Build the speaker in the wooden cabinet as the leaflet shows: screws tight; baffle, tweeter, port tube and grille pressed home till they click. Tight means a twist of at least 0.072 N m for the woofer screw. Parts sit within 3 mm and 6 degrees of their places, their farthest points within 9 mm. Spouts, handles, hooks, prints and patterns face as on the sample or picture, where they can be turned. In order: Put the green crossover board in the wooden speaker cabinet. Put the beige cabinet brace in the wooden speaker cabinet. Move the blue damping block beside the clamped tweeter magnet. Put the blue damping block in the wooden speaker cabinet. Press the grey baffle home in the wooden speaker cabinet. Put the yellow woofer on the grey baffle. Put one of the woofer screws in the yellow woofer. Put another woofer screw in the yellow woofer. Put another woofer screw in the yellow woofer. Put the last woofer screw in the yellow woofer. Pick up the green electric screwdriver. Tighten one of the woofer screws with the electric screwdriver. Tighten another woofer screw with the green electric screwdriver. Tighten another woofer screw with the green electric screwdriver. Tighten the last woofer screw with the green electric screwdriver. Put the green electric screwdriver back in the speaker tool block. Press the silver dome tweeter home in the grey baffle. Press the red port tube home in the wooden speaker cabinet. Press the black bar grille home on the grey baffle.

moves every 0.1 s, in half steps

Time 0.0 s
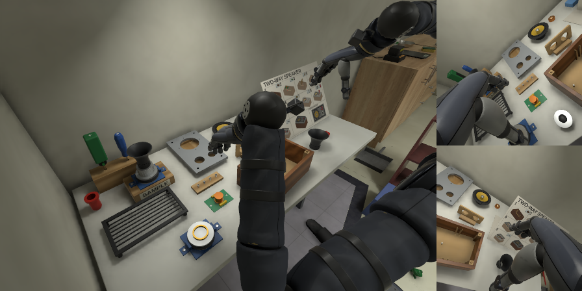C537 R581569412500600500449500586096t515488623i521606624m504606625r487607622l472604602e663529432 L508593359500600500551500414096t515512623i521394624m504394625r487393622l472396602e517596277

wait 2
Li501500500r500511501l500502501
Li502500500m501500500r500542494l502524507
Li502500500m502500500r502563467l506554496
Lr503551448l507561468
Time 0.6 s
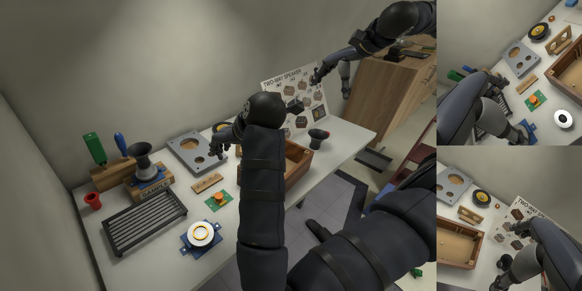C537 R581569412500600500449500586096t515488623i521606624m504606625r487607622l472604602e663529432 L508593359500600500551500414096t515512623i523395624m505394625r488437613l474423609e517596277

Ll505539455
Ll501511465
Ll500500486
Lt500499500i501502501m500501500r500499495l500499493
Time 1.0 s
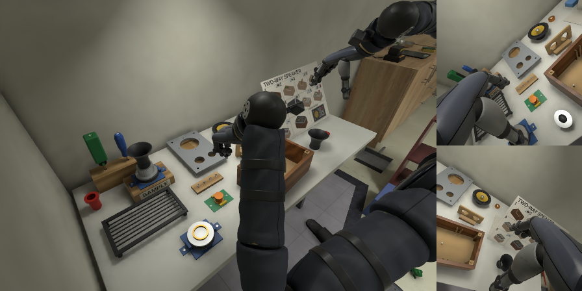C537 R581569412500600500449500586096t515488623i521606624m504606625r487607622l472604602e663529432 L508593359500600500551500414096t515512623i523394624m506394625r490461571l478462563e517596277

L500504503500502500500t500491501i500512501m500509500
L496510505500504500500t500489501i500514501m500512500
L493522510500510500500t500485501i500512500m500512500
L489536516500516500500t500487500i500510499m500512500
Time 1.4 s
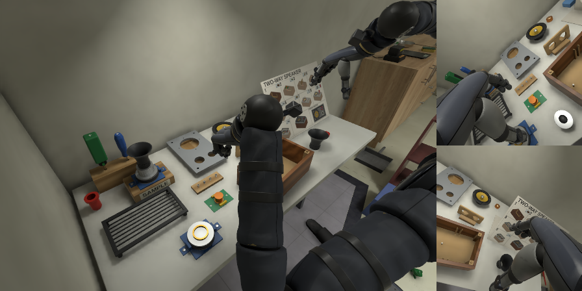C537 R581569412500600500449500586096t515488623i521606624m504606625r487607622l472604602e663529432 L507595360500600500547500412079t515501624i523409626m506405625r490460566l478461559e517598277

L484550522500524500500t500487500i500511500m500512500
L480564530500530500500t500493500i500510500m500512500
L478572534500532500500t500494500i500505500m501505500
L477574535501534502500t500496500i500503500m501505500
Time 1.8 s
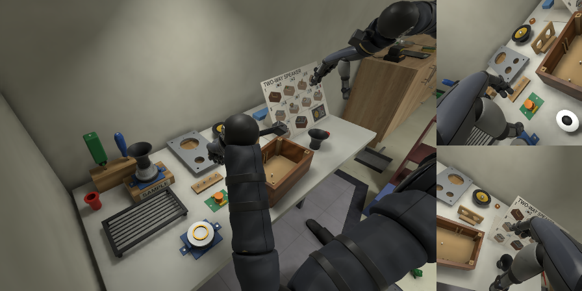C537 R581569412500600500449500586096t515488623i521606624m504606625r487607622l472604602e663529432 L503608366500600499529499404054t515489624i523420625m506419625r490460566l478461559e519604278

L477574535501534502500m500503500
L477574535500534500500t500494500i500504500m500504500r500500499
L477576535502534499500t501477496i499512498m499512497r500500497l501499498
L478578534503532500500t500492499i500504499m500504499r500500499l501500500
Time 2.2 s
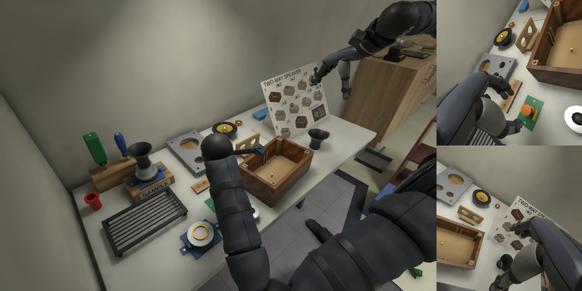C537 R581569412500600500449500586096t515488623i521606624m504606625r487607622l472604602e663529432 L498624373501600499503499400039t515479624i523426625m506425625r490460565l479461559e520609282

L485574526501524502500t500506500i501496500m500497500r500500501l500500501
L491566514501516502500i501492501
L495550506t500509501
L498532501500502500500
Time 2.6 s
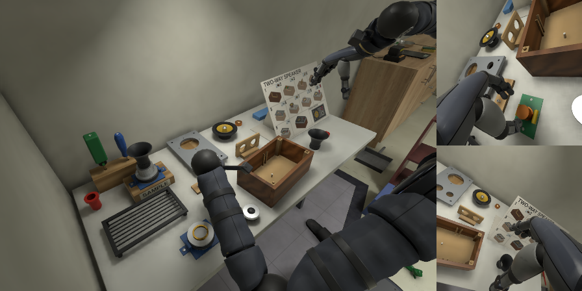C537 R581569412500600500449500586096t515488623i521606624m504606625r487607622l472604602e663529432 L495639377500600500490500400047t515484624i524422625m506422625r490460566l478461560e521614285

L500516500
L500506500
hold
hold
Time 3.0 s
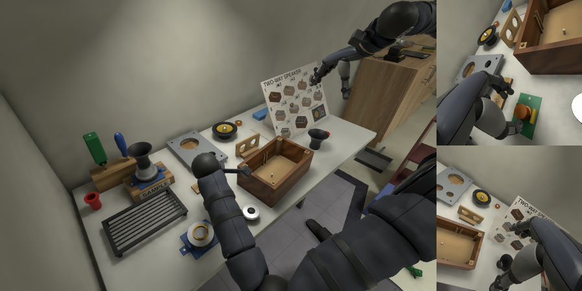C537 R581569412500600500449500586096t515488623i521606624m504606625r487607622l472604602e663529432 L495641377500600500490500401048t515485624i524422625m506422625r490460566l478461560e522615285

L502506499
L502514499
L500522500
L500526500
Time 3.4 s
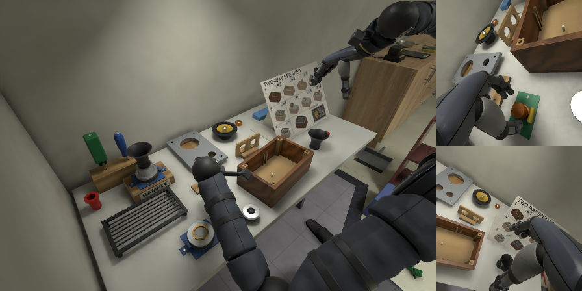C537 R581569412500600500449500586096t515488623i521606624m504606625r487607622l472604602e663529432 L495644377500600500490500400048t515485624i524422625m506422625r490460566l478461560e522616285

L502530499
L502528499
L500522500500500503500
L500516500
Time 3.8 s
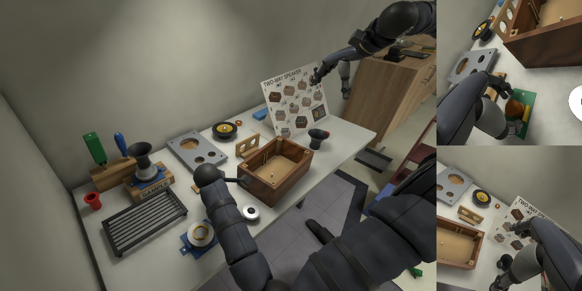C537 R581569412500600500449500586096t515488623i521606624m504606625r487607622l472604602e663529432 L495650377499600500490500401048t515485624i524422625m506422625r490460566l478461560e524618285

L500510500
hold
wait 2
Lt500494500i500505500m500504500
hold
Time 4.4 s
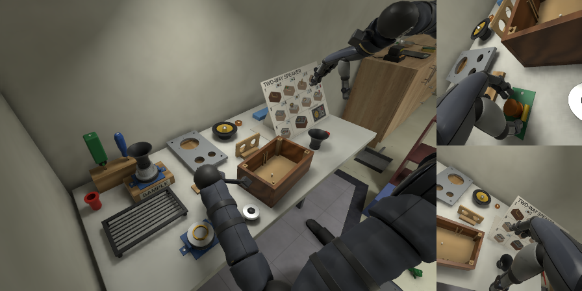C537 R581569412500600500449500586096t515488623i521606624m504606625r487607622l472604602e663529432 L495651377499600500490500401046t515484624i524423625m506423625r490460566l478461560e524619285

Lm500504500
Lt500496500i500504500m500504500
Lt500496500i500504500m500504500
Li500504500m500504500
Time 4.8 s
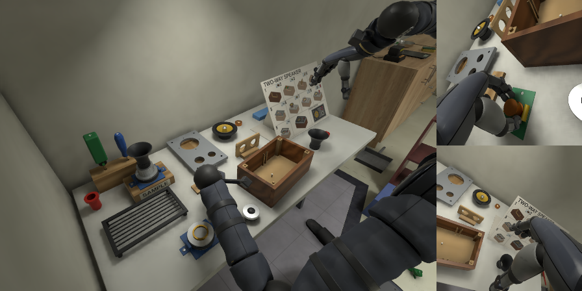C537 R581569412500600500449500586096t515488623i521606624m504606625r487607622l472604602e663529432 L495651377499600500490500401033t515477624i524429625m506429625r490460566l478461560e524619285

Lt500496500i500504500m500504500
Lt500496500i500504500m500504500
Lt500496500i500504500m500504500
Lt500499500i500504500m500504500
Lt500501500i500504500m500499500
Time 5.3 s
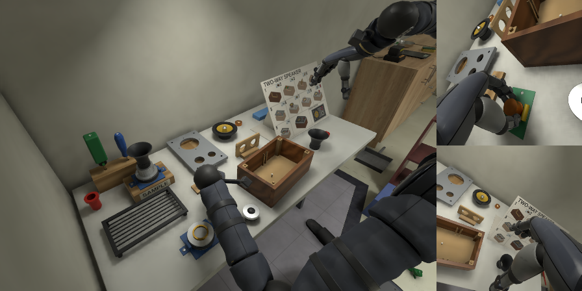C537 R581569412500600500449500586096t515488623i521606624m504606625r487607622l472604602e663529432 L495651377499600500490500401026t515475625i524435625m506434625r490460566l478461560e524619285

Lt500496499i500501500m500501500
Lt501488497i499502499m500503499r500500498l501499498
Lt501485496i499503498m500505498r500500497
L501498502t500490498i499504499l501500497
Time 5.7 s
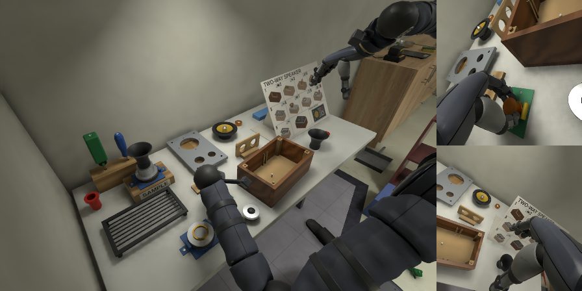C537 R581569412500600500449500586096t515488623i521606624m504606625r487607622l472604602e663529432 L495651377499600500490500401021t516470623i524435625m506434625r490460564l479460558e524619285

L501494502i499505499m500506498r500500497l500500498
L500488500r500500497l500500498
L500484500t500490497i499506498r500500497l500500498
L502468499r500500497l501499498
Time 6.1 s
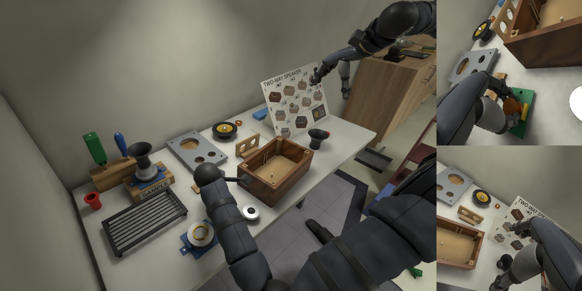C537 R581569412500600500449500586096t515488623i521606624m504606625r487607622l472604602e663529432 L495648377499600500490500400021t515471624i523436625m506434625r490460561l479460555e524618285

L502444499
L500420500t501488497i499506499m500507498r500499497l500499498
L504402502t501486496i499507498l500500498
L522400506502498499500m500508497l500500498
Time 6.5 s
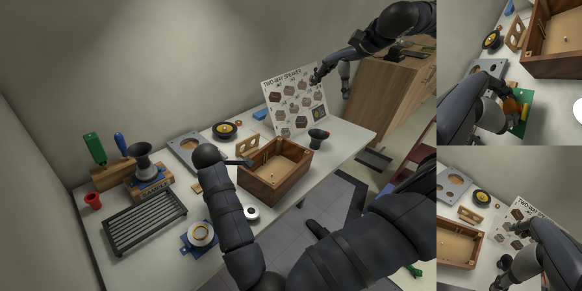C537 R581569412500600500449500586096t515488623i521606624m504606625r487607622l472604602e663529432 L496630378499600500490500400020t515470624i523436625m506434625r491459558l479459553e520612286

L551414511500496497500r499499498l500499498
L579438518499494498500
L597460525500492500500
L604476531500492500500r500498499e497512530
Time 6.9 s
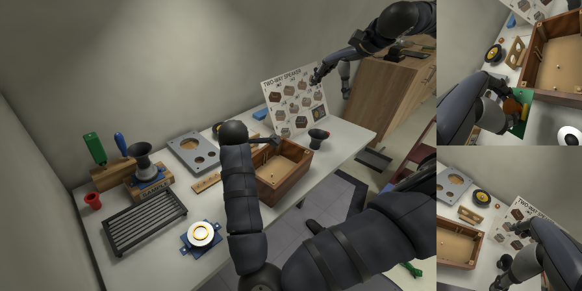C537 R581569412500600500449500586096t515488623i521606624m504606625r487607622l472604602e663529432 L513619382499600500495500400020t515471624i523436625m507435625r490458556l478458551e517608288

L606482537e496520548
L601490547500496497500e497522565
L594500554500496497500e502528579
L579528551502496499500e510534563
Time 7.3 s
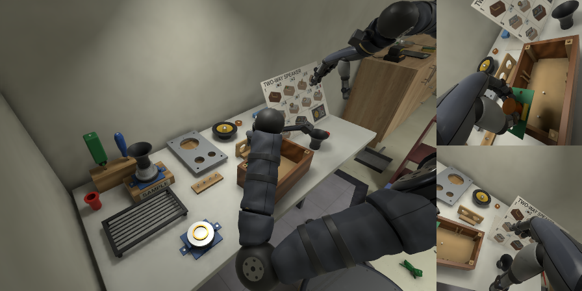C537 R581569412500600500449500586096t515488623i521606624m504606625r487607622l472604602e663529432 L534618392500600500498500400020t515471624i523436625m507435625r490457556l478458551e517613302

L553568537e523542523
L530590520
L512586506
L504566502
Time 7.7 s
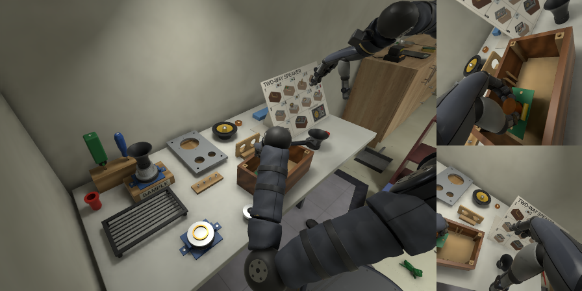C537 R581569412500600500449500586096t515488623i521606624m504606625r487607622l472604602e663529432 L540635396501600500499500400020t515471624i523436625m507435625r490457556l478458551e522621303

L500542500
L500524500
hold
hold
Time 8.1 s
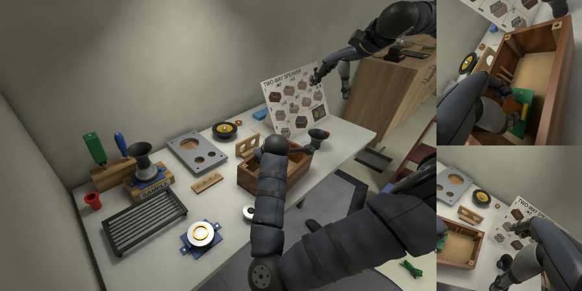C537 R581569412500600500449500586096t515488623i521606624m504606625r487607622l472604602e663529432 L540640396500600501499501400020t515471624i523436625m507435625r490457556l478458551e523623300

hold
hold
L502502499
L502504499501500502500
L502508499502502503500
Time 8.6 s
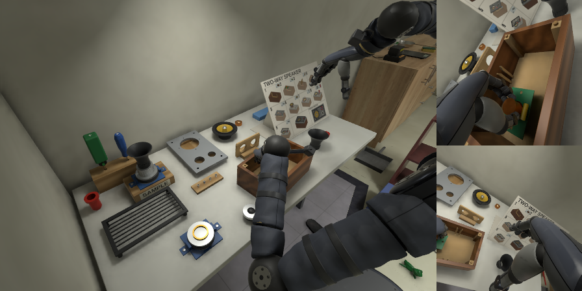C537 R581569412500600500449500586096t515488623i521606624m504606625r487607622l472604602e663529432 L540641396500600501499501400020t515471624i523436625m507435625r490457556l478458551e523623299

L502510499504502505500
L502512499502502506500
L500512497502504506500
L500512497504504505500
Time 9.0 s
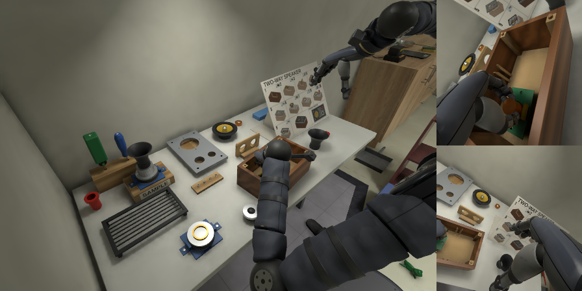C537 R581569412500600500449500586096t515488623i521606624m504606625r487607622l472604602e663529432 L540644396496600503496503400020t515471624i523436625m507435625r490457556l478458551e524624297

L502514499
L502516499
L500516500
L500514500
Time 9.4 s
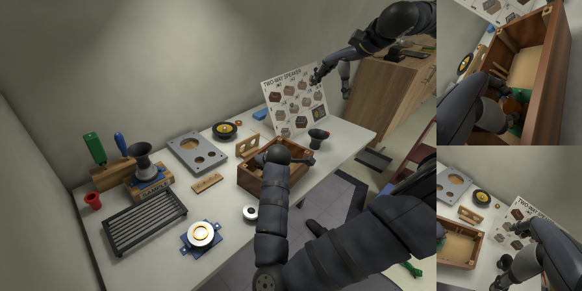C537 R581569412500600500449500586096t515488623i521606624m504606625r487607622l472604602e663529432 L540647396495600504496504400020t515471624i523436625m507435625r490457556l478458551e525624295

L502512499
hold
L500502500
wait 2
Lt501489498i500505499m499506498
Lt500496499i500502499m500502499
Lt500501500i500499500m500499500
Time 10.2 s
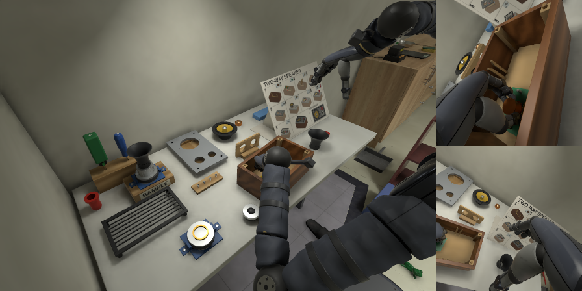C537 R581569412500600500449500586096t515488623i521606624m504606625r487607622l472604602e663529432 L540648395495600504496504400020t515471624i524436625m506435625r490457556l478458551e526625295

Lt500502500i499498500m501498500
Lt500503500i500497500m500497500
Lt500504500i500496500m500496500
Lt500510500i500492500m500493500r500502504l500502504
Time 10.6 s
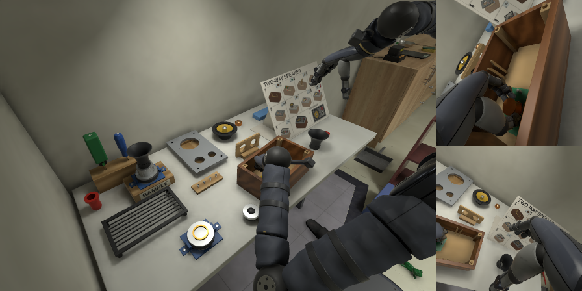C537 R581569412500600500449500586096t515488623i521606624m504606625r487607622l472604602e663529432 L540648395495600504496504400028t515474624i524432625m507430625r490457556l478458551e526625295

Lt500511501i500493501l500501503
Li500495501m500495501r500502507l501502506
Lt500502501m500496501r500500504
Lt500499500i500499500r500500502l500500503
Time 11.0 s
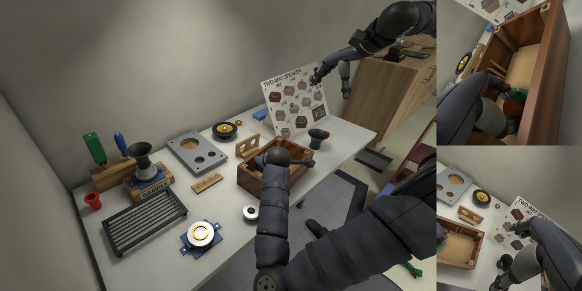C537 R581569412500600500449500586096t515488623i521606624m504606625r487607622l472604602e663529432 L540648395495600504496504400043t515483625i524425626m507425625r490459563l479461557e526625295

L500492500r500500502l500500502
L501480502l500500502
L501460502m499500500r500500502
L500442500m500501500r500500502
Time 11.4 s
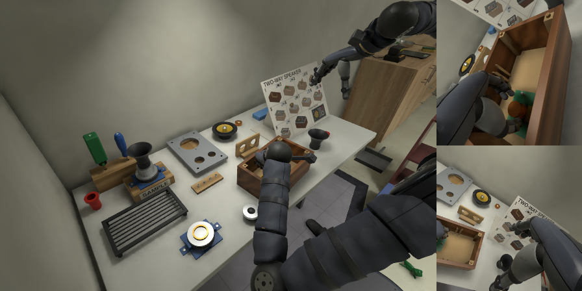C537 R581569412500600500449500586096t515488623i521606624m504606625r487607622l472604602e663529432 L540642396495600504496504400043t515482624i524425625m506423626r490459565l478461559e524624296

L500420500
L500406500
L498400507500496500500
L495406519500492500500
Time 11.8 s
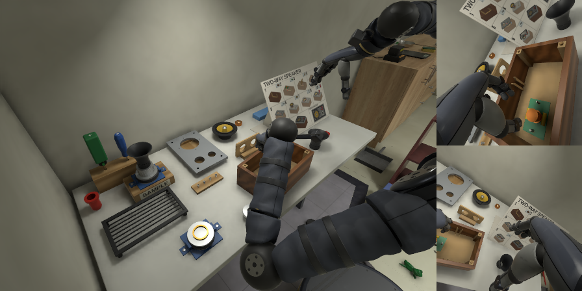C537 R581569412500600500449500586096t515488623i521606624m504606625r487607622l472604602e663529432 L540622397495600504498504400042t515482624i524425625m507424626r490459566l479461559e519618304

L489438546500480500500
L482476569500470497500
L478498580500466497500
L478506580500464497500
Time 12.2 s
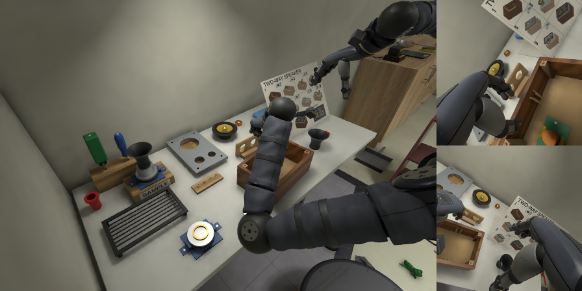C537 R581569412500600500449500586096t515488623i521606624m504606625r487607622l472604602e663529432 L536617411496600503519504402042t515482624i524425625m507424626r490459566l479461559e519616322

L478508580502464499500
L476508578502464499500
L478508580502464499500
L478510580502464499500
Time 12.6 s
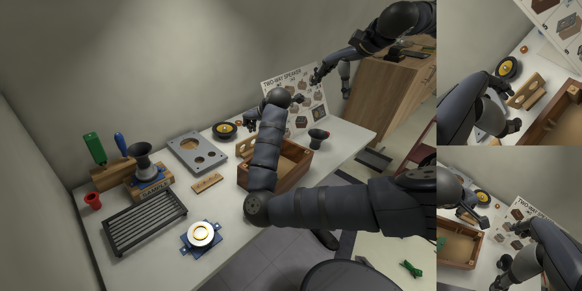C537 R581569412500600500449500586096t515488623i521606624m504606625r487607622l472604602e663529432 L531619428497600502545503411042t515482624i524425625m507424626r490459566l479461559e524616338

L478512577502464499500
L478516574502466499500
L484530558503472500500
L489544538501482502500
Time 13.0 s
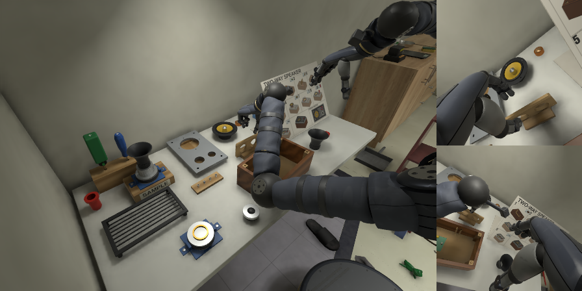C537 R581569412500600500449500586096t515488623i521606624m504606625r487607622l472604602e663529432 L527624442497600502563503423042t515482624i524425625m507424626r490459566l479461559e530614351

L493542518500492500500
L496528505
L500514500
hold
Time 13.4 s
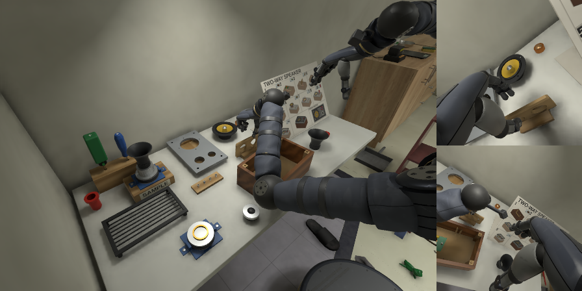C537 R581569412500600500449500586096t515488623i521606624m504606625r487607622l472604602e663529432 L526629443498600502565503424042t515482624i524425625m507424626r490459566l479461559e532616352

hold
hold
L500504500501500502500t500496500i500504500m500505500
L500510500t500495500i500505500m500506500
L499514498i500505500
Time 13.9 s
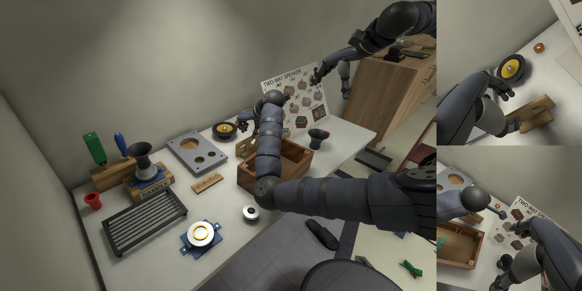C537 R581569412500600500449500586096t515488623i521606624m504606625r487607622l472604602e663529432 L527630443497600503565504424036t515479624i524428625m507428626r490459566l479461559e532617351

L497514500503500500500i500501500
L498514501t501492498i500504499m500504498r500500499l500500499
L500518500t500498500i500502500m500502500r500501500l501500500
L500524500t501493499i500505499m499504499r500500499l501500499
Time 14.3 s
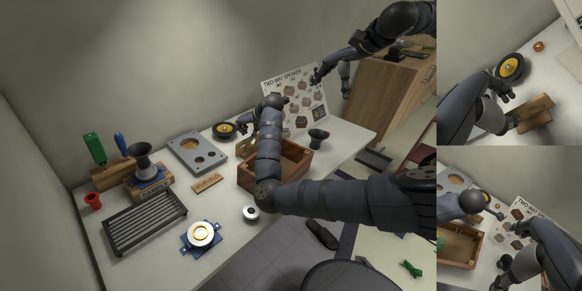C537 R581569412500600500449500586096t515488623i521606624m504606625r487607622l472604602e663529432 L526633443497600504565505424026t516473623i524432625m507432625r490459565l479461559e532619350

L500528500t499503501i500499501m500498501r500500501l500500501
L500526500i500498500
L502522499
Lt500502500i500499500
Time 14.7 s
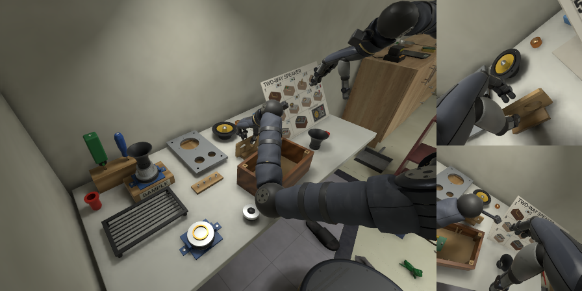C537 R581569412500600500449500586096t515488623i521606624m504606625r487607622l472604602e663529432 L526639443497600504565505424029t515475624i524431625m507431625r490460566l478461560e533621348

L500502500
hold
hold
Lt500496500i500504500m500505500
Lt500495500i500505500
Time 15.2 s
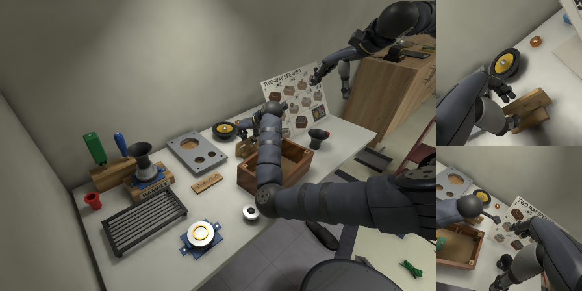C537 R581569412500600500449500586096t515488623i521606624m504606625r487607622l472604602e663529432 L526639443497600504565505424026t515474624i524433625m507433626r490460566l478461560e533621348

Li500505500m500506500
Lt500496500i500505500m500506500
Lt500496500i500505500m500506500
Li500505500m500506500
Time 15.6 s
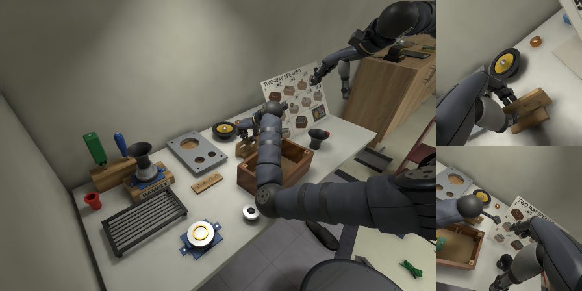C537 R581569412500600500449500586096t515488623i521606624m504606625r487607622l472604602e663529432 L526639443497600504565505424014t515469624i524439626m507440626r490460566l478461560e533621348

Lt500496500i500506500m500506500
Lt500496500i500506500m500506500
Lt500496500i500506500m500506500
Lt500501500i500506500m500501499
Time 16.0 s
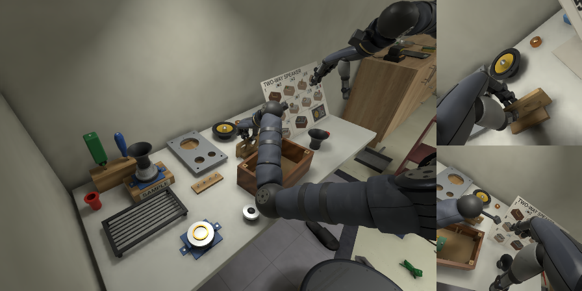C537 R581569412500600500449500586096t515488623i521606624m504606625r487607622l472604602e663529432 L526639443497600504565505424006t515467625i524446626m507446627r490460566l478461560e533621348

Lt501492497i499504498m499505497r500500499l501500499
Lt502482494i498506497m499508496r500500497l501500497
Lt503475490i498508495m499510494
L500498500m499510495r500500497l501500497
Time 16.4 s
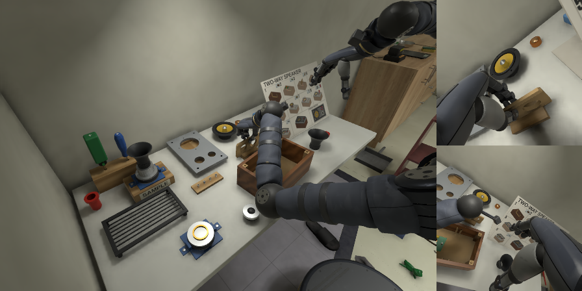C537 R581569412500600500449500586096t515488623i521606624m504606625r487607622l472604602e663529432 L526639443497600504565505424004t515465624i524446625m507446625r490460563l479461557e533621348

L500494500t502478491i498510495m499511494r500500497l500500498
L500488500t502479492l500500498
L500482500i497511496m499512494r500500497l500500498
L500468500
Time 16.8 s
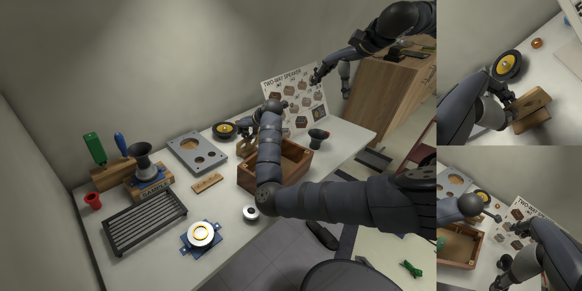C537 R581569412500600500449500586096t515488623i521606624m504606625r487607622l472604602e663529432 L526636443497600504565505424004t516464624i524446625m507446625r490460560l479461554e533620349

L502452499r500500497l500499498
L502432499
L500416500
L500402500r499499498l500499498
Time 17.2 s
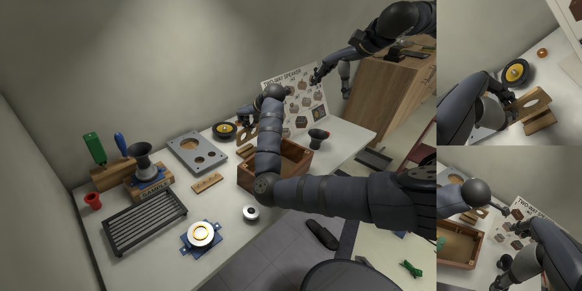C537 R581569412500600500449500586096t515488623i521606624m504606625r487607622l472604602e663529432 L526621443497600504565505424004t516464624i524446625m508446625r490460558l479460553e531615353

L500398500500504500500
L496406498500516500500e482446519
L492426493500526500500r500498499l500499499
L489460488500532500500
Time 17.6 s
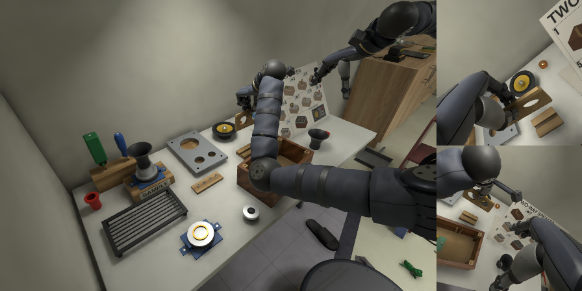C537 R581569412500600500449500586096t515488623i521606624m504606625r487607622l472604602e663529432 L525604443497600504557505418004t516464624i524446625m508446625r490459556l478458551e528605357

L491492484500536500500
L496510475500538500500
L504514462500538500500
L510516447500538500500
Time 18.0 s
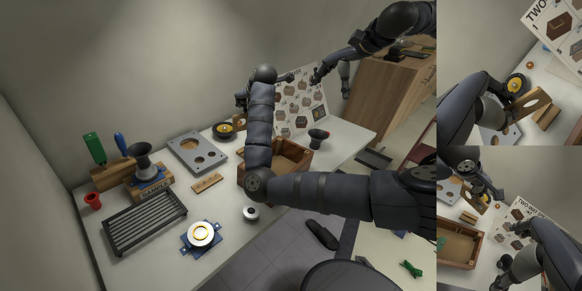C537 R581569412500600500449500586096t515488623i521606624m504606625r487607622l472604602e663529432 L525605436498600505529505404004t516464624i524446625m508446625r490457556l478458551e524606350

L516516438500536500500
L523516427499536498500
L528514424499538498500
L534510429499538498500
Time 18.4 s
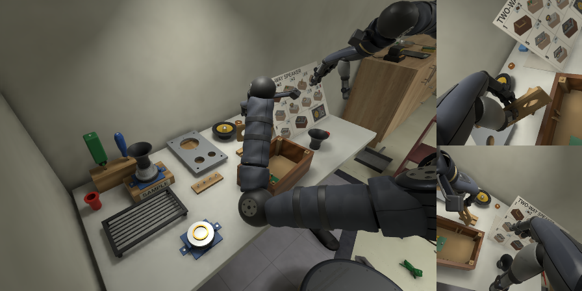C537 R581569412500600500449500586096t515488623i521606624m504606625r487607622l472604602e663529432 L530608421500600505501505400004t516464624i524446625m508446625r490457556l478458551e520612336

L540502437499538498500
L550494450499538498500
L558488461500538500500
L568484474498536501500
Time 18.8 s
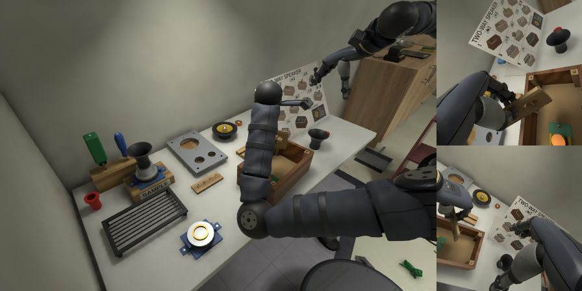C537 R581569412500600500449500586096t515488623i521606624m504606625r487607622l472604602e663529432 L541607411501600505474505404004t516464624i524446625m508446625r490457556l478458551e519614329

L569484485497534500500
L560506492499528498500
L542530496499520498500
L522534499499510498500
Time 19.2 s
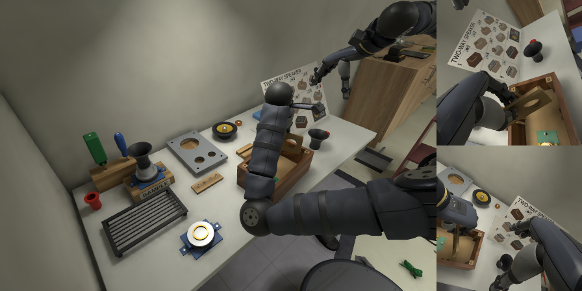C537 R581569412500600500449500586096t515488623i521606624m504606625r487607622l472604602e663529432 L552609409502600504457504410004t516464624i524446625m508446625r490457556l478458551e521615332

L507526500500504500500
L502514499
hold
hold
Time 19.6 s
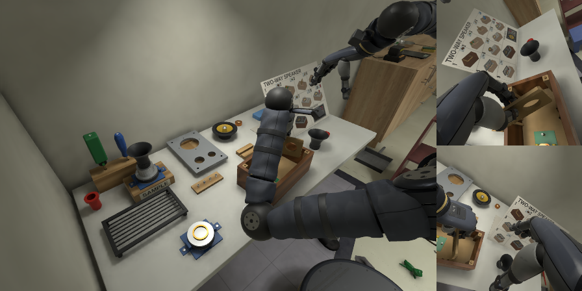C537 R581569412500600500449500586096t515488623i521606624m504606625r487607622l472604602e663529432 L553612409502600504456505410004t516464624i524446625m508446625r490457556l478458551e522617330

L500504500500502500500
L501508502500504500500
L501514502501506502500
L501516502501506502500
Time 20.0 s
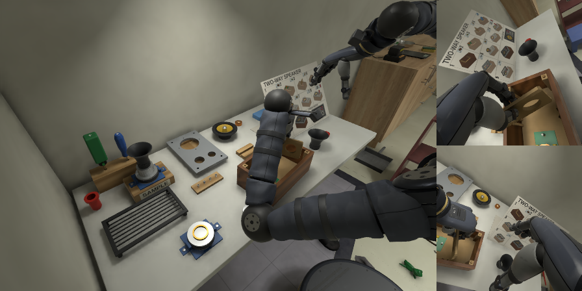C537 R581569412500600500449500586096t515488623i521606624m504606625r487607622l472604602e663529432 L553614409501600505453505412004t516464624i524446625m508446625r490457556l478458551e522618330

L501518502501504502500
L501518502501504502500
L500512500500506500500
L500504500500506500500
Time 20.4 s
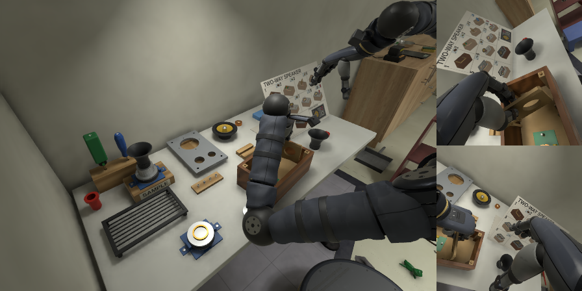C537 R581569412500600500449500586096t515488623i521606624m504606625r487607622l472604602e663529432 L553617409501600505449505414004t516464624i524446625m508446625r490457556l478458551e522620328

L500500500500508500500
L502500499500510500500
L502500499500514500500
L502500499500520500500
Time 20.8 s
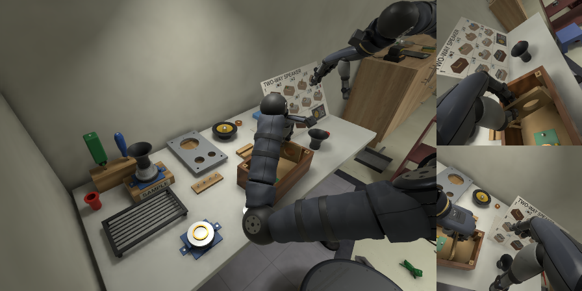C537 R581569412500600500449500586096t515488623i521606624m504606625r487607622l472604602e663529432 L553617409501600505442505419004t516464624i524446625m508446625r490457556l478458551e522619329

L500500500500524500500
L500498500500524500500
L500498500500518500500
L500500500500512500500
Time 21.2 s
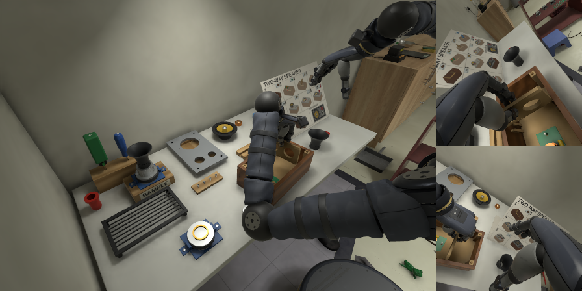C537 R581569412500600500449500586096t515488623i521606624m504606625r487607622l472604602e663529432 L553617409502600505431505428004t516464624i524446625m508446625r490457556l478458551e522618331

hold
hold
L502498499
L502500499500502500500
L502502499
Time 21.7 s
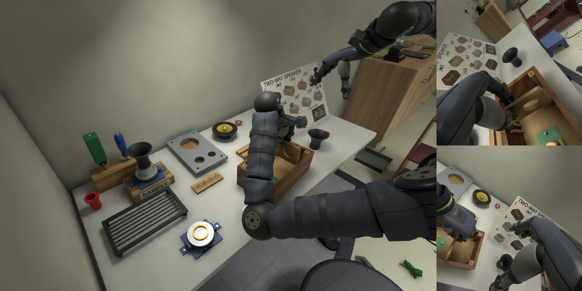C537 R581569412500600500449500586096t515488623i521606624m504606625r487607622l472604602e663529432 L553617409502600505429505430004t516464624i524446625m508446625r490457556l478458551e522618331

L502506499499502498500
L500510500
L500516500
L502520499
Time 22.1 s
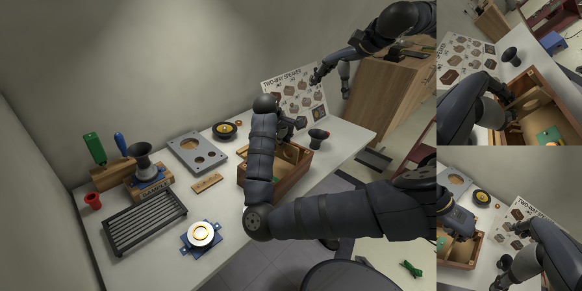C537 R581569412500600500449500586096t515488623i521606624m504606625r487607622l472604602e663529432 L553619410503600505428505430003t514465624i524446625m508446625r490457556l478458551e523619331

L503522498
L503522498
L500526500
L497534500
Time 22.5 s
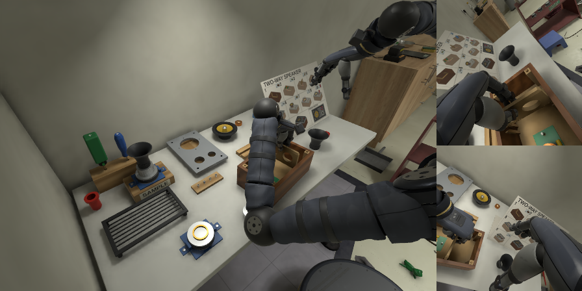C537 R581569412500600500449500586096t515488623i521606624m504606625r487607622l472604602e663529432 L553623409503600505428505431003t515464624i524446625m508446625r490457556l478458551e523621329

L499538498
L500542500
L500544500
L500544500
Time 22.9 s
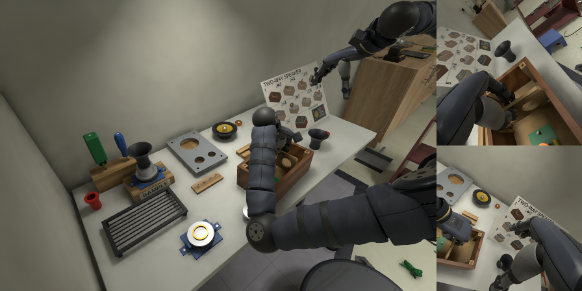C537 R581569412500600500449500586096t515488623i521606624m504606625r487607622l472604602e663529432 L553630409503600505428505431003t515465624i524446625m508446625r490457556l478458551e525623326

L500544500
L500538500
L500530500
L500524500
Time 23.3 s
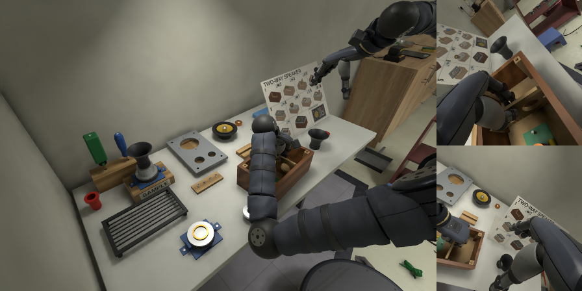C537 R581569412500600500449500586096t515488623i521606624m504606625r487607622l472604602e663529432 L553636409503600505428505431003t515465624i524446625m508446625r490457556l478458551e526626324

L500522500
hold
L500510500
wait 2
Lt502489497i499505498m499506498
Lt500499500i500501500m500501500
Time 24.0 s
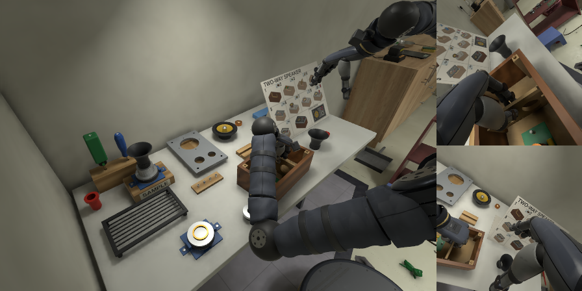C537 R581569412500600500449500586096t515488623i521606624m504606625r487607622l472604602e663529432 L553638409503600505428505431004t515465624i524446625m508446625r490457556l478458551e526626323

Lt500501500i500498500m500499500
Lt500502500i500497500m500497500
Lt500503499i500496499m500496499
Lt500506500i500492500m500491500r500501502l500501501
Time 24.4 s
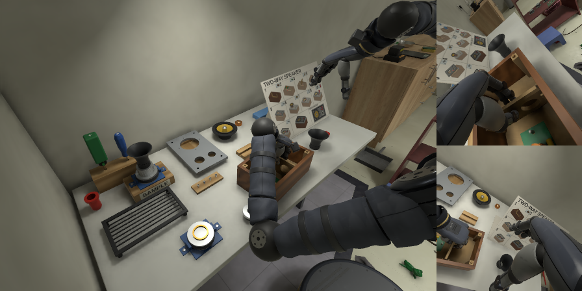C537 R581569412500600500449500586096t515488623i521606624m504606625r487607622l472604602e663529432 L553639409503600504428505431011t515468624i524442625m508442625r490457556l478458551e526627323

Lm499492500r500503503l501503503
Lt500501500r500502506l500501504
Lt500499500r500501504l500501503
Lr500500503l501501506
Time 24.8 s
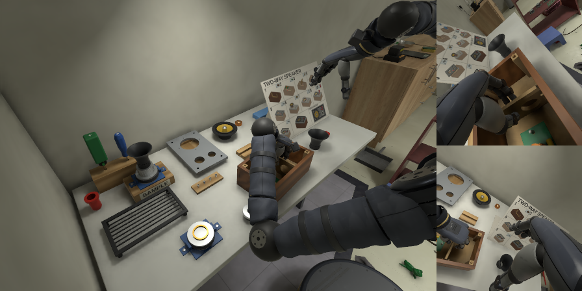C537 R581569412500600500449500586096t515488623i521606624m504606625r487607622l472604602e663529432 L553639409503600504428505431020t515471624i524436626m507435625r490460561l478460555e526627323

L500494500r500500502
L500486500r500500502
L500470500r500500502
L500450500r500500502
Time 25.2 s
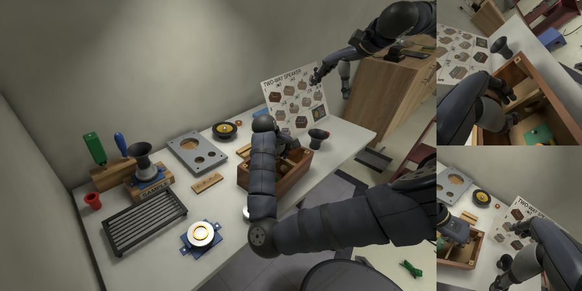C537 R581569412500600500449500586096t515488623i521606624m504606625r487607622l472604602e663529432 L553634409503600504428505431020t515471624i524436626m507435625r490460564l479461559e526625324

L504432489r500500502
L515420474r500500502e488478514
L528430451
L540452430
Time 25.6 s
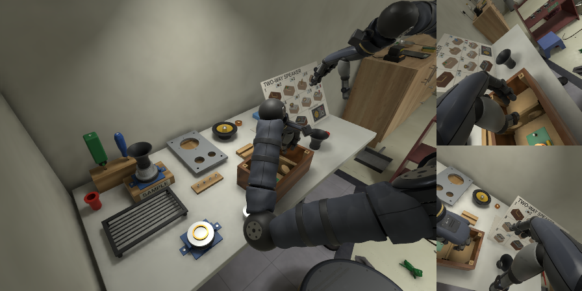C537 R581569412500600500449500586096t515488623i521606624m504606625r487607622l472604602e663529432 L557619402503600505428505431020t515471624i524436626m507435625r490460566l479461559e523621326

L541470421
L537478429
L529486448
L519492468
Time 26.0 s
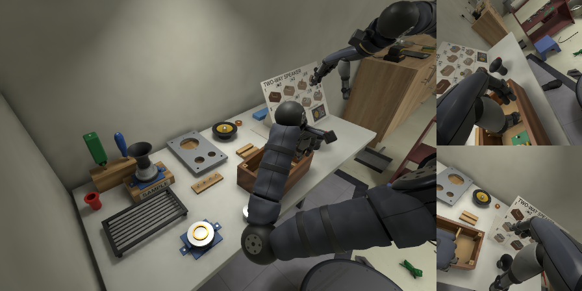C537 R581569412500600500449500586096t515488623i521606624m504606625r487607622l472604602e663529432 L564615388503600505428505431020t515471624i524436626m507435625r490460566l479461559e521620318

L510496483
L505498494
hold
hold
hold
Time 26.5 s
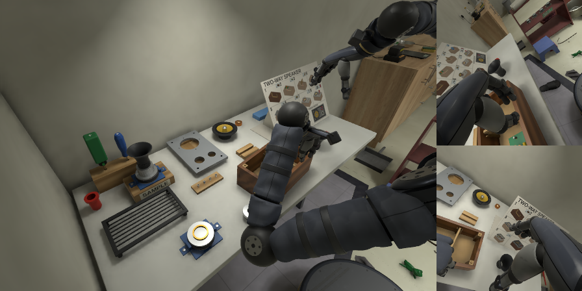C537 R581569412500600500449500586096t515488623i521606624m504606625r487607622l472604602e663529432 L565615387503600504428505431020t515471624i524436626m507435625r490460566l479461559e521620317

B501500503
B505500512
B512500525
L496502501 B518501538
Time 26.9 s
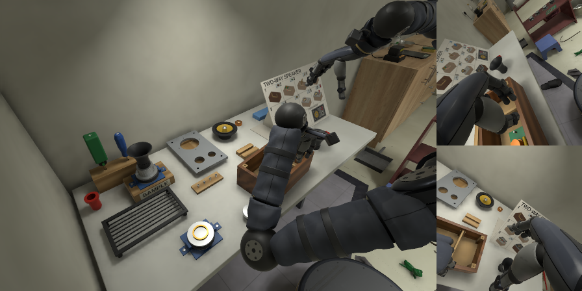C537 R576568411500600500445500584096t515488623i521606624m504606625r487607622l472604602e658529435 L561614385502600504432505427020t515471624i524436626m507435625r490460566l479461559e520620315

R494502502 L494502502 B523501550
B528501559
L499500498 B532502566
L499500498 B534502573
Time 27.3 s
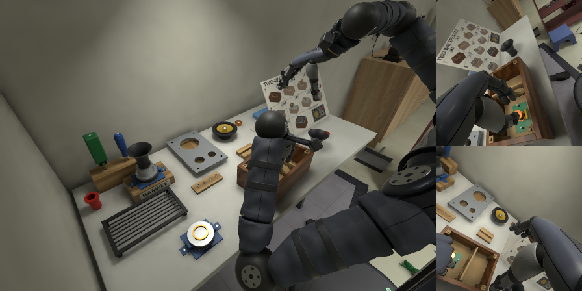C537 R553569407500600500431500572096t515488623i521606624m504606625r487607622l472604602e633529445 L544614379502600505446505416020t515471624i524436626m507435625r490460566l479461559e516620303

R497500499 B535503576
B536503577
B536503575
B534502570
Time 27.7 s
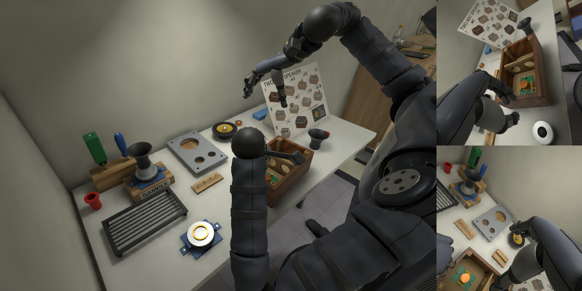C537 R527569396500600500416500554096t515488623i521606624m504606625r487607622l472604602e596529450 L524615366501600505467505406020t515471624i524436626m507435625r490460566l479461559e516620285

B531502565
B527502558
B522501549
B517501536
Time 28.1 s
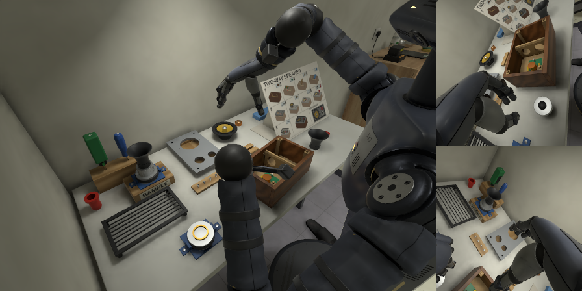C537 R511569385500600500409500541096t515488623i521606624m504606625r487607622l472604602e567529449 L513615356500600505481505402020t515471624i524436626m507435625r490460566l479461559e517620273

R504500502 B512501524
B506501511
R504500504 L502498504 B501501499
R504498502 B500501491
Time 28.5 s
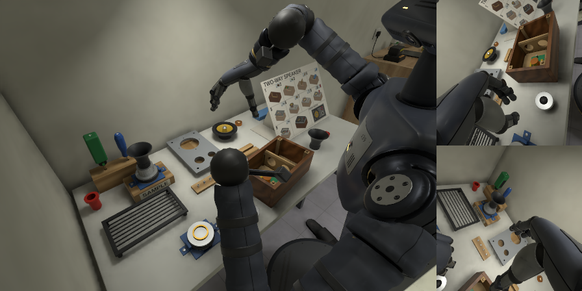C537 R508569383500600500407500538096t515488623i521606624m504606625r487607622l472604602e560529449 L510615353500600505485505401020t515471624i524436626m507435625r490460566l479461559e518620270

B501501483
B502501474
L498502502 B503501465
R500500504 B504500458
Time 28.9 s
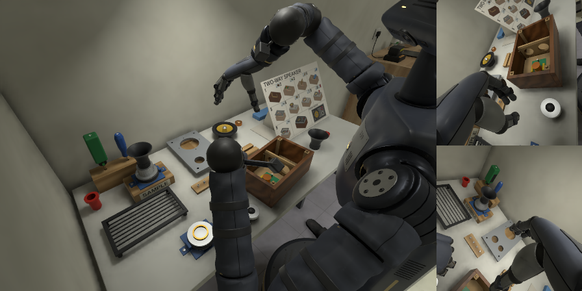C537 R510569392500600500411500545096t515488623i521606624m504606625r487607622l472604602e567529452 L510615362500600505477505403020t515471624i524436626m507435625r490460566l479461559e511620278

L502500502500502500500 B504500452
B504500445
B505500439
L500498502 B506500433
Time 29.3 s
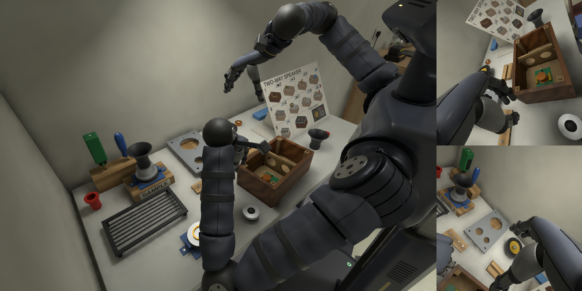C537 R516569410500600500420500560096t515488623i521606624m504606625r487607622l472604602e582529459 L512615380501600505460505408020t515471624i524436626m507435625r490460566l479461559e499620296

R500500502 B507500429
L501500502 B507500424
R503500501 B507500420
B507500417
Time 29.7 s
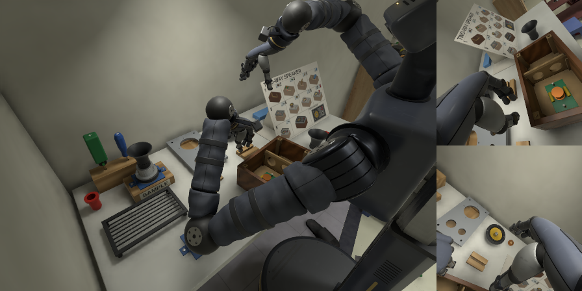C537 R529569432500600500435500576096t515488623i521606624m504606625r487607622l472604602e604529465 L518615404502600505441505420020t515471624i524436626m507435625r490460566l479461559e487620323

B507500415
B508500414
B508500413
B508500414
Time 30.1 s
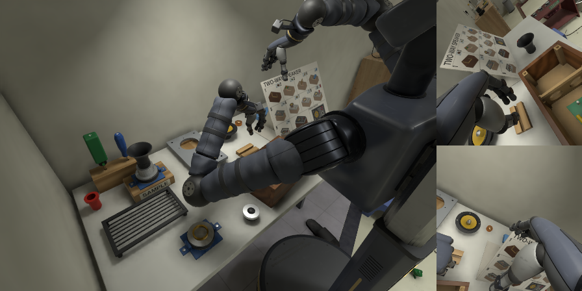C537 R547569449500600500453500588096t515488623i521606624m504606625r487607622l472604602e630529466 L529615425503600504425505435020t515471624i524436626m507435625r490460566l479461559e482620357

L503500500 B507500415
B507500417
B507500419
B507500423
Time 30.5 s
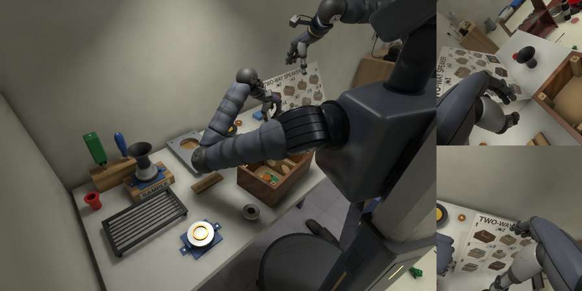C537 R573569465500600500479500598096t515488623i521606624m504606625r487607622l472604602e654529460 L550615446504600503410505457020t515471624i524436626m507435625r490460566l479461559e484620390

B507500428
B506500433
L498498499 B506500439
B505500445
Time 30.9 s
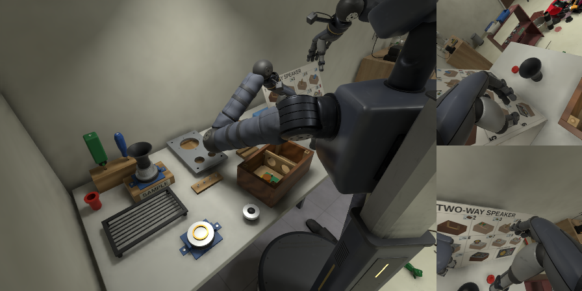C537 R593569472500600500498500600096t515488623i521606624m504606625r487607622l472604602e673529451 L567614458505600502403505475020t515471624i524436626m507435625r490460566l479461559e492620416

L498500499 B505501452
B504501460
B503501468
R498500499 B502501475
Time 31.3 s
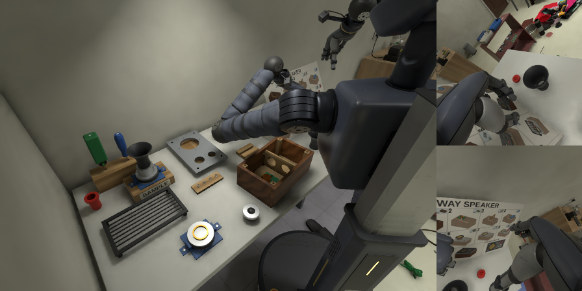C537 R606569474500600500509500600096t515488623i521606624m504606625r487607622l472604602e683529443 L578615463505600502401505487020t515471624i524436626m507435625r490460566l479461559e500620431

B502501483
R496500499 L497500497 B501501492
L496500499
hold
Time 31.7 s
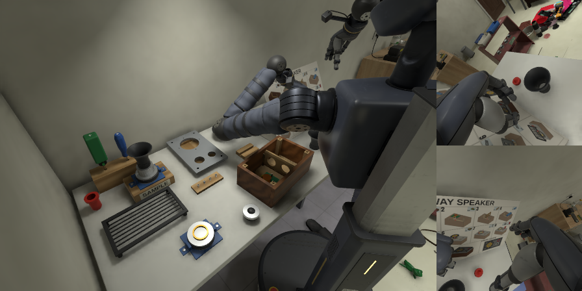C537 R608569475500600500512500599096t515488623i521606624m504606625r487607622l472604602e685529441 L580615464505600501401505489020t515471624i524436626m507435625r490460566l479461559e502620435

hold
hold
L502500501
hold
hold
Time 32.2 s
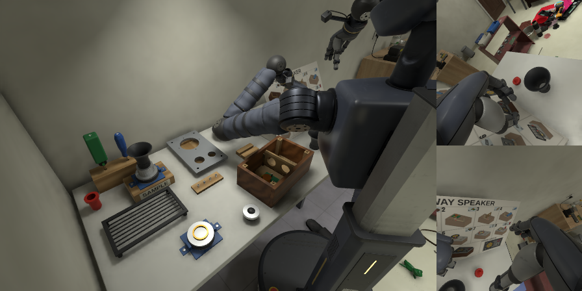C537 R608569475500600500511500599096t515488623i521606624m504606625r487607622l472604602e685529441 L580615464505600502401505489020t515471624i524436626m507435625r490460566l479461559e502620435

L499500498
L493500494500498500500
L483500487498496499500
L464500473498494499500
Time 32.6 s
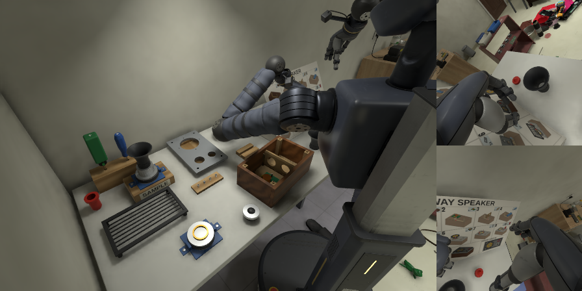C537 R608569475500600500511500599096t515488623i521606624m504606625r487607622l472604602e685529441 L578615463505600501401505487020t515471624i524436626m507435625r490460566l479461559e500620433

L447500460496490499500
L430500447494486498500
L419500440494484498500e437490391
L413500438494484498500e458506382
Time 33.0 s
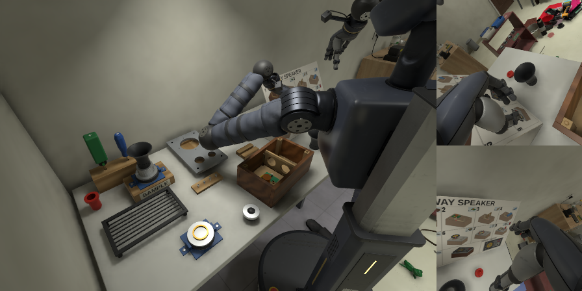C537 R607569475500600500511500599096t515488623i521606624m504606625r487607622l472604602e685529441 L564615452507600499403506478020t515471624i524436626m507435625r490460566l479461559e487618415

L411502446492482498500e486528388
L404506465490480499500e500528398
L396510485490478499500e492506402
L396512516490478499500e483482427
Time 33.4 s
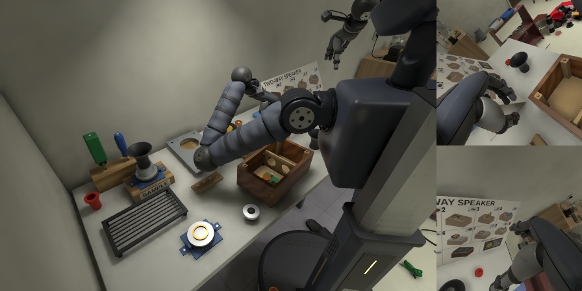C537 R608569475500600500511500599096t515488623i521606624m504606625r487607622l472604602e685529441 L544615444509599495407506463020t515471624i524436626m507435625r490460566l479461559e485622392

L403514543492478500500e484480467
L413514567492480500500
L423516582492482498500
L433518591494482498500
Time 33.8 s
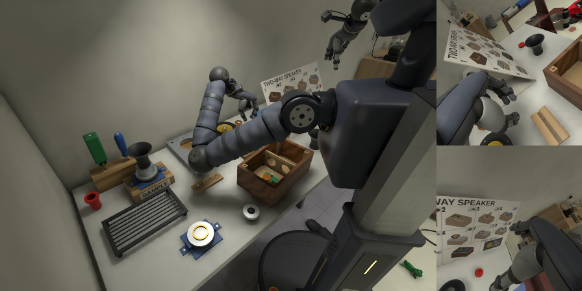C537 R607569475500600500511500599096t515488623i521606624m504606625r487607622l472604602e685529441 L525618456512599490414505450020t515471624i524436626m507435625r490460566l479461559e482617390

L442522594496482501500
L462524597496484501500
L483528603496486499500
L509532602498490499500
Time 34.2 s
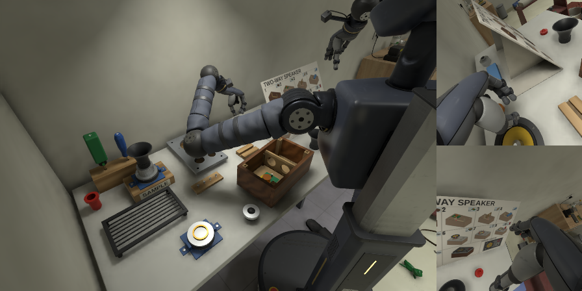C537 R607569474500600500511500599096t515488623i521606624m504606625r487607622l472604602e685529441 L517623477514598487420503440020t515471624i524436626m507435625r490460566l479461559e478608400

L529534597500494500500e512488576
L541530582
L546524565
L538518544
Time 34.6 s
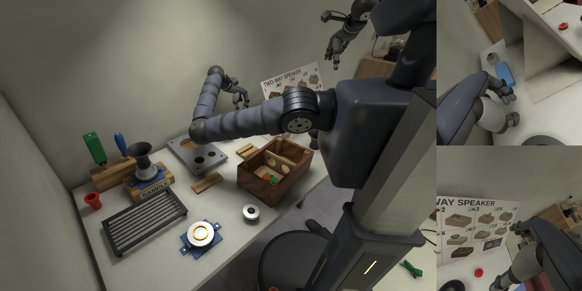C537 R607569475500600500511500599096t515488623i521606624m504606625r487607622l472604602e685529441 L524629494514598487421503438020t515471624i524436626m507435625r490460566l479461559e482608415

L526510526
L513504512
hold
hold
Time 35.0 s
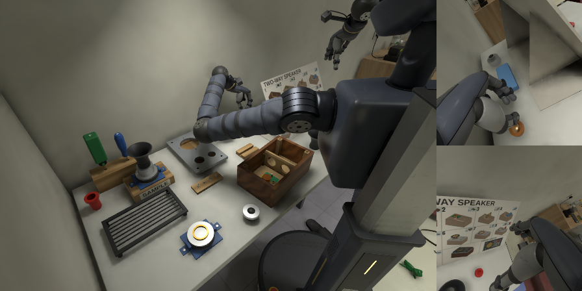C537 R607569474500600500511500599096t515488623i521606624m504606625r487607622l472604602e685529441 L527631498514598487422503438020t515471624i524436626m507435625r490460566l479461559e484610418

hold
Lt500501501i500497500
Lt500515503i501481501m500491501r500500504l500500501
Lt497538499i499463497m499468499r498493526l501501512
Lt500554488i499449488m498449491r496461547l497483538
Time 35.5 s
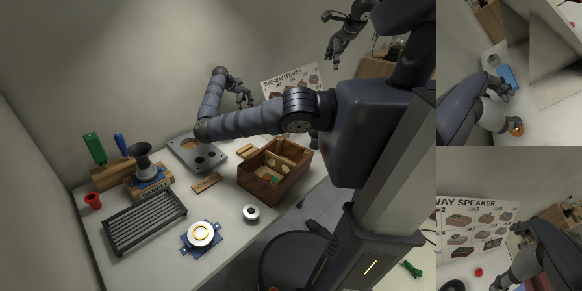C537 R607569475500600500511500599096t515488623i521606624m504606625r487607622l472604602e685529441 L527631498514598487422503438051t514486627i525417626m507424626r489460574l479462563e484610418

Lt499549481i496457484m497448483r497427539l492442541
Lt502530483i497470484m498468486r499422513l488419514
Lm499483489r499447492l491434488
Lt502506495m500494496l498467480
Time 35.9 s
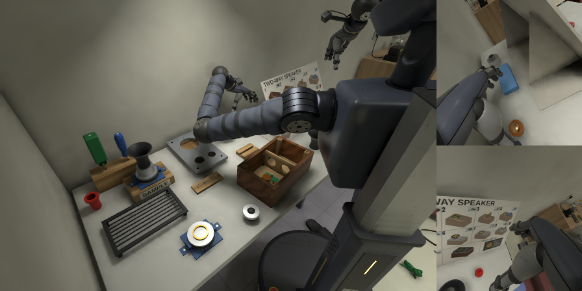C537 R607569475500600500511500599096t515488623i521606624m504606625r487607622l472604602e685529441 L527631498514598487422503438096t515534609i521371608m504373610r487378610l468386595e484610418

Lt501502498m500497498r500491494l501489488
L504502501t500501499
L509508507
L520518516498498499500t500500499
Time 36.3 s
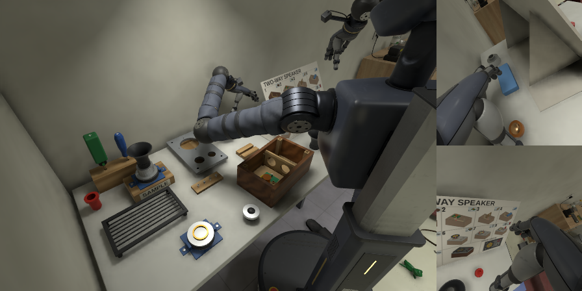C537 R607569474500600500511500599096t515488623i521606624m504606625r487607622l472604602e685529441 L528632498514598487422503438096t515536607i521370607m504370608r487370604l470377586e485610419

L534530526496498499500
L548538536
L558540545498500499500
L561534548498500501500
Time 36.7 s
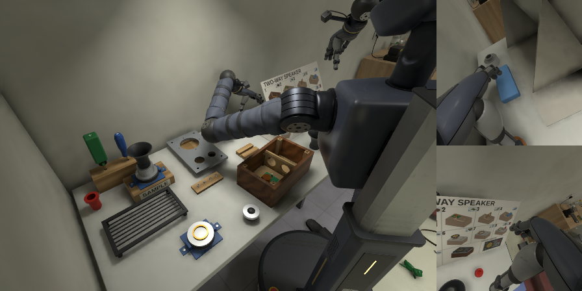C537 R607569475500600500511500599096t515488623i521606624m504606625r487607622l472604602e685529441 L537639505515598485422502437096t515536606i521370607m504370608r487369604l470377586e492615427

L563524549
L563516549500500500500
L563512551
L557512547
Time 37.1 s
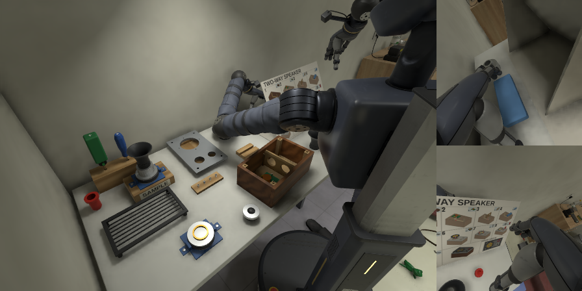C537 R607569474500600500511500599096t515488623i521606624m504606625r487607622l472604602e685529441 L551643516515598484422501438096t515536606i521370607m504370608r487369604l470377586e503618438

L549514539
L534518528
L518522516
L507528506
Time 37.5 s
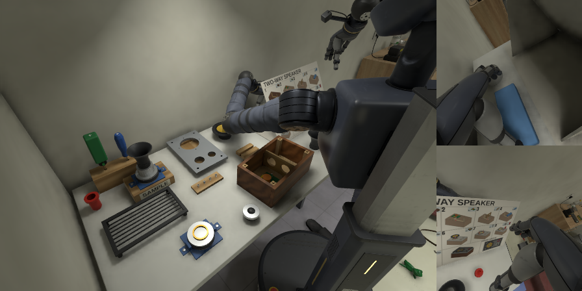C537 R608569475500600500511500599096t515488623i521606624m504606625r487607622l472604602e685529441 L558647523515598484422501438096t515536606i521370607m504370608r487369604l470377586e510619444

L502532501
L500530500
L500526500
L500518500
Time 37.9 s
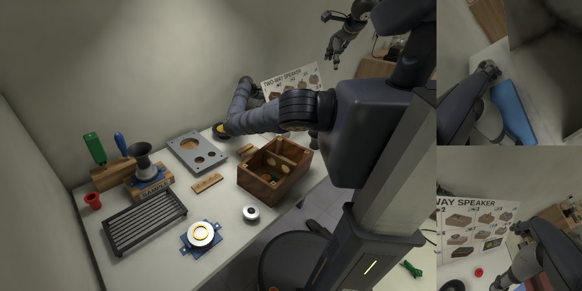C537 R607569475500600500511500599096t515488623i521606624m504606625r487607622l472604602e685529441 L559654523515598484422502437096t515536606i521370607m504370608r487369604l470377586e511621443

hold
hold
Lt500497504i500505504m500504503r500503503l502504505
Lt500490509i500513510m500512510r500511510l502511511
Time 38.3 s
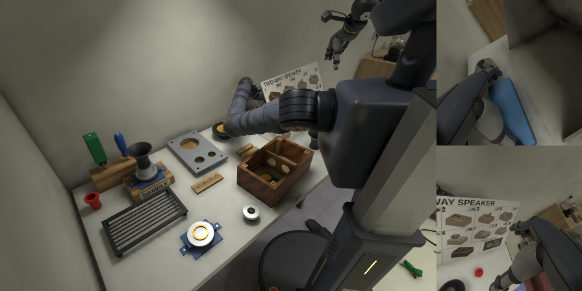C537 R607569474500600500511500599096t515488623i521606624m504606625r487607622l472604602e685529441 L559654523515598484422501437096t516536607i521373609m504372610r487371606l471380589e512621443

Lt500491508i500513510m500512510r500511510l502512511
Lt500501499i500513509m500512509r500512509l500510508
Lt499501498l500501501
Lt499497501i500500499m500499498
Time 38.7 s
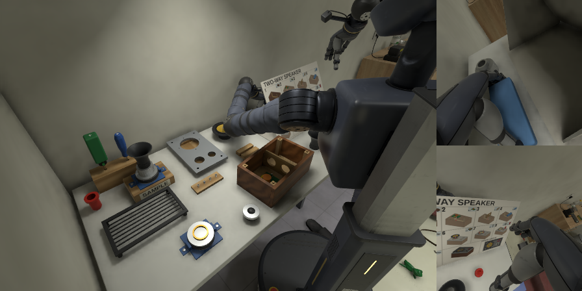C537 R608569474500600500511500599096t515488623i521606624m504606625r487607622l472604602e685529441 L559654523515598484422502437096t515535608i521384618m504385621r488384616l472389598e512621443

Lt500492506m500497497
Lt500491506i500499499m500499499
Li500504502l500502502
Lt498498501
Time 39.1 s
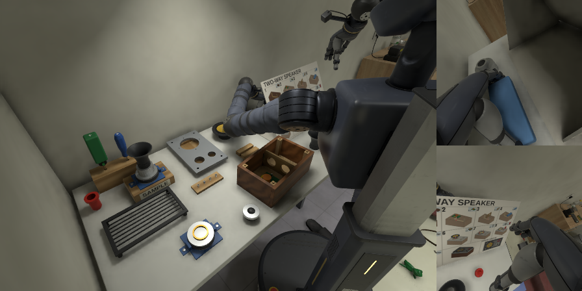C537 R607569474500600500511500599096t515488623i521606624m504606625r487607622l472604602e685529441 L558654523515598484422502437096t517526615i521381616m504382618r487382615l472389598e511621443

Li500507503r501505502
Lt498499501m500503501
Lt498497501i500507503
L501500498t498496502
L501496498i500508504m500503501r500505502
L500488500
L500478500
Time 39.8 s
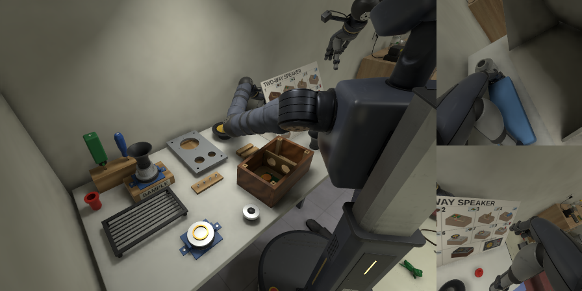C537 R607569475500600500511500599096t515488623i521606624m504606625r487607622l472604602e685529441 L559653523515598484422501437096t517525616i521382617m504383619r487383615l472390598e511621443

R509500498 L499466498
R518500495 L491460493t497499500
R538500490 L475464478
R556500485500498500500 L456474463
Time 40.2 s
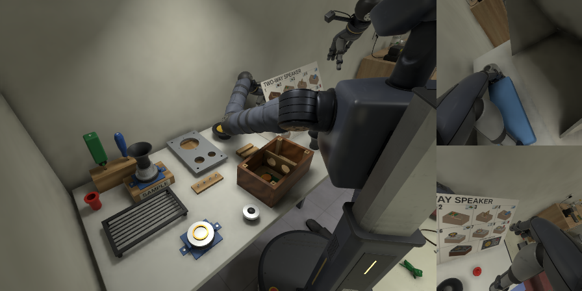C537 R611569474500600500511500599096t515488623i521606624m504606625r487607622l472604602e689529440 L556646521515598484422502437096t517525615i521382617m504383619r487383616l472390598e508619442

R576500480 L436480447t496499500r501506502
R590500475500498500500 L424480437
R599500474500498500500e594520454 L420476432
R601500474e592524445 L420468432
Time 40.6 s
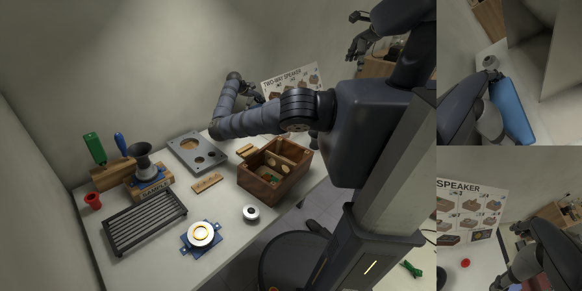C537 R630569469500600500510500600096t515488623i521606624m504606625r487607622l472604602e707533433 L541642508515598485422502437096t516526615i521382617m504383619r487383615l472390598e495617429

R601500474498496499500e590530440 L425454435t497500500
R601500474 L432442439
R603500475501498498500 L446426449
R603500475501498498500 L460414458
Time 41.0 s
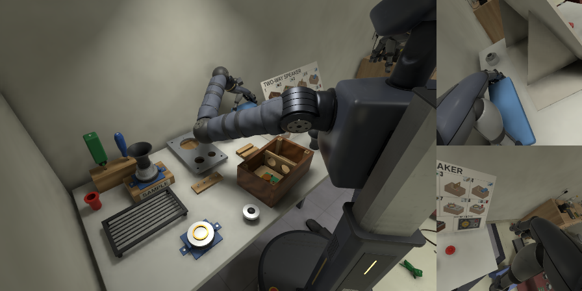C537 R651569464500600500508500600096t515488623i521606624m504606625r487607622l472604602e726541419 L526630495515598485422502437096t516527614i521383617m504383619r488383615l472390598e483609417

R601500474 L474414468
R596500475500498500500 L486426477
R585500480500498500500 L492448485
R569500484 L496468493
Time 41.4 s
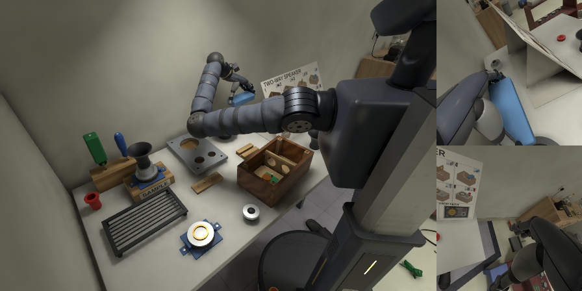C537 R672569458500600501506499600096t515488623i521606624m504606625r487607622l472604602e739552402 L523614490515598484422502437096t516527614i521383617m504383619r488383615l472390598e479602416

R547500488498498499500 L497486497
R527500493 L498496499t499498501m501502500
R511500497
R504500499501500498500
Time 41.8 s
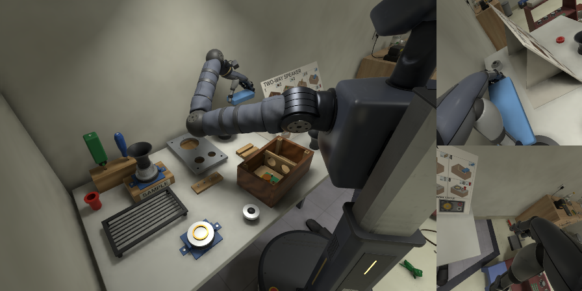C537 R679569457499600500505500600096t515488623i521606624m504606625r487607622l472604602e742556396 L522612489515598484422502437096t516527615i521383617m504383619r488383615l472390598e479601416

hold
hold
B500500500
B494500504
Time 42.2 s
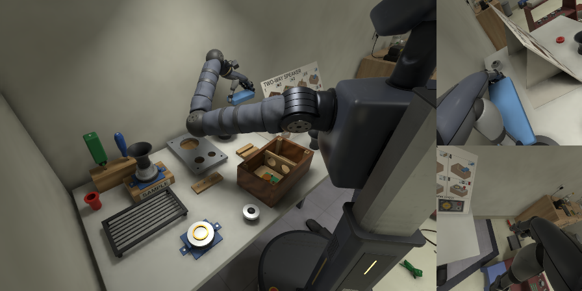C537 R679569456500600500505500600096t515488623i521606624m504606625r487607622l472604602e742556396 L522612490515598484422502438096t517527615i521383617m504383619r488383615l472390598e479601416

B482500513
B467499528
R497494489 L497494489 B455498545
R493494490 B446496553
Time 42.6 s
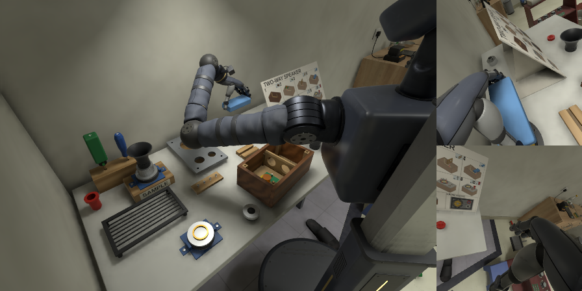C537 R673569446500600500500500600096t515488623i521606624m504606625r487607622l472604602e739556389 L514612470515598485425501433096t517527615i521383617m504383619r488383615l472390598e476601399

B440495556
B438495555
L503498499 B439495550
B443495545
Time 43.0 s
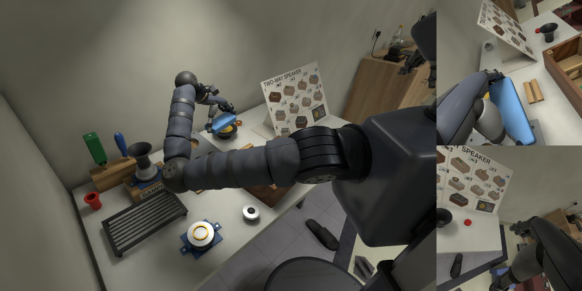C537 R658569428500600500485500599096t515488623i521606624m504606625r487607622l472604602e732555383 L497612429518598487436502423096t517527615i521383617m504383619r488383615l472390598e470601354

B451495538
B463496528
L500502507 B476497515
R504504509 L504502509 B490497504
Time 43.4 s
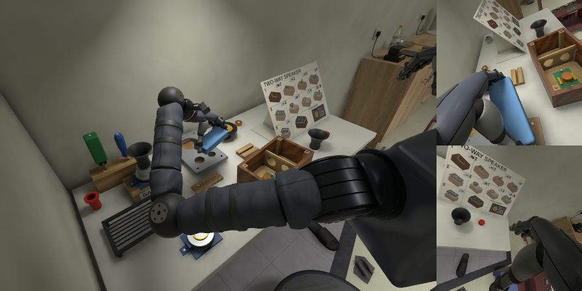C537 R651569417500600501477499597096t515488623i521606624m504606625r487607622l472604602e728555378 L491612406519598489442502418096t517527615i521383617m504383619r488383615l472390598e470601324

B500497506
B505497519
B507497537
R494498498 L495502497 B509498552
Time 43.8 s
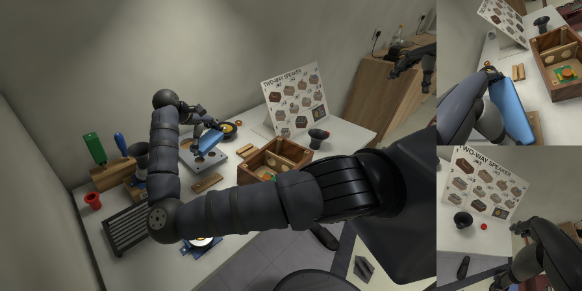C537 R644569423500600500471500596096t515488623i521606624m504606625r487607622l472604602e725556384 L485612401519598490447501415096t517527615i521383617m504383619r488383615l472390598e470601319

R494498498 B511498563
L498500499 B513498571
L500500500 B514498577
B515498581
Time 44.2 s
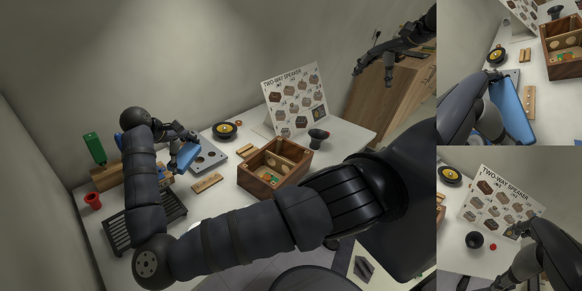C537 R620569433500600500453500588096t515488623i521606624m504606625r487607622l472604602e708555410 L468612381521598494465501406096t517527615i521383617m504383619r488383615l472390598e469601298

B514499581
R497498497 B513499577
B512498568
B511498554
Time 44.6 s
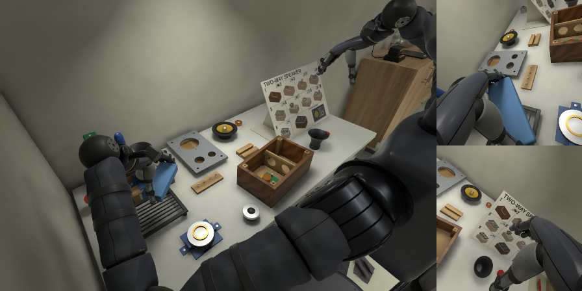C537 R594569438500600500437500578096t515488623i521606624m504606625r487607622l472604602e684555433 L456612357522598498484502401096t517527615i521383617m504383619r488383615l472390598e473601276

R506500501 B508498541
L502498503 B505498527
hold
R504500498 L501498502
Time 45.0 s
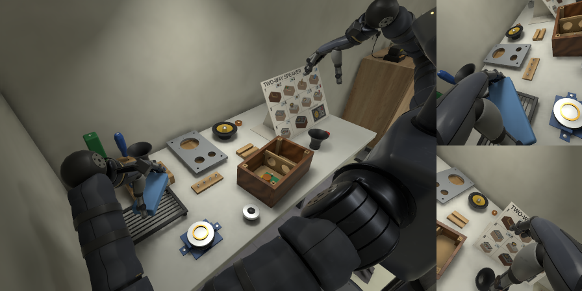C537 R585569438500600500432500573096t515488623i521606624m504606625r487607622l472604602e673555442 L453612349522598500490502400096t517527615i521383617m504383619r488383615l472390598e476601267

hold
hold
hold
hold
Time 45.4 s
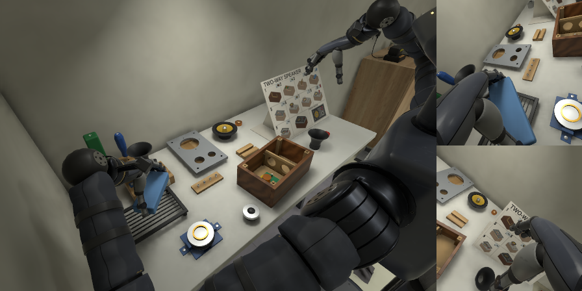C537 R586569439500600500432500573096t515488623i521606624m504606625r487607622l472604602e673556441 L453612350522598499490502401096t517527615i521383617m504383619r488383615l472390598e475601267

hold
hold
L506502503500504500500 B500500500
L510506506500508500500t497499500i500507503m501503501r500505503
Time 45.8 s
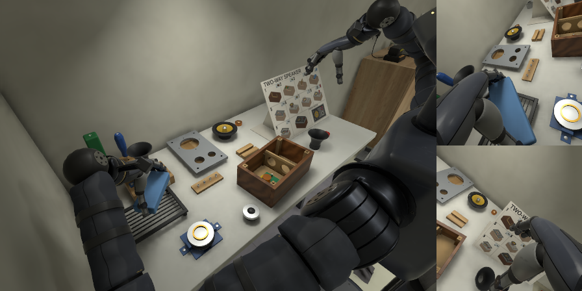C537 R586569439500600500432500574096t515488623i521606624m504606625r487607622l472604602e673556441 L454612350522598499488502401096t517527615i521383617m504383619r488383615l472390598e475601268

L520512512500514500500
L529518516500522500500
L539524522500530500500r500508503
L546530525499534498500
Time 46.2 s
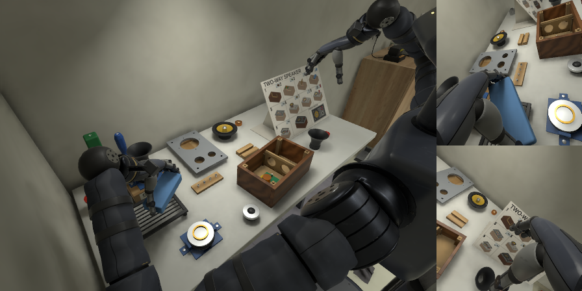C537 R586569439500600500432500574096t515488623i521606624m504606625r487607622l472604602e673556441 L459616353521598496474502404096t517527614i521383617m505384619r488383616l472390598e475604272

L548530529499536498500
L548530529500538500500
L548530526500538500500
L548530526499536498500
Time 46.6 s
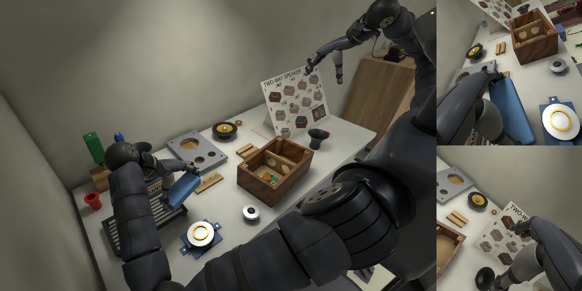C537 R586569439500600500432500574096t515488623i521606624m504606625r487607622l472604602e673556441 L471623359519597489445501416096t517527614i521383617m505384619r487384616l472390598e474609281

L548530526499536498500e498516542
L548530526500538500500e494504535
L547530527500538500500e494500535
L547530527500536500500e494498535
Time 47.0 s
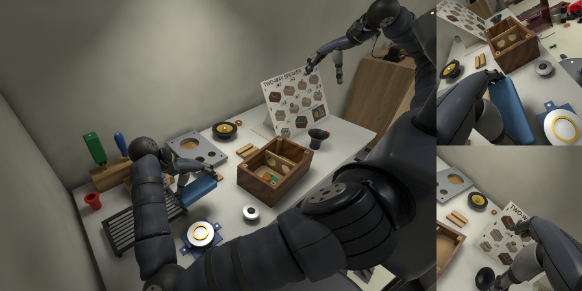C537 R586569439500600500432500574096t515488623i521606624m504606625r487607622l472604602e673556441 L479629364516597484426501432096t517527614i521383617m505384619r487384616l472390598e474611289

L549530528501536497500e498504542
L549530528501538497500e497504545
L548532526500536500500e499504544
L545536523500532500500e504510541
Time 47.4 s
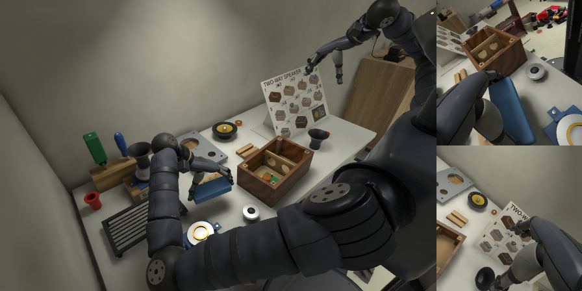C537 R586569439500600500432500574096t515488623i521606624m504606625r487607622l472604602e673556441 L490636370512597480411501455096t517527614i521383617m505384619r487384616l472390598e473612298

L535544517500524500500
L523550513500516500500
L512554505500508500500
L504552503
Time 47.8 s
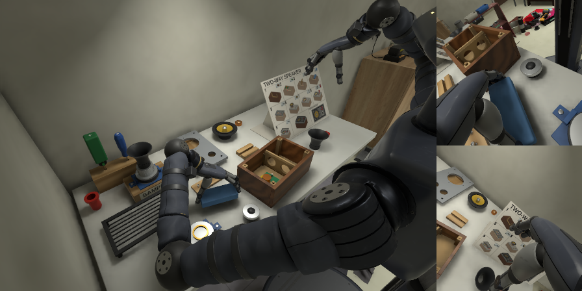C537 R586569439500600500432500574096t515488623i521606624m504606625r487607622l472604602e673555441 L495648373509597478405501467096t517527614i521383617m505384619r487384616l472390598e475616303

L500540500
L499526498
L500518500
L500514500
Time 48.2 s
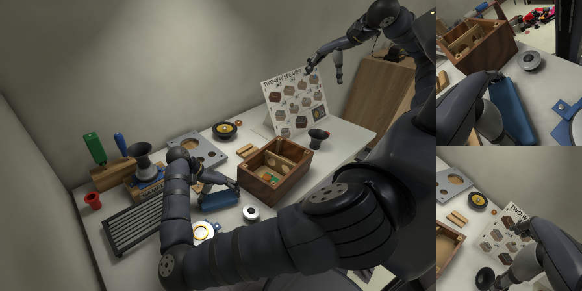C537 R586569439500600500432500574096t515488623i521606624m504606625r487607622l472604602e673556441 L495653373509597478406502467096t517527614i521383617m505384619r487384616l472390598e477618303

L500508500
hold
hold
Lt499499500i500503501m500501500r500503502
Lt499500500i500500501m500500501r500500501
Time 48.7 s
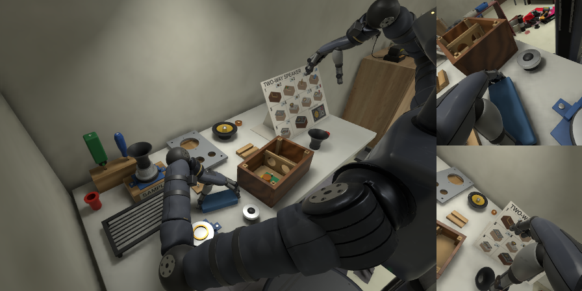C537 R586569439500600500432500574096t515488623i521606624m504606625r487607622l472604602e673556441 L495654373509597478406502467096t517527614i521383617m505384619r487383616l472390598e477619302

Lt500502499i500499499m500498499r500499499l500499499
Lt499504498i500498499m500498498r500499498l500497498
Lt499505496i500497497m500496496r500497497l500496496
Lt499507493i500491492m500491492r500492493l500491492
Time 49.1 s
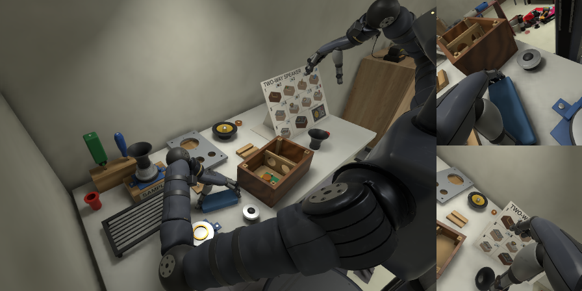C537 R586569439500600500432500574096t515488623i521606624m504606625r487607622l472604602e673556441 L495654373509597478406502467096t517531612i521379615m505381617r487381614l472388596e477619302

Lt499506493m500491493r500490492l499490490
Lt499503496i500495495l498490490
Lt499499501i500499499l499495495
hold
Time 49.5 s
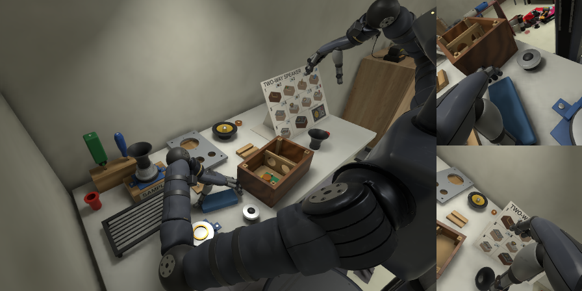C537 R586569439500600500432500574096t515488623i521606624m504606625r487607622l472604602e673556441 L495654373509597478406501467096t516536606i521372608m505372610r487371606l470377586e477619302

Lm499500500
hold
L500496500
L500486500
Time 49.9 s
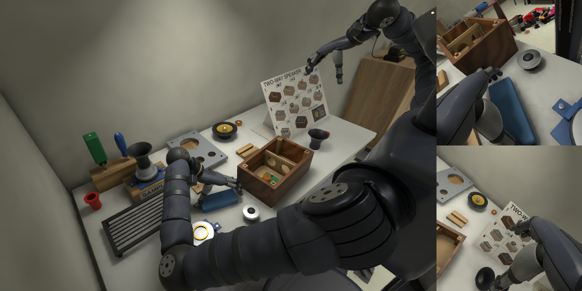C537 R586569439500600500432500574096t515488623i521606624m504606625r487607622l472604602e673556441 L495654373509597478406501467096t515535608i521372609m504372610r487371606l470376585e477619302

L499472498500498500500
L499460498500492500500
L498462496501486502500
L495472496499478503500
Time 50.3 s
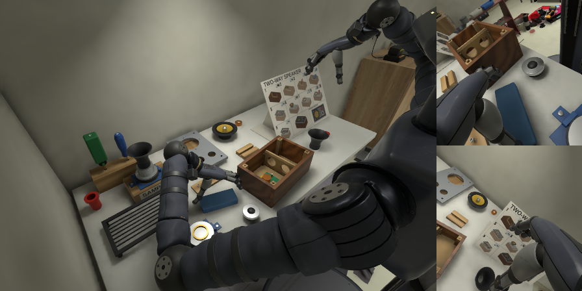C537 R586569439500600500432500574096t515488623i521606624m504606625r487607622l472604602e673555441 L495646372510597479408501460096t515535608i521372609m504372610r487371606l470376585e475616301

L494482494499472503500
L493486492499466503500
L494488489500464504500
L492488490500462504500
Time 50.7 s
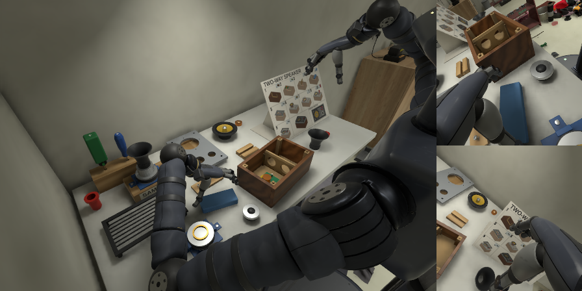C537 R586569439500600500432500573096t515488623i521606624m504606625r487607622l472604602e673556441 L494643371512598481421498439096t515535608i521372609m504372610r487371606l470376585e475615293

L493490492500462504500
L493492492499462503500
L493492492499462503500
L496492493500462504500
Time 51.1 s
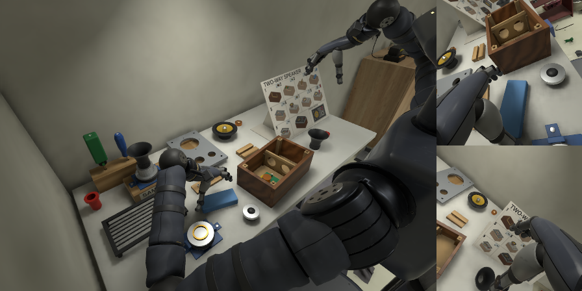C537 R586569439500600500432500574096t515488623i521606624m504606625r487607622l472604602e673556441 L492641369514598485442496419096t515535608i521372609m504372610r487371606l470376585e475612284

L497494495500462504500
L500496496500462504500
L500496496500462504500
L501496497500462504500
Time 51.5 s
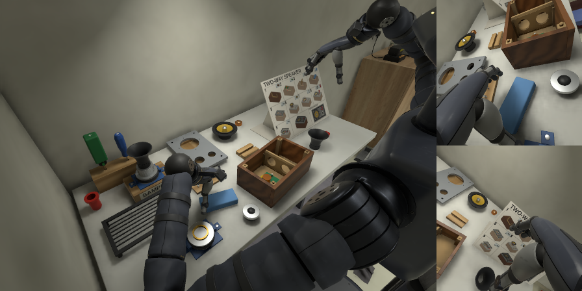C537 R586569439500600500432500574096t515488623i521606624m504606625r487607622l472604602e673556441 L492640369515598489467494406096t515535608i521372609m504372610r487371606l470376585e476609276

L501498497499462503500
L502500499499464503500
L503500501498464505500
L505502502498462505500
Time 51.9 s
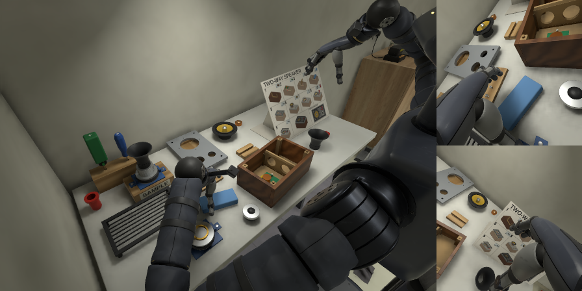C537 R586569439500600500432500574096t515488623i521606624m504606625r487607622l472604602e673556441 L492640369514599492495493400096t515535608i521372609m504372610r487371606l470376585e476607271

L507504501500462504500
L508504502500462504500
L508504502499466503500
L506504503499470503500
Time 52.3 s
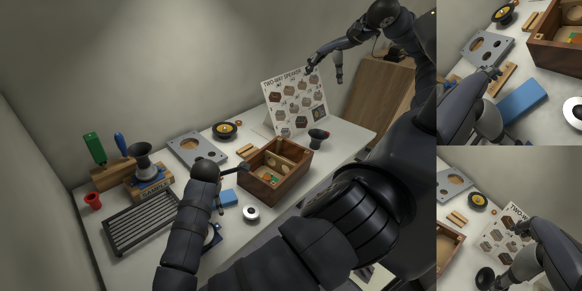C537 R586569439500600500432500574096t515488623i521606624m504606625r487607622l472604602e673556441 L494641369513599496521493403096t515535608i521372609m504372610r487371606l470376585e477608270

L506504503499478503500
L505502502499486503500
L503502501501492502500
hold
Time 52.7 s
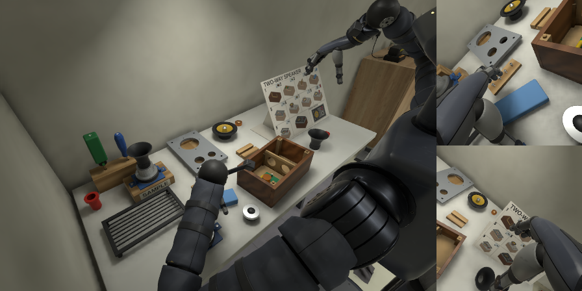C537 R586569439500600500432500574096t515488623i521606624m504606625r487607622l472604602e673555441 L495642370512599497531494405096t515535608i521372609m504372610r487371606l470376585e478610271

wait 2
Lt503496504i501502502m500502502r498502502l497503504
Lt503491507r498505503l497502502
Lt503492507i501502502m499504502r497505503l497502502
Lt503493506i500502502m498502502r497506503l498504504
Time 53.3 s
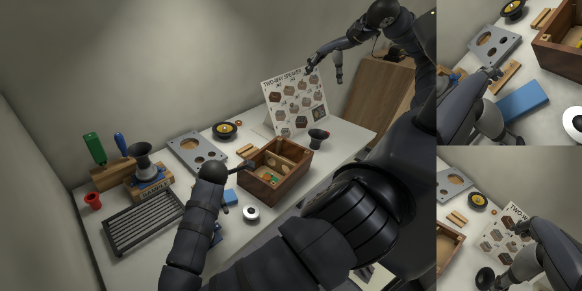C537 R586569439500600500432500574096t515488623i521606624m504606625r487607622l472604602e673556441 L495642370512599497531494405096t518528614i522374611m503374612r485375609l467380589e478610271

Lt503490506i500502502m498506502r497506503l498504504
Lt502490506i500502502m500506502r497506503l498504504
Lt500490505i500502502m502506502r497506503l498505504
Lt499492504i500502502m502506502r497506502l498505504
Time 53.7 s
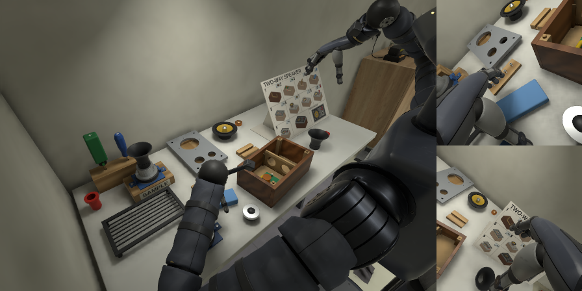C537 R586569439500600500432500574096t515488623i521606624m504606625r487607622l472604602e673556441 L495642370512599497531494405096t521517621i522376613m503381614r481382612l465386596e478610271

Lt495492503i500502502m501506502r499506502l498505504
Lt493493502i500502502m500506502r500506502l498505503
Lt493494501i500502502m500506501r501506502l498505503
Lm500506501r501506502l498505503
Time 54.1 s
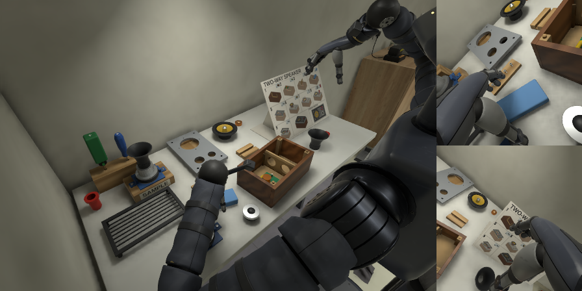C537 R586569439500600500432500574096t515488623i521606624m504606625r487607622l472604602e673556441 L495642370512599497531494405096t514508624i522379615m504388617r480390615l463393600e478610271

Li500502501m500505501r500505501l499504503
Li499503502m500509501r500504501
Lt501502500i496507505m500526497r503521501l502508504
Lt502505499i494511506m501550481r507551486l510535504
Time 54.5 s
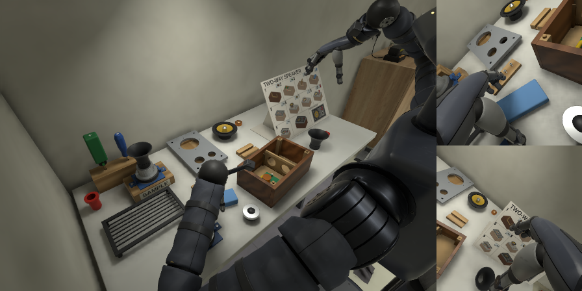C537 R586569439500600500432500574096t515488623i521606624m504606625r487607622l472604602e673556441 L495642370512599497531494405096t512506624i521382618m504403617r481400617l462399604e478610271

Lt503506499i494512506m502552465r509560461l517560482
Lm502535465r506540454l514552458
Lr503515466l507526455
Lm501503491
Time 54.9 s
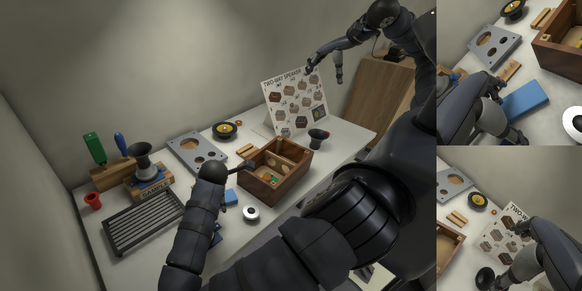C537 R586569439500600500432500574096t515488623i521606624m504606625r487607622l472604602e673556441 L495642370512599497531494405071t515512623i515396624m506455580r490459572l479461569e478610271

Lm500501495
Lt500495501i503498500m499503500r500502499l501502500
Lt498494501m499501497r499500497l500500497
Lt497489502i503498500m500501497r499500497l500500497
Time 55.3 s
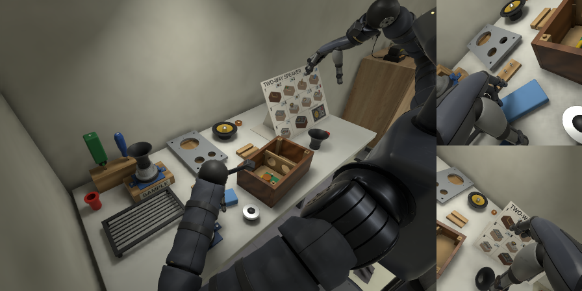C537 R586569439500600500432500574096t515488623i521606624m504606625r487607622l472604602e673556441 L495642370512599497531494405067t515508624i517395624m505458576r490461567l479462561e478610271

Lt498488502i503499500m500501497r500500497l500500497
Lt500489501i503500500m500501497r500500497l500500497
Lt501492500m500500497r500500497
Lt501493500m500500497r500500497l500500498
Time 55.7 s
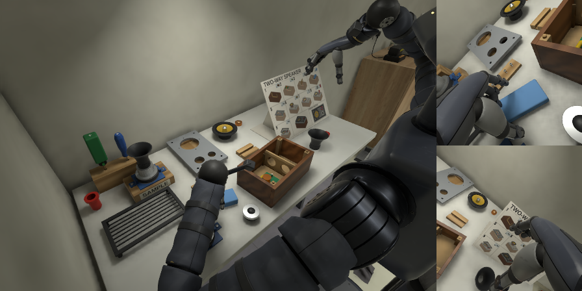C537 R586569439500600500432500574096t515488623i521606624m504606625r487607622l472604602e673556441 L495642370512599497531494405054t513495625i521395624m505458572r490461563l479461557e478610271

Lt501492500i500502501m500500497r500501498l501501498
Lt501492500m500500497r500501498
Lm500500497r500501498
Lt501497499i501499499m500500497r500501498
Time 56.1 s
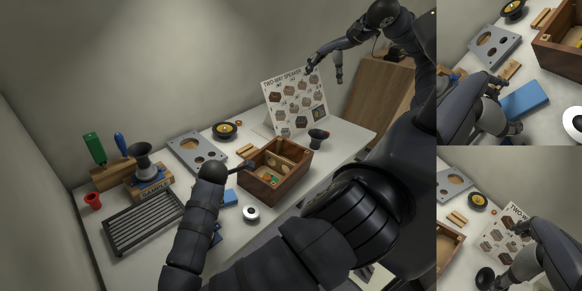C537 R586569439500600500432500574096t515488623i521606624m504606625r487607622l472604602e673556441 L495642370512599497531494405044t514486625i521396625m505458568r490462560l479462555e478610271

Lt500498499i500498499m500501498
Lt500498499m500501498r500500499
Lt500498500i500497499m500501498
L500502500498500501500i500497499m500501498
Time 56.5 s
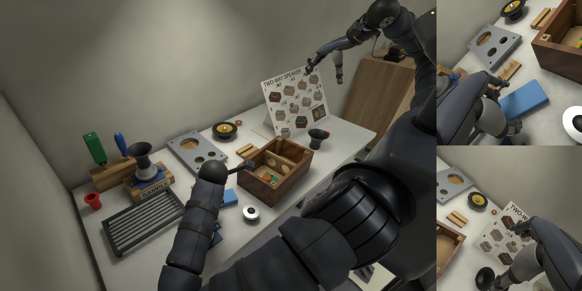C537 R586569439500600500432500574096t515488623i521606624m504606625r487607622l472604602e673556441 L495642370512599497531494405040t515483624i521398625m505459565r490462559l479462555e478610271

L501506502497500504500
L501512502497500506500i500497499
L502516504496498509500
L502522504495498512500
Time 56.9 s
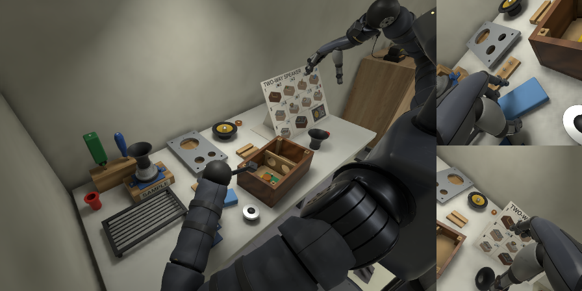C537 R586569439500600500432500574096t515488623i521606624m504606625r487607622l472604602e673556441 L495645370507600494532493406041t515483625i521395624m505460564r490462559l479462555e478612273

L502526504497500511500
L501528502497500506500
L500530500
L500526500
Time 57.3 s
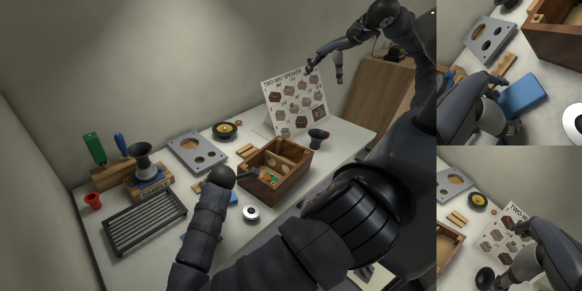C537 R586569439500600500432500574096t515488623i521606624m504606625r487607622l472604602e673556441 L495651370503600492532492406041t515483625i521394624m505460564r490462559l479462555e479615275

L500520500
L500512500
hold
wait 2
Lt500496500
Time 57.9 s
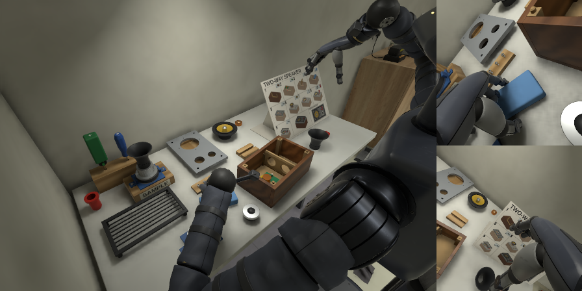C537 R586569439500600500432500574096t515488623i521606624m504606625r487607622l472604602e673556441 L495653371503600492532492406041t515483625i521394624m505460564r490462559l479462555e480616274

Lt499489500
Lt499487499
Lt499488499
Lt501488498
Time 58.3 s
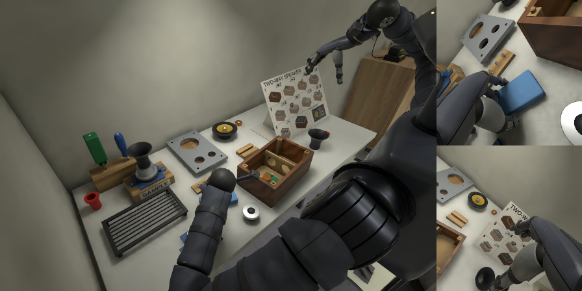C537 R586569439500600500432500574096t515488623i521606624m504606625r487607622l472604602e673556441 L495653371503600492532492406029t514471624i521394624m505460564r490462559l479462555e480616274

Lt502488498
Lt502488497
Lt503488497i501503501
Lt503488497i501505502
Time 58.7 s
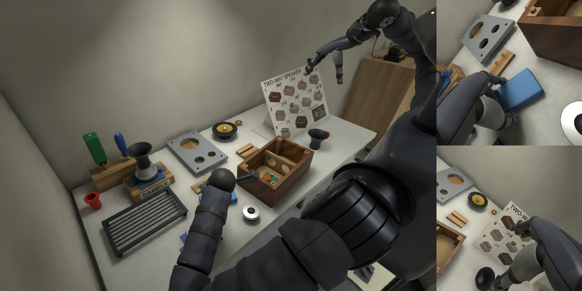C537 R586569439500600500432500574096t515488623i521606624m504606625r487607622l472604602e673556441 L495653371503600492532492406025t515465624i521391623m505460564r490462559l479462555e480616274

hold
Li500506502
Li498506502
L500498500
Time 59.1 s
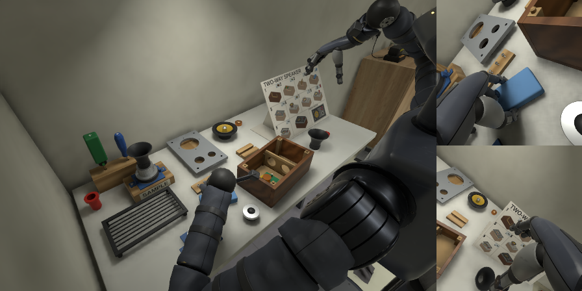C537 R586569439500600500432500574096t515488623i521606624m504606625r487607622l472604602e673556441 L495653370503600492532492406023t516463624i522391623m505460564r490462559l479462555e480616274

L500490500
L500478500
L500458500
L500438500e480476513
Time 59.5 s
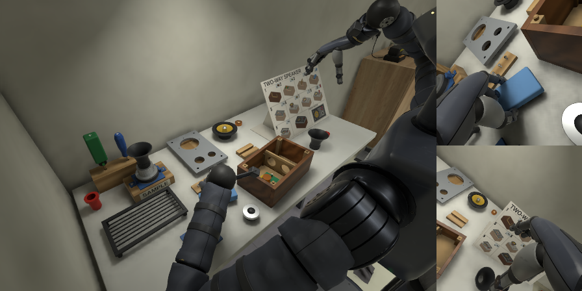C537 R586569439500600500432500574096t515488623i521606624m504606625r487607622l472604602e673556441 L495648371503600493533492406023t516463624i521391623m505460564r490462559l479462555e479615275

L502416499
L503402501500502500500
L516400507497512499500
L531410515495522498500
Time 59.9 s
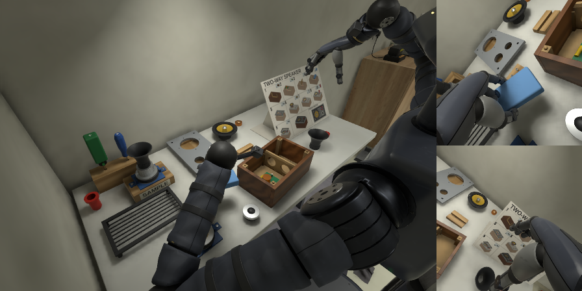C537 R586569439500600500432500574096t515488623i521606624m504606625r487607622l472604602e673556441 L496629371502600492529492405023t516463624i521391623m505460564r490462559l479462555e474609282

L544436522493530499500
L550466525493534499500
L554486527491536500500
L556494531490538499500
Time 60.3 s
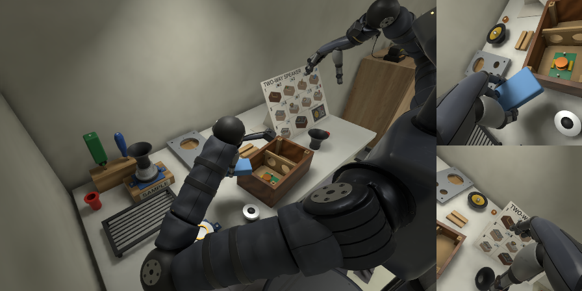C537 R586569439500600500432500574096t515488623i521606624m504606625r487607622l472604602e673556441 L506619376500599486506486401023t516463624i521391623m505460564r490462559l479462555e471609299

L562494539492538498500
L568494545493536499500e502482588
L575494553492536502500e508476598
L579492561492536502500e515470606
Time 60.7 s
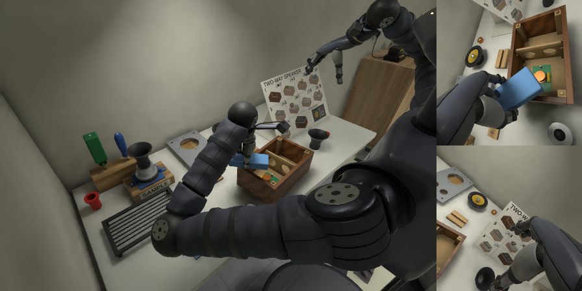C537 R586569439500600500432500574096t515488623i521606624m504606625r487607622l472604602e673556441 L520618385495598480479480404023t516463624i521391623m505460564r490462559l479462555e473606319

L584490566494536501500e523464608
L582490567494536501500
L584490566495536503500
L585490567493536504500
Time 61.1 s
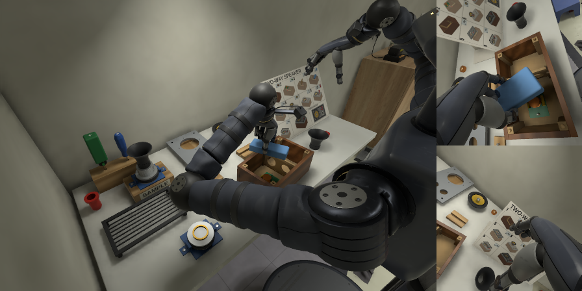C537 R586569439500600500432500574096t515488623i521606624m504606625r487607622l472604602e673556441 L538616399487597477454474415023t516463624i521391623m505460564r490462559l479462555e480600343

L586488565493536504500e550446591
L581492560495536503500e540428574
L561510549497528504500e539454554
L542530534498518501500e532490533
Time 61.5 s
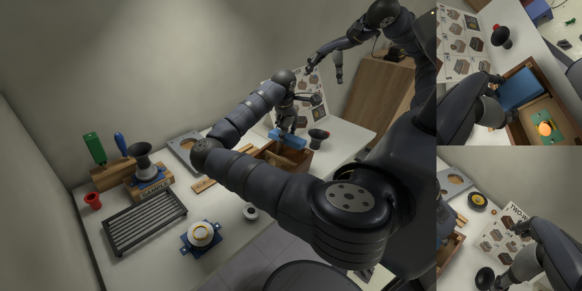C537 R586569439500600500432500574096t515488623i521606624m504606625r487607622l472604602e673555441 L554615412478595476436468431023t516463624i521391623m505460564r490462559l479462555e491589360

L521534518500510500500e516510512
L506526506
L499514498
hold
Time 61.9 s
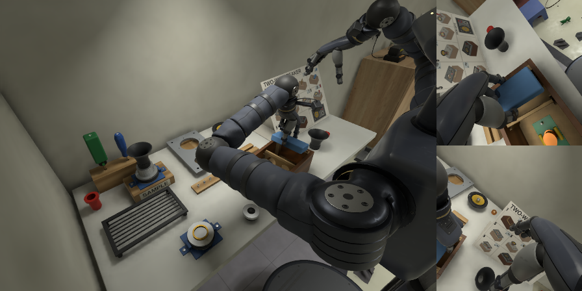C537 R586569439500600500432500574096t515488623i521606624m504606625r487607622l472604602e673556441 L557621414477595477433467434023t516463624i521391623m505460564r490462559l479462555e493591361

hold
L500500500
hold
L501504502
L501510502498500501500
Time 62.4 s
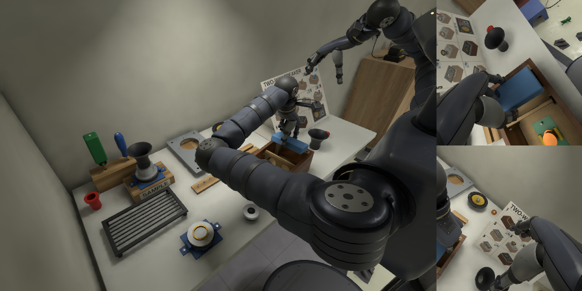C537 R586569439500600500432500574096t515488623i521606624m504606625r487607622l472604602e673556441 L557622414477595477433468433023t516463624i521391623m505460564r490462559l479462555e493591361

L502514504496502502500
L500518504496502502500
L499520503
L500522500
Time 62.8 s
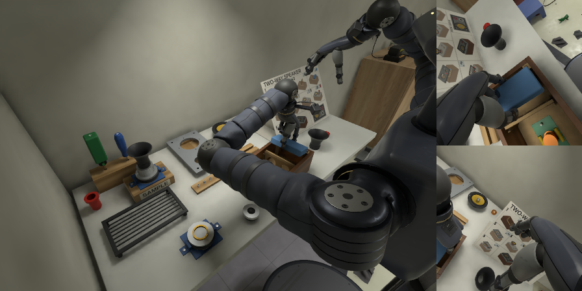C537 R586569439500600500432500574096t515488623i521606624m504606625r487607622l472604602e673556441 L557625415476594475432465435023t516463624i521391623m505460564r490462559l479462555e494592362

L499526498
L499532498
L500536500
L500538500
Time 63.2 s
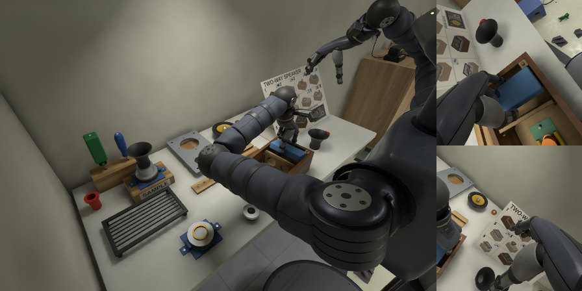C537 R586569439500600500432500574096t515488623i521606624m504606625r487607622l472604602e673556441 L557632415476594475433465435023t516463624i521391623m505460564r490462559l479462555e494596360

L500538500
L500540500
L500540500501500502500
L500536500
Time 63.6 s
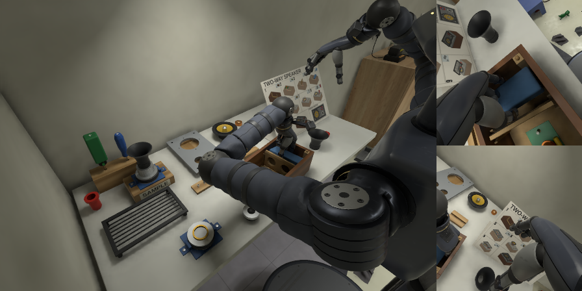C537 R586569439500600500432500574096t515488623i521606624m504606625r487607622l472604602e673556441 L557640415475594476433465435023t516463624i521391623m505460564r490462559l479462555e494600359

L500532500
L500526500
L500518500
L500514500
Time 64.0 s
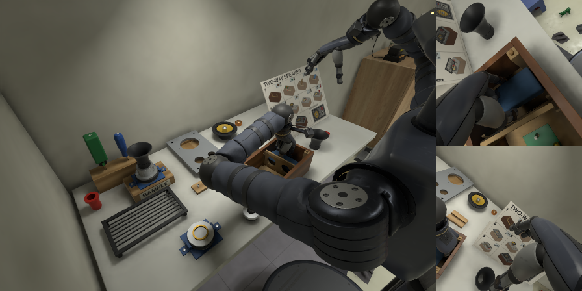C537 R586569439500600500432500574096t515488623i521606624m504606625r487607622l472604602e673556441 L557646415475594476433465435023t516463624i521391623m505460564r490462559l479462555e495603358

hold
hold
hold
Lt501505500i500498499
Lt502505499i500497498
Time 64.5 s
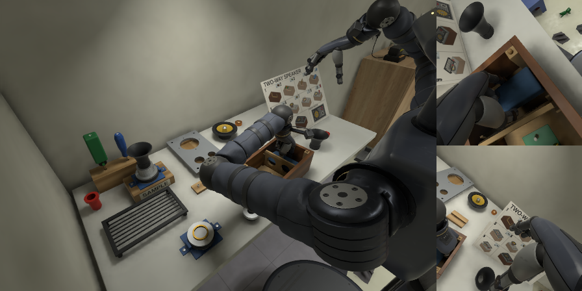C537 R586569439500600500432500574096t515488623i521606624m504606625r487607622l472604602e673556441 L557647415475594476433466434024t516464624i521392623m505460564r490462559l479462555e495604358

Lt503505499i500495498
Lt503506500i500496499
Lt503504500i500498499
Li500497499
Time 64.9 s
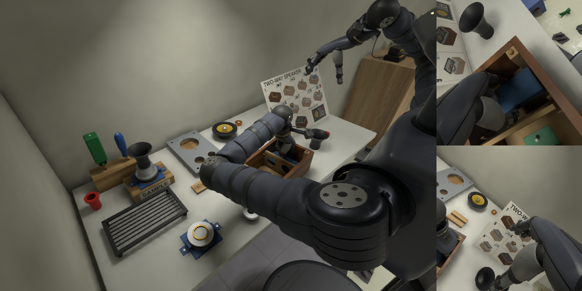C537 R586569439500600500432500574096t515488623i521606624m504606625r487607622l472604602e673556441 L557647415476594476432466435026t517466623i521391623m505460564r490462559l479462555e495604358

Li500497499
Li499498499
Li499497499
Lt503502501
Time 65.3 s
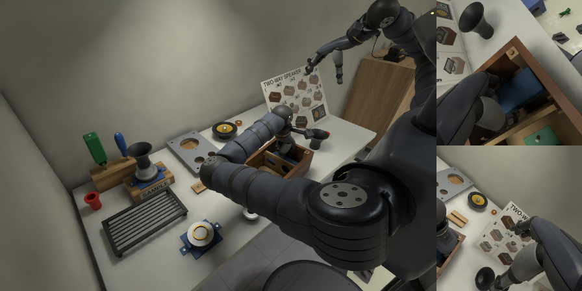C537 R586569439500600500432500574096t515488623i521606624m504606625r487607622l472604602e673556441 L557647415475594476432466435027t518467623i521391623m505460564r490462559l479462555e495604358

L499502498t503501500
Lt504501500
hold
L502494499
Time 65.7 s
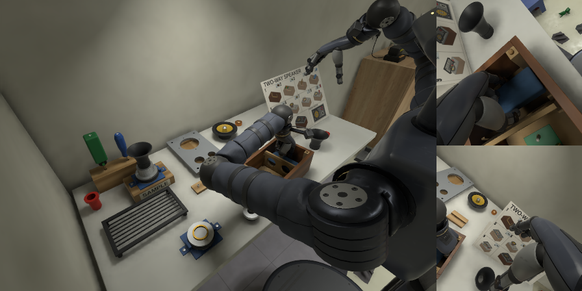C537 R586569439500600500432500574096t515488623i521606624m504606625r487607622l472604602e673556441 L557647415475594476432466435026t519466623i521391623m505460564r490462559l479462555e495604358

L502482499
L502460499
L502438499
L500418500t499502501i501497499
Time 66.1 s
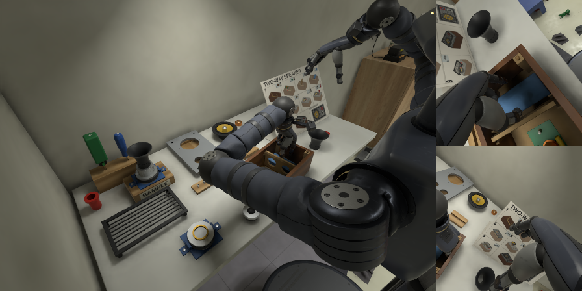C537 R586569439500600500432500574096t515488623i521606624m504606625r487607622l472604602e673556441 L557639415475594476433465435027t522467623i520390622m505460564r490462559l479462555e495600359

L500410500t497501500
L500416500t496500500
L500432500i501497499
L500452500i501499500
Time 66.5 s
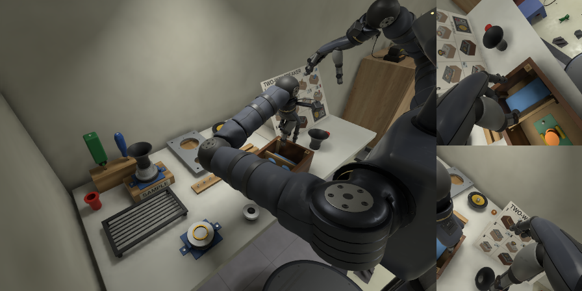C537 R586569439500600500432500574096t515488623i521606624m504606625r487607622l472604602e673556441 L557621415475594476433466435029t518467623i522387621m505460564r490462559l479462555e494591362

L500472500i500502501
L500488500
hold
L500500500
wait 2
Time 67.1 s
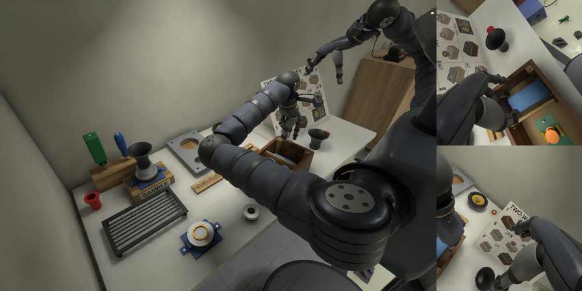C537 R586569439500600500432500574096t515488623i521606624m504606625r487607622l472604602e673556441 L557618415475594476433465435028t518467623i521389622m505460564r490462559l479462555e495589363

Lt514494499i501494497m500501505r500500501
Lt536478491i502484491m500496534r500503516l500501504
Lt546461477i504476484m499455561r497480552l498496531
Lt533449462i504473477m499396538r492425556l489461549
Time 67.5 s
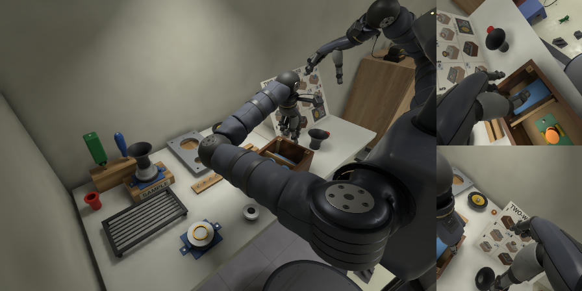C537 R586569439500600500432500574096t515488623i521606624m504606625r487607622l472604602e673556441 L557618415475594476433465435020t562440610i524371612m504440617r489458597l476465574e495589363

Lt501447458i503482483m499393502r492393520l484421530
Lt491466472r495414487l483421499
Lt491484486i501497496m500487491r500471486l489461489
Lt496499500i501499499m500508506r501498497l498491494
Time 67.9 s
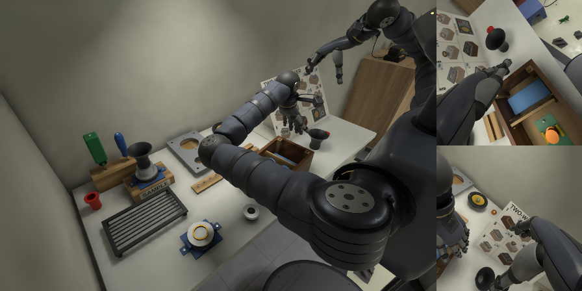C537 R586569439500600500432500574096t515488623i521606624m504606625r487607622l472604602e673556441 L557618415475594476433465435026t559397574i526361602m504353608r483363605l462384592e495589363

Lt496507509i502508507m500552521r501523513l500508506
Lt490515517i503517513m501595496r504572508l506543512
Lt481520517i503520514m501592455r507596471l514574489
Lt478516512i501516509m501554442r506570441l515566459
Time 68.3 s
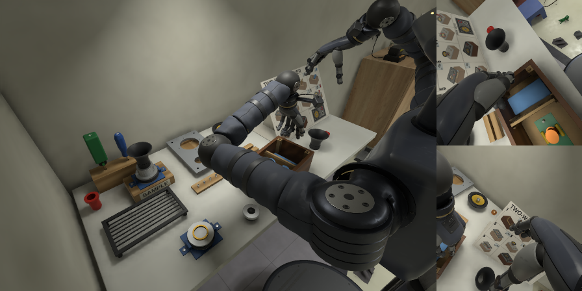C537 R586569439500600500432500574096t515488623i521606624m504606625r487607622l472604602e673556441 L557618415475594476433465435000t543414593i529383619m505457591r489454599l468449596e495589363

Lt484507503l514532452
Lt494502499i500502500
Lt499502499i500501500m500500494r500499494l500499491
R500498500 Lt500503501i500500499m500499495l500499497
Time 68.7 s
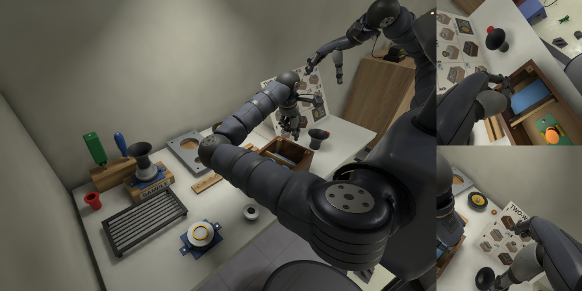C537 R586569439500600500432500574096t515488623i521606624m504606625r487607622l472604602e673556441 L557618415475594476433465435000t533420594i528392623m506461566r490462560l478463555e495589363

R500492500 L499500498496498502500t500503501i500499498
R499480498 L498500496494498506500t499502500i501497498
R499466498 L496500493491496509500i501496497e505476509
R500456500 L495502491487492514500i501496497e507462512
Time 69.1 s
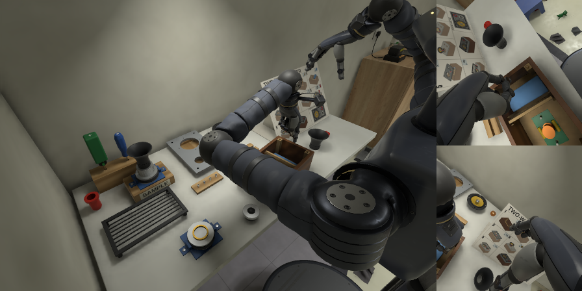C537 R586564439500600500432500574096t515488623i521606624m504606625r487607622l472604602e672554442 L556618414471591470436459435000t532422594i528394624m506460564r490462559l478462554e496587364

R502462499 L493502488480490518500e511450517
R500474500 L494502485476488522500e521446522
R500488500e496494500 L491502484475488525500e525444521
R500496500e500498500 L491504484475488525500e527448520
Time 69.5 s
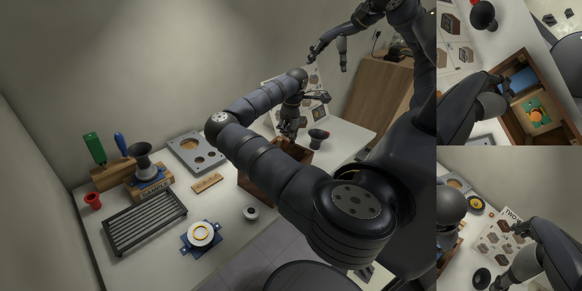C537 R586559439500600500432500574096t515488623i521606624m504606625r487607622l472604602e670551442 L554619410460578453451438439000t532422594i528394624m506460564r490462559l478462554e499576368

L491504484476486522500e532450521
L492504486476488522500e533456518
L492504486479490520500e532464517
L493504488484492516500e526480513
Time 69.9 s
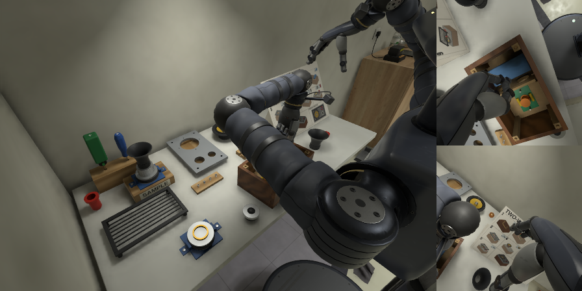C537 R586559439500600500432500574096t515488623i521606624m504606625r487607622l472604602e670551442 L552619406453562437467422447000t532422594i528394624m506460564r490462559l478462554e506567372

L493502492488494511500e516492507
L495502496493496508500
hold
hold
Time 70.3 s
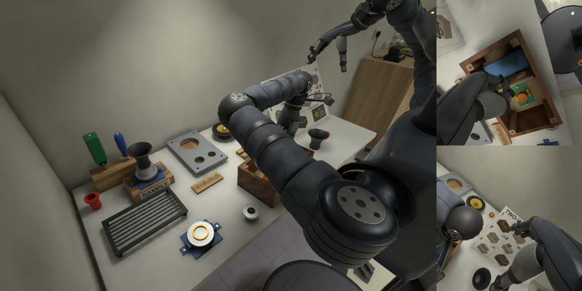C537 R586559439500600500432500574096t515488623i521606624m504606625r487607622l472604602e670551442 L551619405452557433472418450000t532422594i528394624m506460564r490462559l478462554e508566373

hold
L500510500498500501500
L500520500496500502500
L500536500495500503500
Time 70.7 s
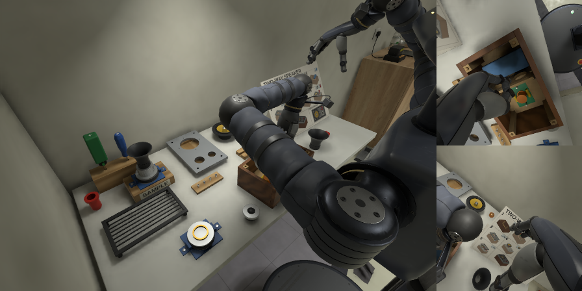C537 R586559439500600500432500574096t515488623i521606624m504606625r487607622l472604602e670551442 L551622405452555432473417452000t532422594i528394624m506460564r490462559l478462554e509567374

L500544500493500504500
L500544500495500503500
L500536500496500502500
L499526498
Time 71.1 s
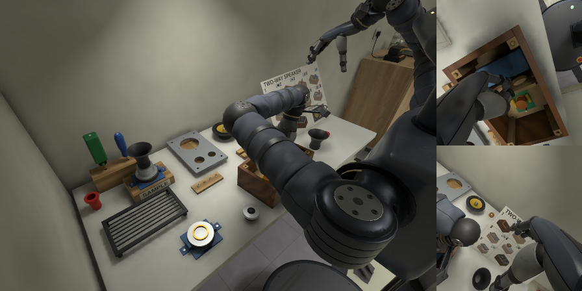C537 R586559439500600500432500574096t515488623i521606624m504606625r487607622l472604602e670551442 L551631405451552430474414455000t532422594i528394624m506460564r490462559l478462554e511572375

L499518498
L497512499500500500500
L497508499
L500504500i500496497e500518500
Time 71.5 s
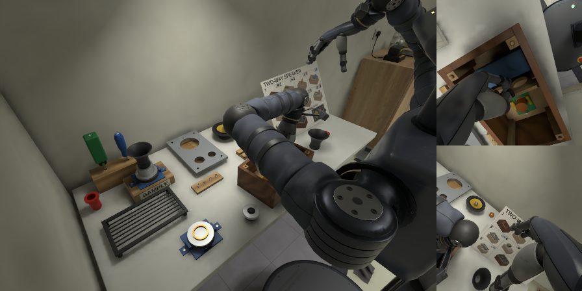C537 R586559439500600500432500574096t515488623i521606624m504606625r487607622l472604602e670551442 L551633405451552430474414455000t532422594i528395624m506460564r490462559l478462554e511574375

Li500495496e500524500
L499502503i501494496
L499504503i501494495
L500502504
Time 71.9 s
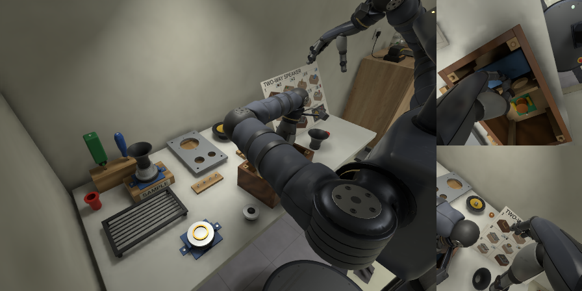C537 R586559439500600500432500574096t515488623i521606624m504606625r487607622l472604602e670551442 L551633406451552430474415455000t532422594i529395622m506460564r490462559l478462554e511577375

L500502504i500495497
hold
L501500502i500494498
L501494502i500493498
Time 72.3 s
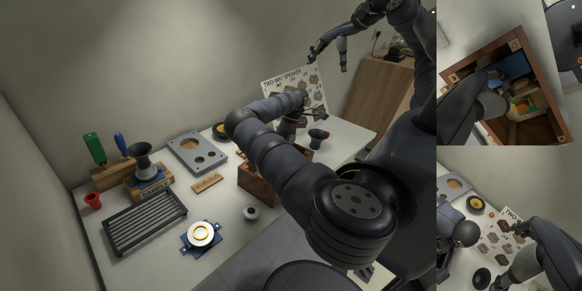C537 R586559439500600500432500574096t515488623i521606624m504606625r487607622l472604602e670551442 L551633406451552430474414455000t532422594i528394621m506460564r490462559l478462554e512577375

L500488500i500492498
L500484500
L500482500i500500501
L500488500i500503502
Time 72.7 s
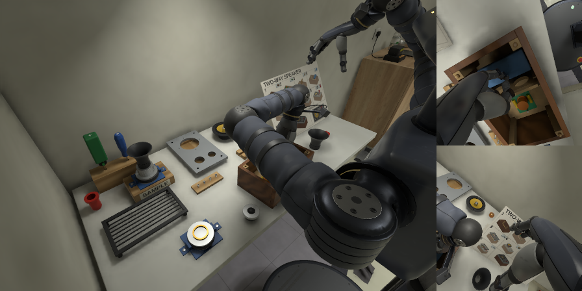C537 R586559439500600500432500574096t515488623i521606624m504606625r487607622l472604602e670551442 L551630407451552430474414455000t532422594i529387619m506460564r490462559l478462554e512576375

hold
hold
L497504495
L493508488
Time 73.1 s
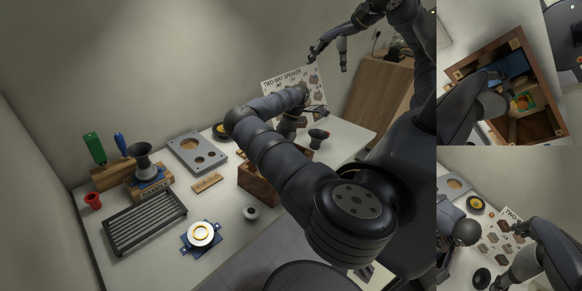C537 R586559439500600500432500574096t515488623i521606624m504606625r487607622l472604602e670551442 L551630406451552430474414455000t532422594i528390621m506460564r490462559l478462554e511575375

L492512486
L494512489498500501500
L497510495
L500508500
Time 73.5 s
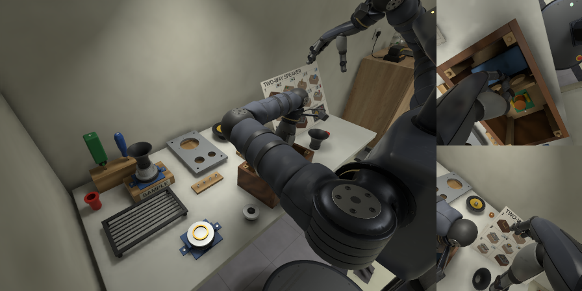C537 R586559439500600500432500574096t515488623i521606624m504606625r487607622l472604602e670551442 L550632404450551430475414456000t532422594i528390621m506460564r490462559l478462554e510577374

L499504503
L499502503
L499502503
L502502504
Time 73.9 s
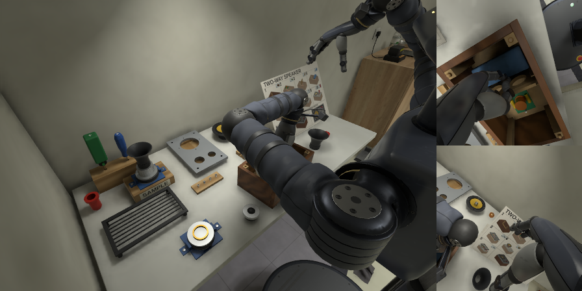C537 R586559439500600500432500574096t515488623i521606624m504606625r487607622l472604602e670551442 L550633405450551430475414456000t532422594i529392622m506460564r490462559l478462554e510577375

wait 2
Li500496499
hold
Li500495499
Li501495498
hold
L499502503
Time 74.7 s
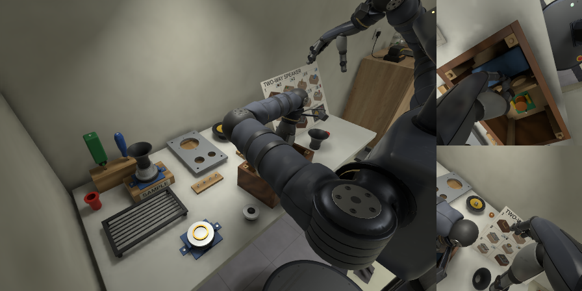C537 R586559439500600500432500574096t515488623i521606624m504606625r487607622l472604602e670551442 L550633405450551430475414456000t532422594i529393622m506460564r490462559l478462554e511577375

L500502504i500494497
L503500505i500493497
Li500492497
L502500504i500493498
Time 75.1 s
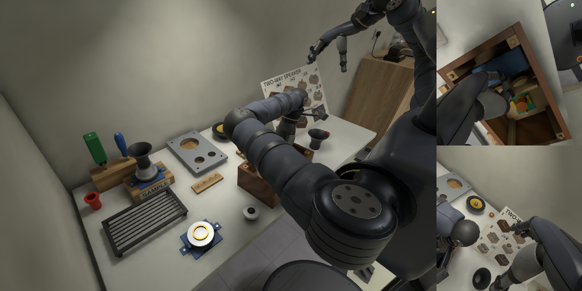C537 R586559439500600500432500574096t515488623i521606624m504606625r487607622l472604602e670551442 L551633406450551430475414456000t532422594i529392622m506460564r490462559l478462554e511577375

Li500493498
hold
L501502502i500492497
hold
Li500493497
Li500494497
L498500501
L497498499i500492496
L496494497i500491496
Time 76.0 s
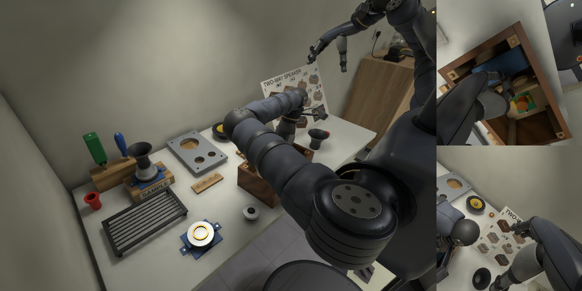C537 R586559439500600500432500574096t515488623i521606624m504606625r487607622l472604602e670551442 L550632406450551430475414456000t532422594i529389621m506460564r490462559l478462554e511577375

L496490497
L500482500
L504470503i500501500
L505454504i500506502
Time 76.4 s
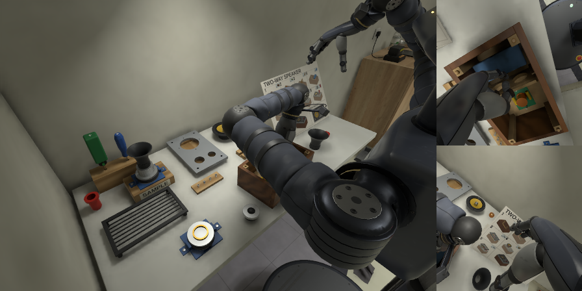C537 R586559439500600500432500574096t515488623i521606624m504606625r487607622l472604602e670551442 L550627406450551430475414456000t532422594i529385619m506460564r490462559l478462554e511575375

L505444504i500506503e505462502
L504452503i500504502e505464502
L501462502i500502501e504464500
L496454500502498499500e496452493
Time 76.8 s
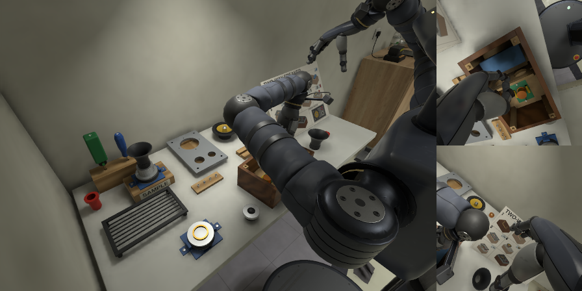C537 R586559439500600500432500574096t515488623i521606624m504606625r487607622l472604602e670551442 L551617407450551430475414456000t532422594i529390621m506460564r490462559l478462554e512568375

L485442497504494500500e486450487
L459444493514486501500e460442469
L434456488521478500500e436440451
L420470487525474500500e430438438
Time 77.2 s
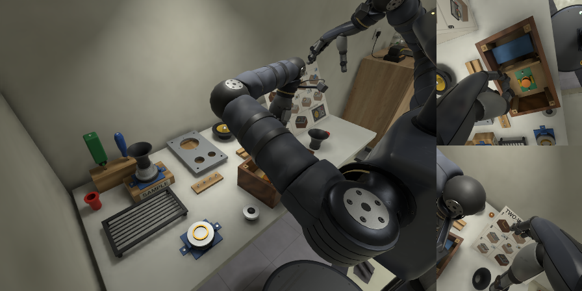C537 R586559439500600500432500574096t515488623i521606624m504606625r487607622l472604602e670551442 L541607405459559431481420443000t532422594i529390621m506460564r490462559l478462554e504555369

L417480486527472499500e428450432
L422484486527472499500
L424486487528472501500
L424486487526472502500
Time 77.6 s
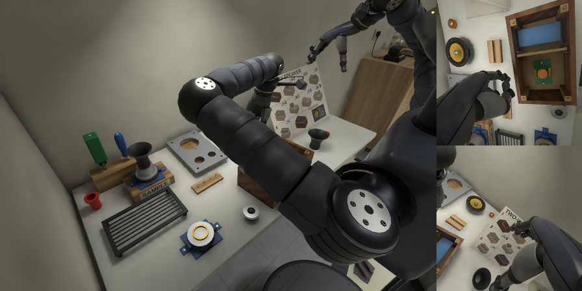C537 R586559439500600500432500574096t515488623i521606624m504606625r487607622l472604602e670551442 L525604402472573437495434425000t532422594i529390621m506460564r490462559l478462554e489548354

L426486486525474500500
L427486488527474499500
L427484488528472501500
L428484485526472502500
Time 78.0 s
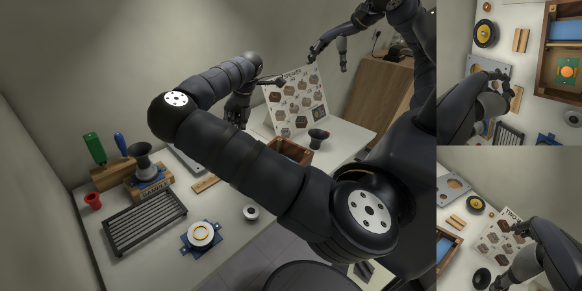C537 R586559439500600500432500574096t515488623i521606624m504606625r487607622l472604602e670551442 L510601400484584448511450414000t532422594i529390621m506460564r490462559l478462554e478548338

L428486485526472502500
L428488485525474500500
L428488485527474499500
L428488485528472501500
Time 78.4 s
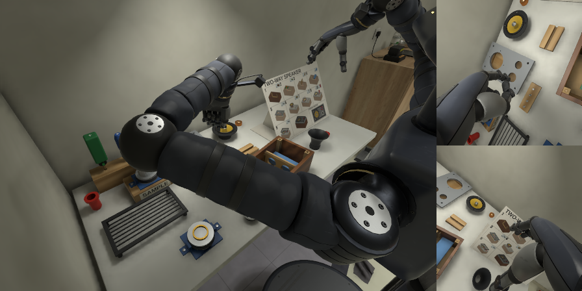C537 R586559439500600500432500574096t515488623i521606624m504606625r487607622l472604602e670551442 L494599397493593464529467410000t532422594i529390621m506460564r490462559l478462554e470550322

L428486485526472502500
L426486486525474500500
L426488486525474500500
L425488484526472502500
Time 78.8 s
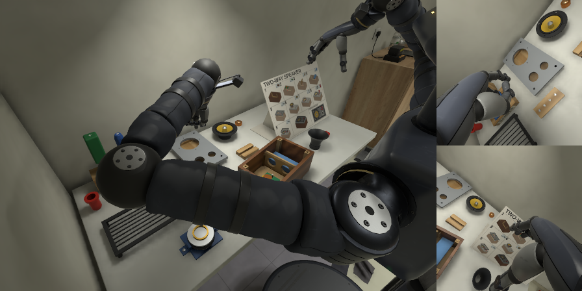C537 R586559439500600500432500574096t515488623i521606624m504606625r487607622l472604602e670551442 L479597395499598481547484413000t532422594i529390621m506460564r490462559l478462554e466554308

L427488483526474502500
L435488485523476501500e497512445
L446490489518480499500
L462494493513488499500
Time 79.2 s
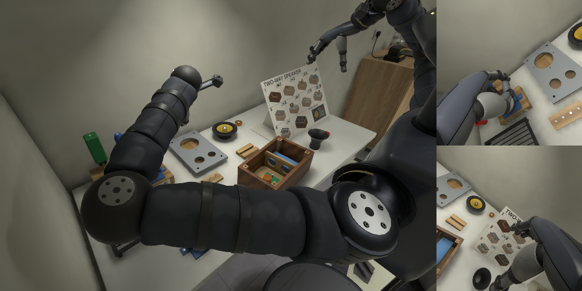C537 R586559439500600500432500574096t515488623i521606624m504606625r487607622l472604602e670551442 L467594393501600496560496420000t532422594i529390621m506460564r490462559l478462554e466557296

L477498495507492501500
L489498497503496501500
L497498499
hold
hold
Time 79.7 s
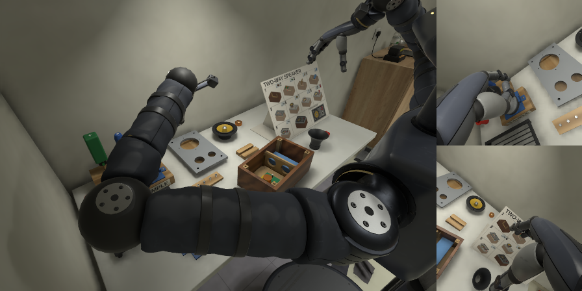C537 R586559439500600500432500574096t515488623i521606624m504606625r487607622l472604602e670551442 L463594392500600499563499422000t532422594i529390621m506460564r490462559l478462554e465558294

L510502501
L523504505498498496500
L544508510496496493500
L566510516494496489500
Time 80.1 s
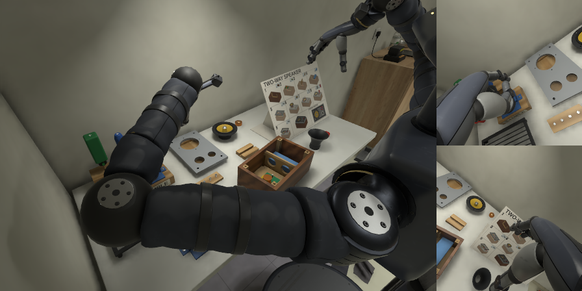C537 R586559439500600500432500574096t515488623i521606624m504606625r487607622l472604602e670551442 L468595393503600498564497423000t532422594i529390621m506460564r490462559l478462554e465557297

L588514520492494486500e503484546
L601516522491492484500e506478556
L607518524490492482500
L607518524489494481500
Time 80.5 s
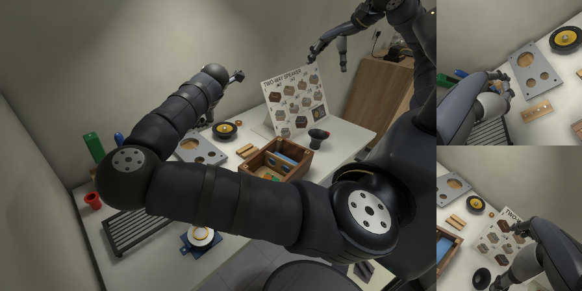C537 R586559439500600500432500574096t515488623i521606624m504606625r487607622l472604602e670551442 L489598398514599493567485427000t532422594i529390621m506460564r490462559l478462554e467554309

L607518524489494481500
L607518524490492482500
L607518524490492482500e523492574
L608518523492492482500e527492574
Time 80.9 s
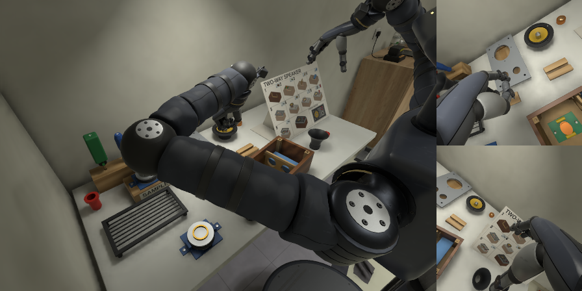C537 R586559439500600500432500574096t515488623i521606624m504606625r487607622l472604602e670551442 L513602403528595487568471432000t532422594i529390621m506460564r490462559l478462554e470552325

L607518524492492482500e530498575
L607518524489492481500e536502578
L607518524489492481500
L607518524492494482500
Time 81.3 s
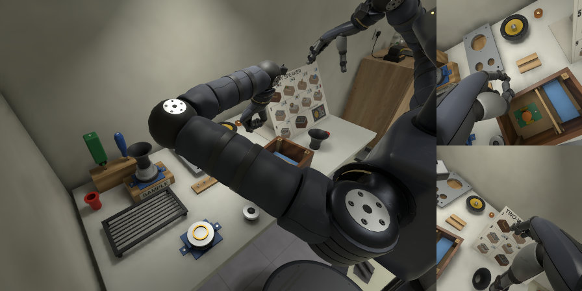C537 R586559439500600500432500574096t515488623i521606624m504606625r487607622l472604602e670551442 L536606408541589482567457439000t532422594i529390621m506460564r490462559l478462554e478553341

L607518524492494482500
L608518523490492482500
L606520522490492482500e552516565
L601524522492492482500e553518560
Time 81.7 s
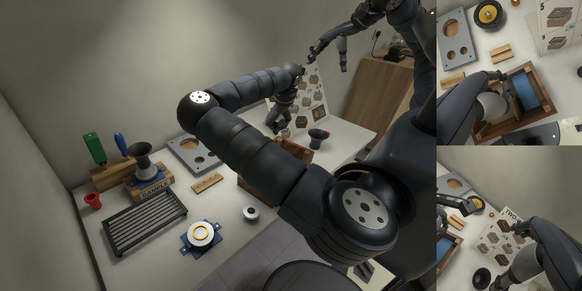C537 R586559439500600500432500574096t515488623i521606624m504606625r487607622l472604602e670551442 L560610412553582479563445446000t532422594i529390621m506460564r490462559l478462554e488556356

L579536516495494487500
L553546510497496490500
L525542504
L505530502
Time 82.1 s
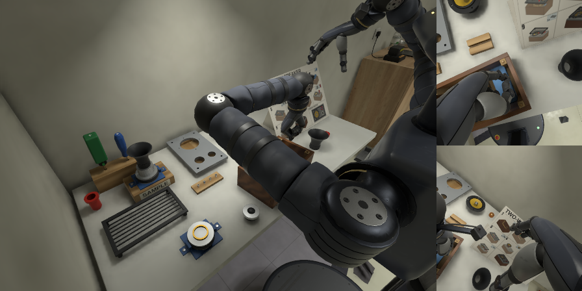C537 R586559439500600500432500574096t515488623i521606624m504606625r487607622l472604602e670551442 L573618415560577478561438450000t532422594i529390621m506460564r490462559l478462554e495562364

L500516500500500500500
hold
hold
hold
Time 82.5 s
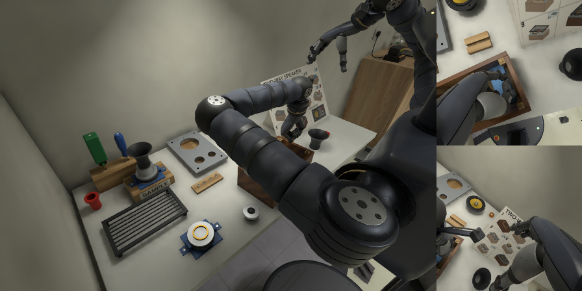C537 R586559439500600500432500574096t515488623i521606624m504606625r487607622l472604602e670551442 L573620415560577478561438450000t532422594i529390621m506460564r490462559l478462554e495563364

L497510499
L498522501
L500536500
L500548500
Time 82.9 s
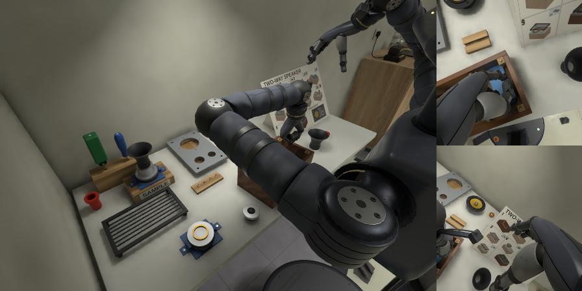C537 R586559439500600500432500574096t515488623i521606624m504606625r487607622l472604602e670551442 L573624415560577478561438450000t532422594i529390621m506460564r490462559l478462554e495565364

L500554500
L498552501
L498540501
L500528500e505510504
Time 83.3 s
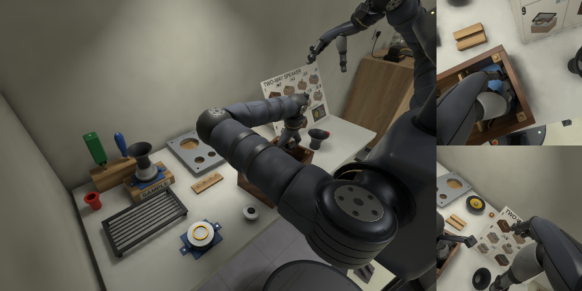C537 R586559439500600500432500574096t515488623i521606624m504606625r487607622l472604602e670551442 L573635415560577478560438450000t532422594i529390621m506460564r490462559l478462554e495572365

L500522500e504502503
L500518500e500506500
L500514500
L500510500
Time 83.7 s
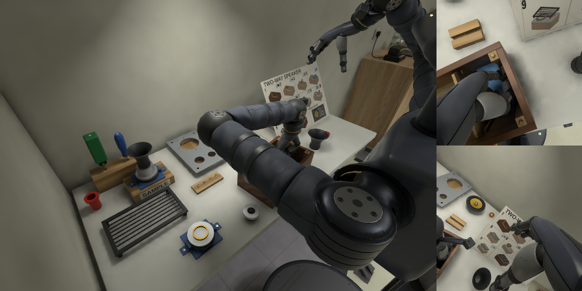C537 R586559439500600500432500574096t515488623i521606624m504606625r487607622l472604602e670551442 L573639416560577478561438450000t532422594i529390621m506460564r490462559l478462554e495573365

hold
L501502497
L500500496
L499500494
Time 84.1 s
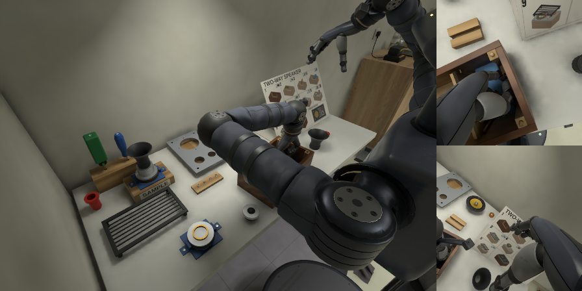C537 R586559439500600500432500574096t515488623i521606624m504606625r487607622l472604602e670551442 L573640415560577478561438450000t532422594i529390621m506460564r490462559l478462554e495573365

L497498495
L498498496
L500500496
L500500496
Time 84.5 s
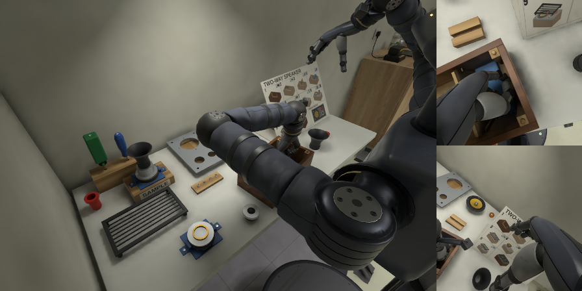C537 R586559439500600500432500574096t515488623i521606624m504606625r487607622l472604602e670551442 L573640414560577478561438450000t532422594i529390621m506460564r490462559l478462554e495573365

hold
hold
hold
L501498502
L504496503
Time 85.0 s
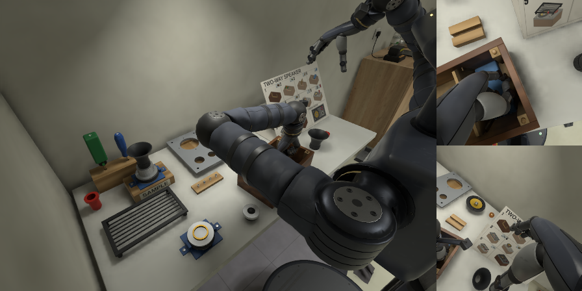C537 R586559439500600500432500574096t515488623i521606624m504606625r487607622l472604602e670551442 L573640414560577478561438450000t532422594i529390621m506460564r490462559l478462554e495573365

L504490503
L502480504
L501464502
L500448500
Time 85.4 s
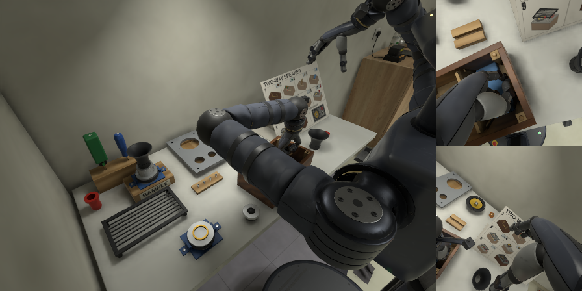C537 R586559439500600500432500574096t515488623i521606624m504606625r487607622l472604602e670551442 L573635415560577478561438450000t532422594i529390621m506460564r490462559l478462554e495571365

L499432498
L499428498e500456496
L502444499
L500462500
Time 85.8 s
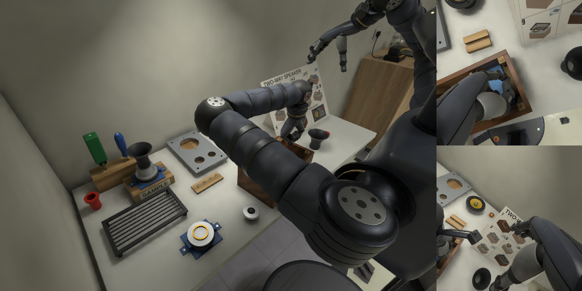C537 R586559439500600500432500574096t515488623i521606624m504606625r487607622l472604602e670551442 L573622415560577478561439450000t532422594i529390621m506460564r490462559l478462554e495563364

L492462498501500502500
L477448496502502504500
L449452489504504507500
L420464482507506512500
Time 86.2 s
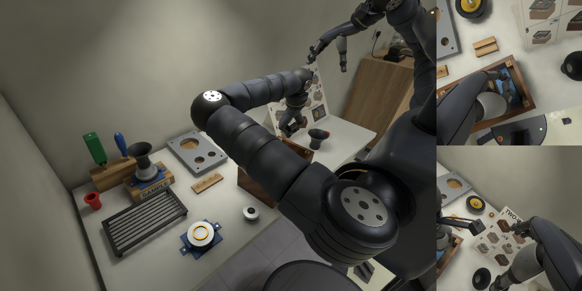C537 R586559439500600500432500574096t515488623i521606624m504606625r487607622l472604602e670551442 L568612414557579478562441448000t532422594i529390621m506460564r490462559l478462554e492558360

L403474478509506516500
L399480478509508516500
L399482478507508517500e455480435
L400482480507508517500e459480434
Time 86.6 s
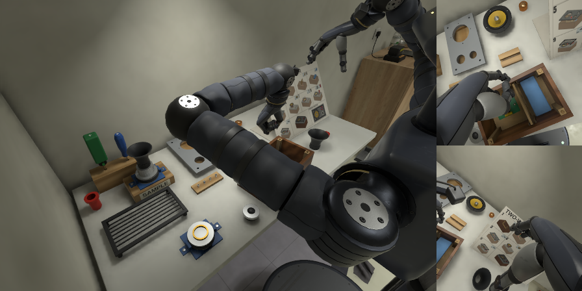C537 R586559439500600500432500574096t515488623i521606624m504606625r487607622l472604602e670551442 L546608409547586481565452441000t532422594i529390621m506460564r490462559l478462554e481554347

L402480479510506518500
L401482477510506518500
L399482478508508518500
L399482478507508517500
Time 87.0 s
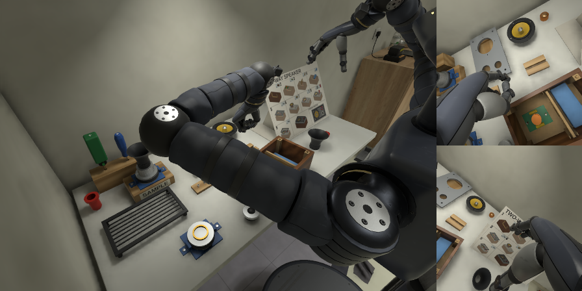C537 R586559439500600500432500574096t515488623i521606624m504606625r487607622l472604602e670551442 L524604405534593485567465435000t532422594i529390621m506460564r490462559l478462554e473552332

L400482480509508516500
L400484480510508518500e478498427
L401482477510506518500
L401482477510506518500
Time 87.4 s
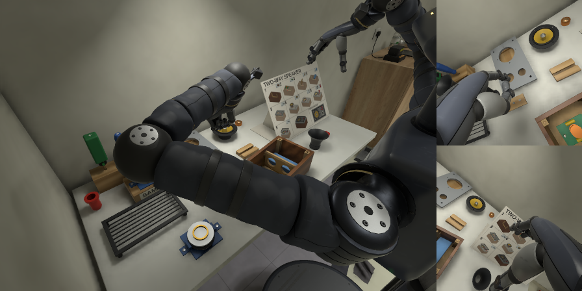C537 R586559439500600500432500574096t515488623i521606624m504606625r487607622l472604602e670551442 L502601400522597490567477430000t532422594i529390621m506460564r490462559l478462554e468553317

L399482478509506516500
L400482480507508517500
L402484479508508518500e494508439
L406484479510506518500e496508438
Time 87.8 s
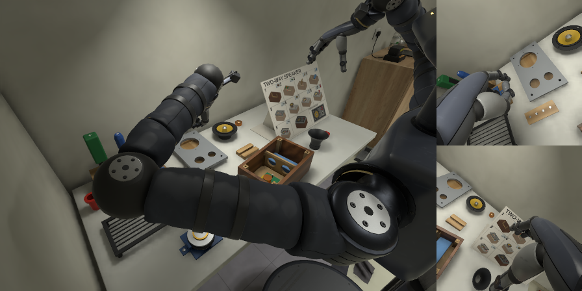C537 R586559439500600500432500574096t515488623i521606624m504606625r487607622l472604602e670551442 L480597396509599495565490425000t532422594i529390621m506460564r490462559l478462554e466556303

L417486482508504514500
L432488485506504511500
L454492491504504507500
L474496494503502505500
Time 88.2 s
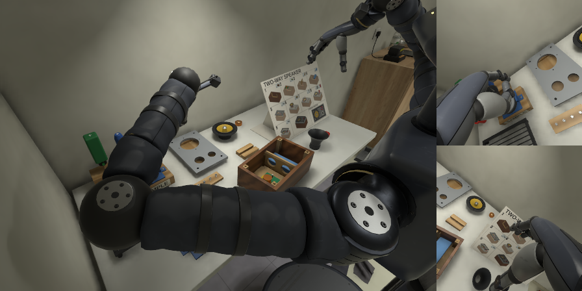C537 R586559439500600500432500574096t515488623i521606624m504606625r487607622l472604602e670551442 L465594393501600499563499422000t532422594i529390621m506460564r490462559l478462554e465558295

L489498497
hold
hold
L500500500
B500500501
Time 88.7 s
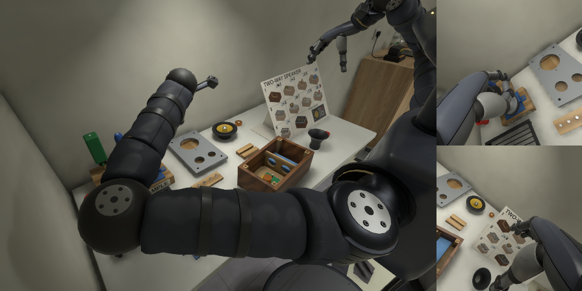C537 R586559439500600500432500574096t515488623i521606624m504606625r487607622l472604602e670551442 L463594392500600500563500422000t532422594i529390621m506460564r490462559l478462554e465558294

B500500511
B500500529
L498500496 B500500546
R494498496 B500500554
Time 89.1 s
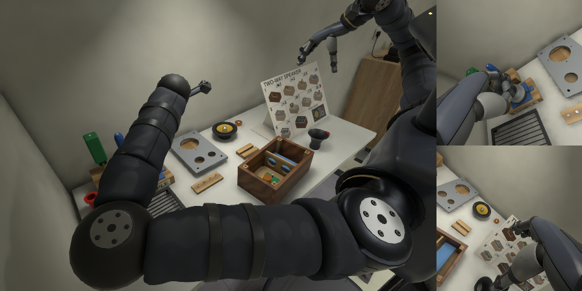C537 R575559437500600500426500567096t515488623i521606624m504606625r487607622l472604602e661551447 L457594379500600500570500429000t532422594i529390621m506460564r490462559l478462554e468558284

B500500551
B500500539
R505500502 B500500519
L504498505
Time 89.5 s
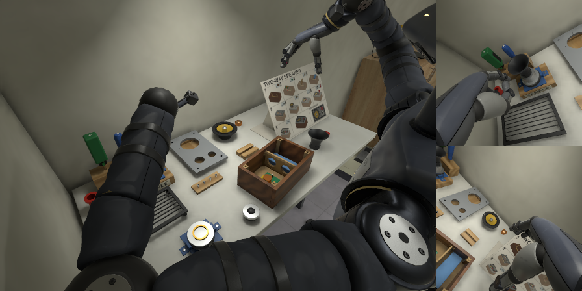C537 R564559433500600500419500559096t515488623i521606624m504606625r487607622l472604602e646551453 L452594364500600500577500436000t532422594i529390621m506460564r490462559l478462554e473558268

hold
R503500501
hold
R499500498
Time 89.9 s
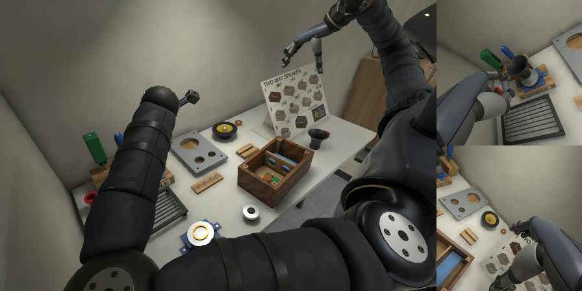C537 R565559434500600500420500560096t515488623i521606624m504606625r487607622l472604602e647551452 L453594365500600500576500435000t532422594i529390621m506460564r490462559l478462554e473558269

L500500500
hold
hold
hold
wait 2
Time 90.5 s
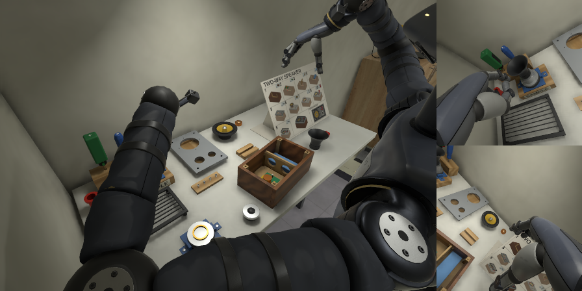C537 R565559434500600500420500560096t515488623i521606624m504606625r487607622l472604602e647551453 L452594365500600500576500435000t532422594i529390621m506460564r490462559l478462554e473558269

Ri501500500m501500500r500484501l500495502
Ri502500500r500456492l502471507
Ri502500500m502500500r502438465l506442491
Rr503453448l507442463
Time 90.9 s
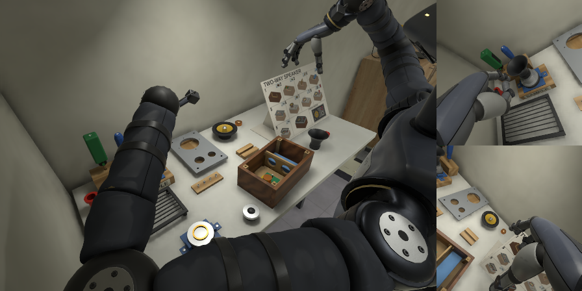C537 R565559434500600500420500560096t515488623i523605624m505606625r488560611l474572608e647551453 L452594365500600500576500435000t532422594i529390621m506460564r490462559l478462554e473558269

Rr502479458l505468455
Rl501493470
Rl500500490
Rt500502501i501496501m500498500r500501496l500500494
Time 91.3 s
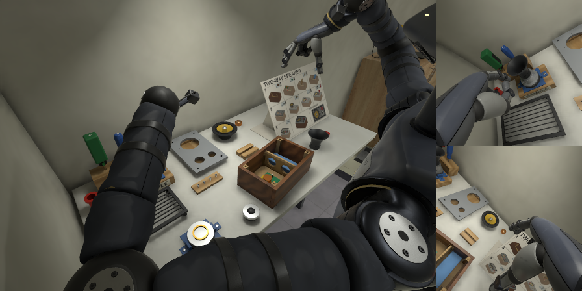C537 R565559434500600500420500560096t515488623i523606624m506606625r490539570l479539564e647551453 L452594365500600500576500435000t532422594i529390621m506460564r490462559l478462554e473558269

R494504500t500511501i500492501m500489500
R485512501500502500500t500511501m500488500
R468526500500506500500t500506500i500495500m500495500r500500499
R450540502500508500500t500503500i500495500m500496500
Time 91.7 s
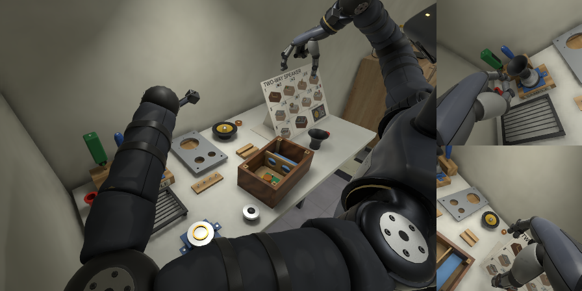C537 R561562434500600500421500561083t515498624i523597625m506596625r490540566l478539559e644551453 L453594365500600500576500435000t532422594i529390621m506460564r490462559l478462554e473558269

R431552501500510500500t500505501i500497500r500500499
R418562501500510500500t500502500m500499500
R414568501500512500500i500499500m500499500
R412570501501514502500
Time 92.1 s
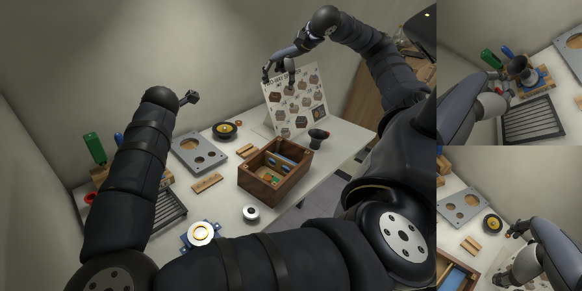C537 R545575434501600500426501567078t515501624i523594625m506594625r490540566l478539559e631551456 L452594365500600500576500435000t532422594i529390621m506460564r490462559l478462554e473558269

R412568501501514502500e421504503
R413568503500512500500
R413568503501512502500
R412570501501514502500
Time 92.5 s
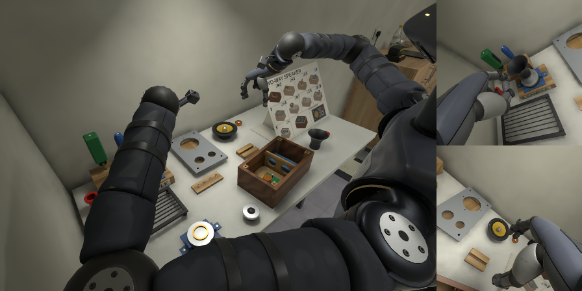C537 R526589435501600500433500574078t515500624i523593625m506593625r490540566l478539559e613554456 L452594365500600500576500435000t532422594i529390621m506460564r490462559l478462554e473558269

R412568501501514502500
R412568501501512502500
R413568503501512502500e417524477
R411568504500514500500e415526471
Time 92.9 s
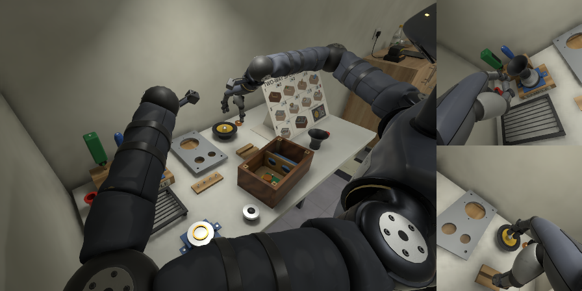C537 R507605435500600500440500580078t515500624i523593625m506593625r490540566l478539559e595559452 L452594365500600500576500435000t532422594i529390621m506460564r490462559l478462554e473558269

R411568504501514502500e415532466
R412570501501514502500e418536461
R412568501501514502500e420536455
R411568504501512502500e419536446
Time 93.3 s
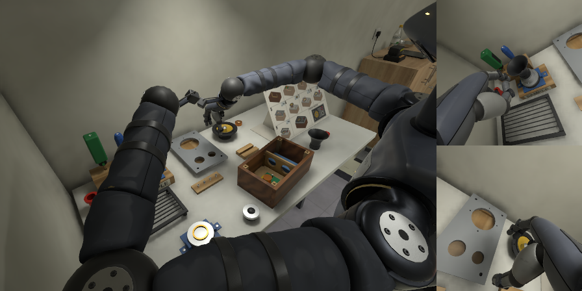C537 R488619435501600500448500586078t515500624i523593625m506593625r490540566l478539559e577566444 L452594365500600500576500435000t532422594i529390621m506460564r490462559l478462554e473558269

R413568503501512502500e424542441
R417568504501512502500e424546434
R435568502501510502500
R459566503501506502500
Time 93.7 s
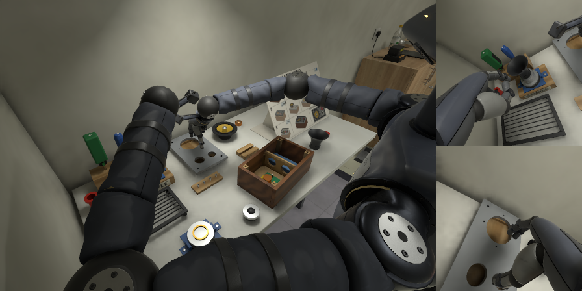C537 R471634436500600500455501589078t515500624i523593625m506593625r490540566l478539559e562576431 L452594365500600500576500435000t532422594i529390621m506460564r490462559l478462554e473558269

R480552502501504502500
R494534502
R499516503
R501506502
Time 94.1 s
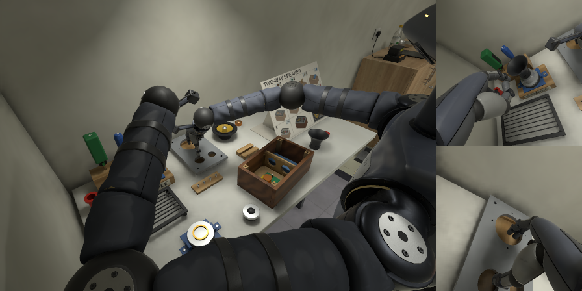C537 R469643436500600500457500590078t515500624i523593625m506593625r490540566l478539559e559581427 L452594365500600500576500435000t532422594i529390621m506460564r490462559l478462554e473558269

hold
hold
hold
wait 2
R503498501
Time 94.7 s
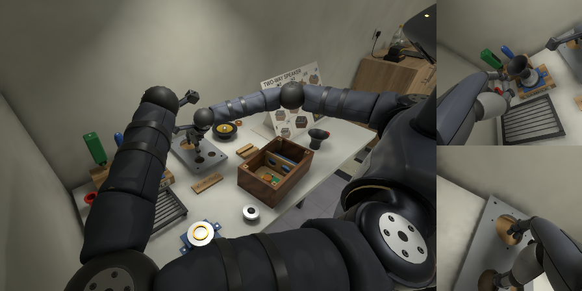C537 R469643436500600500457500590078t515500624i523593625m506593625r490540566l478539559e559581427 L452594365500600500576500435000t532422594i529390621m506460564r490462559l478462554e473558269

hold
hold
hold
R500508500
R498516501
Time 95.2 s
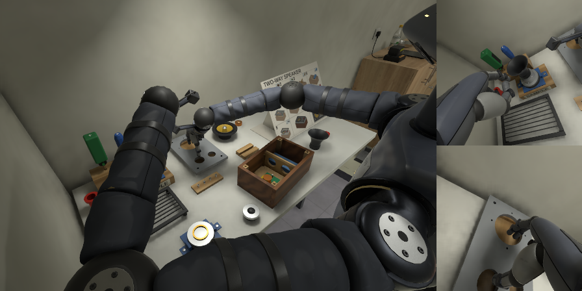C537 R469643436500600500457500590078t515500624i523593625m506593625r490540566l478539559e559581427 L452594365500600500576500435000t532422594i529390621m506460564r490462559l478462554e473558269

R497524499501500497500
R499528498
R502528499500500500500
R500520500
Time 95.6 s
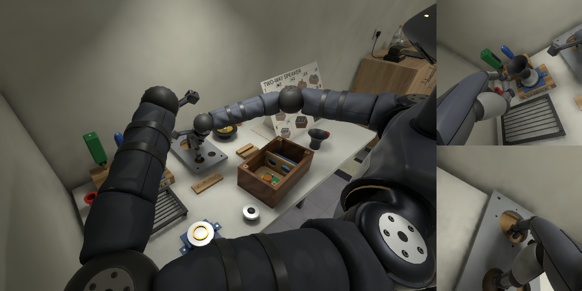C537 R469649436501600500457500590078t515500624i523593625m506593625r490540566l478539559e558585425 L452594365500600500576500435000t532422594i529390621m506460564r490462559l478462554e473558269

R501510502
hold
hold
hold
Rt500506500i500495500m500495500
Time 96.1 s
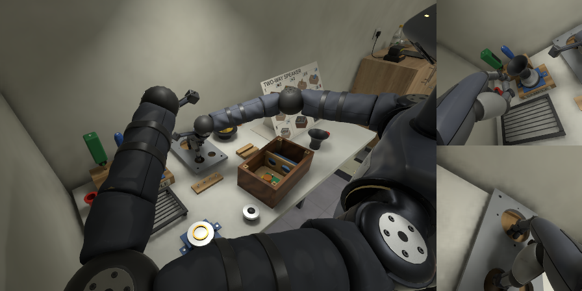C537 R469650436500600500457500590078t515500624i523593625m506593625r490540566l478539559e558585425 L452594365500600500576500435000t532422594i529390621m506460564r490462559l478462554e473558269

hold
Rt500506500i500495500m500495500
Rt500506500i500495500m500495500
Rt500505500i500495500m500495500
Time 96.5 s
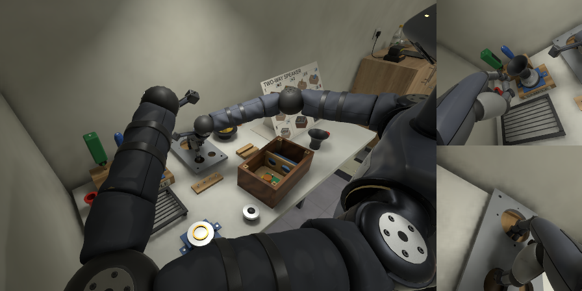C537 R469650436500600500457500590065t515507624i523587625m506587625r490540566l478539559e558585425 L452594365500600500576500435000t532422594i529390621m506460564r490462559l478462554e473558269

Rt500505500i500495500m500495500
Rt500505500i500495500m500495500
Rt499500500i500495500m501500500
Ri500495500
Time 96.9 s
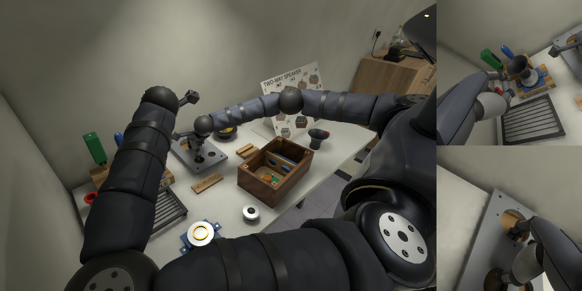C537 R469650436500600500457500590058t515509624i523580625m507584626r490540566l478539559e558585425 L452594365500600500576500435000t532422594i529390621m506460564r490462559l478462554e473558269

Rt500507500i500497500m500496499
Rt502525497i500490499m499488498r500500498l501501498
Rt503540491i499483497m499481496r500500497
Rt504544488i498480496m499479495r500500497l501501497
R500496500t504544487i498478495m499477494r500500497
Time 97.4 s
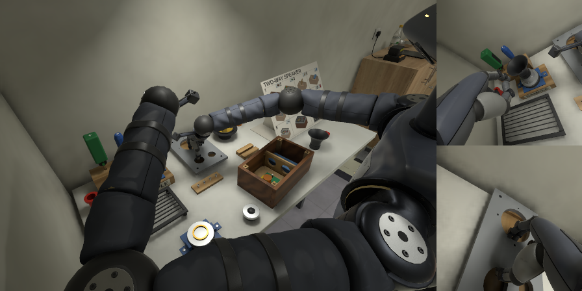C537 R469650436500600500457500590053t515513624i523579625m506583625r490540563l479540557e558585425 L452594365500600500576500435000t532422594i529390621m506460564r490462559l478462554e473558269

R500492500r500500497l500500498
R500486500r500500497l500500498
R502474499i499478495r500500497l500500498
R502458499e502470508
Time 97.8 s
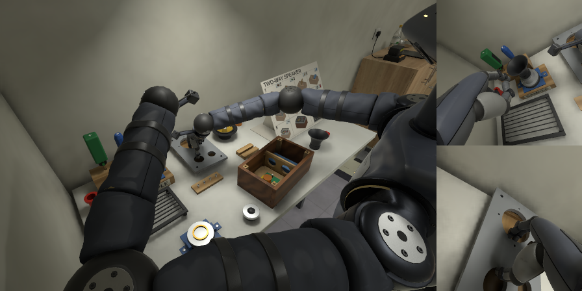C537 R469648436501600500457500590053t515513625i523579625m506582625r490540560l479540554e559584426 L452594365500600500576500435000t532422594i529390621m506460564r490462559l478462554e473558269

R506442494500492500500r500501497l500501498
R518430484500482500500
R527432474500472500500
R532438471500468500500t504544486r500501499l500501498
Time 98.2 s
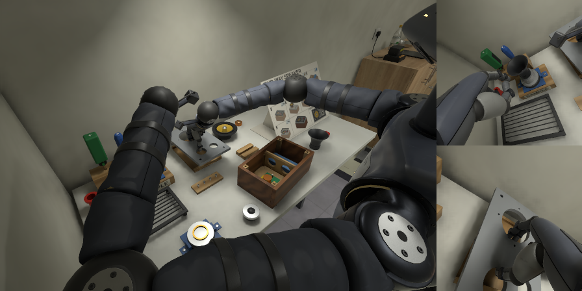C537 R472635433500600500446500584053t515513625i523579625m506582625r490541557l478541552e563576433 L452594365500600500576500435000t532422594i529390621m506460564r490462559l478462554e473558269

R534446468500466500500
R532448469500464500500e539468536
R532448469500464500500r499501499e535468531
R532448469500466500500e536468526
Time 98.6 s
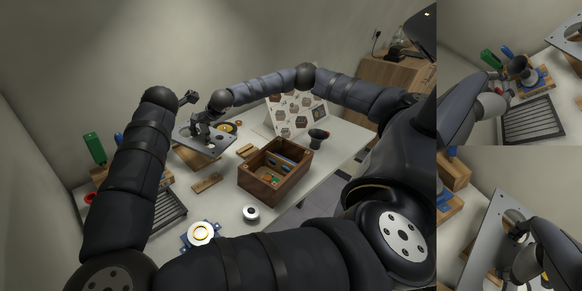C537 R479624426500600500427500568053t515513625i523579625m506582625r490542556l478542551e572569441 L452594365500600500576500435000t532422594i529390621m506460564r490462559l478462554e473558269

R529452472500470500500
R524460477500476500500
R518468484500482500500
R511480488500488500500
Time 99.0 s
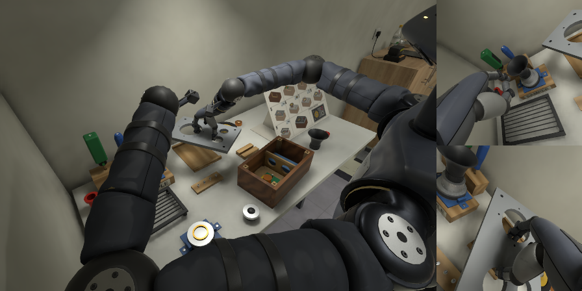C537 R484616421500600501415500553053t515513625i523579625m506582625r489543556l478542551e578565444 L452594365500600500576500435000t532422594i529390621m506460564r490462559l478462554e473559269

R506490494500494500500
hold
hold
R500498500
hold
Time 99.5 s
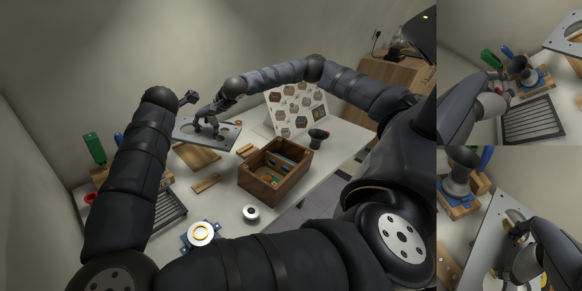C537 R485615421500600500414500551053t515513625i523579625m506582625r489543556l478542551e579565445 L452594365500600500576500435000t532422594i529390621m506460564r490462559l478462554e473559269

B500500495
B500500481
R503498501 B500500462
R504498505 L504498505 B500500448
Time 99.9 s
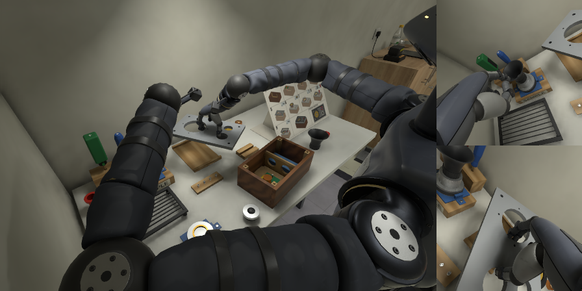C537 R490614426500600501417500555053t515513625i523579625m506582625r489543556l478542551e585565446 L454594373500600500573500431000t532422594i529390621m506460564r490462559l478462554e471559276

R505498507 B500500445
B500500453
B500500470
hold
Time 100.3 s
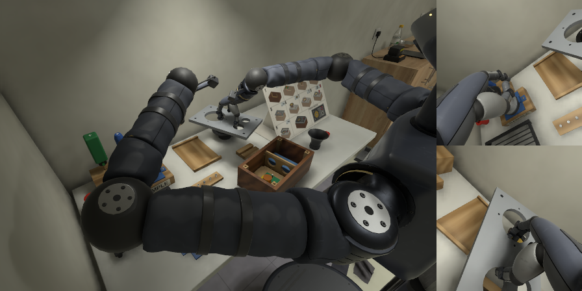C537 R506615442500600500425500566053t515513625i523579625m506582625r489543556l478542551e603565447 L464594394500600500563500422000t532422594i529390621m506460564r490462559l478462554e465558295

R495496491 L496500493
hold
hold
hold
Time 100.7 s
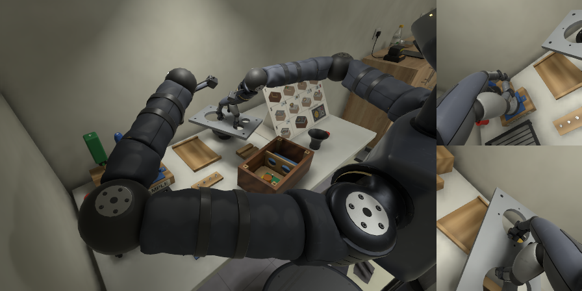C537 R505614440500600500425500566053t515513625i523579625m506582625r489543556l478542551e602565447 L463594392500600500563500422000t532422594i529390621m506460564r490462559l478462554e465559294

hold
hold
hold
R504498495500496500500
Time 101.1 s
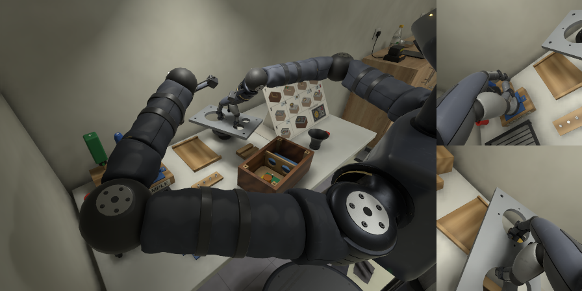C537 R505614441500600500425500566053t515513625i523579625m506582625r489543556l478542551e602565447 L463594393500600500563500422000t532422594i529390621m506460564r490462559l478462554e465559294

R511498491500492500500
R524498485500486500500
R532498480501478502500
R542498472501472502500
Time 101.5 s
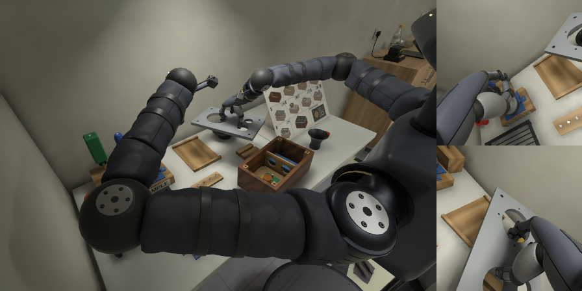C537 R509615438500600500418500558053t515513625i523579625m506582625r489543556l478542551e607565449 L463594393500600500563500422000t532422594i529390621m506460564r490462559l478462554e465559294

R548498467500466500500
R551498465500464500500
R551498465500462500500e551498510
R549498464500462500500
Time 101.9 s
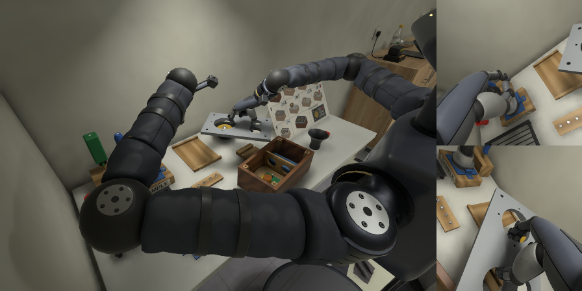C537 R520615430500600501406500535053t515513625i523579625m506582625r489543556l478542551e619566452 L463594393500600500563500422000t532422594i529390621m506460564r490462559l478462554e465559294

R549498464500462500500
R550500466500462500500
R550500466499464498500
R550500466499464498500
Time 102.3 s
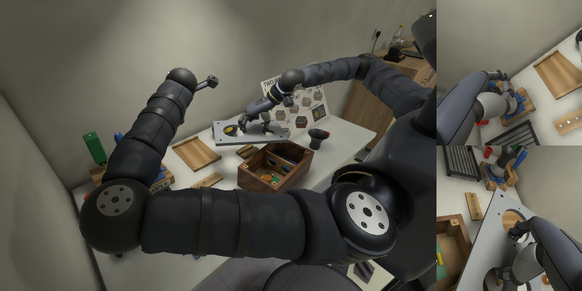C537 R530615423500600501400500507053t515513625i523579625m506582625r489543556l478542551e629568453 L463594393500600500563500422000t532422594i529390621m506460564r490462559l478462554e465559294

R547498465500462500500
R548500467500462500500
R550500466500462500500e538506499
R551500465500464500500e537500498
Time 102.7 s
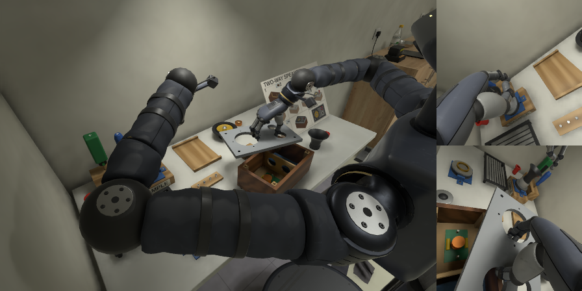C537 R541615416500600501402500479053t515513625i523579625m506582625r489543556l478542551e638570453 L463594393500600500563500422000t532422594i529390621m506460564r490462559l478462554e465559294

R550498463498464501500
R550502463498462501500
R548508467500464500500t502543486i499478496m500478494r500501500
R540524473499472498500
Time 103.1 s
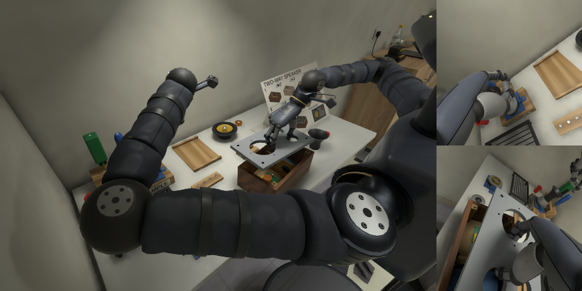C537 R551616408499600501411500454052t515513625i523579625m506582625r489543556l478542551e645571453 L463594393500600500563500422000t532422594i529390621m506460564r490462559l478462554e465559294

R530538479499480498500
R517536489500488500500
R505526497
R502512499
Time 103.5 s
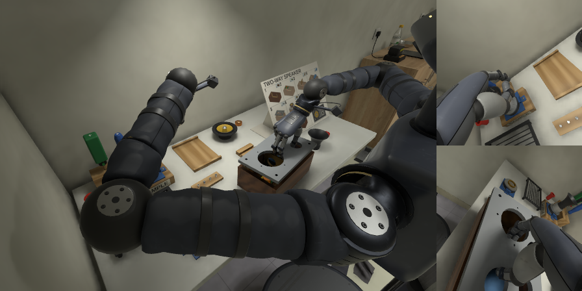C537 R556624405500600500416500445052t514513624i524579625m508583625r490543556l478542551e647576453 L463594393500600500563500422000t532422594i529390621m506460564r490462559l478462554e465559294

hold
Rt505543486
hold
hold
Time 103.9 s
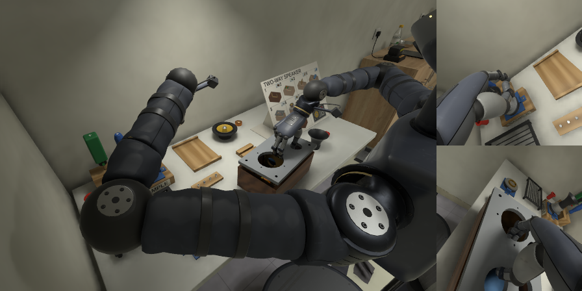C537 R556624405500600500416500445052t514513624i524579625m508583625r490543556l478542551e647576453 L463594393500600500563500422000t532422594i529390621m506460564r490462559l478462554e465559294

hold
R497498499
hold
hold
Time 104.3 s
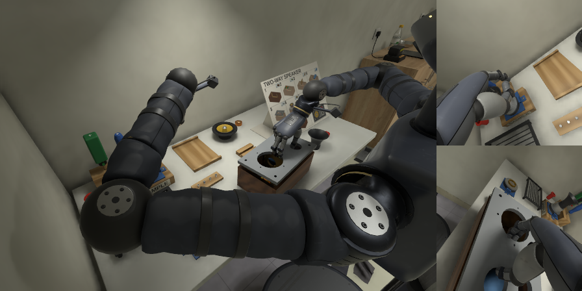C537 R555624405500600500416500445052t515513624i524579625m508583625r490543556l478542551e647576453 L463594393500600500563500422000t532422594i529390621m506460564r490462559l478462554e465559294

hold
R502500499t505543486
R502504499501500502500
R500506500504500503500
R500508500505500504500
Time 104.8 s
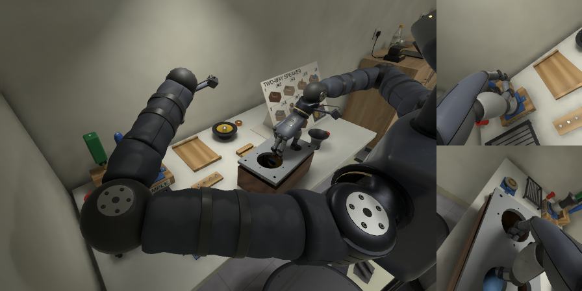C537 R555626405499600502416500445053t516513624i524579625m507583625r490543556l478542551e647576453 L463594393500600500563500422000t532422594i529390621m506460564r490462559l478462554e465559294

R500510500
R502512499502500504500
R502512499
R502512499
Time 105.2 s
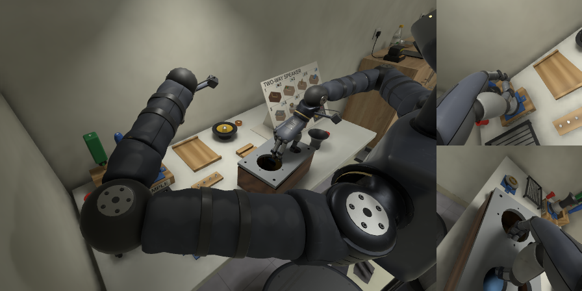C537 R555628405497600503416499445053t515513624i524579625m507583625r490543556l478542551e648578452 L463594393500600500563500422000t532422594i529390621m506460564r490462559l478462554e465559294

R500512500
R500514500e500498500
Re500496500
hold
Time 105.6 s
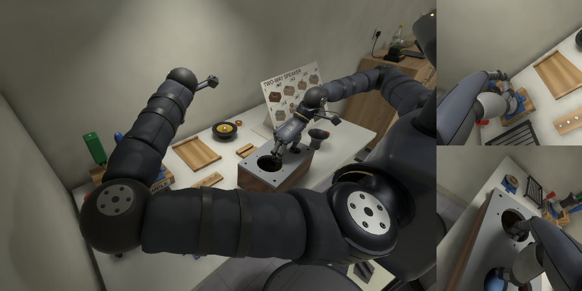C537 R555629405497600503416499445053t515513624i524579625m508582625r490543556l478542551e648577452 L464594393500600500563500422000t532422594i529390621m506460564r490462559l478462554e465559294

Rt506543486
hold
R500508500t504534492i498483497m498483496
Rt501512499i499494499m499494499
Rt500499500i500501500m500501500
Rt500498500i500502500m501502500
Rt500498500i500503500m501503500
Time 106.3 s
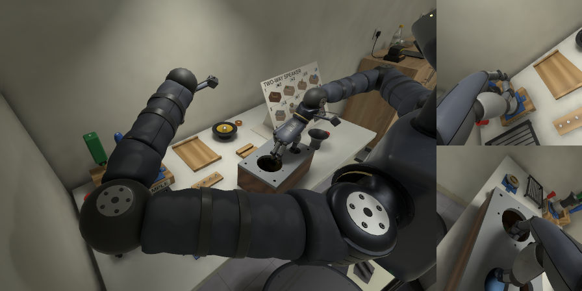C537 R555630405497600503416499445058t515510624i524581625m508585625r490543556l478542551e648578452 L463594393500600500563500422000t532422594i529390621m506460564r490462559l478462554e465559294

Rt500497500i500504500m500504500
Rt501490499i500509500m499509500r500498503l501498504
Rt500493500i500506500m499506500r500499503l500499503
Rt500497500m499501500r500498506l501498506
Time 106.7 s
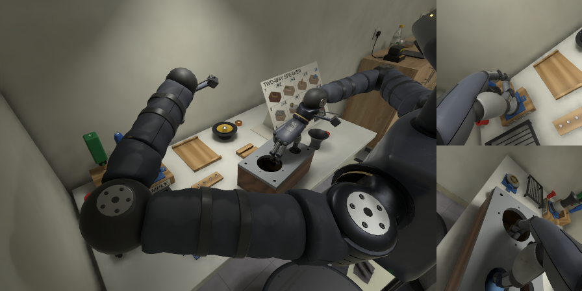C537 R555630405497600503416499445073t515502624i524589625m507592625r490542559l478540553e648578452 L463594393500600500563500422000t532422594i529390621m506460564r490462559l478462554e465559294

Rm499497500r500499504l500499503
R500498500t500502500r500500502
R500490500t500502500r500500502l500500502
R500480500l501500502
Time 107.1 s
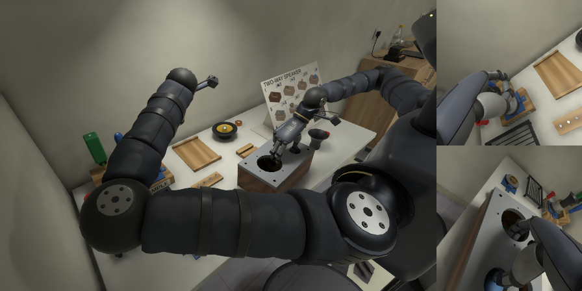C537 R555629406497600503416499445070t515504624i524589625m506589625r490541563l478539557e648577452 L463594393500600500563500422000t532422594i529390621m506460564r490462559l478462554e465559294

R500476500r500500502
R502476499r500500502l501500502
R500484500
hold
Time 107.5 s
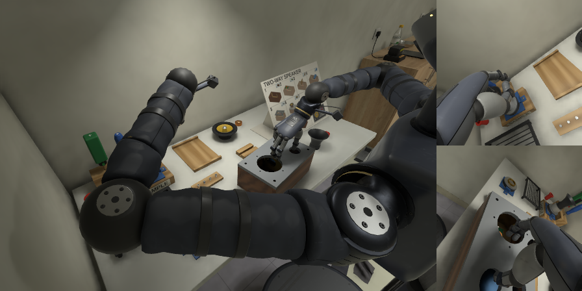C537 R555625406497600503416499445069t515505624i524589625m506589625r490541565l479539559e648576452 L463594393500600500563500422000t532422594i529390621m506460564r490462559l478462554e465559294

R500500500r500499501
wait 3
R498500501499500498500t500509500i500492500m500492500
R496500502t500513500i500488500m500488500
R495500503499500498500t500513500i500488500m500488500
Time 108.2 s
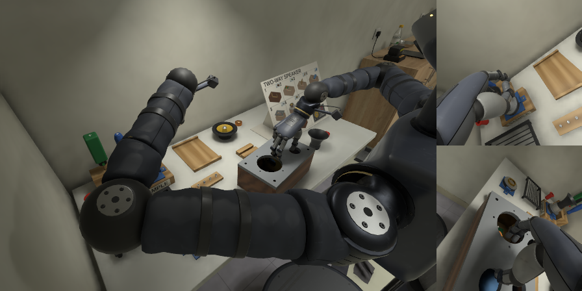C537 R555625406498600503416500445055t515512624i524582625m506582626r490540566l479539560e647576453 L463594393500600500563500422000t532422594i529390621m506460564r490462559l478462554e465559294

R496502502t500511500i500488500m500488500
R496502502499500498500t500509500i500495500m500494500
R496502502t500503500i500495500m500494500
R496500502497500499500t500502500i500496500m500496500
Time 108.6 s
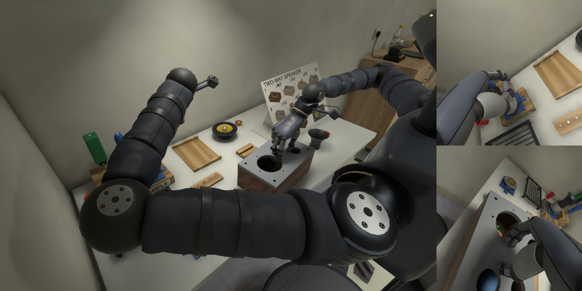C537 R554626406499600502416500445033t515523624i524572625m506572626r490540566l479539560e646576453 L463594393500600500563500422000t532422594i529390621m506460564r490462559l478462554e465559294

R496500502t500501499i500498499m500498499
R496500502499500498500t501516496i499492498m500492497r500500498l500500498
R496502502t500503500i500498500m500497500r501500500l501500500
R496502502499500498500t501515497i499492499m500492498r500500498l500500499
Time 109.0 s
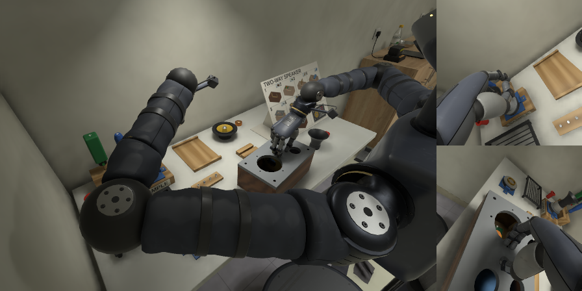C537 R553626407500600501416500445018t515532622i523565624m506565624r490540565l479539559e645576453 L463594393500600500563500422000t532422594i529390621m506460564r490462559l478462554e465559294

R496502502t500493502i501503501m500504501r500500501l500500501
R499506503499500498500
R500514500
R500520500i500503501
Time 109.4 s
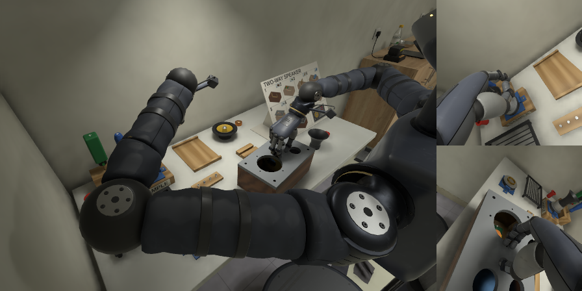C537 R553626407500600500416500445023t515528624i524565625m506568625r490540566l478539559e645576453 L463594393500600500563500422000t532422594i529390621m506460564r490462559l478462554e465559294

R503528501i500504501
R503532501t499496501i500505501m500501501
R501536502i500506501
Ri501507502m501501501
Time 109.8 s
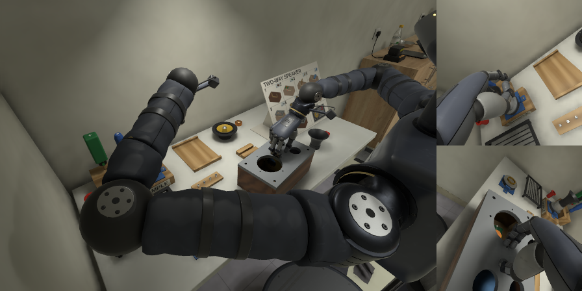C537 R553627407500600501416501445024t515527623i523564624m506567625r490540566l478539559e644577453 L464594392500600500563500422000t532422594i529390621m506460564r490462559l478462554e465559294

Rt500498501i500505502
Rt501507499i500499500m500497499r500500499l500500499
R504536503t501516496i499495499m500493498r500500497l501500497
Rt502519495i499494498m500492497r500500498l501500498
R504526503t501514497i500497499m500497499
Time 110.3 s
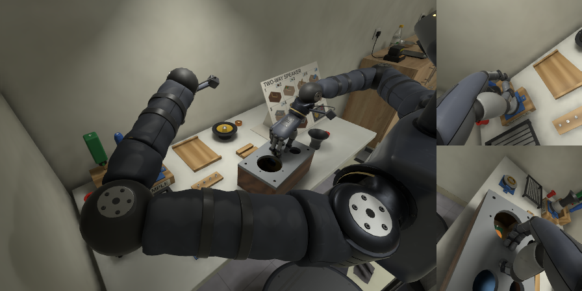C537 R553627407500600501416500445017t515530623i523564624m506561623r490540564l479539557e644577453 L464594392500600500563500422000t532422594i529390621m506460564r490462559l478462554e465559294

R502514504t501501501i500502501m500505502r500500501l500500501
R506484506t499485504i501507503m500509503r500500502l500500502
R504458511500502500500t499485504i501509503m500509503
R483448528500514500500e496468500
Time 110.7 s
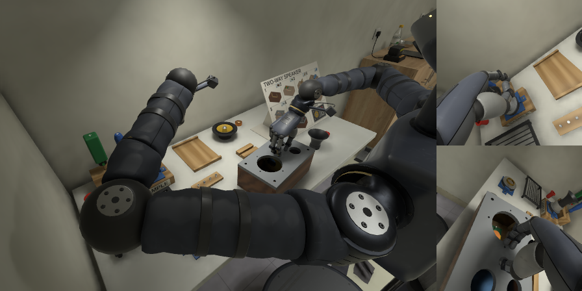C537 R553623408500600500416500446026t515527624i524568625m506568625r490540565l479539559e645576453 L463594393500600500563500422000t532422594i529390621m506460564r490462559l478462554e465559294

R463460545500526500500i500502500r500500501
R452482558502534499500
R452502563500538500500
R453510565500538500500
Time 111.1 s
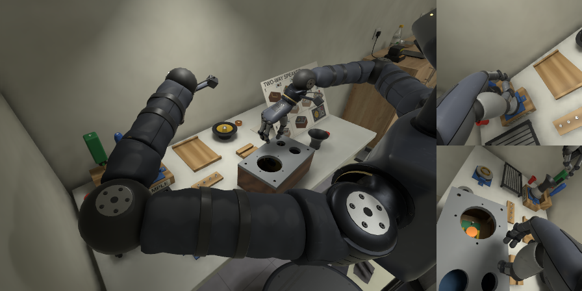C537 R544618419501600500406501467031t515524625i524570625m506570626r490540566l479539559e641572453 L463594393500600500563500422000t532422594i529390621m506460564r490462559l478462554e465558294

R455512564501538502500
R455510559503536501500e476494502
R455510559500536500500e473492501
R453508560500538500500
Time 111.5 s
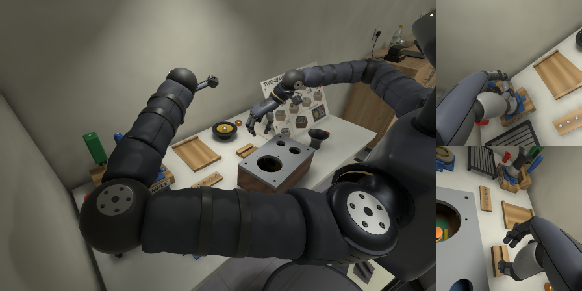C537 R534621432501600499400501493031t515524625i524570625m506570626r490540566l479539559e636571454 L463594393500600500563500422000t532422594i529390621m506460564r490462559l478462554e465559294

R455510559501538502500
R457510558503538501500
R457510558502538499500
R455508559500538500500
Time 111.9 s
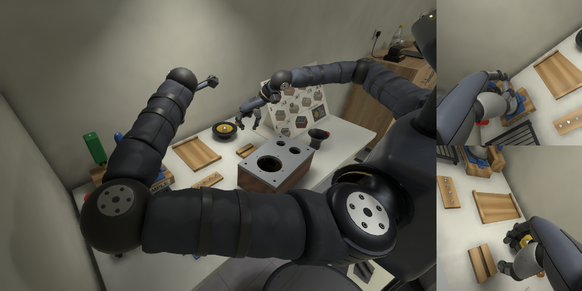C537 R525623445501600499402501522031t515524625i524570625m506570626r490540566l479539559e627572453 L463594393500600500563500422000t532422594i529390621m506460564r490462559l478462554e465559294

R455510559501536502500e451498495
R455510559503536501500
R456510561503538501500
R456512561500538500500
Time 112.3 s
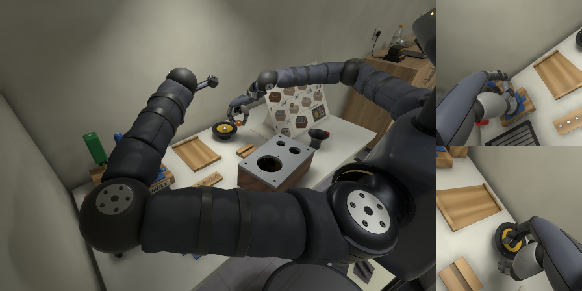C537 R515625458501600499412501548031t515524625i524570625m506570626r490540566l479539559e617572452 L463594393500600500563500422000t532422594i529390621m506460564r490462559l478462554e465558294

R454510562500538500500
R452512563503536501500
R453516560503534501500e432506476
R463530548500528500500e442510477
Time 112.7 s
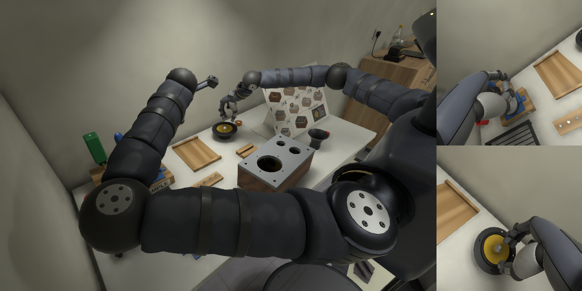C537 R505628471500600499428501569031t515524625i524570625m506570626r490540566l479539559e603574448 L463594393500600500563500422000t532422594i529390621m506460564r490462559l478462554e465558294

R474542532500520500500
R487542518503510501500
R497528506503504501500
R500514500
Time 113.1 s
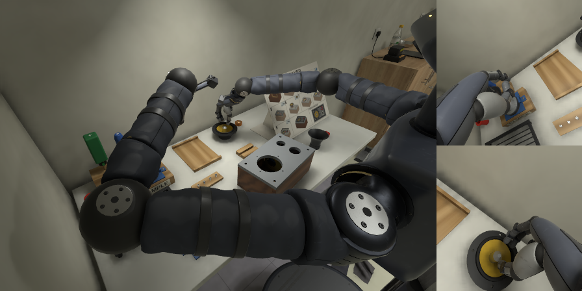C537 R501635476500600499435501576031t515524625i524570625m506570626r490540566l479539559e597577445 L463594393500600500563500422000t532422594i529390621m506460564r490462559l478462554e465559294

hold
hold
hold
R502508499
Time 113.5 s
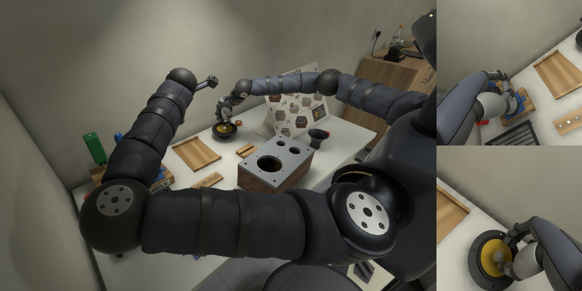C537 R501636476500600500435500576031t515524625i524570625m506570626r490540566l479539559e597578445 L463594393500600500563500422000t532422594i529390621m506460564r490462559l478462554e465559294

R502518499
R500528500
R500532500
R500530500
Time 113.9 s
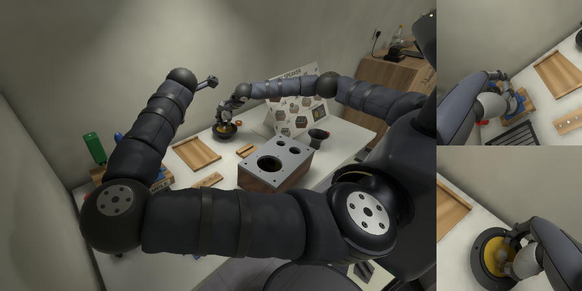C537 R501640476500600500435500576031t515524625i524570625m506570626r490540566l479539559e596581444 L463594393500600500563500422000t532422594i529390621m506460564r490462559l478462554e465559294

R500524500
R500512500
R502508499500500500500m500501500
hold
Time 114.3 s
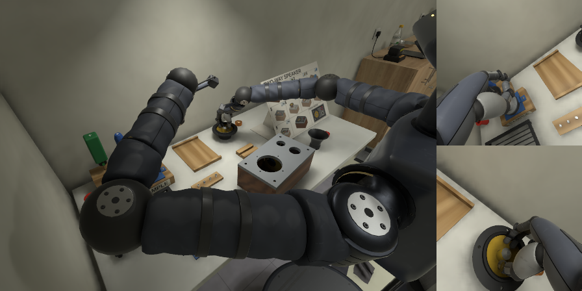C537 R501644476500600500435500576031t515524625i524570625m506569625r490540566l479539559e596582444 L464594392500600500563500422000t532422594i529390621m506460564r490462559l478462554e465559294

hold
Rt500507500i500495500m500496501
Rm500497501
Rt500507499i500495500m500496500
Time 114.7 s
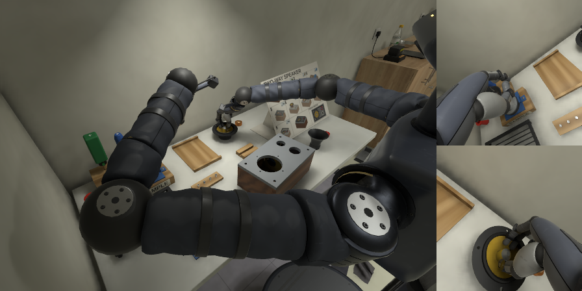C537 R501644475499600500435499576024t515527625i524566625m506566625r490540566l479539559e596582444 L463594392500600500563500422000t532422594i529390621m506460564r490462559l478462554e465559294

Rt500501499i500495500m500495500
Ri500495500m500495500
Ri500495500m500496500
Ri500495500m500495500
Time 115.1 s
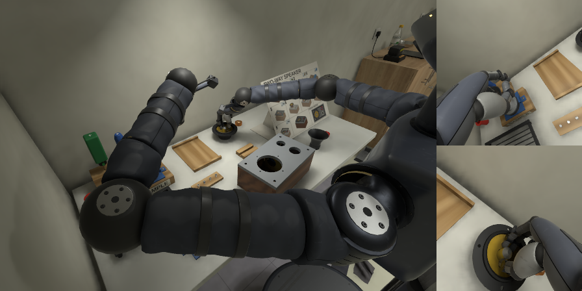C537 R501645476500600500435500576018t515527624i524560626m506560625r490540566l479539559e596583444 L463594393500600500563500422000t532422594i529390621m506460564r490462559l478462554e465559294

Ri500495500m500495500
Rt500501500i500499500m500499500
Rt501510498i499496498m500497498r500500499
Rt502519495i498493497m500494496r500500497l500500497
Rt502525492i498489496m499491495l501500497
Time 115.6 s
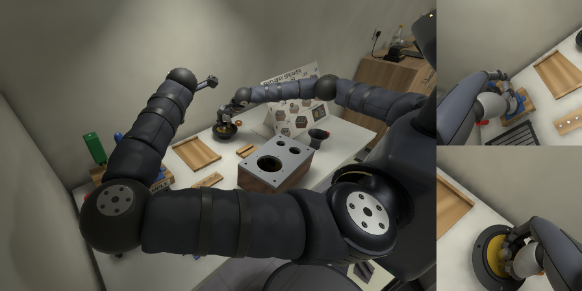C537 R501645476500600500435500576015t515528624i524559625m506558625r490540565l479539559e596583444 L463594393500600500563500422000t532422594i529390621m506460564r490462559l478462554e465559294

R501498502t502523492r500500497
R501494502t502523492i498488495m499490495r500500497l501501498
R501490502l500500498
R500484500m500490496r500500497l500500498
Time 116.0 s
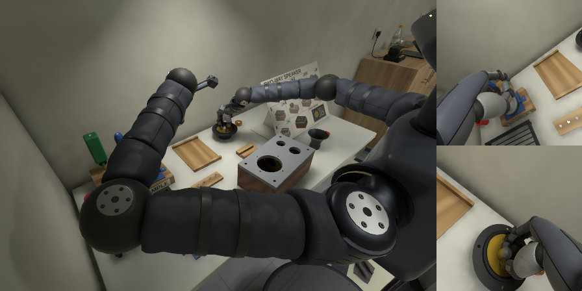C537 R501644476500600500435500576013t515530624i524559625m505557624r490540561l479540555e596583444 L463594393500600500563500422000t532422594i529390621m506460564r490462559l478462554e465559294

R498472492500496500500r500500497l500500498
R498458480500490500500e510476506
R498454460501482502500r500501498l500501498e515472510
R497468440500472500500e516480509
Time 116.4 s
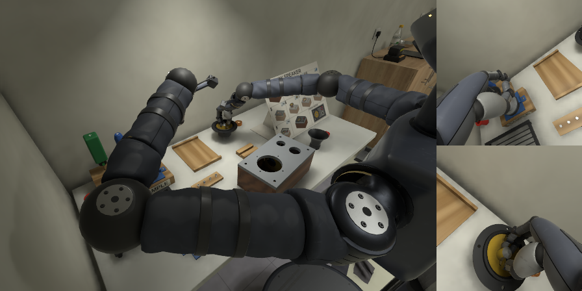C537 R501638472500600500430500571013t515530624i524559625m506557625r490540558l479540553e598579446 L463594393500600500563500422000t532422594i529390621m506460564r490462559l478462554e465558294

R499476423500466500500e519488510
R505472417500464500500r499501498l500501499e525488512
R512462414498462501500e530480513
R520454411498462501500e531474510
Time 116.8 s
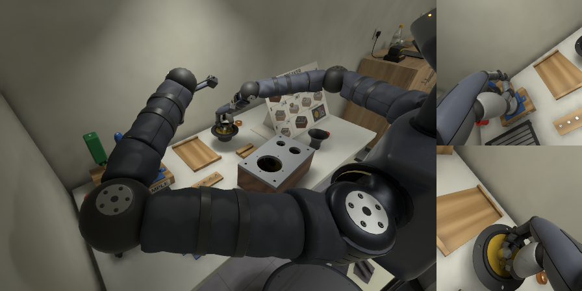C537 R501632455500600500414500550013t515530624i524559625m506557625r490541557l478541551e604576448 L463594393500600500563500422000t532422594i529390621m506460564r490462559l478462554e465558294

R522448408500462500500r500502499
R524444407499462498500
R525444409499462498500
R528442409499462498500
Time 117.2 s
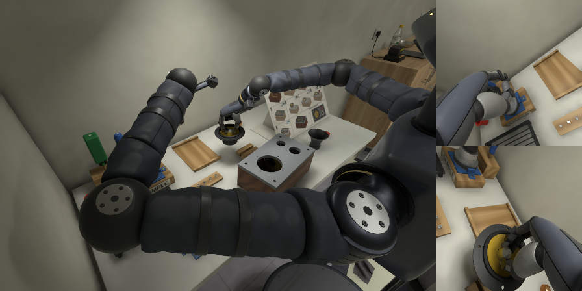C537 R507622435500600500403500524013t515530624i524559625m506557625r490543556l478541551e609571450 L463594393500600500563500422000t532422594i529390621m506460564r490462559l478462554e465558294

R533444411497462499500e515474503
R536446412498462501500e514472501
R538454415500462500500e514476501
R542462420499462498500e515486503
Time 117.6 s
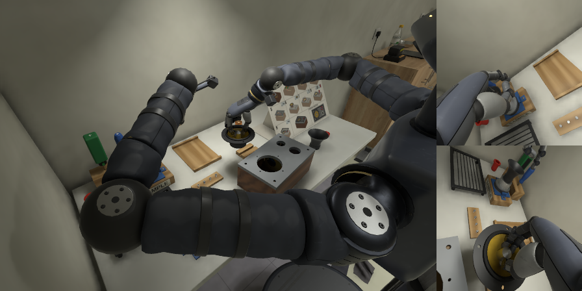C537 R513612419500600500400500500013t515530624i524559625m506557625r490543556l478541551e612565450 L463594393500600500563500422000t532422594i529390621m506460564r490462559l478462554e465559294

R551472426499462498500e522496506
R560482435497462499500e526500506
R569496443497462499500e537506509
R576508451500462500500e542512509
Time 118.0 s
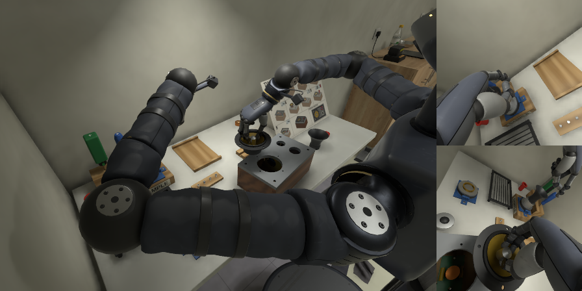C537 R526608402500600500405500468013t515530624i524559625m506557625r490543556l478541551e618565452 L463594393500600500563500422000t532422594i529390621m506460564r490462559l478462554e465559294

R574524459500466500500e544522510
R562538468499472498500e536528507
R541546480499482498500e526530506
R518548490499492498500e511526503
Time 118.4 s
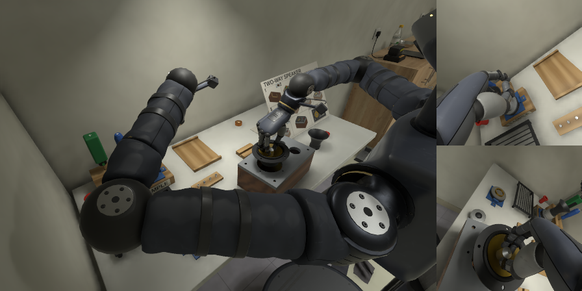C537 R539616396500600501414500450013t515530624i524559625m506557625r490543556l478541551e625571453 L463594393500600500563500422000t532422594i529390621m506460564r490462559l478462554e465559294

R503540496
R500528500
R500514500
R500504500
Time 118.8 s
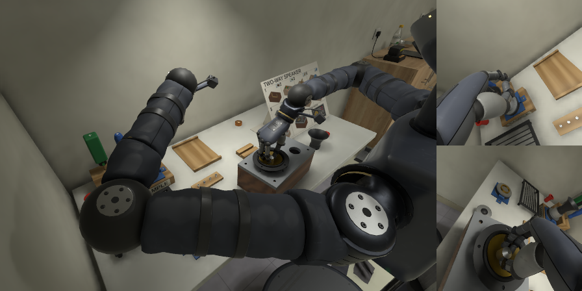C537 R540623395501600500414501449013t515530624i524559625m506557625r490543556l478541551e626574453 L463594393500600500563500422000t532422594i529390621m506460564r490462559l478462554e465559294

hold
hold
hold
R502500499501502502500
R502504499499502503500
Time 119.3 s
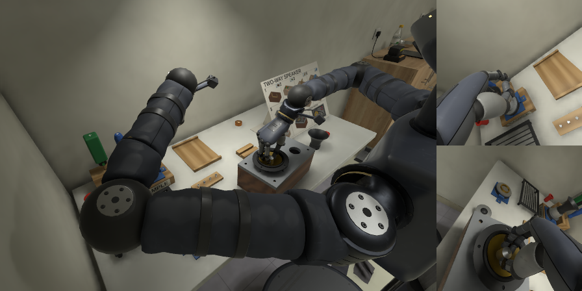C537 R540623395500600501414500449013t515530624i524559625m506557625r490543556l478541551e626575453 L463594393500600500563500422000t532422594i529390621m506460564r490462559l478462554e465559294

R502510499499504503500
R500512500500504504500
R499512498
R501512497501502502500
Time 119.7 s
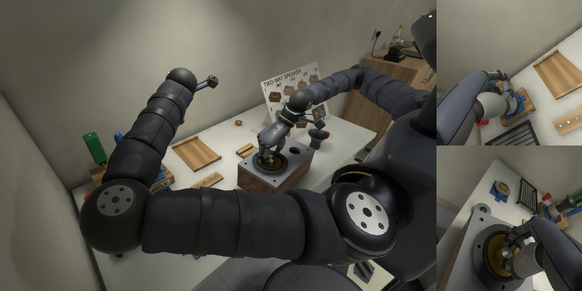C537 R539626395498600500413498451013t515530624i524559625m506557625r490543556l478541551e627577453 L463594393500600500563500422000t532422594i529390621m506460564r490462559l478462554e465559294

R502512499
R500508500
R500504500
hold
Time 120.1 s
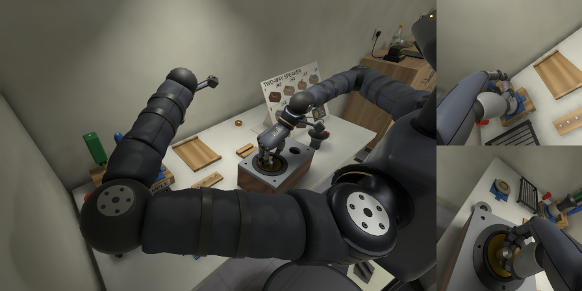C537 R539628395497600501412498452013t515530624i524559625m506557625r490543556l478541551e627578453 L463594393500600500563500422000t532422594i529390621m506460564r490462559l478462554e465559294

hold
R500498500
R502492499
R500492500500502500500
R501494502
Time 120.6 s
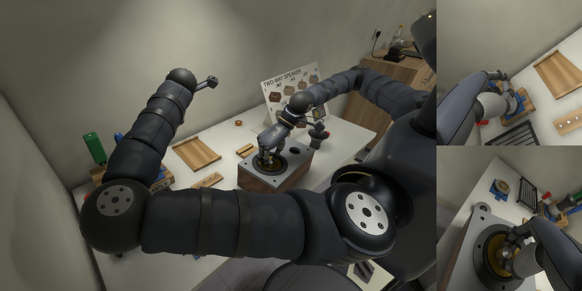C537 R539628395498600501412498453013t515530624i524559625m506557625r490543556l478541551e627578453 L463594393500600500563500422000t532422594i529390621m506460564r490462559l478462554e465559294

R500500500
R502506499
hold
R500504500
hold
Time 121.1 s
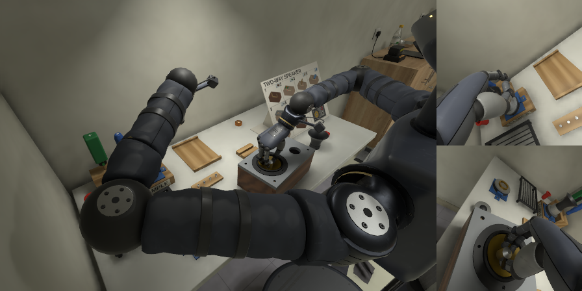C537 R539628395497600501412498453013t515530624i524559625m506557625r490543556l478541551e627578453 L463594393500600500563500422000t532422594i529390621m506460564r490462559l478462554e465559294

hold
Rt501511497i499493498m500495498
R500498500t500499500i500499500m500499500 L499500498
R500494500t500499500i500502500m500502500 L496496493
R500486500t500498500i500503500m500503500 L494492485
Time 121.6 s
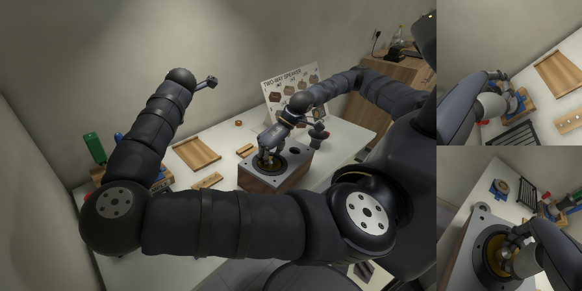C537 R539627395498600501412498453017t515527624i524560626m506559625r490543556l478541551e627578453 L463594392500600500563500422000t532422594i529390621m506460564r490462559l478462554e465559294

R500466500t500497500i500504500m500504500 L493482470
R492450502t500495500i500507500m500509500r500499502l500499502 L488476458
R459460513500502500500t500497500r500497503l500499504e471474498 L485474451e505502477
R427478524500504500500t501500500i499504500r500498506l500499503e448484492 L484476454e506500458
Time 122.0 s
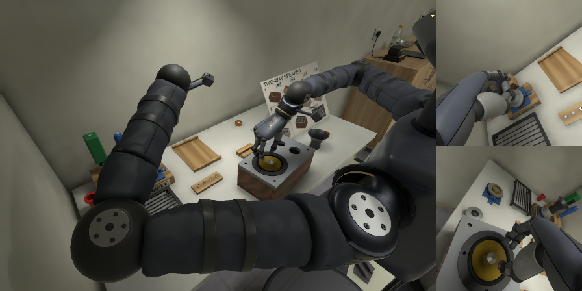C537 R534619397497600501411498453028t514524624i524567625m506567625r490541558l478540554e624573453 L460589383500600500563500422000t532422594i529390621m506460564r490462559l478462554e466560287

R407498526499506498500r500499503l501499505e432498489 L486484467
R400510521499510498500r500500502l501499504e425506484 L491490480
R400522509500514500500t500501500r500500502l501499504e419508478 L497496490
R402530497500516500500l500500502e413510470
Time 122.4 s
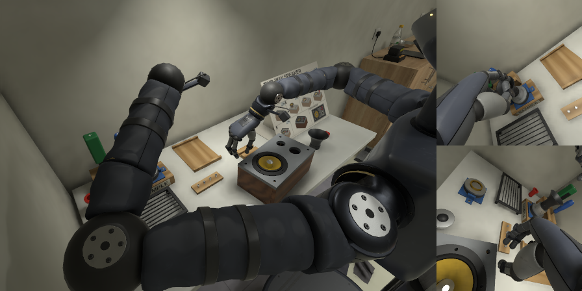C537 R513622401499600500408499461028t515525624i523568625m506568625r490540562l479539559e608574449 L459587379500600500563500422000t532422594i529390621m506460564r490462559l478462554e467560282

R403534485500518500500m501500500r500500502
R406538479500522500500r500500502
R409540475500522500500r500500502
R408542473500520500500r500500502
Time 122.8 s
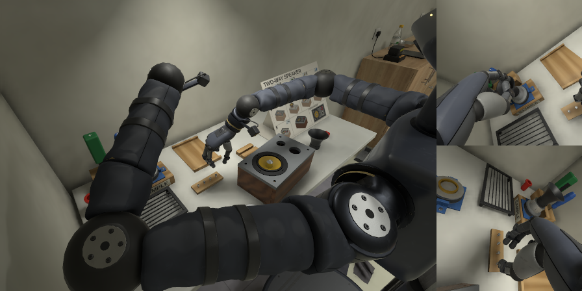C537 R493630396500600500403500474027t515525624i523568625m507568625r490540565l478539559e590577441 L459587379500600500563500422000t532422594i529390621m506460564r490462559l478462554e467560282

R412548473500518500500
R420552475501514502500r500500501
R439554481501510502500e451546449
R461550487501506502500e467546461
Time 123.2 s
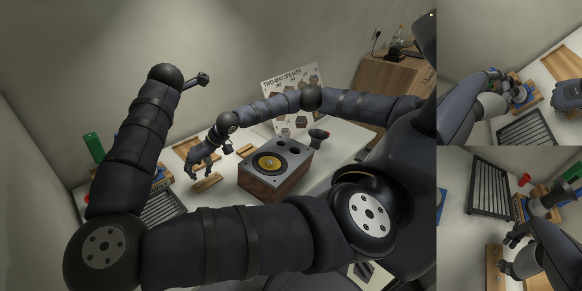C537 R477641391501600500401501483027t515525624i523568625m507568625r490540566l478539559e575584429 L458587379500600500563500422000t532422594i529390621m506460564r490462559l478462554e467560282

R481540495
R495526498
R500514500
hold
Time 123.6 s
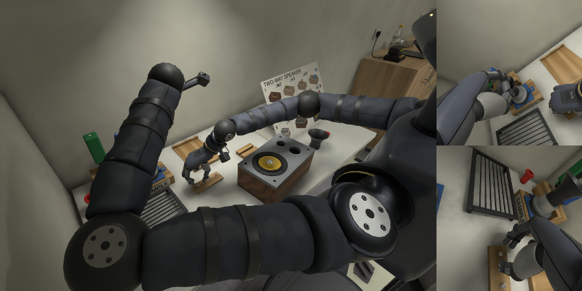C537 R476646391500600500401500484027t515525624i523568625m507568625r490540566l478539559e574589426 L459587379500600500563500422000t532422594i529390621m506460564r490462559l478462554e467560282

hold
hold
R500502500t500504500i500495500m500495500
R500504500
R500506500t500504500i500494500m500495500
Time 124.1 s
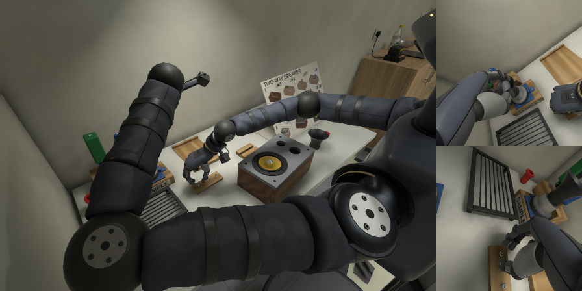C537 R476646391500600500401500484020t515529624i523564626m507564625r490540566l478539559e574589426 L459587379500600500563500422000t532422594i529390621m506460564r490462559l478462554e467560282

R500506500t500504500m500497500
R502506499i500498499
R502508499t501510497i499495498m499495498r500500498l501500498
R500510500500502500500t500502500i500499500m500498500r499500500l501500500
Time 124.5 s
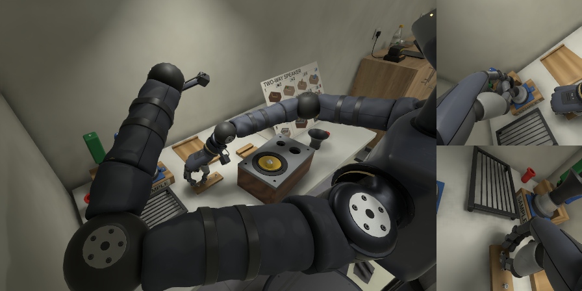C537 R476648391500600500401500484008t516536623i523559624m506559624r490540565l479539558e574590425 L459587379500600500563500422000t532422594i529390621m506460564r490462559l478462554e467560282

R500514500t500508497i500496499m500496498r500500499l500500499
R500516500t499496502i501503501m500502501r500500501l500500501
R501516502
Rr500500501
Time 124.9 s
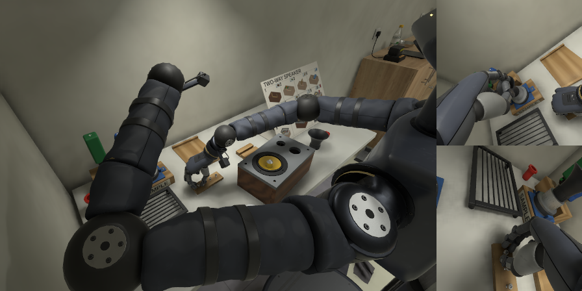C537 R476651391500600500401500485012t515533624i524561625m506560625r490540566l479539559e574592425 L459587379500600500563500422000t532422594i529390621m506460564r490462559l478462554e467560282

hold
Rt500499500m500501500
hold
Rt500499500
hold
Rt500505500i500495500m500495500
hold
Rt500505500i500495500m500495500
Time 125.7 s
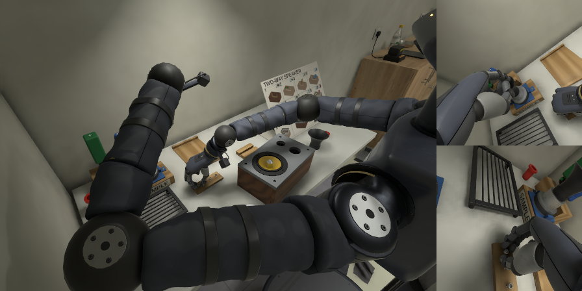C537 R476651391500600500401500485007t515536625i524558625m506558625r490540566l479539559e574592425 L459587379500600500563500422000t532422594i529390621m506460564r490462559l478462554e467560282

Rt500505500i500495500m500495500
Rt500505500i500495500m500495500
Rt500504500i500494500m500495500
Rt500504498i499498499m500500499r500500499
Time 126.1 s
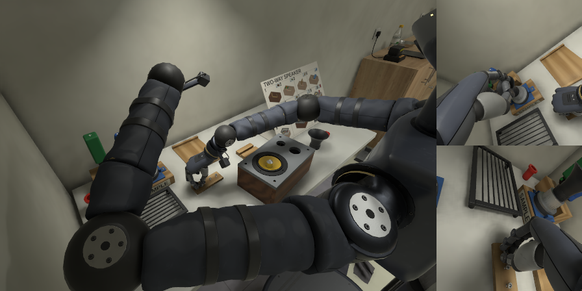C537 R476651391500600500401500485000t515538625i525554626m506553626r490540566l479539559e574592425 L459587379500600500563500422000t532422594i529390621m506460564r490462559l478462554e467560282

Rr500500498l500500499
Rt500503498m500501499l500500498
Rr500501498
hold
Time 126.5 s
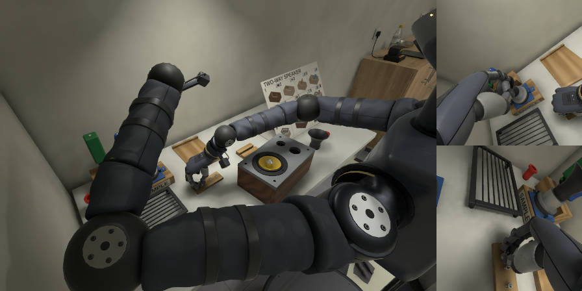C537 R476651391500600500401500485000t515539624i524554625m506555625r490540564l478539558e574592425 L459587379500600500563500422000t532422594i529390621m506460564r490462559l478462554e467560282

R500496500
R500492500 L504504498502500499500
R500486500 L508510493503502496500
R502474499500498500500 L515524485507504492500
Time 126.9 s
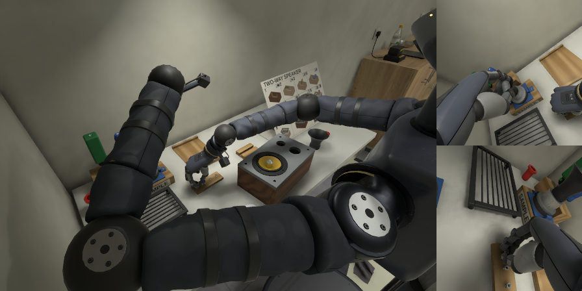C537 R476650391500600500401500485000t515539624i524554626m506555625r490541563l478539557e574592425 L459588378501600501562500422000t532422594i529390621m506460564r490462559l478462554e467560281

R506456499 L521538477510508485500
R523440501501492502500e517464527 L532552462512510480500
R546428504499484503500 L543562449516512475500
R563422506499478503500 L550564438519514471500
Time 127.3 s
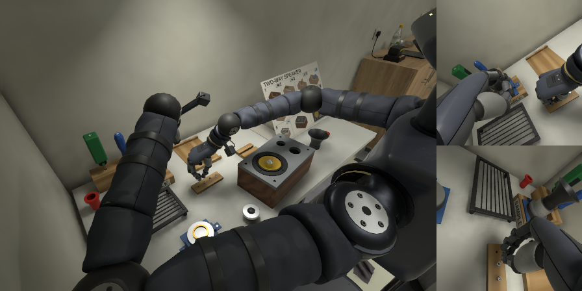C537 R481638392499600500402499479000t515539624i524554626m506555625r490541563l478539557e578585431 L466599371515598509557499418000t532422594i529390621m506460564r490462559l478462554e471568267

R573422508499476503500 L554560432518514470500
R578428509499472503500 L554554429518514470500
R586436512497470504500 L556550423518514470500
R595450514497468504500e579488548 L558548422517514468500e577528416
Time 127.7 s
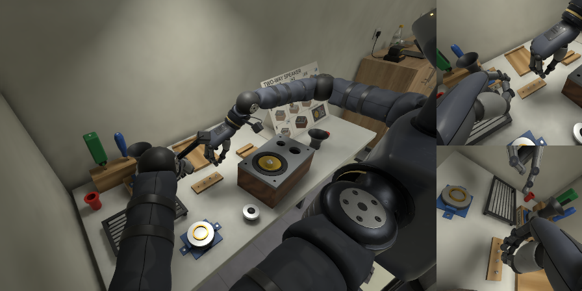C537 R497623393496600499408496460000t515539624i524554626m506555625r490541563l478539557e591580442 L479611356538591519548499412000t532422594i529390621m506460564r490462559l478462554e484575246

R601462517497464504500e586496544 L560548423517516468500e578528425
R604474518497464504500e590506539 L562550429517516468500e573524442
R605484520496464505500e594514533 L563554431514514467500e570520450
R604490523496466505500 L559552442511514471500e556520465
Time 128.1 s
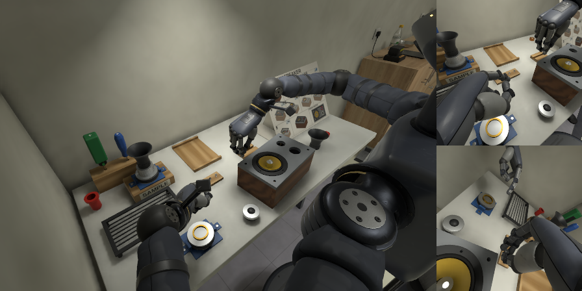C537 R518616397492600496422491438000t515539624i524554626m506555625r490541563l478539557e610581450 L493621341560576524538500407000t532422594i529390621m506460564r490462559l478462554e500580232

R606494526496470502500 L552546453509512475500
R605498529496472502500 L539534467505510481500
R602502531496476502500 L527524478505506488500
R588514527498480501500 L514514488502504495500
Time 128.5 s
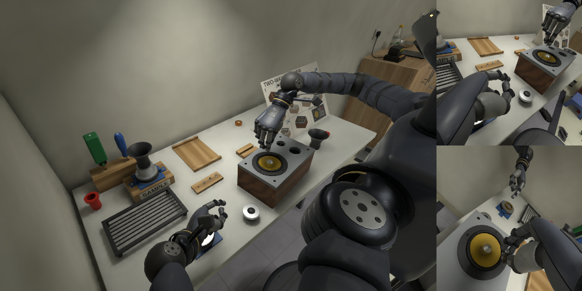C537 R540615403490599493436488424000t515539624i524554626m506555625r490541563l478539557e631585453 L502628333572565524532500405000t532422594i529390621m506460564r490462559l478462554e507583228

R566528521497486499500
R539536513497490499500
R515530506 L498500501500500500500
R503520501
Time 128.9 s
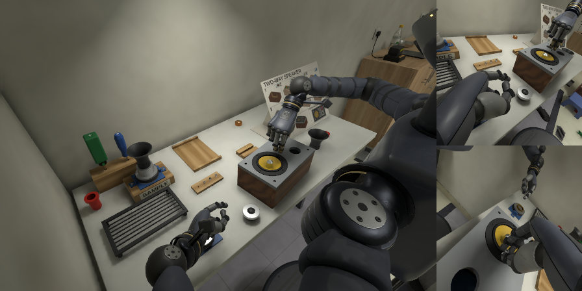C537 R550621406490599491442487420001t515539624i524554626m506555625r490541563l478539557e641589452 L503629333573565523531500405000t532422594i529390621m506460564r490462559l478462554e507583228

hold
R500502500
hold
hold
hold
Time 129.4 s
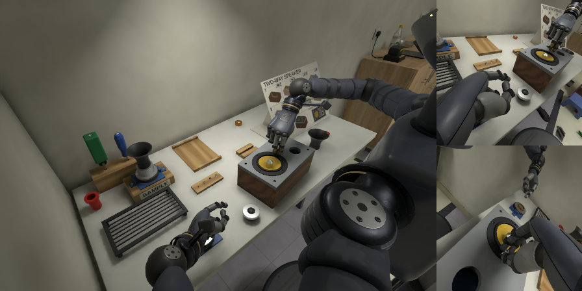C537 R550623406491599491442487420001t515539624i524554626m506555625r490541563l478539557e641589452 L503629333573565524531500405000t532422594i529390621m506460564r490462559l478462554e507583228

R501500502498500501500
R501502502496500502500
R502502504495500503500e511502499
R501502502495500503500e511502499
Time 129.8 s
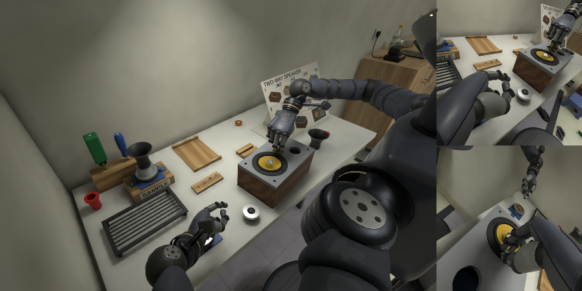C537 R550623406489599488442484420001t515539624i524554626m506555625r490541563l478539557e642590452 L503629333573565524531500405000t532422594i529390621m506460564r490462559l478462554e507583228

R501502502495500503500e506500499
R503502501495500503500e508504498
R502502504495500503500
hold
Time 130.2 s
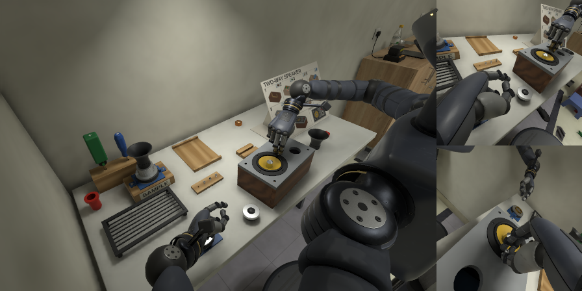C537 R550623406487598484443480421001t515539624i524554626m506555625r490541563l478539557e644591451 L503629333573565524531500405000t532422594i529390621m506460564r490462559l478462554e507583228

R501502502496500502500
hold
R500502500
R500504500
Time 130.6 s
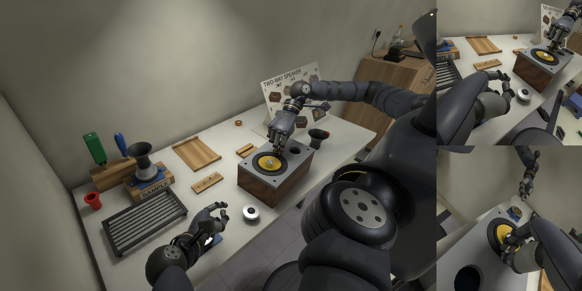C537 R550624406487598483443478421001t515539624i524554626m506555625r490541563l478539557e645591451 L503629333573565524531500405000t532422594i529390621m506460564r490462559l478462554e507583228

R499506498
R499506498
R499506498
R500504500
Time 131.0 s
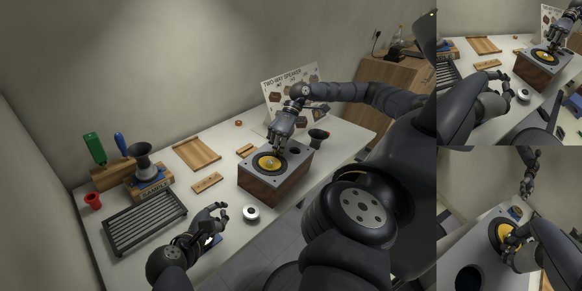C537 R550625406487598483443478421001t515539624i524554626m506555625r490541563l478539557e645592451 L503629333573565524531500405000t532422594i529390621m506460564r490462559l478462554e507583228

hold
hold
Rt500501500i500499500
Rt500501500i500499500m500499500
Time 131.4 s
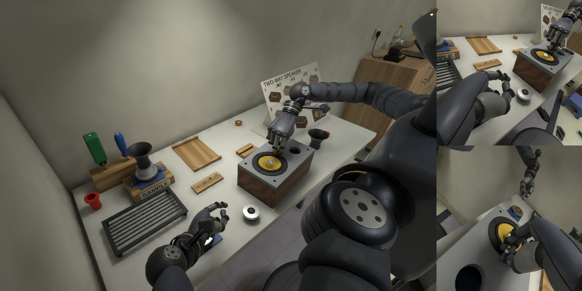C537 R550625406487598483443478421001t515539624i524555626m506555625r490541563l478539557e645592451 L503629333573565524531500405000t532422594i529390621m506460564r490462559l478462554e507583228

Rt500498500i500501500m500502500
Rt500497500i500503500m500503500
Rt500496500i500505500m500505500
Rt500495500i500506500m500505500r500500501l500500501
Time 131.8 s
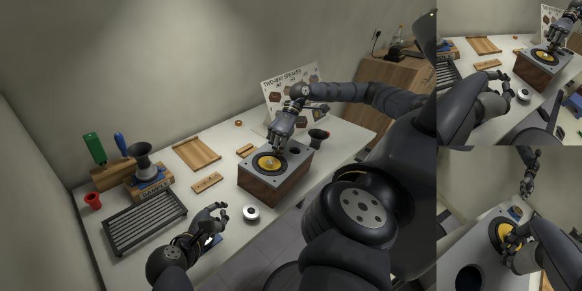C537 R550625406487598483443478421008t514535624i524558626m506559625r490541563l478539557e645592451 L503629333573565524531500405000t532422594i529390621m506460564r490462559l478462554e507583228

Rt500497500r500500502
Rl500500502
Rt501499500i500503500
Rr500499501l501500501
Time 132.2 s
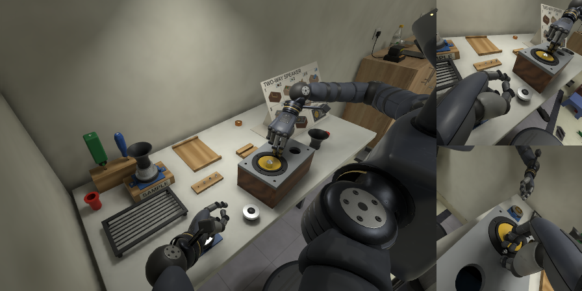C537 R550625406487598483443478421013t515533624i524561625m506561625r490541565l478539559e645592451 L503629333573565524531500405000t532422594i529390621m506460564r490462559l478462554e507583228

R500496500
R500486500i500499500
R492474498500502500500i500499500
R477462495502506499500
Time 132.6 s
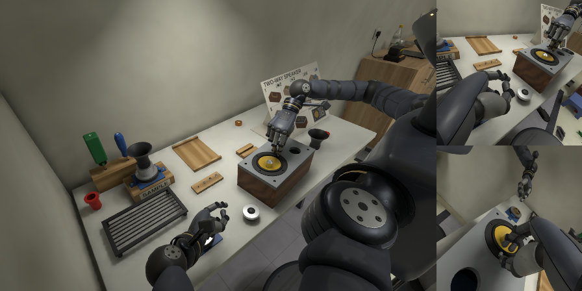C537 R549621406486598483442478421013t515533624i524561625m506561625r490540566l479539559e644591451 L503629333573565524531500405000t532422594i529390621m506460564r490462559l478462554e507583228

R452466492503514496500
R423484488504524495500
R400502484505530493500e411476504
R393508484505534493500
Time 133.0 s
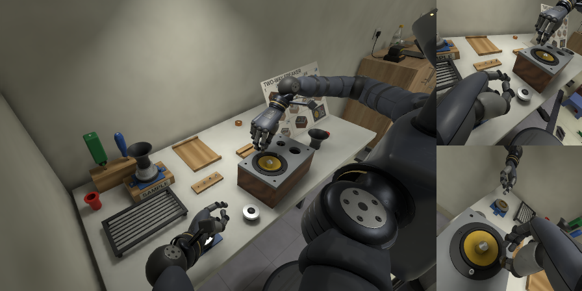C537 R532619403489599488428484433013t515532624i524561625m506561625r490540566l479539559e629587453 L503629333573565524531500405000t532422594i529390621m506460564r490462559l478462554e507583228

R392510486508534493500
R392512486508534493500
R392514486505536493500
R394520485505536493500
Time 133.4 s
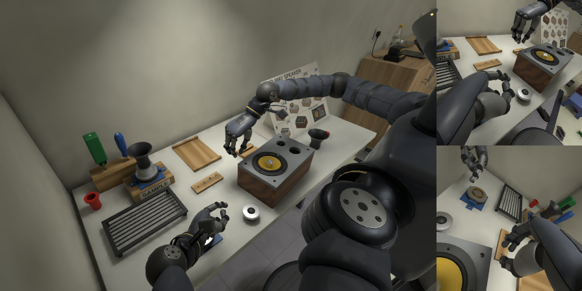C537 R509621401493600495412491453013t515532624i524561625m506561625r490540566l479539559e608582449 L503629333573565524531500405000t532422594i529390621m506460564r490462559l478462554e507583228

R397528486505534493500
R400538484505534493500e405494452
R407552485503534494500e415504449
R418564484504530495500e422516445
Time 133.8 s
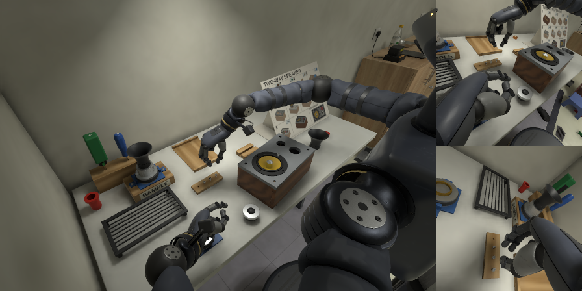C537 R489630397498600499403498475014t515532624i524561625m506561625r490540566l479539559e588581439 L503629333573565524531500405000t532422594i529390621m506460564r490462559l478462554e507583228

R438572486504524495500e442522452
R461570492503516496500
R480558497
R494540501
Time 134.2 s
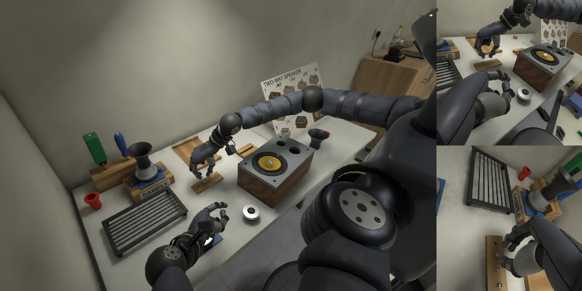C537 R481643396501600500401501484014t515532624i524561625m506561625r490540566l479539559e578587431 L503629332573564524531500405000t532422594i529390621m506460564r490462559l478462554e507583228

R500522500
R503510501
hold
R500500500
hold
R500502500
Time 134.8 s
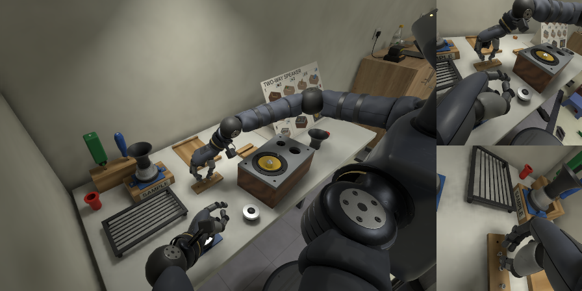C537 R481646396501600500401501484014t515532624i524561625m506561625r490540566l479539559e578589431 L503629333573565524531500405000t532422594i529390621m506460564r490462559l478462554e507583228

R500506500500502500500
R500514500
R502522499499500503500
R502522499
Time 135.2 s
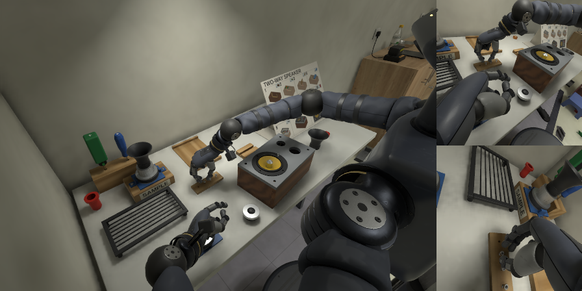C537 R481648396500600500401500485014t515532624i524561625m506561625r490540566l479539559e579590430 L503629333573565524531500405000t532422594i529390621m506460564r490462559l478462554e507583228

R501518502
R500510500
R500506500
hold
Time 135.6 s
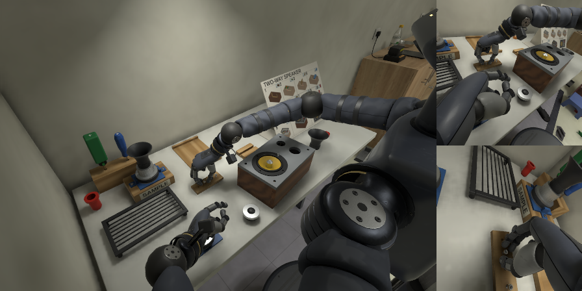C537 R481651396500600500401500485014t515532624i524561625m506561625r490540566l479539559e579592430 L503629333573565524531500405000t532422594i529390621m506460564r490462559l478462554e507583228

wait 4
Rt499500500
R501502502
hold
Rt499499501
hold
Rt499501500i500498500m500498500
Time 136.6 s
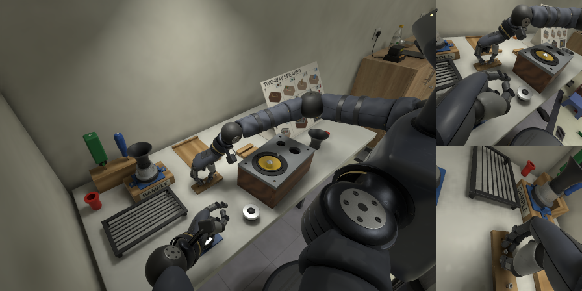C537 R481651396500600500401500485013t515533625i524561625m506561625r490540566l479539559e579592430 L503629333573565524531500405000t532422594i529390621m506460564r490462559l478462554e507583228

Rt500505500i500495500m500496500
Rm500496500
Rt500506500i500495500m500495500
Rt500506499i500495500m500495500
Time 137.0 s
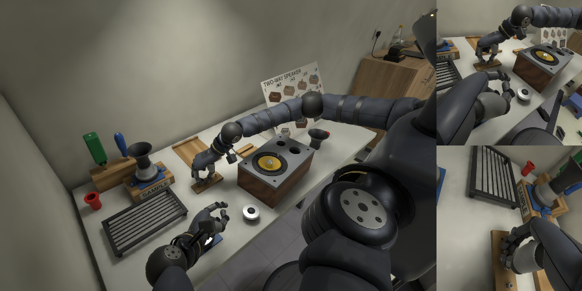C537 R481651396500600500401500485005t515537625i524556625m506557625r490540566l479539559e579592430 L503629333573565524531500405000t532422594i529390621m506460564r490462559l478462554e507583228

Rt500506499i500495500m500495500
Rt500502500i499497500m500499500
Rt500504499i499499499m500500499r500500499l500500499
Rr500500498l500500498
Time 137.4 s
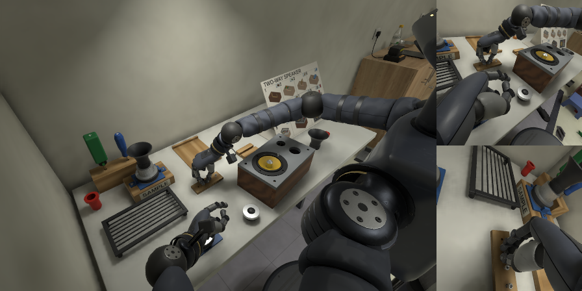C537 R481651396500600500401500485001t515538625i524554626m506555625r490540566l479539559e579592430 L503629333573565524531500405000t532422594i529390621m506460564r490462559l478462554e507583228

hold
Rt500503499r500501498l500500498
R500500500
R500496500
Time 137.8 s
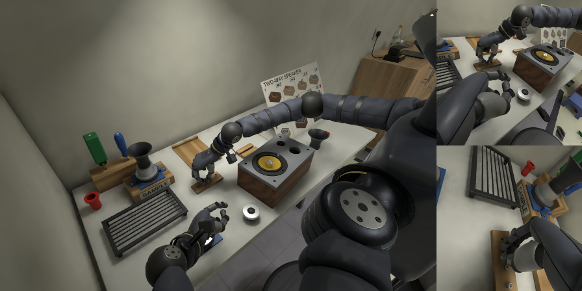C537 R481651396500600500401500485001t515539625i524555625m506555625r490541563l479539557e579592430 L503629333573565524531500405000t532422594i529390621m506460564r490462559l478462554e507583228

R500490500
R500484500
R506468503500498500500
R516450509499494498500
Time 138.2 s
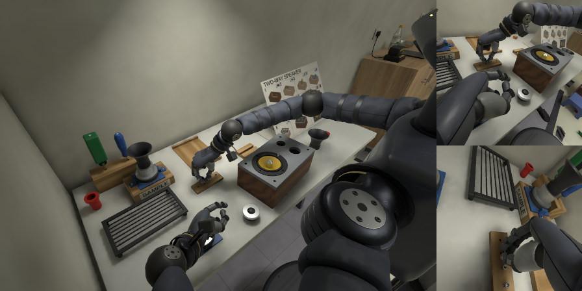C537 R482647396500600500401500484001t515539625i524555625m506555625r490541563l479539557e579590431 L503629333573564524531500405000t532422594i529390621m506460564r490462559l478462554e507583228

R542440522496482497500e536468537
R568442536494472497500e560474551
R585442538492464498500e573484553
R592442534492462498500e577488549
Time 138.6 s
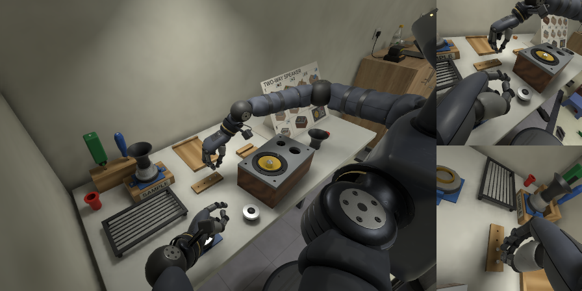C537 R494635402502600497406500466001t515539625i524555625m506555625r490541563l479539557e591585441 L503629333573564524531500405000t532422594i529390621m506460564r490462559l478462554e507583228

R595442527491462496500e573486542
R597446519493462495500
R599448509494464494500
R599452502494468494500
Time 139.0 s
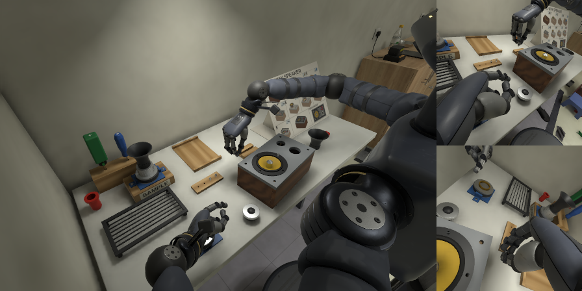C537 R515623406505600493418500443001t515539625i524555625m506555625r490541563l479539557e606583448 L503629333573564524531500405000t532422594i529390621m506460564r490462559l478462554e508583228

R588470497494474494500
R569494496495480496500
R541514496496488497500
R515522498
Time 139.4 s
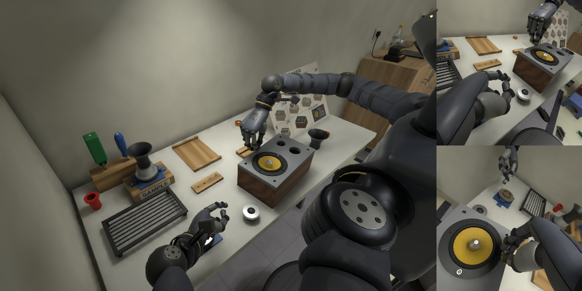C537 R530621406508599491427500431001t515539625i524555625m506555625r490541563l479539557e616584451 L503629333573565524531500405000t532422594i529390621m506460564r490462559l478462554e508583228

R502516499
R500506500501500497500
hold
R500500500
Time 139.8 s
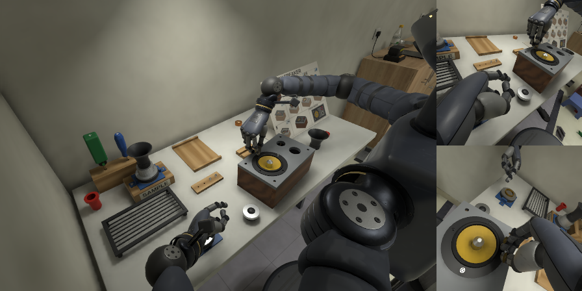C537 R530623405510599491428501431001t515539625i524555625m506555625r490541563l479539557e616585451 L503629333573565524531500405000t532422594i529390621m506460564r490462559l478462554e508583228

hold
R500500500498500501500
hold
R501502502497500504500
R503502501497500504500
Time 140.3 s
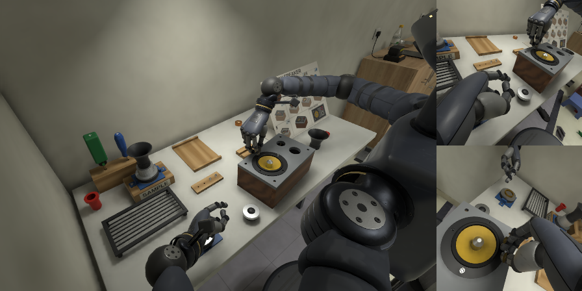C537 R530623406509599490428499431001t515539625i524555625m506555625r490541563l479539557e616585451 L503629333573565524531500405000t532422594i529390621m506460564r490462559l478462554e508583228

R503502501496500505500
hold
R503500501496500502500
R502500499
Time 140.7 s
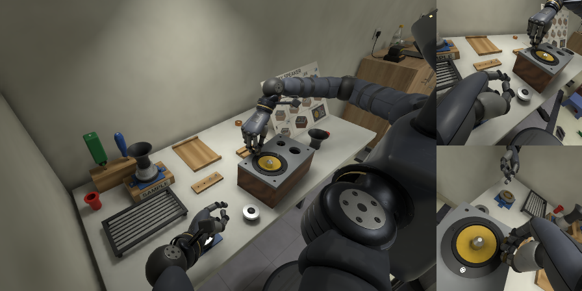C537 R530623406506599488428496431001t515539625i524555625m506555625r490541563l479539557e618587451 L503629333573565524531500405000t532422594i529390621m506460564r490462559l478462554e508583228

R500502500498502501500
R500504500
R501506502
R502506499
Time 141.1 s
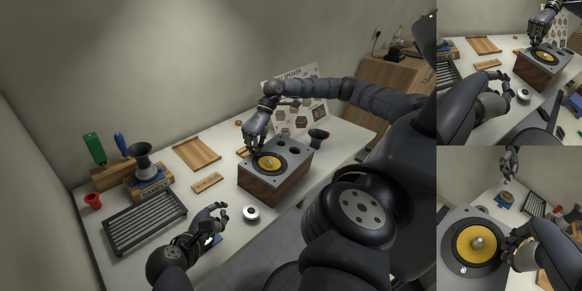C537 R530624406506599487427495432001t515539625i524555625m506555625r490541563l479539557e619588451 L503629333573565524531500405000t532422594i529390621m506460564r490462559l478462554e508583228

R502506499
R500506500
R500504500
R500502500e503496501
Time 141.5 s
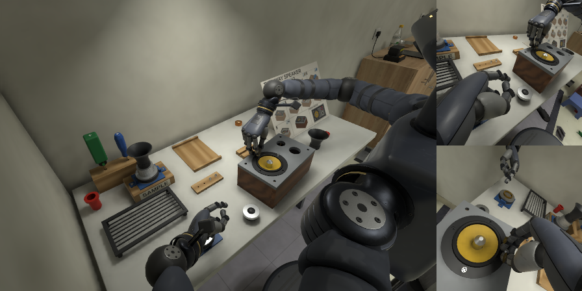C537 R530625405506599487427495432001t515539625i524555625m506555625r490541563l479539557e619588451 L503629333573565524531500405000t532422594i529390621m506460564r490462559l478462554e508583228

Re500496500
hold
Ri500499500
Rt500501500
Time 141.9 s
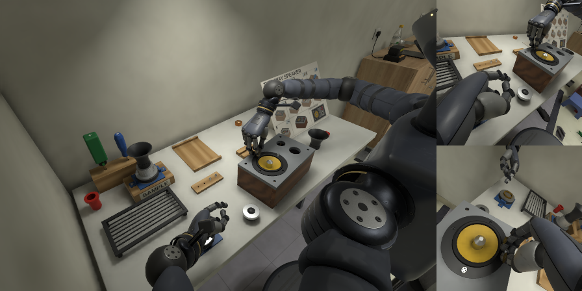C537 R530625405506599487427495432001t515539625i524554625m506555625r490541563l479539557e619588451 L503629333573565524531500405000t532422594i529390621m506460564r490462559l478462554e507583228

Rt500499500i500501500m500501500
Rt500498500i500502500m500502500
Rt500497500i500504500m500504500
Rt500496500i500505500m500505500
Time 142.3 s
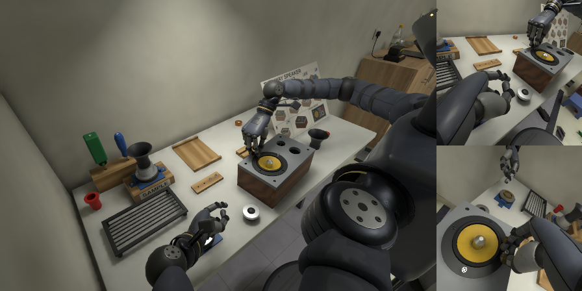C537 R530625405506599487427495432004t515537625i524555625m506557625r490541563l479539557e619588451 L503629333573565524531500405000t532422594i529390621m506460564r490462559l478462554e507583228

Rt500495500i500507500r500500501l500500501
Ri500506500r500500502l500500502
hold
Ri500502501r500500502
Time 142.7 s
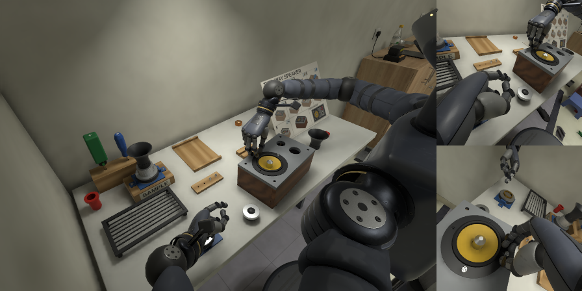C537 R530625405506599487427495432014t515532625i524561625m506561625r490541565l478539558e619588451 L503629333573565524531500405000t532422594i529390621m506460564r490462559l478462554e507583228

Rr500499501l501500501
R500492500t500501499i500500501
R500484500i500499500
R490468499501502502500
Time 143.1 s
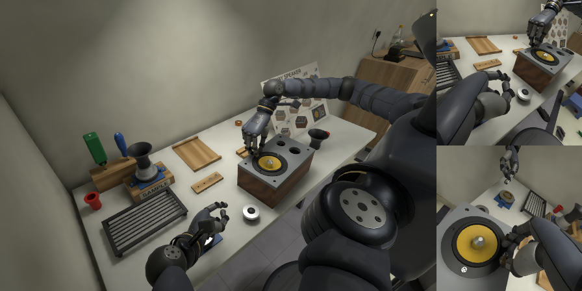C537 R530623406506599487427495432014t515533624i524562626m506561625r490540566l479539559e619587451 L503629333573565524531500405000t532422594i529390621m506460564r490462559l478462554e507583228

R479456495503508501500
R455476493504518500500
R428512489507528501500e450486489
R412538489508534502500e441488484
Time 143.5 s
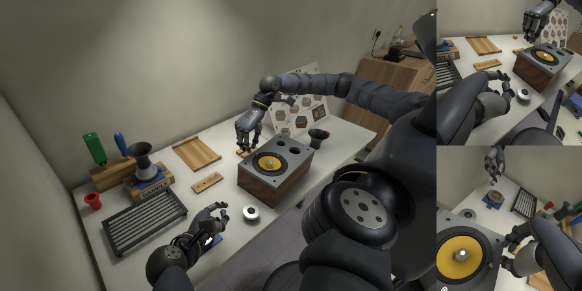C537 R521620404504599489419497441013t515533624i524561626m506561625r490540566l479539559e612583450 L503629333573565524531500405000t532422594i529390621m506460564r490462559l478462554e507583228

R409546488508536502500e436496478
R411548487510536501500e430502472
R411546487510536501500e427500467
R411550487508536502500
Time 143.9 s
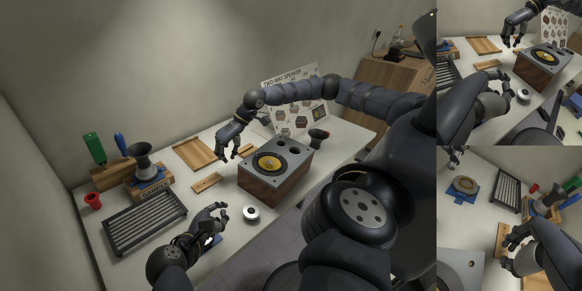C537 R502629402502600495407500464013t515533624i524561626m506561625r490540566l479539559e597582444 L503629333573565524531500405000t532422594i529390621m506460564r490462559l478462554e507583228

R414552488508536502500
R433556491508528502500
R459558495506516503500
R481550499504508503500
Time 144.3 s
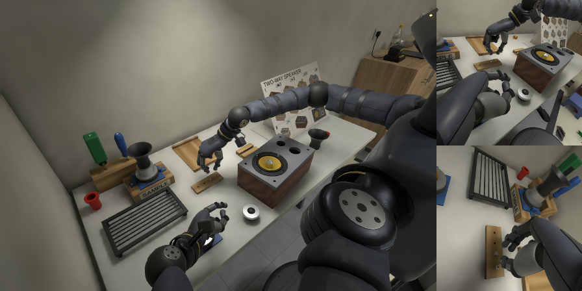C537 R487641400501600500402500483013t515533624i524561626m506561625r490540566l479539559e585586436 L503629332573564524531500405000t532422594i529390621m506460564r490462559l478462554e507583228

R494534501
R500518500
hold
hold
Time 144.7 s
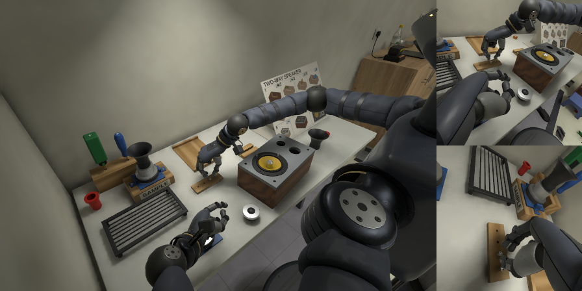C537 R487646400500600500401500484013t515533624i524561626m506561625r490540566l479539559e584589435 L503629333573565524531500405000t532422594i529390621m506460564r490462559l478462554e507583228

hold
hold
R500490500t500496501i500503500m500503500
R502478499t500491501i500508500m500509500
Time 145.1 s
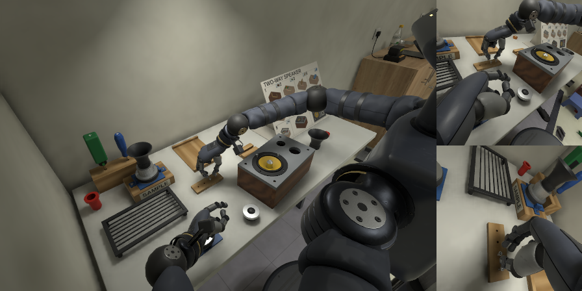C537 R487645400500600500401500484014t515532624i524562625m506562625r490540566l479539559e584589435 L503629333573565524531500405000t532422594i529390621m506460564r490462559l478462554e507583228

R506462499i500508500e508474510
R517446498500498500500e507464512
R535432492499494498500e521460521
R551426488499492498500e533458527
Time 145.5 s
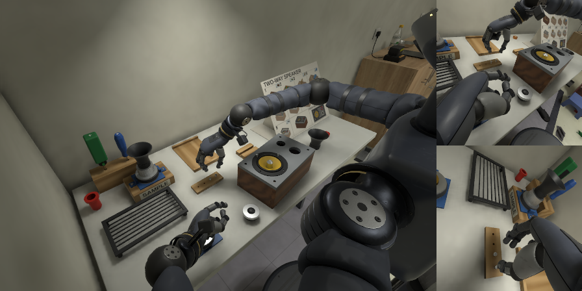C537 R490634399500600500402500482030t515524625i524570626m506570625r490540566l479539559e587582438 L503629333573564524531500405000t532422594i529390621m506460564r490462559l478462554e507583228

R566428487500490500500
R577434487500488500500
R588450490499486498500
R596466495499486498500
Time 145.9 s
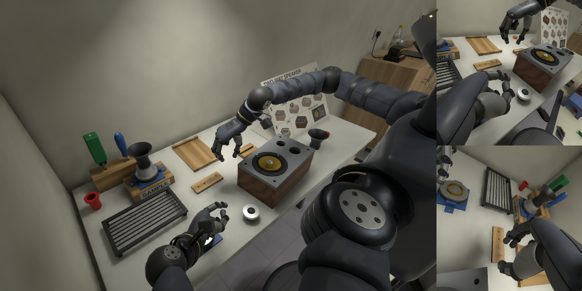C537 R506621396500600500403500474031t515524625i524570626m506570625r490540566l479539559e598575445 L503629333573564524531500405000t532422594i529390621m506460564r490462559l478462554e508583228

R599478498499486498500
R601484497499486498500
R603486496499488498500e581490522
R597488494499492498500e578490517
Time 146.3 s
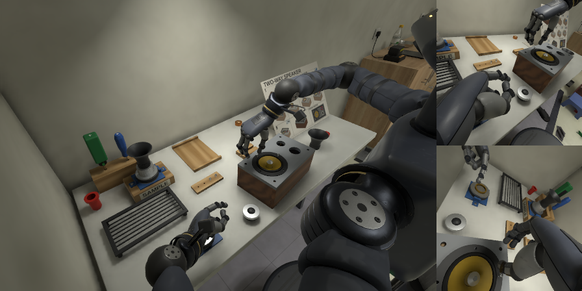C537 R525617396500600500406500466031t515524625i524570626m506570625r490540566l479539559e615573452 L503629333573564524531500405000t532422594i529390621m506460564r490462559l478462554e507583228

R575508495499494498500e564504513
R551528497499496498500e546514509
R526530497
R508524498
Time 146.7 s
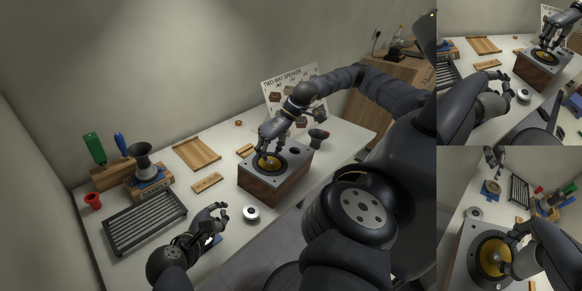C537 R540620395500600500407500462031t515524625i524570626m506570625r490540566l479539559e626575453 L503629333573565524531500405000t532422594i529390621m506460564r490462559l478462554e507583228

R500514500500498500500
hold
hold
hold
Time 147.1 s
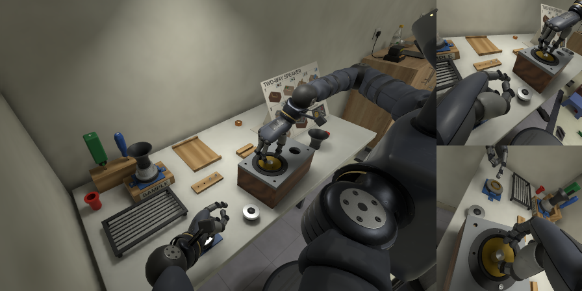C537 R540622395500600500408500462031t515524625i524570626m506570625r490540566l479539559e626576453 L503629333573565524531500405000t532422594i529390621m506460564r490462559l478462554e507583228

R500506500
R500514500
R500520500
R500522500
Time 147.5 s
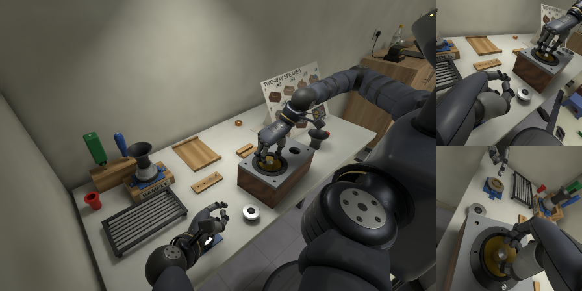C537 R540625395500600500408500462031t515524625i524570626m506570625r490540566l479539559e626578453 L503629333573565524531500405000t532422594i529390621m506460564r490462559l478462554e507583228

R500522500
R500518500
R502510499
hold
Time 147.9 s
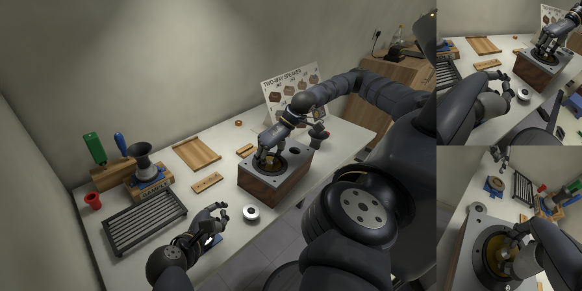C537 R540627395499600500408499462030t515524625i524570626m506569625r490540566l479539559e626580453 L503629333573565524531500405000t532422594i529390621m506460564r490462559l478462554e507583228

Rm500501501
hold
Rt500506500i500495500m500497501
R500502500t500507500m500496501
R500500500t500507500i500494500m500495500
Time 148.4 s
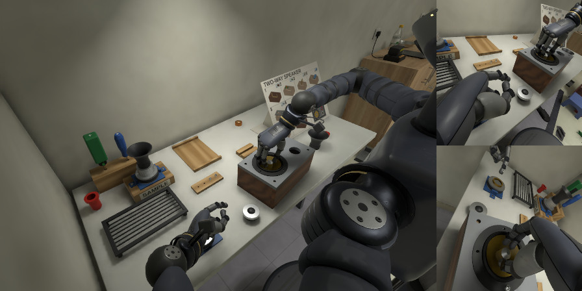C537 R540627395499600500408499462023t515528625i524566626m506566626r490540566l479539559e626580453 L503629333573565524531500405000t532422594i529390621m506460564r490462559l478462554e507583228

R501500502t500501500i500494500m500494500
Rt500500499i500494500m500494500
Ri500494500m500495500
Ri500499500m500494500
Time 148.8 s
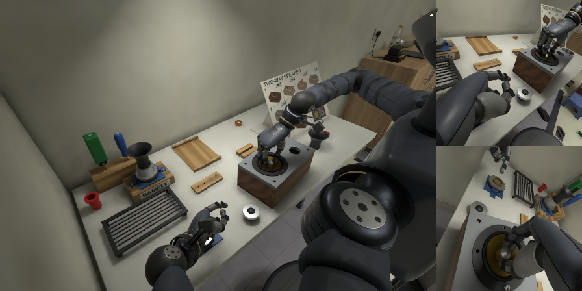C537 R540627395500600500408500462017t515528624i524560626m506560626r490540566l479539559e626580453 L503629333573565524531500405000t532422594i529390621m506460564r490462559l478462554e507583228

R500500500500502500500m500494500
R501500502500504500500t500504500i499496499m500499499
R501500502500504500500t501508498i499493498m500498498r500501498l500500499
R501500502500504500500t501510498i499493498m500497497r500500497l500500497
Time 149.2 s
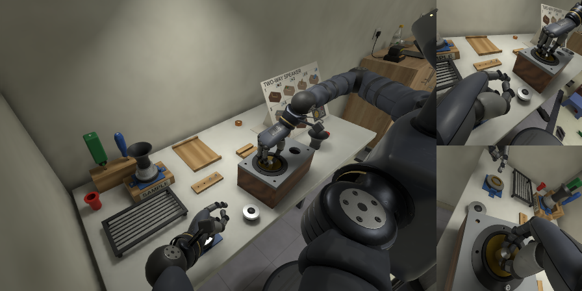C537 R539627395500600500407500464015t515529624i524560626m506559625r490540565l479539559e626580453 L503629333573565524531500405000t532422594i529390621m506460564r490462559l478462554e507583228

Rt501508498
Rr500500497l501500497
Rr500500497
Rt500508498l500500498
Rt500509498i499493498r500500497l500500498
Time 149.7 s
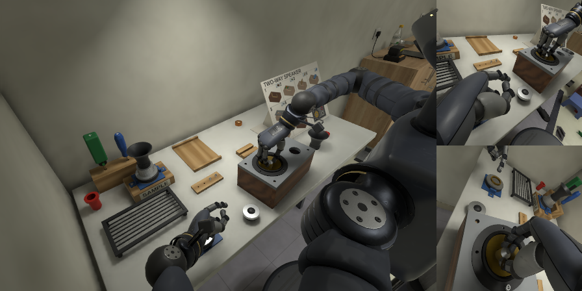C537 R539627395500600500407500464015t515529624i524560626m506559625r491540560l479539555e626580453 L503629333573565524531500405000t532422594i529390621m506460564r490462559l478462554e507583228

R500500500500502500500l500500498
R500500500500506500500t501509498i498493498r500501497l500501498
R500498500500506500500l500501498
R501498502500506500500r499501498
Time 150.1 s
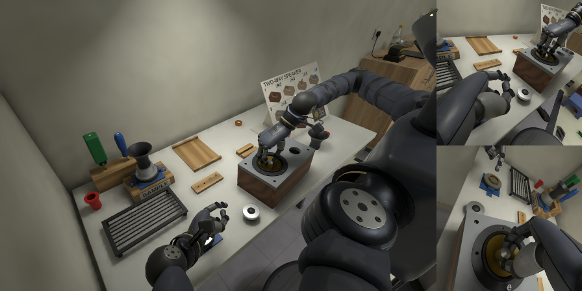C537 R539627395500600500405500468015t515529624i524560626m506559625r491541557l479540552e626580453 L503629333573565524531500405000t532422594i529390621m506460564r490462559l478462554e507583228

Rt501510498r499501499l500501499
hold
R500500500t502510497r500502499l500501499
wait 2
R500500500500502500500
R500498500500504500500
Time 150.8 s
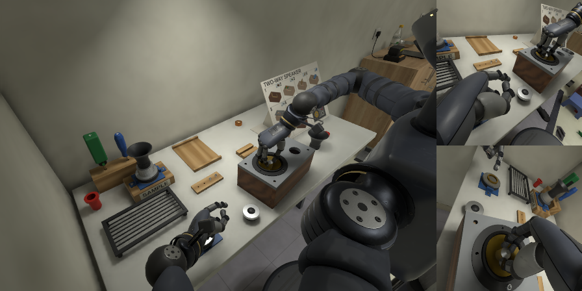C537 R539627395500600500405500469015t515529624i524560626m506559625r490543556l478542551e626580453 L503629333573565524531500405000t532422594i529390621m506460564r490462559l478462554e507583228

R500498500502504499500
R500500500502504499500
R500500500500504500500
hold
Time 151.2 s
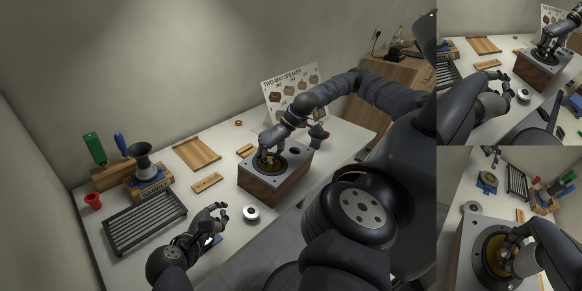C537 R539627395500600500404500472015t514529624i524559626m506559625r490543556l478542551e625580453 L503629333573565524531500405000t532422594i529390621m506460564r490462559l478462554e507583228

Rt502508498i499494498m500498499
hold
Rt502510498i499493498m500497499l500500501
Rt503515496i498491497m500495498
R500498500t503516496i498490497m499494498
Rt503517495i498489496m499493498
R500496500l501500499
R500496500500502500500
R500498500500504500500t504518494i497489496
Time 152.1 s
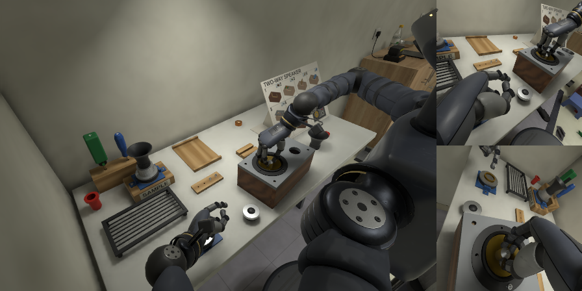C537 R539627395500600500404500473013t514529624i525559626m506557625r490543556l478542551e625580453 L503629333573565524531500405000t532422594i529390621m506460564r490462559l478462554e507583228

Rt504521494i497488496m500493497
R500502500t504517495i497490496m500495498
Ri497489496
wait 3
Rt504519494i498488496m500494497
R500498500t504517495i498489496m500495498
R499496498500502500500t504518495
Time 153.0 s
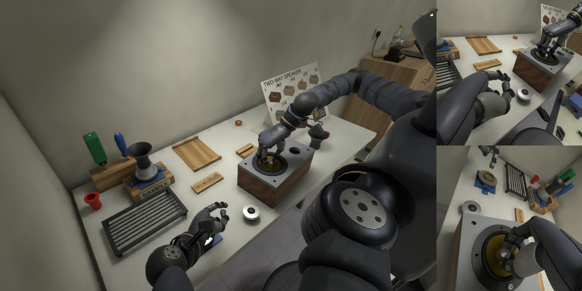C537 R539627395500600500403500474013t515530624i525559626m506557625r490543556l478542551e625580453 L503629333573565524531500405000t532422594i529390621m506460564r490462559l478462554e507583228

R499496498500504500500t504517495
R499496498500506500500t504518494i497488496
R499500498500506500500t504520493i497487495m500493497
R499504498t504517495i497489496m500495498
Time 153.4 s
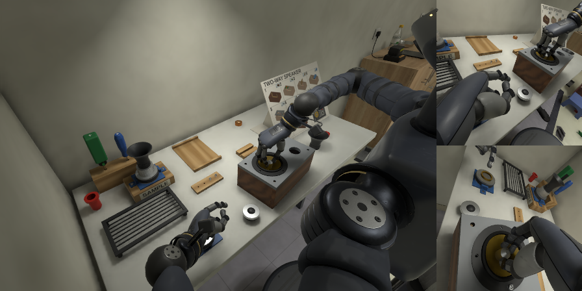C537 R539627395500600500403500478013t514530624i525559626m506557625r490543556l478542551e625580453 L503629333573565524531500405000t532422594i529390621m506460564r490462559l478462554e507583228

Rt504518495i497489496
Rt504521493i497488495m500494497
Rt505523492i497487495m500493496
Rt505524491m500492496
Ri497486495
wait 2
R500500500
R500496500
hold
Rt505522493i497487495m499493497
R500500500t504520494i497488495m499495498
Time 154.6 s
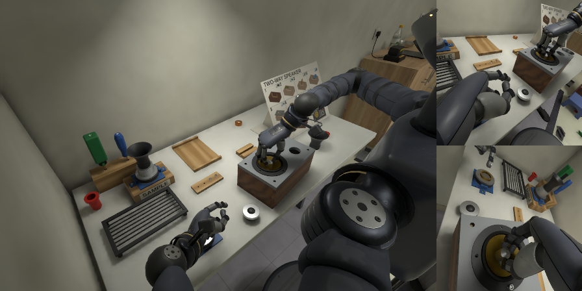C537 R539627395500600500402500478013t515530624i524559626m506557625r490543556l478542551e625580453 L503629333573565524531500405000t532422594i529390621m506460564r490462559l478462554e507583228

R500504500t504517495i497489496m500496498
hold
R500504500t505519494
Rt505521493i498487495m500494497
Rt505523492i498486495m499493497
Rt504518494i498489496m499494498
R500502500t501506499i498497499m500498500
R500500500t500499500i499501500m501501500
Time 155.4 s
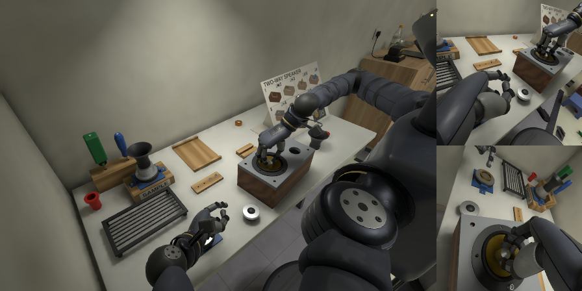C537 R539627395500600500402500478013t515529624i525559626m506557625r490543556l478542551e625580453 L503629333573565524531500405000t532422594i529390621m506460564r490462559l478462554e507583228

R500494500t500498500i499502500m501503500
R500484500t500497500i499503500m500504500
R497462499t500496500i499504500m500504500
R488448502t500495500i500508499m500508500r500498504l500499503e486464499
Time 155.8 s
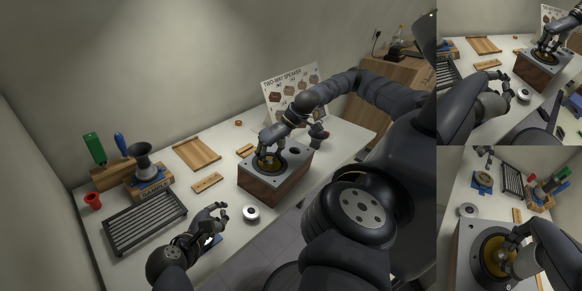C537 R539623395500600500402500478021t514526624i523563626m506561625r490543556l478542551e624578453 L503629333573565524531500405000t532422594i529390621m506460564r490462559l478462554e507583228

R455466509500502500500t500499500r500499504e463472495
R420494517i500504500m500505500r500498507l501498506
R401516520500504500500t501502500i500501500l500499503
R400526521r500500504
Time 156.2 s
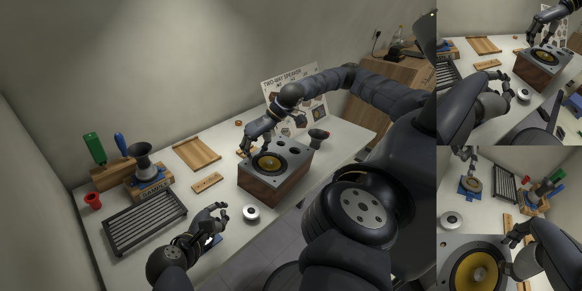C537 R524620398501600500402501480029t515525624i524569626m506568625r490540563l479540556e613575451 L503629333573565524531500405000t532422594i529390621m506460564r490462559l478462554e507583228

R401530520500504500500r500500502l500500502
R401532520r500500502
R401536516500504500500
R403542510r500500501l500500502e426520461
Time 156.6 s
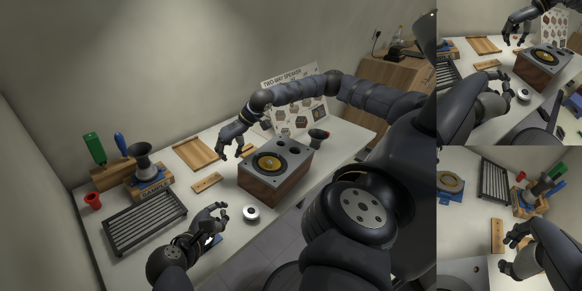C537 R503627402502600499402502482028t515525624i524568625m506568625r490540565l478540558e597580445 L503629333573565524531500405000t532422594i529390621m506460564r490462559l478462554e507583228

R412552498501504502500r500500501e428522457
R427560488503504501500
R452566488
R476562493501502502500
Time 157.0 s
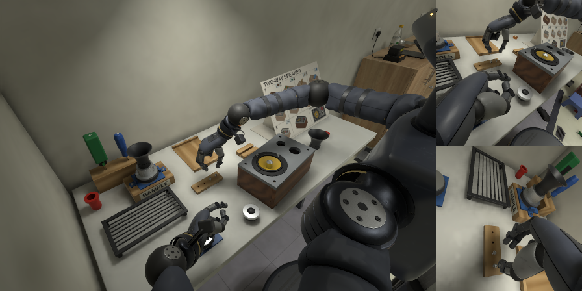C537 R488639401502600500401502484028t515525624i524569625m506568625r490540566l478540559e584585436 L503629332573565524531500405000t532422594i529390621m506460564r490462559l478462554e507583228

R494550497
R499530498
R500514500
hold
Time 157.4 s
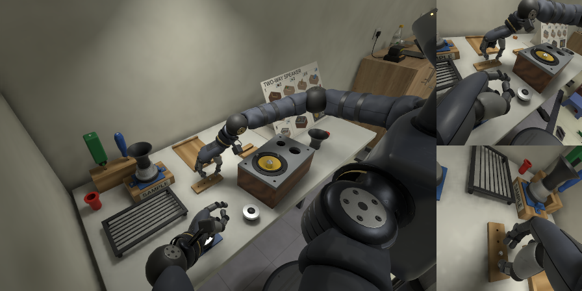C537 R487646400502600500401502485028t515525624i524569625m506568625r490540566l478540559e584590435 L503629333573565524531500405000t532422594i529390621m506460564r490462559l478462554e507583228

hold
hold
R501502502t500504500i500496500m500496500
R500504500499500503500m500495500
R502506499t500504500i500495500m500495500
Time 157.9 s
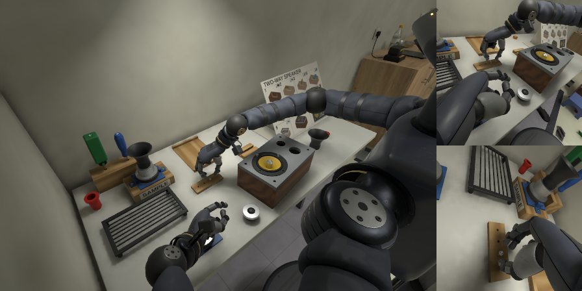C537 R486647400501600500401501485022t515528624i524566625m506565625r490540566l478540559e584590435 L503629333573565524531500405000t532422594i529390621m506460564r490462559l478462554e507583228

R503508501t500504500i500496500m500496500
R501510502t500502500i500499500m500499500
R501512502501500502500t500509498i499496499m500496499r500500498l501500499
R500516500t500502500i500498500m500498500r500499500l501500500
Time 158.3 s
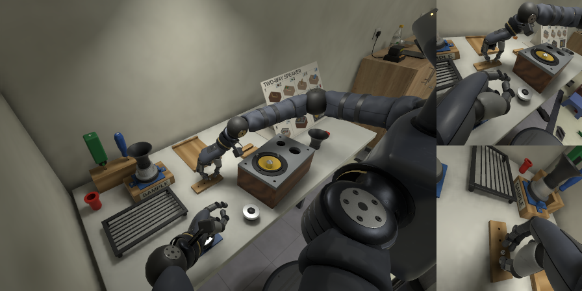C537 R487649400500600500401500485014t515532624i523562625m506562625r490541566l478540559e584592435 L503629333573565524531500405000t532422594i529390621m506460564r490462559l478462554e507583228

R502516499t501509497i499495498m500495498r500500498l501500499
R502510499t500501500i501500500m500499500r500500501l500500501
Rt500497501i501501501m500502501
Rt499494502
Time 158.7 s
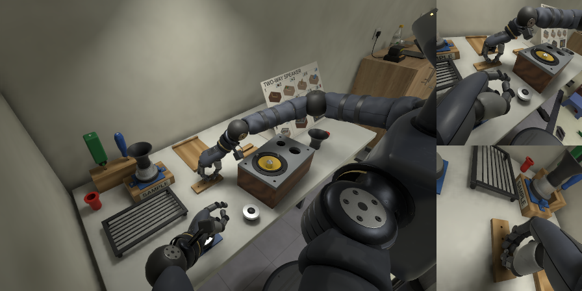C537 R487651400500600500401500485008t516536623i524560625m506559625r490540566l479540559e585593435 L503629333573565524531500405000t532422594i529390621m506460564r490462559l478462554e507583228

hold
Rt500502501i500497500m500496500
Rt500504500i500495500m500495500
Rt500505500i500494500m500494500
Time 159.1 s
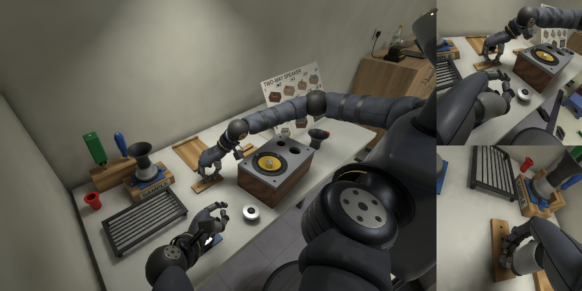C537 R487651400500600500401500485008t515535625i524558626m506558626r490540566l479540560e585593435 L503629333573565524531500405000t532422594i529390621m506460564r490462559l478462554e507583228

Rt500506500i500494500m500495500
Rt500505500i500494500m500494500
Rt500502499i499498499m500499499
Rt500503499i499498499m500500499r500500499l500500499
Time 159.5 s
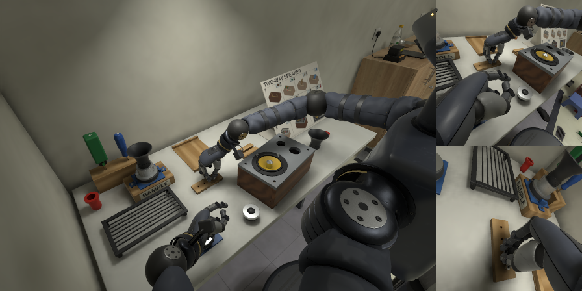C537 R487651400500600500401500485000t515537625i525553626m506553626r490540566l479540560e585593435 L503629333573565524531500405000t532422594i529390621m506460564r490462559l478462554e507583228

Rt500503498r500500498l500500498
Rr500500497
R500498500l500500498
R500494500
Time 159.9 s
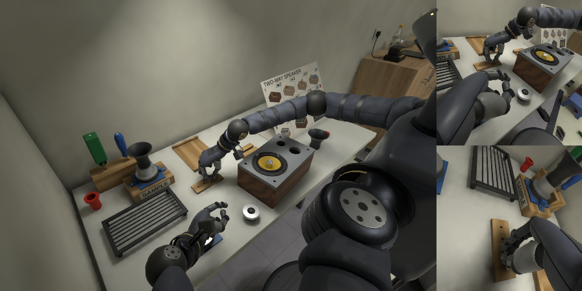C537 R487651400500600500401500485001t515538624i524554626m506554625r490540564l479540558e585593435 L503629333573565524531500405000t532422594i529390621m506460564r490462559l478462554e507583228

R498490501
R500484500
R504466498500496500500e499474507
R510450497499492498500
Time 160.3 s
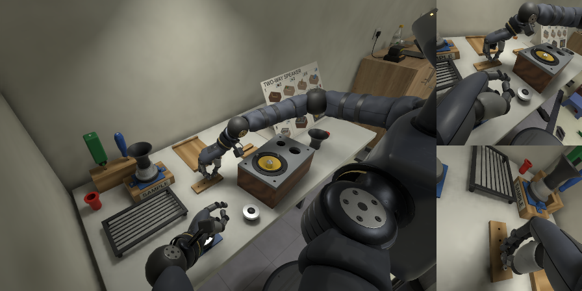C537 R487647400500600500401500484001t515538624i524554626m506554625r490540563l478540557e585590435 L503629333573565524531500405000t532422594i529390621m506460564r490462559l478462554e507583228

R519440494501482497500
R533440489500472496500
R541440484500466496500
R545442478502466495500
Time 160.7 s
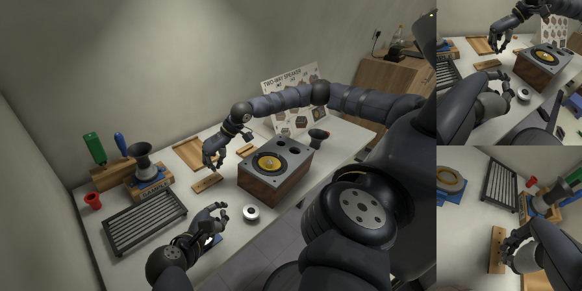C537 R493634398502600500406502466001t515538624i524554626m506554625r490540563l478540557e588584439 L503629333573564524531500405000t532422594i529390621m506460564r490462559l478462554e507583228

R548448462501464493500
R553452450501464493500
R559460449501464493500e508480507
R564464458502464495500e512476509
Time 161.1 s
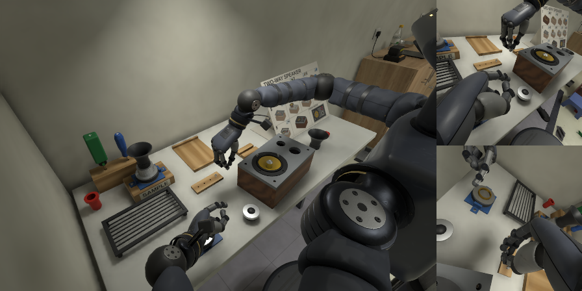C537 R505624389506600503418507443001t515538624i524554626m506554625r490540563l478540557e590579441 L503629333573564524531500405000t532422594i529390621m506460564r490462559l478462554e507583228

R570470470502464495500
R575474484503464494500
R576478497503466494500
R574484502502468495500
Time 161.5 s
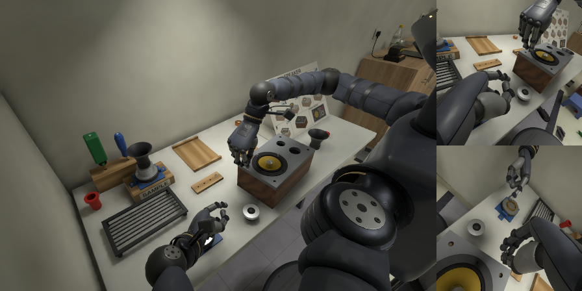C537 R520618385508599507437511423001t515538624i524554626m506554625r490540563l478540557e596576444 L503629333573564524531500405000t532422594i529390621m506460564r490462559l478462554e508583228

R561502503502474495500
R543520504501480497500
R522528502
R505524502
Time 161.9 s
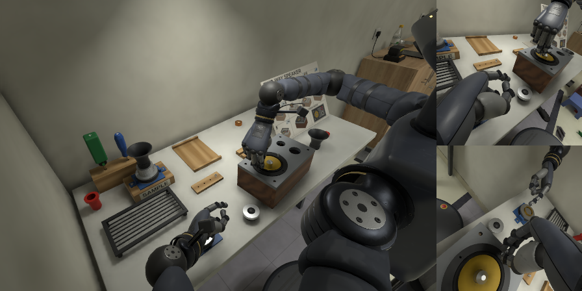C537 R530621385509599509449512415001t515538624i524554626m506554625r490540563l478540557e601579447 L503629333573565524531500405000t532422594i529390621m506460564r490462559l478462554e508583228

R500514500
hold
hold
R500500500501500497500
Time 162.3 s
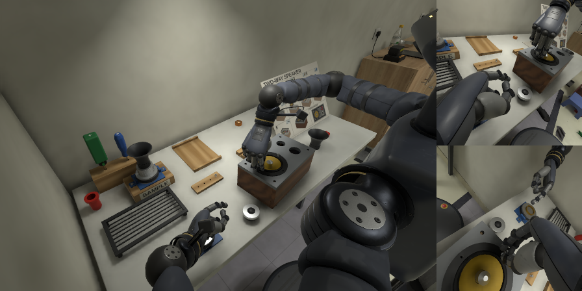C537 R530622385509599509449513415001t515538624i524554626m506554625r490540563l478540557e601580447 L503629333573565524531500405000t532422594i529390621m506460564r490462559l478462554e508583228

R497502499
R496504497500500496500
R496504497500500496500
R496504497500500496500
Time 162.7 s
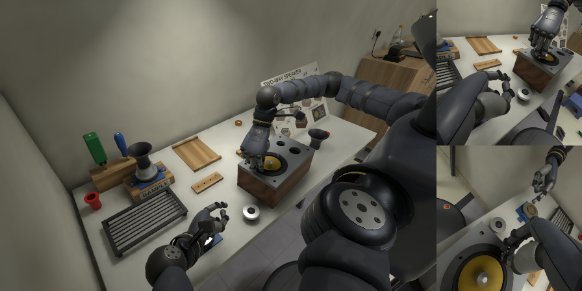C537 R529623385512599509449514415001t515538624i524554626m506554625r490540563l478540557e599580446 L503629333573565524531500405000t532422594i529390621m506460564r490462559l478462554e508583228

hold
R500504500
hold
R501504502
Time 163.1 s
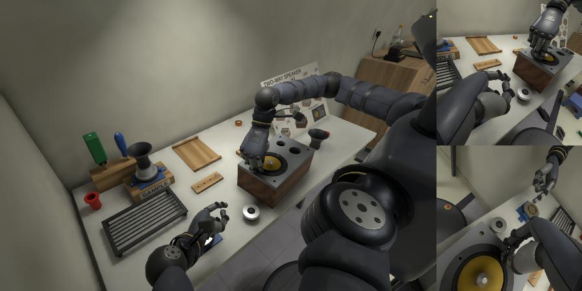C537 R529624385513599509449515415001t515538624i524554626m506554625r490540563l478540557e598581445 L503629333573565524531500405000t532422594i529390621m506460564r490462559l478462554e508583228

R503506501
R503508501
R503506501
hold
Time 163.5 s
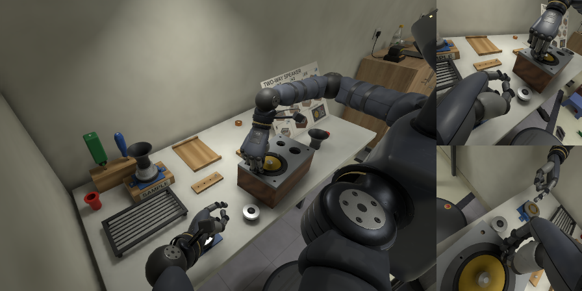C537 R530625385513599509449515415001t515538624i524554626m506554625r490540563l478540557e599581446 L503629333573565524531500405000t532422594i529390621m506460564r490462559l478462554e508583228

hold
Rt501501500
Ri500499500
Rt500499500i500501500m500501500
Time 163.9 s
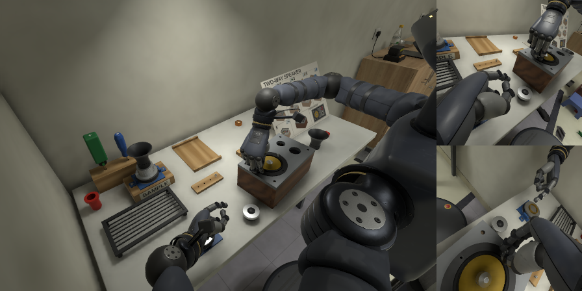C537 R530625385513599509449515415001t515538624i524554626m506554625r490540563l478540557e599581446 L503629333573565524531500405000t532422594i529390621m506460564r490462559l478462554e508583228

Rt500498500i500502500m500502500
Rt500496500i500504500m500504500
Rt500495500i500505500m500505500
Rt500493501i499507500m500506500r500500501l500500501
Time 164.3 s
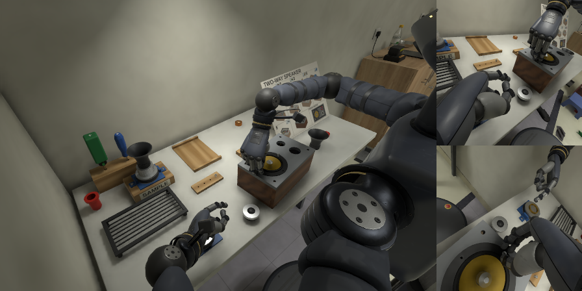C537 R530625385513599509449515415007t515536624i524558626m506558625r490540563l478540557e599581446 L503629333573565524531500405000t532422594i529390621m506460564r490462559l478462554e508583228

Rt500493501i499504499m500503500r500500502l500500502
Rt501494501
Rt501495501r500500502
Rt501500500
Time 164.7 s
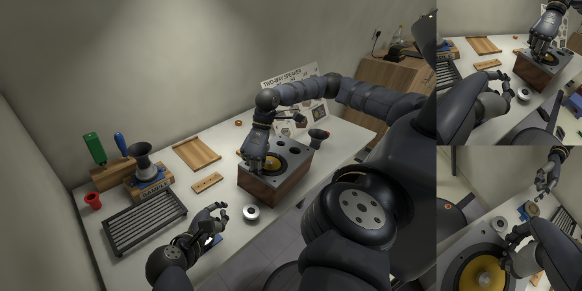C537 R530625385513599509449515415018t515528625i523562625m506561625r490540565l478540559e599581446 L503629333573565524531500405000t532422594i529390621m506460564r490462559l478462554e508583228

R500490500t500503500
R499478503500502500500t500504499l501499501
R492460514500508500500e501474502
R480454527499514503500e501470502
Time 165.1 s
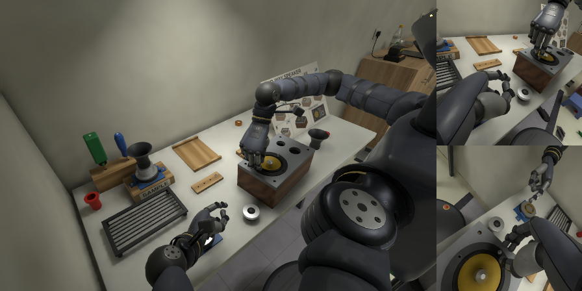C537 R528619387513599509446515417014t516532624i523562625m506561625r490540566l479539560e599579446 L503629333573565524531500405000t532422594i529390621m506460564r490462559l478462554e507583228

R460470543497524504500e504480503
R442496552497534506500
R429520549497538506500
R421540539498538505500
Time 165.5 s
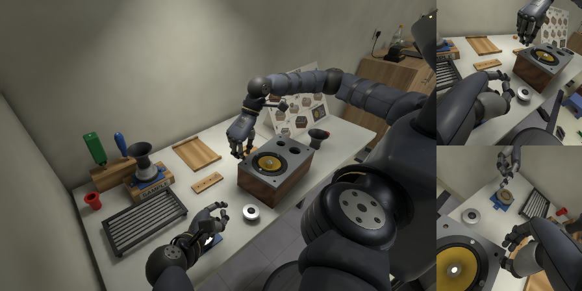C537 R516620397511599503427510432014t516532624i523562625m506561625r490540566l479539560e599577446 L503629333573565524531500405000t532422594i529390621m506460564r490462559l478462554e508584228

R417550532499538507500
R420552528500538509500
R428552523500538509500
R438550520500538509500e475512484
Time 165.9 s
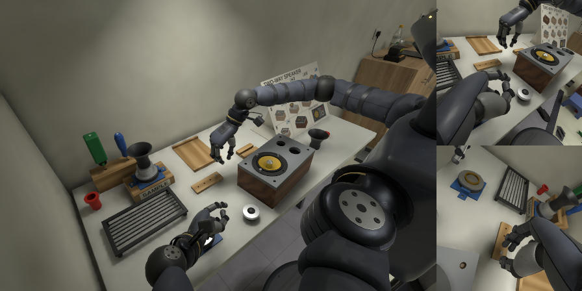C537 R499631402507600500411506455014t516532624i523562625m506561625r490540566l479539560e592582442 L503629333573565524531500405000t532422594i529390621m506460564r490462559l478462554e508584228

R453546514500538509500
R468542508500538509500
R481546503501532506500
R489548504501524506500
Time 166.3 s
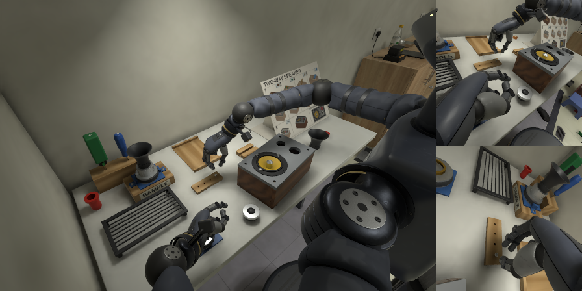C537 R493640404502600500402502479014t516532624i523562625m506561625r490540566l479539560e589585440 L503629333573565524531500405000t532422594i529390621m506460564r490462559l478462554e507583228

R494542501500516504500
R498528501
R502516499
hold
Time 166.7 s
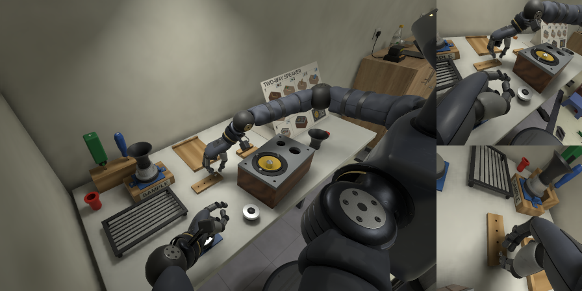C537 R492646405500600499401500484014t516532624i523562625m506561625r490540566l479539560e590589439 L503629333573565524531500405000t532422594i529390621m506460564r490462559l478462554e507583228

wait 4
R498498501
hold
R500498500
hold
hold
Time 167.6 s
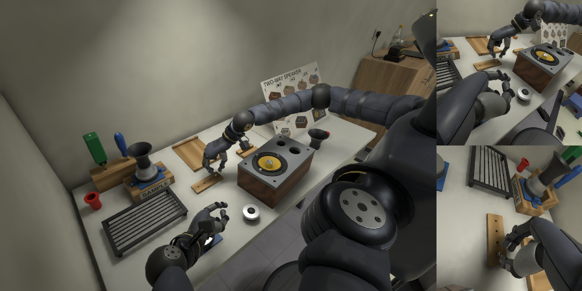C537 R492645405500600500401500484014t516532624i523562625m506561625r490540566l479539560e590589439 L503629333573565524531500405000t532422594i529390621m506460564r490462559l478462554e507583228

R502504499
R502512499
R503520501
R503524501
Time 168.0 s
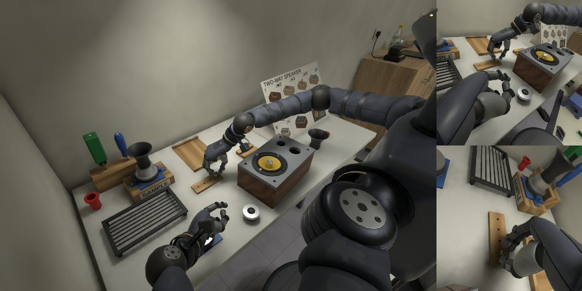C537 R492648405500600500401500484014t516532624i523562625m506561625r490540566l479539560e590590439 L503629333573565524531500405000t532422594i529390621m506460564r490462559l478462554e507583228

R502522499
R500516500
hold
hold
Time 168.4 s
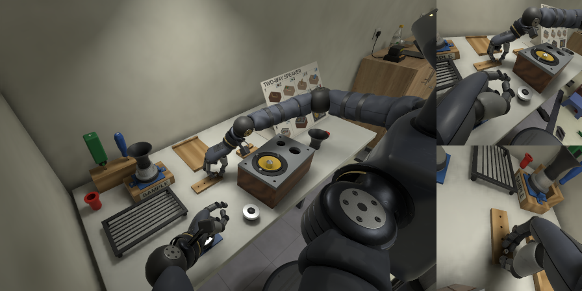C537 R492651405500600500401500484014t516532624i523562625m506561625r490540566l479539560e590592439 L503629333573565524531500405000t532422594i529390621m506460564r490462559l478462554e507583228

hold
Rt499503500i500496500m500495500
hold
Ri500496500m500495500
Rt500503500i500496500m500495500
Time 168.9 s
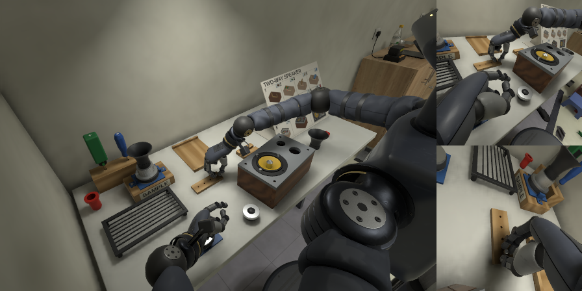C537 R492651405500600500401500484007t515535624i523558625m506556625r490540566l479539560e590592439 L503629333573565524531500405000t532422594i529390621m506460564r490462559l478462554e507583228

Rt500503500i500496500m500495500
Rt500503501i500495500m500495500
Ri500495500
Rt501502499i500499499m500499499l500500499
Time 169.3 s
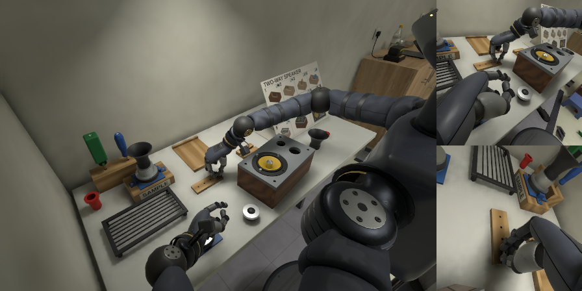C537 R492651405500600500401500484001t515536625i524554626m507551626r490540566l479539560e590592439 L503629333573565524531500405000t532422594i529390621m506460564r490462559l478462554e507583228

Rr500500498l500501498
hold
Rt500504499i499497500m500498500r500500498l500501498
R500496500r500501498
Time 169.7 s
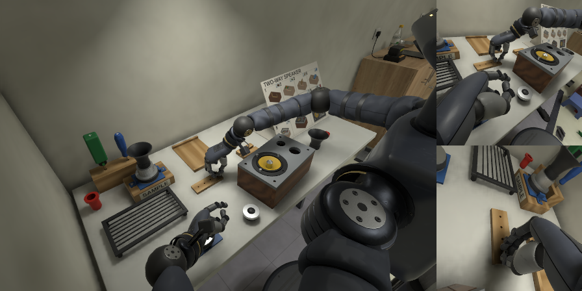C537 R492651405500600500401500484001t515537624i524555626m507551625r490540564l479540557e590592439 L503629333573565524531500405000t532422594i529390621m506460564r490462559l478462554e507583228

R500490500
R500486500
R500472500
R500452500e498470505
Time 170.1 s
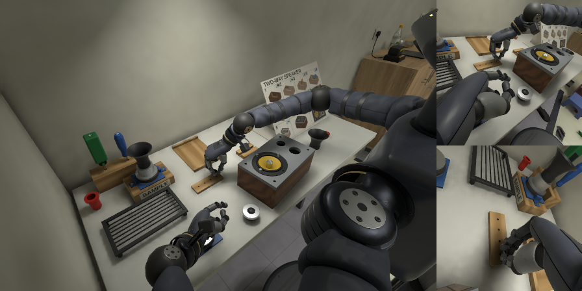C537 R492646405500600500401500484000t515537624i524554626m507550625r491541563l479540557e590591439 L503629333573565524531500405000t532422594i529390621m506460564r490462559l478462554e507583228

R505430497503498501500e503458510
R513414495503496501500e507450512
R532408487502488499500e519450517
R553414480504478500500e533452523 Le502504499
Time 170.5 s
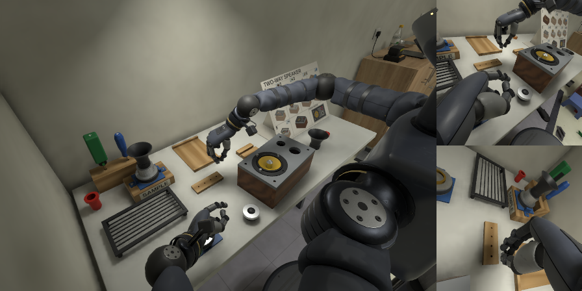C537 R497628403500600502402500478000t515537624i524554626m507550625r491541563l479540557e592581442 L503629333573564524531500405000t532422594i529390621m506460564r490462559l478462554e507582228

R573430476505470502500e550462529
R588448474505464502500
R598466475505462502500
R604484477505464502500
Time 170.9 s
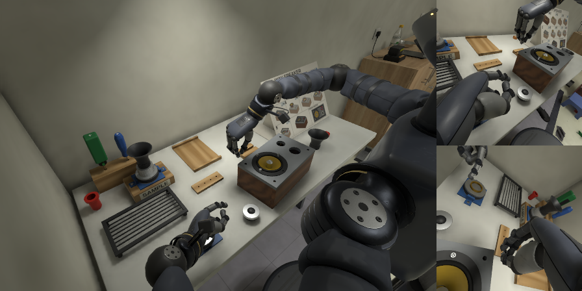C537 R516618398497600506411500454000t515537624i524554626m507550625r491541563l479540557e604575448 L503629333573564524531500405000t532422594i529390621m506460564r490462559l478462554e508583228

R606492473505464502500
R606496469505466502500
R606496464505468502500e569498517
R603494459504470503500e566492512
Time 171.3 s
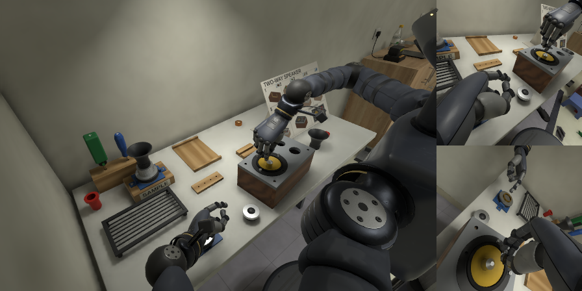C537 R538617391492599510425501434000t515537624i524554626m507550625r491541563l479540557e619575452 L503629333573564524531500405000t532422594i529390621m506460564r490462559l478462554e507583228

R589502462503474501500
R566518470503480501500
R539530480500488500500
R517528493
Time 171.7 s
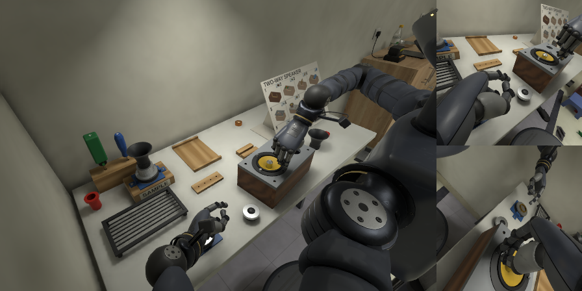C537 R550621385490599510433501425000t515537624i524554626m507550625r491541563l479540557e628576453 L503629333573565524531500405000t532422594i529390621m506460564r490462559l478462554e508583228

R505520497499498498500
R500510500
hold
hold
hold
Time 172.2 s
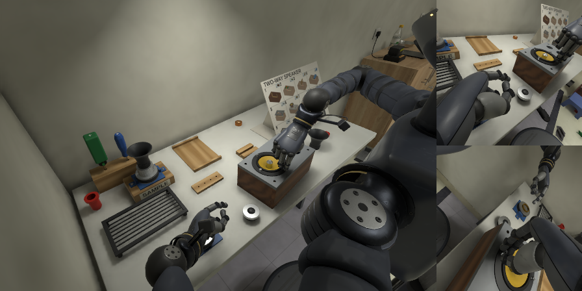C537 R550623385490599510434501425000t515537624i524554626m507550625r491541563l479540557e628578453 L503629333573565524531500405000t532422594i529390621m506460564r490462559l478462554e508583228

R500500500498500501500
hold
R497502499496500502500
R497502499495500503500
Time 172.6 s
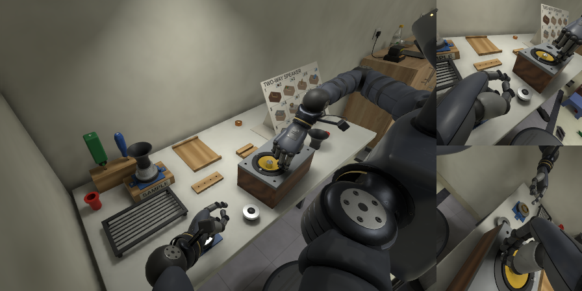C537 R550623385489599508434499425000t515537624i524554626m507550625r491541563l479540557e629579453 L503629333573565524531500405000t532422594i529390621m506460564r490462559l478462554e508583228

R497502499
R499502498498498501500
R499502498498498501500
R500502500
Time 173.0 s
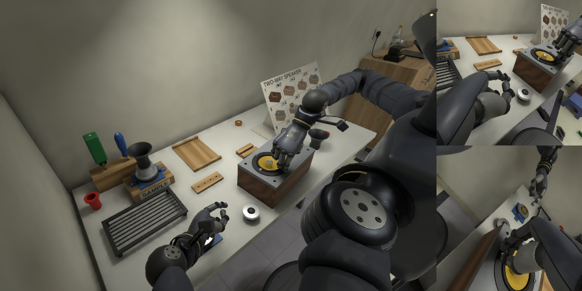C537 R550623385488599506435497424000t515537624i524554626m507550625r491541563l479540557e630580453 L503629333573565524531500405000t532422594i529390621m506460564r490462559l478462554e508583228

R501504502
R501506502
R501506502
R500506500
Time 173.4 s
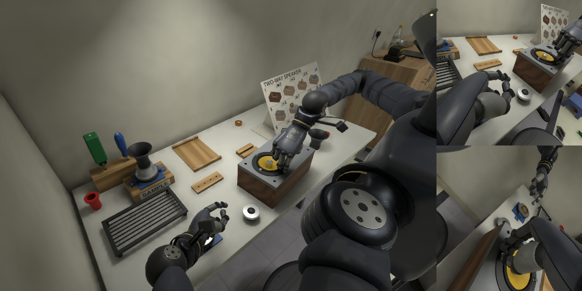C537 R550624385488599506435497424000t515537624i524554626m507550625r491541563l479540557e630580453 L503629333573565524531500405000t532422594i529390621m506460564r490462559l478462554e508583228

R500504500
R500502500
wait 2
Lt500501502m500500501
Lt499515515i498501501m500501512r500502505l500501501
Lt494545530i495503502m499490540r500504524l502504514
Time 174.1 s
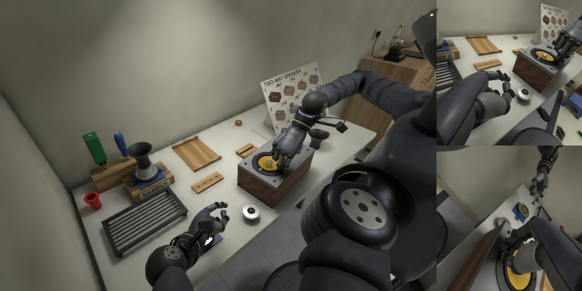C537 R550625385488599506435497424000t515537624i524554626m507550625r491541563l479540557e630581453 L503629333573565524531500405000t532425599i528390621m506461567r490463560l478463555e508583228

Lt488572528i493504502m499459556r497475556l500495540
Lt485573513i494503502m498436546r497440557l496461552
Lt488550500m499444521r498431534l492429531
Lm500472502r500453507l495443508
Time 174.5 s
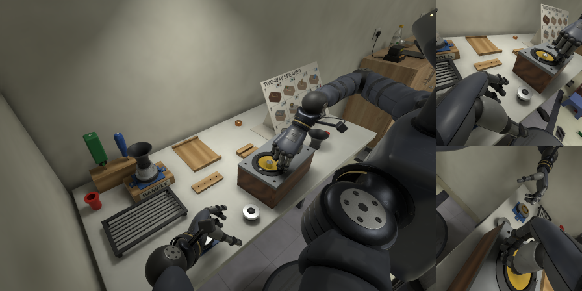C537 R550625385488599506435497424000t515537624i524554626m507550625r491541563l479540557e630581453 L503629333573565524531500405091t518504625i521393624m504404626r487413624l476428610e508583228

Lm500490499r500480498
Ll500492497
Rt500501500i500498499m500501500 Lt499490501i500508501m500509500r500508499l500507504
Rt500501500i500499500m500499500 Lt500484501i500512501m500512500r500511499l500506503
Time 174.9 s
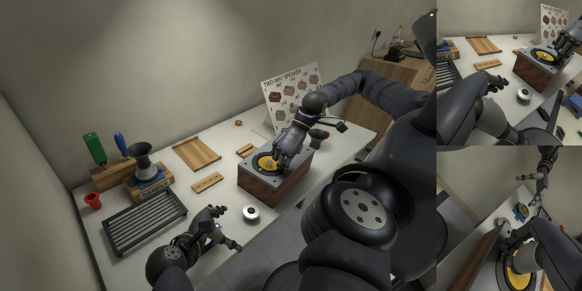C537 R550625385488599506435497424000t515537624i524554626m507550625r491541563l479540557e630581453 L503629333573565524531500405096t515510624i521396625m504397625r488396622l472400605e508583228

Rt500499500i500502500m500502500 Li500513501m500512500r500510499l500507503
Rt500497500i500503500m500503500 Lt500498500i500502500m500501500r500506500l500501500
Rt500496500i500504500m500505500 Lt500497500i500503500m500502500r500505500l499500500
Rt500494500i499507500m500511501r500500501l500500501 Li501500500m500501500r500504500l500499500
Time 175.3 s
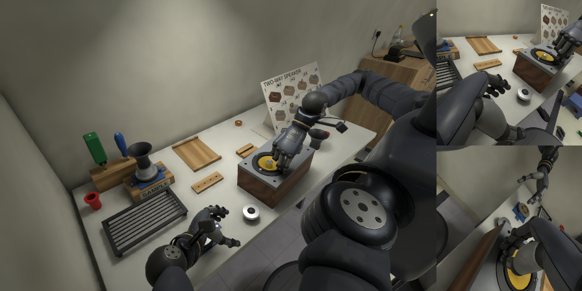C537 R550625385488599506435497424005t515534624i524557626m506552624r491541563l479540557e630581453 L503629333573565524531500405077t515498624i521406625m504406625r488408622l473410609e508583228

Rt500498500i500505500m500512501r500500502 Lt500494500i500502500
Rm500511501l500500502
Ri500500499m500507500r500500502
Rl500499501 Lt500501500
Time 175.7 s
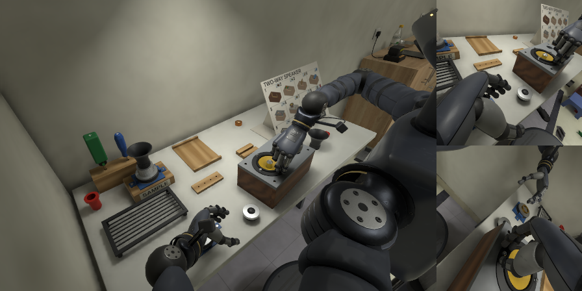C537 R550625385488599506435497424016t515532624i524562626m506565625r491541565l479540559e630581453 L503629333573565524531500405070t515493624i521408625m504408625r488410621l473409608e508583228

R500496500m499500500r500499501 L496500502500498500500t500503500i500503500m500503500
R500486500m500496500 L491498505502496499500
R497474506 L478494510501490497500
R487466518 L463490516501482497500
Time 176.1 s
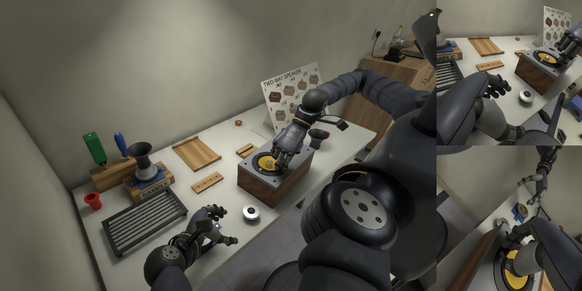C537 R549622386488599506435497424015t515532624i523561625m506563625r491540566l478539559e630579453 L500628334572564527534500406070t515495624i521411625m504411625r488410621l473409608e507583228

R478470542 L449486524503474496500
R468486570m500499500 L437482530504468495500
R466500592e522502502 L430480534504464495500
R468502600 L427480533504462495500
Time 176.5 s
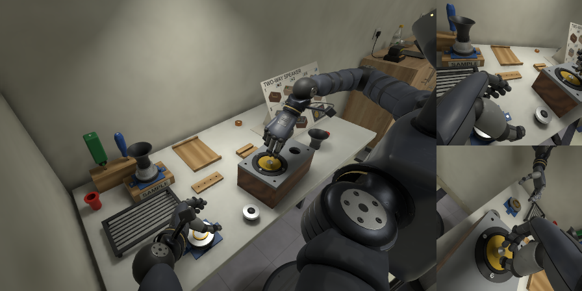C537 R544618396488599506435497424014t515532624i523561625m506562625r491540566l478539559e632578454 L489625339568561541551501414070t515495624i521411625m504411625r488410621l473409608e504583230

R471500601 L426482532506462494500
R471504601 L428482531507462496500
R471512601 L428484531505462497500
R471522596e493510499 L428484531504462495500
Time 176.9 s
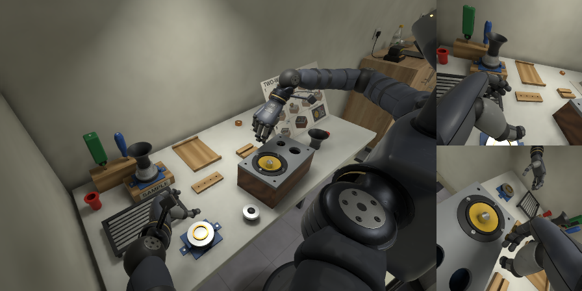C537 R537620421489599505435497424014t515532625i523561625m506561625r491540566l478539559e633581453 L471621348553557563575502434070t515495624i521411625m504411625r488410621l473409608e500580232

R474526585 L427486529504462495500
R479530569 L425488525505462497500
R486524544 L436490521506468499500
R492514523 L456492515504476500500e478476519
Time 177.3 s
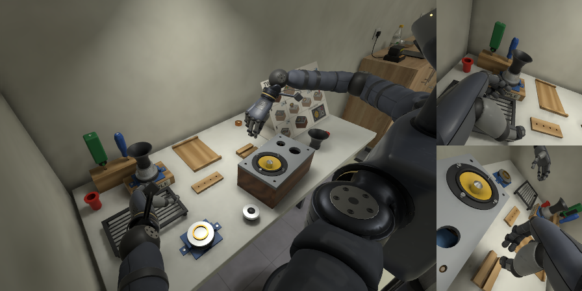C537 R532625436489599505435496424014t515532625i523561625m506561625r491540566l478539559e630584453 L455618354536553577590502456070t515495624i521411625m504411625r488410621l473409608e493574237

R497506511 L469494510504482498500e485484515
R498504505 L474494507504486498500e488484511
R498504505 L476496506504488498500
R498504505 L474498507502486499500
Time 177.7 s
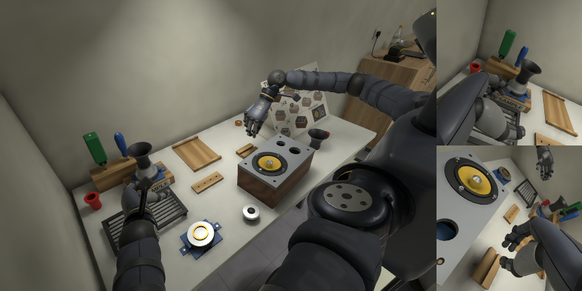C537 R532626438488599506435497424014t515532625i523561625m506561625r491540566l478539559e629584453 L449617356529551581594501466070t515496624i521411625m504411625r488410621l473409608e490571240

L461496512502478499500
L449492515504472500500e487536514
L441492517506470499500e480520522
L436494521506466499500
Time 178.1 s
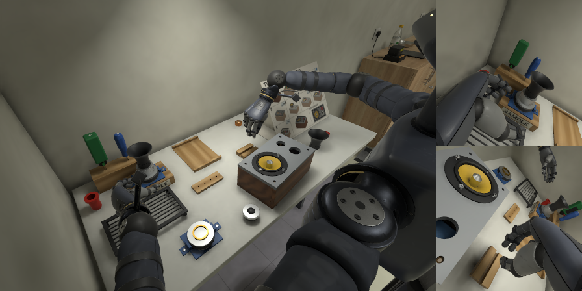C537 R532627438488599506435497424014t515532625i523561625m506561625r491540566l478539559e629584453 L439616360514548586599501483070t515496624i521411625m504411625r488410621l473409608e488578242

L430490527506462499500
L430488530507462501500
L432490533507462501500
L435490540507462501500
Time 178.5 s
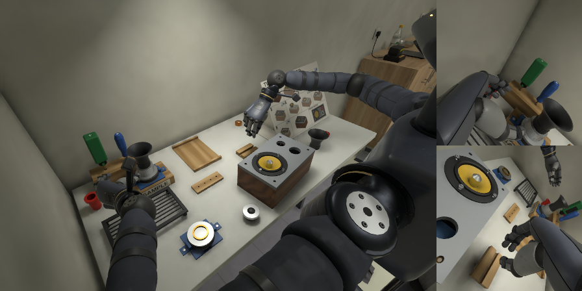C537 R532627438488599506435497424014t515532625i523561625m506561625r491540566l478539559e629584453 L423614366490544589599502510070t515496624i521411625m504411625r488410621l473409608e479576253

Re502500499 L437490546507460501500e451484582
L439490552507460501500e451496589
L442494557507462501500e456506595
Re500500500 L445490562508464502500e464520600
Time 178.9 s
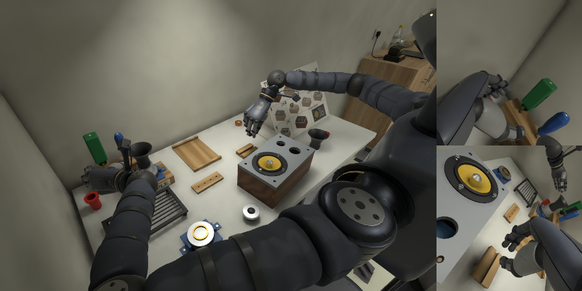C537 R532627438488599506435497424014t515532625i523561625m506561625r491540566l478539559e629584453 L408611377465539585593501538070t515496624i521411625m504411625r488410621l473409608e469574272

L450492562507464501500e473530600
L457494555504468500500e481530590
L469494547504476503500e489530579
L481496531503484501500e495520553
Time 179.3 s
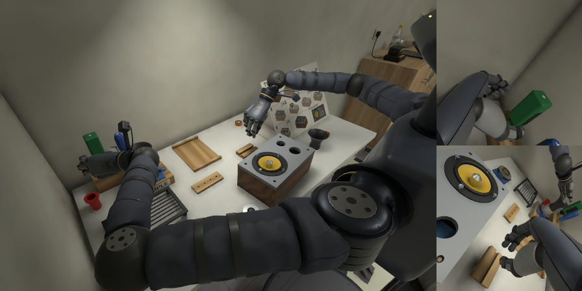C537 R532627438488599506435497424014t515532625i523561625m506561625r491540566l478539559e629584453 L398609388446535577582500557070t515496624i521411625m504411625r488410621l473409608e464580291

L491498516503490501500e498512533
Le499506514
L498498501
hold
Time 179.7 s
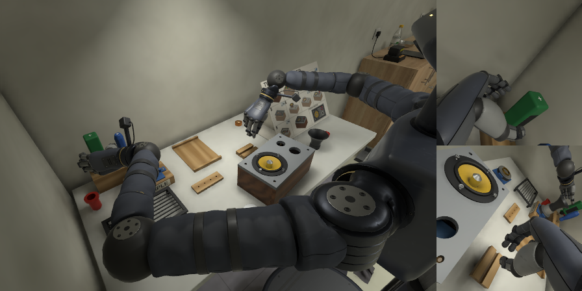C537 R532627438488599506435497424014t515532625i523561625m506561625r491540566l478539559e629584453 L397609390443534575579500561070t515496624i521411625m504411625r488410621l473409608e464582295

hold
L496502505
L491504512e500512516
L483506519497498499500e502522524
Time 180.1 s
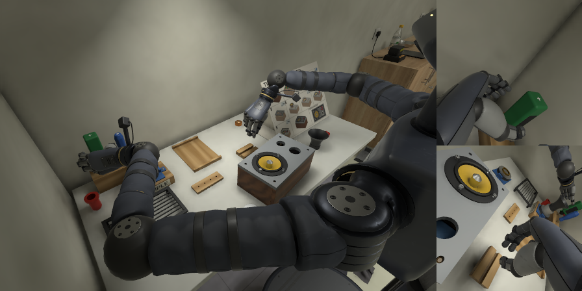C537 R532627438488599506435497424014t515532625i523561625m506561625r491540566l478539559e629584453 L396609392443534575579500561070t515496624i521411625m504411625r488410621l473409608e464583296

L479508523e502522529
L480508525e502524533
L481508524e505530529
L483508523e504524532
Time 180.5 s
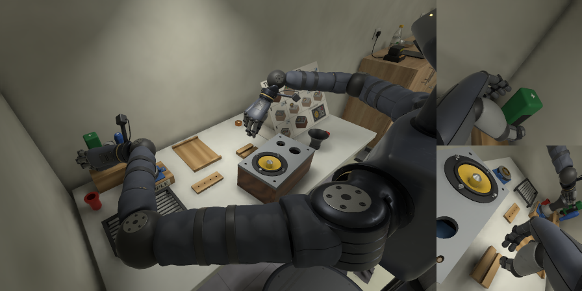C537 R532627438488599506435497424014t515532625i523561625m506561625r491540566l478539559e629584453 L391611397442535574579500562070t515496624i521411625m504411625r488410621l473409608e465588303

L482508521e506526531
L486506519e506522527
L490506515e504514520
L495502507
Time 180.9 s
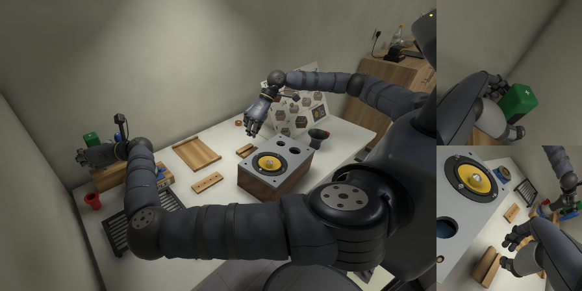C537 R532627438488599506435497424014t515532625i523561625m506561625r491540566l478539559e629584453 L388613401442535574579500562070t515496624i521411625m504411625r488410621l473409608e466592308

hold
hold
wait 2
Lt500495500i500505500m500505500r500505500l500506501
hold
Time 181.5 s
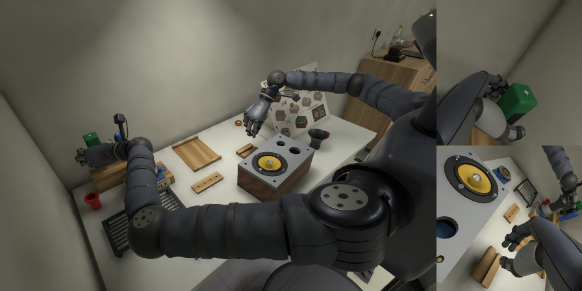C537 R532627438488599506435497424014t515532625i523561625m506561625r491540566l478539559e629584453 L388613401442535574579500562068t515495624i521412625m504412625r488411621l473410609e466593309

L500498500m500505500r500505500l500505500
Lt500496500i500505500m500505500r500505500l500504500
Lt500496500i500505500m500505500r500505500l500504500
Lt500496500i500505500m500505500r500505500l500504500
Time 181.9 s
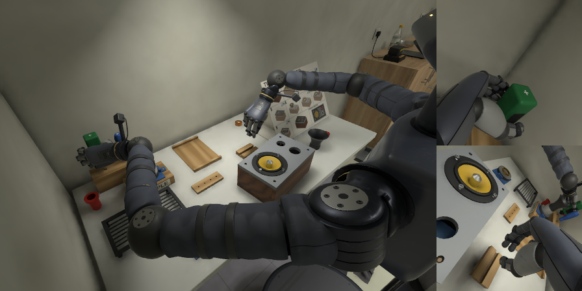C537 R532627438488599506435497424014t515532625i523561625m506561625r491540566l478539559e629584453 L388613401442535574579500562055t515489624i521419625m504419625r488418621l473418609e466592309

Lt500496500i500505500m500505500r500505500l500504500
Lt500496500i500505500m500505500r500505500l500504500
Lt500496500i500505500m500505500r500505500l500504500
Lt500496500i500505500m500505500r500505500l500504500
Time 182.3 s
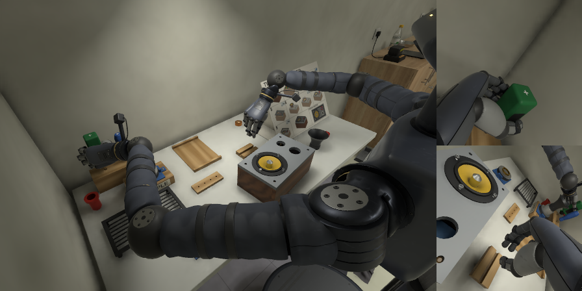C537 R532627438488599506435497424014t515532625i523561625m506561625r491540566l478539559e629584453 L388613401442535574579500562045t515484624i521425625m504425625r488424621l473423609e466592309

Lt500496500i500505500m500505500r500505500l500504500
Lt500496500i500505500m500505500r500505500l500504500
Lt499500500i500506500m500501500r500505500l500504500
Lt500493499i500503499m500501499r500501500l500505500
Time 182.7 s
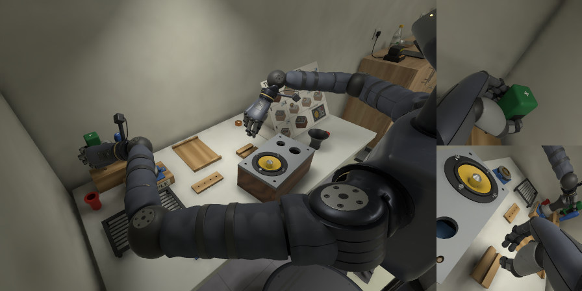C537 R532627438488599506435497424014t515532625i523561625m506561625r491540566l478539559e629584453 L388613401442535574579500562040t515484625i521430626m504429626r488430622l473428609e466592309

Lt501485497i500505498m500503498r500501500
Lt502478496i500507498m500505499r500502499
Lt502480496i500509498m500505499
L500496500i500510498m500506499l500502500
L500490500t501481496e502506499
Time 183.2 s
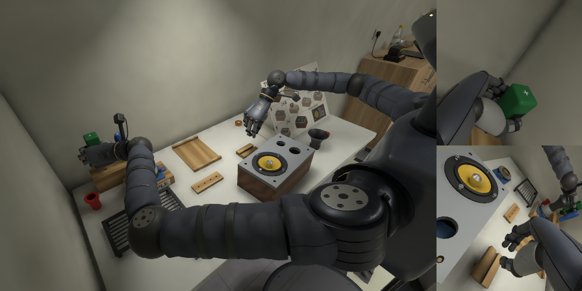C537 R532627438488599506435497424014t515532625i523561625m506561625r491540566l478539559e629584453 L388613401442535574579500562037t515481624i521429625m504429625r488429621l472431609e466592309

L500484500e501508502
L503474501e499502503
L503460501
L502450499
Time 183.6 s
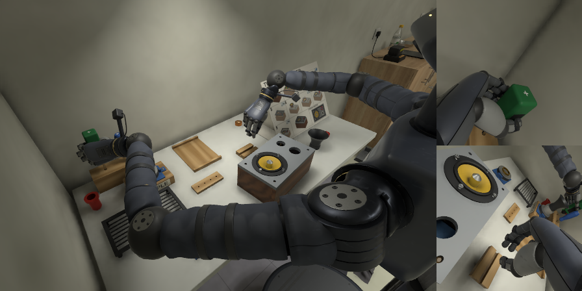C537 R531627438489599506435497424014t515532625i523561625m506561625r491540566l478539559e629584453 L388608401442535574579500562037t515481624i521429625m504429625r487429621l472432609e466593309

L501448497
L502450499
L500452500
L502450499
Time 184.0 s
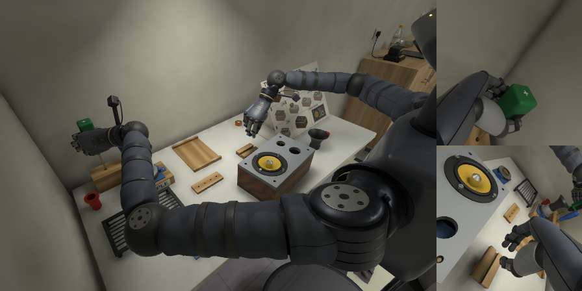C537 R532627438488599506435497424014t515532625i523561625m506561625r491540566l478539559e629584453 L388598401442535574579500562037t515481624i521429625m504429625r487429621l472432609e465589308

L504446498500502500500
L511442496500510500500
L523442496500522500500e494472460
L531444494500532500500
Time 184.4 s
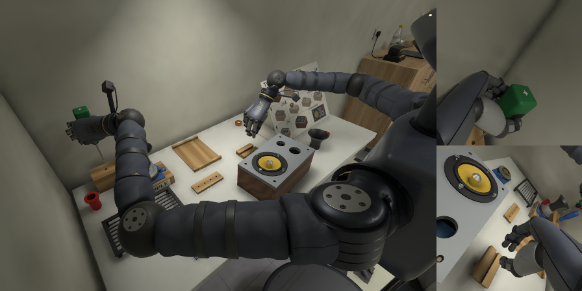C537 R532627438489599506435497424014t515532625i523561625m506561625r491540566l478539559e629584453 L390587401448535578583500555037t515481624i521429625m504429625r487429621l472432609e464585305

L535448492500538500500
L536448494501540502500
L534448495501540502500
L537450496500538500500
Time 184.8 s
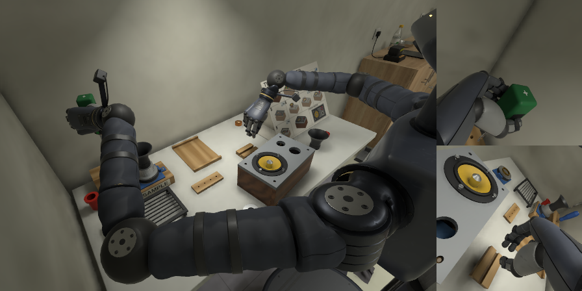C537 R532627438488599506435497424014t515532625i523561625m506561625r491540566l478539559e629584453 L398576401472535589596501530037t515481624i521429625m504429625r487429621l472432609e464581293

L541454496500538500500
L545456495502538499500
L550462495500538500500
L557466496500540500500
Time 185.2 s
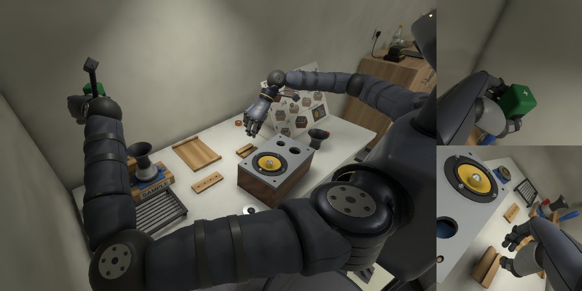C537 R532627438488599506435497424014t515532625i523561625m506561625r491540566l478539559e629584453 L408567400498535594600500502037t515481624i521429625m504429625r487429621l472432609e465577286

L562474496500540500500
L567480497500538500500e505488472
L573486496500538500500
L580492497500540500500
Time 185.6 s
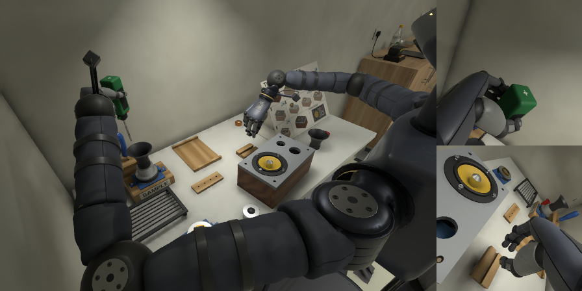C537 R532627438488599506435497424014t515532625i523561625m506561625r491540566l478539559e629584453 L424563399524535591597500474037t515481624i521429625m504429625r487429621l472432609e466575280

L585498497500540500500
L590504498500540500500
L595508498500538500500
L598510499499538498500
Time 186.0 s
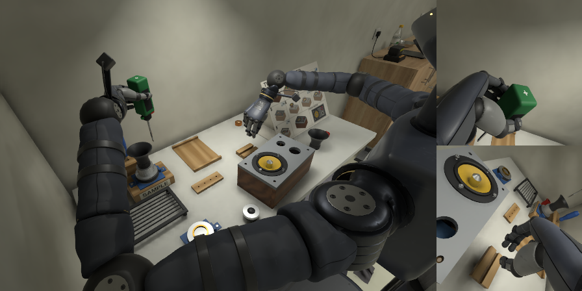C537 R532627438489599506435497424014t515532625i523561625m506561625r491540566l478539559e629584453 L443564399549535580585501448037t515481624i521429625m504429625r487429621l472432609e467577276

L598510500499540498500
L598512503500540500500
L596512504500540500500
L594512505500540500500e495506516
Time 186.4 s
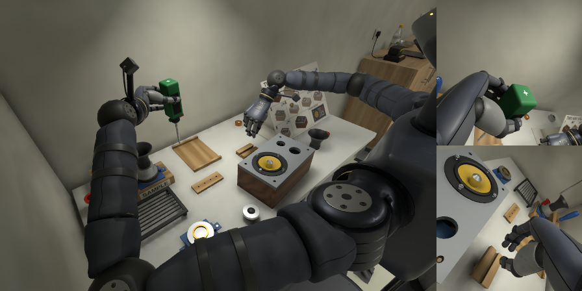C537 R532627438488599506435497424014t515532625i523561625m506561625r491540566l478539559e629584453 L465566398570535563567501426037t515481624i521429625m504429625r487429621l472432609e467579277

L593512508500538500500e494508526
L593510508500538500500e493514529
L590510510499538498500
L588510511500540500500i499510498l501502499
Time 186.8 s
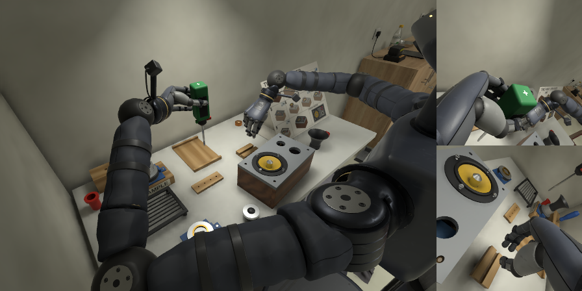C537 R532627438489599506435497424014t515532625i523561625m506561625r491540566l478539559e629584453 L485569399585534541543500410037t515481624i521429625m504429625r487429621l472432609e466582283

L586508512500540500500
L585510513500538500500
L586510514500538500500l501500500
L584510515500538500500
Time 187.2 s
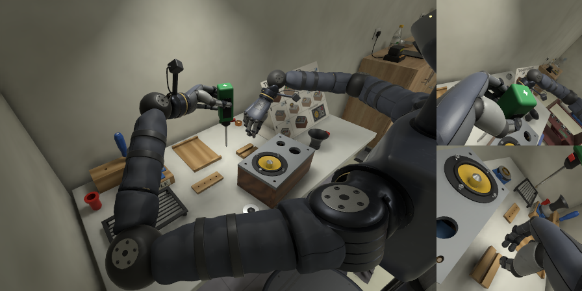C537 R532627438488599506435497424014t515532625i523561625m506561625r491540566l478539559e629584453 L502571401592534518519500402037t515481624i520429625m504429625r487429621l473433609e465586296

L584508515500538500500e502512570
L584508515500538500500e505506575
L585508517500538500500l500499500
L576518513500532500500
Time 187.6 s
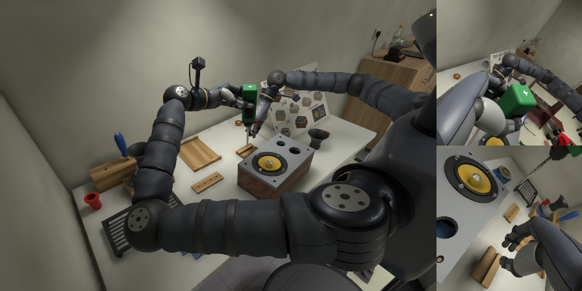C537 R532627438488599506435497424014t515532625i523561625m506561625r491540566l478539559e629584453 L522573403593534488487500401037t515481624i520429625m504429625r487429621l473432609e466589312

L556534510500522500500
L532542505498514501500
L512534500
L502520499
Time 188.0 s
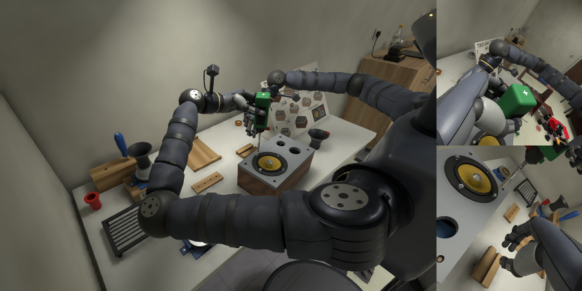C537 R532627438488599506435497424014t515532625i523561625m506561625r491540566l478539559e629584453 L530581404591534476475500403037t515481624i520429625m504429625r487429621l473432609e468593318

hold
hold
hold
L499502503
L498506505
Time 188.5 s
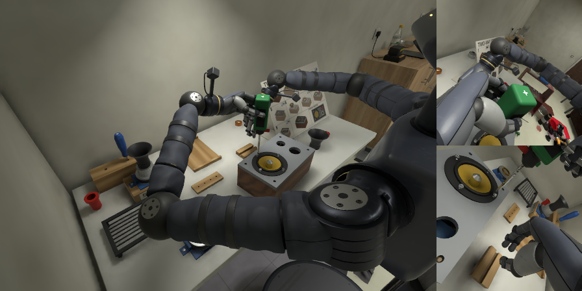C537 R532627438488599506435497424014t515532625i523561625m506561625r491540566l478539559e629584453 L530582405591535477475500403037t515481624i520429625m504429625r487429621l473432609e468594318

L498506505
L500506504
L501506502
L500506500
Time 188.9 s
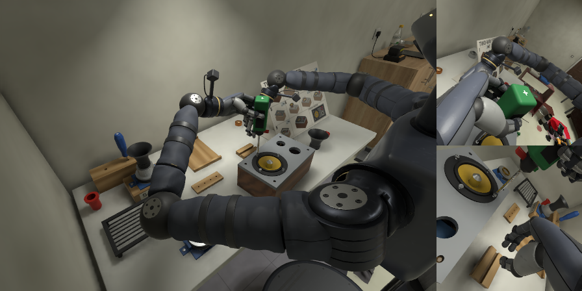C537 R532627438488599506435497424014t515532625i523561625m506561625r491540566l478539559e629584453 L530584406591534477475500403037t515481624i520429625m504429625r487429621l473432609e468595319

hold
L500502500
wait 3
L499504498t501474493i500513497m500508497
R500500500 L499508498t501473493i500514497r500503499l499501500
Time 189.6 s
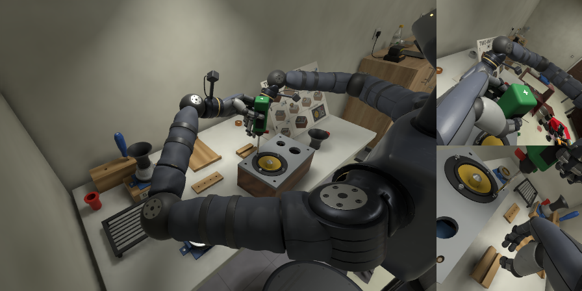C537 R532627438488599506435497424014t515532625i523561625m506561625r491540566l478539559e629584453 L530585406591534477475500403037t516481624i520429625m504429625r487429621l473432609e468595319

L500512500t501472492i500515496m501510497
L500516500i500516496
L500518500
L500520500
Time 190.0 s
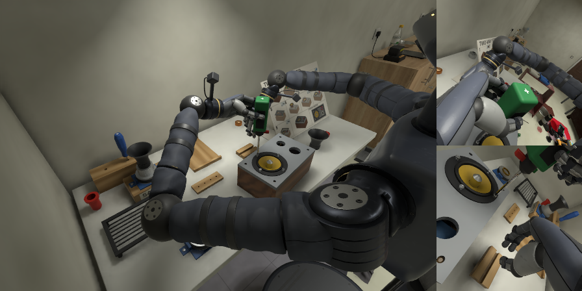C537 R532627438488599506435497424014t515532625i523561625m506561625r491540566l478539559e629584453 L530585406591534477475501403036t518480624i522429625m505429625r488429621l472432609e469596319

Lt497472492l501501500
hold
hold
hold
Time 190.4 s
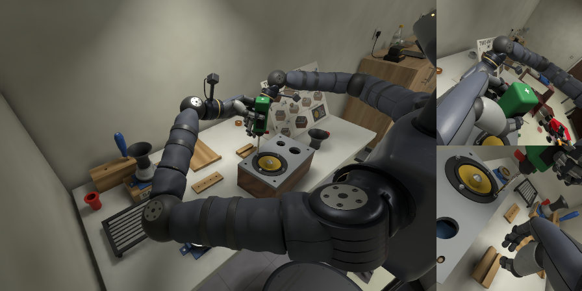C537 R532627438488599506435497424014t515532625i523561625m506561625r491540566l478539559e629584453 L530586406591534477476501403036t519480624i522429625m505429625r488429621l473433609e469596319

L499518498
Lt495472492r501503500
Lt499472492m499509498r500502500l500501500
hold
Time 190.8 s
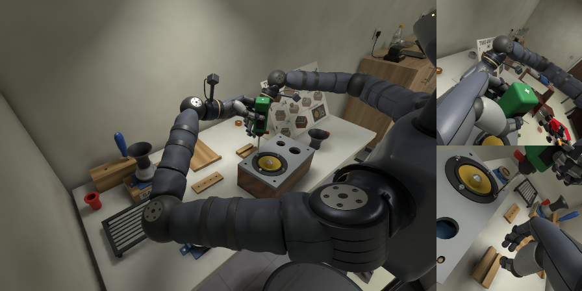C537 R532627438488599506435497424014t515532625i523561625m506561625r491540566l478539559e629584453 L530586405591534477476501403036t519480624i522429625m505429625r488429621l473433609e469596318

hold
hold
hold
hold
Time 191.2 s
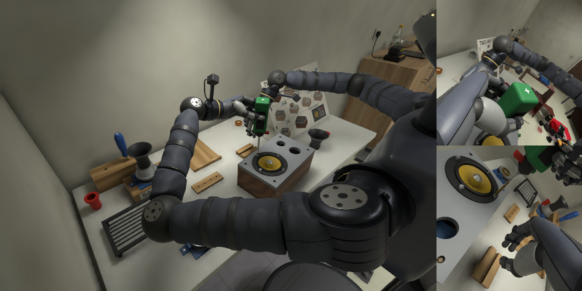C537 R532627438488599506435497424014t515532625i523561625m506561625r491540566l478539559e629584453 L530586406591534477476501403036t519480624i522429625m505429625r488429621l473433609e469596318

L498516501
hold
L500516500
hold
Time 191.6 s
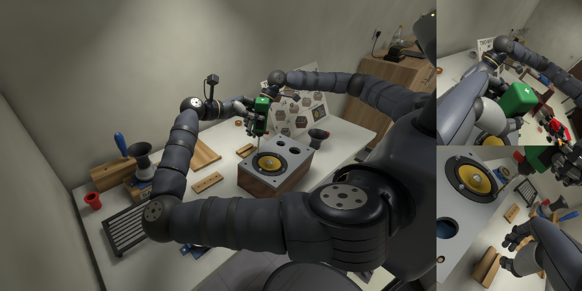C537 R532627438488599506435497424014t515532625i523561625m506561625r491540566l478539559e629584453 L530586406591534477476501403036t519480624i522429625m505429625r488429621l473433609e469597318

hold
hold
hold
L499516498
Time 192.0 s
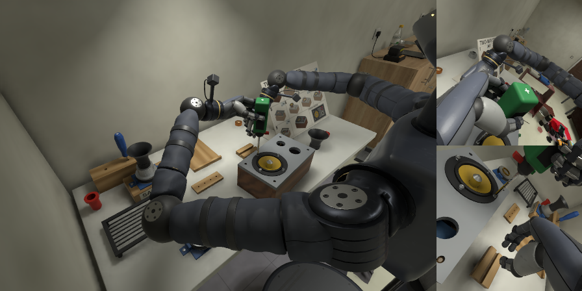C537 R532627438488599506435497424014t515532625i523561625m506561625r491540566l478539559e629584453 L530586406591534477476501403036t519480624i522429625m505429625r488429621l473433609e469597318

hold
hold
hold
hold
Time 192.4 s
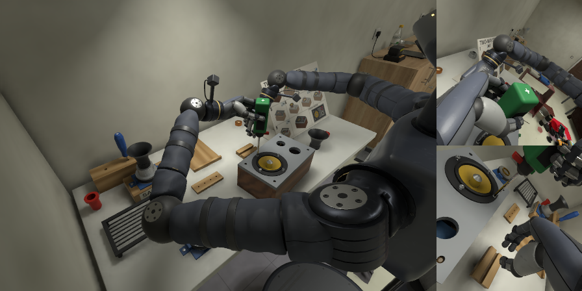C537 R532627438488599506435497424014t515532625i523561625m506561625r491540566l478539559e629584453 L530587406591534478476501403036t519481624i522429625m505429625r488430621l473434609e469597318

L498514501
Lt495471492r500502500l500501500
hold
L497512499
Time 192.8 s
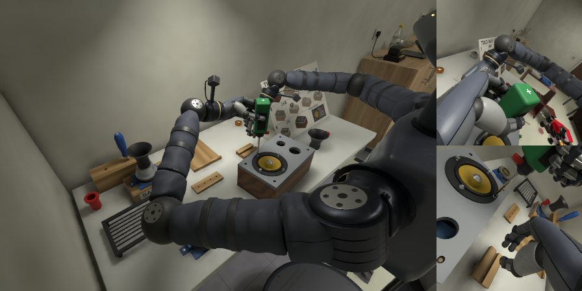C537 R532627438488599506435497424014t515532625i523561625m506561625r491540566l478539559e629584453 L530587406591534479477501403037t521482625i522430625m504431625r487431621l473434609e469597318

L497512499498502501500t494472492i499514497m500506499r500502500
L498508496500494500500t493474493i499513497e496496484
L498504496500486500500t493475494m500505499
L498502496500482500500t493476494i499512498r500502499
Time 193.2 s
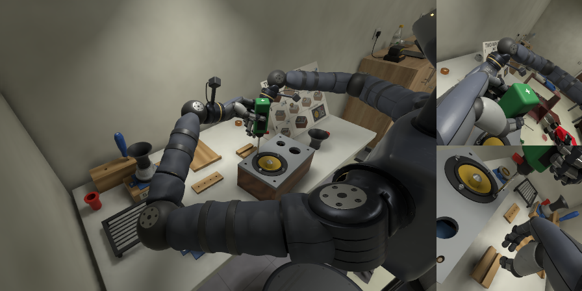C537 R532627438488599506435497424014t515532625i523561625m506561625r491540566l478539559e629584453 L530587406593534487485502401037t519481625i521429625m504430625r487431622l473435609e468596314

L498502496498482501500t494477495
L499500498498482501500t494478495
L499498498500482500500t495479495i500512497
L501496497500484500500
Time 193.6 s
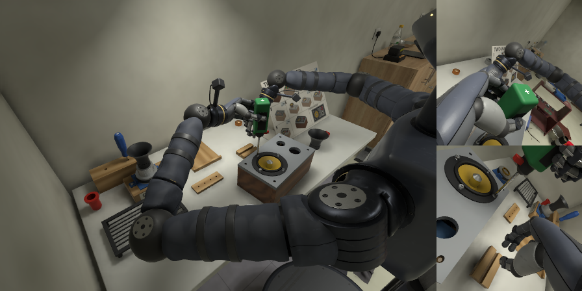C537 R532627438488599506435497424014t515532625i523561625m506561625r491540566l478539559e629584453 L530586406594534499498501400037t518481625i521429626m504430625r487431621l472434609e466594308

L501492497500488500500i500511497
L499488498502492499500
L500484500
L500484500
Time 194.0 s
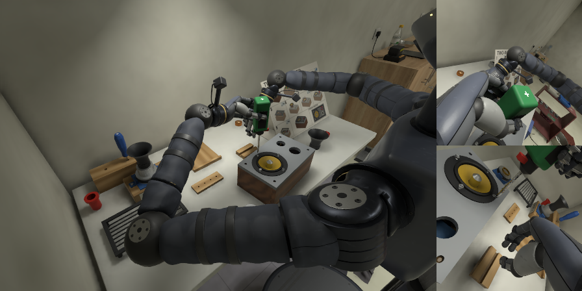C537 R532627438488599506435497424014t515532625i523561625m506561625r491540566l478539559e629584453 L530584406594534504503502400037t515482625i521430625m504429625r487430621l472433609e466593305

L500486500t500479495i500509498r501503499l500501500
L500490500
hold
hold
Lt501479495r500503500
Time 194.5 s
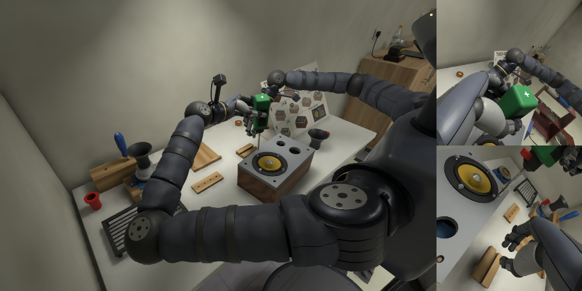C537 R532627438488599506435497424014t515532625i523561625m506561625r491540566l478539559e629584453 L530583406594534503503502400037t515482624i521430625m504429625r488429621l472433609e466592306

L502500499
L508498498498502501500
L515498498498506501500t502479496l500502500
L528496501499512503500
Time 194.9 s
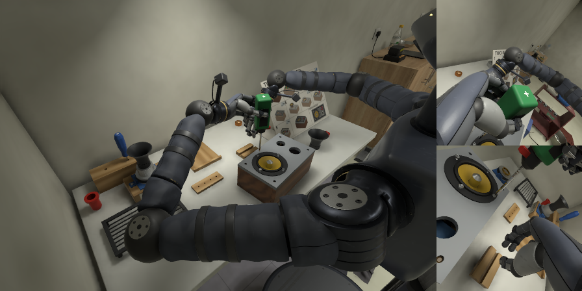C537 R532627438488599506435497424014t515532625i523561625m506561625r491540566l478539559e629584453 L531582405594534501501501400037t516482624i521430625m504429626r487429622l472434609e466592307

L542496502497516504500
L556494501495522503500e505490550
L563494502495526503500r500504499l500499500e508494555
L558494502497524504500e510494556
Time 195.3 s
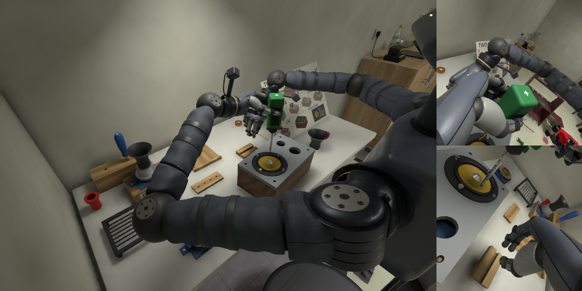C537 R532627438489599506435497424014t515532625i523561625m506561625r491540566l478539559e629584453 L542582405592536486486498401037t516482624i521430625m504429626r487430622l472434609e467591317

L548496501497520504500
L531502499498512501500t502479495l501501500
L516506500500506500500
L506506499500502500500
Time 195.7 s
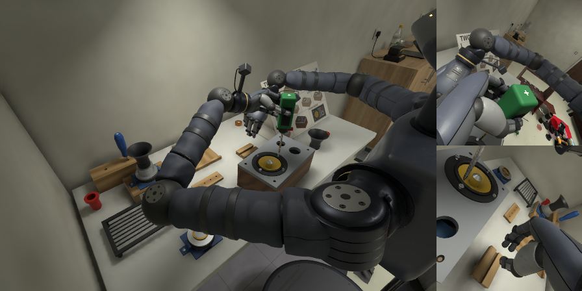C537 R532627438488599506435497424014t515532625i523561625m506561625r491540566l478539559e629584453 L550582405590537476475497403037t517481624i521429625m504429626r487430622l472434609e469591324

hold
hold
hold
L499500503
L499504507
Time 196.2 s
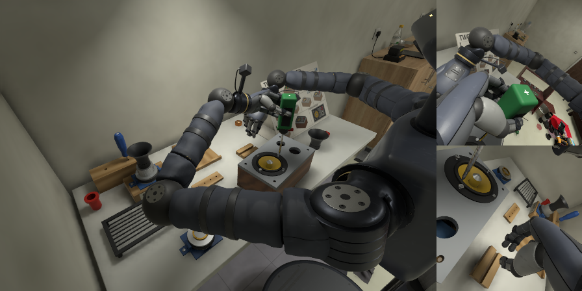C537 R532627438488599506435497424014t515532625i523561625m506561625r491540566l478539559e629584453 L550583405590537476475497403037t518481624i521429625m504429626r487430622l472434609e469591324

L500506509i499510498l499500500
L501506506
L499506503
L500506500
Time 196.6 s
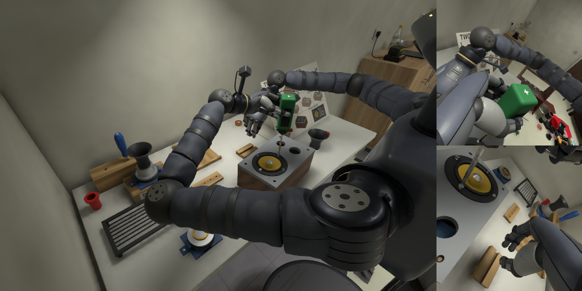C537 R532627438488599506435497424014t515532625i523561625m506561625r491540566l478539559e629584453 L550584407590537476475497403037t518481624i520429626m504429626r487430622l471434609e469592325

L499504498
L499502498
hold
hold
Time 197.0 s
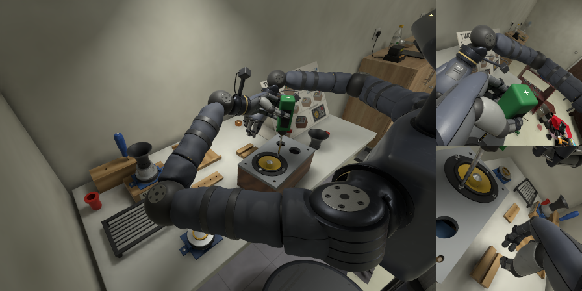C537 R532627438488599506435497424014t515532625i523561625m506561625r491540566l478539559e629584453 L550585407590537476475497403037t517481624i520429626m504429626r487430622l471434609e469593325

hold
hold
hold
L500502500t502473493i500514497m501508497r500505499
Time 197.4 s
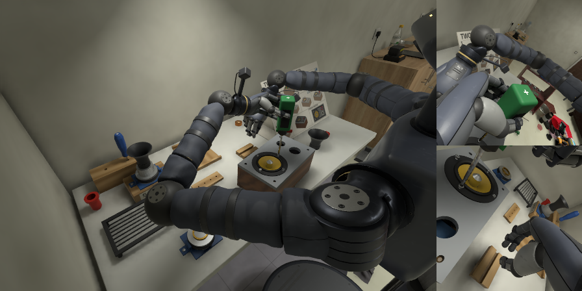C537 R532627438488599506435497424014t515532625i523561625m506561625r491540566l478539559e629584453 L550585407590537476475497403037t517481624i520429626m504429626r487430622l471434609e469593325

L500506500t503471492i500515496m501509497
L500510500t502471492l501500500
L500514500498500501500
L499516498
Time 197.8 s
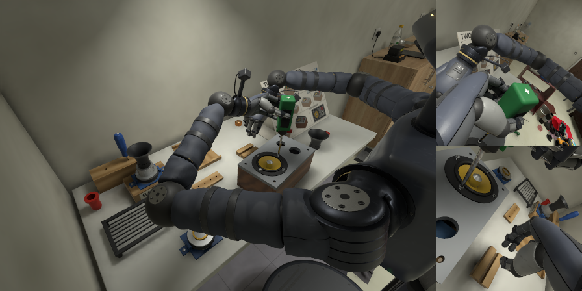C537 R532627438488599506435497424014t515532625i523561625m506561625r491540566l478539559e629584453 L550586407590537476476498403036t520481624i521429625m505430625r487431622l472434609e470593325

L501518497
hold
hold
Lt498472492l500501500
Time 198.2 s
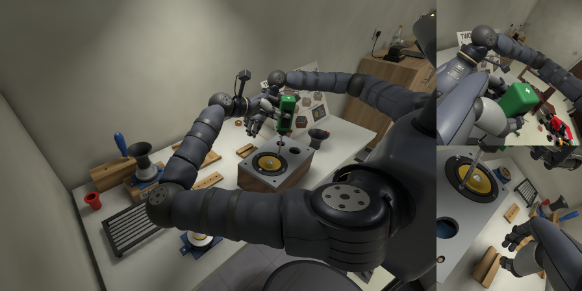C537 R532627438488599506435497424014t515532625i523561625m506561625r491540566l478539559e629584453 L550586407590537477476498403036t521481624i522429625m505430625r487431622l472434609e470594325

L499516498
hold
L499516498
Lt497472492r501505498
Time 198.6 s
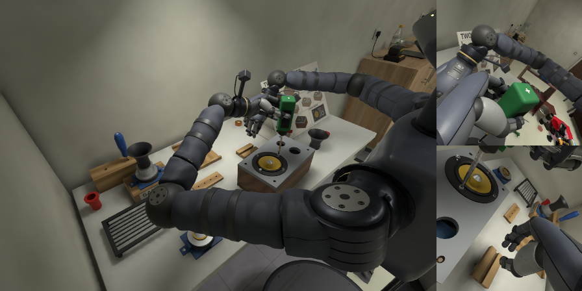C537 R532627438488599506435497424014t515532625i523561625m506561625r491540566l478539559e629584453 L550586407590537477476498403036t520481624i522429625m505430625r487431622l472434609e470594325

hold
L499516498
hold
Lt496472492r500504499
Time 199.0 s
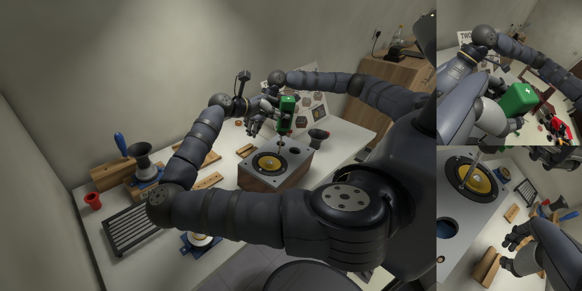C537 R532627438488599506435497424014t515532625i523561625m506561625r491540566l478539559e629584453 L550586407590537477476498403036t520481624i522429625m505430625r487431621l472435609e470594325

L500516500
hold
hold
L499516498
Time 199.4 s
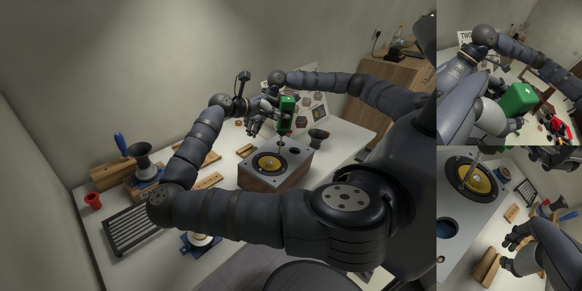C537 R532627438488599506435497424014t515532625i523561625m506561625r491540566l478539559e629584453 L550587407590537477476498403036t520481624i522429625m505430625r487431621l472435609e470594325

Lt495472492l501500500
hold
hold
hold
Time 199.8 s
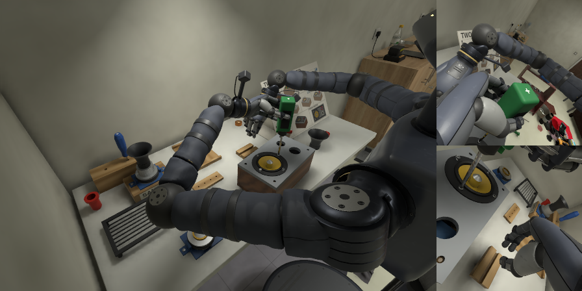C537 R532627438488599506435497424014t515532625i523561625m506561625r491540566l478539559e629584453 L550587407590537477476498403036t520481624i522429625m505430625r487431621l473434609e470594325

hold
hold
L499516498
hold
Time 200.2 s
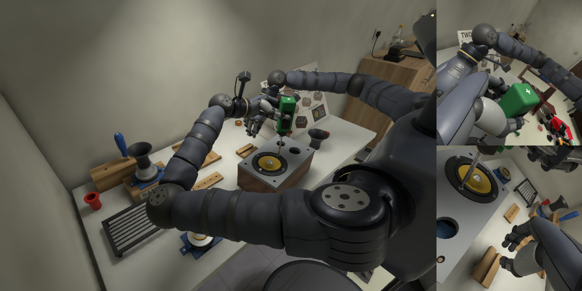C537 R532627438488599506435497424014t515532625i523561625m506561625r491540566l478539559e629584453 L550587407590537477476498403037t521482625i522430625m505430625r487432621l473434609e470594324

Lt494471492l500501500
hold
hold
L499508498498496501500t492472493i499513498m500506499r500501500l500499500
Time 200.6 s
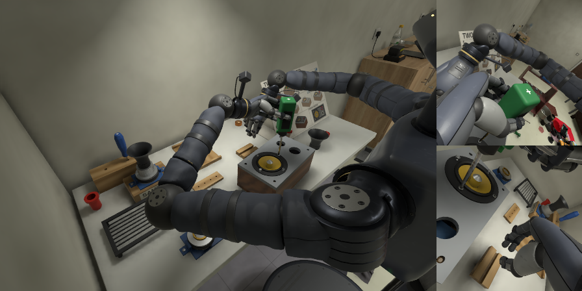C537 R532627438488599506435497424014t515532625i523561625m506561625r491540566l478539559e629584453 L550587407590537479478498403037t520482625i521430625m505431624r487432621l473435609e469594324

L501502497500486500500t492474493i500512498m500505499
L500502496500482500500t492476494i500511498
L500502496498482501500t493477494
L499500498498482501500l500501500
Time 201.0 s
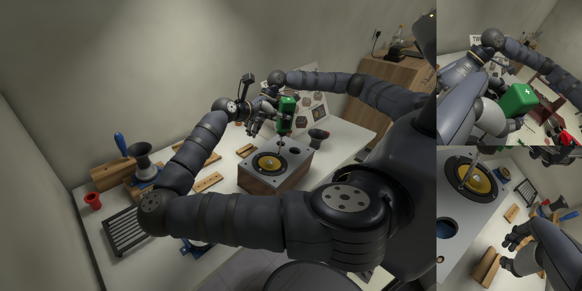C537 R532627438488599506435497424014t515532625i523561625m506561625r491540566l478539559e629584453 L550587407592537491491498400037t518481624i522429626m505429625r487430621l473434609e468592319

L499498498500482500500t494479495e491476475
L499496498500484500500
L499492498500488500500
L499484498502492499500t496479495
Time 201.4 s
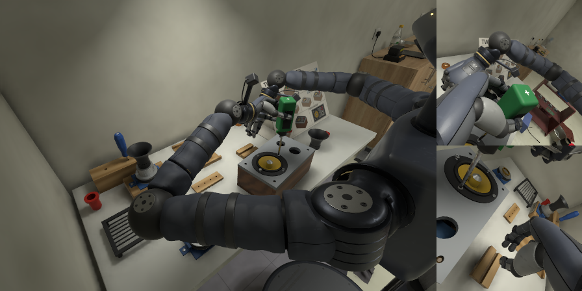C537 R532627438488599506435497424014t515532625i523561625m506561625r491540566l478539559e629584453 L549586407593537500502497400037t516481624i522429626m505429625r487430621l472434610e466587315

L501478497503498501500
L499478482503508501500t498479495i499509498
L500480463503516501500
L500488443503522501500t500479495l500501499
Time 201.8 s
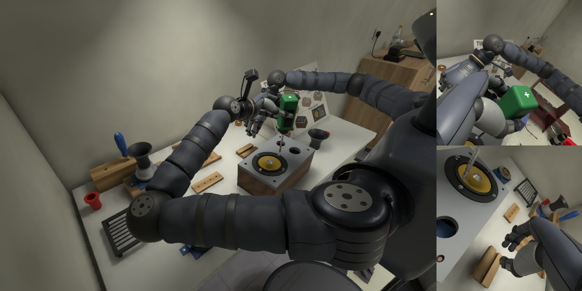C537 R532627438488599506435497424014t515532625i523561625m506561625r491540566l478539559e629584453 L549581401593538495495499400037t514482624i521430626m505429625r487429622l472433610e466587313

L502496428503528501500
L501500431502528499500t501479496i500509498
L501500444502524499500
L502504462502516499500
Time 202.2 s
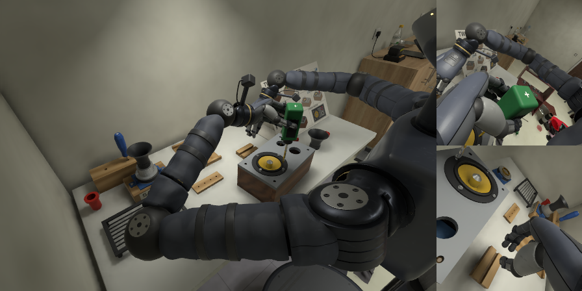C537 R532627438488599506435497424014t515532625i523561625m506561625r491540566l478539559e629584453 L550582387590538479477501403037t515482624i521430626m505429625r487429622l472434609e466591307

L501508481500508500500t502479496
L501506493
L501502497500502500500
hold
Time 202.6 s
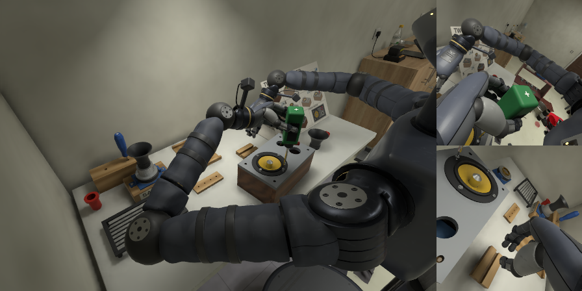C537 R532627438488599506435497424014t515532625i523561625m506561625r491540566l478539559e629584453 L550583386590538477474501403037t516482624i521430626m505429625r487430622l472434609e466592306

Lt502479495l499500500
hold
L498502496l501501500
L497504495e497492490
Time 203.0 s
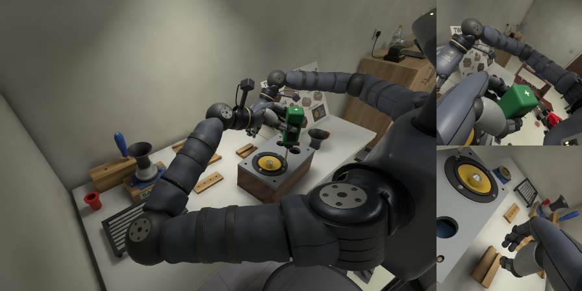C537 R532627438488599506435497424014t515532625i523561625m506561625r491540566l478539559e629584453 L549583385590538476474501403037t516482624i521429626m505429625r487430621l472434609e466593306

L497506495e497492490
L498506496t502479496i500510498l499500500e499498494
L501504497e500504496
L501504497e501504497
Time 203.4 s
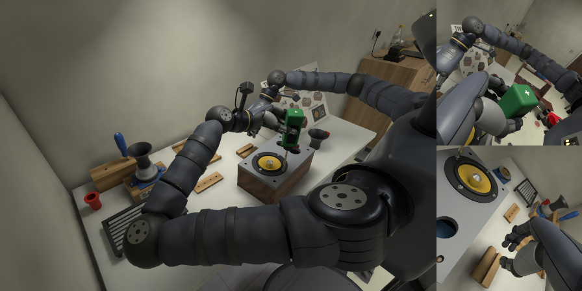C537 R532627438488599506435497424014t515532625i523561625m506561625r491540566l478539559e629584453 L549585385590538477475501403037t517481624i521429626m505429625r487430621l471434609e466592304

L500504500l501501500
L500504500
hold
hold
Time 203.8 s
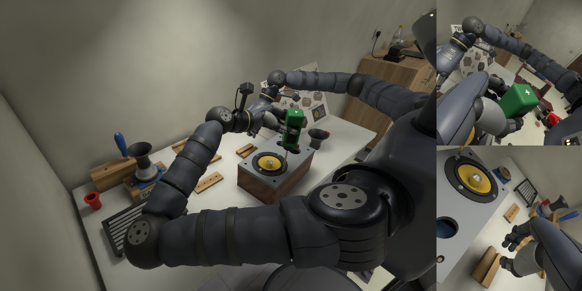C537 R532627438488599506435497424014t515532625i523561625m506561625r491540566l478539559e629584453 L549585385590538477475501403037t518481625i522429626m505429625r487430621l472435609e466592304

L499498498
L499494498
L500490500
L500488500
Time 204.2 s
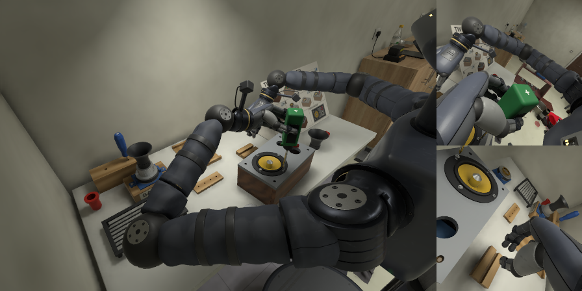C537 R532627438488599506435497424014t515532625i523561625m506561625r491540566l478539559e629584453 L549584385590538477474501403037t518481625i521429626m505429625r487430621l472435609e466592304

hold
L500496500l499499500
hold
Ll501500500
hold
L504500503
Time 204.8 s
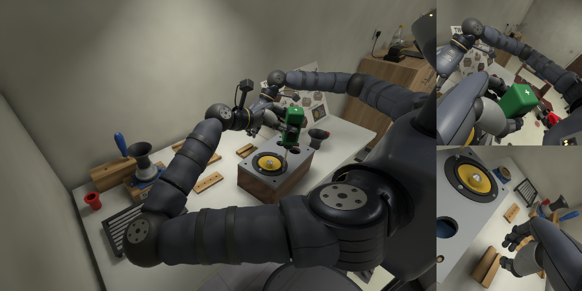C537 R532627438488599506435497424014t515532625i523561625m506561625r491540566l478539559e629584453 L549583385590538477474501403037t518481625i521429626m505429625r487430621l472434609e465592304

L506502506
L504504507
L503504505
L501506502
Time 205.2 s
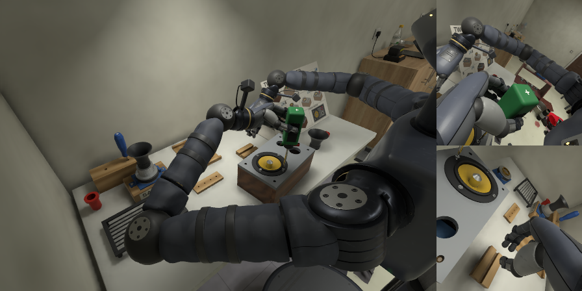C537 R532627438488599506435497424014t515532625i523561625m506561625r491540566l478539559e629584453 L550584386590538477474501403037t518481625i521429626m505429625r487430621l473434609e466592306

L500506500
hold
L500502500
hold
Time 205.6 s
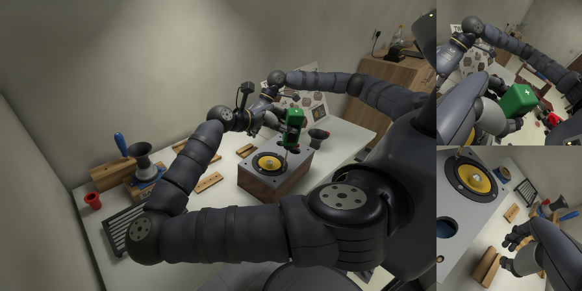C537 R532627438488599506435497424014t515532625i523561625m506561625r491540566l478539559e629584453 L550585386590538477474501403037t518481625i521429626m505429625r487430621l473435609e466593306

hold
L502502499t501476494i500513497m500507498
L500506500t502472492i499515496m500508498r500504499
L500510500t502471492
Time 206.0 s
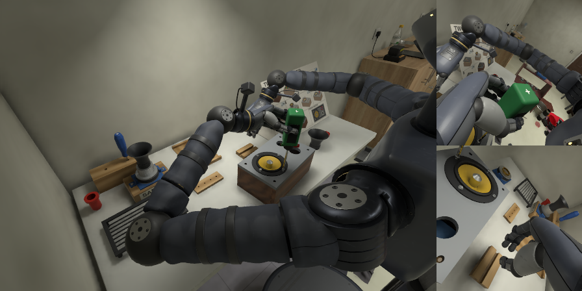C537 R532627438488599506435497424014t515532625i523561625m506561625r491540566l478539559e629584453 L550586386590538477475501403037t519481624i521429626m505429625r487430621l473435609e466593306

L500514500t501471492
L501516497t500472492
L499518498
hold
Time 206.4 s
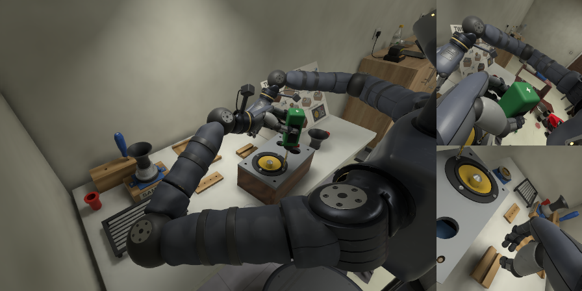C537 R532627438488599506435497424014t515532625i523561625m506561625r491540566l478539559e629584453 L550586386590537477475502403036t522480624i522428626m506429625r487431621l473435609e466594305

Lt497472492i499517495m499509497r501503500
L499516498
hold
hold
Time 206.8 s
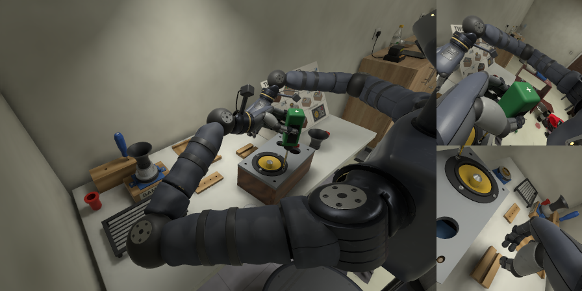C537 R532627438488599506435497424014t515532625i523561625m506561625r491540566l478539559e629584453 L550586386590537477475502403036t522480624i522429626m505429625r488431622l473435609e466594305

hold
hold
hold
L500516500
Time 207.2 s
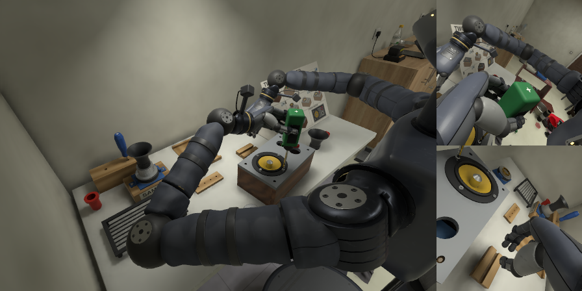C537 R532627438488599506435497424014t515532625i523561625m506561625r491540566l478539559e629584453 L550587386590537477475502403036t522480624i522429625m505429625r488431622l473435609e466594305

hold
hold
hold
hold
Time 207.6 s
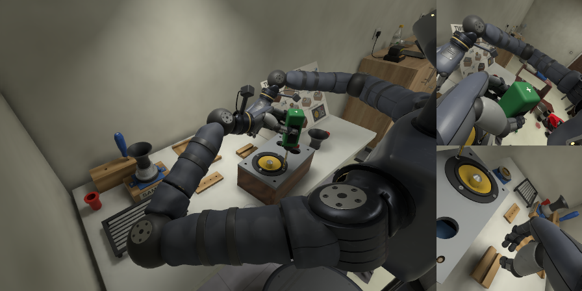C537 R532627438488599506435497424014t515532625i523561625m506561625r491540566l478539559e629584453 L550587386590537477475502403036t522480624i522429626m505429625r488431622l473435609e466594305

hold
L501514497
hold
L499514498
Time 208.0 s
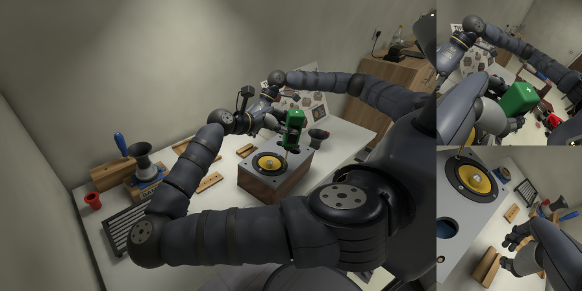C537 R532627438488599506435497424014t515532625i523561625m506561625r491540566l478539559e629584453 L550587386590537477475502403036t522480624i522429625m505429625r488431622l473435609e466594305

hold
hold
L499514498
hold
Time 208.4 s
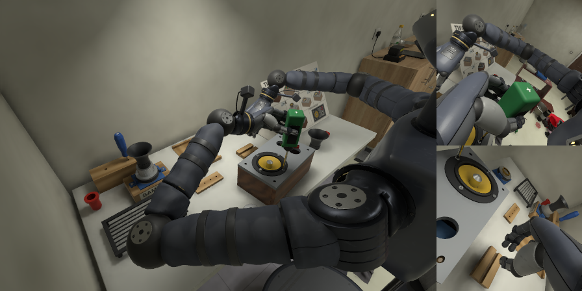C537 R532627438488599506435497424014t515532625i523561625m506561625r491540566l478539559e629584453 L550587386590537477475502403036t522480624i522429625m505429625r488431622l473435609e466594305

hold
hold
hold
hold
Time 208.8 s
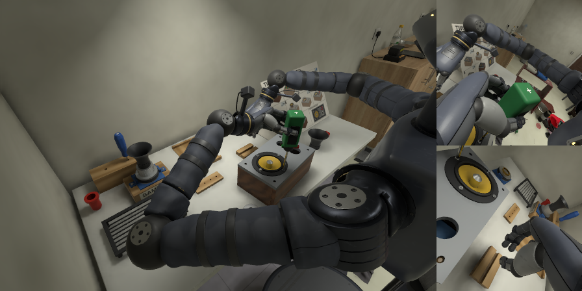C537 R532627438488599506435497424014t515532625i523561625m506561625r491540566l478539559e629584453 L550587386590538478476502403036t522481625i522429625m505430625r488432621l473435609e466594305

hold
hold
L502512499i499515497m500506499
hold
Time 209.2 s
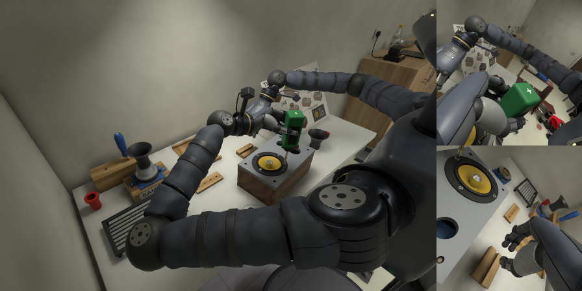C537 R532627438488599506435497424014t515532625i523561625m506561625r491540566l478539559e629584453 L550587386590537479477502403037t522482625i522429625m505431624r488432621l473435609e466594304

L502510499496502502500t495472493i499514498
L501506497498494501500t495475493i499513497m499505499
L501502497500486500500t495476494
L501500497500484500500t495477494i499512497m500505499
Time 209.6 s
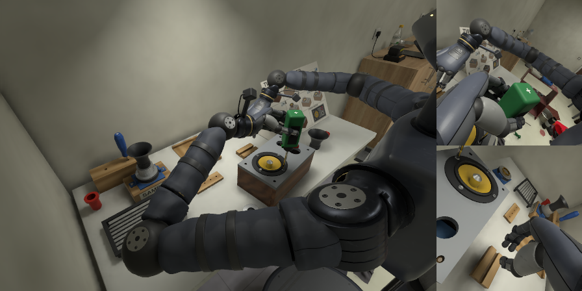C537 R532627438488599506435497424014t515532625i523561625m506561625r491540566l478539559e629584453 L550587386592537486484503401037t521481625i522429625m504430625r488431622l473435609e466593301

L501500497498484501500
L501500497498482501500t497478495
L499496498500482500500
L499494498500486500500t498479495
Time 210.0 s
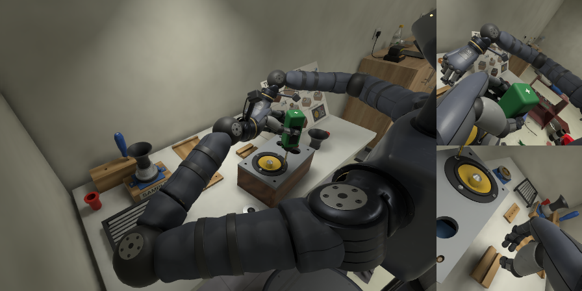C537 R532627438488599506435497424014t515532625i523561625m506561625r491540566l478539559e629584453 L550587386593537498497502400037t519481624i521429625m504430625r488431622l473435609e465590296

L501490497500490500500i499511498r500503499
L501484497
L496480500
L480478502500506500500
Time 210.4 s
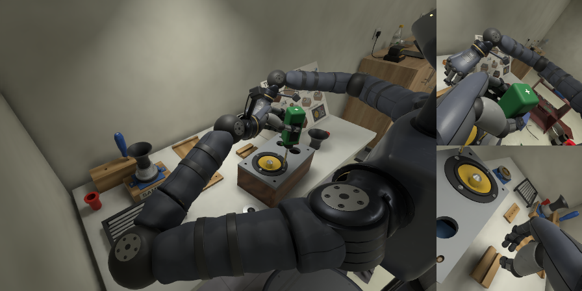C537 R532627438488599506435497424014t515532625i523561625m506561625r491540566l478539559e629584453 L549583386593538500500502400037t519481624i521429626m504429625r487430622l473435609e465587294

L463480502500514500500t500479496m500506499
L442490502500522500500e502516508
L430496502500528500500e502516517
L435498502499526498500t501479495
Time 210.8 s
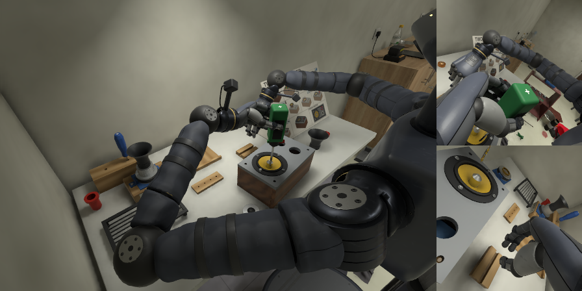C537 R532627438488599506435497424014t515532625i523561625m506561625r491540566l478539559e629584453 L536582386591538485483502401037t519481625i521429626m504429626r487430622l473435609e465590296

L450500500499520498500
L470506500500512500500
L486508499500508500500
hold
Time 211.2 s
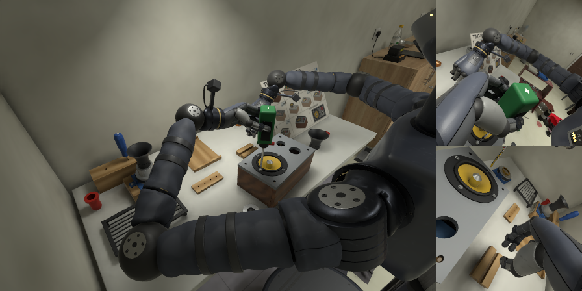C537 R532627438488599506435497424014t515532625i523561625m506561625r491540566l478539559e629584453 L530583386590537477475501403037t519481625i521428626m504429626r487430622l473435609e466592299

hold
L499504503
L497510504t502479495i500512497r500503499
L497510504
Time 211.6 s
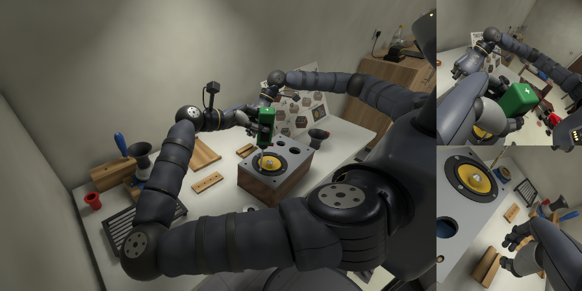C537 R532627438488599506435497424014t515532625i523561625m506561625r491540566l478539559e629584453 L530584386590537477475501403037t520481625i521428626m504429626r487431622l473435609e466593299

L498508501
L500508500
L500506500
L500506500
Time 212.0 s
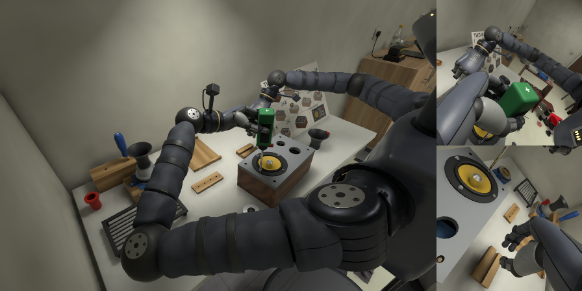C537 R532627438488599506435497424014t515532625i523561625m506561625r491540566l478539559e629584453 L530585387590537477475502403037t522480625i521428626m504429626r487431622l473435609e466594299

L500508500
hold
hold
L501506497
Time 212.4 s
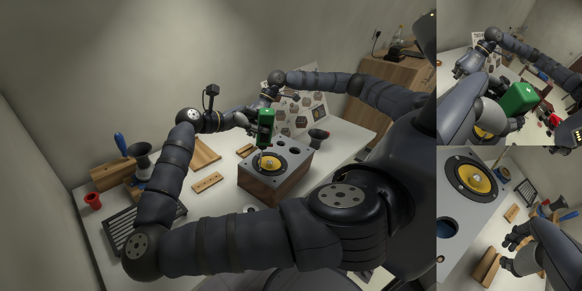C537 R532627438488599506435497424014t515532625i523561625m506561625r491540566l478539559e629584453 L530585387590537478475502403037t522480624i521428626m504429626r487431621l473435609e466594299

hold
hold
hold
hold
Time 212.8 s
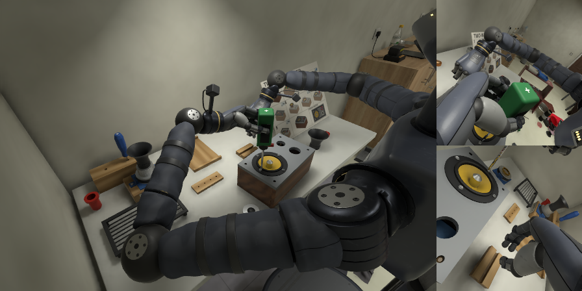C537 R532627438488599506435497424014t515532625i523561625m506561625r491540566l478539559e629584453 L530586387590537478475502403037t522480624i522428626m504429626r487431622l473435609e466594299

hold
hold
Lt498480495r500502500
hold
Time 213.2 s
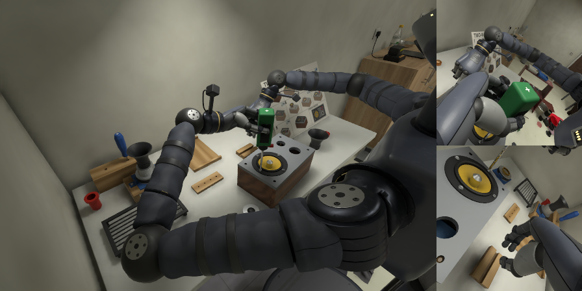C537 R532627438488599506435497424014t515532625i523561625m506561625r491540566l478539559e629584453 L530586387590537477475502403037t522480624i521428626m504429626r487431622l473435609e466594299

hold
hold
hold
hold
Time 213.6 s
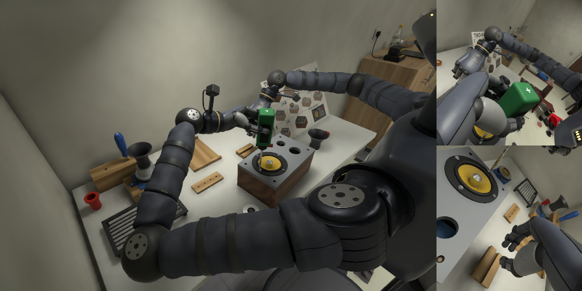C537 R532627438488599506435497424014t515532625i523561625m506561625r491540566l478539559e629584453 L530586387590537478475502403037t521481624i521428626m504429626r487431622l473435609e466594299

L500506500498500501500
hold
hold
L501506497
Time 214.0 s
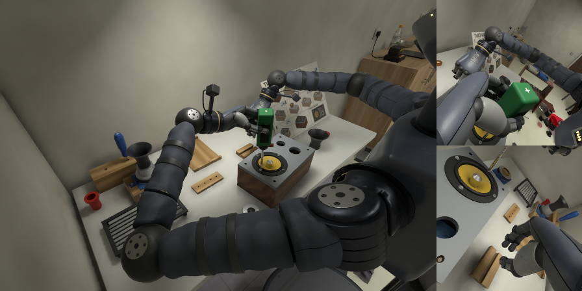C537 R532627438488599506435497424014t515532625i523561625m506561625r491540566l478539559e629584453 L530586387590537478475502403037t521481624i521428626m504429626r487430622l473435609e466594299

hold
hold
hold
hold
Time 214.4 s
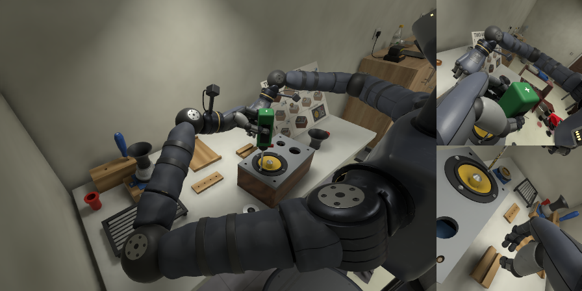C537 R532627438488599506435497424014t515532625i523561625m506561625r491540566l478539559e629584453 L530586386590537477475502403037t521480624i521428626m504429626r487431622l473435609e466594299

hold
hold
hold
hold
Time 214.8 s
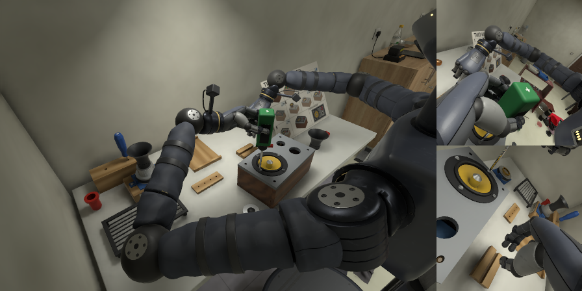C537 R532627438488599506435497424014t515532625i523561625m506561625r491540566l478539559e629584453 L530586386590537477475502403037t521480624i521428626m504429626r487431622l473435609e466594299

hold
hold
hold
hold
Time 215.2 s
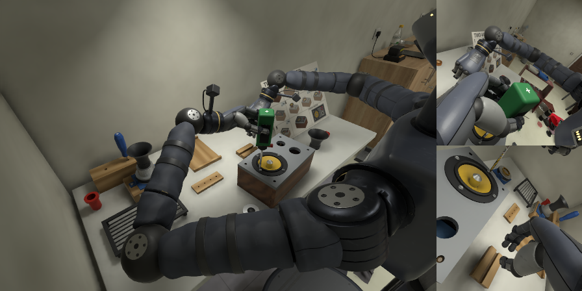C537 R532627438488599506435497424014t515532625i523561625m506561625r491540566l478539559e629584453 L530586387590537478475502403037t521481624i521428626m504429626r487430622l473435609e466594299

hold
hold
hold
hold
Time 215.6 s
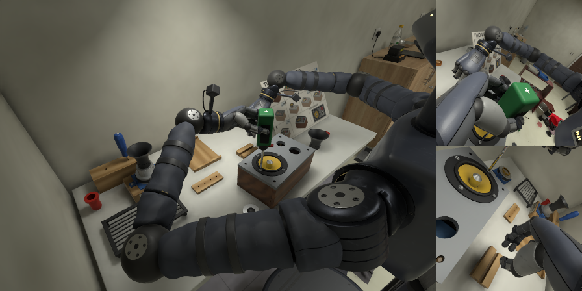C537 R532627438488599506435497424014t515532625i523561625m506561625r491540566l478539559e629584453 L530586387590537478475502403037t520481624i521428626m504429626r487430622l473435609e466594299

L500500500
L500496500
L500492500t500480496m500507498r500503499
L502488499
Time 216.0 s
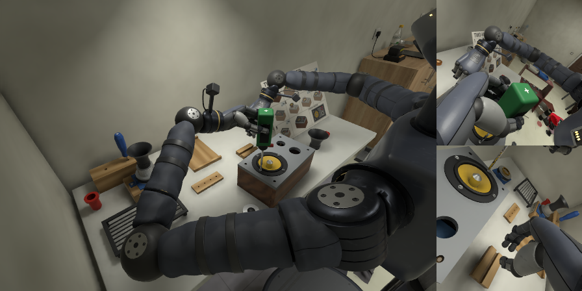C537 R532627438488599506435497424014t515532625i523561625m506561625r491540566l478539559e629584453 L530585387590537477475501403037t520481624i521428626m504429626r487431622l473435609e466594299

hold
hold
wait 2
L498500501
L497502504
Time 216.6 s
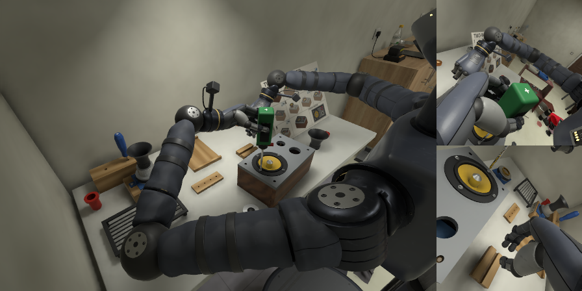C537 R532627438488599506435497424014t515532625i523561625m506561625r491540566l478539559e629584453 L530584387590537477475501403037t520481624i521428626m504429626r487431622l473435609e466593300

L497504504
L498504501t501479495
L500504500
L502504499
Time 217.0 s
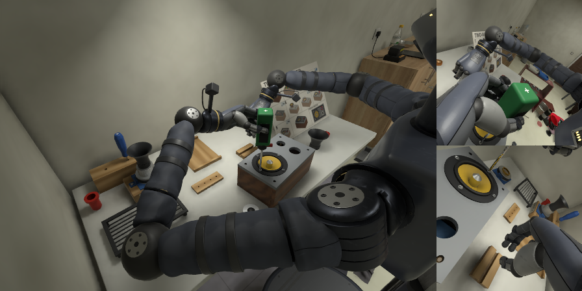C537 R532627438488599506435497424014t515532625i523561625m506561625r491540566l478539559e629584453 L529586387590537477475501403037t520481624i521428626m504429626r487431622l473435609e466594300

hold
L500502500
hold
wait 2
L501502497t502476494i500513497m500508497
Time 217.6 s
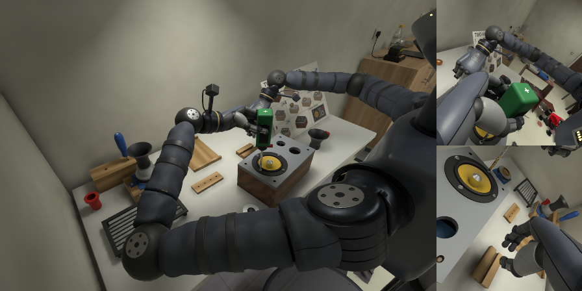C537 R532627438488599506435497424014t515532625i523561625m506561625r491540566l478539559e629584453 L529586387590537477475501403037t520481624i521428626m504429626r487431622l473435609e466594300

L501506497t502472492i500516496m500509496r500503499
L500510500t502471492
L500514500
L500516500t500472492
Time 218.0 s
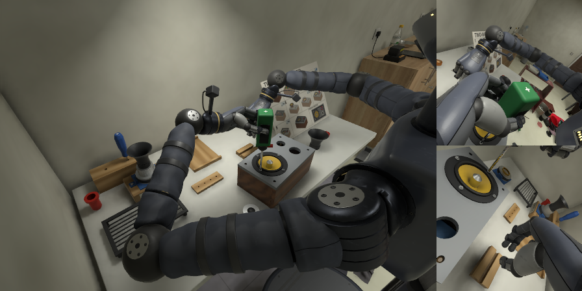C537 R532627438488599506435497424014t515532625i523561625m506561625r491540566l478539559e629584453 L530587387590537478475502403036t523480624i522428626m504430625r487431621l473435609e466595300

L499516498
L499516498
Lt497473493i498517496
hold
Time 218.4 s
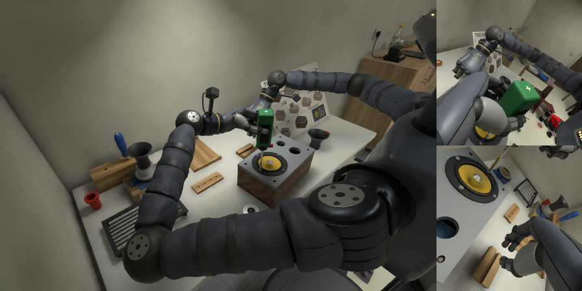C537 R532627438488599506435497424014t515532625i523561625m506561625r491540566l478539559e629584453 L530587387590537478475503403036t524480624i523428626m504430625r487431621l473435609e466595300

Lt496473493
L499516498
hold
Lt495473492r501502500
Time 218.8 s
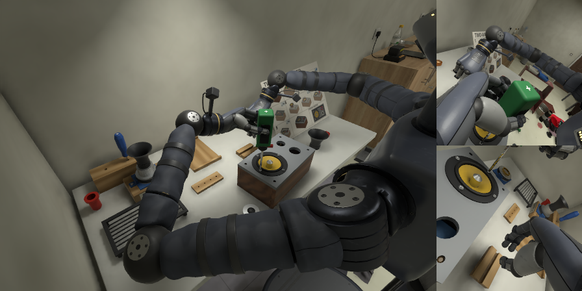C537 R532627438488599506435497424014t515532625i523561625m506561625r491540566l478539559e629584453 L530587387590536478475503403036t524479624i522428626m504430625r487431621l473435609e466595299

hold
hold
hold
Lt494473492m501510497r500503499
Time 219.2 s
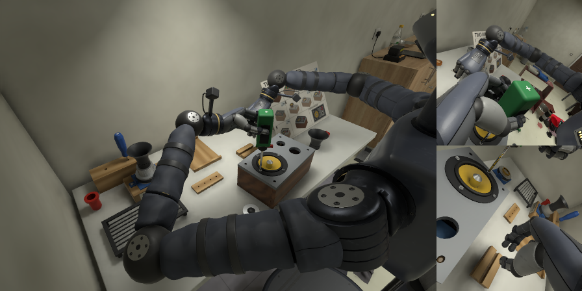C537 R532627438488599506435497424014t515532625i523561625m506561625r491540566l478539559e629584453 L530587387590536478475503403036t524479624i522428626m504429625r487431622l473435609e466595299

L499516498
hold
hold
Lt492472492m500509498
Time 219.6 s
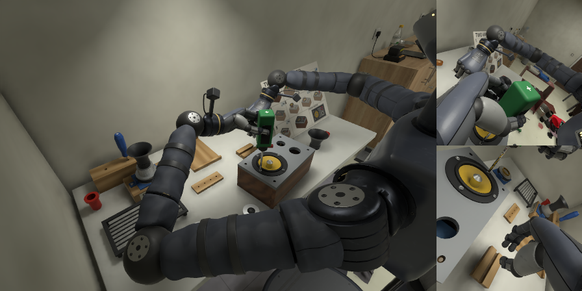C537 R532627438488599506435497424014t515532625i523561625m506561625r491540566l478539559e629584453 L530588387591537479476503403036t525480624i522428626m504430624r487432621l473435609e466595299

hold
hold
L496514497
hold
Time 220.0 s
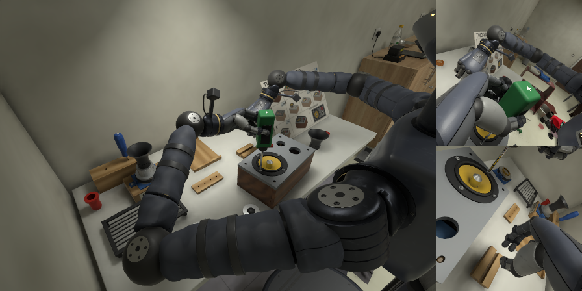C537 R532627438488599506435497424014t515532625i523561625m506561625r491540566l478539559e629584453 L530588387591537479477503403036t524480625i522428626m504430624r487432621l473435609e466595299

hold
Lt490472492r500501500
hold
L499516498
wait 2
L498510496498494501500t489474493i499516497m501507499
L498504496500484500500t489476493i499515497
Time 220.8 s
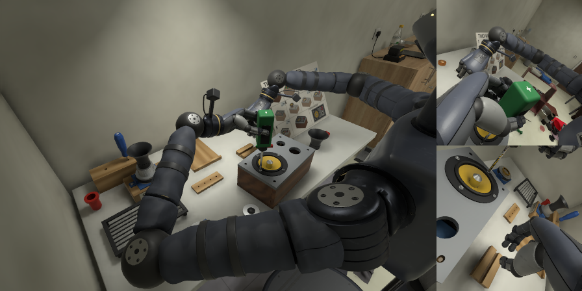C537 R532627438488599506435497424014t515532625i523561625m506561625r491540566l478539559e629584453 L529588387592537483481503402037t523480625i522428626m504430625r487432621l473435609e466595297

L497502495500482500500t489477494
L497502495500482500500t490478494i499514496m500507498e500484468
L498500496498482501500t491479495i499514497
L499500498500482500500
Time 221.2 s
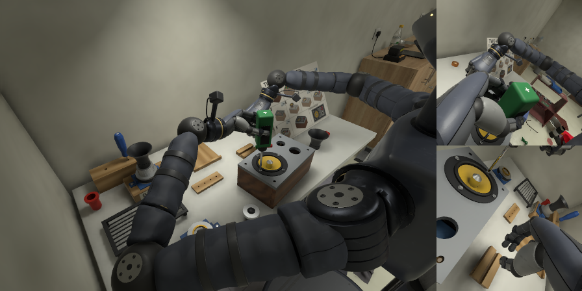C537 R532627438488599506435497424014t515532625i523561625m506561625r491540566l478539559e629584453 L529587387593537496495502400037t519481624i521428626m504429625r487431622l473435609e466592290

L499498498500484500500t492479495i500513497
L499494498500488500500t493479495m501507498
L500490500503492501500r501502500
L500486500503496501500
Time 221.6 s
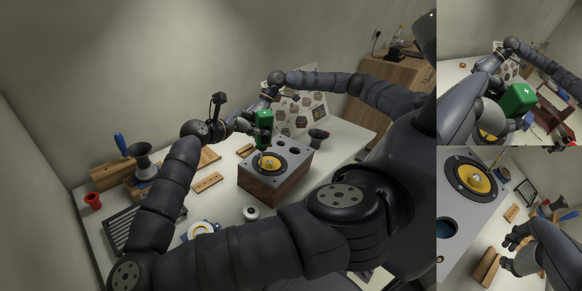C537 R532627438488599506435497424014t515532625i523561625m506561625r491540566l478539559e629584453 L529586387593537503502502400037t518481625i521428626m504429625r487431622l473435609e466590286

L500482500t496479495i500512497
L503486501
L500490500t502479495i500510498m500507498
L500496500t503479495l499500500
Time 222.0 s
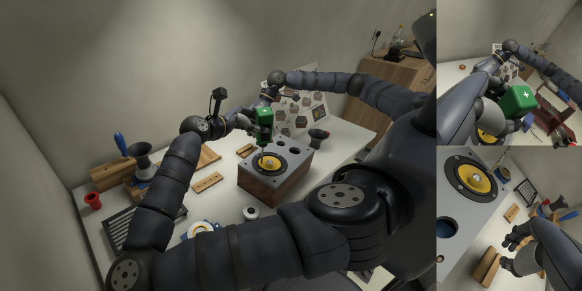C537 R532627438488599506435497424014t515532625i523561625m506561625r491540566l478539559e629584453 L529584387593537503503502400037t514482624i522430626m505429626r488429622l473435609e466589286

Lt504478495
hold
L502498499t503479496r500504499l501500500
L500488500
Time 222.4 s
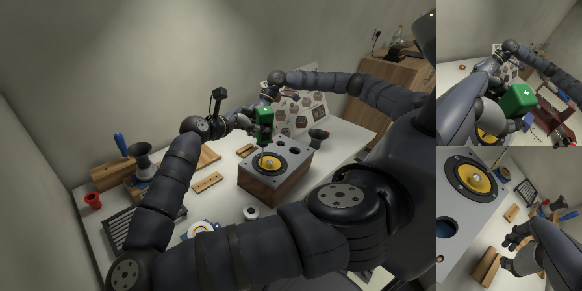C537 R532627438488599506435497424014t515532625i523561625m506561625r491540566l478539559e629584453 L529583387593537503503503400037t517481624i522429626m504429626r487430622l472435609e466589286

L497478499500498500500t503479495i499511497
L487464501500492500500
L474458503500484500500
L457468505498474501500t503479495
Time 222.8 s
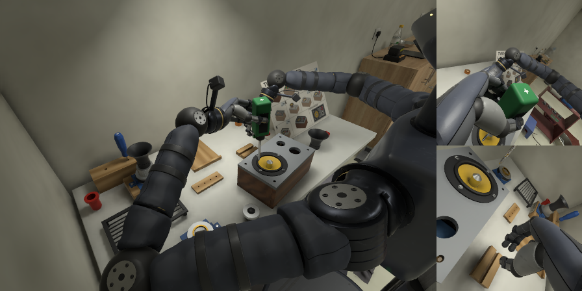C537 R532627438488599506435497424014t515532625i523561625m506561625r491540566l478539559e629584453 L525576388592537511511502401037t519481624i521429626m504429626r487430622l473435609e466586285

L447486507498466501500
L440492508497462499500
L440494508497462499500
L438492507498462501500
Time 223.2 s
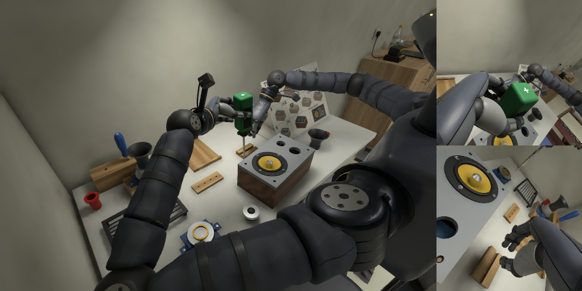C537 R532627438488599506435497424014t515532625i523561625m506561625r491540566l478539559e629584453 L512575390586537535538500407037t520481624i521428626m504429626r487431622l473435609e468581276

L433492507498462501500
L428490506500462500500
L424488503498462501500
L418486500497460499500
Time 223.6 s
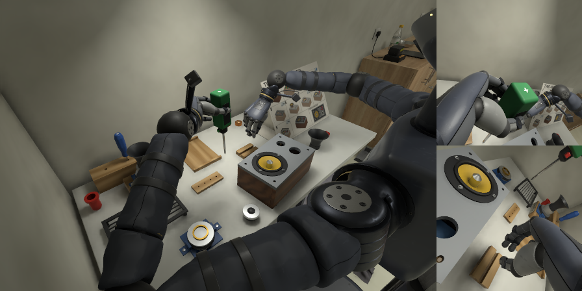C537 R532627438488599506435497424014t515532625i523561625m506561625r491540566l478539559e629584453 L496573392573538557562500422037t520481624i521428626m504429626r487431622l473435609e470578269

L413484500497460499500
L410484499497462499500
L408484498497462499500
L403482499499460498500
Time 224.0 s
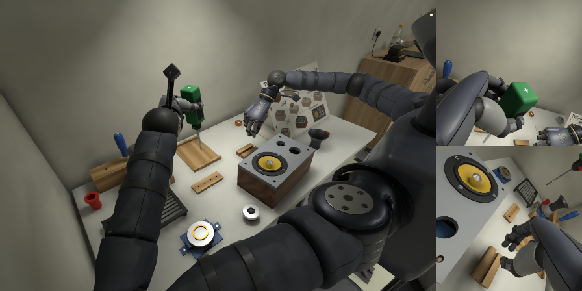C537 R532627438488599506435497424014t515532625i523561625m506561625r491540566l478539559e629584453 L475570393554539575582498443037t520481624i521428626m504429626r487431622l473435609e471576266

L402480497500460500500
L401480495498462501500e497490506
L400480496497462499500
L401482498499462498500
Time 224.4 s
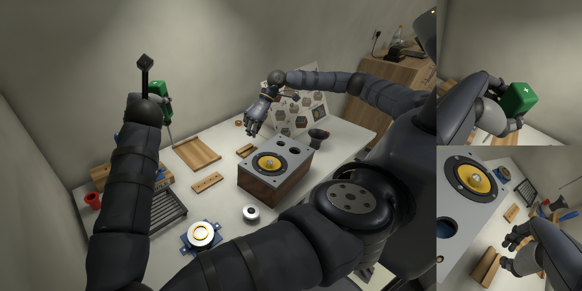C537 R532627438488599506435497424014t515532625i523561625m506561625r491540566l478539559e629583453 L452566393531540587595497468037t520481624i521428626m504429626r487431622l473435609e471575267

L402486500499460498500
L402490501499460498500
L405494502499462498500t502479495r499502499
Re498500501 L409498505497462499500e486496542
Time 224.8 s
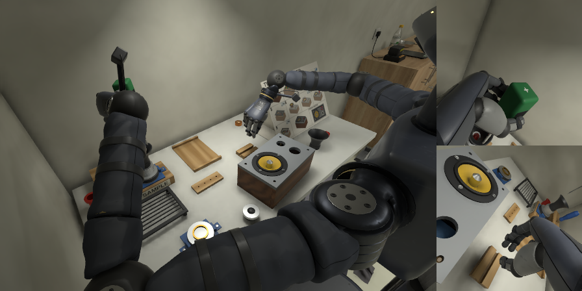C537 R532627438488599506435497424014t515532625i523561625m506561625r491540566l478539559e629584453 L430564393506540591600495496037t521481624i521428626m504430626r487431622l473435609e468575274

L413502507497460499500
L417506511499460498500
L421514514499462498500
L425522516499462498500
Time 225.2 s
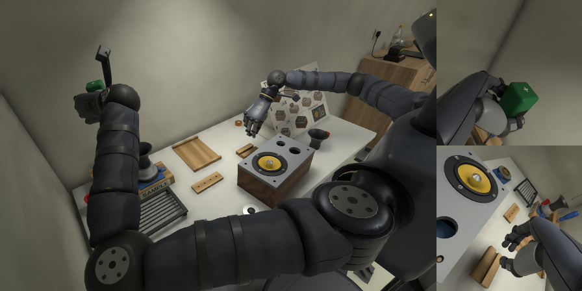C537 R532627438488599506435497424014t515532625i523561625m506561625r491540566l478539559e629584453 L413566395483541590598494521037t522480624i521428626m504430626r486432621l473435609e465575285

L427528517499460498500
L431534520499460498500
L433540523499462498500e496502575
L439558522499466498500
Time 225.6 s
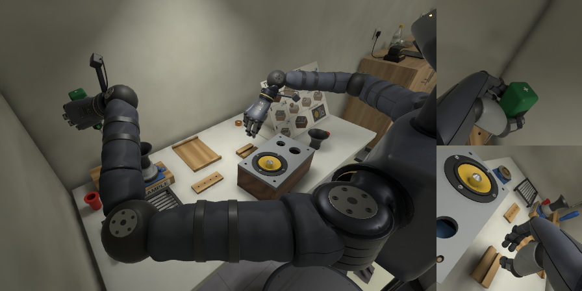C537 R532627438489599506435497424014t515532625i523561625m506561625r491540566l478539559e629584453 L394575399457542580586493551037t522480624i521428626m504430626r486432621l473435609e464577300

L448574517500470500500
L466580512500480500500
L485574506499490498500
L496552500499496498500
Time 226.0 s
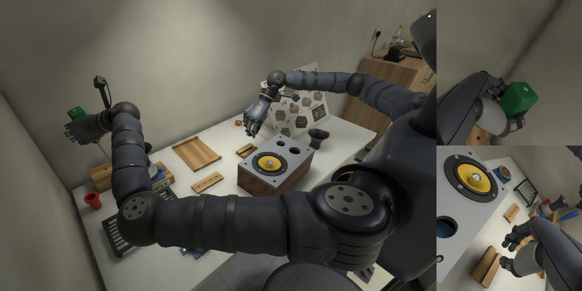C537 R531627438489599506435497424014t515532625i523561625m506561625r491540566l478539559e629584453 L387591401447543573579493561037t522480624i521428626m504430626r486432621l473435609e464582309

L502530499t500480496m500507498r501500500
L504512500
hold
L502498499
hold
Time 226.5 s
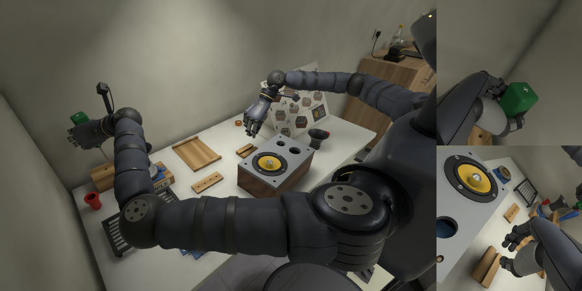C537 R532627438488599506435497424014t515532625i523561625m506561625r491540566l478539559e629584453 L387594401447543573579493561037t521480624i521428626m504430626r487431621l473435609e465584309

hold
hold
L502496499
L502494499
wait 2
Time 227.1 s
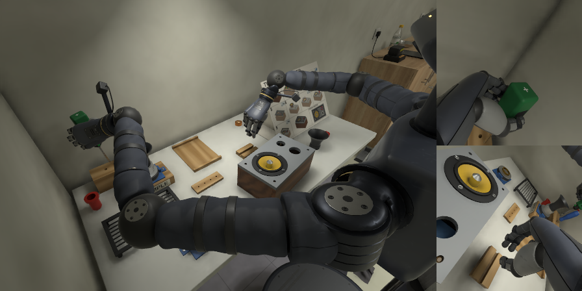C537 R532627438488599506435497424014t515532625i523561625m506561625r491540566l478539559e629584453 L388593401447543573579493561037t521480624i521428626m504430626r487431621l473435609e465584309

hold
L502500499499500503500
L504500498497500506500
L504502498495500507500
L504502500494500510500e499494498
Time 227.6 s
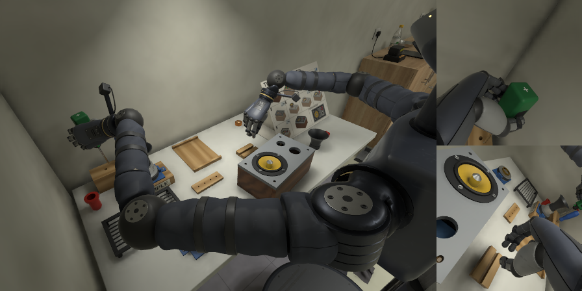C537 R532627438488599506435497424014t515532625i523561625m506561625r491540566l478539559e629584453 L388594401446543572579497561037t521480624i521428626m504430626r487431621l473435609e465585309

L504504500492500511500
L504504500492500511500
L504504498493500508500
L502502499496500505500
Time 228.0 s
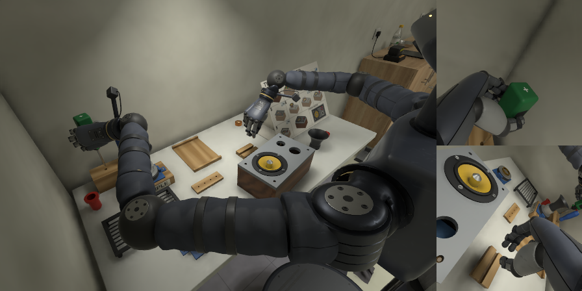C537 R532627438488599506435497424014t515532625i523561625m506561625r491540566l478539559e629584453 L388595401442542570579506561037t521480624i521428626m504430626r487431621l473435609e465584308

L502498499497500504500
hold
hold
L502498499
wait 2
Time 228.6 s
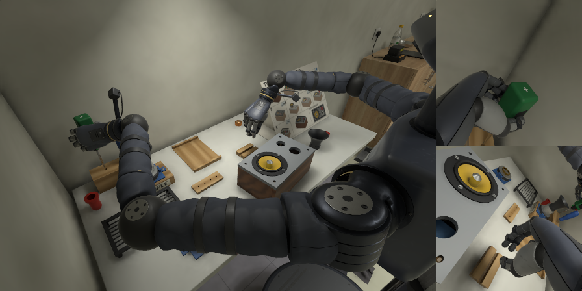C537 R532627438488599506435497424014t515532625i523561625m506561625r491540566l478539559e629584453 L388596401442542570579508561037t521480624i521428626m504430626r487431621l473435609e465585308

L504502498500502500500
L506510499
L504514500
L502516499503500501500
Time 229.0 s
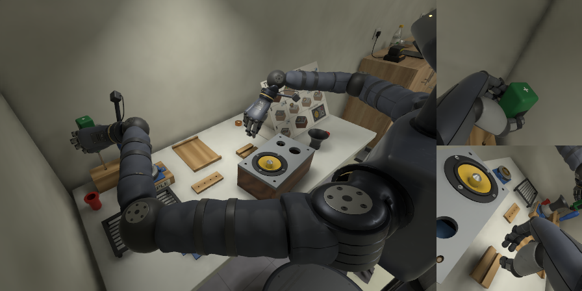C537 R532627438488599506435497424014t515532625i523561625m506561625r491540566l478539559e629584453 L389598401442542570579508560037t521480624i521428626m504430626r487431621l473435609e465586308

L502522499
L502530499500500500500
L502534499
L502550499t498480495i500513497
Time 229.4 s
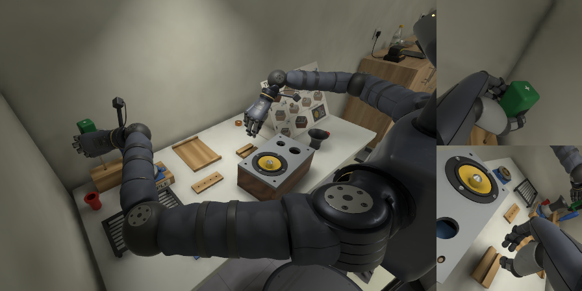C537 R532626438488599506435497424014t515532625i523561625m506561625r491540566l478539559e629584453 L389602400442540571579508561036t526480624i522428626m504430626r487431621l473435609e465588307

L499562503
L496568505t491481496r500502500
L495534503
L503512496
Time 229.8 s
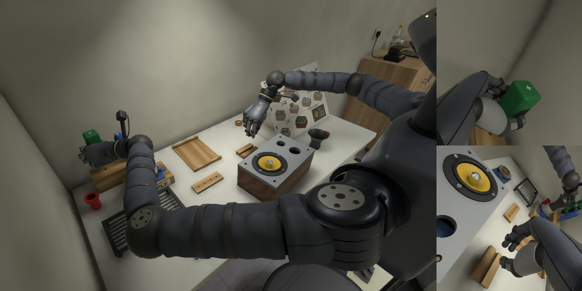C537 R531627438489599506435497424014t515532625i523561625m506561625r491540566l478539559e629584453 L388613401443542570579507560037t523480624i521428626m504430626r487431622l473435609e466592308

hold
L501498497
hold
hold
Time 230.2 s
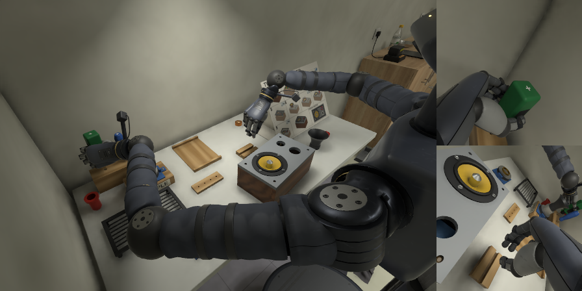C537 R531627438489599506435497424014t515532625i523561625m506561625r491540566l478539559e629584453 L389613401443542571579507560037t523480624i521428626m504430626r487431622l473435609e466593308

L502490499
L502480499t494480495r501503499e497486499
L502470499
L501466497
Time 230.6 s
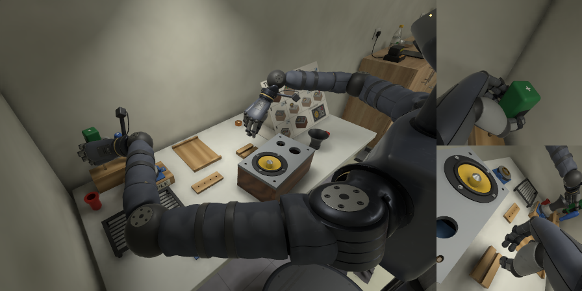C537 R532627438488599506435497424014t515532625i523561625m506561625r491540566l478539559e629584453 L389609401443542571579507560037t522481624i521429626m504430626r487431622l473435609e466590308

L501466497
L501464497
L502464499
L500464500
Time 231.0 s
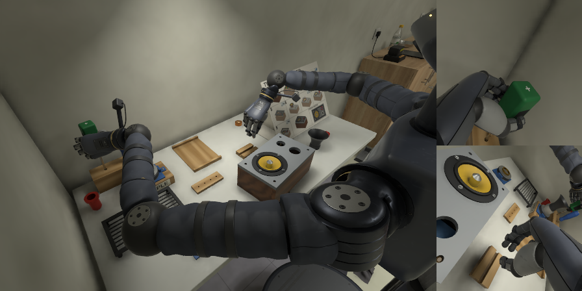C537 R532627438488599506435497424014t515532625i523561625m506561625r491540566l478539559e629584453 L389602401443542570579507560037t522481624i521429626m504430626r488432622l473435609e465588308

L500464500
L502466499
L502472499t494480496i500511498r500502500
L502478499
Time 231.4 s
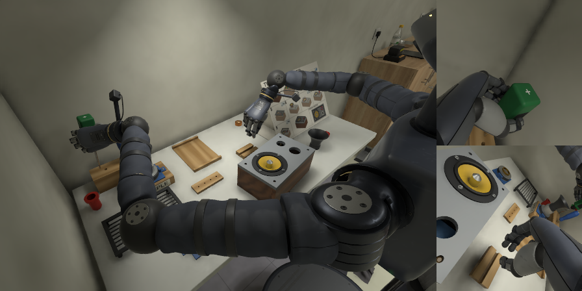C537 R532627438488599506435497424014t515532625i523561625m506561625r491540566l478539559e629584453 L389596400442542570579507561037t518482624i521430626m504429626r487430622l473435609e465586308

L503486501
Lt500478495i500509498m500507497r500504499e499490498
hold
hold
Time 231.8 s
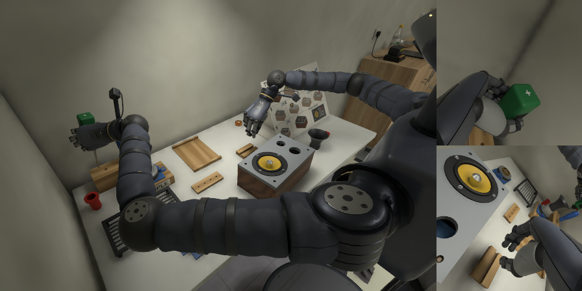C537 R532627438488599506435497424014t515532625i523561625m506561625r491540566l478539559e629584453 L389595401442542570579508560038t518482624i521430626m504429625r487430622l473435609e465585308

L501498497502500499500
L499498498503500496500t501478496
L500500500502500495500
L500498500503500494500
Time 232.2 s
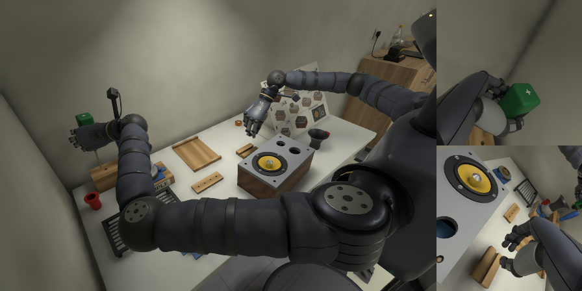C537 R532627438488599506435497424014t515532625i523561625m506561625r491540566l478539559e629584453 L388596401444542571579504561037t519482625i521430626m504429625r487430622l473435609e465585308

L502500499503500494500
L501500497503500494500
L499500498502498492500t501479495
L499500498502498492500
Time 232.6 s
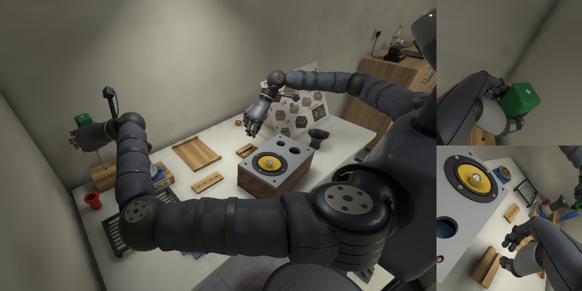C537 R532627438488599506435497424014t515532625i523561625m506561625r491540566l478539559e629584453 L388596400445544571579499561037t520482625i521429626m504429625r487430622l473435609e465584308

L500500500503500494500
L500500500503500494500
L500502500502500495500
L502506499503500496500
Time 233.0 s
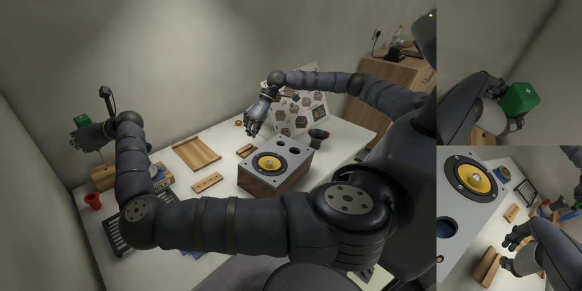C537 R532627438488599506435497424014t515532625i523561625m506561625r491540566l478539559e629584453 L388597401447545572579494561037t520481625i521429626m504429625r487430622l473435609e465584308

L502512499
L502516499
L502522499
L502534499
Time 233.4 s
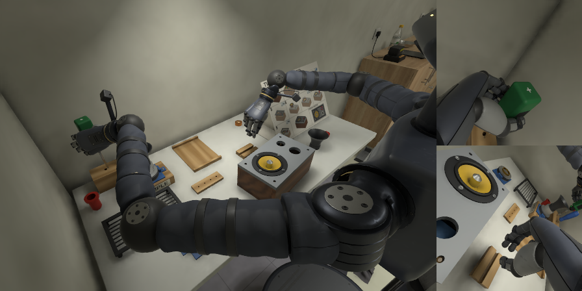C537 R532627438488599506435497424014t515532625i523561625m506561625r491540566l478539559e629584453 L388599400447543573579494561037t523481624i522429626m504430625r487431622l473435609e465586308

L500550500
L499566503
L498574505t491480496i498512497m500506499
L498568505e501512506
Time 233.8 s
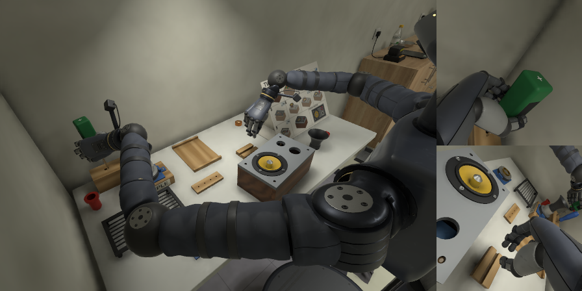C537 R532627438488599506435497424014t515532625i523561625m506561625r491540566l478539559e629584453 L388606400447543573579494561037t526481624i522429626m504430625r487431622l473435609e465589308

L500556504e501510506
L498542501
L500538500495500496500r500502500
hold
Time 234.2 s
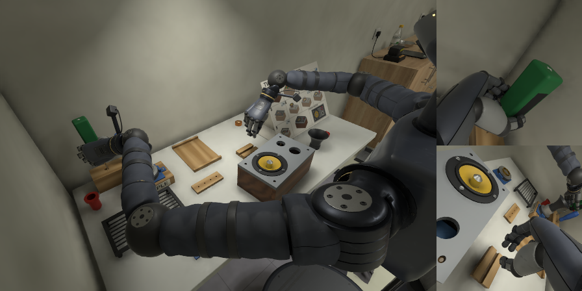C537 R532627438488599506435497424014t515532625i523561625m506561625r491540566l478539559e629584453 L388610400447543573579494561035t524479624i522428626m504431625r487434621l473435609e465590308

hold
hold
Lt494482496i498514497m500503499r500502500
hold
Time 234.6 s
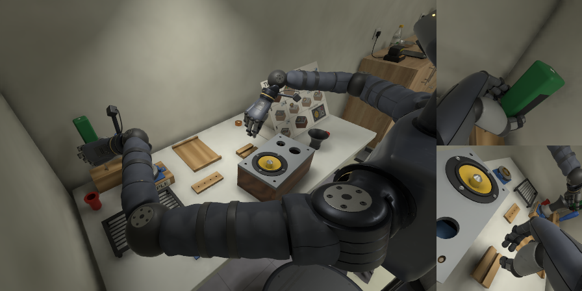C537 R532627438488599506435497424014t515532625i523561625m506561625r491540566l478539559e629584453 L388610400447543573579494561035t524479624i522428626m504431625r487436621l473435609e465590308

hold
hold
hold
hold
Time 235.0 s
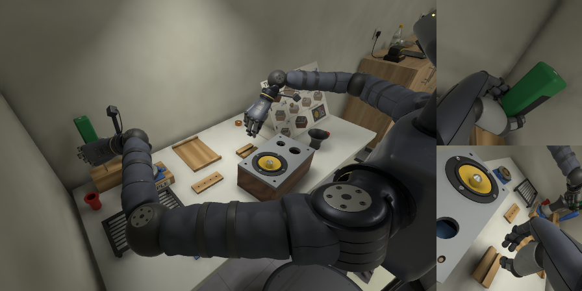C537 R532627438488599506435497424014t515532625i523561625m506561625r491540566l478539559e629584453 L388611400447543573579494561035t523479624i522428626m504431625r487436622l473435609e465590308

hold
Lt496481496i499514497m500504499r500502499
hold
hold
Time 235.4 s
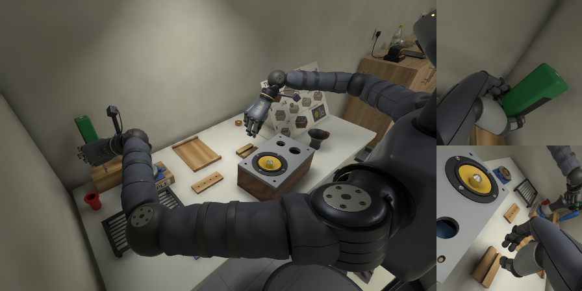C537 R532627438488599506435497424014t515532625i523561625m506561625r491540566l478539559e629584453 L388611401447544573579494561035t523480624i522428626m504431625r487436621l473435609e465590308

hold
hold
hold
Lt498481495r501501500
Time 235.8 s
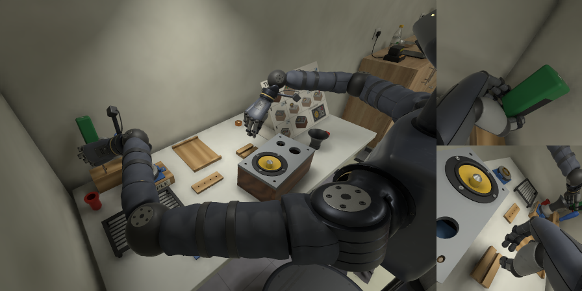C537 R532627438488599506435497424014t515532625i523561625m506561625r491540566l478539559e629584453 L388611401447544573579494561036t522480625i522428626m504431625r487436621l473435609e465590308

hold
hold
hold
Lt499480495
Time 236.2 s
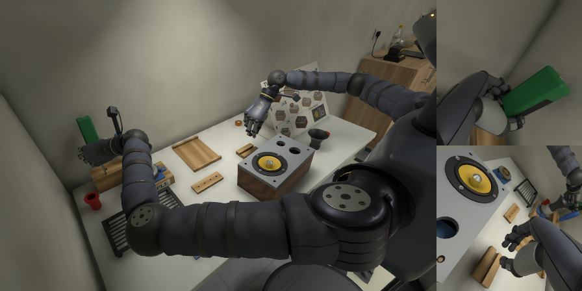C537 R532627438488599506435497424014t515532625i523561625m506561625r491540566l478539559e629584453 L388612401447544573579494561036t522480624i522428626m504431625r488435621l473435609e466590308

hold
Lt500480495
hold
hold
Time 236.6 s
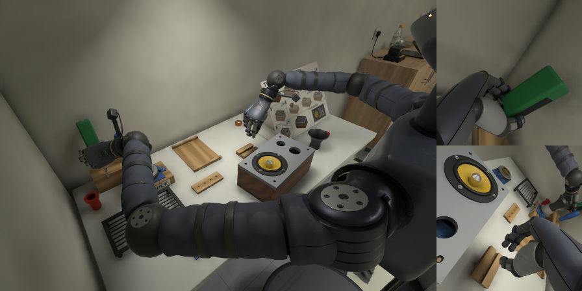C537 R531627438489599506435497424014t515532625i523561625m506561625r491540566l478539559e629584453 L388614400448545572579494561036t522480624i521428626m504431625r487435621l473435609e466591308

L503490501
L503486501t501481496
L500484500
L500484500
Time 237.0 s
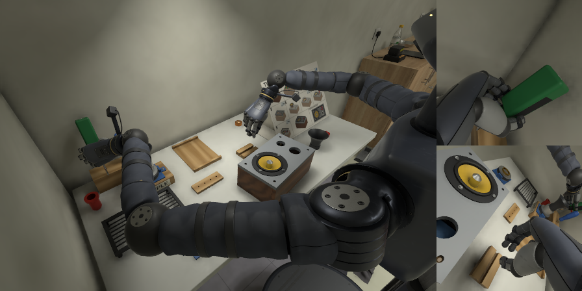C537 R532627438488599506435497424014t515532625i523561625m506561625r491540566l478539559e629584453 L388612400448545572579494561035t523480624i521428626m504431625r487435621l473435609e465590308

L499486498504502503500
L502490499506506503500
L501494497510510506500t502481496r500502499
L501494497514512508500
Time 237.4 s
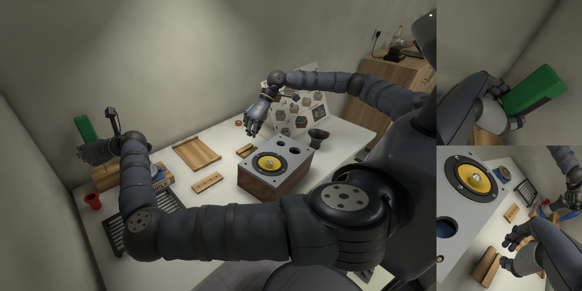C537 R532627438488599506435497424014t515532625i523561625m506561625r491540566l478539559e629584453 L388610401450539577582493557035t524480624i521428626m504431625r487435621l473435609e465590306

L501498497516514509500
L501498497518516508500
L499496498519518510500e504524475
L499494498517518511500e508534477
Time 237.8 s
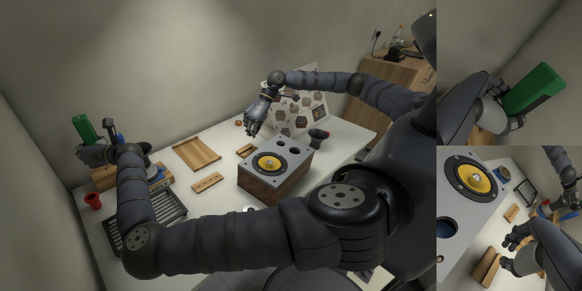C537 R532627438488599506435497424014t515532625i523561625m506561625r491540566l478539559e629584453 L388609401458525587589492545035t524479624i521428626m504431625r487436621l473435609e466594300

L502500499516516509500
L501500497516514507500e510532485
L499498498513512507500
L499500498510508506500e509526495
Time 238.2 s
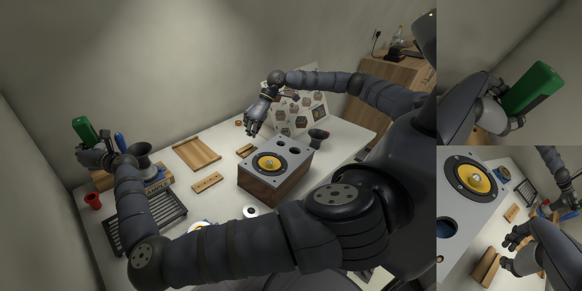C537 R532627438488599506435497424014t515532625i523561625m506561625r491540566l478539559e629584453 L388609401466514593593493535035t524479624i521428626m504431625r487436621l473435609e468600297

L500498500506506503500m500503500r500500501
L502500499e506516499
L502496499501502502500m500503499r500501500e504510500
hold
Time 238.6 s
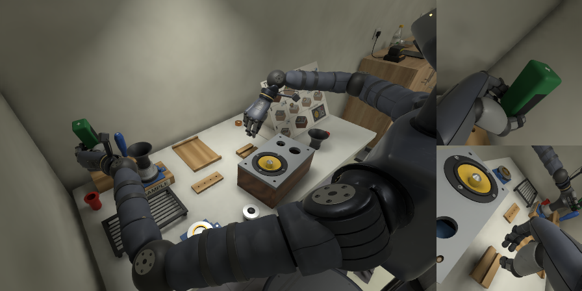C537 R532627438488599506435497424014t515532625i523561625m506561625r491540566l478539559e629584453 L388609401468512594594493533035t524479624i521428626m503431626r487437621l473435609e469604297

hold
hold
hold
L501498497
L502498495
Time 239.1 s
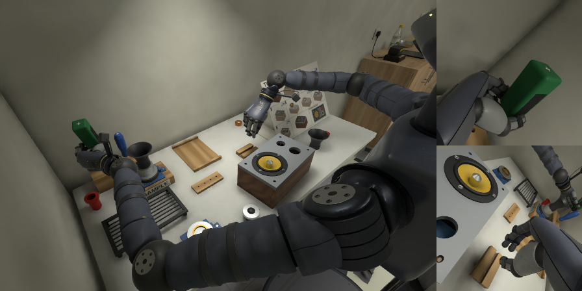C537 R532627438488599506435497424014t515532625i523561625m506561625r491540566l478539559e629584453 L388609401468512594594493533035t524479624i521428626m503431625r487437621l473435609e469604297

L502496492497500499500e501506497
L502496492496500500500e503508494
L503496489496500500500e502504492
L503498485496498500500e501500486
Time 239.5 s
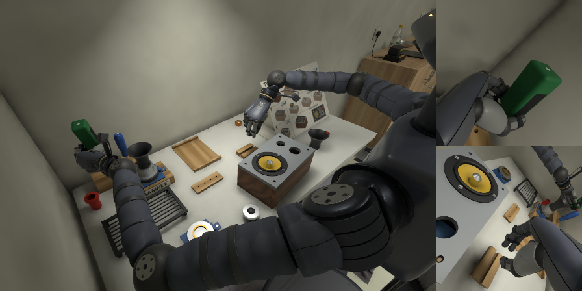C537 R532627438489599506435497424014t515532625i523561625m506561625r491540566l478539559e629584453 L388609399468514594594494533035t524479624i521428626m503431625r487437621l473435609e470605295

L505496484496500500500e501500486
L506496485496500500500e501500486
L503496485495500498500e501498486
L503498485e501500486
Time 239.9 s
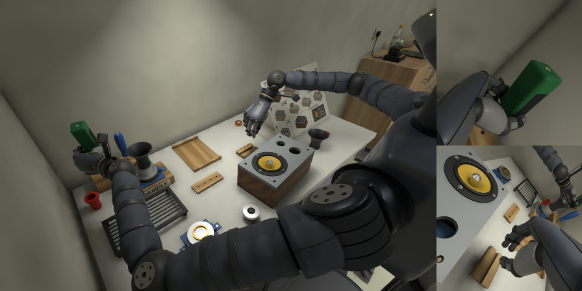C537 R532627438488599506435497424014t515532625i523561625m506561625r491540566l478539559e629584453 L389609396468518593594495534035t524479624i521428626m503431625r487437621l473435609e470605292

L502496487497500499500t499482495r500501500e500500488
L503496489496500500500e501502490
L503496494
L502496495
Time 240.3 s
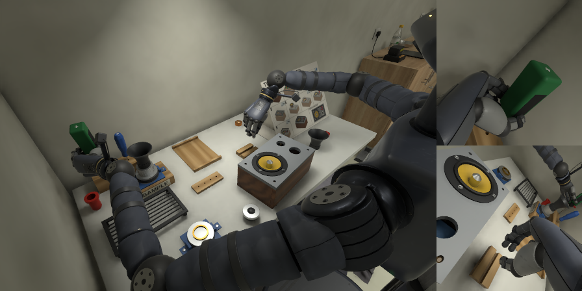C537 R532627438489599506435497424014t515532625i523561625m506561625r491540566l478539559e629584453 L389609394468520592594495534035t523479624i521428626m503431625r487437621l473435609e470605290

hold
hold
hold
L503500501
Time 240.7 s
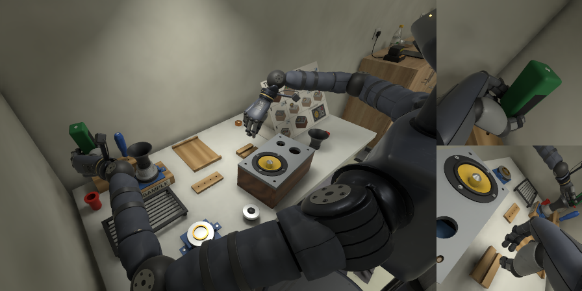C537 R532627438488599506435497424014t515532625i523561625m506561625r491540566l478539559e629584453 L389609393468520592594495534035t523479624i521428626m503431625r487437621l473435609e470605290

L503502501
L503504501
L501506502t501482496
L501508502
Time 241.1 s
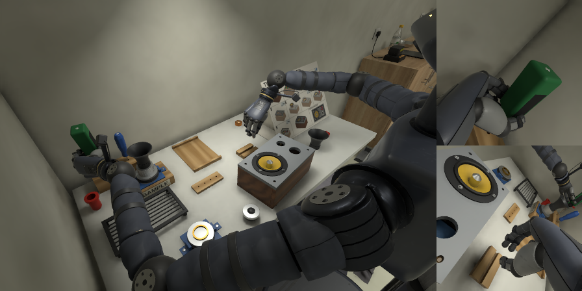C537 R532627438488599506435497424014t515532625i523561625m506561625r491540566l478539559e629584453 L389610394468520592594495534035t523479624i521428626m503431625r487437621l473435609e470606290

L501508502
L503506501
L503506501
hold
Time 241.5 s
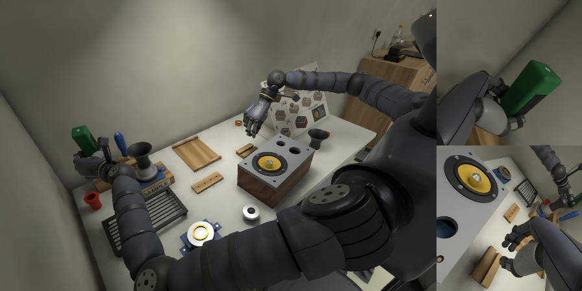C537 R532627438488599506435497424014t515532625i523561625m506561625r491540566l478539559e629584453 L390612394468520592594495534035t524479624i521428626m503431625r487437621l473435609e471607291

hold
hold
L501500502
L503502505
L502502508497500499500
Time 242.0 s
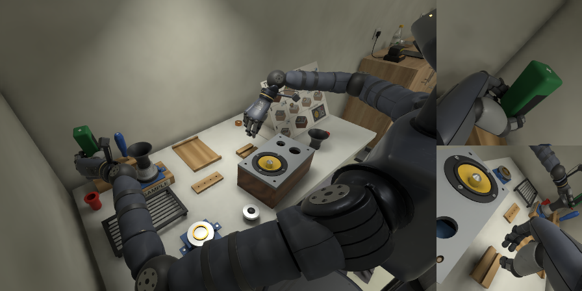C537 R532627438488599506435497424014t515532625i523561625m506561625r491540566l478539559e629584453 L390613395468520592594495534035t523479624i521428626m503431625r487437621l473435609e471608291

L500500512496500500500
L499500514496500500500
L501500518495500498500
L501500518495500498500
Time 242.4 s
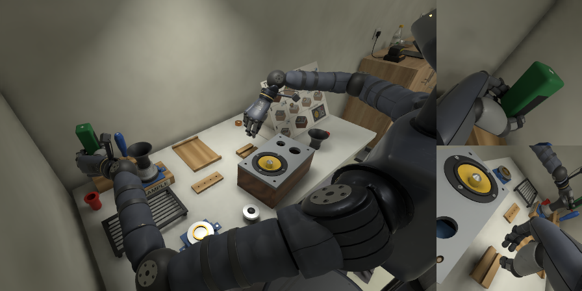C537 R531627438488599506435497424014t515532625i523561625m506561625r491540566l478539559e629584453 L389614398468524591594496534035t523479624i521428626m503431625r487437621l473435609e470607295

L501502518495500498500
L499506514t503481496
L500510512499500498500
L501514506
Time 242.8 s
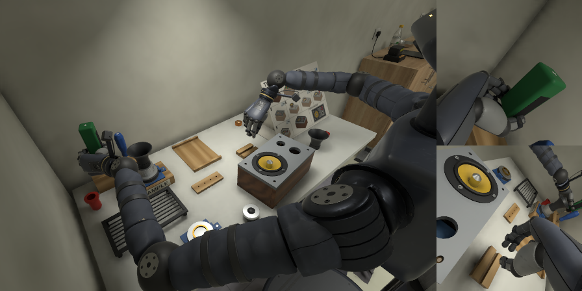C537 R531627438488599506435497424014t515532625i523561625m506561625r491540566l478539559e629584453 L389616400468527591594497534035t523480624i521428626m503431625r487436621l473435609e470607298

L502516504
L503520501
L503524501e504506503
L503524501
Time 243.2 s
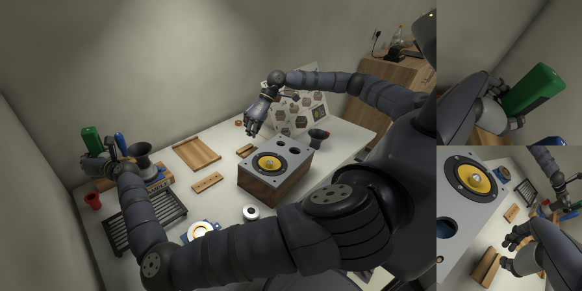C537 R531627438488599506435497424014t515532625i523561625m506561625r491540566l478539559e629584453 L389621400468527591594497534035t523480624i521428626m503431625r487436621l473435609e471609299

L503522501
L503518501
L501514502500500500500
L501510502
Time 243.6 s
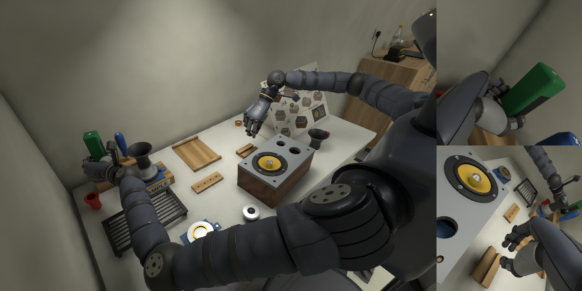C537 R532627438488599506435497424014t515532625i523561625m506561625r491540566l478539559e629584453 L389625400468527591594497534035t523480624i521428626m503431625r487436621l473435609e472611299

L503506501
hold
hold
hold
Rt500492500i500509500m500509500 L501498502t501490498i500507499m500501500r500501500
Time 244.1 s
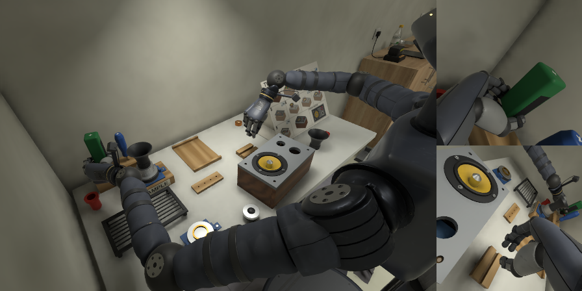C537 R532627438489599506435497424015t515532625i523561625m506562625r491540566l478539559e629584453 L389626400468527591594497534035t523480624i521428626m503431625r487436621l473435609e472611300

Rt500483500i500517500m500517500 Lt499500500i500501500m500501500r500501500
Rt500476500i500524500m500524500 Lt500502500i500499500m500499500r500498500l500498500
Rt500480500i500520500m500520500 Lt501503500i500497500m500497500r500497500l500497500
Lt502503500i500496500m500496500r500496500l500495500
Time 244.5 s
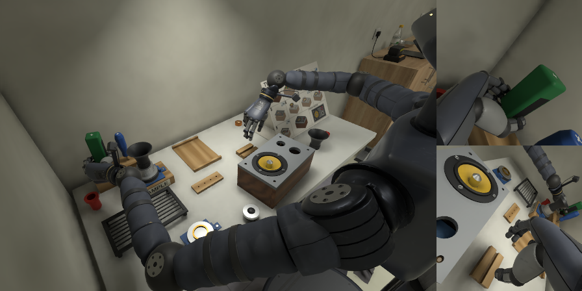C537 R532627438488599506435497424064t515508625i524587625m506587625r491540566l478539559e629584453 L389625401468527591594497534041t523483624i521425626m503428625r487433622l473432609e472611300

Lt499507500i500492500m500490500r500488500l500488500
Lt495512500i500487499m500485500r501484500l500481501
Lt494509500i500490499r501484500
Lt494505500m501493500r500489500
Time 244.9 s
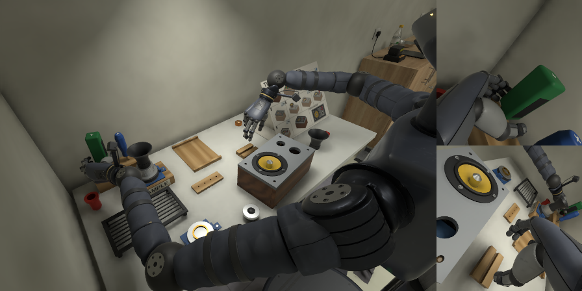C537 R532627438488599506435497424070t515505625i524589625m506589625r491540566l478539559e629584453 L389625401468527591594497534065t518493625i521413625m503414625r488416622l473413610e472611300

Lr500494500l500497499
hold
Lt499500500
hold
Ll499497499
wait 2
R500494500 L502498495
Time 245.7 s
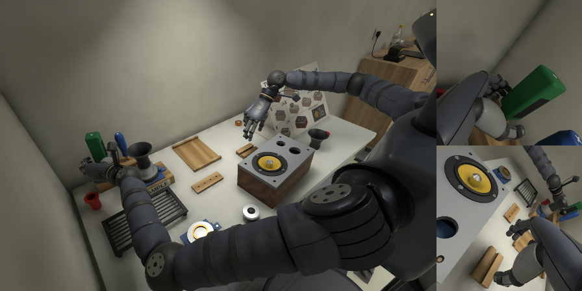C537 R532627438488599506435497424070t515505625i524589625m506589625r491540566l478539559e629584453 L389625401468527591594497534066t515494625i521413625m504413625r488412622l473413610e472611300

R499486498 L505494488
R497476486 L509486475
R493468467500502500500 L515476457
R489468442499502498500 L518466449
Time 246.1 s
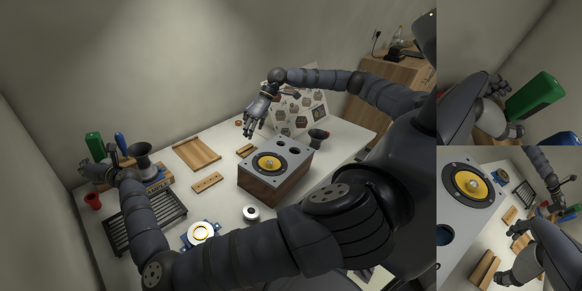C537 R531622435489599506434497425070t515505625i524589625m506589625r491540566l478539559e628582453 L391623395468527591594497534066t515494625i521413625m504413625r488412622l473413610e472610293

R483478416498502496500 L518462449e495468437
R482488400497502495500 L513464461
R480492397497502495500 L507472480
R481496396497502495500 L503482496
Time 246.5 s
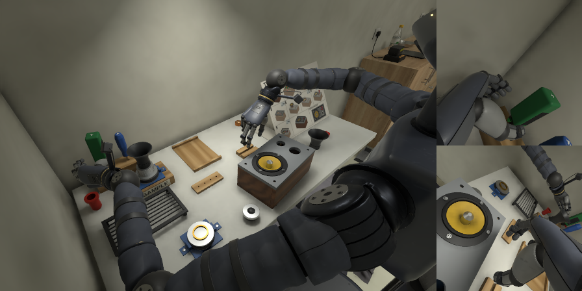C537 R528619418492600504433498426070t515505625i524589625m506589625r491540566l478539559e621579453 L393616387468527591594497534066t515494625i521413625m504413625r488412622l473413610e471604283

R481496396498502496500e450480491
R481496396498502496500
R481498394497502495500
R484500392495502496500
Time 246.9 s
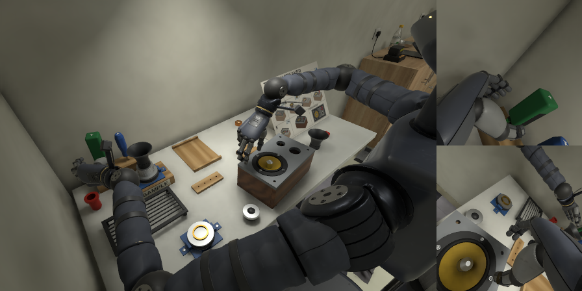C537 R523618393496600503432499427070t515505625i524589625m506589625r491540566l478539559e609575450 L394614387468527591594497534066t515494625i521413625m504413625r488412622l473413610e471604283

R486500396495502496500
R490506396498502496500
R495514395498502496500
R499536411496502497500e445504471
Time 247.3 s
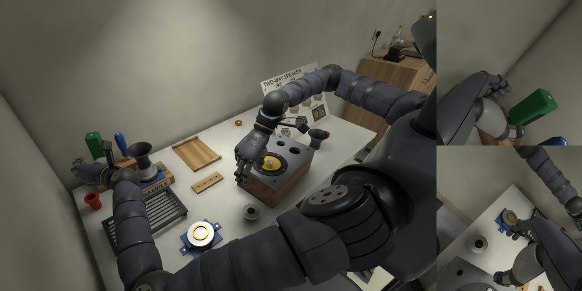C537 R521620370499600501431500428070t515505625i524589625m506589625r491540566l478539559e594574443 L394614387468527591594497534066t515494625i521413625m504413625r488412622l473413610e471604283

R500566438
R501582465
R503576485
R501558497500500500500
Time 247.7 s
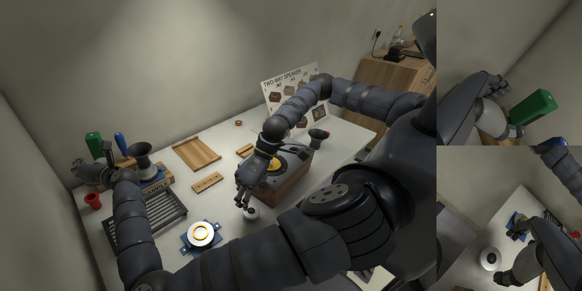C537 R521635361500600500430500428070t515505625i524589625m506589625r491540566l478539559e589581440 L393614387468527591594497534066t515494625i521413625m504413625r488412622l473413610e471604283

R502540499
R502522499
hold
hold
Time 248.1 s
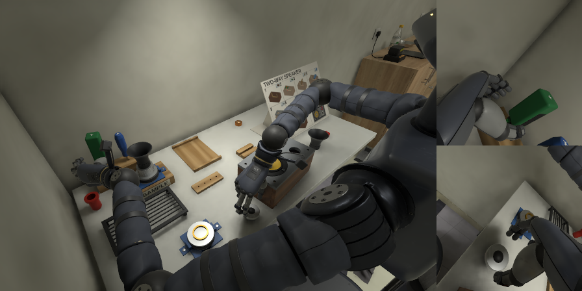C537 R521641361500600500430500428070t515505625i524589625m506589625r491540566l478539559e589584439 L394614387468527591594497534066t515494625i521413625m504413625r488412622l473413610e471604283

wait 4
L500500500
hold
hold
R500510500
R500520500
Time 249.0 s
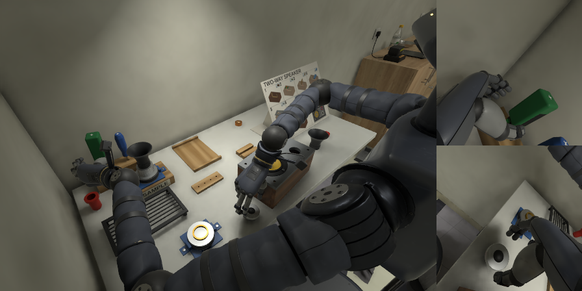C537 R521642361500600500430500428070t515505625i524589625m506589625r491540566l478539559e589585439 L393614387468527591594497534066t515494625i521413625m504413625r488412622l473413610e471604283

R500530500
R500534500
R500530500
R500522500e499508498
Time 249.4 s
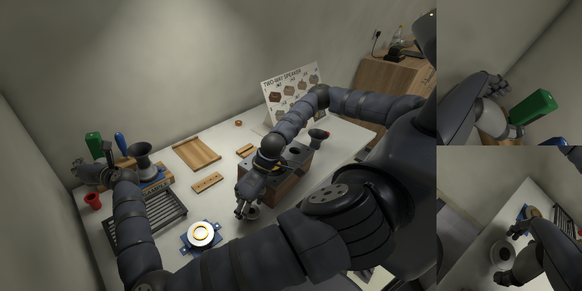C537 R521648361500600500430500428070t515505625i524589625m506589625r491540566l478539559e589589439 L393615387468527591594497534066t515494625i521413625m504413625r488412622l473413610e471604283

R500512500500502500500e500502500
R500504500
hold
L500500500
Rt500503500i500495500m500496500
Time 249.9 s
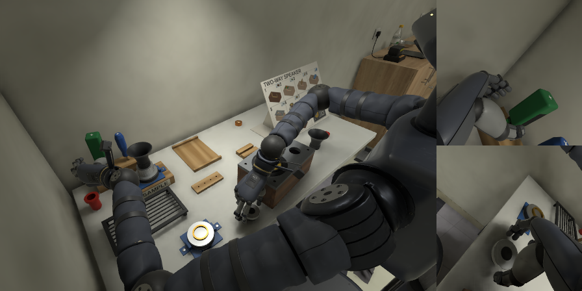C537 R521649361500600500430500429069t515505625i524589625m506589625r491540566l478539559e589589439 L393615387468527591594497534066t515494625i521413625m504413625r488412622l473413610e471604283

Ri500494500m500495500
Rt500504500m500495500
Rt500503500i500495500m500495500
Rt500503500i500495500m500495500
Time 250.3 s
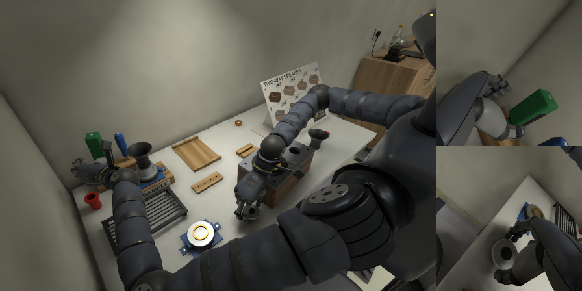C537 R521649361500600500430500429058t515509625i524582625m506583625r491540566l478539559e589589439 L393615387468527591594497534066t515494625i521413625m504413625r488412622l473413610e471604283

Rt500503500i500495500m500495500
Rt500504500i500495500m500495500
Rt500504500i500495500m500495500
Rt500499500i501500500m500495500
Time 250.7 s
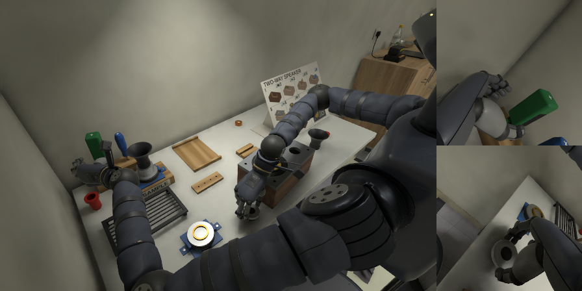C537 R521649361500600500430500429051t515511625i524577625m506577625r491540566l478539559e589589439 L393615387468527591594497534066t515494625i521413625m504413625r488412622l473413610e471604283

Rt500501500i500499500m500499500
Rt501507500i500498500m500499500r499500499
Rt501514499i499494500m500496499r500500497l501500497
Rt501516498i499493499m500494498r500500497
R500498500r500500497
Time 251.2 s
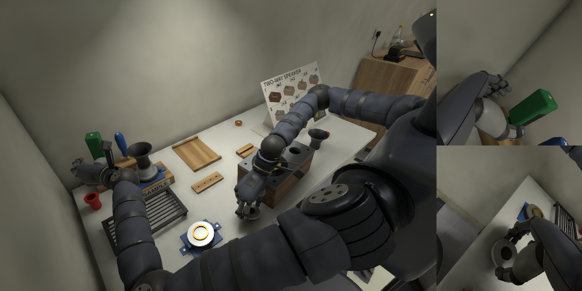C537 R521649361500600500430500429049t515513625i524577626m506577625r490540563l479539557e589589439 L393615387468527591594497534066t515494625i521413625m504413625r488412622l473413610e471604283

R500494500t501516498i499490498m500492498r500500497l501501498
R500488500r500500497l501501498
R502480499i499491499r500500497l500500498
R502462499t500516498r500500497l500500498
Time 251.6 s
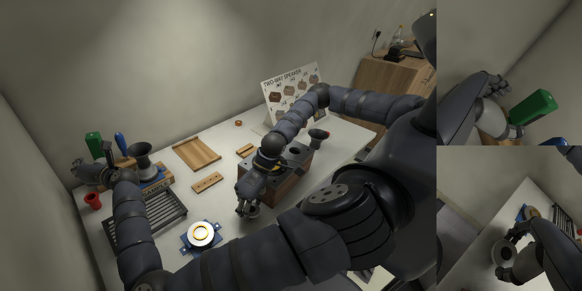C537 R521646361500600500429500429049t515513625i524576625m506576625r491540560l479540554e589588439 L393615387468527591594497534066t515494625i521413625m504413625r488412622l473413610e471604283

R501442502
R504418503r500501498l500501498
R510404506e509442511
R525402516e522438520
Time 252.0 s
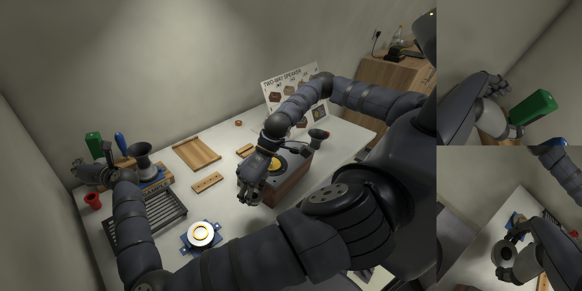C537 R523628362500600500430500429049t515513624i524576625m506576625r491541557l479541552e589579441 L393614387468527591594497534066t515494625i521413625m504413625r488412622l473413610e471604283

R541412530r499501499l500501499e544444526
R557432546
R568450561
R574470571r500502499
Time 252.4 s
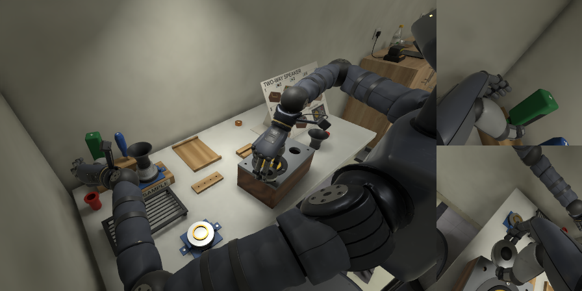C537 R535615372499600500429500429049t515513624i524576625m506576625r490541557l478541551e603570448 L393615387468527591594497534066t515494625i521413625m504413625r488412622l473413610e471604283

R575484578
R575494578499498498500
R574498580e619506517
R570500582
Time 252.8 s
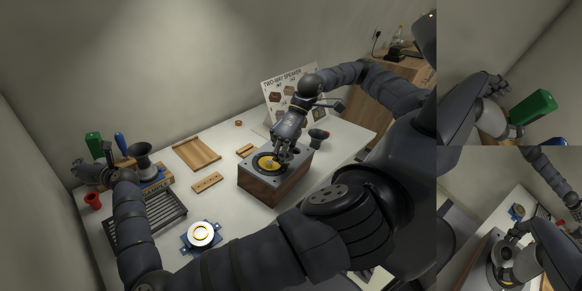C537 R551613389500600500430500429048t514513624i524576625m506576625r490543556l478541551e628572453 L393615388468527591594497534066t515494625i521413625m504413625r488412622l473413610e471604283

R567500584
R563500586
R556502585
R543516570
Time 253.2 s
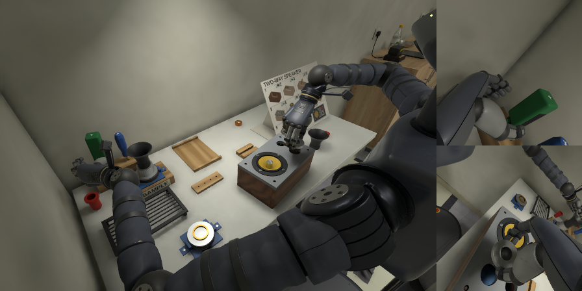C537 R564614407500600499430499429048t514513624i524576626m506576625r490543556l478541551e651575452 L393614388468527591594497534066t515494625i521413625m504413625r488412622l473413610e471604283

R528528551
R514530529
R505524509
R500512500
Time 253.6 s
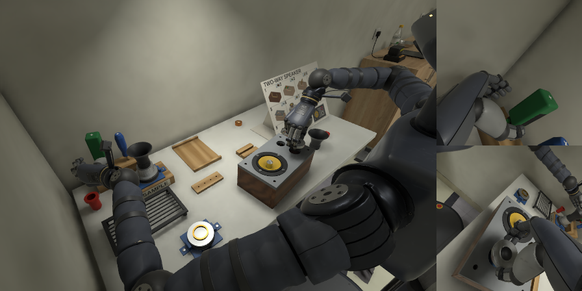C537 R567619412500600499430500429048t514513624i524576626m506576625r490543556l478541551e658578450 L393615387468527591594497534066t515494625i521413625m504413625r488412622l473413610e471604283

hold
hold
R500502500
R497506499499500498500
R497510499498500496500
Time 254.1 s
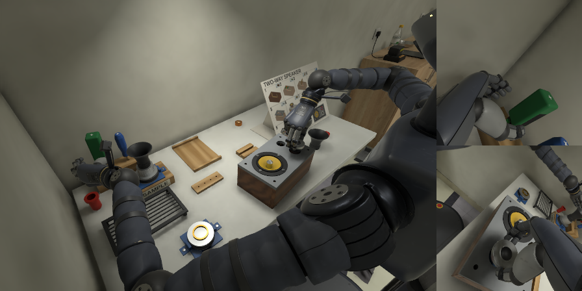C537 R566620412501600499430500429048t514513624i524576626m506576625r490543556l478541551e657578450 L393614387468527591594497534066t515494625i521413625m504413625r488412622l473413610e471604283

R497510499e496496502
R500508500
R502504499
R503504501
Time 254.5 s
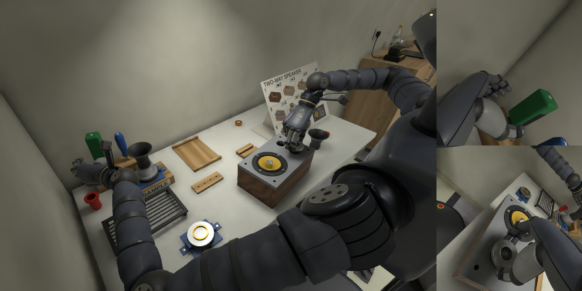C537 R566622412502600499430500429048t514513624i524576626m506576625r490543556l478541551e657578450 L393614387468527591594497534066t515494625i521413625m504413625r488412622l473413610e471604283

hold
R498502501
hold
hold
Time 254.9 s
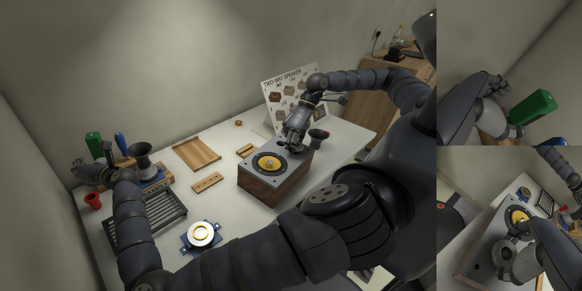C537 R566622412502600499430500429048t514513624i524576626m506576625r490543556l478541551e656578450 L393615387468527591594497534066t515494625i521413625m504413625r488412622l473413610e471604283

R499500498
R499504498
R500506500
R501510502
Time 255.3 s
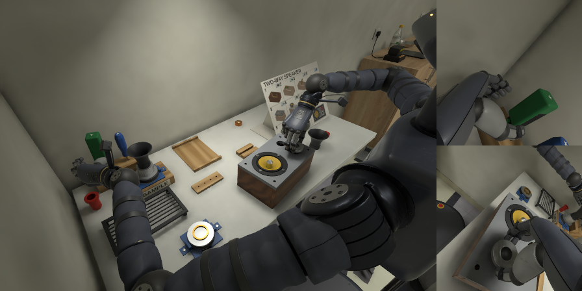C537 R566623412502600499430500429049t514513624i524576626m506576625r490543556l478541551e656579450 L393615388468527591594497534066t515494625i521413625m504413625r488412622l473413610e471604283

R500514500
R500516500
R500514500498500501500
hold
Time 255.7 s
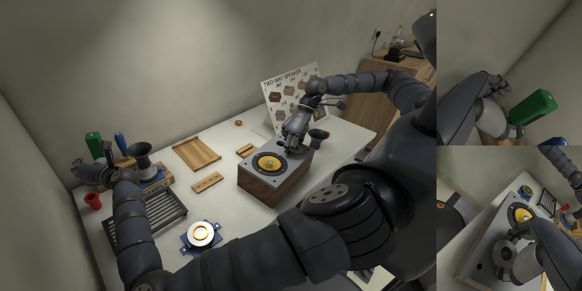C537 R566626412501600498430500429049t515512624i524576626m507576625r490543556l478541551e657580450 L393614387468527591594497534066t515494625i521413625m504413625r488412622l473413610e471604283

hold
R500502500
hold
Rt501512499i500494499m499495499
Rt500504500i500498500m500498500
Rt500499500i500501500m500501500
Rt500498500i500502500m500502500
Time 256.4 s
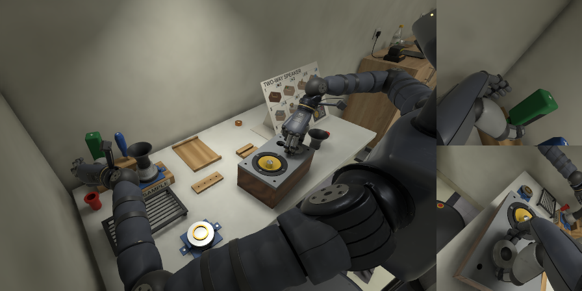C537 R566626412501600498430500429050t515511625i524577626m506576625r490543556l478541551e657580450 L393614387468527591594497534066t515494625i521413625m504413625r488412622l473413610e471604283

Rt500497500i500504500m500504500
Rt500496500i500505500m500505500
Rt500494500i500508500m500509500r500498504l500500503
Ri500505500m500509501r500499504l500499503
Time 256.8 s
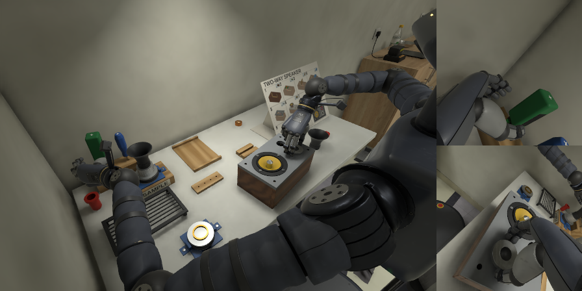C537 R566626412501600498430500429058t515508625i524583626m506582625r490542557l478541552e657580450 L393615387468527591594497534066t515494625i521413625m504413625r488412622l473413610e471604283

Rm500507501r500498507l501498506
Rm500506501
Rt500502500r500499505l500500503
R500492500t500503500r500500502l500500502
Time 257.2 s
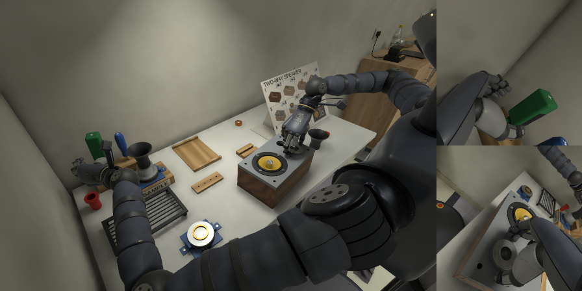C537 R566626412501600498430499429065t515505625i524585626m506586625r490540564l479540558e657580450 L393614387468527591594497534066t515494625i521413625m504413625r488412622l473413610e471604283

R500484500r500500502
R500476500t500502500m500499500
R501478497m500496500l500500501
R502486499
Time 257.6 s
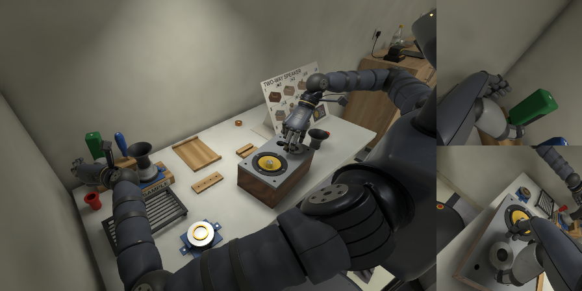C537 R566622412501600498430500429063t515508625i524585626m506588626r490540566l479539559e657579450 L393614387468527591594497534066t515494625i521413625m504413625r488412622l473413610e471604283

hold
hold
hold
Rt500508500i500492500m500491500
R500502500t500511500i500488500m500488500
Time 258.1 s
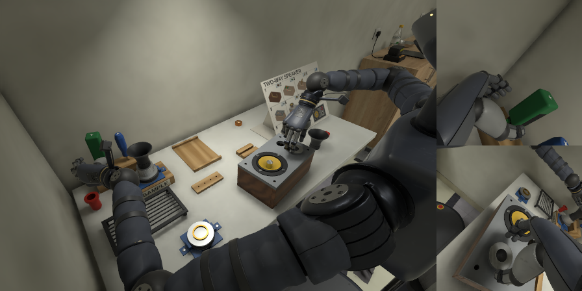C537 R566622412501600498430500429059t515510625i524583626m506584626r490540566l478540559e657579450 L393614387468527591594497534066t515494625i521413625m504413625r488412622l473413610e471604283

R500504500t500511500i500488500m500488500
R500504500503500501500t500509500i500494500
R501504502t500503500i500496500m500496500
Rt500503500
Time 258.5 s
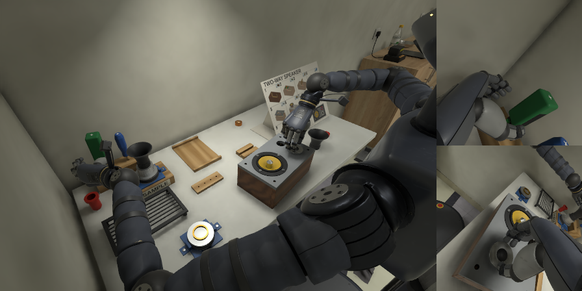C537 R566623412501600499430500429035t515521625i524572626m506572626r490540566l478540559e657579450 L393615387468527591594497534066t515494625i521413625m504413625r488412622l473413610e471604283

R503504501t500502499i499497499m500497499
Rt501508498i499495499m500495498r500500498l501500498
R500504500501500502500t500501500i499500500m500500499r500500501l501500500
R500504500i500502501m500502501r500500501
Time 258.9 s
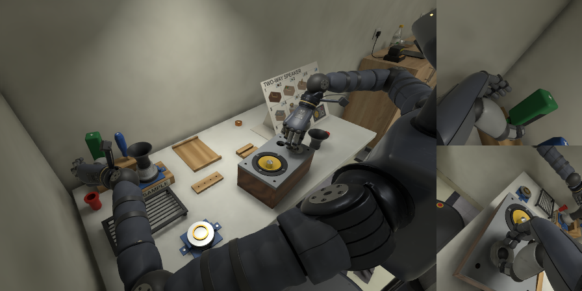C537 R566623412501600500430500429026t515526623i523568625m506568624r490540565l479540558e657579450 L393614387468527591594497534066t515494625i521413625m504413625r488412622l473413610e471604283

R500510500r500500501
R500514500
R502520499
R502526499i501501500
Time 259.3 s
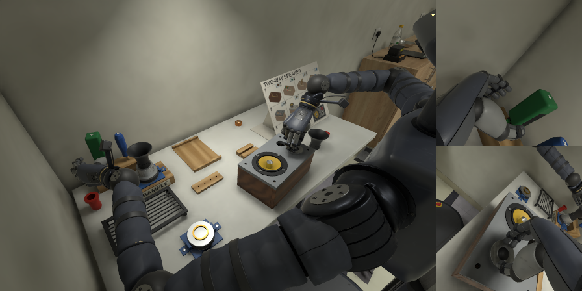C537 R566624412500600500430500429031t515523624i523569625m506570625r490540566l479539559e658580450 L394614387468527591594497534066t515494625i521413625m504413625r488412622l473413610e471604283

R501530502m500501500
R501534502i501502500
R503534501499500498500
Ri500503500
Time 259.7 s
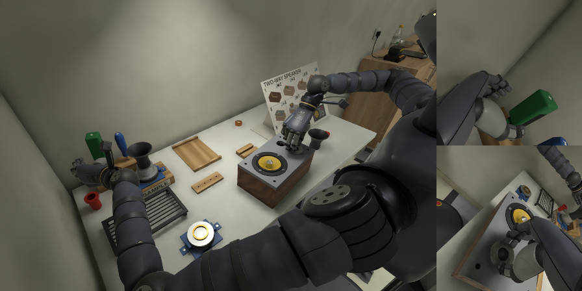C537 R566624412500600501429501429032t515522624i524569625m506570625r490540566l479539559e657580450 L394614387468527591594497534066t515494625i521413625m504413625r488412622l473413610e471604283

hold
Rt500506499i500499500m500498500r500500499l500500499
Rt501512498i499496500m500495499r500500497l500500497
Rt501514498i499495500m500494499 Lt500502500i500497501m500499500r500501500
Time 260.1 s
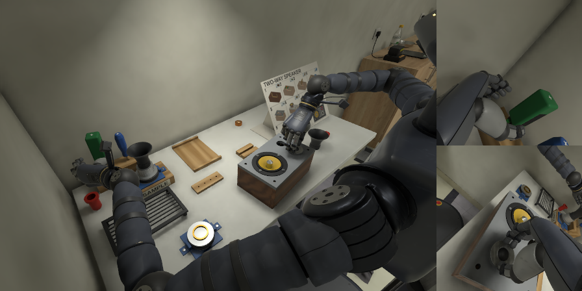C537 R566624412500600501430501429031t515522624i523569624m506567624r490540564l479540557e657580450 L394614387468527591594497534067t515494625i521412625m504413625r488412622l473413610e471604283

Rr500500497 Lt500507500i501491501m500494500r500516496l500502500
Rt501515497i500495499r500500497l501500498 Lt500513500i502486500m501487501r501540479l504530496
R501534502i500494499l501501498 Lt500515498i502486498m502484500r502543459l507548475
Rr500500497l500501498 Lt500511498m502487499r503528451l505540453
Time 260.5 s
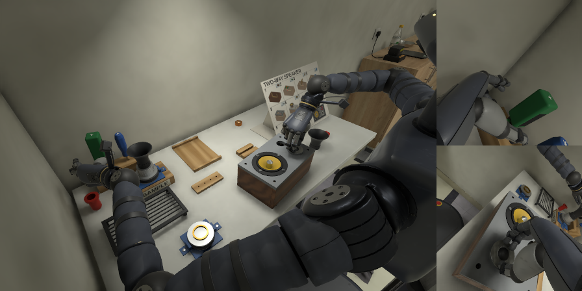C537 R566624412500600501429501429028t515523624i523569624m506564624r490540561l479540555e657580450 L394614387468527591594497534096t515508624i523396625m506398626r489456590l478456596e471604283

Rr500500497l500500498 Lm501493499l501514457
Ll499499478
Rr500501497l500500498 Lr500499497l500499494
Lr500500499l501500496
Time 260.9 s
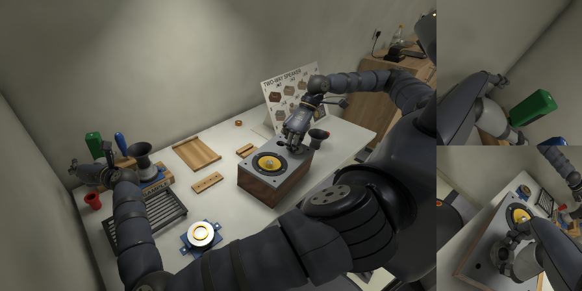C537 R566624412500600501429501429029t515523624i524569624m506564624r491541558l479540553e657580450 L394614387468527591594497534096t515512623i523394624m506394625r490459567l478461563e471604283

Rt501512498i500495500m500501500l500501498 Ll501501497
Rt501510499i500496500r499501499 Ll500500498
Rt501509499i500497500m500502501l500501499 Ll500500499
Rt501507499i500498500m500502501r499502500
Rt500506500m500503501l500500501
Ri500499500r500500502
Rt501508499i500498500m500501500l501499502
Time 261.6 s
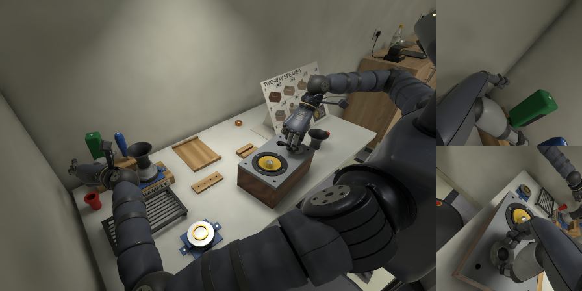C537 R566624412500600501429501429030t515522624i524569624m506567624r490542558l478541552e657580450 L394614387468527591594497534096t515512623i523394624m506394625r490460566l479461560e471604283

Rt501510498i500497500m500499499r500500501l501500500
Rt501512498i499496500m500498499r500501499
Rt501514497i499495499m500497499r500501498l500501499
Rt501515497
hold
Rl500500499
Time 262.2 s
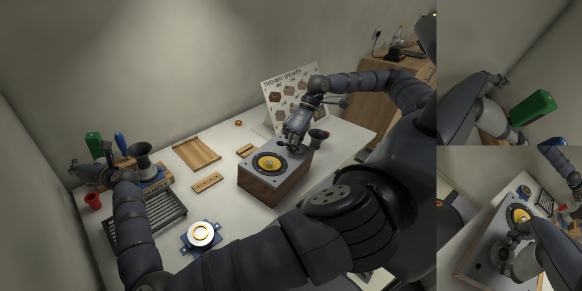C537 R566624412500600501429501429029t515523623i523569624m506564623r490543557l478542551e657580450 L394614387468527591594497534096t515512623i523394624m506394625r490460566l479461560e471604283

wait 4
R501532502 Lt500497501i500501501m500501500
R501524502 L497504504497502499500t500486501i500513501m500509500
R501512502 L496504502493504499500t500484501i500515501m500512500
R502486504 L496502497487506498500t500487500i500512500m500512500
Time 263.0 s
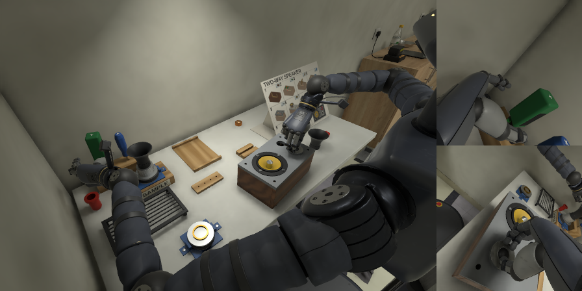C537 R566624412501600500430500429018t516533622i523568624m506564623r490543556l478542551e657580450 L393615387469529591594497533082t515500625i523406626m506402625r490460566l479461560e471603283

R509458509t500500501i500496501e511478499 L497500495481508494500t500490500i500509500m500512500
R530446525t499488503i501505502m500506502r500497510l501497509e536472491 L498498492474512494500i500505500m500510500
R552454544 L496502489469514494500i500504500m500505500
R568474561 L494504489468514495500i501500500m500501500
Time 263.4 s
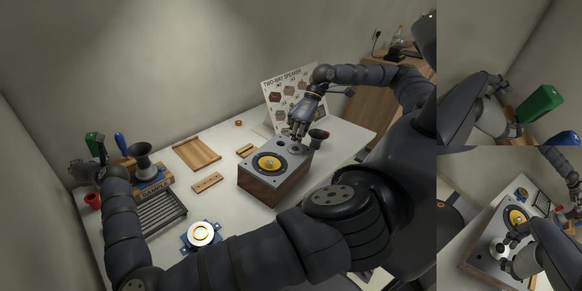C537 R572615417500600500430500429027t515527624i524569625m506568625r490540564l479539558e664576448 L393616385478546586597499526062t516491624i523414625m506414625r490460566l479461560e469596282

R558492552r500500502l500500502 L496504493475512496500i500501500m500502500
R531502527 Lt500495500i500502500m500503500r500500499
Lt500488499i499506500m500506499r500500497l500500498
Lt499501500i500501500m501500500r499500500l501500500
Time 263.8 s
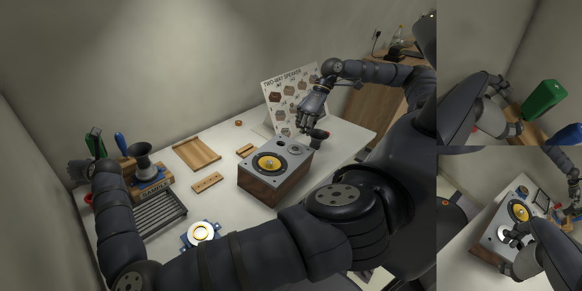C537 R580614424500600500430500429031t515524624i524570626m506570625r490540566l479539560e672576444 L393616384483555582598499521054t516486624i523417626m506417625r490460565l479461559e468593282

Lm500499500r500500501
Ll500500501
R504500503 Lt500503500m500499500
R535500531 L498502496486506499500
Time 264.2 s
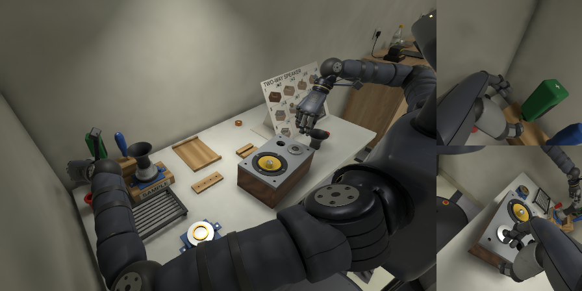C537 R580614424500600500430500429031t515524624i524570626m506570625r490540566l479539560e672576444 L393616384483555582598499521059t515490625i523416626m506416625r490460566l479461560e468593282

R574502564501500502500 L494506494469514497500
R592502580 L494506494463518495500
R588502577 L497510495463518495500
R581502572 L494516494464516497500
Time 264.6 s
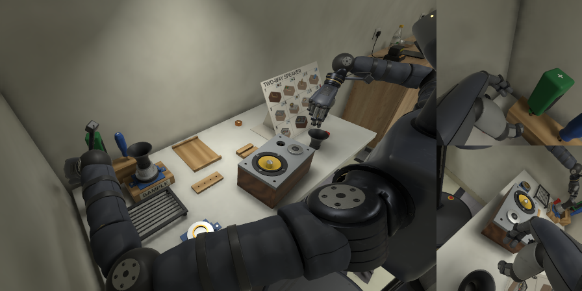C537 R597614439499600500430499429031t515524624i524570626m506570625r490540566l479539560e685576436 L392619382493574567600500510060t515491624i523416626m507416625r490460566l479461560e466589286

R574502569 L491520496465516499500
R566500562 L490520494466516500500
R556500551 L493518495468516500500
R540500535 L494518494467516502500
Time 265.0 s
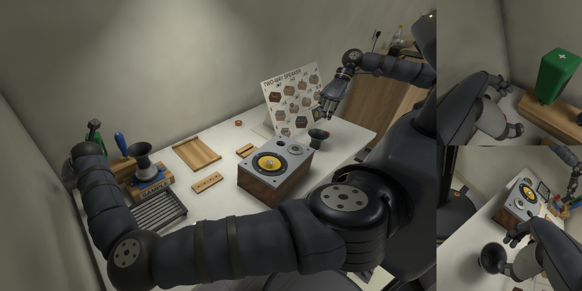C537 R611614452499600500430499429031t515524624i524570626m506570625r490540566l479539560e691575431 L390623380501588547600500498060t515491624i523416626m507416625r490460566l479461560e465587294

R525500520 L492518490467516502500
R512500509 L491516487467514502500
L490514485466514505500
L493512483467516507500
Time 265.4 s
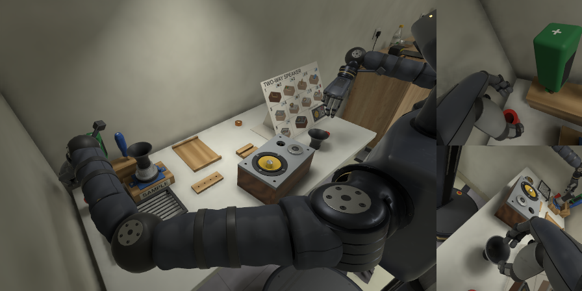C537 R614614455500600500430500429031t515524624i524570626m506570625r490540566l479539560e692575430 L389627377503597524599500486060t515491624i523416626m507416625r490460566l479461560e464586301

L494510481469516506500
L493516479471512505500
L493524483478510505500
L496528489486506503500
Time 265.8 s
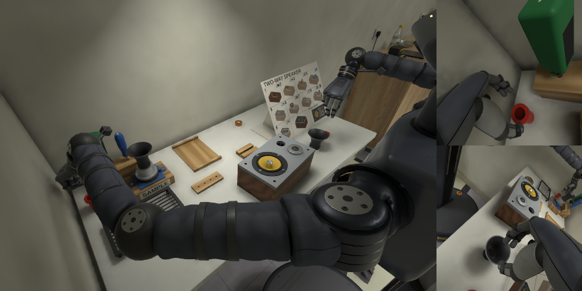C537 R614614455500600500430500429031t515524624i524570626m506570625r490540566l479539560e692575430 L387631372501600503597500476060t515491624i523416626m507416625r490460566l479461560e464585304

L499526494494502501500
L502516499
L500506500
hold
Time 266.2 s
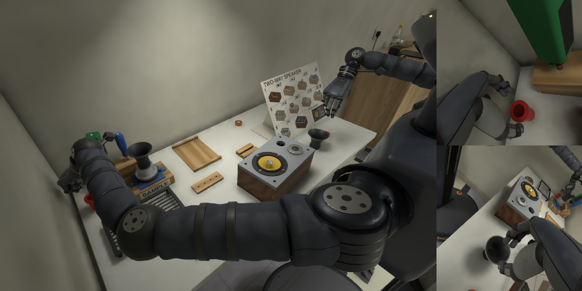C537 R614614455500600500430500429031t515524624i524570626m506570625r490540566l479539560e692575430 L387635371500600500597500475060t515491624i523416626m507416625r490460566l479461560e465586305

hold
L500508500500502500500
L497516499
L497526499
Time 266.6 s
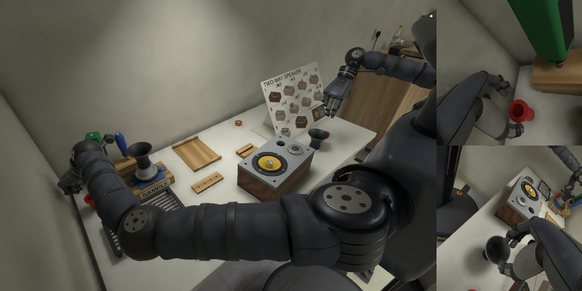C537 R614614455500600500430500429031t515524624i524570626m506570625r490540566l479539560e692575430 L387637371500600500597500474060t515491624i523416626m507416625r490460566l479461560e465587305

L498530501
L500528500e501504502
L499520498
R500500500
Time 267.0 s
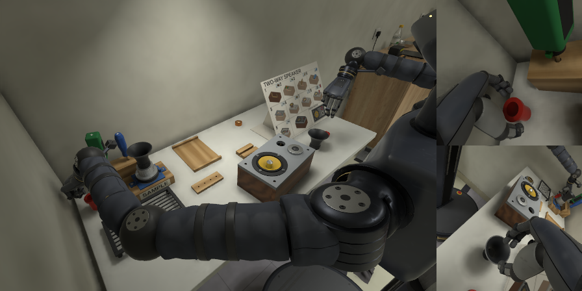C537 R614614455500600500430500429031t515524624i524570626m506570625r490540566l479539560e692575430 L386642371500600500597500475060t515491624i523416626m507416625r490460566l479461560e465588306

hold
L501500502
hold
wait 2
Lt500495500i500505500m500505500
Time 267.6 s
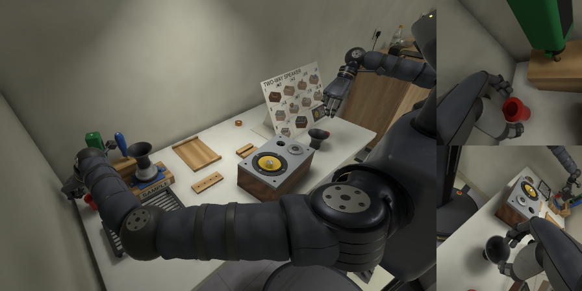C537 R614614455500600500430500429031t515524624i524570626m506570625r490540566l479539560e692575430 L386642371500600500597500475060t515491624i523416626m507416625r490460566l479461560e465588306

hold
Lt500495500i500505500m500505500
Lt500496500i500505500m500505500
Lt500496500i500505500m500505500
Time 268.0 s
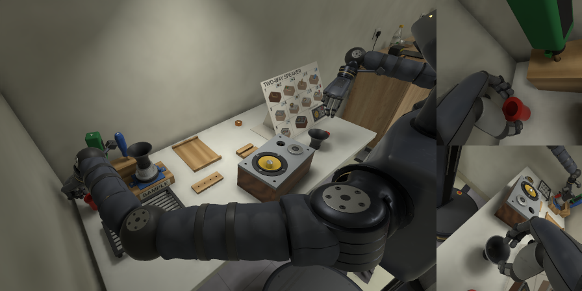C537 R614614455500600500430500429031t515524624i524570626m506570625r490540566l479539560e692575430 L386642371500600500597500475048t515485625i523422626m506422625r490460566l479461560e465588306

Lt500496500i500505500m500505500
Lt500496500i500505500m500505500
Lt500499500i500506500m500505500
Li500501500m500501500
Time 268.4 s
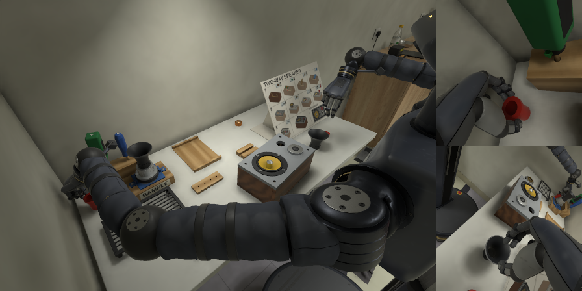C537 R614614455500600500430500429031t515524624i524570626m506570625r490540566l479539560e692575430 L386642371500600500597500475041t515483625i524428626m506427625r490460566l479461560e465588306

Lt501493499i500502499m500501499r500500499l500500499
Lt501486498i500503499m500503499r500500497l501500498
Lt501483497i499506499m500506498l501500497
L500498500t501486497r500500497
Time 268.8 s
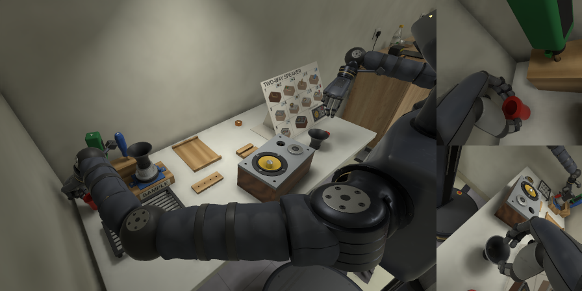C537 R614614455500600500430500429031t515524624i524570626m506570625r490540566l479539560e692575430 L386642371500600500597500475039t515481624i524427625m507426625r491460564l479461558e465588306

L500496500t501486498i499509499m499509498r500500497l501500497
L500490500
L500486500i499509498r500500497l500500498
L508474498498502501500t501484497i499507498m500507498r499500497l500500498
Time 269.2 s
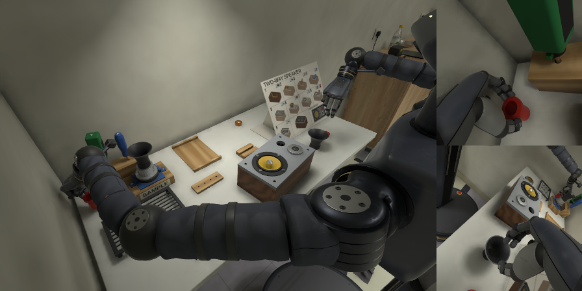C537 R614614455500600500430500429031t515524624i524570626m506570625r490540566l479539560e692575430 L386641371500600500597500475039t515482625i524429626m506428625r491460561l479461555e465588306

L520460496498508501500
L545454494500516500500r500499498l500499498
L574458489502526499500
L593464486500534500500
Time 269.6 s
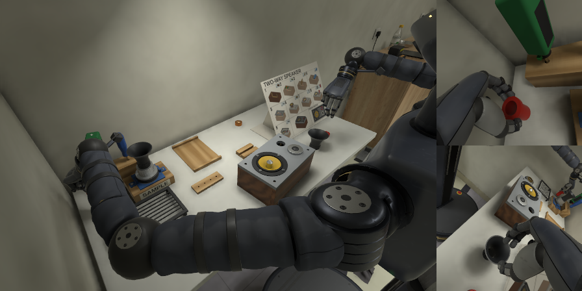C537 R614614455500600500430500429031t515524624i524570626m506570625r490540566l479539560e692575430 L396632370499600500593501464039t515482625i524429625m506428625r490460558l479460552e464585294

L599466484499538498500r499499498l500499499
L602466487499540498500
L602466490499538498500
L604468493501538497500r500498499l500499499
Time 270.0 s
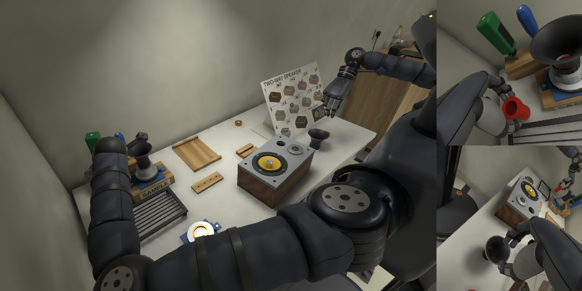C537 R614614455500600500430500429031t515524624i524570626m506570625r490540566l479539560e692575430 L417625367499600499580501440039t515482625i524429625m506428625r490459556l478459551e467582278

L604468498501538497500
L603468505499540498500
L604470511499540498500e507482476
L604472515501538497500
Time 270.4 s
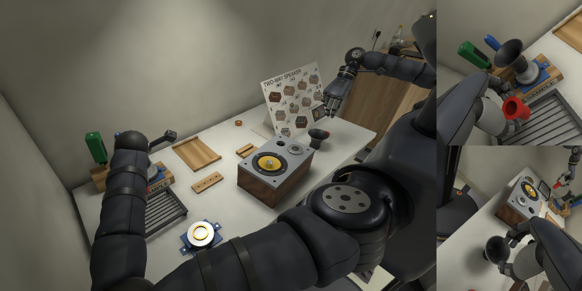C537 R614614455500600500430500429031t515524624i524570626m506570625r490540566l479539560e692575430 L439618368499600499559500419039t515482625i524429625m506428625r490457556l478458551e470579270

L605472520501538497500
L604472523499538498500
L603472525500538500500
L603474530500538500500
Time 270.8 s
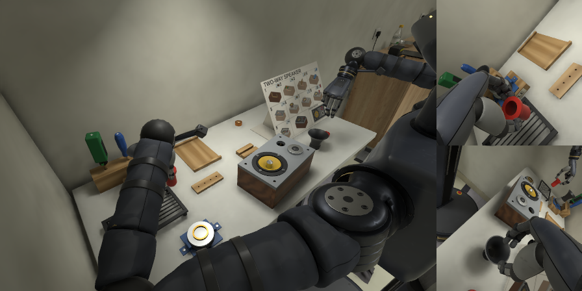C537 R614614455500600500430500429031t515524624i524570626m506570625r490540566l479539560e692575430 L461612372499600500535500406039t515482625i524429625m506428625r490457556l478458551e469578271

L602476533501538497500
L601476534499536498500
L600476536500536500500
L601478538500538500500e485492563
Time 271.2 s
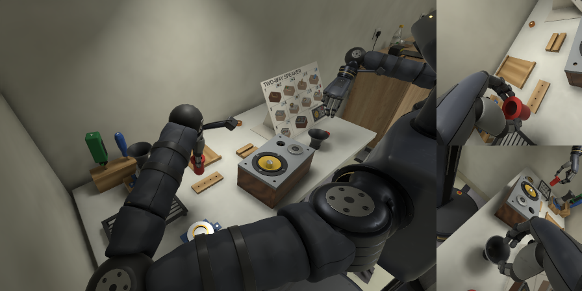C537 R614614455500600500430500429031t515524624i524570626m506570625r490540566l479539560e692575430 L480607379499600500512500401039t515482625i524429625m506428625r490457556l478458551e466578280

L601480538501538497500
L600482541501538497500
L598486542500538500500
L596488545500538500500
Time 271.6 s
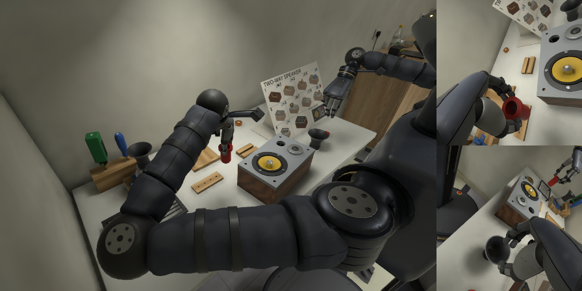C537 R614614455500600500430500429031t515524624i524570626m506570625r490540566l479539560e692575430 L504603388499600500480500402039t515482625i524429625m506428625r490457556l478458551e464578297

L594490546499536498500
L591492548500536500500
L589496549502538499500e516494596
L585500551502538499500
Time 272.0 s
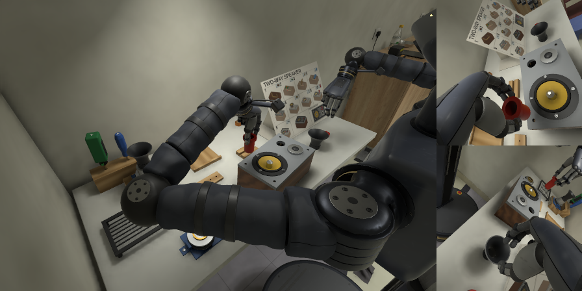C537 R614614455500600500430500429031t515524624i524570626m506570625r490540566l479539560e692574430 L524601399499600500453500411039t515482625i524429625m506428625r490457556l478458551e466577318

L581504556502538499500
L578510558500538500500
L574512560500536500500
L571514559500536500500
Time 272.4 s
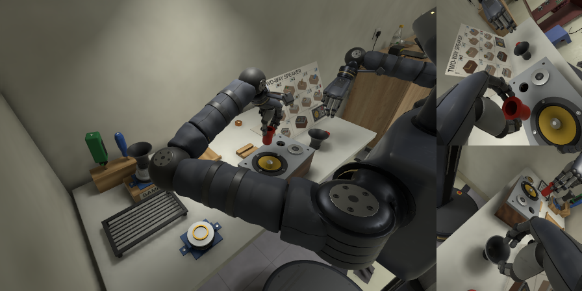C537 R614614455500600500430500429031t515524624i524570626m506570625r490540566l479539560e692574430 L541603411499600500431499428039t515482625i524429625m506428625r490457556l478458551e473578338

L570516557502536499500
L563520552502534499500
L550530541502526499500
L531532527500516500500
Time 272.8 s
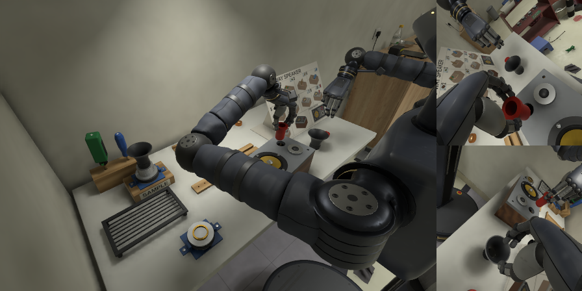C537 R614614455500600500430500429031t515524624i524570626m506570625r490540566l479539560e692574430 L555608422500600500415500447039t515482625i524429625m506428625r490457556l478458551e484582354

L513528511
L503518501
L499508498502500499500
hold
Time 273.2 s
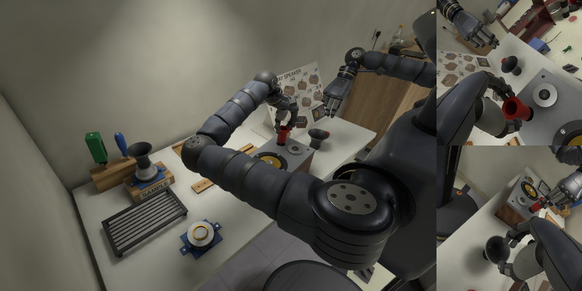C537 R614614455500600500430500429031t515524624i524570626m506570625r490540566l479539560e692574430 L556612424500600500414500449039t515482625i524429625m506428625r490457556l478458551e485584355

L500500500
hold
L499502498
L499504498502500499500
L500508496504500498500
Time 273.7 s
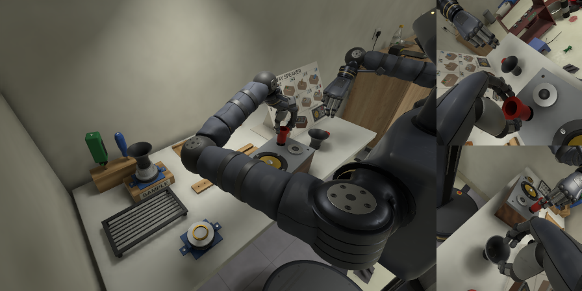C537 R614614455500600500430500429031t515524624i524570626m506570625r490540566l479539560e692574430 L556613424500600501414500449039t515482625i524429625m506428625r490457556l478458551e485585355

L500508496504500498500
L499508498504500498500t500484497
L498508501
L498506501
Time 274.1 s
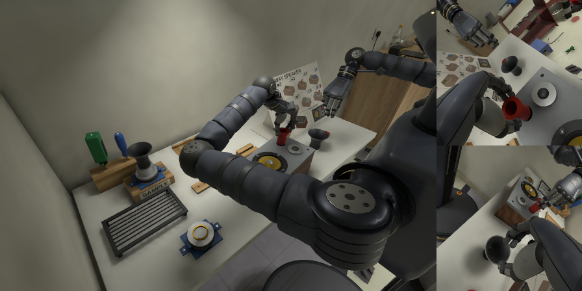C537 R614614455500600500430500429031t515524624i524570626m506570625r490540566l479539560e692574430 L556615423501600503414503449039t514482624i524429625m506427625r490457556l478458551e484587353

L499502498
L501502497
hold
L502502499
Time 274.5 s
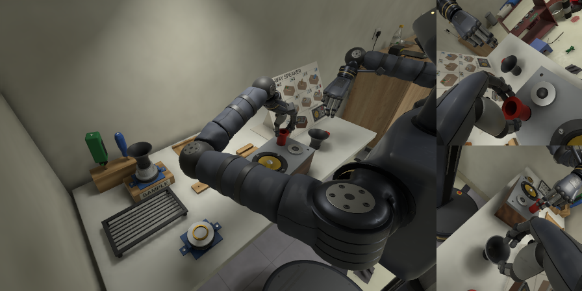C537 R614614455500600500430500429031t515524624i524570626m506570625r490540566l479539560e692574430 L556615423501600503414503449039t514481624i523429625m506427625r490457556l478458551e484587353

R500500500
L501502502
L498504501
L499508498
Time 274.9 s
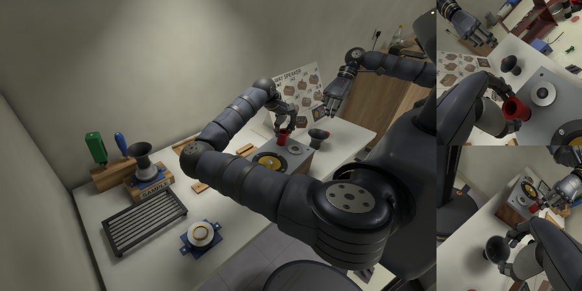C537 R614614455500600500430500429031t515524624i524570626m506570625r490540566l479539560e692574430 L556616423501600503414503449039t514481624i524429625m506427625r490457556l478458551e484588353

L499512498
L500520500
L500528500
L500532500
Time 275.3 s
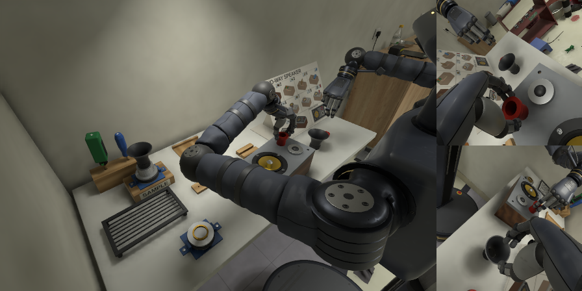C537 R614614455500600500430500429031t515524624i524570626m506570625r490540566l479539560e692574430 L556620423501600503414503449039t514481624i523429625m506427625r490457556l478458551e484590353

L500532500
L500528500
L500520500t502484497
L500510500
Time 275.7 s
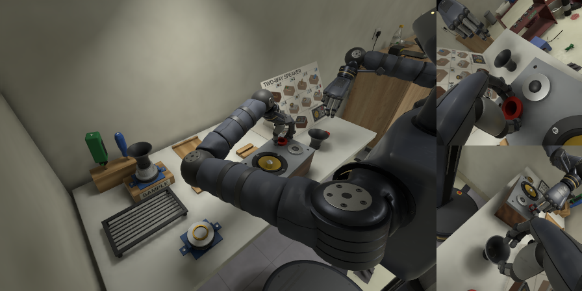C537 R614614455500600500430500429031t515524624i524570626m506570625r490540566l479539560e692574430 L556626423501600503414503449039t514482624i523429625m506427625r490457556l478458551e484593352

hold
hold
L500502500t501492499i499504500m500504499
Lt500501500i500501500m500501500
Lt500502500i500499500m500499500
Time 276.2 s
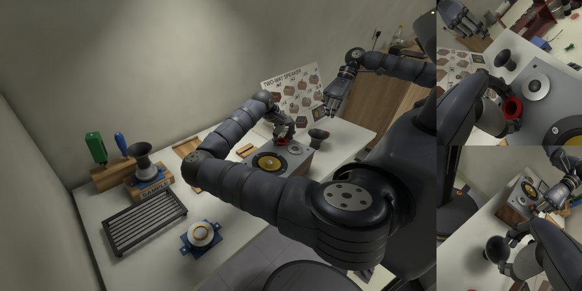C537 R614614455500600500430500429031t515524624i524570626m506570625r490540566l479539560e692574430 L556626423501600503414503449040t514482624i523428626m506427625r490457556l478458551e485594352

Lt500503500i500497500m500497500
Lt500504500i500496500m500496500
L499502498t500506500i500493500m500494500r500501502l500501501
Lt501506500r500503503l501503503
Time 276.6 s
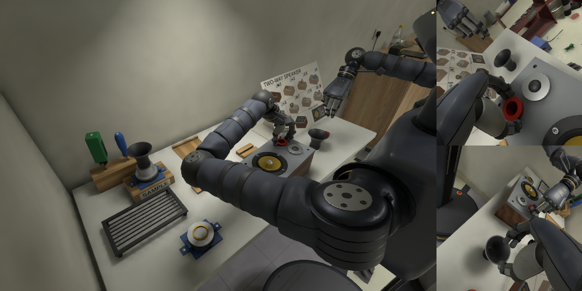C537 R614614455500600500430500429031t515524624i524570626m506570625r490540566l479539560e692574430 L556626423501600503414503449047t514485624i524424626m506422626r490457556l478459551e485594352

Lr500502506l501502505
Lr500501504
Ll500500502
L497498499t501503500r500500502l500499503
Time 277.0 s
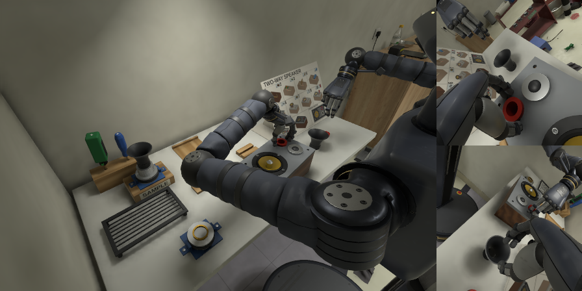C537 R614614455500600500430500429031t515524624i524570626m506570625r490540566l479539560e692574430 L556626423501600503414503449052t514487624i524420626m506420626r490459561l479461556e485594352

L499490498
L500482500t501501500r500500502
L500480500t500498500r500500502l500500501
L500484500t500497500r500500502
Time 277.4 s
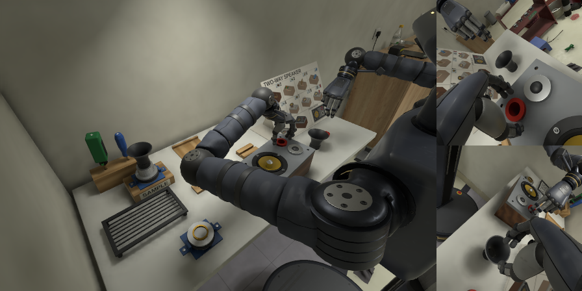C537 R614614455500600500430500429031t515524624i524570626m506570625r490540566l479539560e692574430 L556623423501600503414503449054t515489624i524420626m506420626r490460564l478460558e484592352

Lr500500502l500501501
hold
Lr500500501
Ll501500501
Lt500492500i500509500m500509500
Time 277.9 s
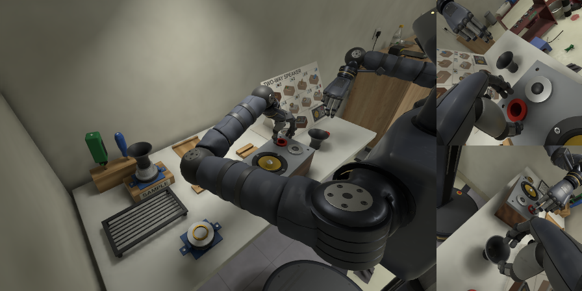C537 R614614455500600500430500429031t515524624i524570626m506570625r490540566l479539560e692574430 L556622423501600503414503449052t515487624i524420626m506420626r490460566l479461560e484592352

L500500500498500501500t500488500i500512500m500512500
L501502502t500488500i500512500m500512500
L501502502498500501500t500490500i500506500m500506500
L500502500t500497500i500504500m500504500
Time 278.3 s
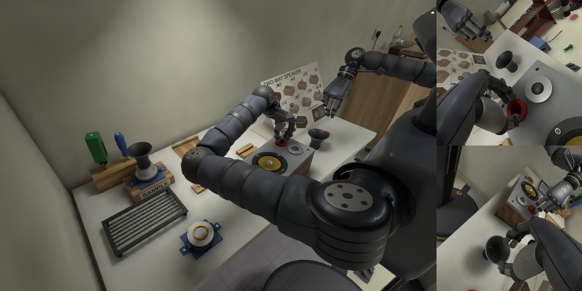C537 R614614455500600500430500429031t515524624i524570626m506570625r490540566l479539560e692574430 L556623423501600502414502449025t515473624i524433626m506433626r490460566l479461560e485592353

L500502500498500501500t500497500
Lt500498499i500504499m500503499l500500499
L498502501498500501500t500498500i500501500m500501500l500500499
L498502501l500501500
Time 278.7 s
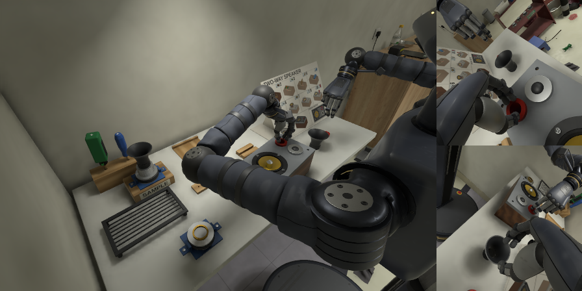C537 R614614455500600500430500429031t515524624i524570626m506570625r490540566l479539560e692574430 L556623424500600501414500449020t516471624i524436625m506435625r490460566l479461559e485591353

L500502500498500501500l500500501
L500506500
L500514500
L500522500
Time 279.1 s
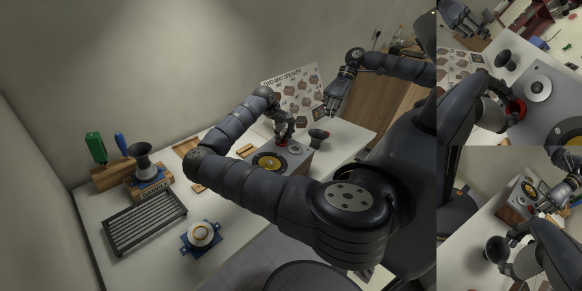C537 R614614455500600500430500429031t515524624i524570626m506570625r490540566l479539560e692574430 L556624424500600500414500449021t516471624i524436625m506436625r490460566l479461560e485592353

L500532500t499500500i500499500
L498540501
L498546501
L498550501
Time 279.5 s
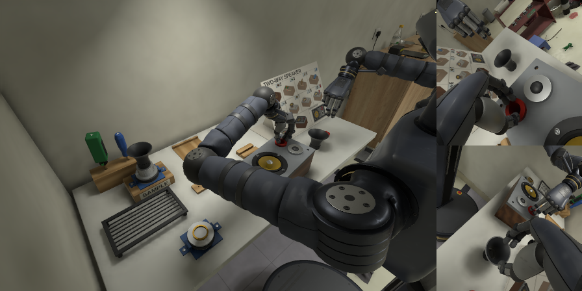C537 R614614455500600501430500429031t515524624i524570626m506570625r490540566l479539560e692574430 L556624424500600501414500449021t515472624i523437625m506436625r490460566l479461560e486592353

Li501498500
Li500499500
Lt500494499i500502500m500502499r500500499l500500498
Lt501489497i499505499m500505498r500500497l501500497
L497544499t501486497i499506499m500506498
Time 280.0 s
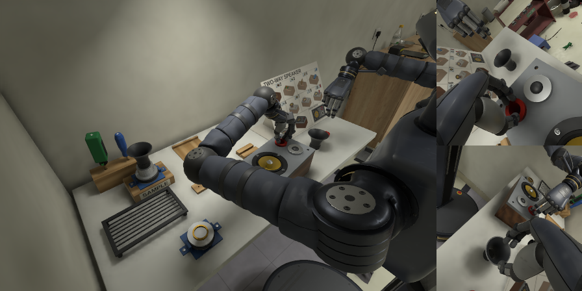C537 R615614455500600501430500429031t515524624i524570626m506570625r490540566l479539560e692574430 L557625424499600501414500449021t515472624i523437625m506437625r490460565l478461559e486592354

L496534500r500500497l501499497e496508493
L496514502r500500497e495498496
L496490500l500500498
L495470498t499510503i501496501m500493502r500501503l500500502
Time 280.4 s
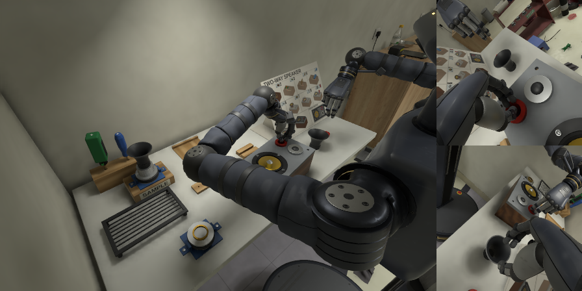C537 R615615456500600500430500429031t515524624i524570626m506570625r490540566l479539560e692574430 L557624424500600500414500449003t516459621i523441624m506442623r490460561l479460555e485591354

L498462496r500501503l500500502
L501476497l500500502
Lr500500502l500500502
hold
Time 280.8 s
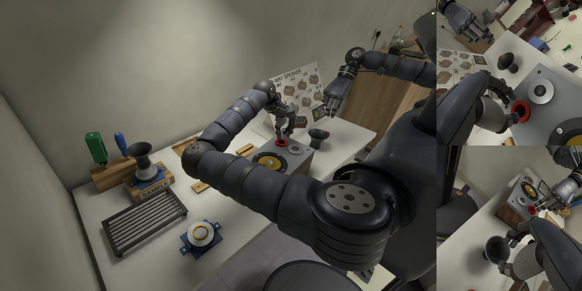C537 R614614455500600500430500429031t515524624i524570626m506570625r490540566l479539560e692574430 L556619423500600500414500449021t515471624i524435625m506435625r490461564l479460558e485588354

Lr500499501
Lr500499501l500501501
hold
Le508524502
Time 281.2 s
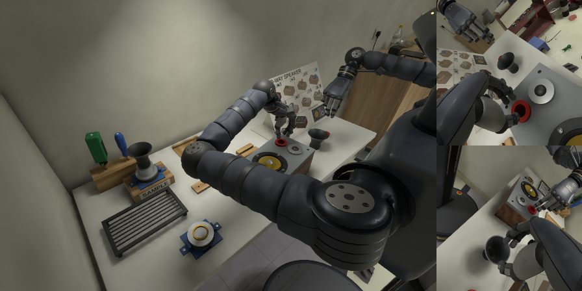C537 R614614455500600500430500429031t515524624i524570626m506570625r490540566l479539560e692574430 L556619424500600500414500449022t515472625i524435625m506435625r490460566l479461560e485588354

R500500500 L500500500e521556505
Le532572508
Le538572507
Le543568508
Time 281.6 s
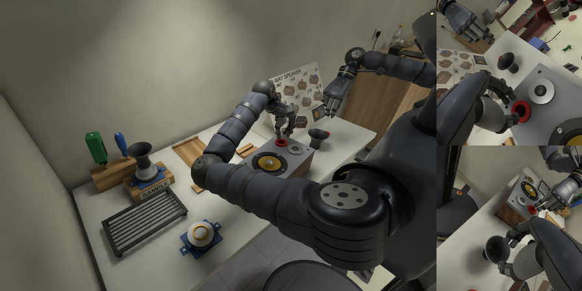C537 R614614455500600500430500429031t515524624i524570626m506570625r490540566l479539560e692574430 L556619424500600500414500449022t515472625i524435625m506435625r490460566l479461560e491602355

Le550566509
Le556562510
Le541542507
hold
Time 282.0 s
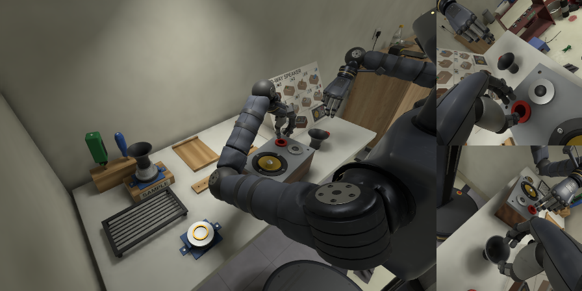C537 R614614455500600500430500429031t515524624i524570626m506570625r490540566l479539560e692574430 L556619424500600500414500449022t515472625i524435625m506435625r490460566l479461560e501614357

hold
hold
hold
L493498495500496500500
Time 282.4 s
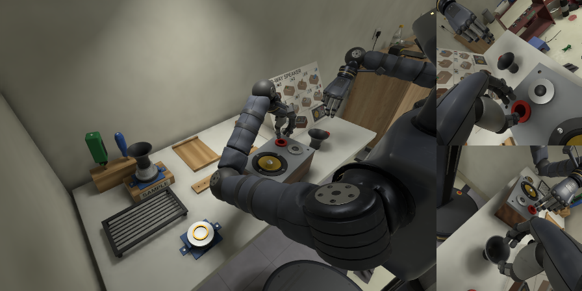C537 R614614455500600500430500429031t515524624i524570626m506570625r490540566l479539560e692574430 L556619424500600500414500449022t515472625i524435625m506435625r490460566l479461560e501614357

L482496487502492499500e477496483
L464494476502486499500
L449490466503480496500
L435490456503472496500
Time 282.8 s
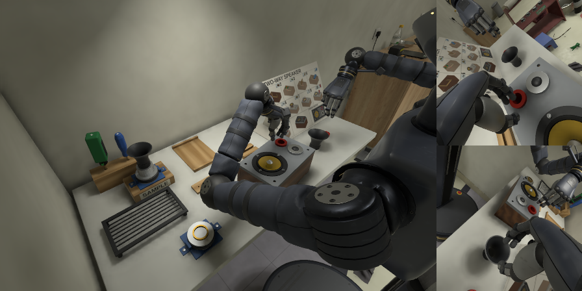C537 R614614455500600500430500429031t515524624i524570626m506570625r490540566l479539560e692574430 L548617418501600502421502439022t515472625i524435625m506435625r490460566l479461560e495615351

L423492447504466495500
L415496442504464495500
L414500440505464497500
L414504440504464498500
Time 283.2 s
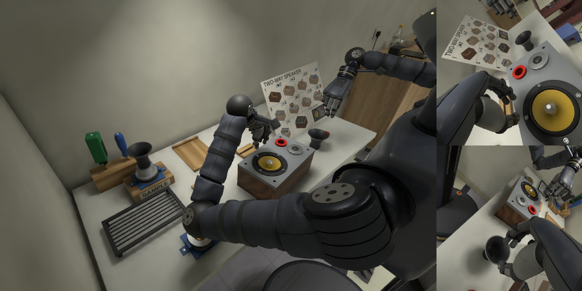C537 R614614455500600500430500429031t515524624i524570626m506570625r490540566l479539560e692574430 L530617406503600507440507420022t515472625i524435625m506435625r490460566l479461560e485619333

L416508439504462498500
L416514439505462497500
L417518436505464497500
L417522436504464498500e494510385
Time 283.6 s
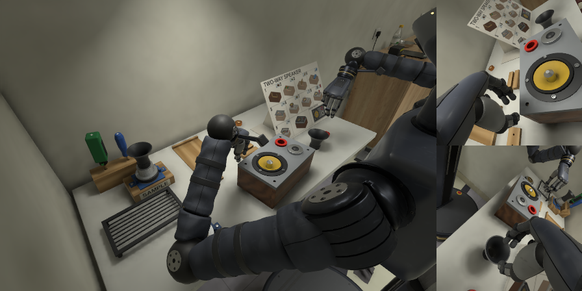C537 R614614455500600500430500429031t515524624i524570626m506570625r490540566l479539560e692574430 L512620393503599511465512407022t515472625i524435625m506435625r490460566l479461560e479622309

L417524436504464500500e503506382
L419528435504464500500e509500376
L419532435506462499500
L419534435506462499500
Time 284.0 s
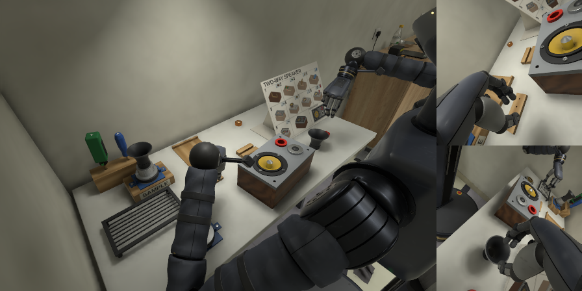C537 R614614455500600500430500429031t515524624i524570626m506570625r490540566l479539560e692574430 L494626379500599516492516402022t515472625i524435625m506435625r490460566l479461560e481622282

L419532435504464500500
L420530434504464500500e537484402
L420530437505464502500e547496415
L420530437505462502500e554506432
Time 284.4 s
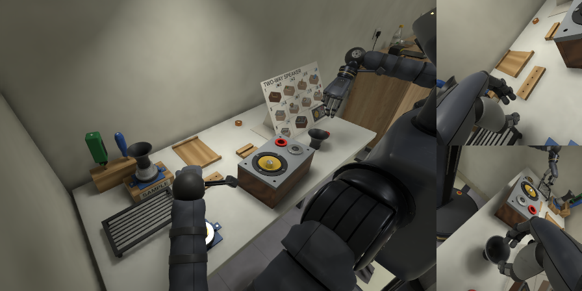C537 R614614455500600500430500429031t515524624i524570626m506570625r490540566l479539560e692574430 L476632365495598520518521404022t515472625i524435625m506435625r490460566l479461560e489619261

L420526437504462500500e555514447
L420522437504462500500
L421518439505462502500
L424514441504462503500
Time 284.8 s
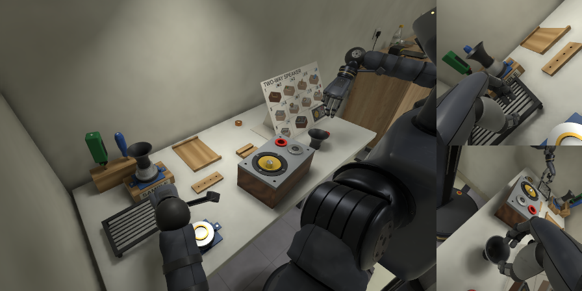C537 R614614455500600500430500429031t515524624i524570626m506570625r490540566l479539560e692574430 L459636352489597522544525413022t515472625i524435625m506435625r490460566l479461560e501622251

L427514447504464503500
L439520456504470503500
L454528466504478503500
L474528482501488502500
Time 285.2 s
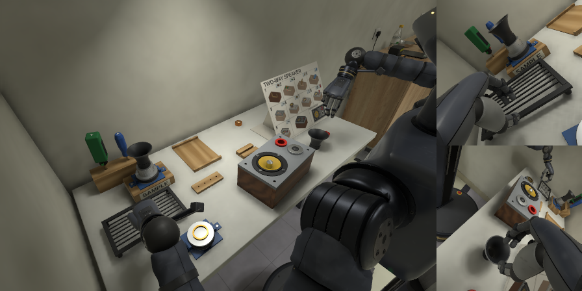C537 R614614455500600500430500429031t515524624i524570626m506570625r490540566l479539560e692574430 L447640343483596522559528424022t515472625i524435625m506435625r490460566l479461560e508626250

L491522496
L500514500
hold
hold
hold
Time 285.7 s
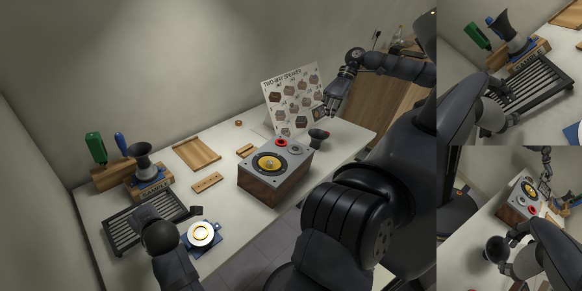C537 R614614455500600500430500429031t515524624i524570626m506570625r490540566l479539560e692574430 L446643343483596522560528425022t515472625i524435625m506435625r490460566l479461560e509628250

L500508500500498500500
L500516500
L501524502
L501530502
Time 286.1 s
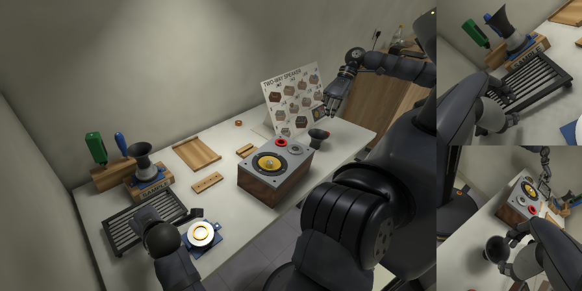C537 R614614455500600500430500429031t515524624i524570626m506570625r490540566l479539560e692574430 L446647344483596521560528425022t515472625i524435625m506435625r490460566l479461560e510629250

L500528500
L500520500
L502512499
hold
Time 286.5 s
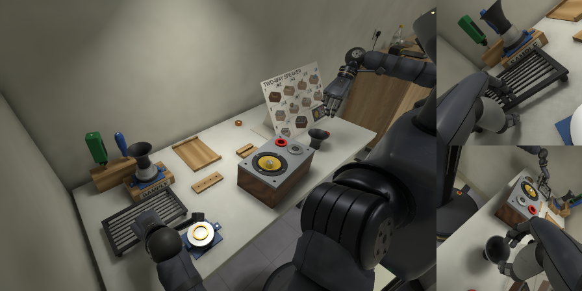C537 R614614455500600500430500429031t515524624i524570626m506570625r490540566l479539560e692574430 L447650343482596522560528425022t515472625i524435625m506435625r490460566l479461560e512630250

hold
Li500501500m500500501
Lt500495500i500504500m500499501
Lt500494500
Li499500500m500499500
Lt500495500i499499500
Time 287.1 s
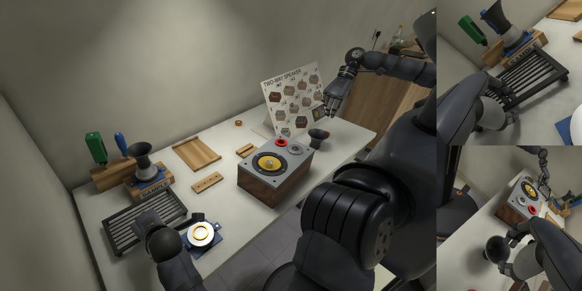C537 R614614455500600500430500429031t515524624i524570626m506570625r490540566l479539560e692574430 L447650343482596522560528425016t515466625i524436626m506435625r490460566l479461560e512630250

Lt500495500i500499500
Lt500495500
Lt500495500
Lt500495500
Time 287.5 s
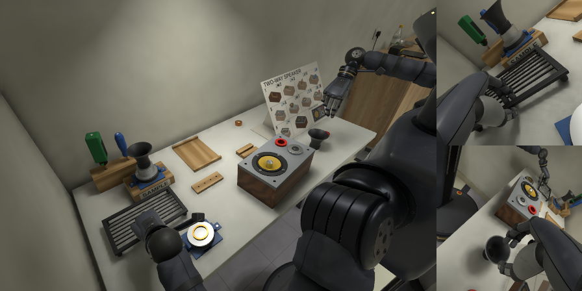C537 R614614455500600500430500429031t515524624i524570626m506570625r490540566l479539560e692574430 L447650343482596522560528425012t515461625i524434626m506434625r490460566l479461560e512630250

Lt500498499i500503499m500501500
Lt501490496i499507498m500505498r500500498l500499498
Lt502482492i498512497m500510497r500500497l501500497
Lt503478490i498513496m500511496l501499497
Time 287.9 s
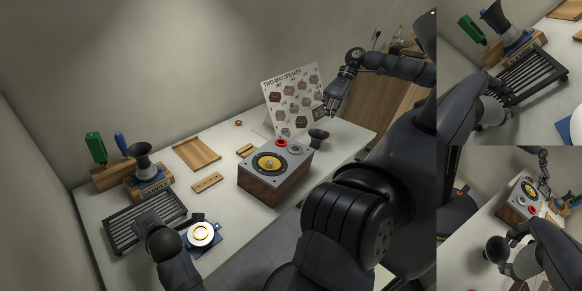C537 R614614455500600500430500429031t515524624i524570626m506570625r490540566l479539560e692574430 L447650343483596521560528425008t515458624i524436625m506435625r490460564l479461558e512630250

Lr500500497l501499497
L498496501i498513496m499511496r500500497
L498492501l500500498
L500488500r500500497l500500498
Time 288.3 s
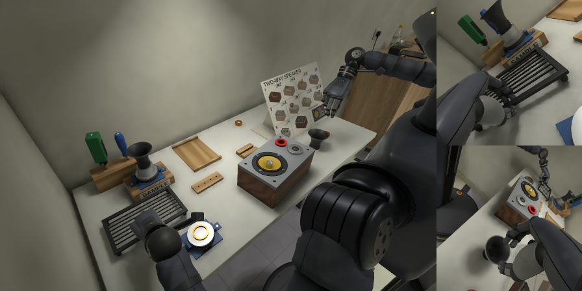C537 R614614455500600500430500429031t515524624i524570626m506570625r490540566l479539560e692574430 L446650343483596521560527425007t515458624i524436625m506436625r491460561l479460555e512630250

L502484499
L502468499r500500497l500499498
L500452500
L498442501
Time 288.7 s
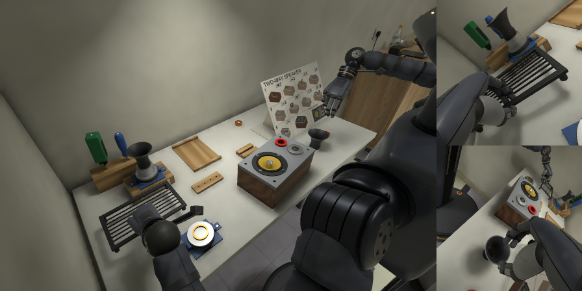C537 R614614455500600500430500429031t515524624i524570626m506570625r490540566l479539560e692574430 L447642343483596521560527425007t515458624i524436625m506436625r491460558l479459552e509628250

L500442500r499499499l500499498
L500454500
L500472500
L500488500t502479491r500499499
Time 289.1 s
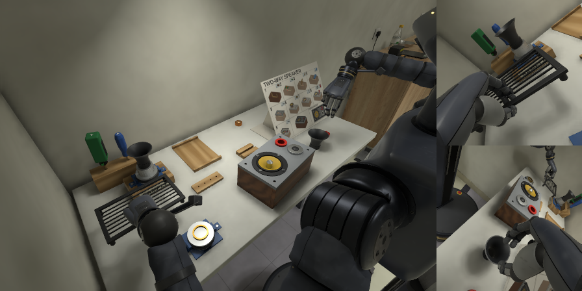C537 R614614455500600500430500429031t515524624i524570626m506570625r490540566l479539560e692574430 L446634343483596521560527425007t515458624i524436625m506436625r490459557l478458551e505625250

L500496500
hold
Lm500511495r500498499
B499500500
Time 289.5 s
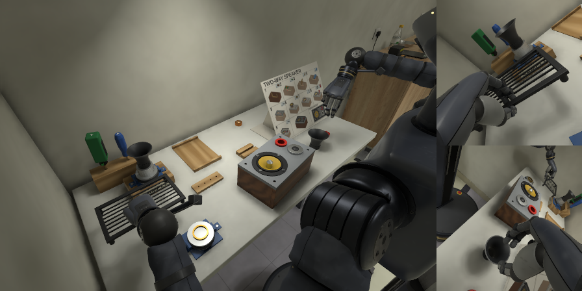C537 R614614455500600500430500429031t515524624i524570626m506570625r490540566l479539560e692574430 L446634343483596521560527425007t515458624i524436625m506436625r490457556l478458551e505625250

B492500500
B479500500
B464500500
B451500500
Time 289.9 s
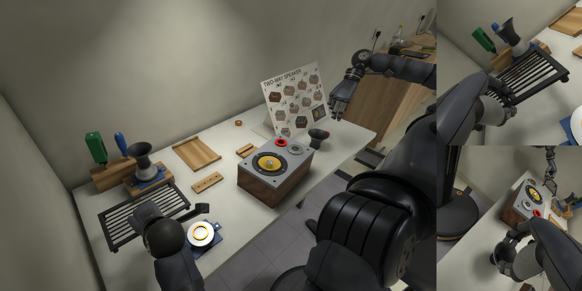C537 R621615448500600500430500429031t515524624i524570626m506570625r490540566l479539560e697574424 L453634336483596521560527425007t515458624i524437625m506436625r490457556l478458551e510625244

B444500500
B441500500
B444500500
B451500500
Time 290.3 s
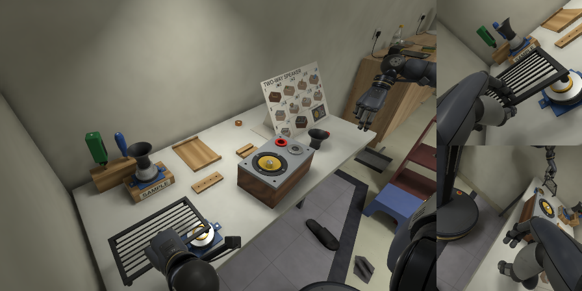C537 R637614428500600500430500429031t515524624i524570626m506570625r490540566l479539560e712574405 L469633316483596521560528425007t515458624i524437625m506436625r490457556l478458551e525625225

B462500500
B475500500
hold
hold
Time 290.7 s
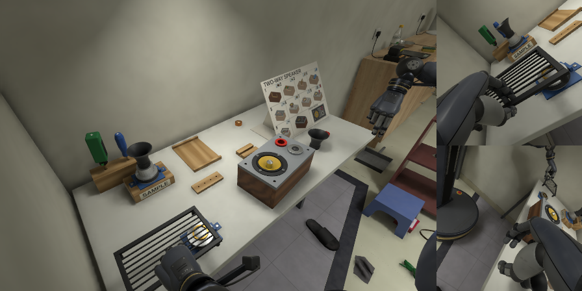C537 R642614421499600501430500429031t515524624i524570626m506570625r490540566l479539560e720574395 L474633309483596522560528425007t515458624i524437625m506436625r490457556l478458551e532625216

hold
hold
hold
hold
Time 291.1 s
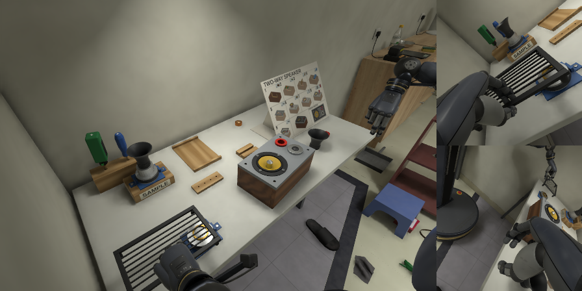C537 R642614421500600500430500429031t515524624i524570626m506570625r490540566l479539560e719574396 L474634309483596521560527425007t515458624i524437625m506436625r490457556l478458551e532625216

hold
hold
hold
hold
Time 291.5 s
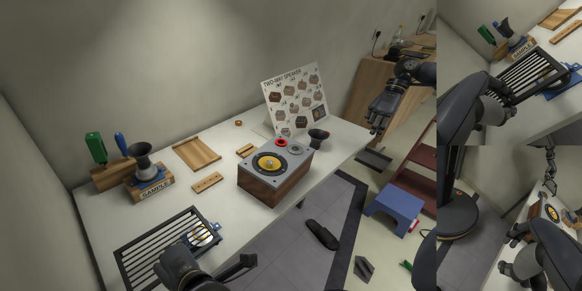C537 R642614421500600500430500429031t515524624i524570626m506570625r490540566l479539560e719574396 L474634309483596521560527425007t515458624i524437625m506436625r490457556l478458551e532625216

L508496507
L516494516
L530488534
L543480549500498500500
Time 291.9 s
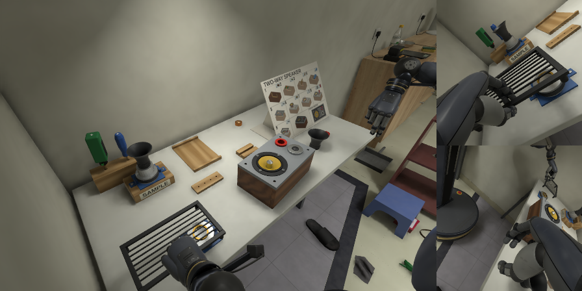C537 R642614421500600500430500429031t515524624i524570626m506570625r490540566l479539560e719574396 L479632315483596521560527425007t515458624i523437625m506436625r490457556l478458551e531625218

L558474564
L567470572501498502500t504479491i499512496
L574468576
L576466575
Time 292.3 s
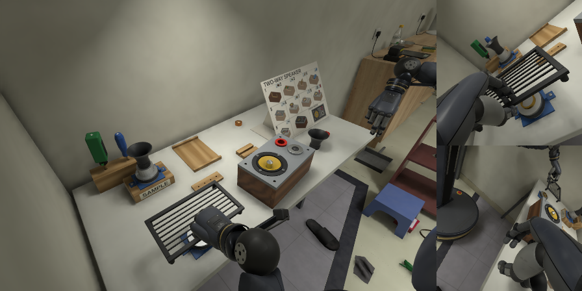C537 R642614421500600500430500429031t515524624i524570626m506570625r490540566l479539560e719574396 L493626330482596521561528426007t515458624i525437625m507436625r490457556l478458551e521625229

L577462574
L580460570502498499500e468524625
L581456565
L584452561
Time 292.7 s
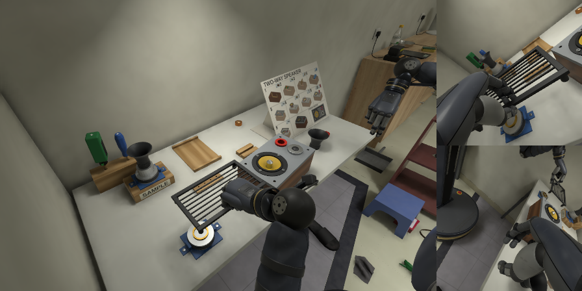C537 R642614421500600500430500429031t515524624i524570626m506570625r490540566l479539560e719574396 L510617344482596521562528427007t515458624i525437625m507436625r490457556l478458551e514629254

L586454560
L586464560501498502500
L579476559e499474617
L571484559e459420582
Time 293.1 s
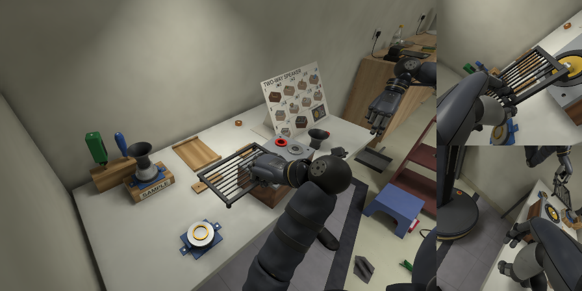C537 R642614421500600500430500429031t515524624i524570626m506570625r490540566l479539560e719574396 L528610357481596521563529428007t516458624i525437625m507436625r490457556l478458551e513627283

L568492561502498499500e436374570
L571502566502496499500e451362582
L576508575500494500500e484374600
L578510580500494500500e515400606
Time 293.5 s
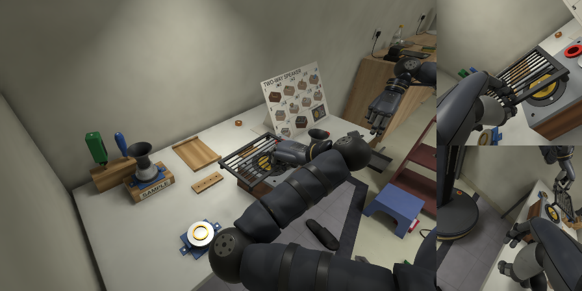C537 R642614421500600500430500429031t515524624i524570626m506570625r490540566l479539560e719574396 L543611372479595521565530430007t516458624i525437625m507436625r490457556l478458551e504601302

L578510580500494500500e539428604
L579510577502496499500e555454595
L571514570503496501500e559464582
L556524556e549468560
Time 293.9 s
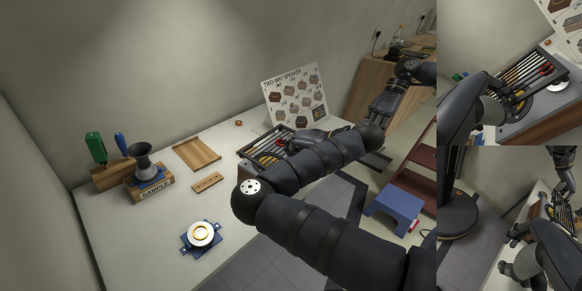C537 R642614421500600500430500429031t515524624i524570626m506570625r490540566l479539560e719574396 L559614388477595520568530433007t516458624i525437625m507436625r490457556l478458551e515589322

L537528539500498500500e533468539
L517526518e514480517
L504520503502500499500e505492504
hold
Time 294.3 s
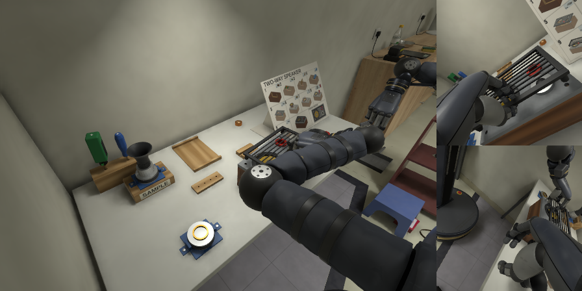C537 R642614421500600500430500429031t515524624i524570626m506570625r490540566l479539560e719574396 L562619392477595520568530434007t516458624i525437625m507436625r490457556l478458551e519584328

hold
hold
hold
L500504500500498500500e498492501
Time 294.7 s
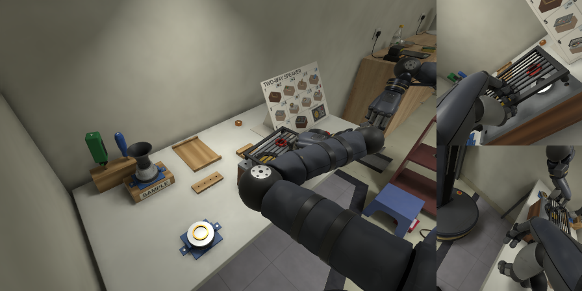C537 R642614421500600500430500429031t515524624i524570626m506570625r490540566l479539560e719574396 L562620392478595520568530434007t516458624i525437625m507436625r490457556l478458551e519584327

L497508499499498498500e501490502
L497510499499498498500e497490499
L497510499501498497500e497488499
hold
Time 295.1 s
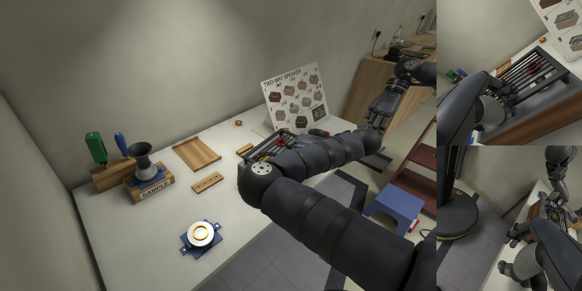C537 R642614421500600500430500429031t515524624i524570626m506570625r490540566l479539560e719574396 L562622392479596520570529435007t516458624i525437625m507436625r490457556l478458551e519582327

hold
hold
hold
L499502498498500501500t503481492i498511496
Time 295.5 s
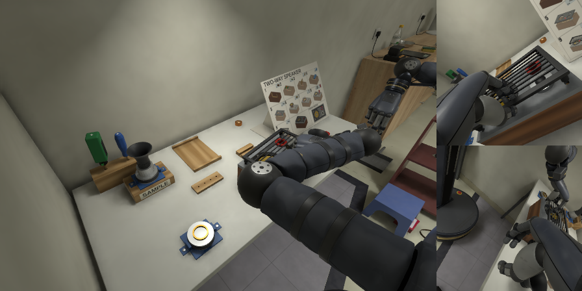C537 R642614421500600500430500429031t515524624i524570626m506570625r490540566l479539560e719574396 L562622392479596520570529435007t516458624i525437625m507436625r490457556l478458551e518582327

Lt502483493
L500506500498500501500i498510497
L500508500t502484493m499510496
L500508500i498509497m499509496
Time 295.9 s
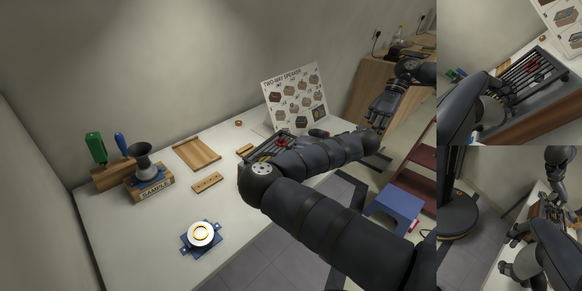C537 R642614421500600500430500429031t515524624i524570626m506570625r490540566l479539560e719574396 L562623392479596519570528434008t515459624i524437625m506436625r490457556l478458551e519582327

L500508500t502484494
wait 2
Lt502488496i499507498m500507497
Lt501496498i500502499m500502499
Lt500501500i500499500m500499500
Lt500502500i500498500m500498500
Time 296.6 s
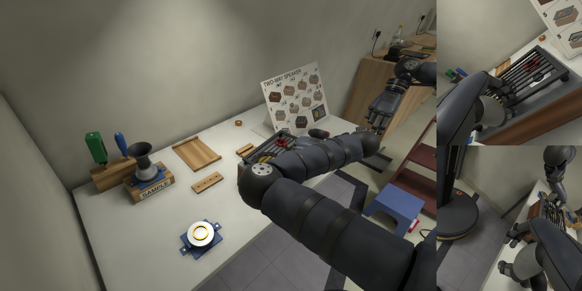C537 R642614421500600500430500429031t515524624i524570626m506570625r490540566l479539560e719574396 L562624392478596519570529434009t515460624i524436625m506436625r490457556l478458551e519583327

Lt500503500i500497500m500497500
L499502498t500504500i500497500m500496500
Lt500503500i500497500
Lm500496501
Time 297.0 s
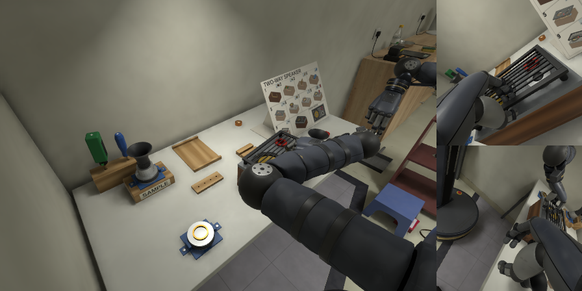C537 R642614421500600500430500429031t515524624i524570626m506570625r490540566l479539560e719574396 L562624392478596519570529434016t515464624i524433625m506433624r490457556l478458551e519583327

L498500501
L498494501i500498500
L498488501m500496501
L498478501
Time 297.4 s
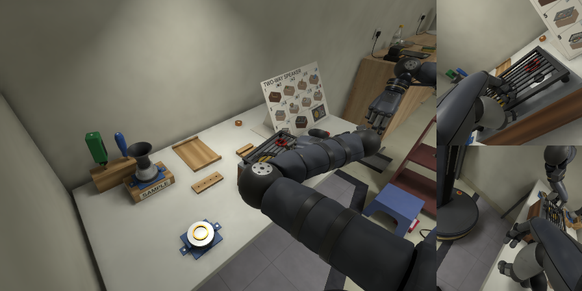C537 R642614421500600500430500429031t515524624i524570626m506570625r490540566l479539560e719574396 L562623392478596519570529434019t515464624i524431625m506430625r490457556l478458551e519582328

L500472500t500501500i500501500m500501500e499468503
L500474500t500506500i500503500m500504500r500501502l500501501e499460503
L502482499i500504500m500506500r500502506l501502505e498470501
Lt500505500r500502504l500502504e501484502
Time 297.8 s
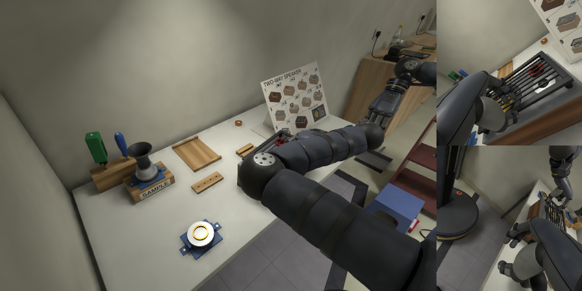C537 R642614421500600500430500429031t515524624i524570626m506570625r490540566l479539560e719574396 L562618392478596519570529434020t515469624i524434625m506434625r490458559l479460554e519576328

L500498500r500502506l500501506
Lr500501505l500501504
Ll501501504
L498500501499500498500l501500502
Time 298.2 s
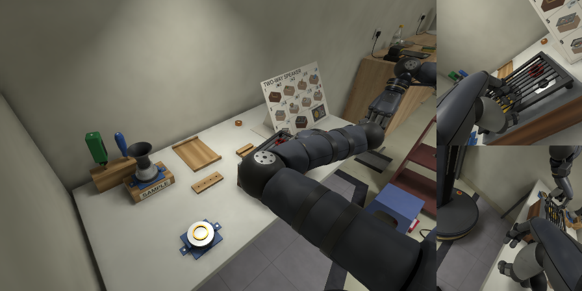C537 R642614421500600500430500429031t515524624i524570626m506570625r490540566l479539560e719575396 L562618392478596519570528434021t515471624i524435625m506435625r490460565l479461559e519575328

L489502509495500496500r500500501
L478502519492500490500r500500501
L472504524491500489500
L473504526489502488500
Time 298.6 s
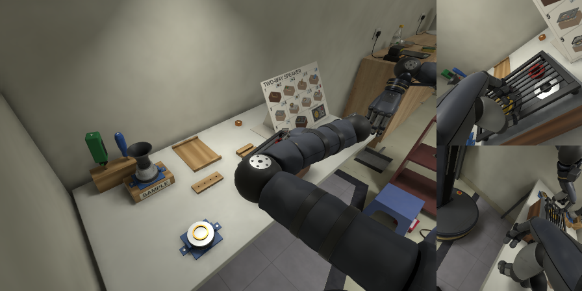C537 R642614421500600500430500429031t515524624i524570626m506570625r490540566l479539560e719575396 L558619396485598513571520433021t515471624i524435625m506435625r490460566l479461559e517576326

L475504525489500488500
L475504525491500489500
L475506525491500489500
L474504523491500489500
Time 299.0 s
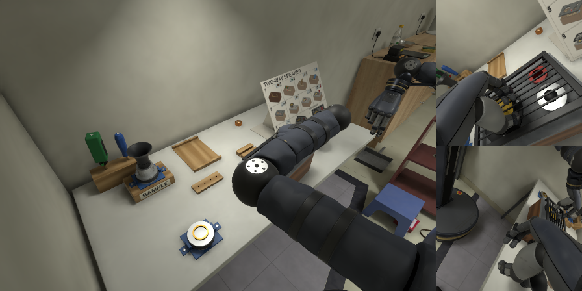C537 R642614421500600500430500429031t515524624i524570626m506570625r490540566l479539560e719575396 L553620401494600505573508432021t515471624i524435625m506435625r490460566l479461559e515577325

L474504523491500487500
L476506522491500489500e500496500
L485512515494500494500
L494518506
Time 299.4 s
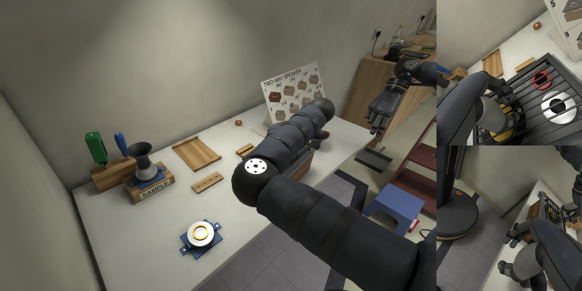C537 R642614421500600500430500429031t515524624i524570626m506570625r490540566l479539560e719574396 L549621405500600500573500432020t515471624i524435625m506437624r490460566l479461559e515577325

L500526500
L501536497t501499500i499500500m500497502
L501542497t501492498i499503499m500501501r500500499l500500499
L499548498t502485496i499507498m500504500r500500497l500500497
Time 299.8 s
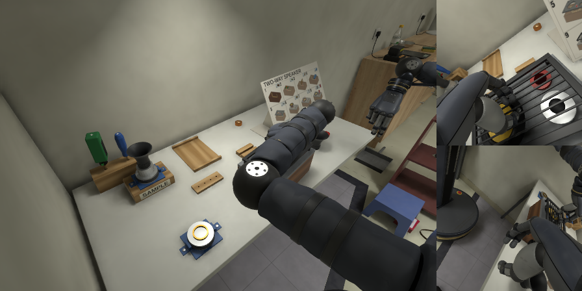C537 R642614421499600501430500429031t515524624i524570626m506570625r490540566l479539560e719574396 L549621405499600502573502431019t514470623i523436625m506436623r490460565l479461559e515578325

L500548500t502483495i499508498m500506499
Lr500500497l501500497
Lr500500497l501499498
Ll501499498
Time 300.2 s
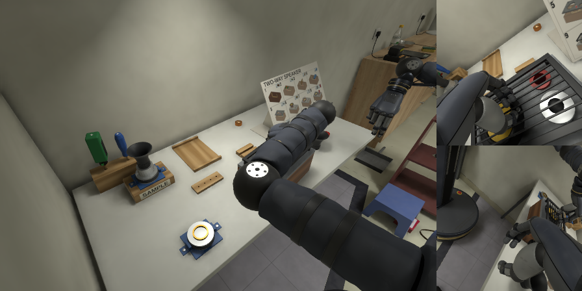C537 R642614420499600501430500429031t515524624i524570626m506570625r490540566l479539560e719574396 L549622404500600503573502432013t514468623i523437624m506442622r490460561l479460555e515579325

L496546500r500500498l500500498
L496538500t502492498i500501500m500495501r499500500l500501500
L496528500t502505501i501492501m500487503r500500502l500501502
L496504502t501514501i501487501m500482503r500501503l500502503
L496476497t501517502i501485502m500483503r500500502l500500502
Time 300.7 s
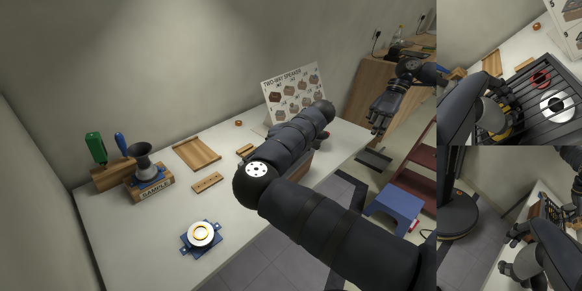C537 R642614421500600500430500429031t515524624i524570626m506570625r490540566l479539560e719574396 L549621404500600501573500432022t515470623i523432624m506436623r490460562l479461556e515578325

L491442489t501517502i500489501m501483503r500500502l500500502e492464493
L489416472t500506501m500495501r500500502e483452482
L481416449i500499500m500501500r500500502l500500502e470460466
L471432431t500498500i500501500e463468454
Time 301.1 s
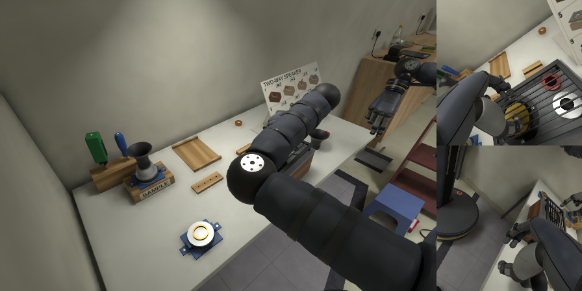C537 R642614421500600500430500429031t515524624i524570626m506570625r490540566l479539560e719574396 L547607399500600500573500431049t515485625i524422625m506421626r490460565l479461558e512571321

L465440428r500499501
L468446429i500501500e464460442
L472450438e468452442
L478460448e476466452
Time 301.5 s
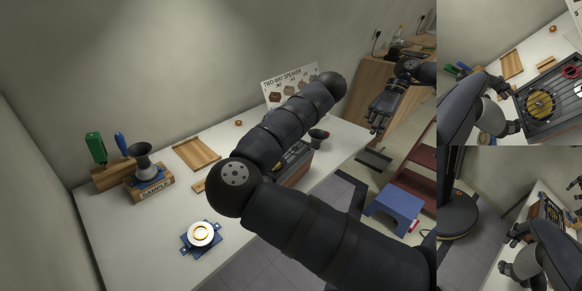C537 R642614421500600500430500429031t515524624i524570626m506570625r490540566l479539560e719574396 L540595384500600501573501432046t515484625i524423625m506423625r490460566l478461559e503562308

L485474465e485484469
L489486481e493490483
L496494493
hold
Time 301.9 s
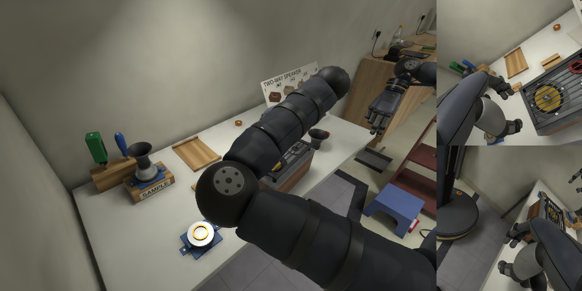C537 R642614421500600500430500429031t515524624i524570626m506570625r490540566l479539560e719574396 L537591379500600500573500432046t515484625i524423625m506423625r490460566l478461559e501560304

hold
hold
hold
hold
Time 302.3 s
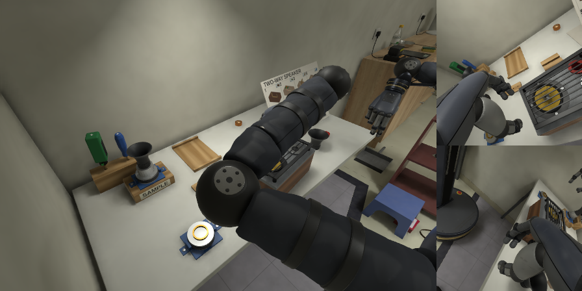C537 R642614421500600500430500429031t515524624i524570626m506570625r490540566l479539560e719574396 L537591379500600500573500432046t515484625i524423625m506423625r490460566l478461559e501560304

hold
hold
hold
hold
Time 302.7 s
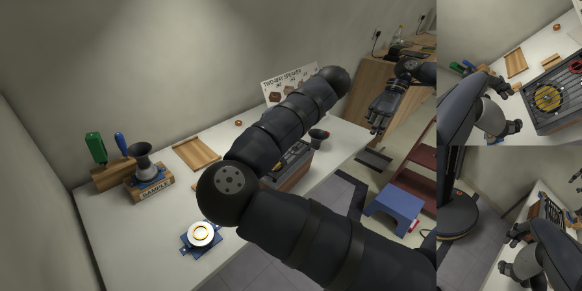C537 R642614421500600500430500429031t515524624i524570626m506570625r490540566l479539560e719574396 L537591379500600500573500432046t515484625i524423625m506423625r490460566l478461559e501560304

done
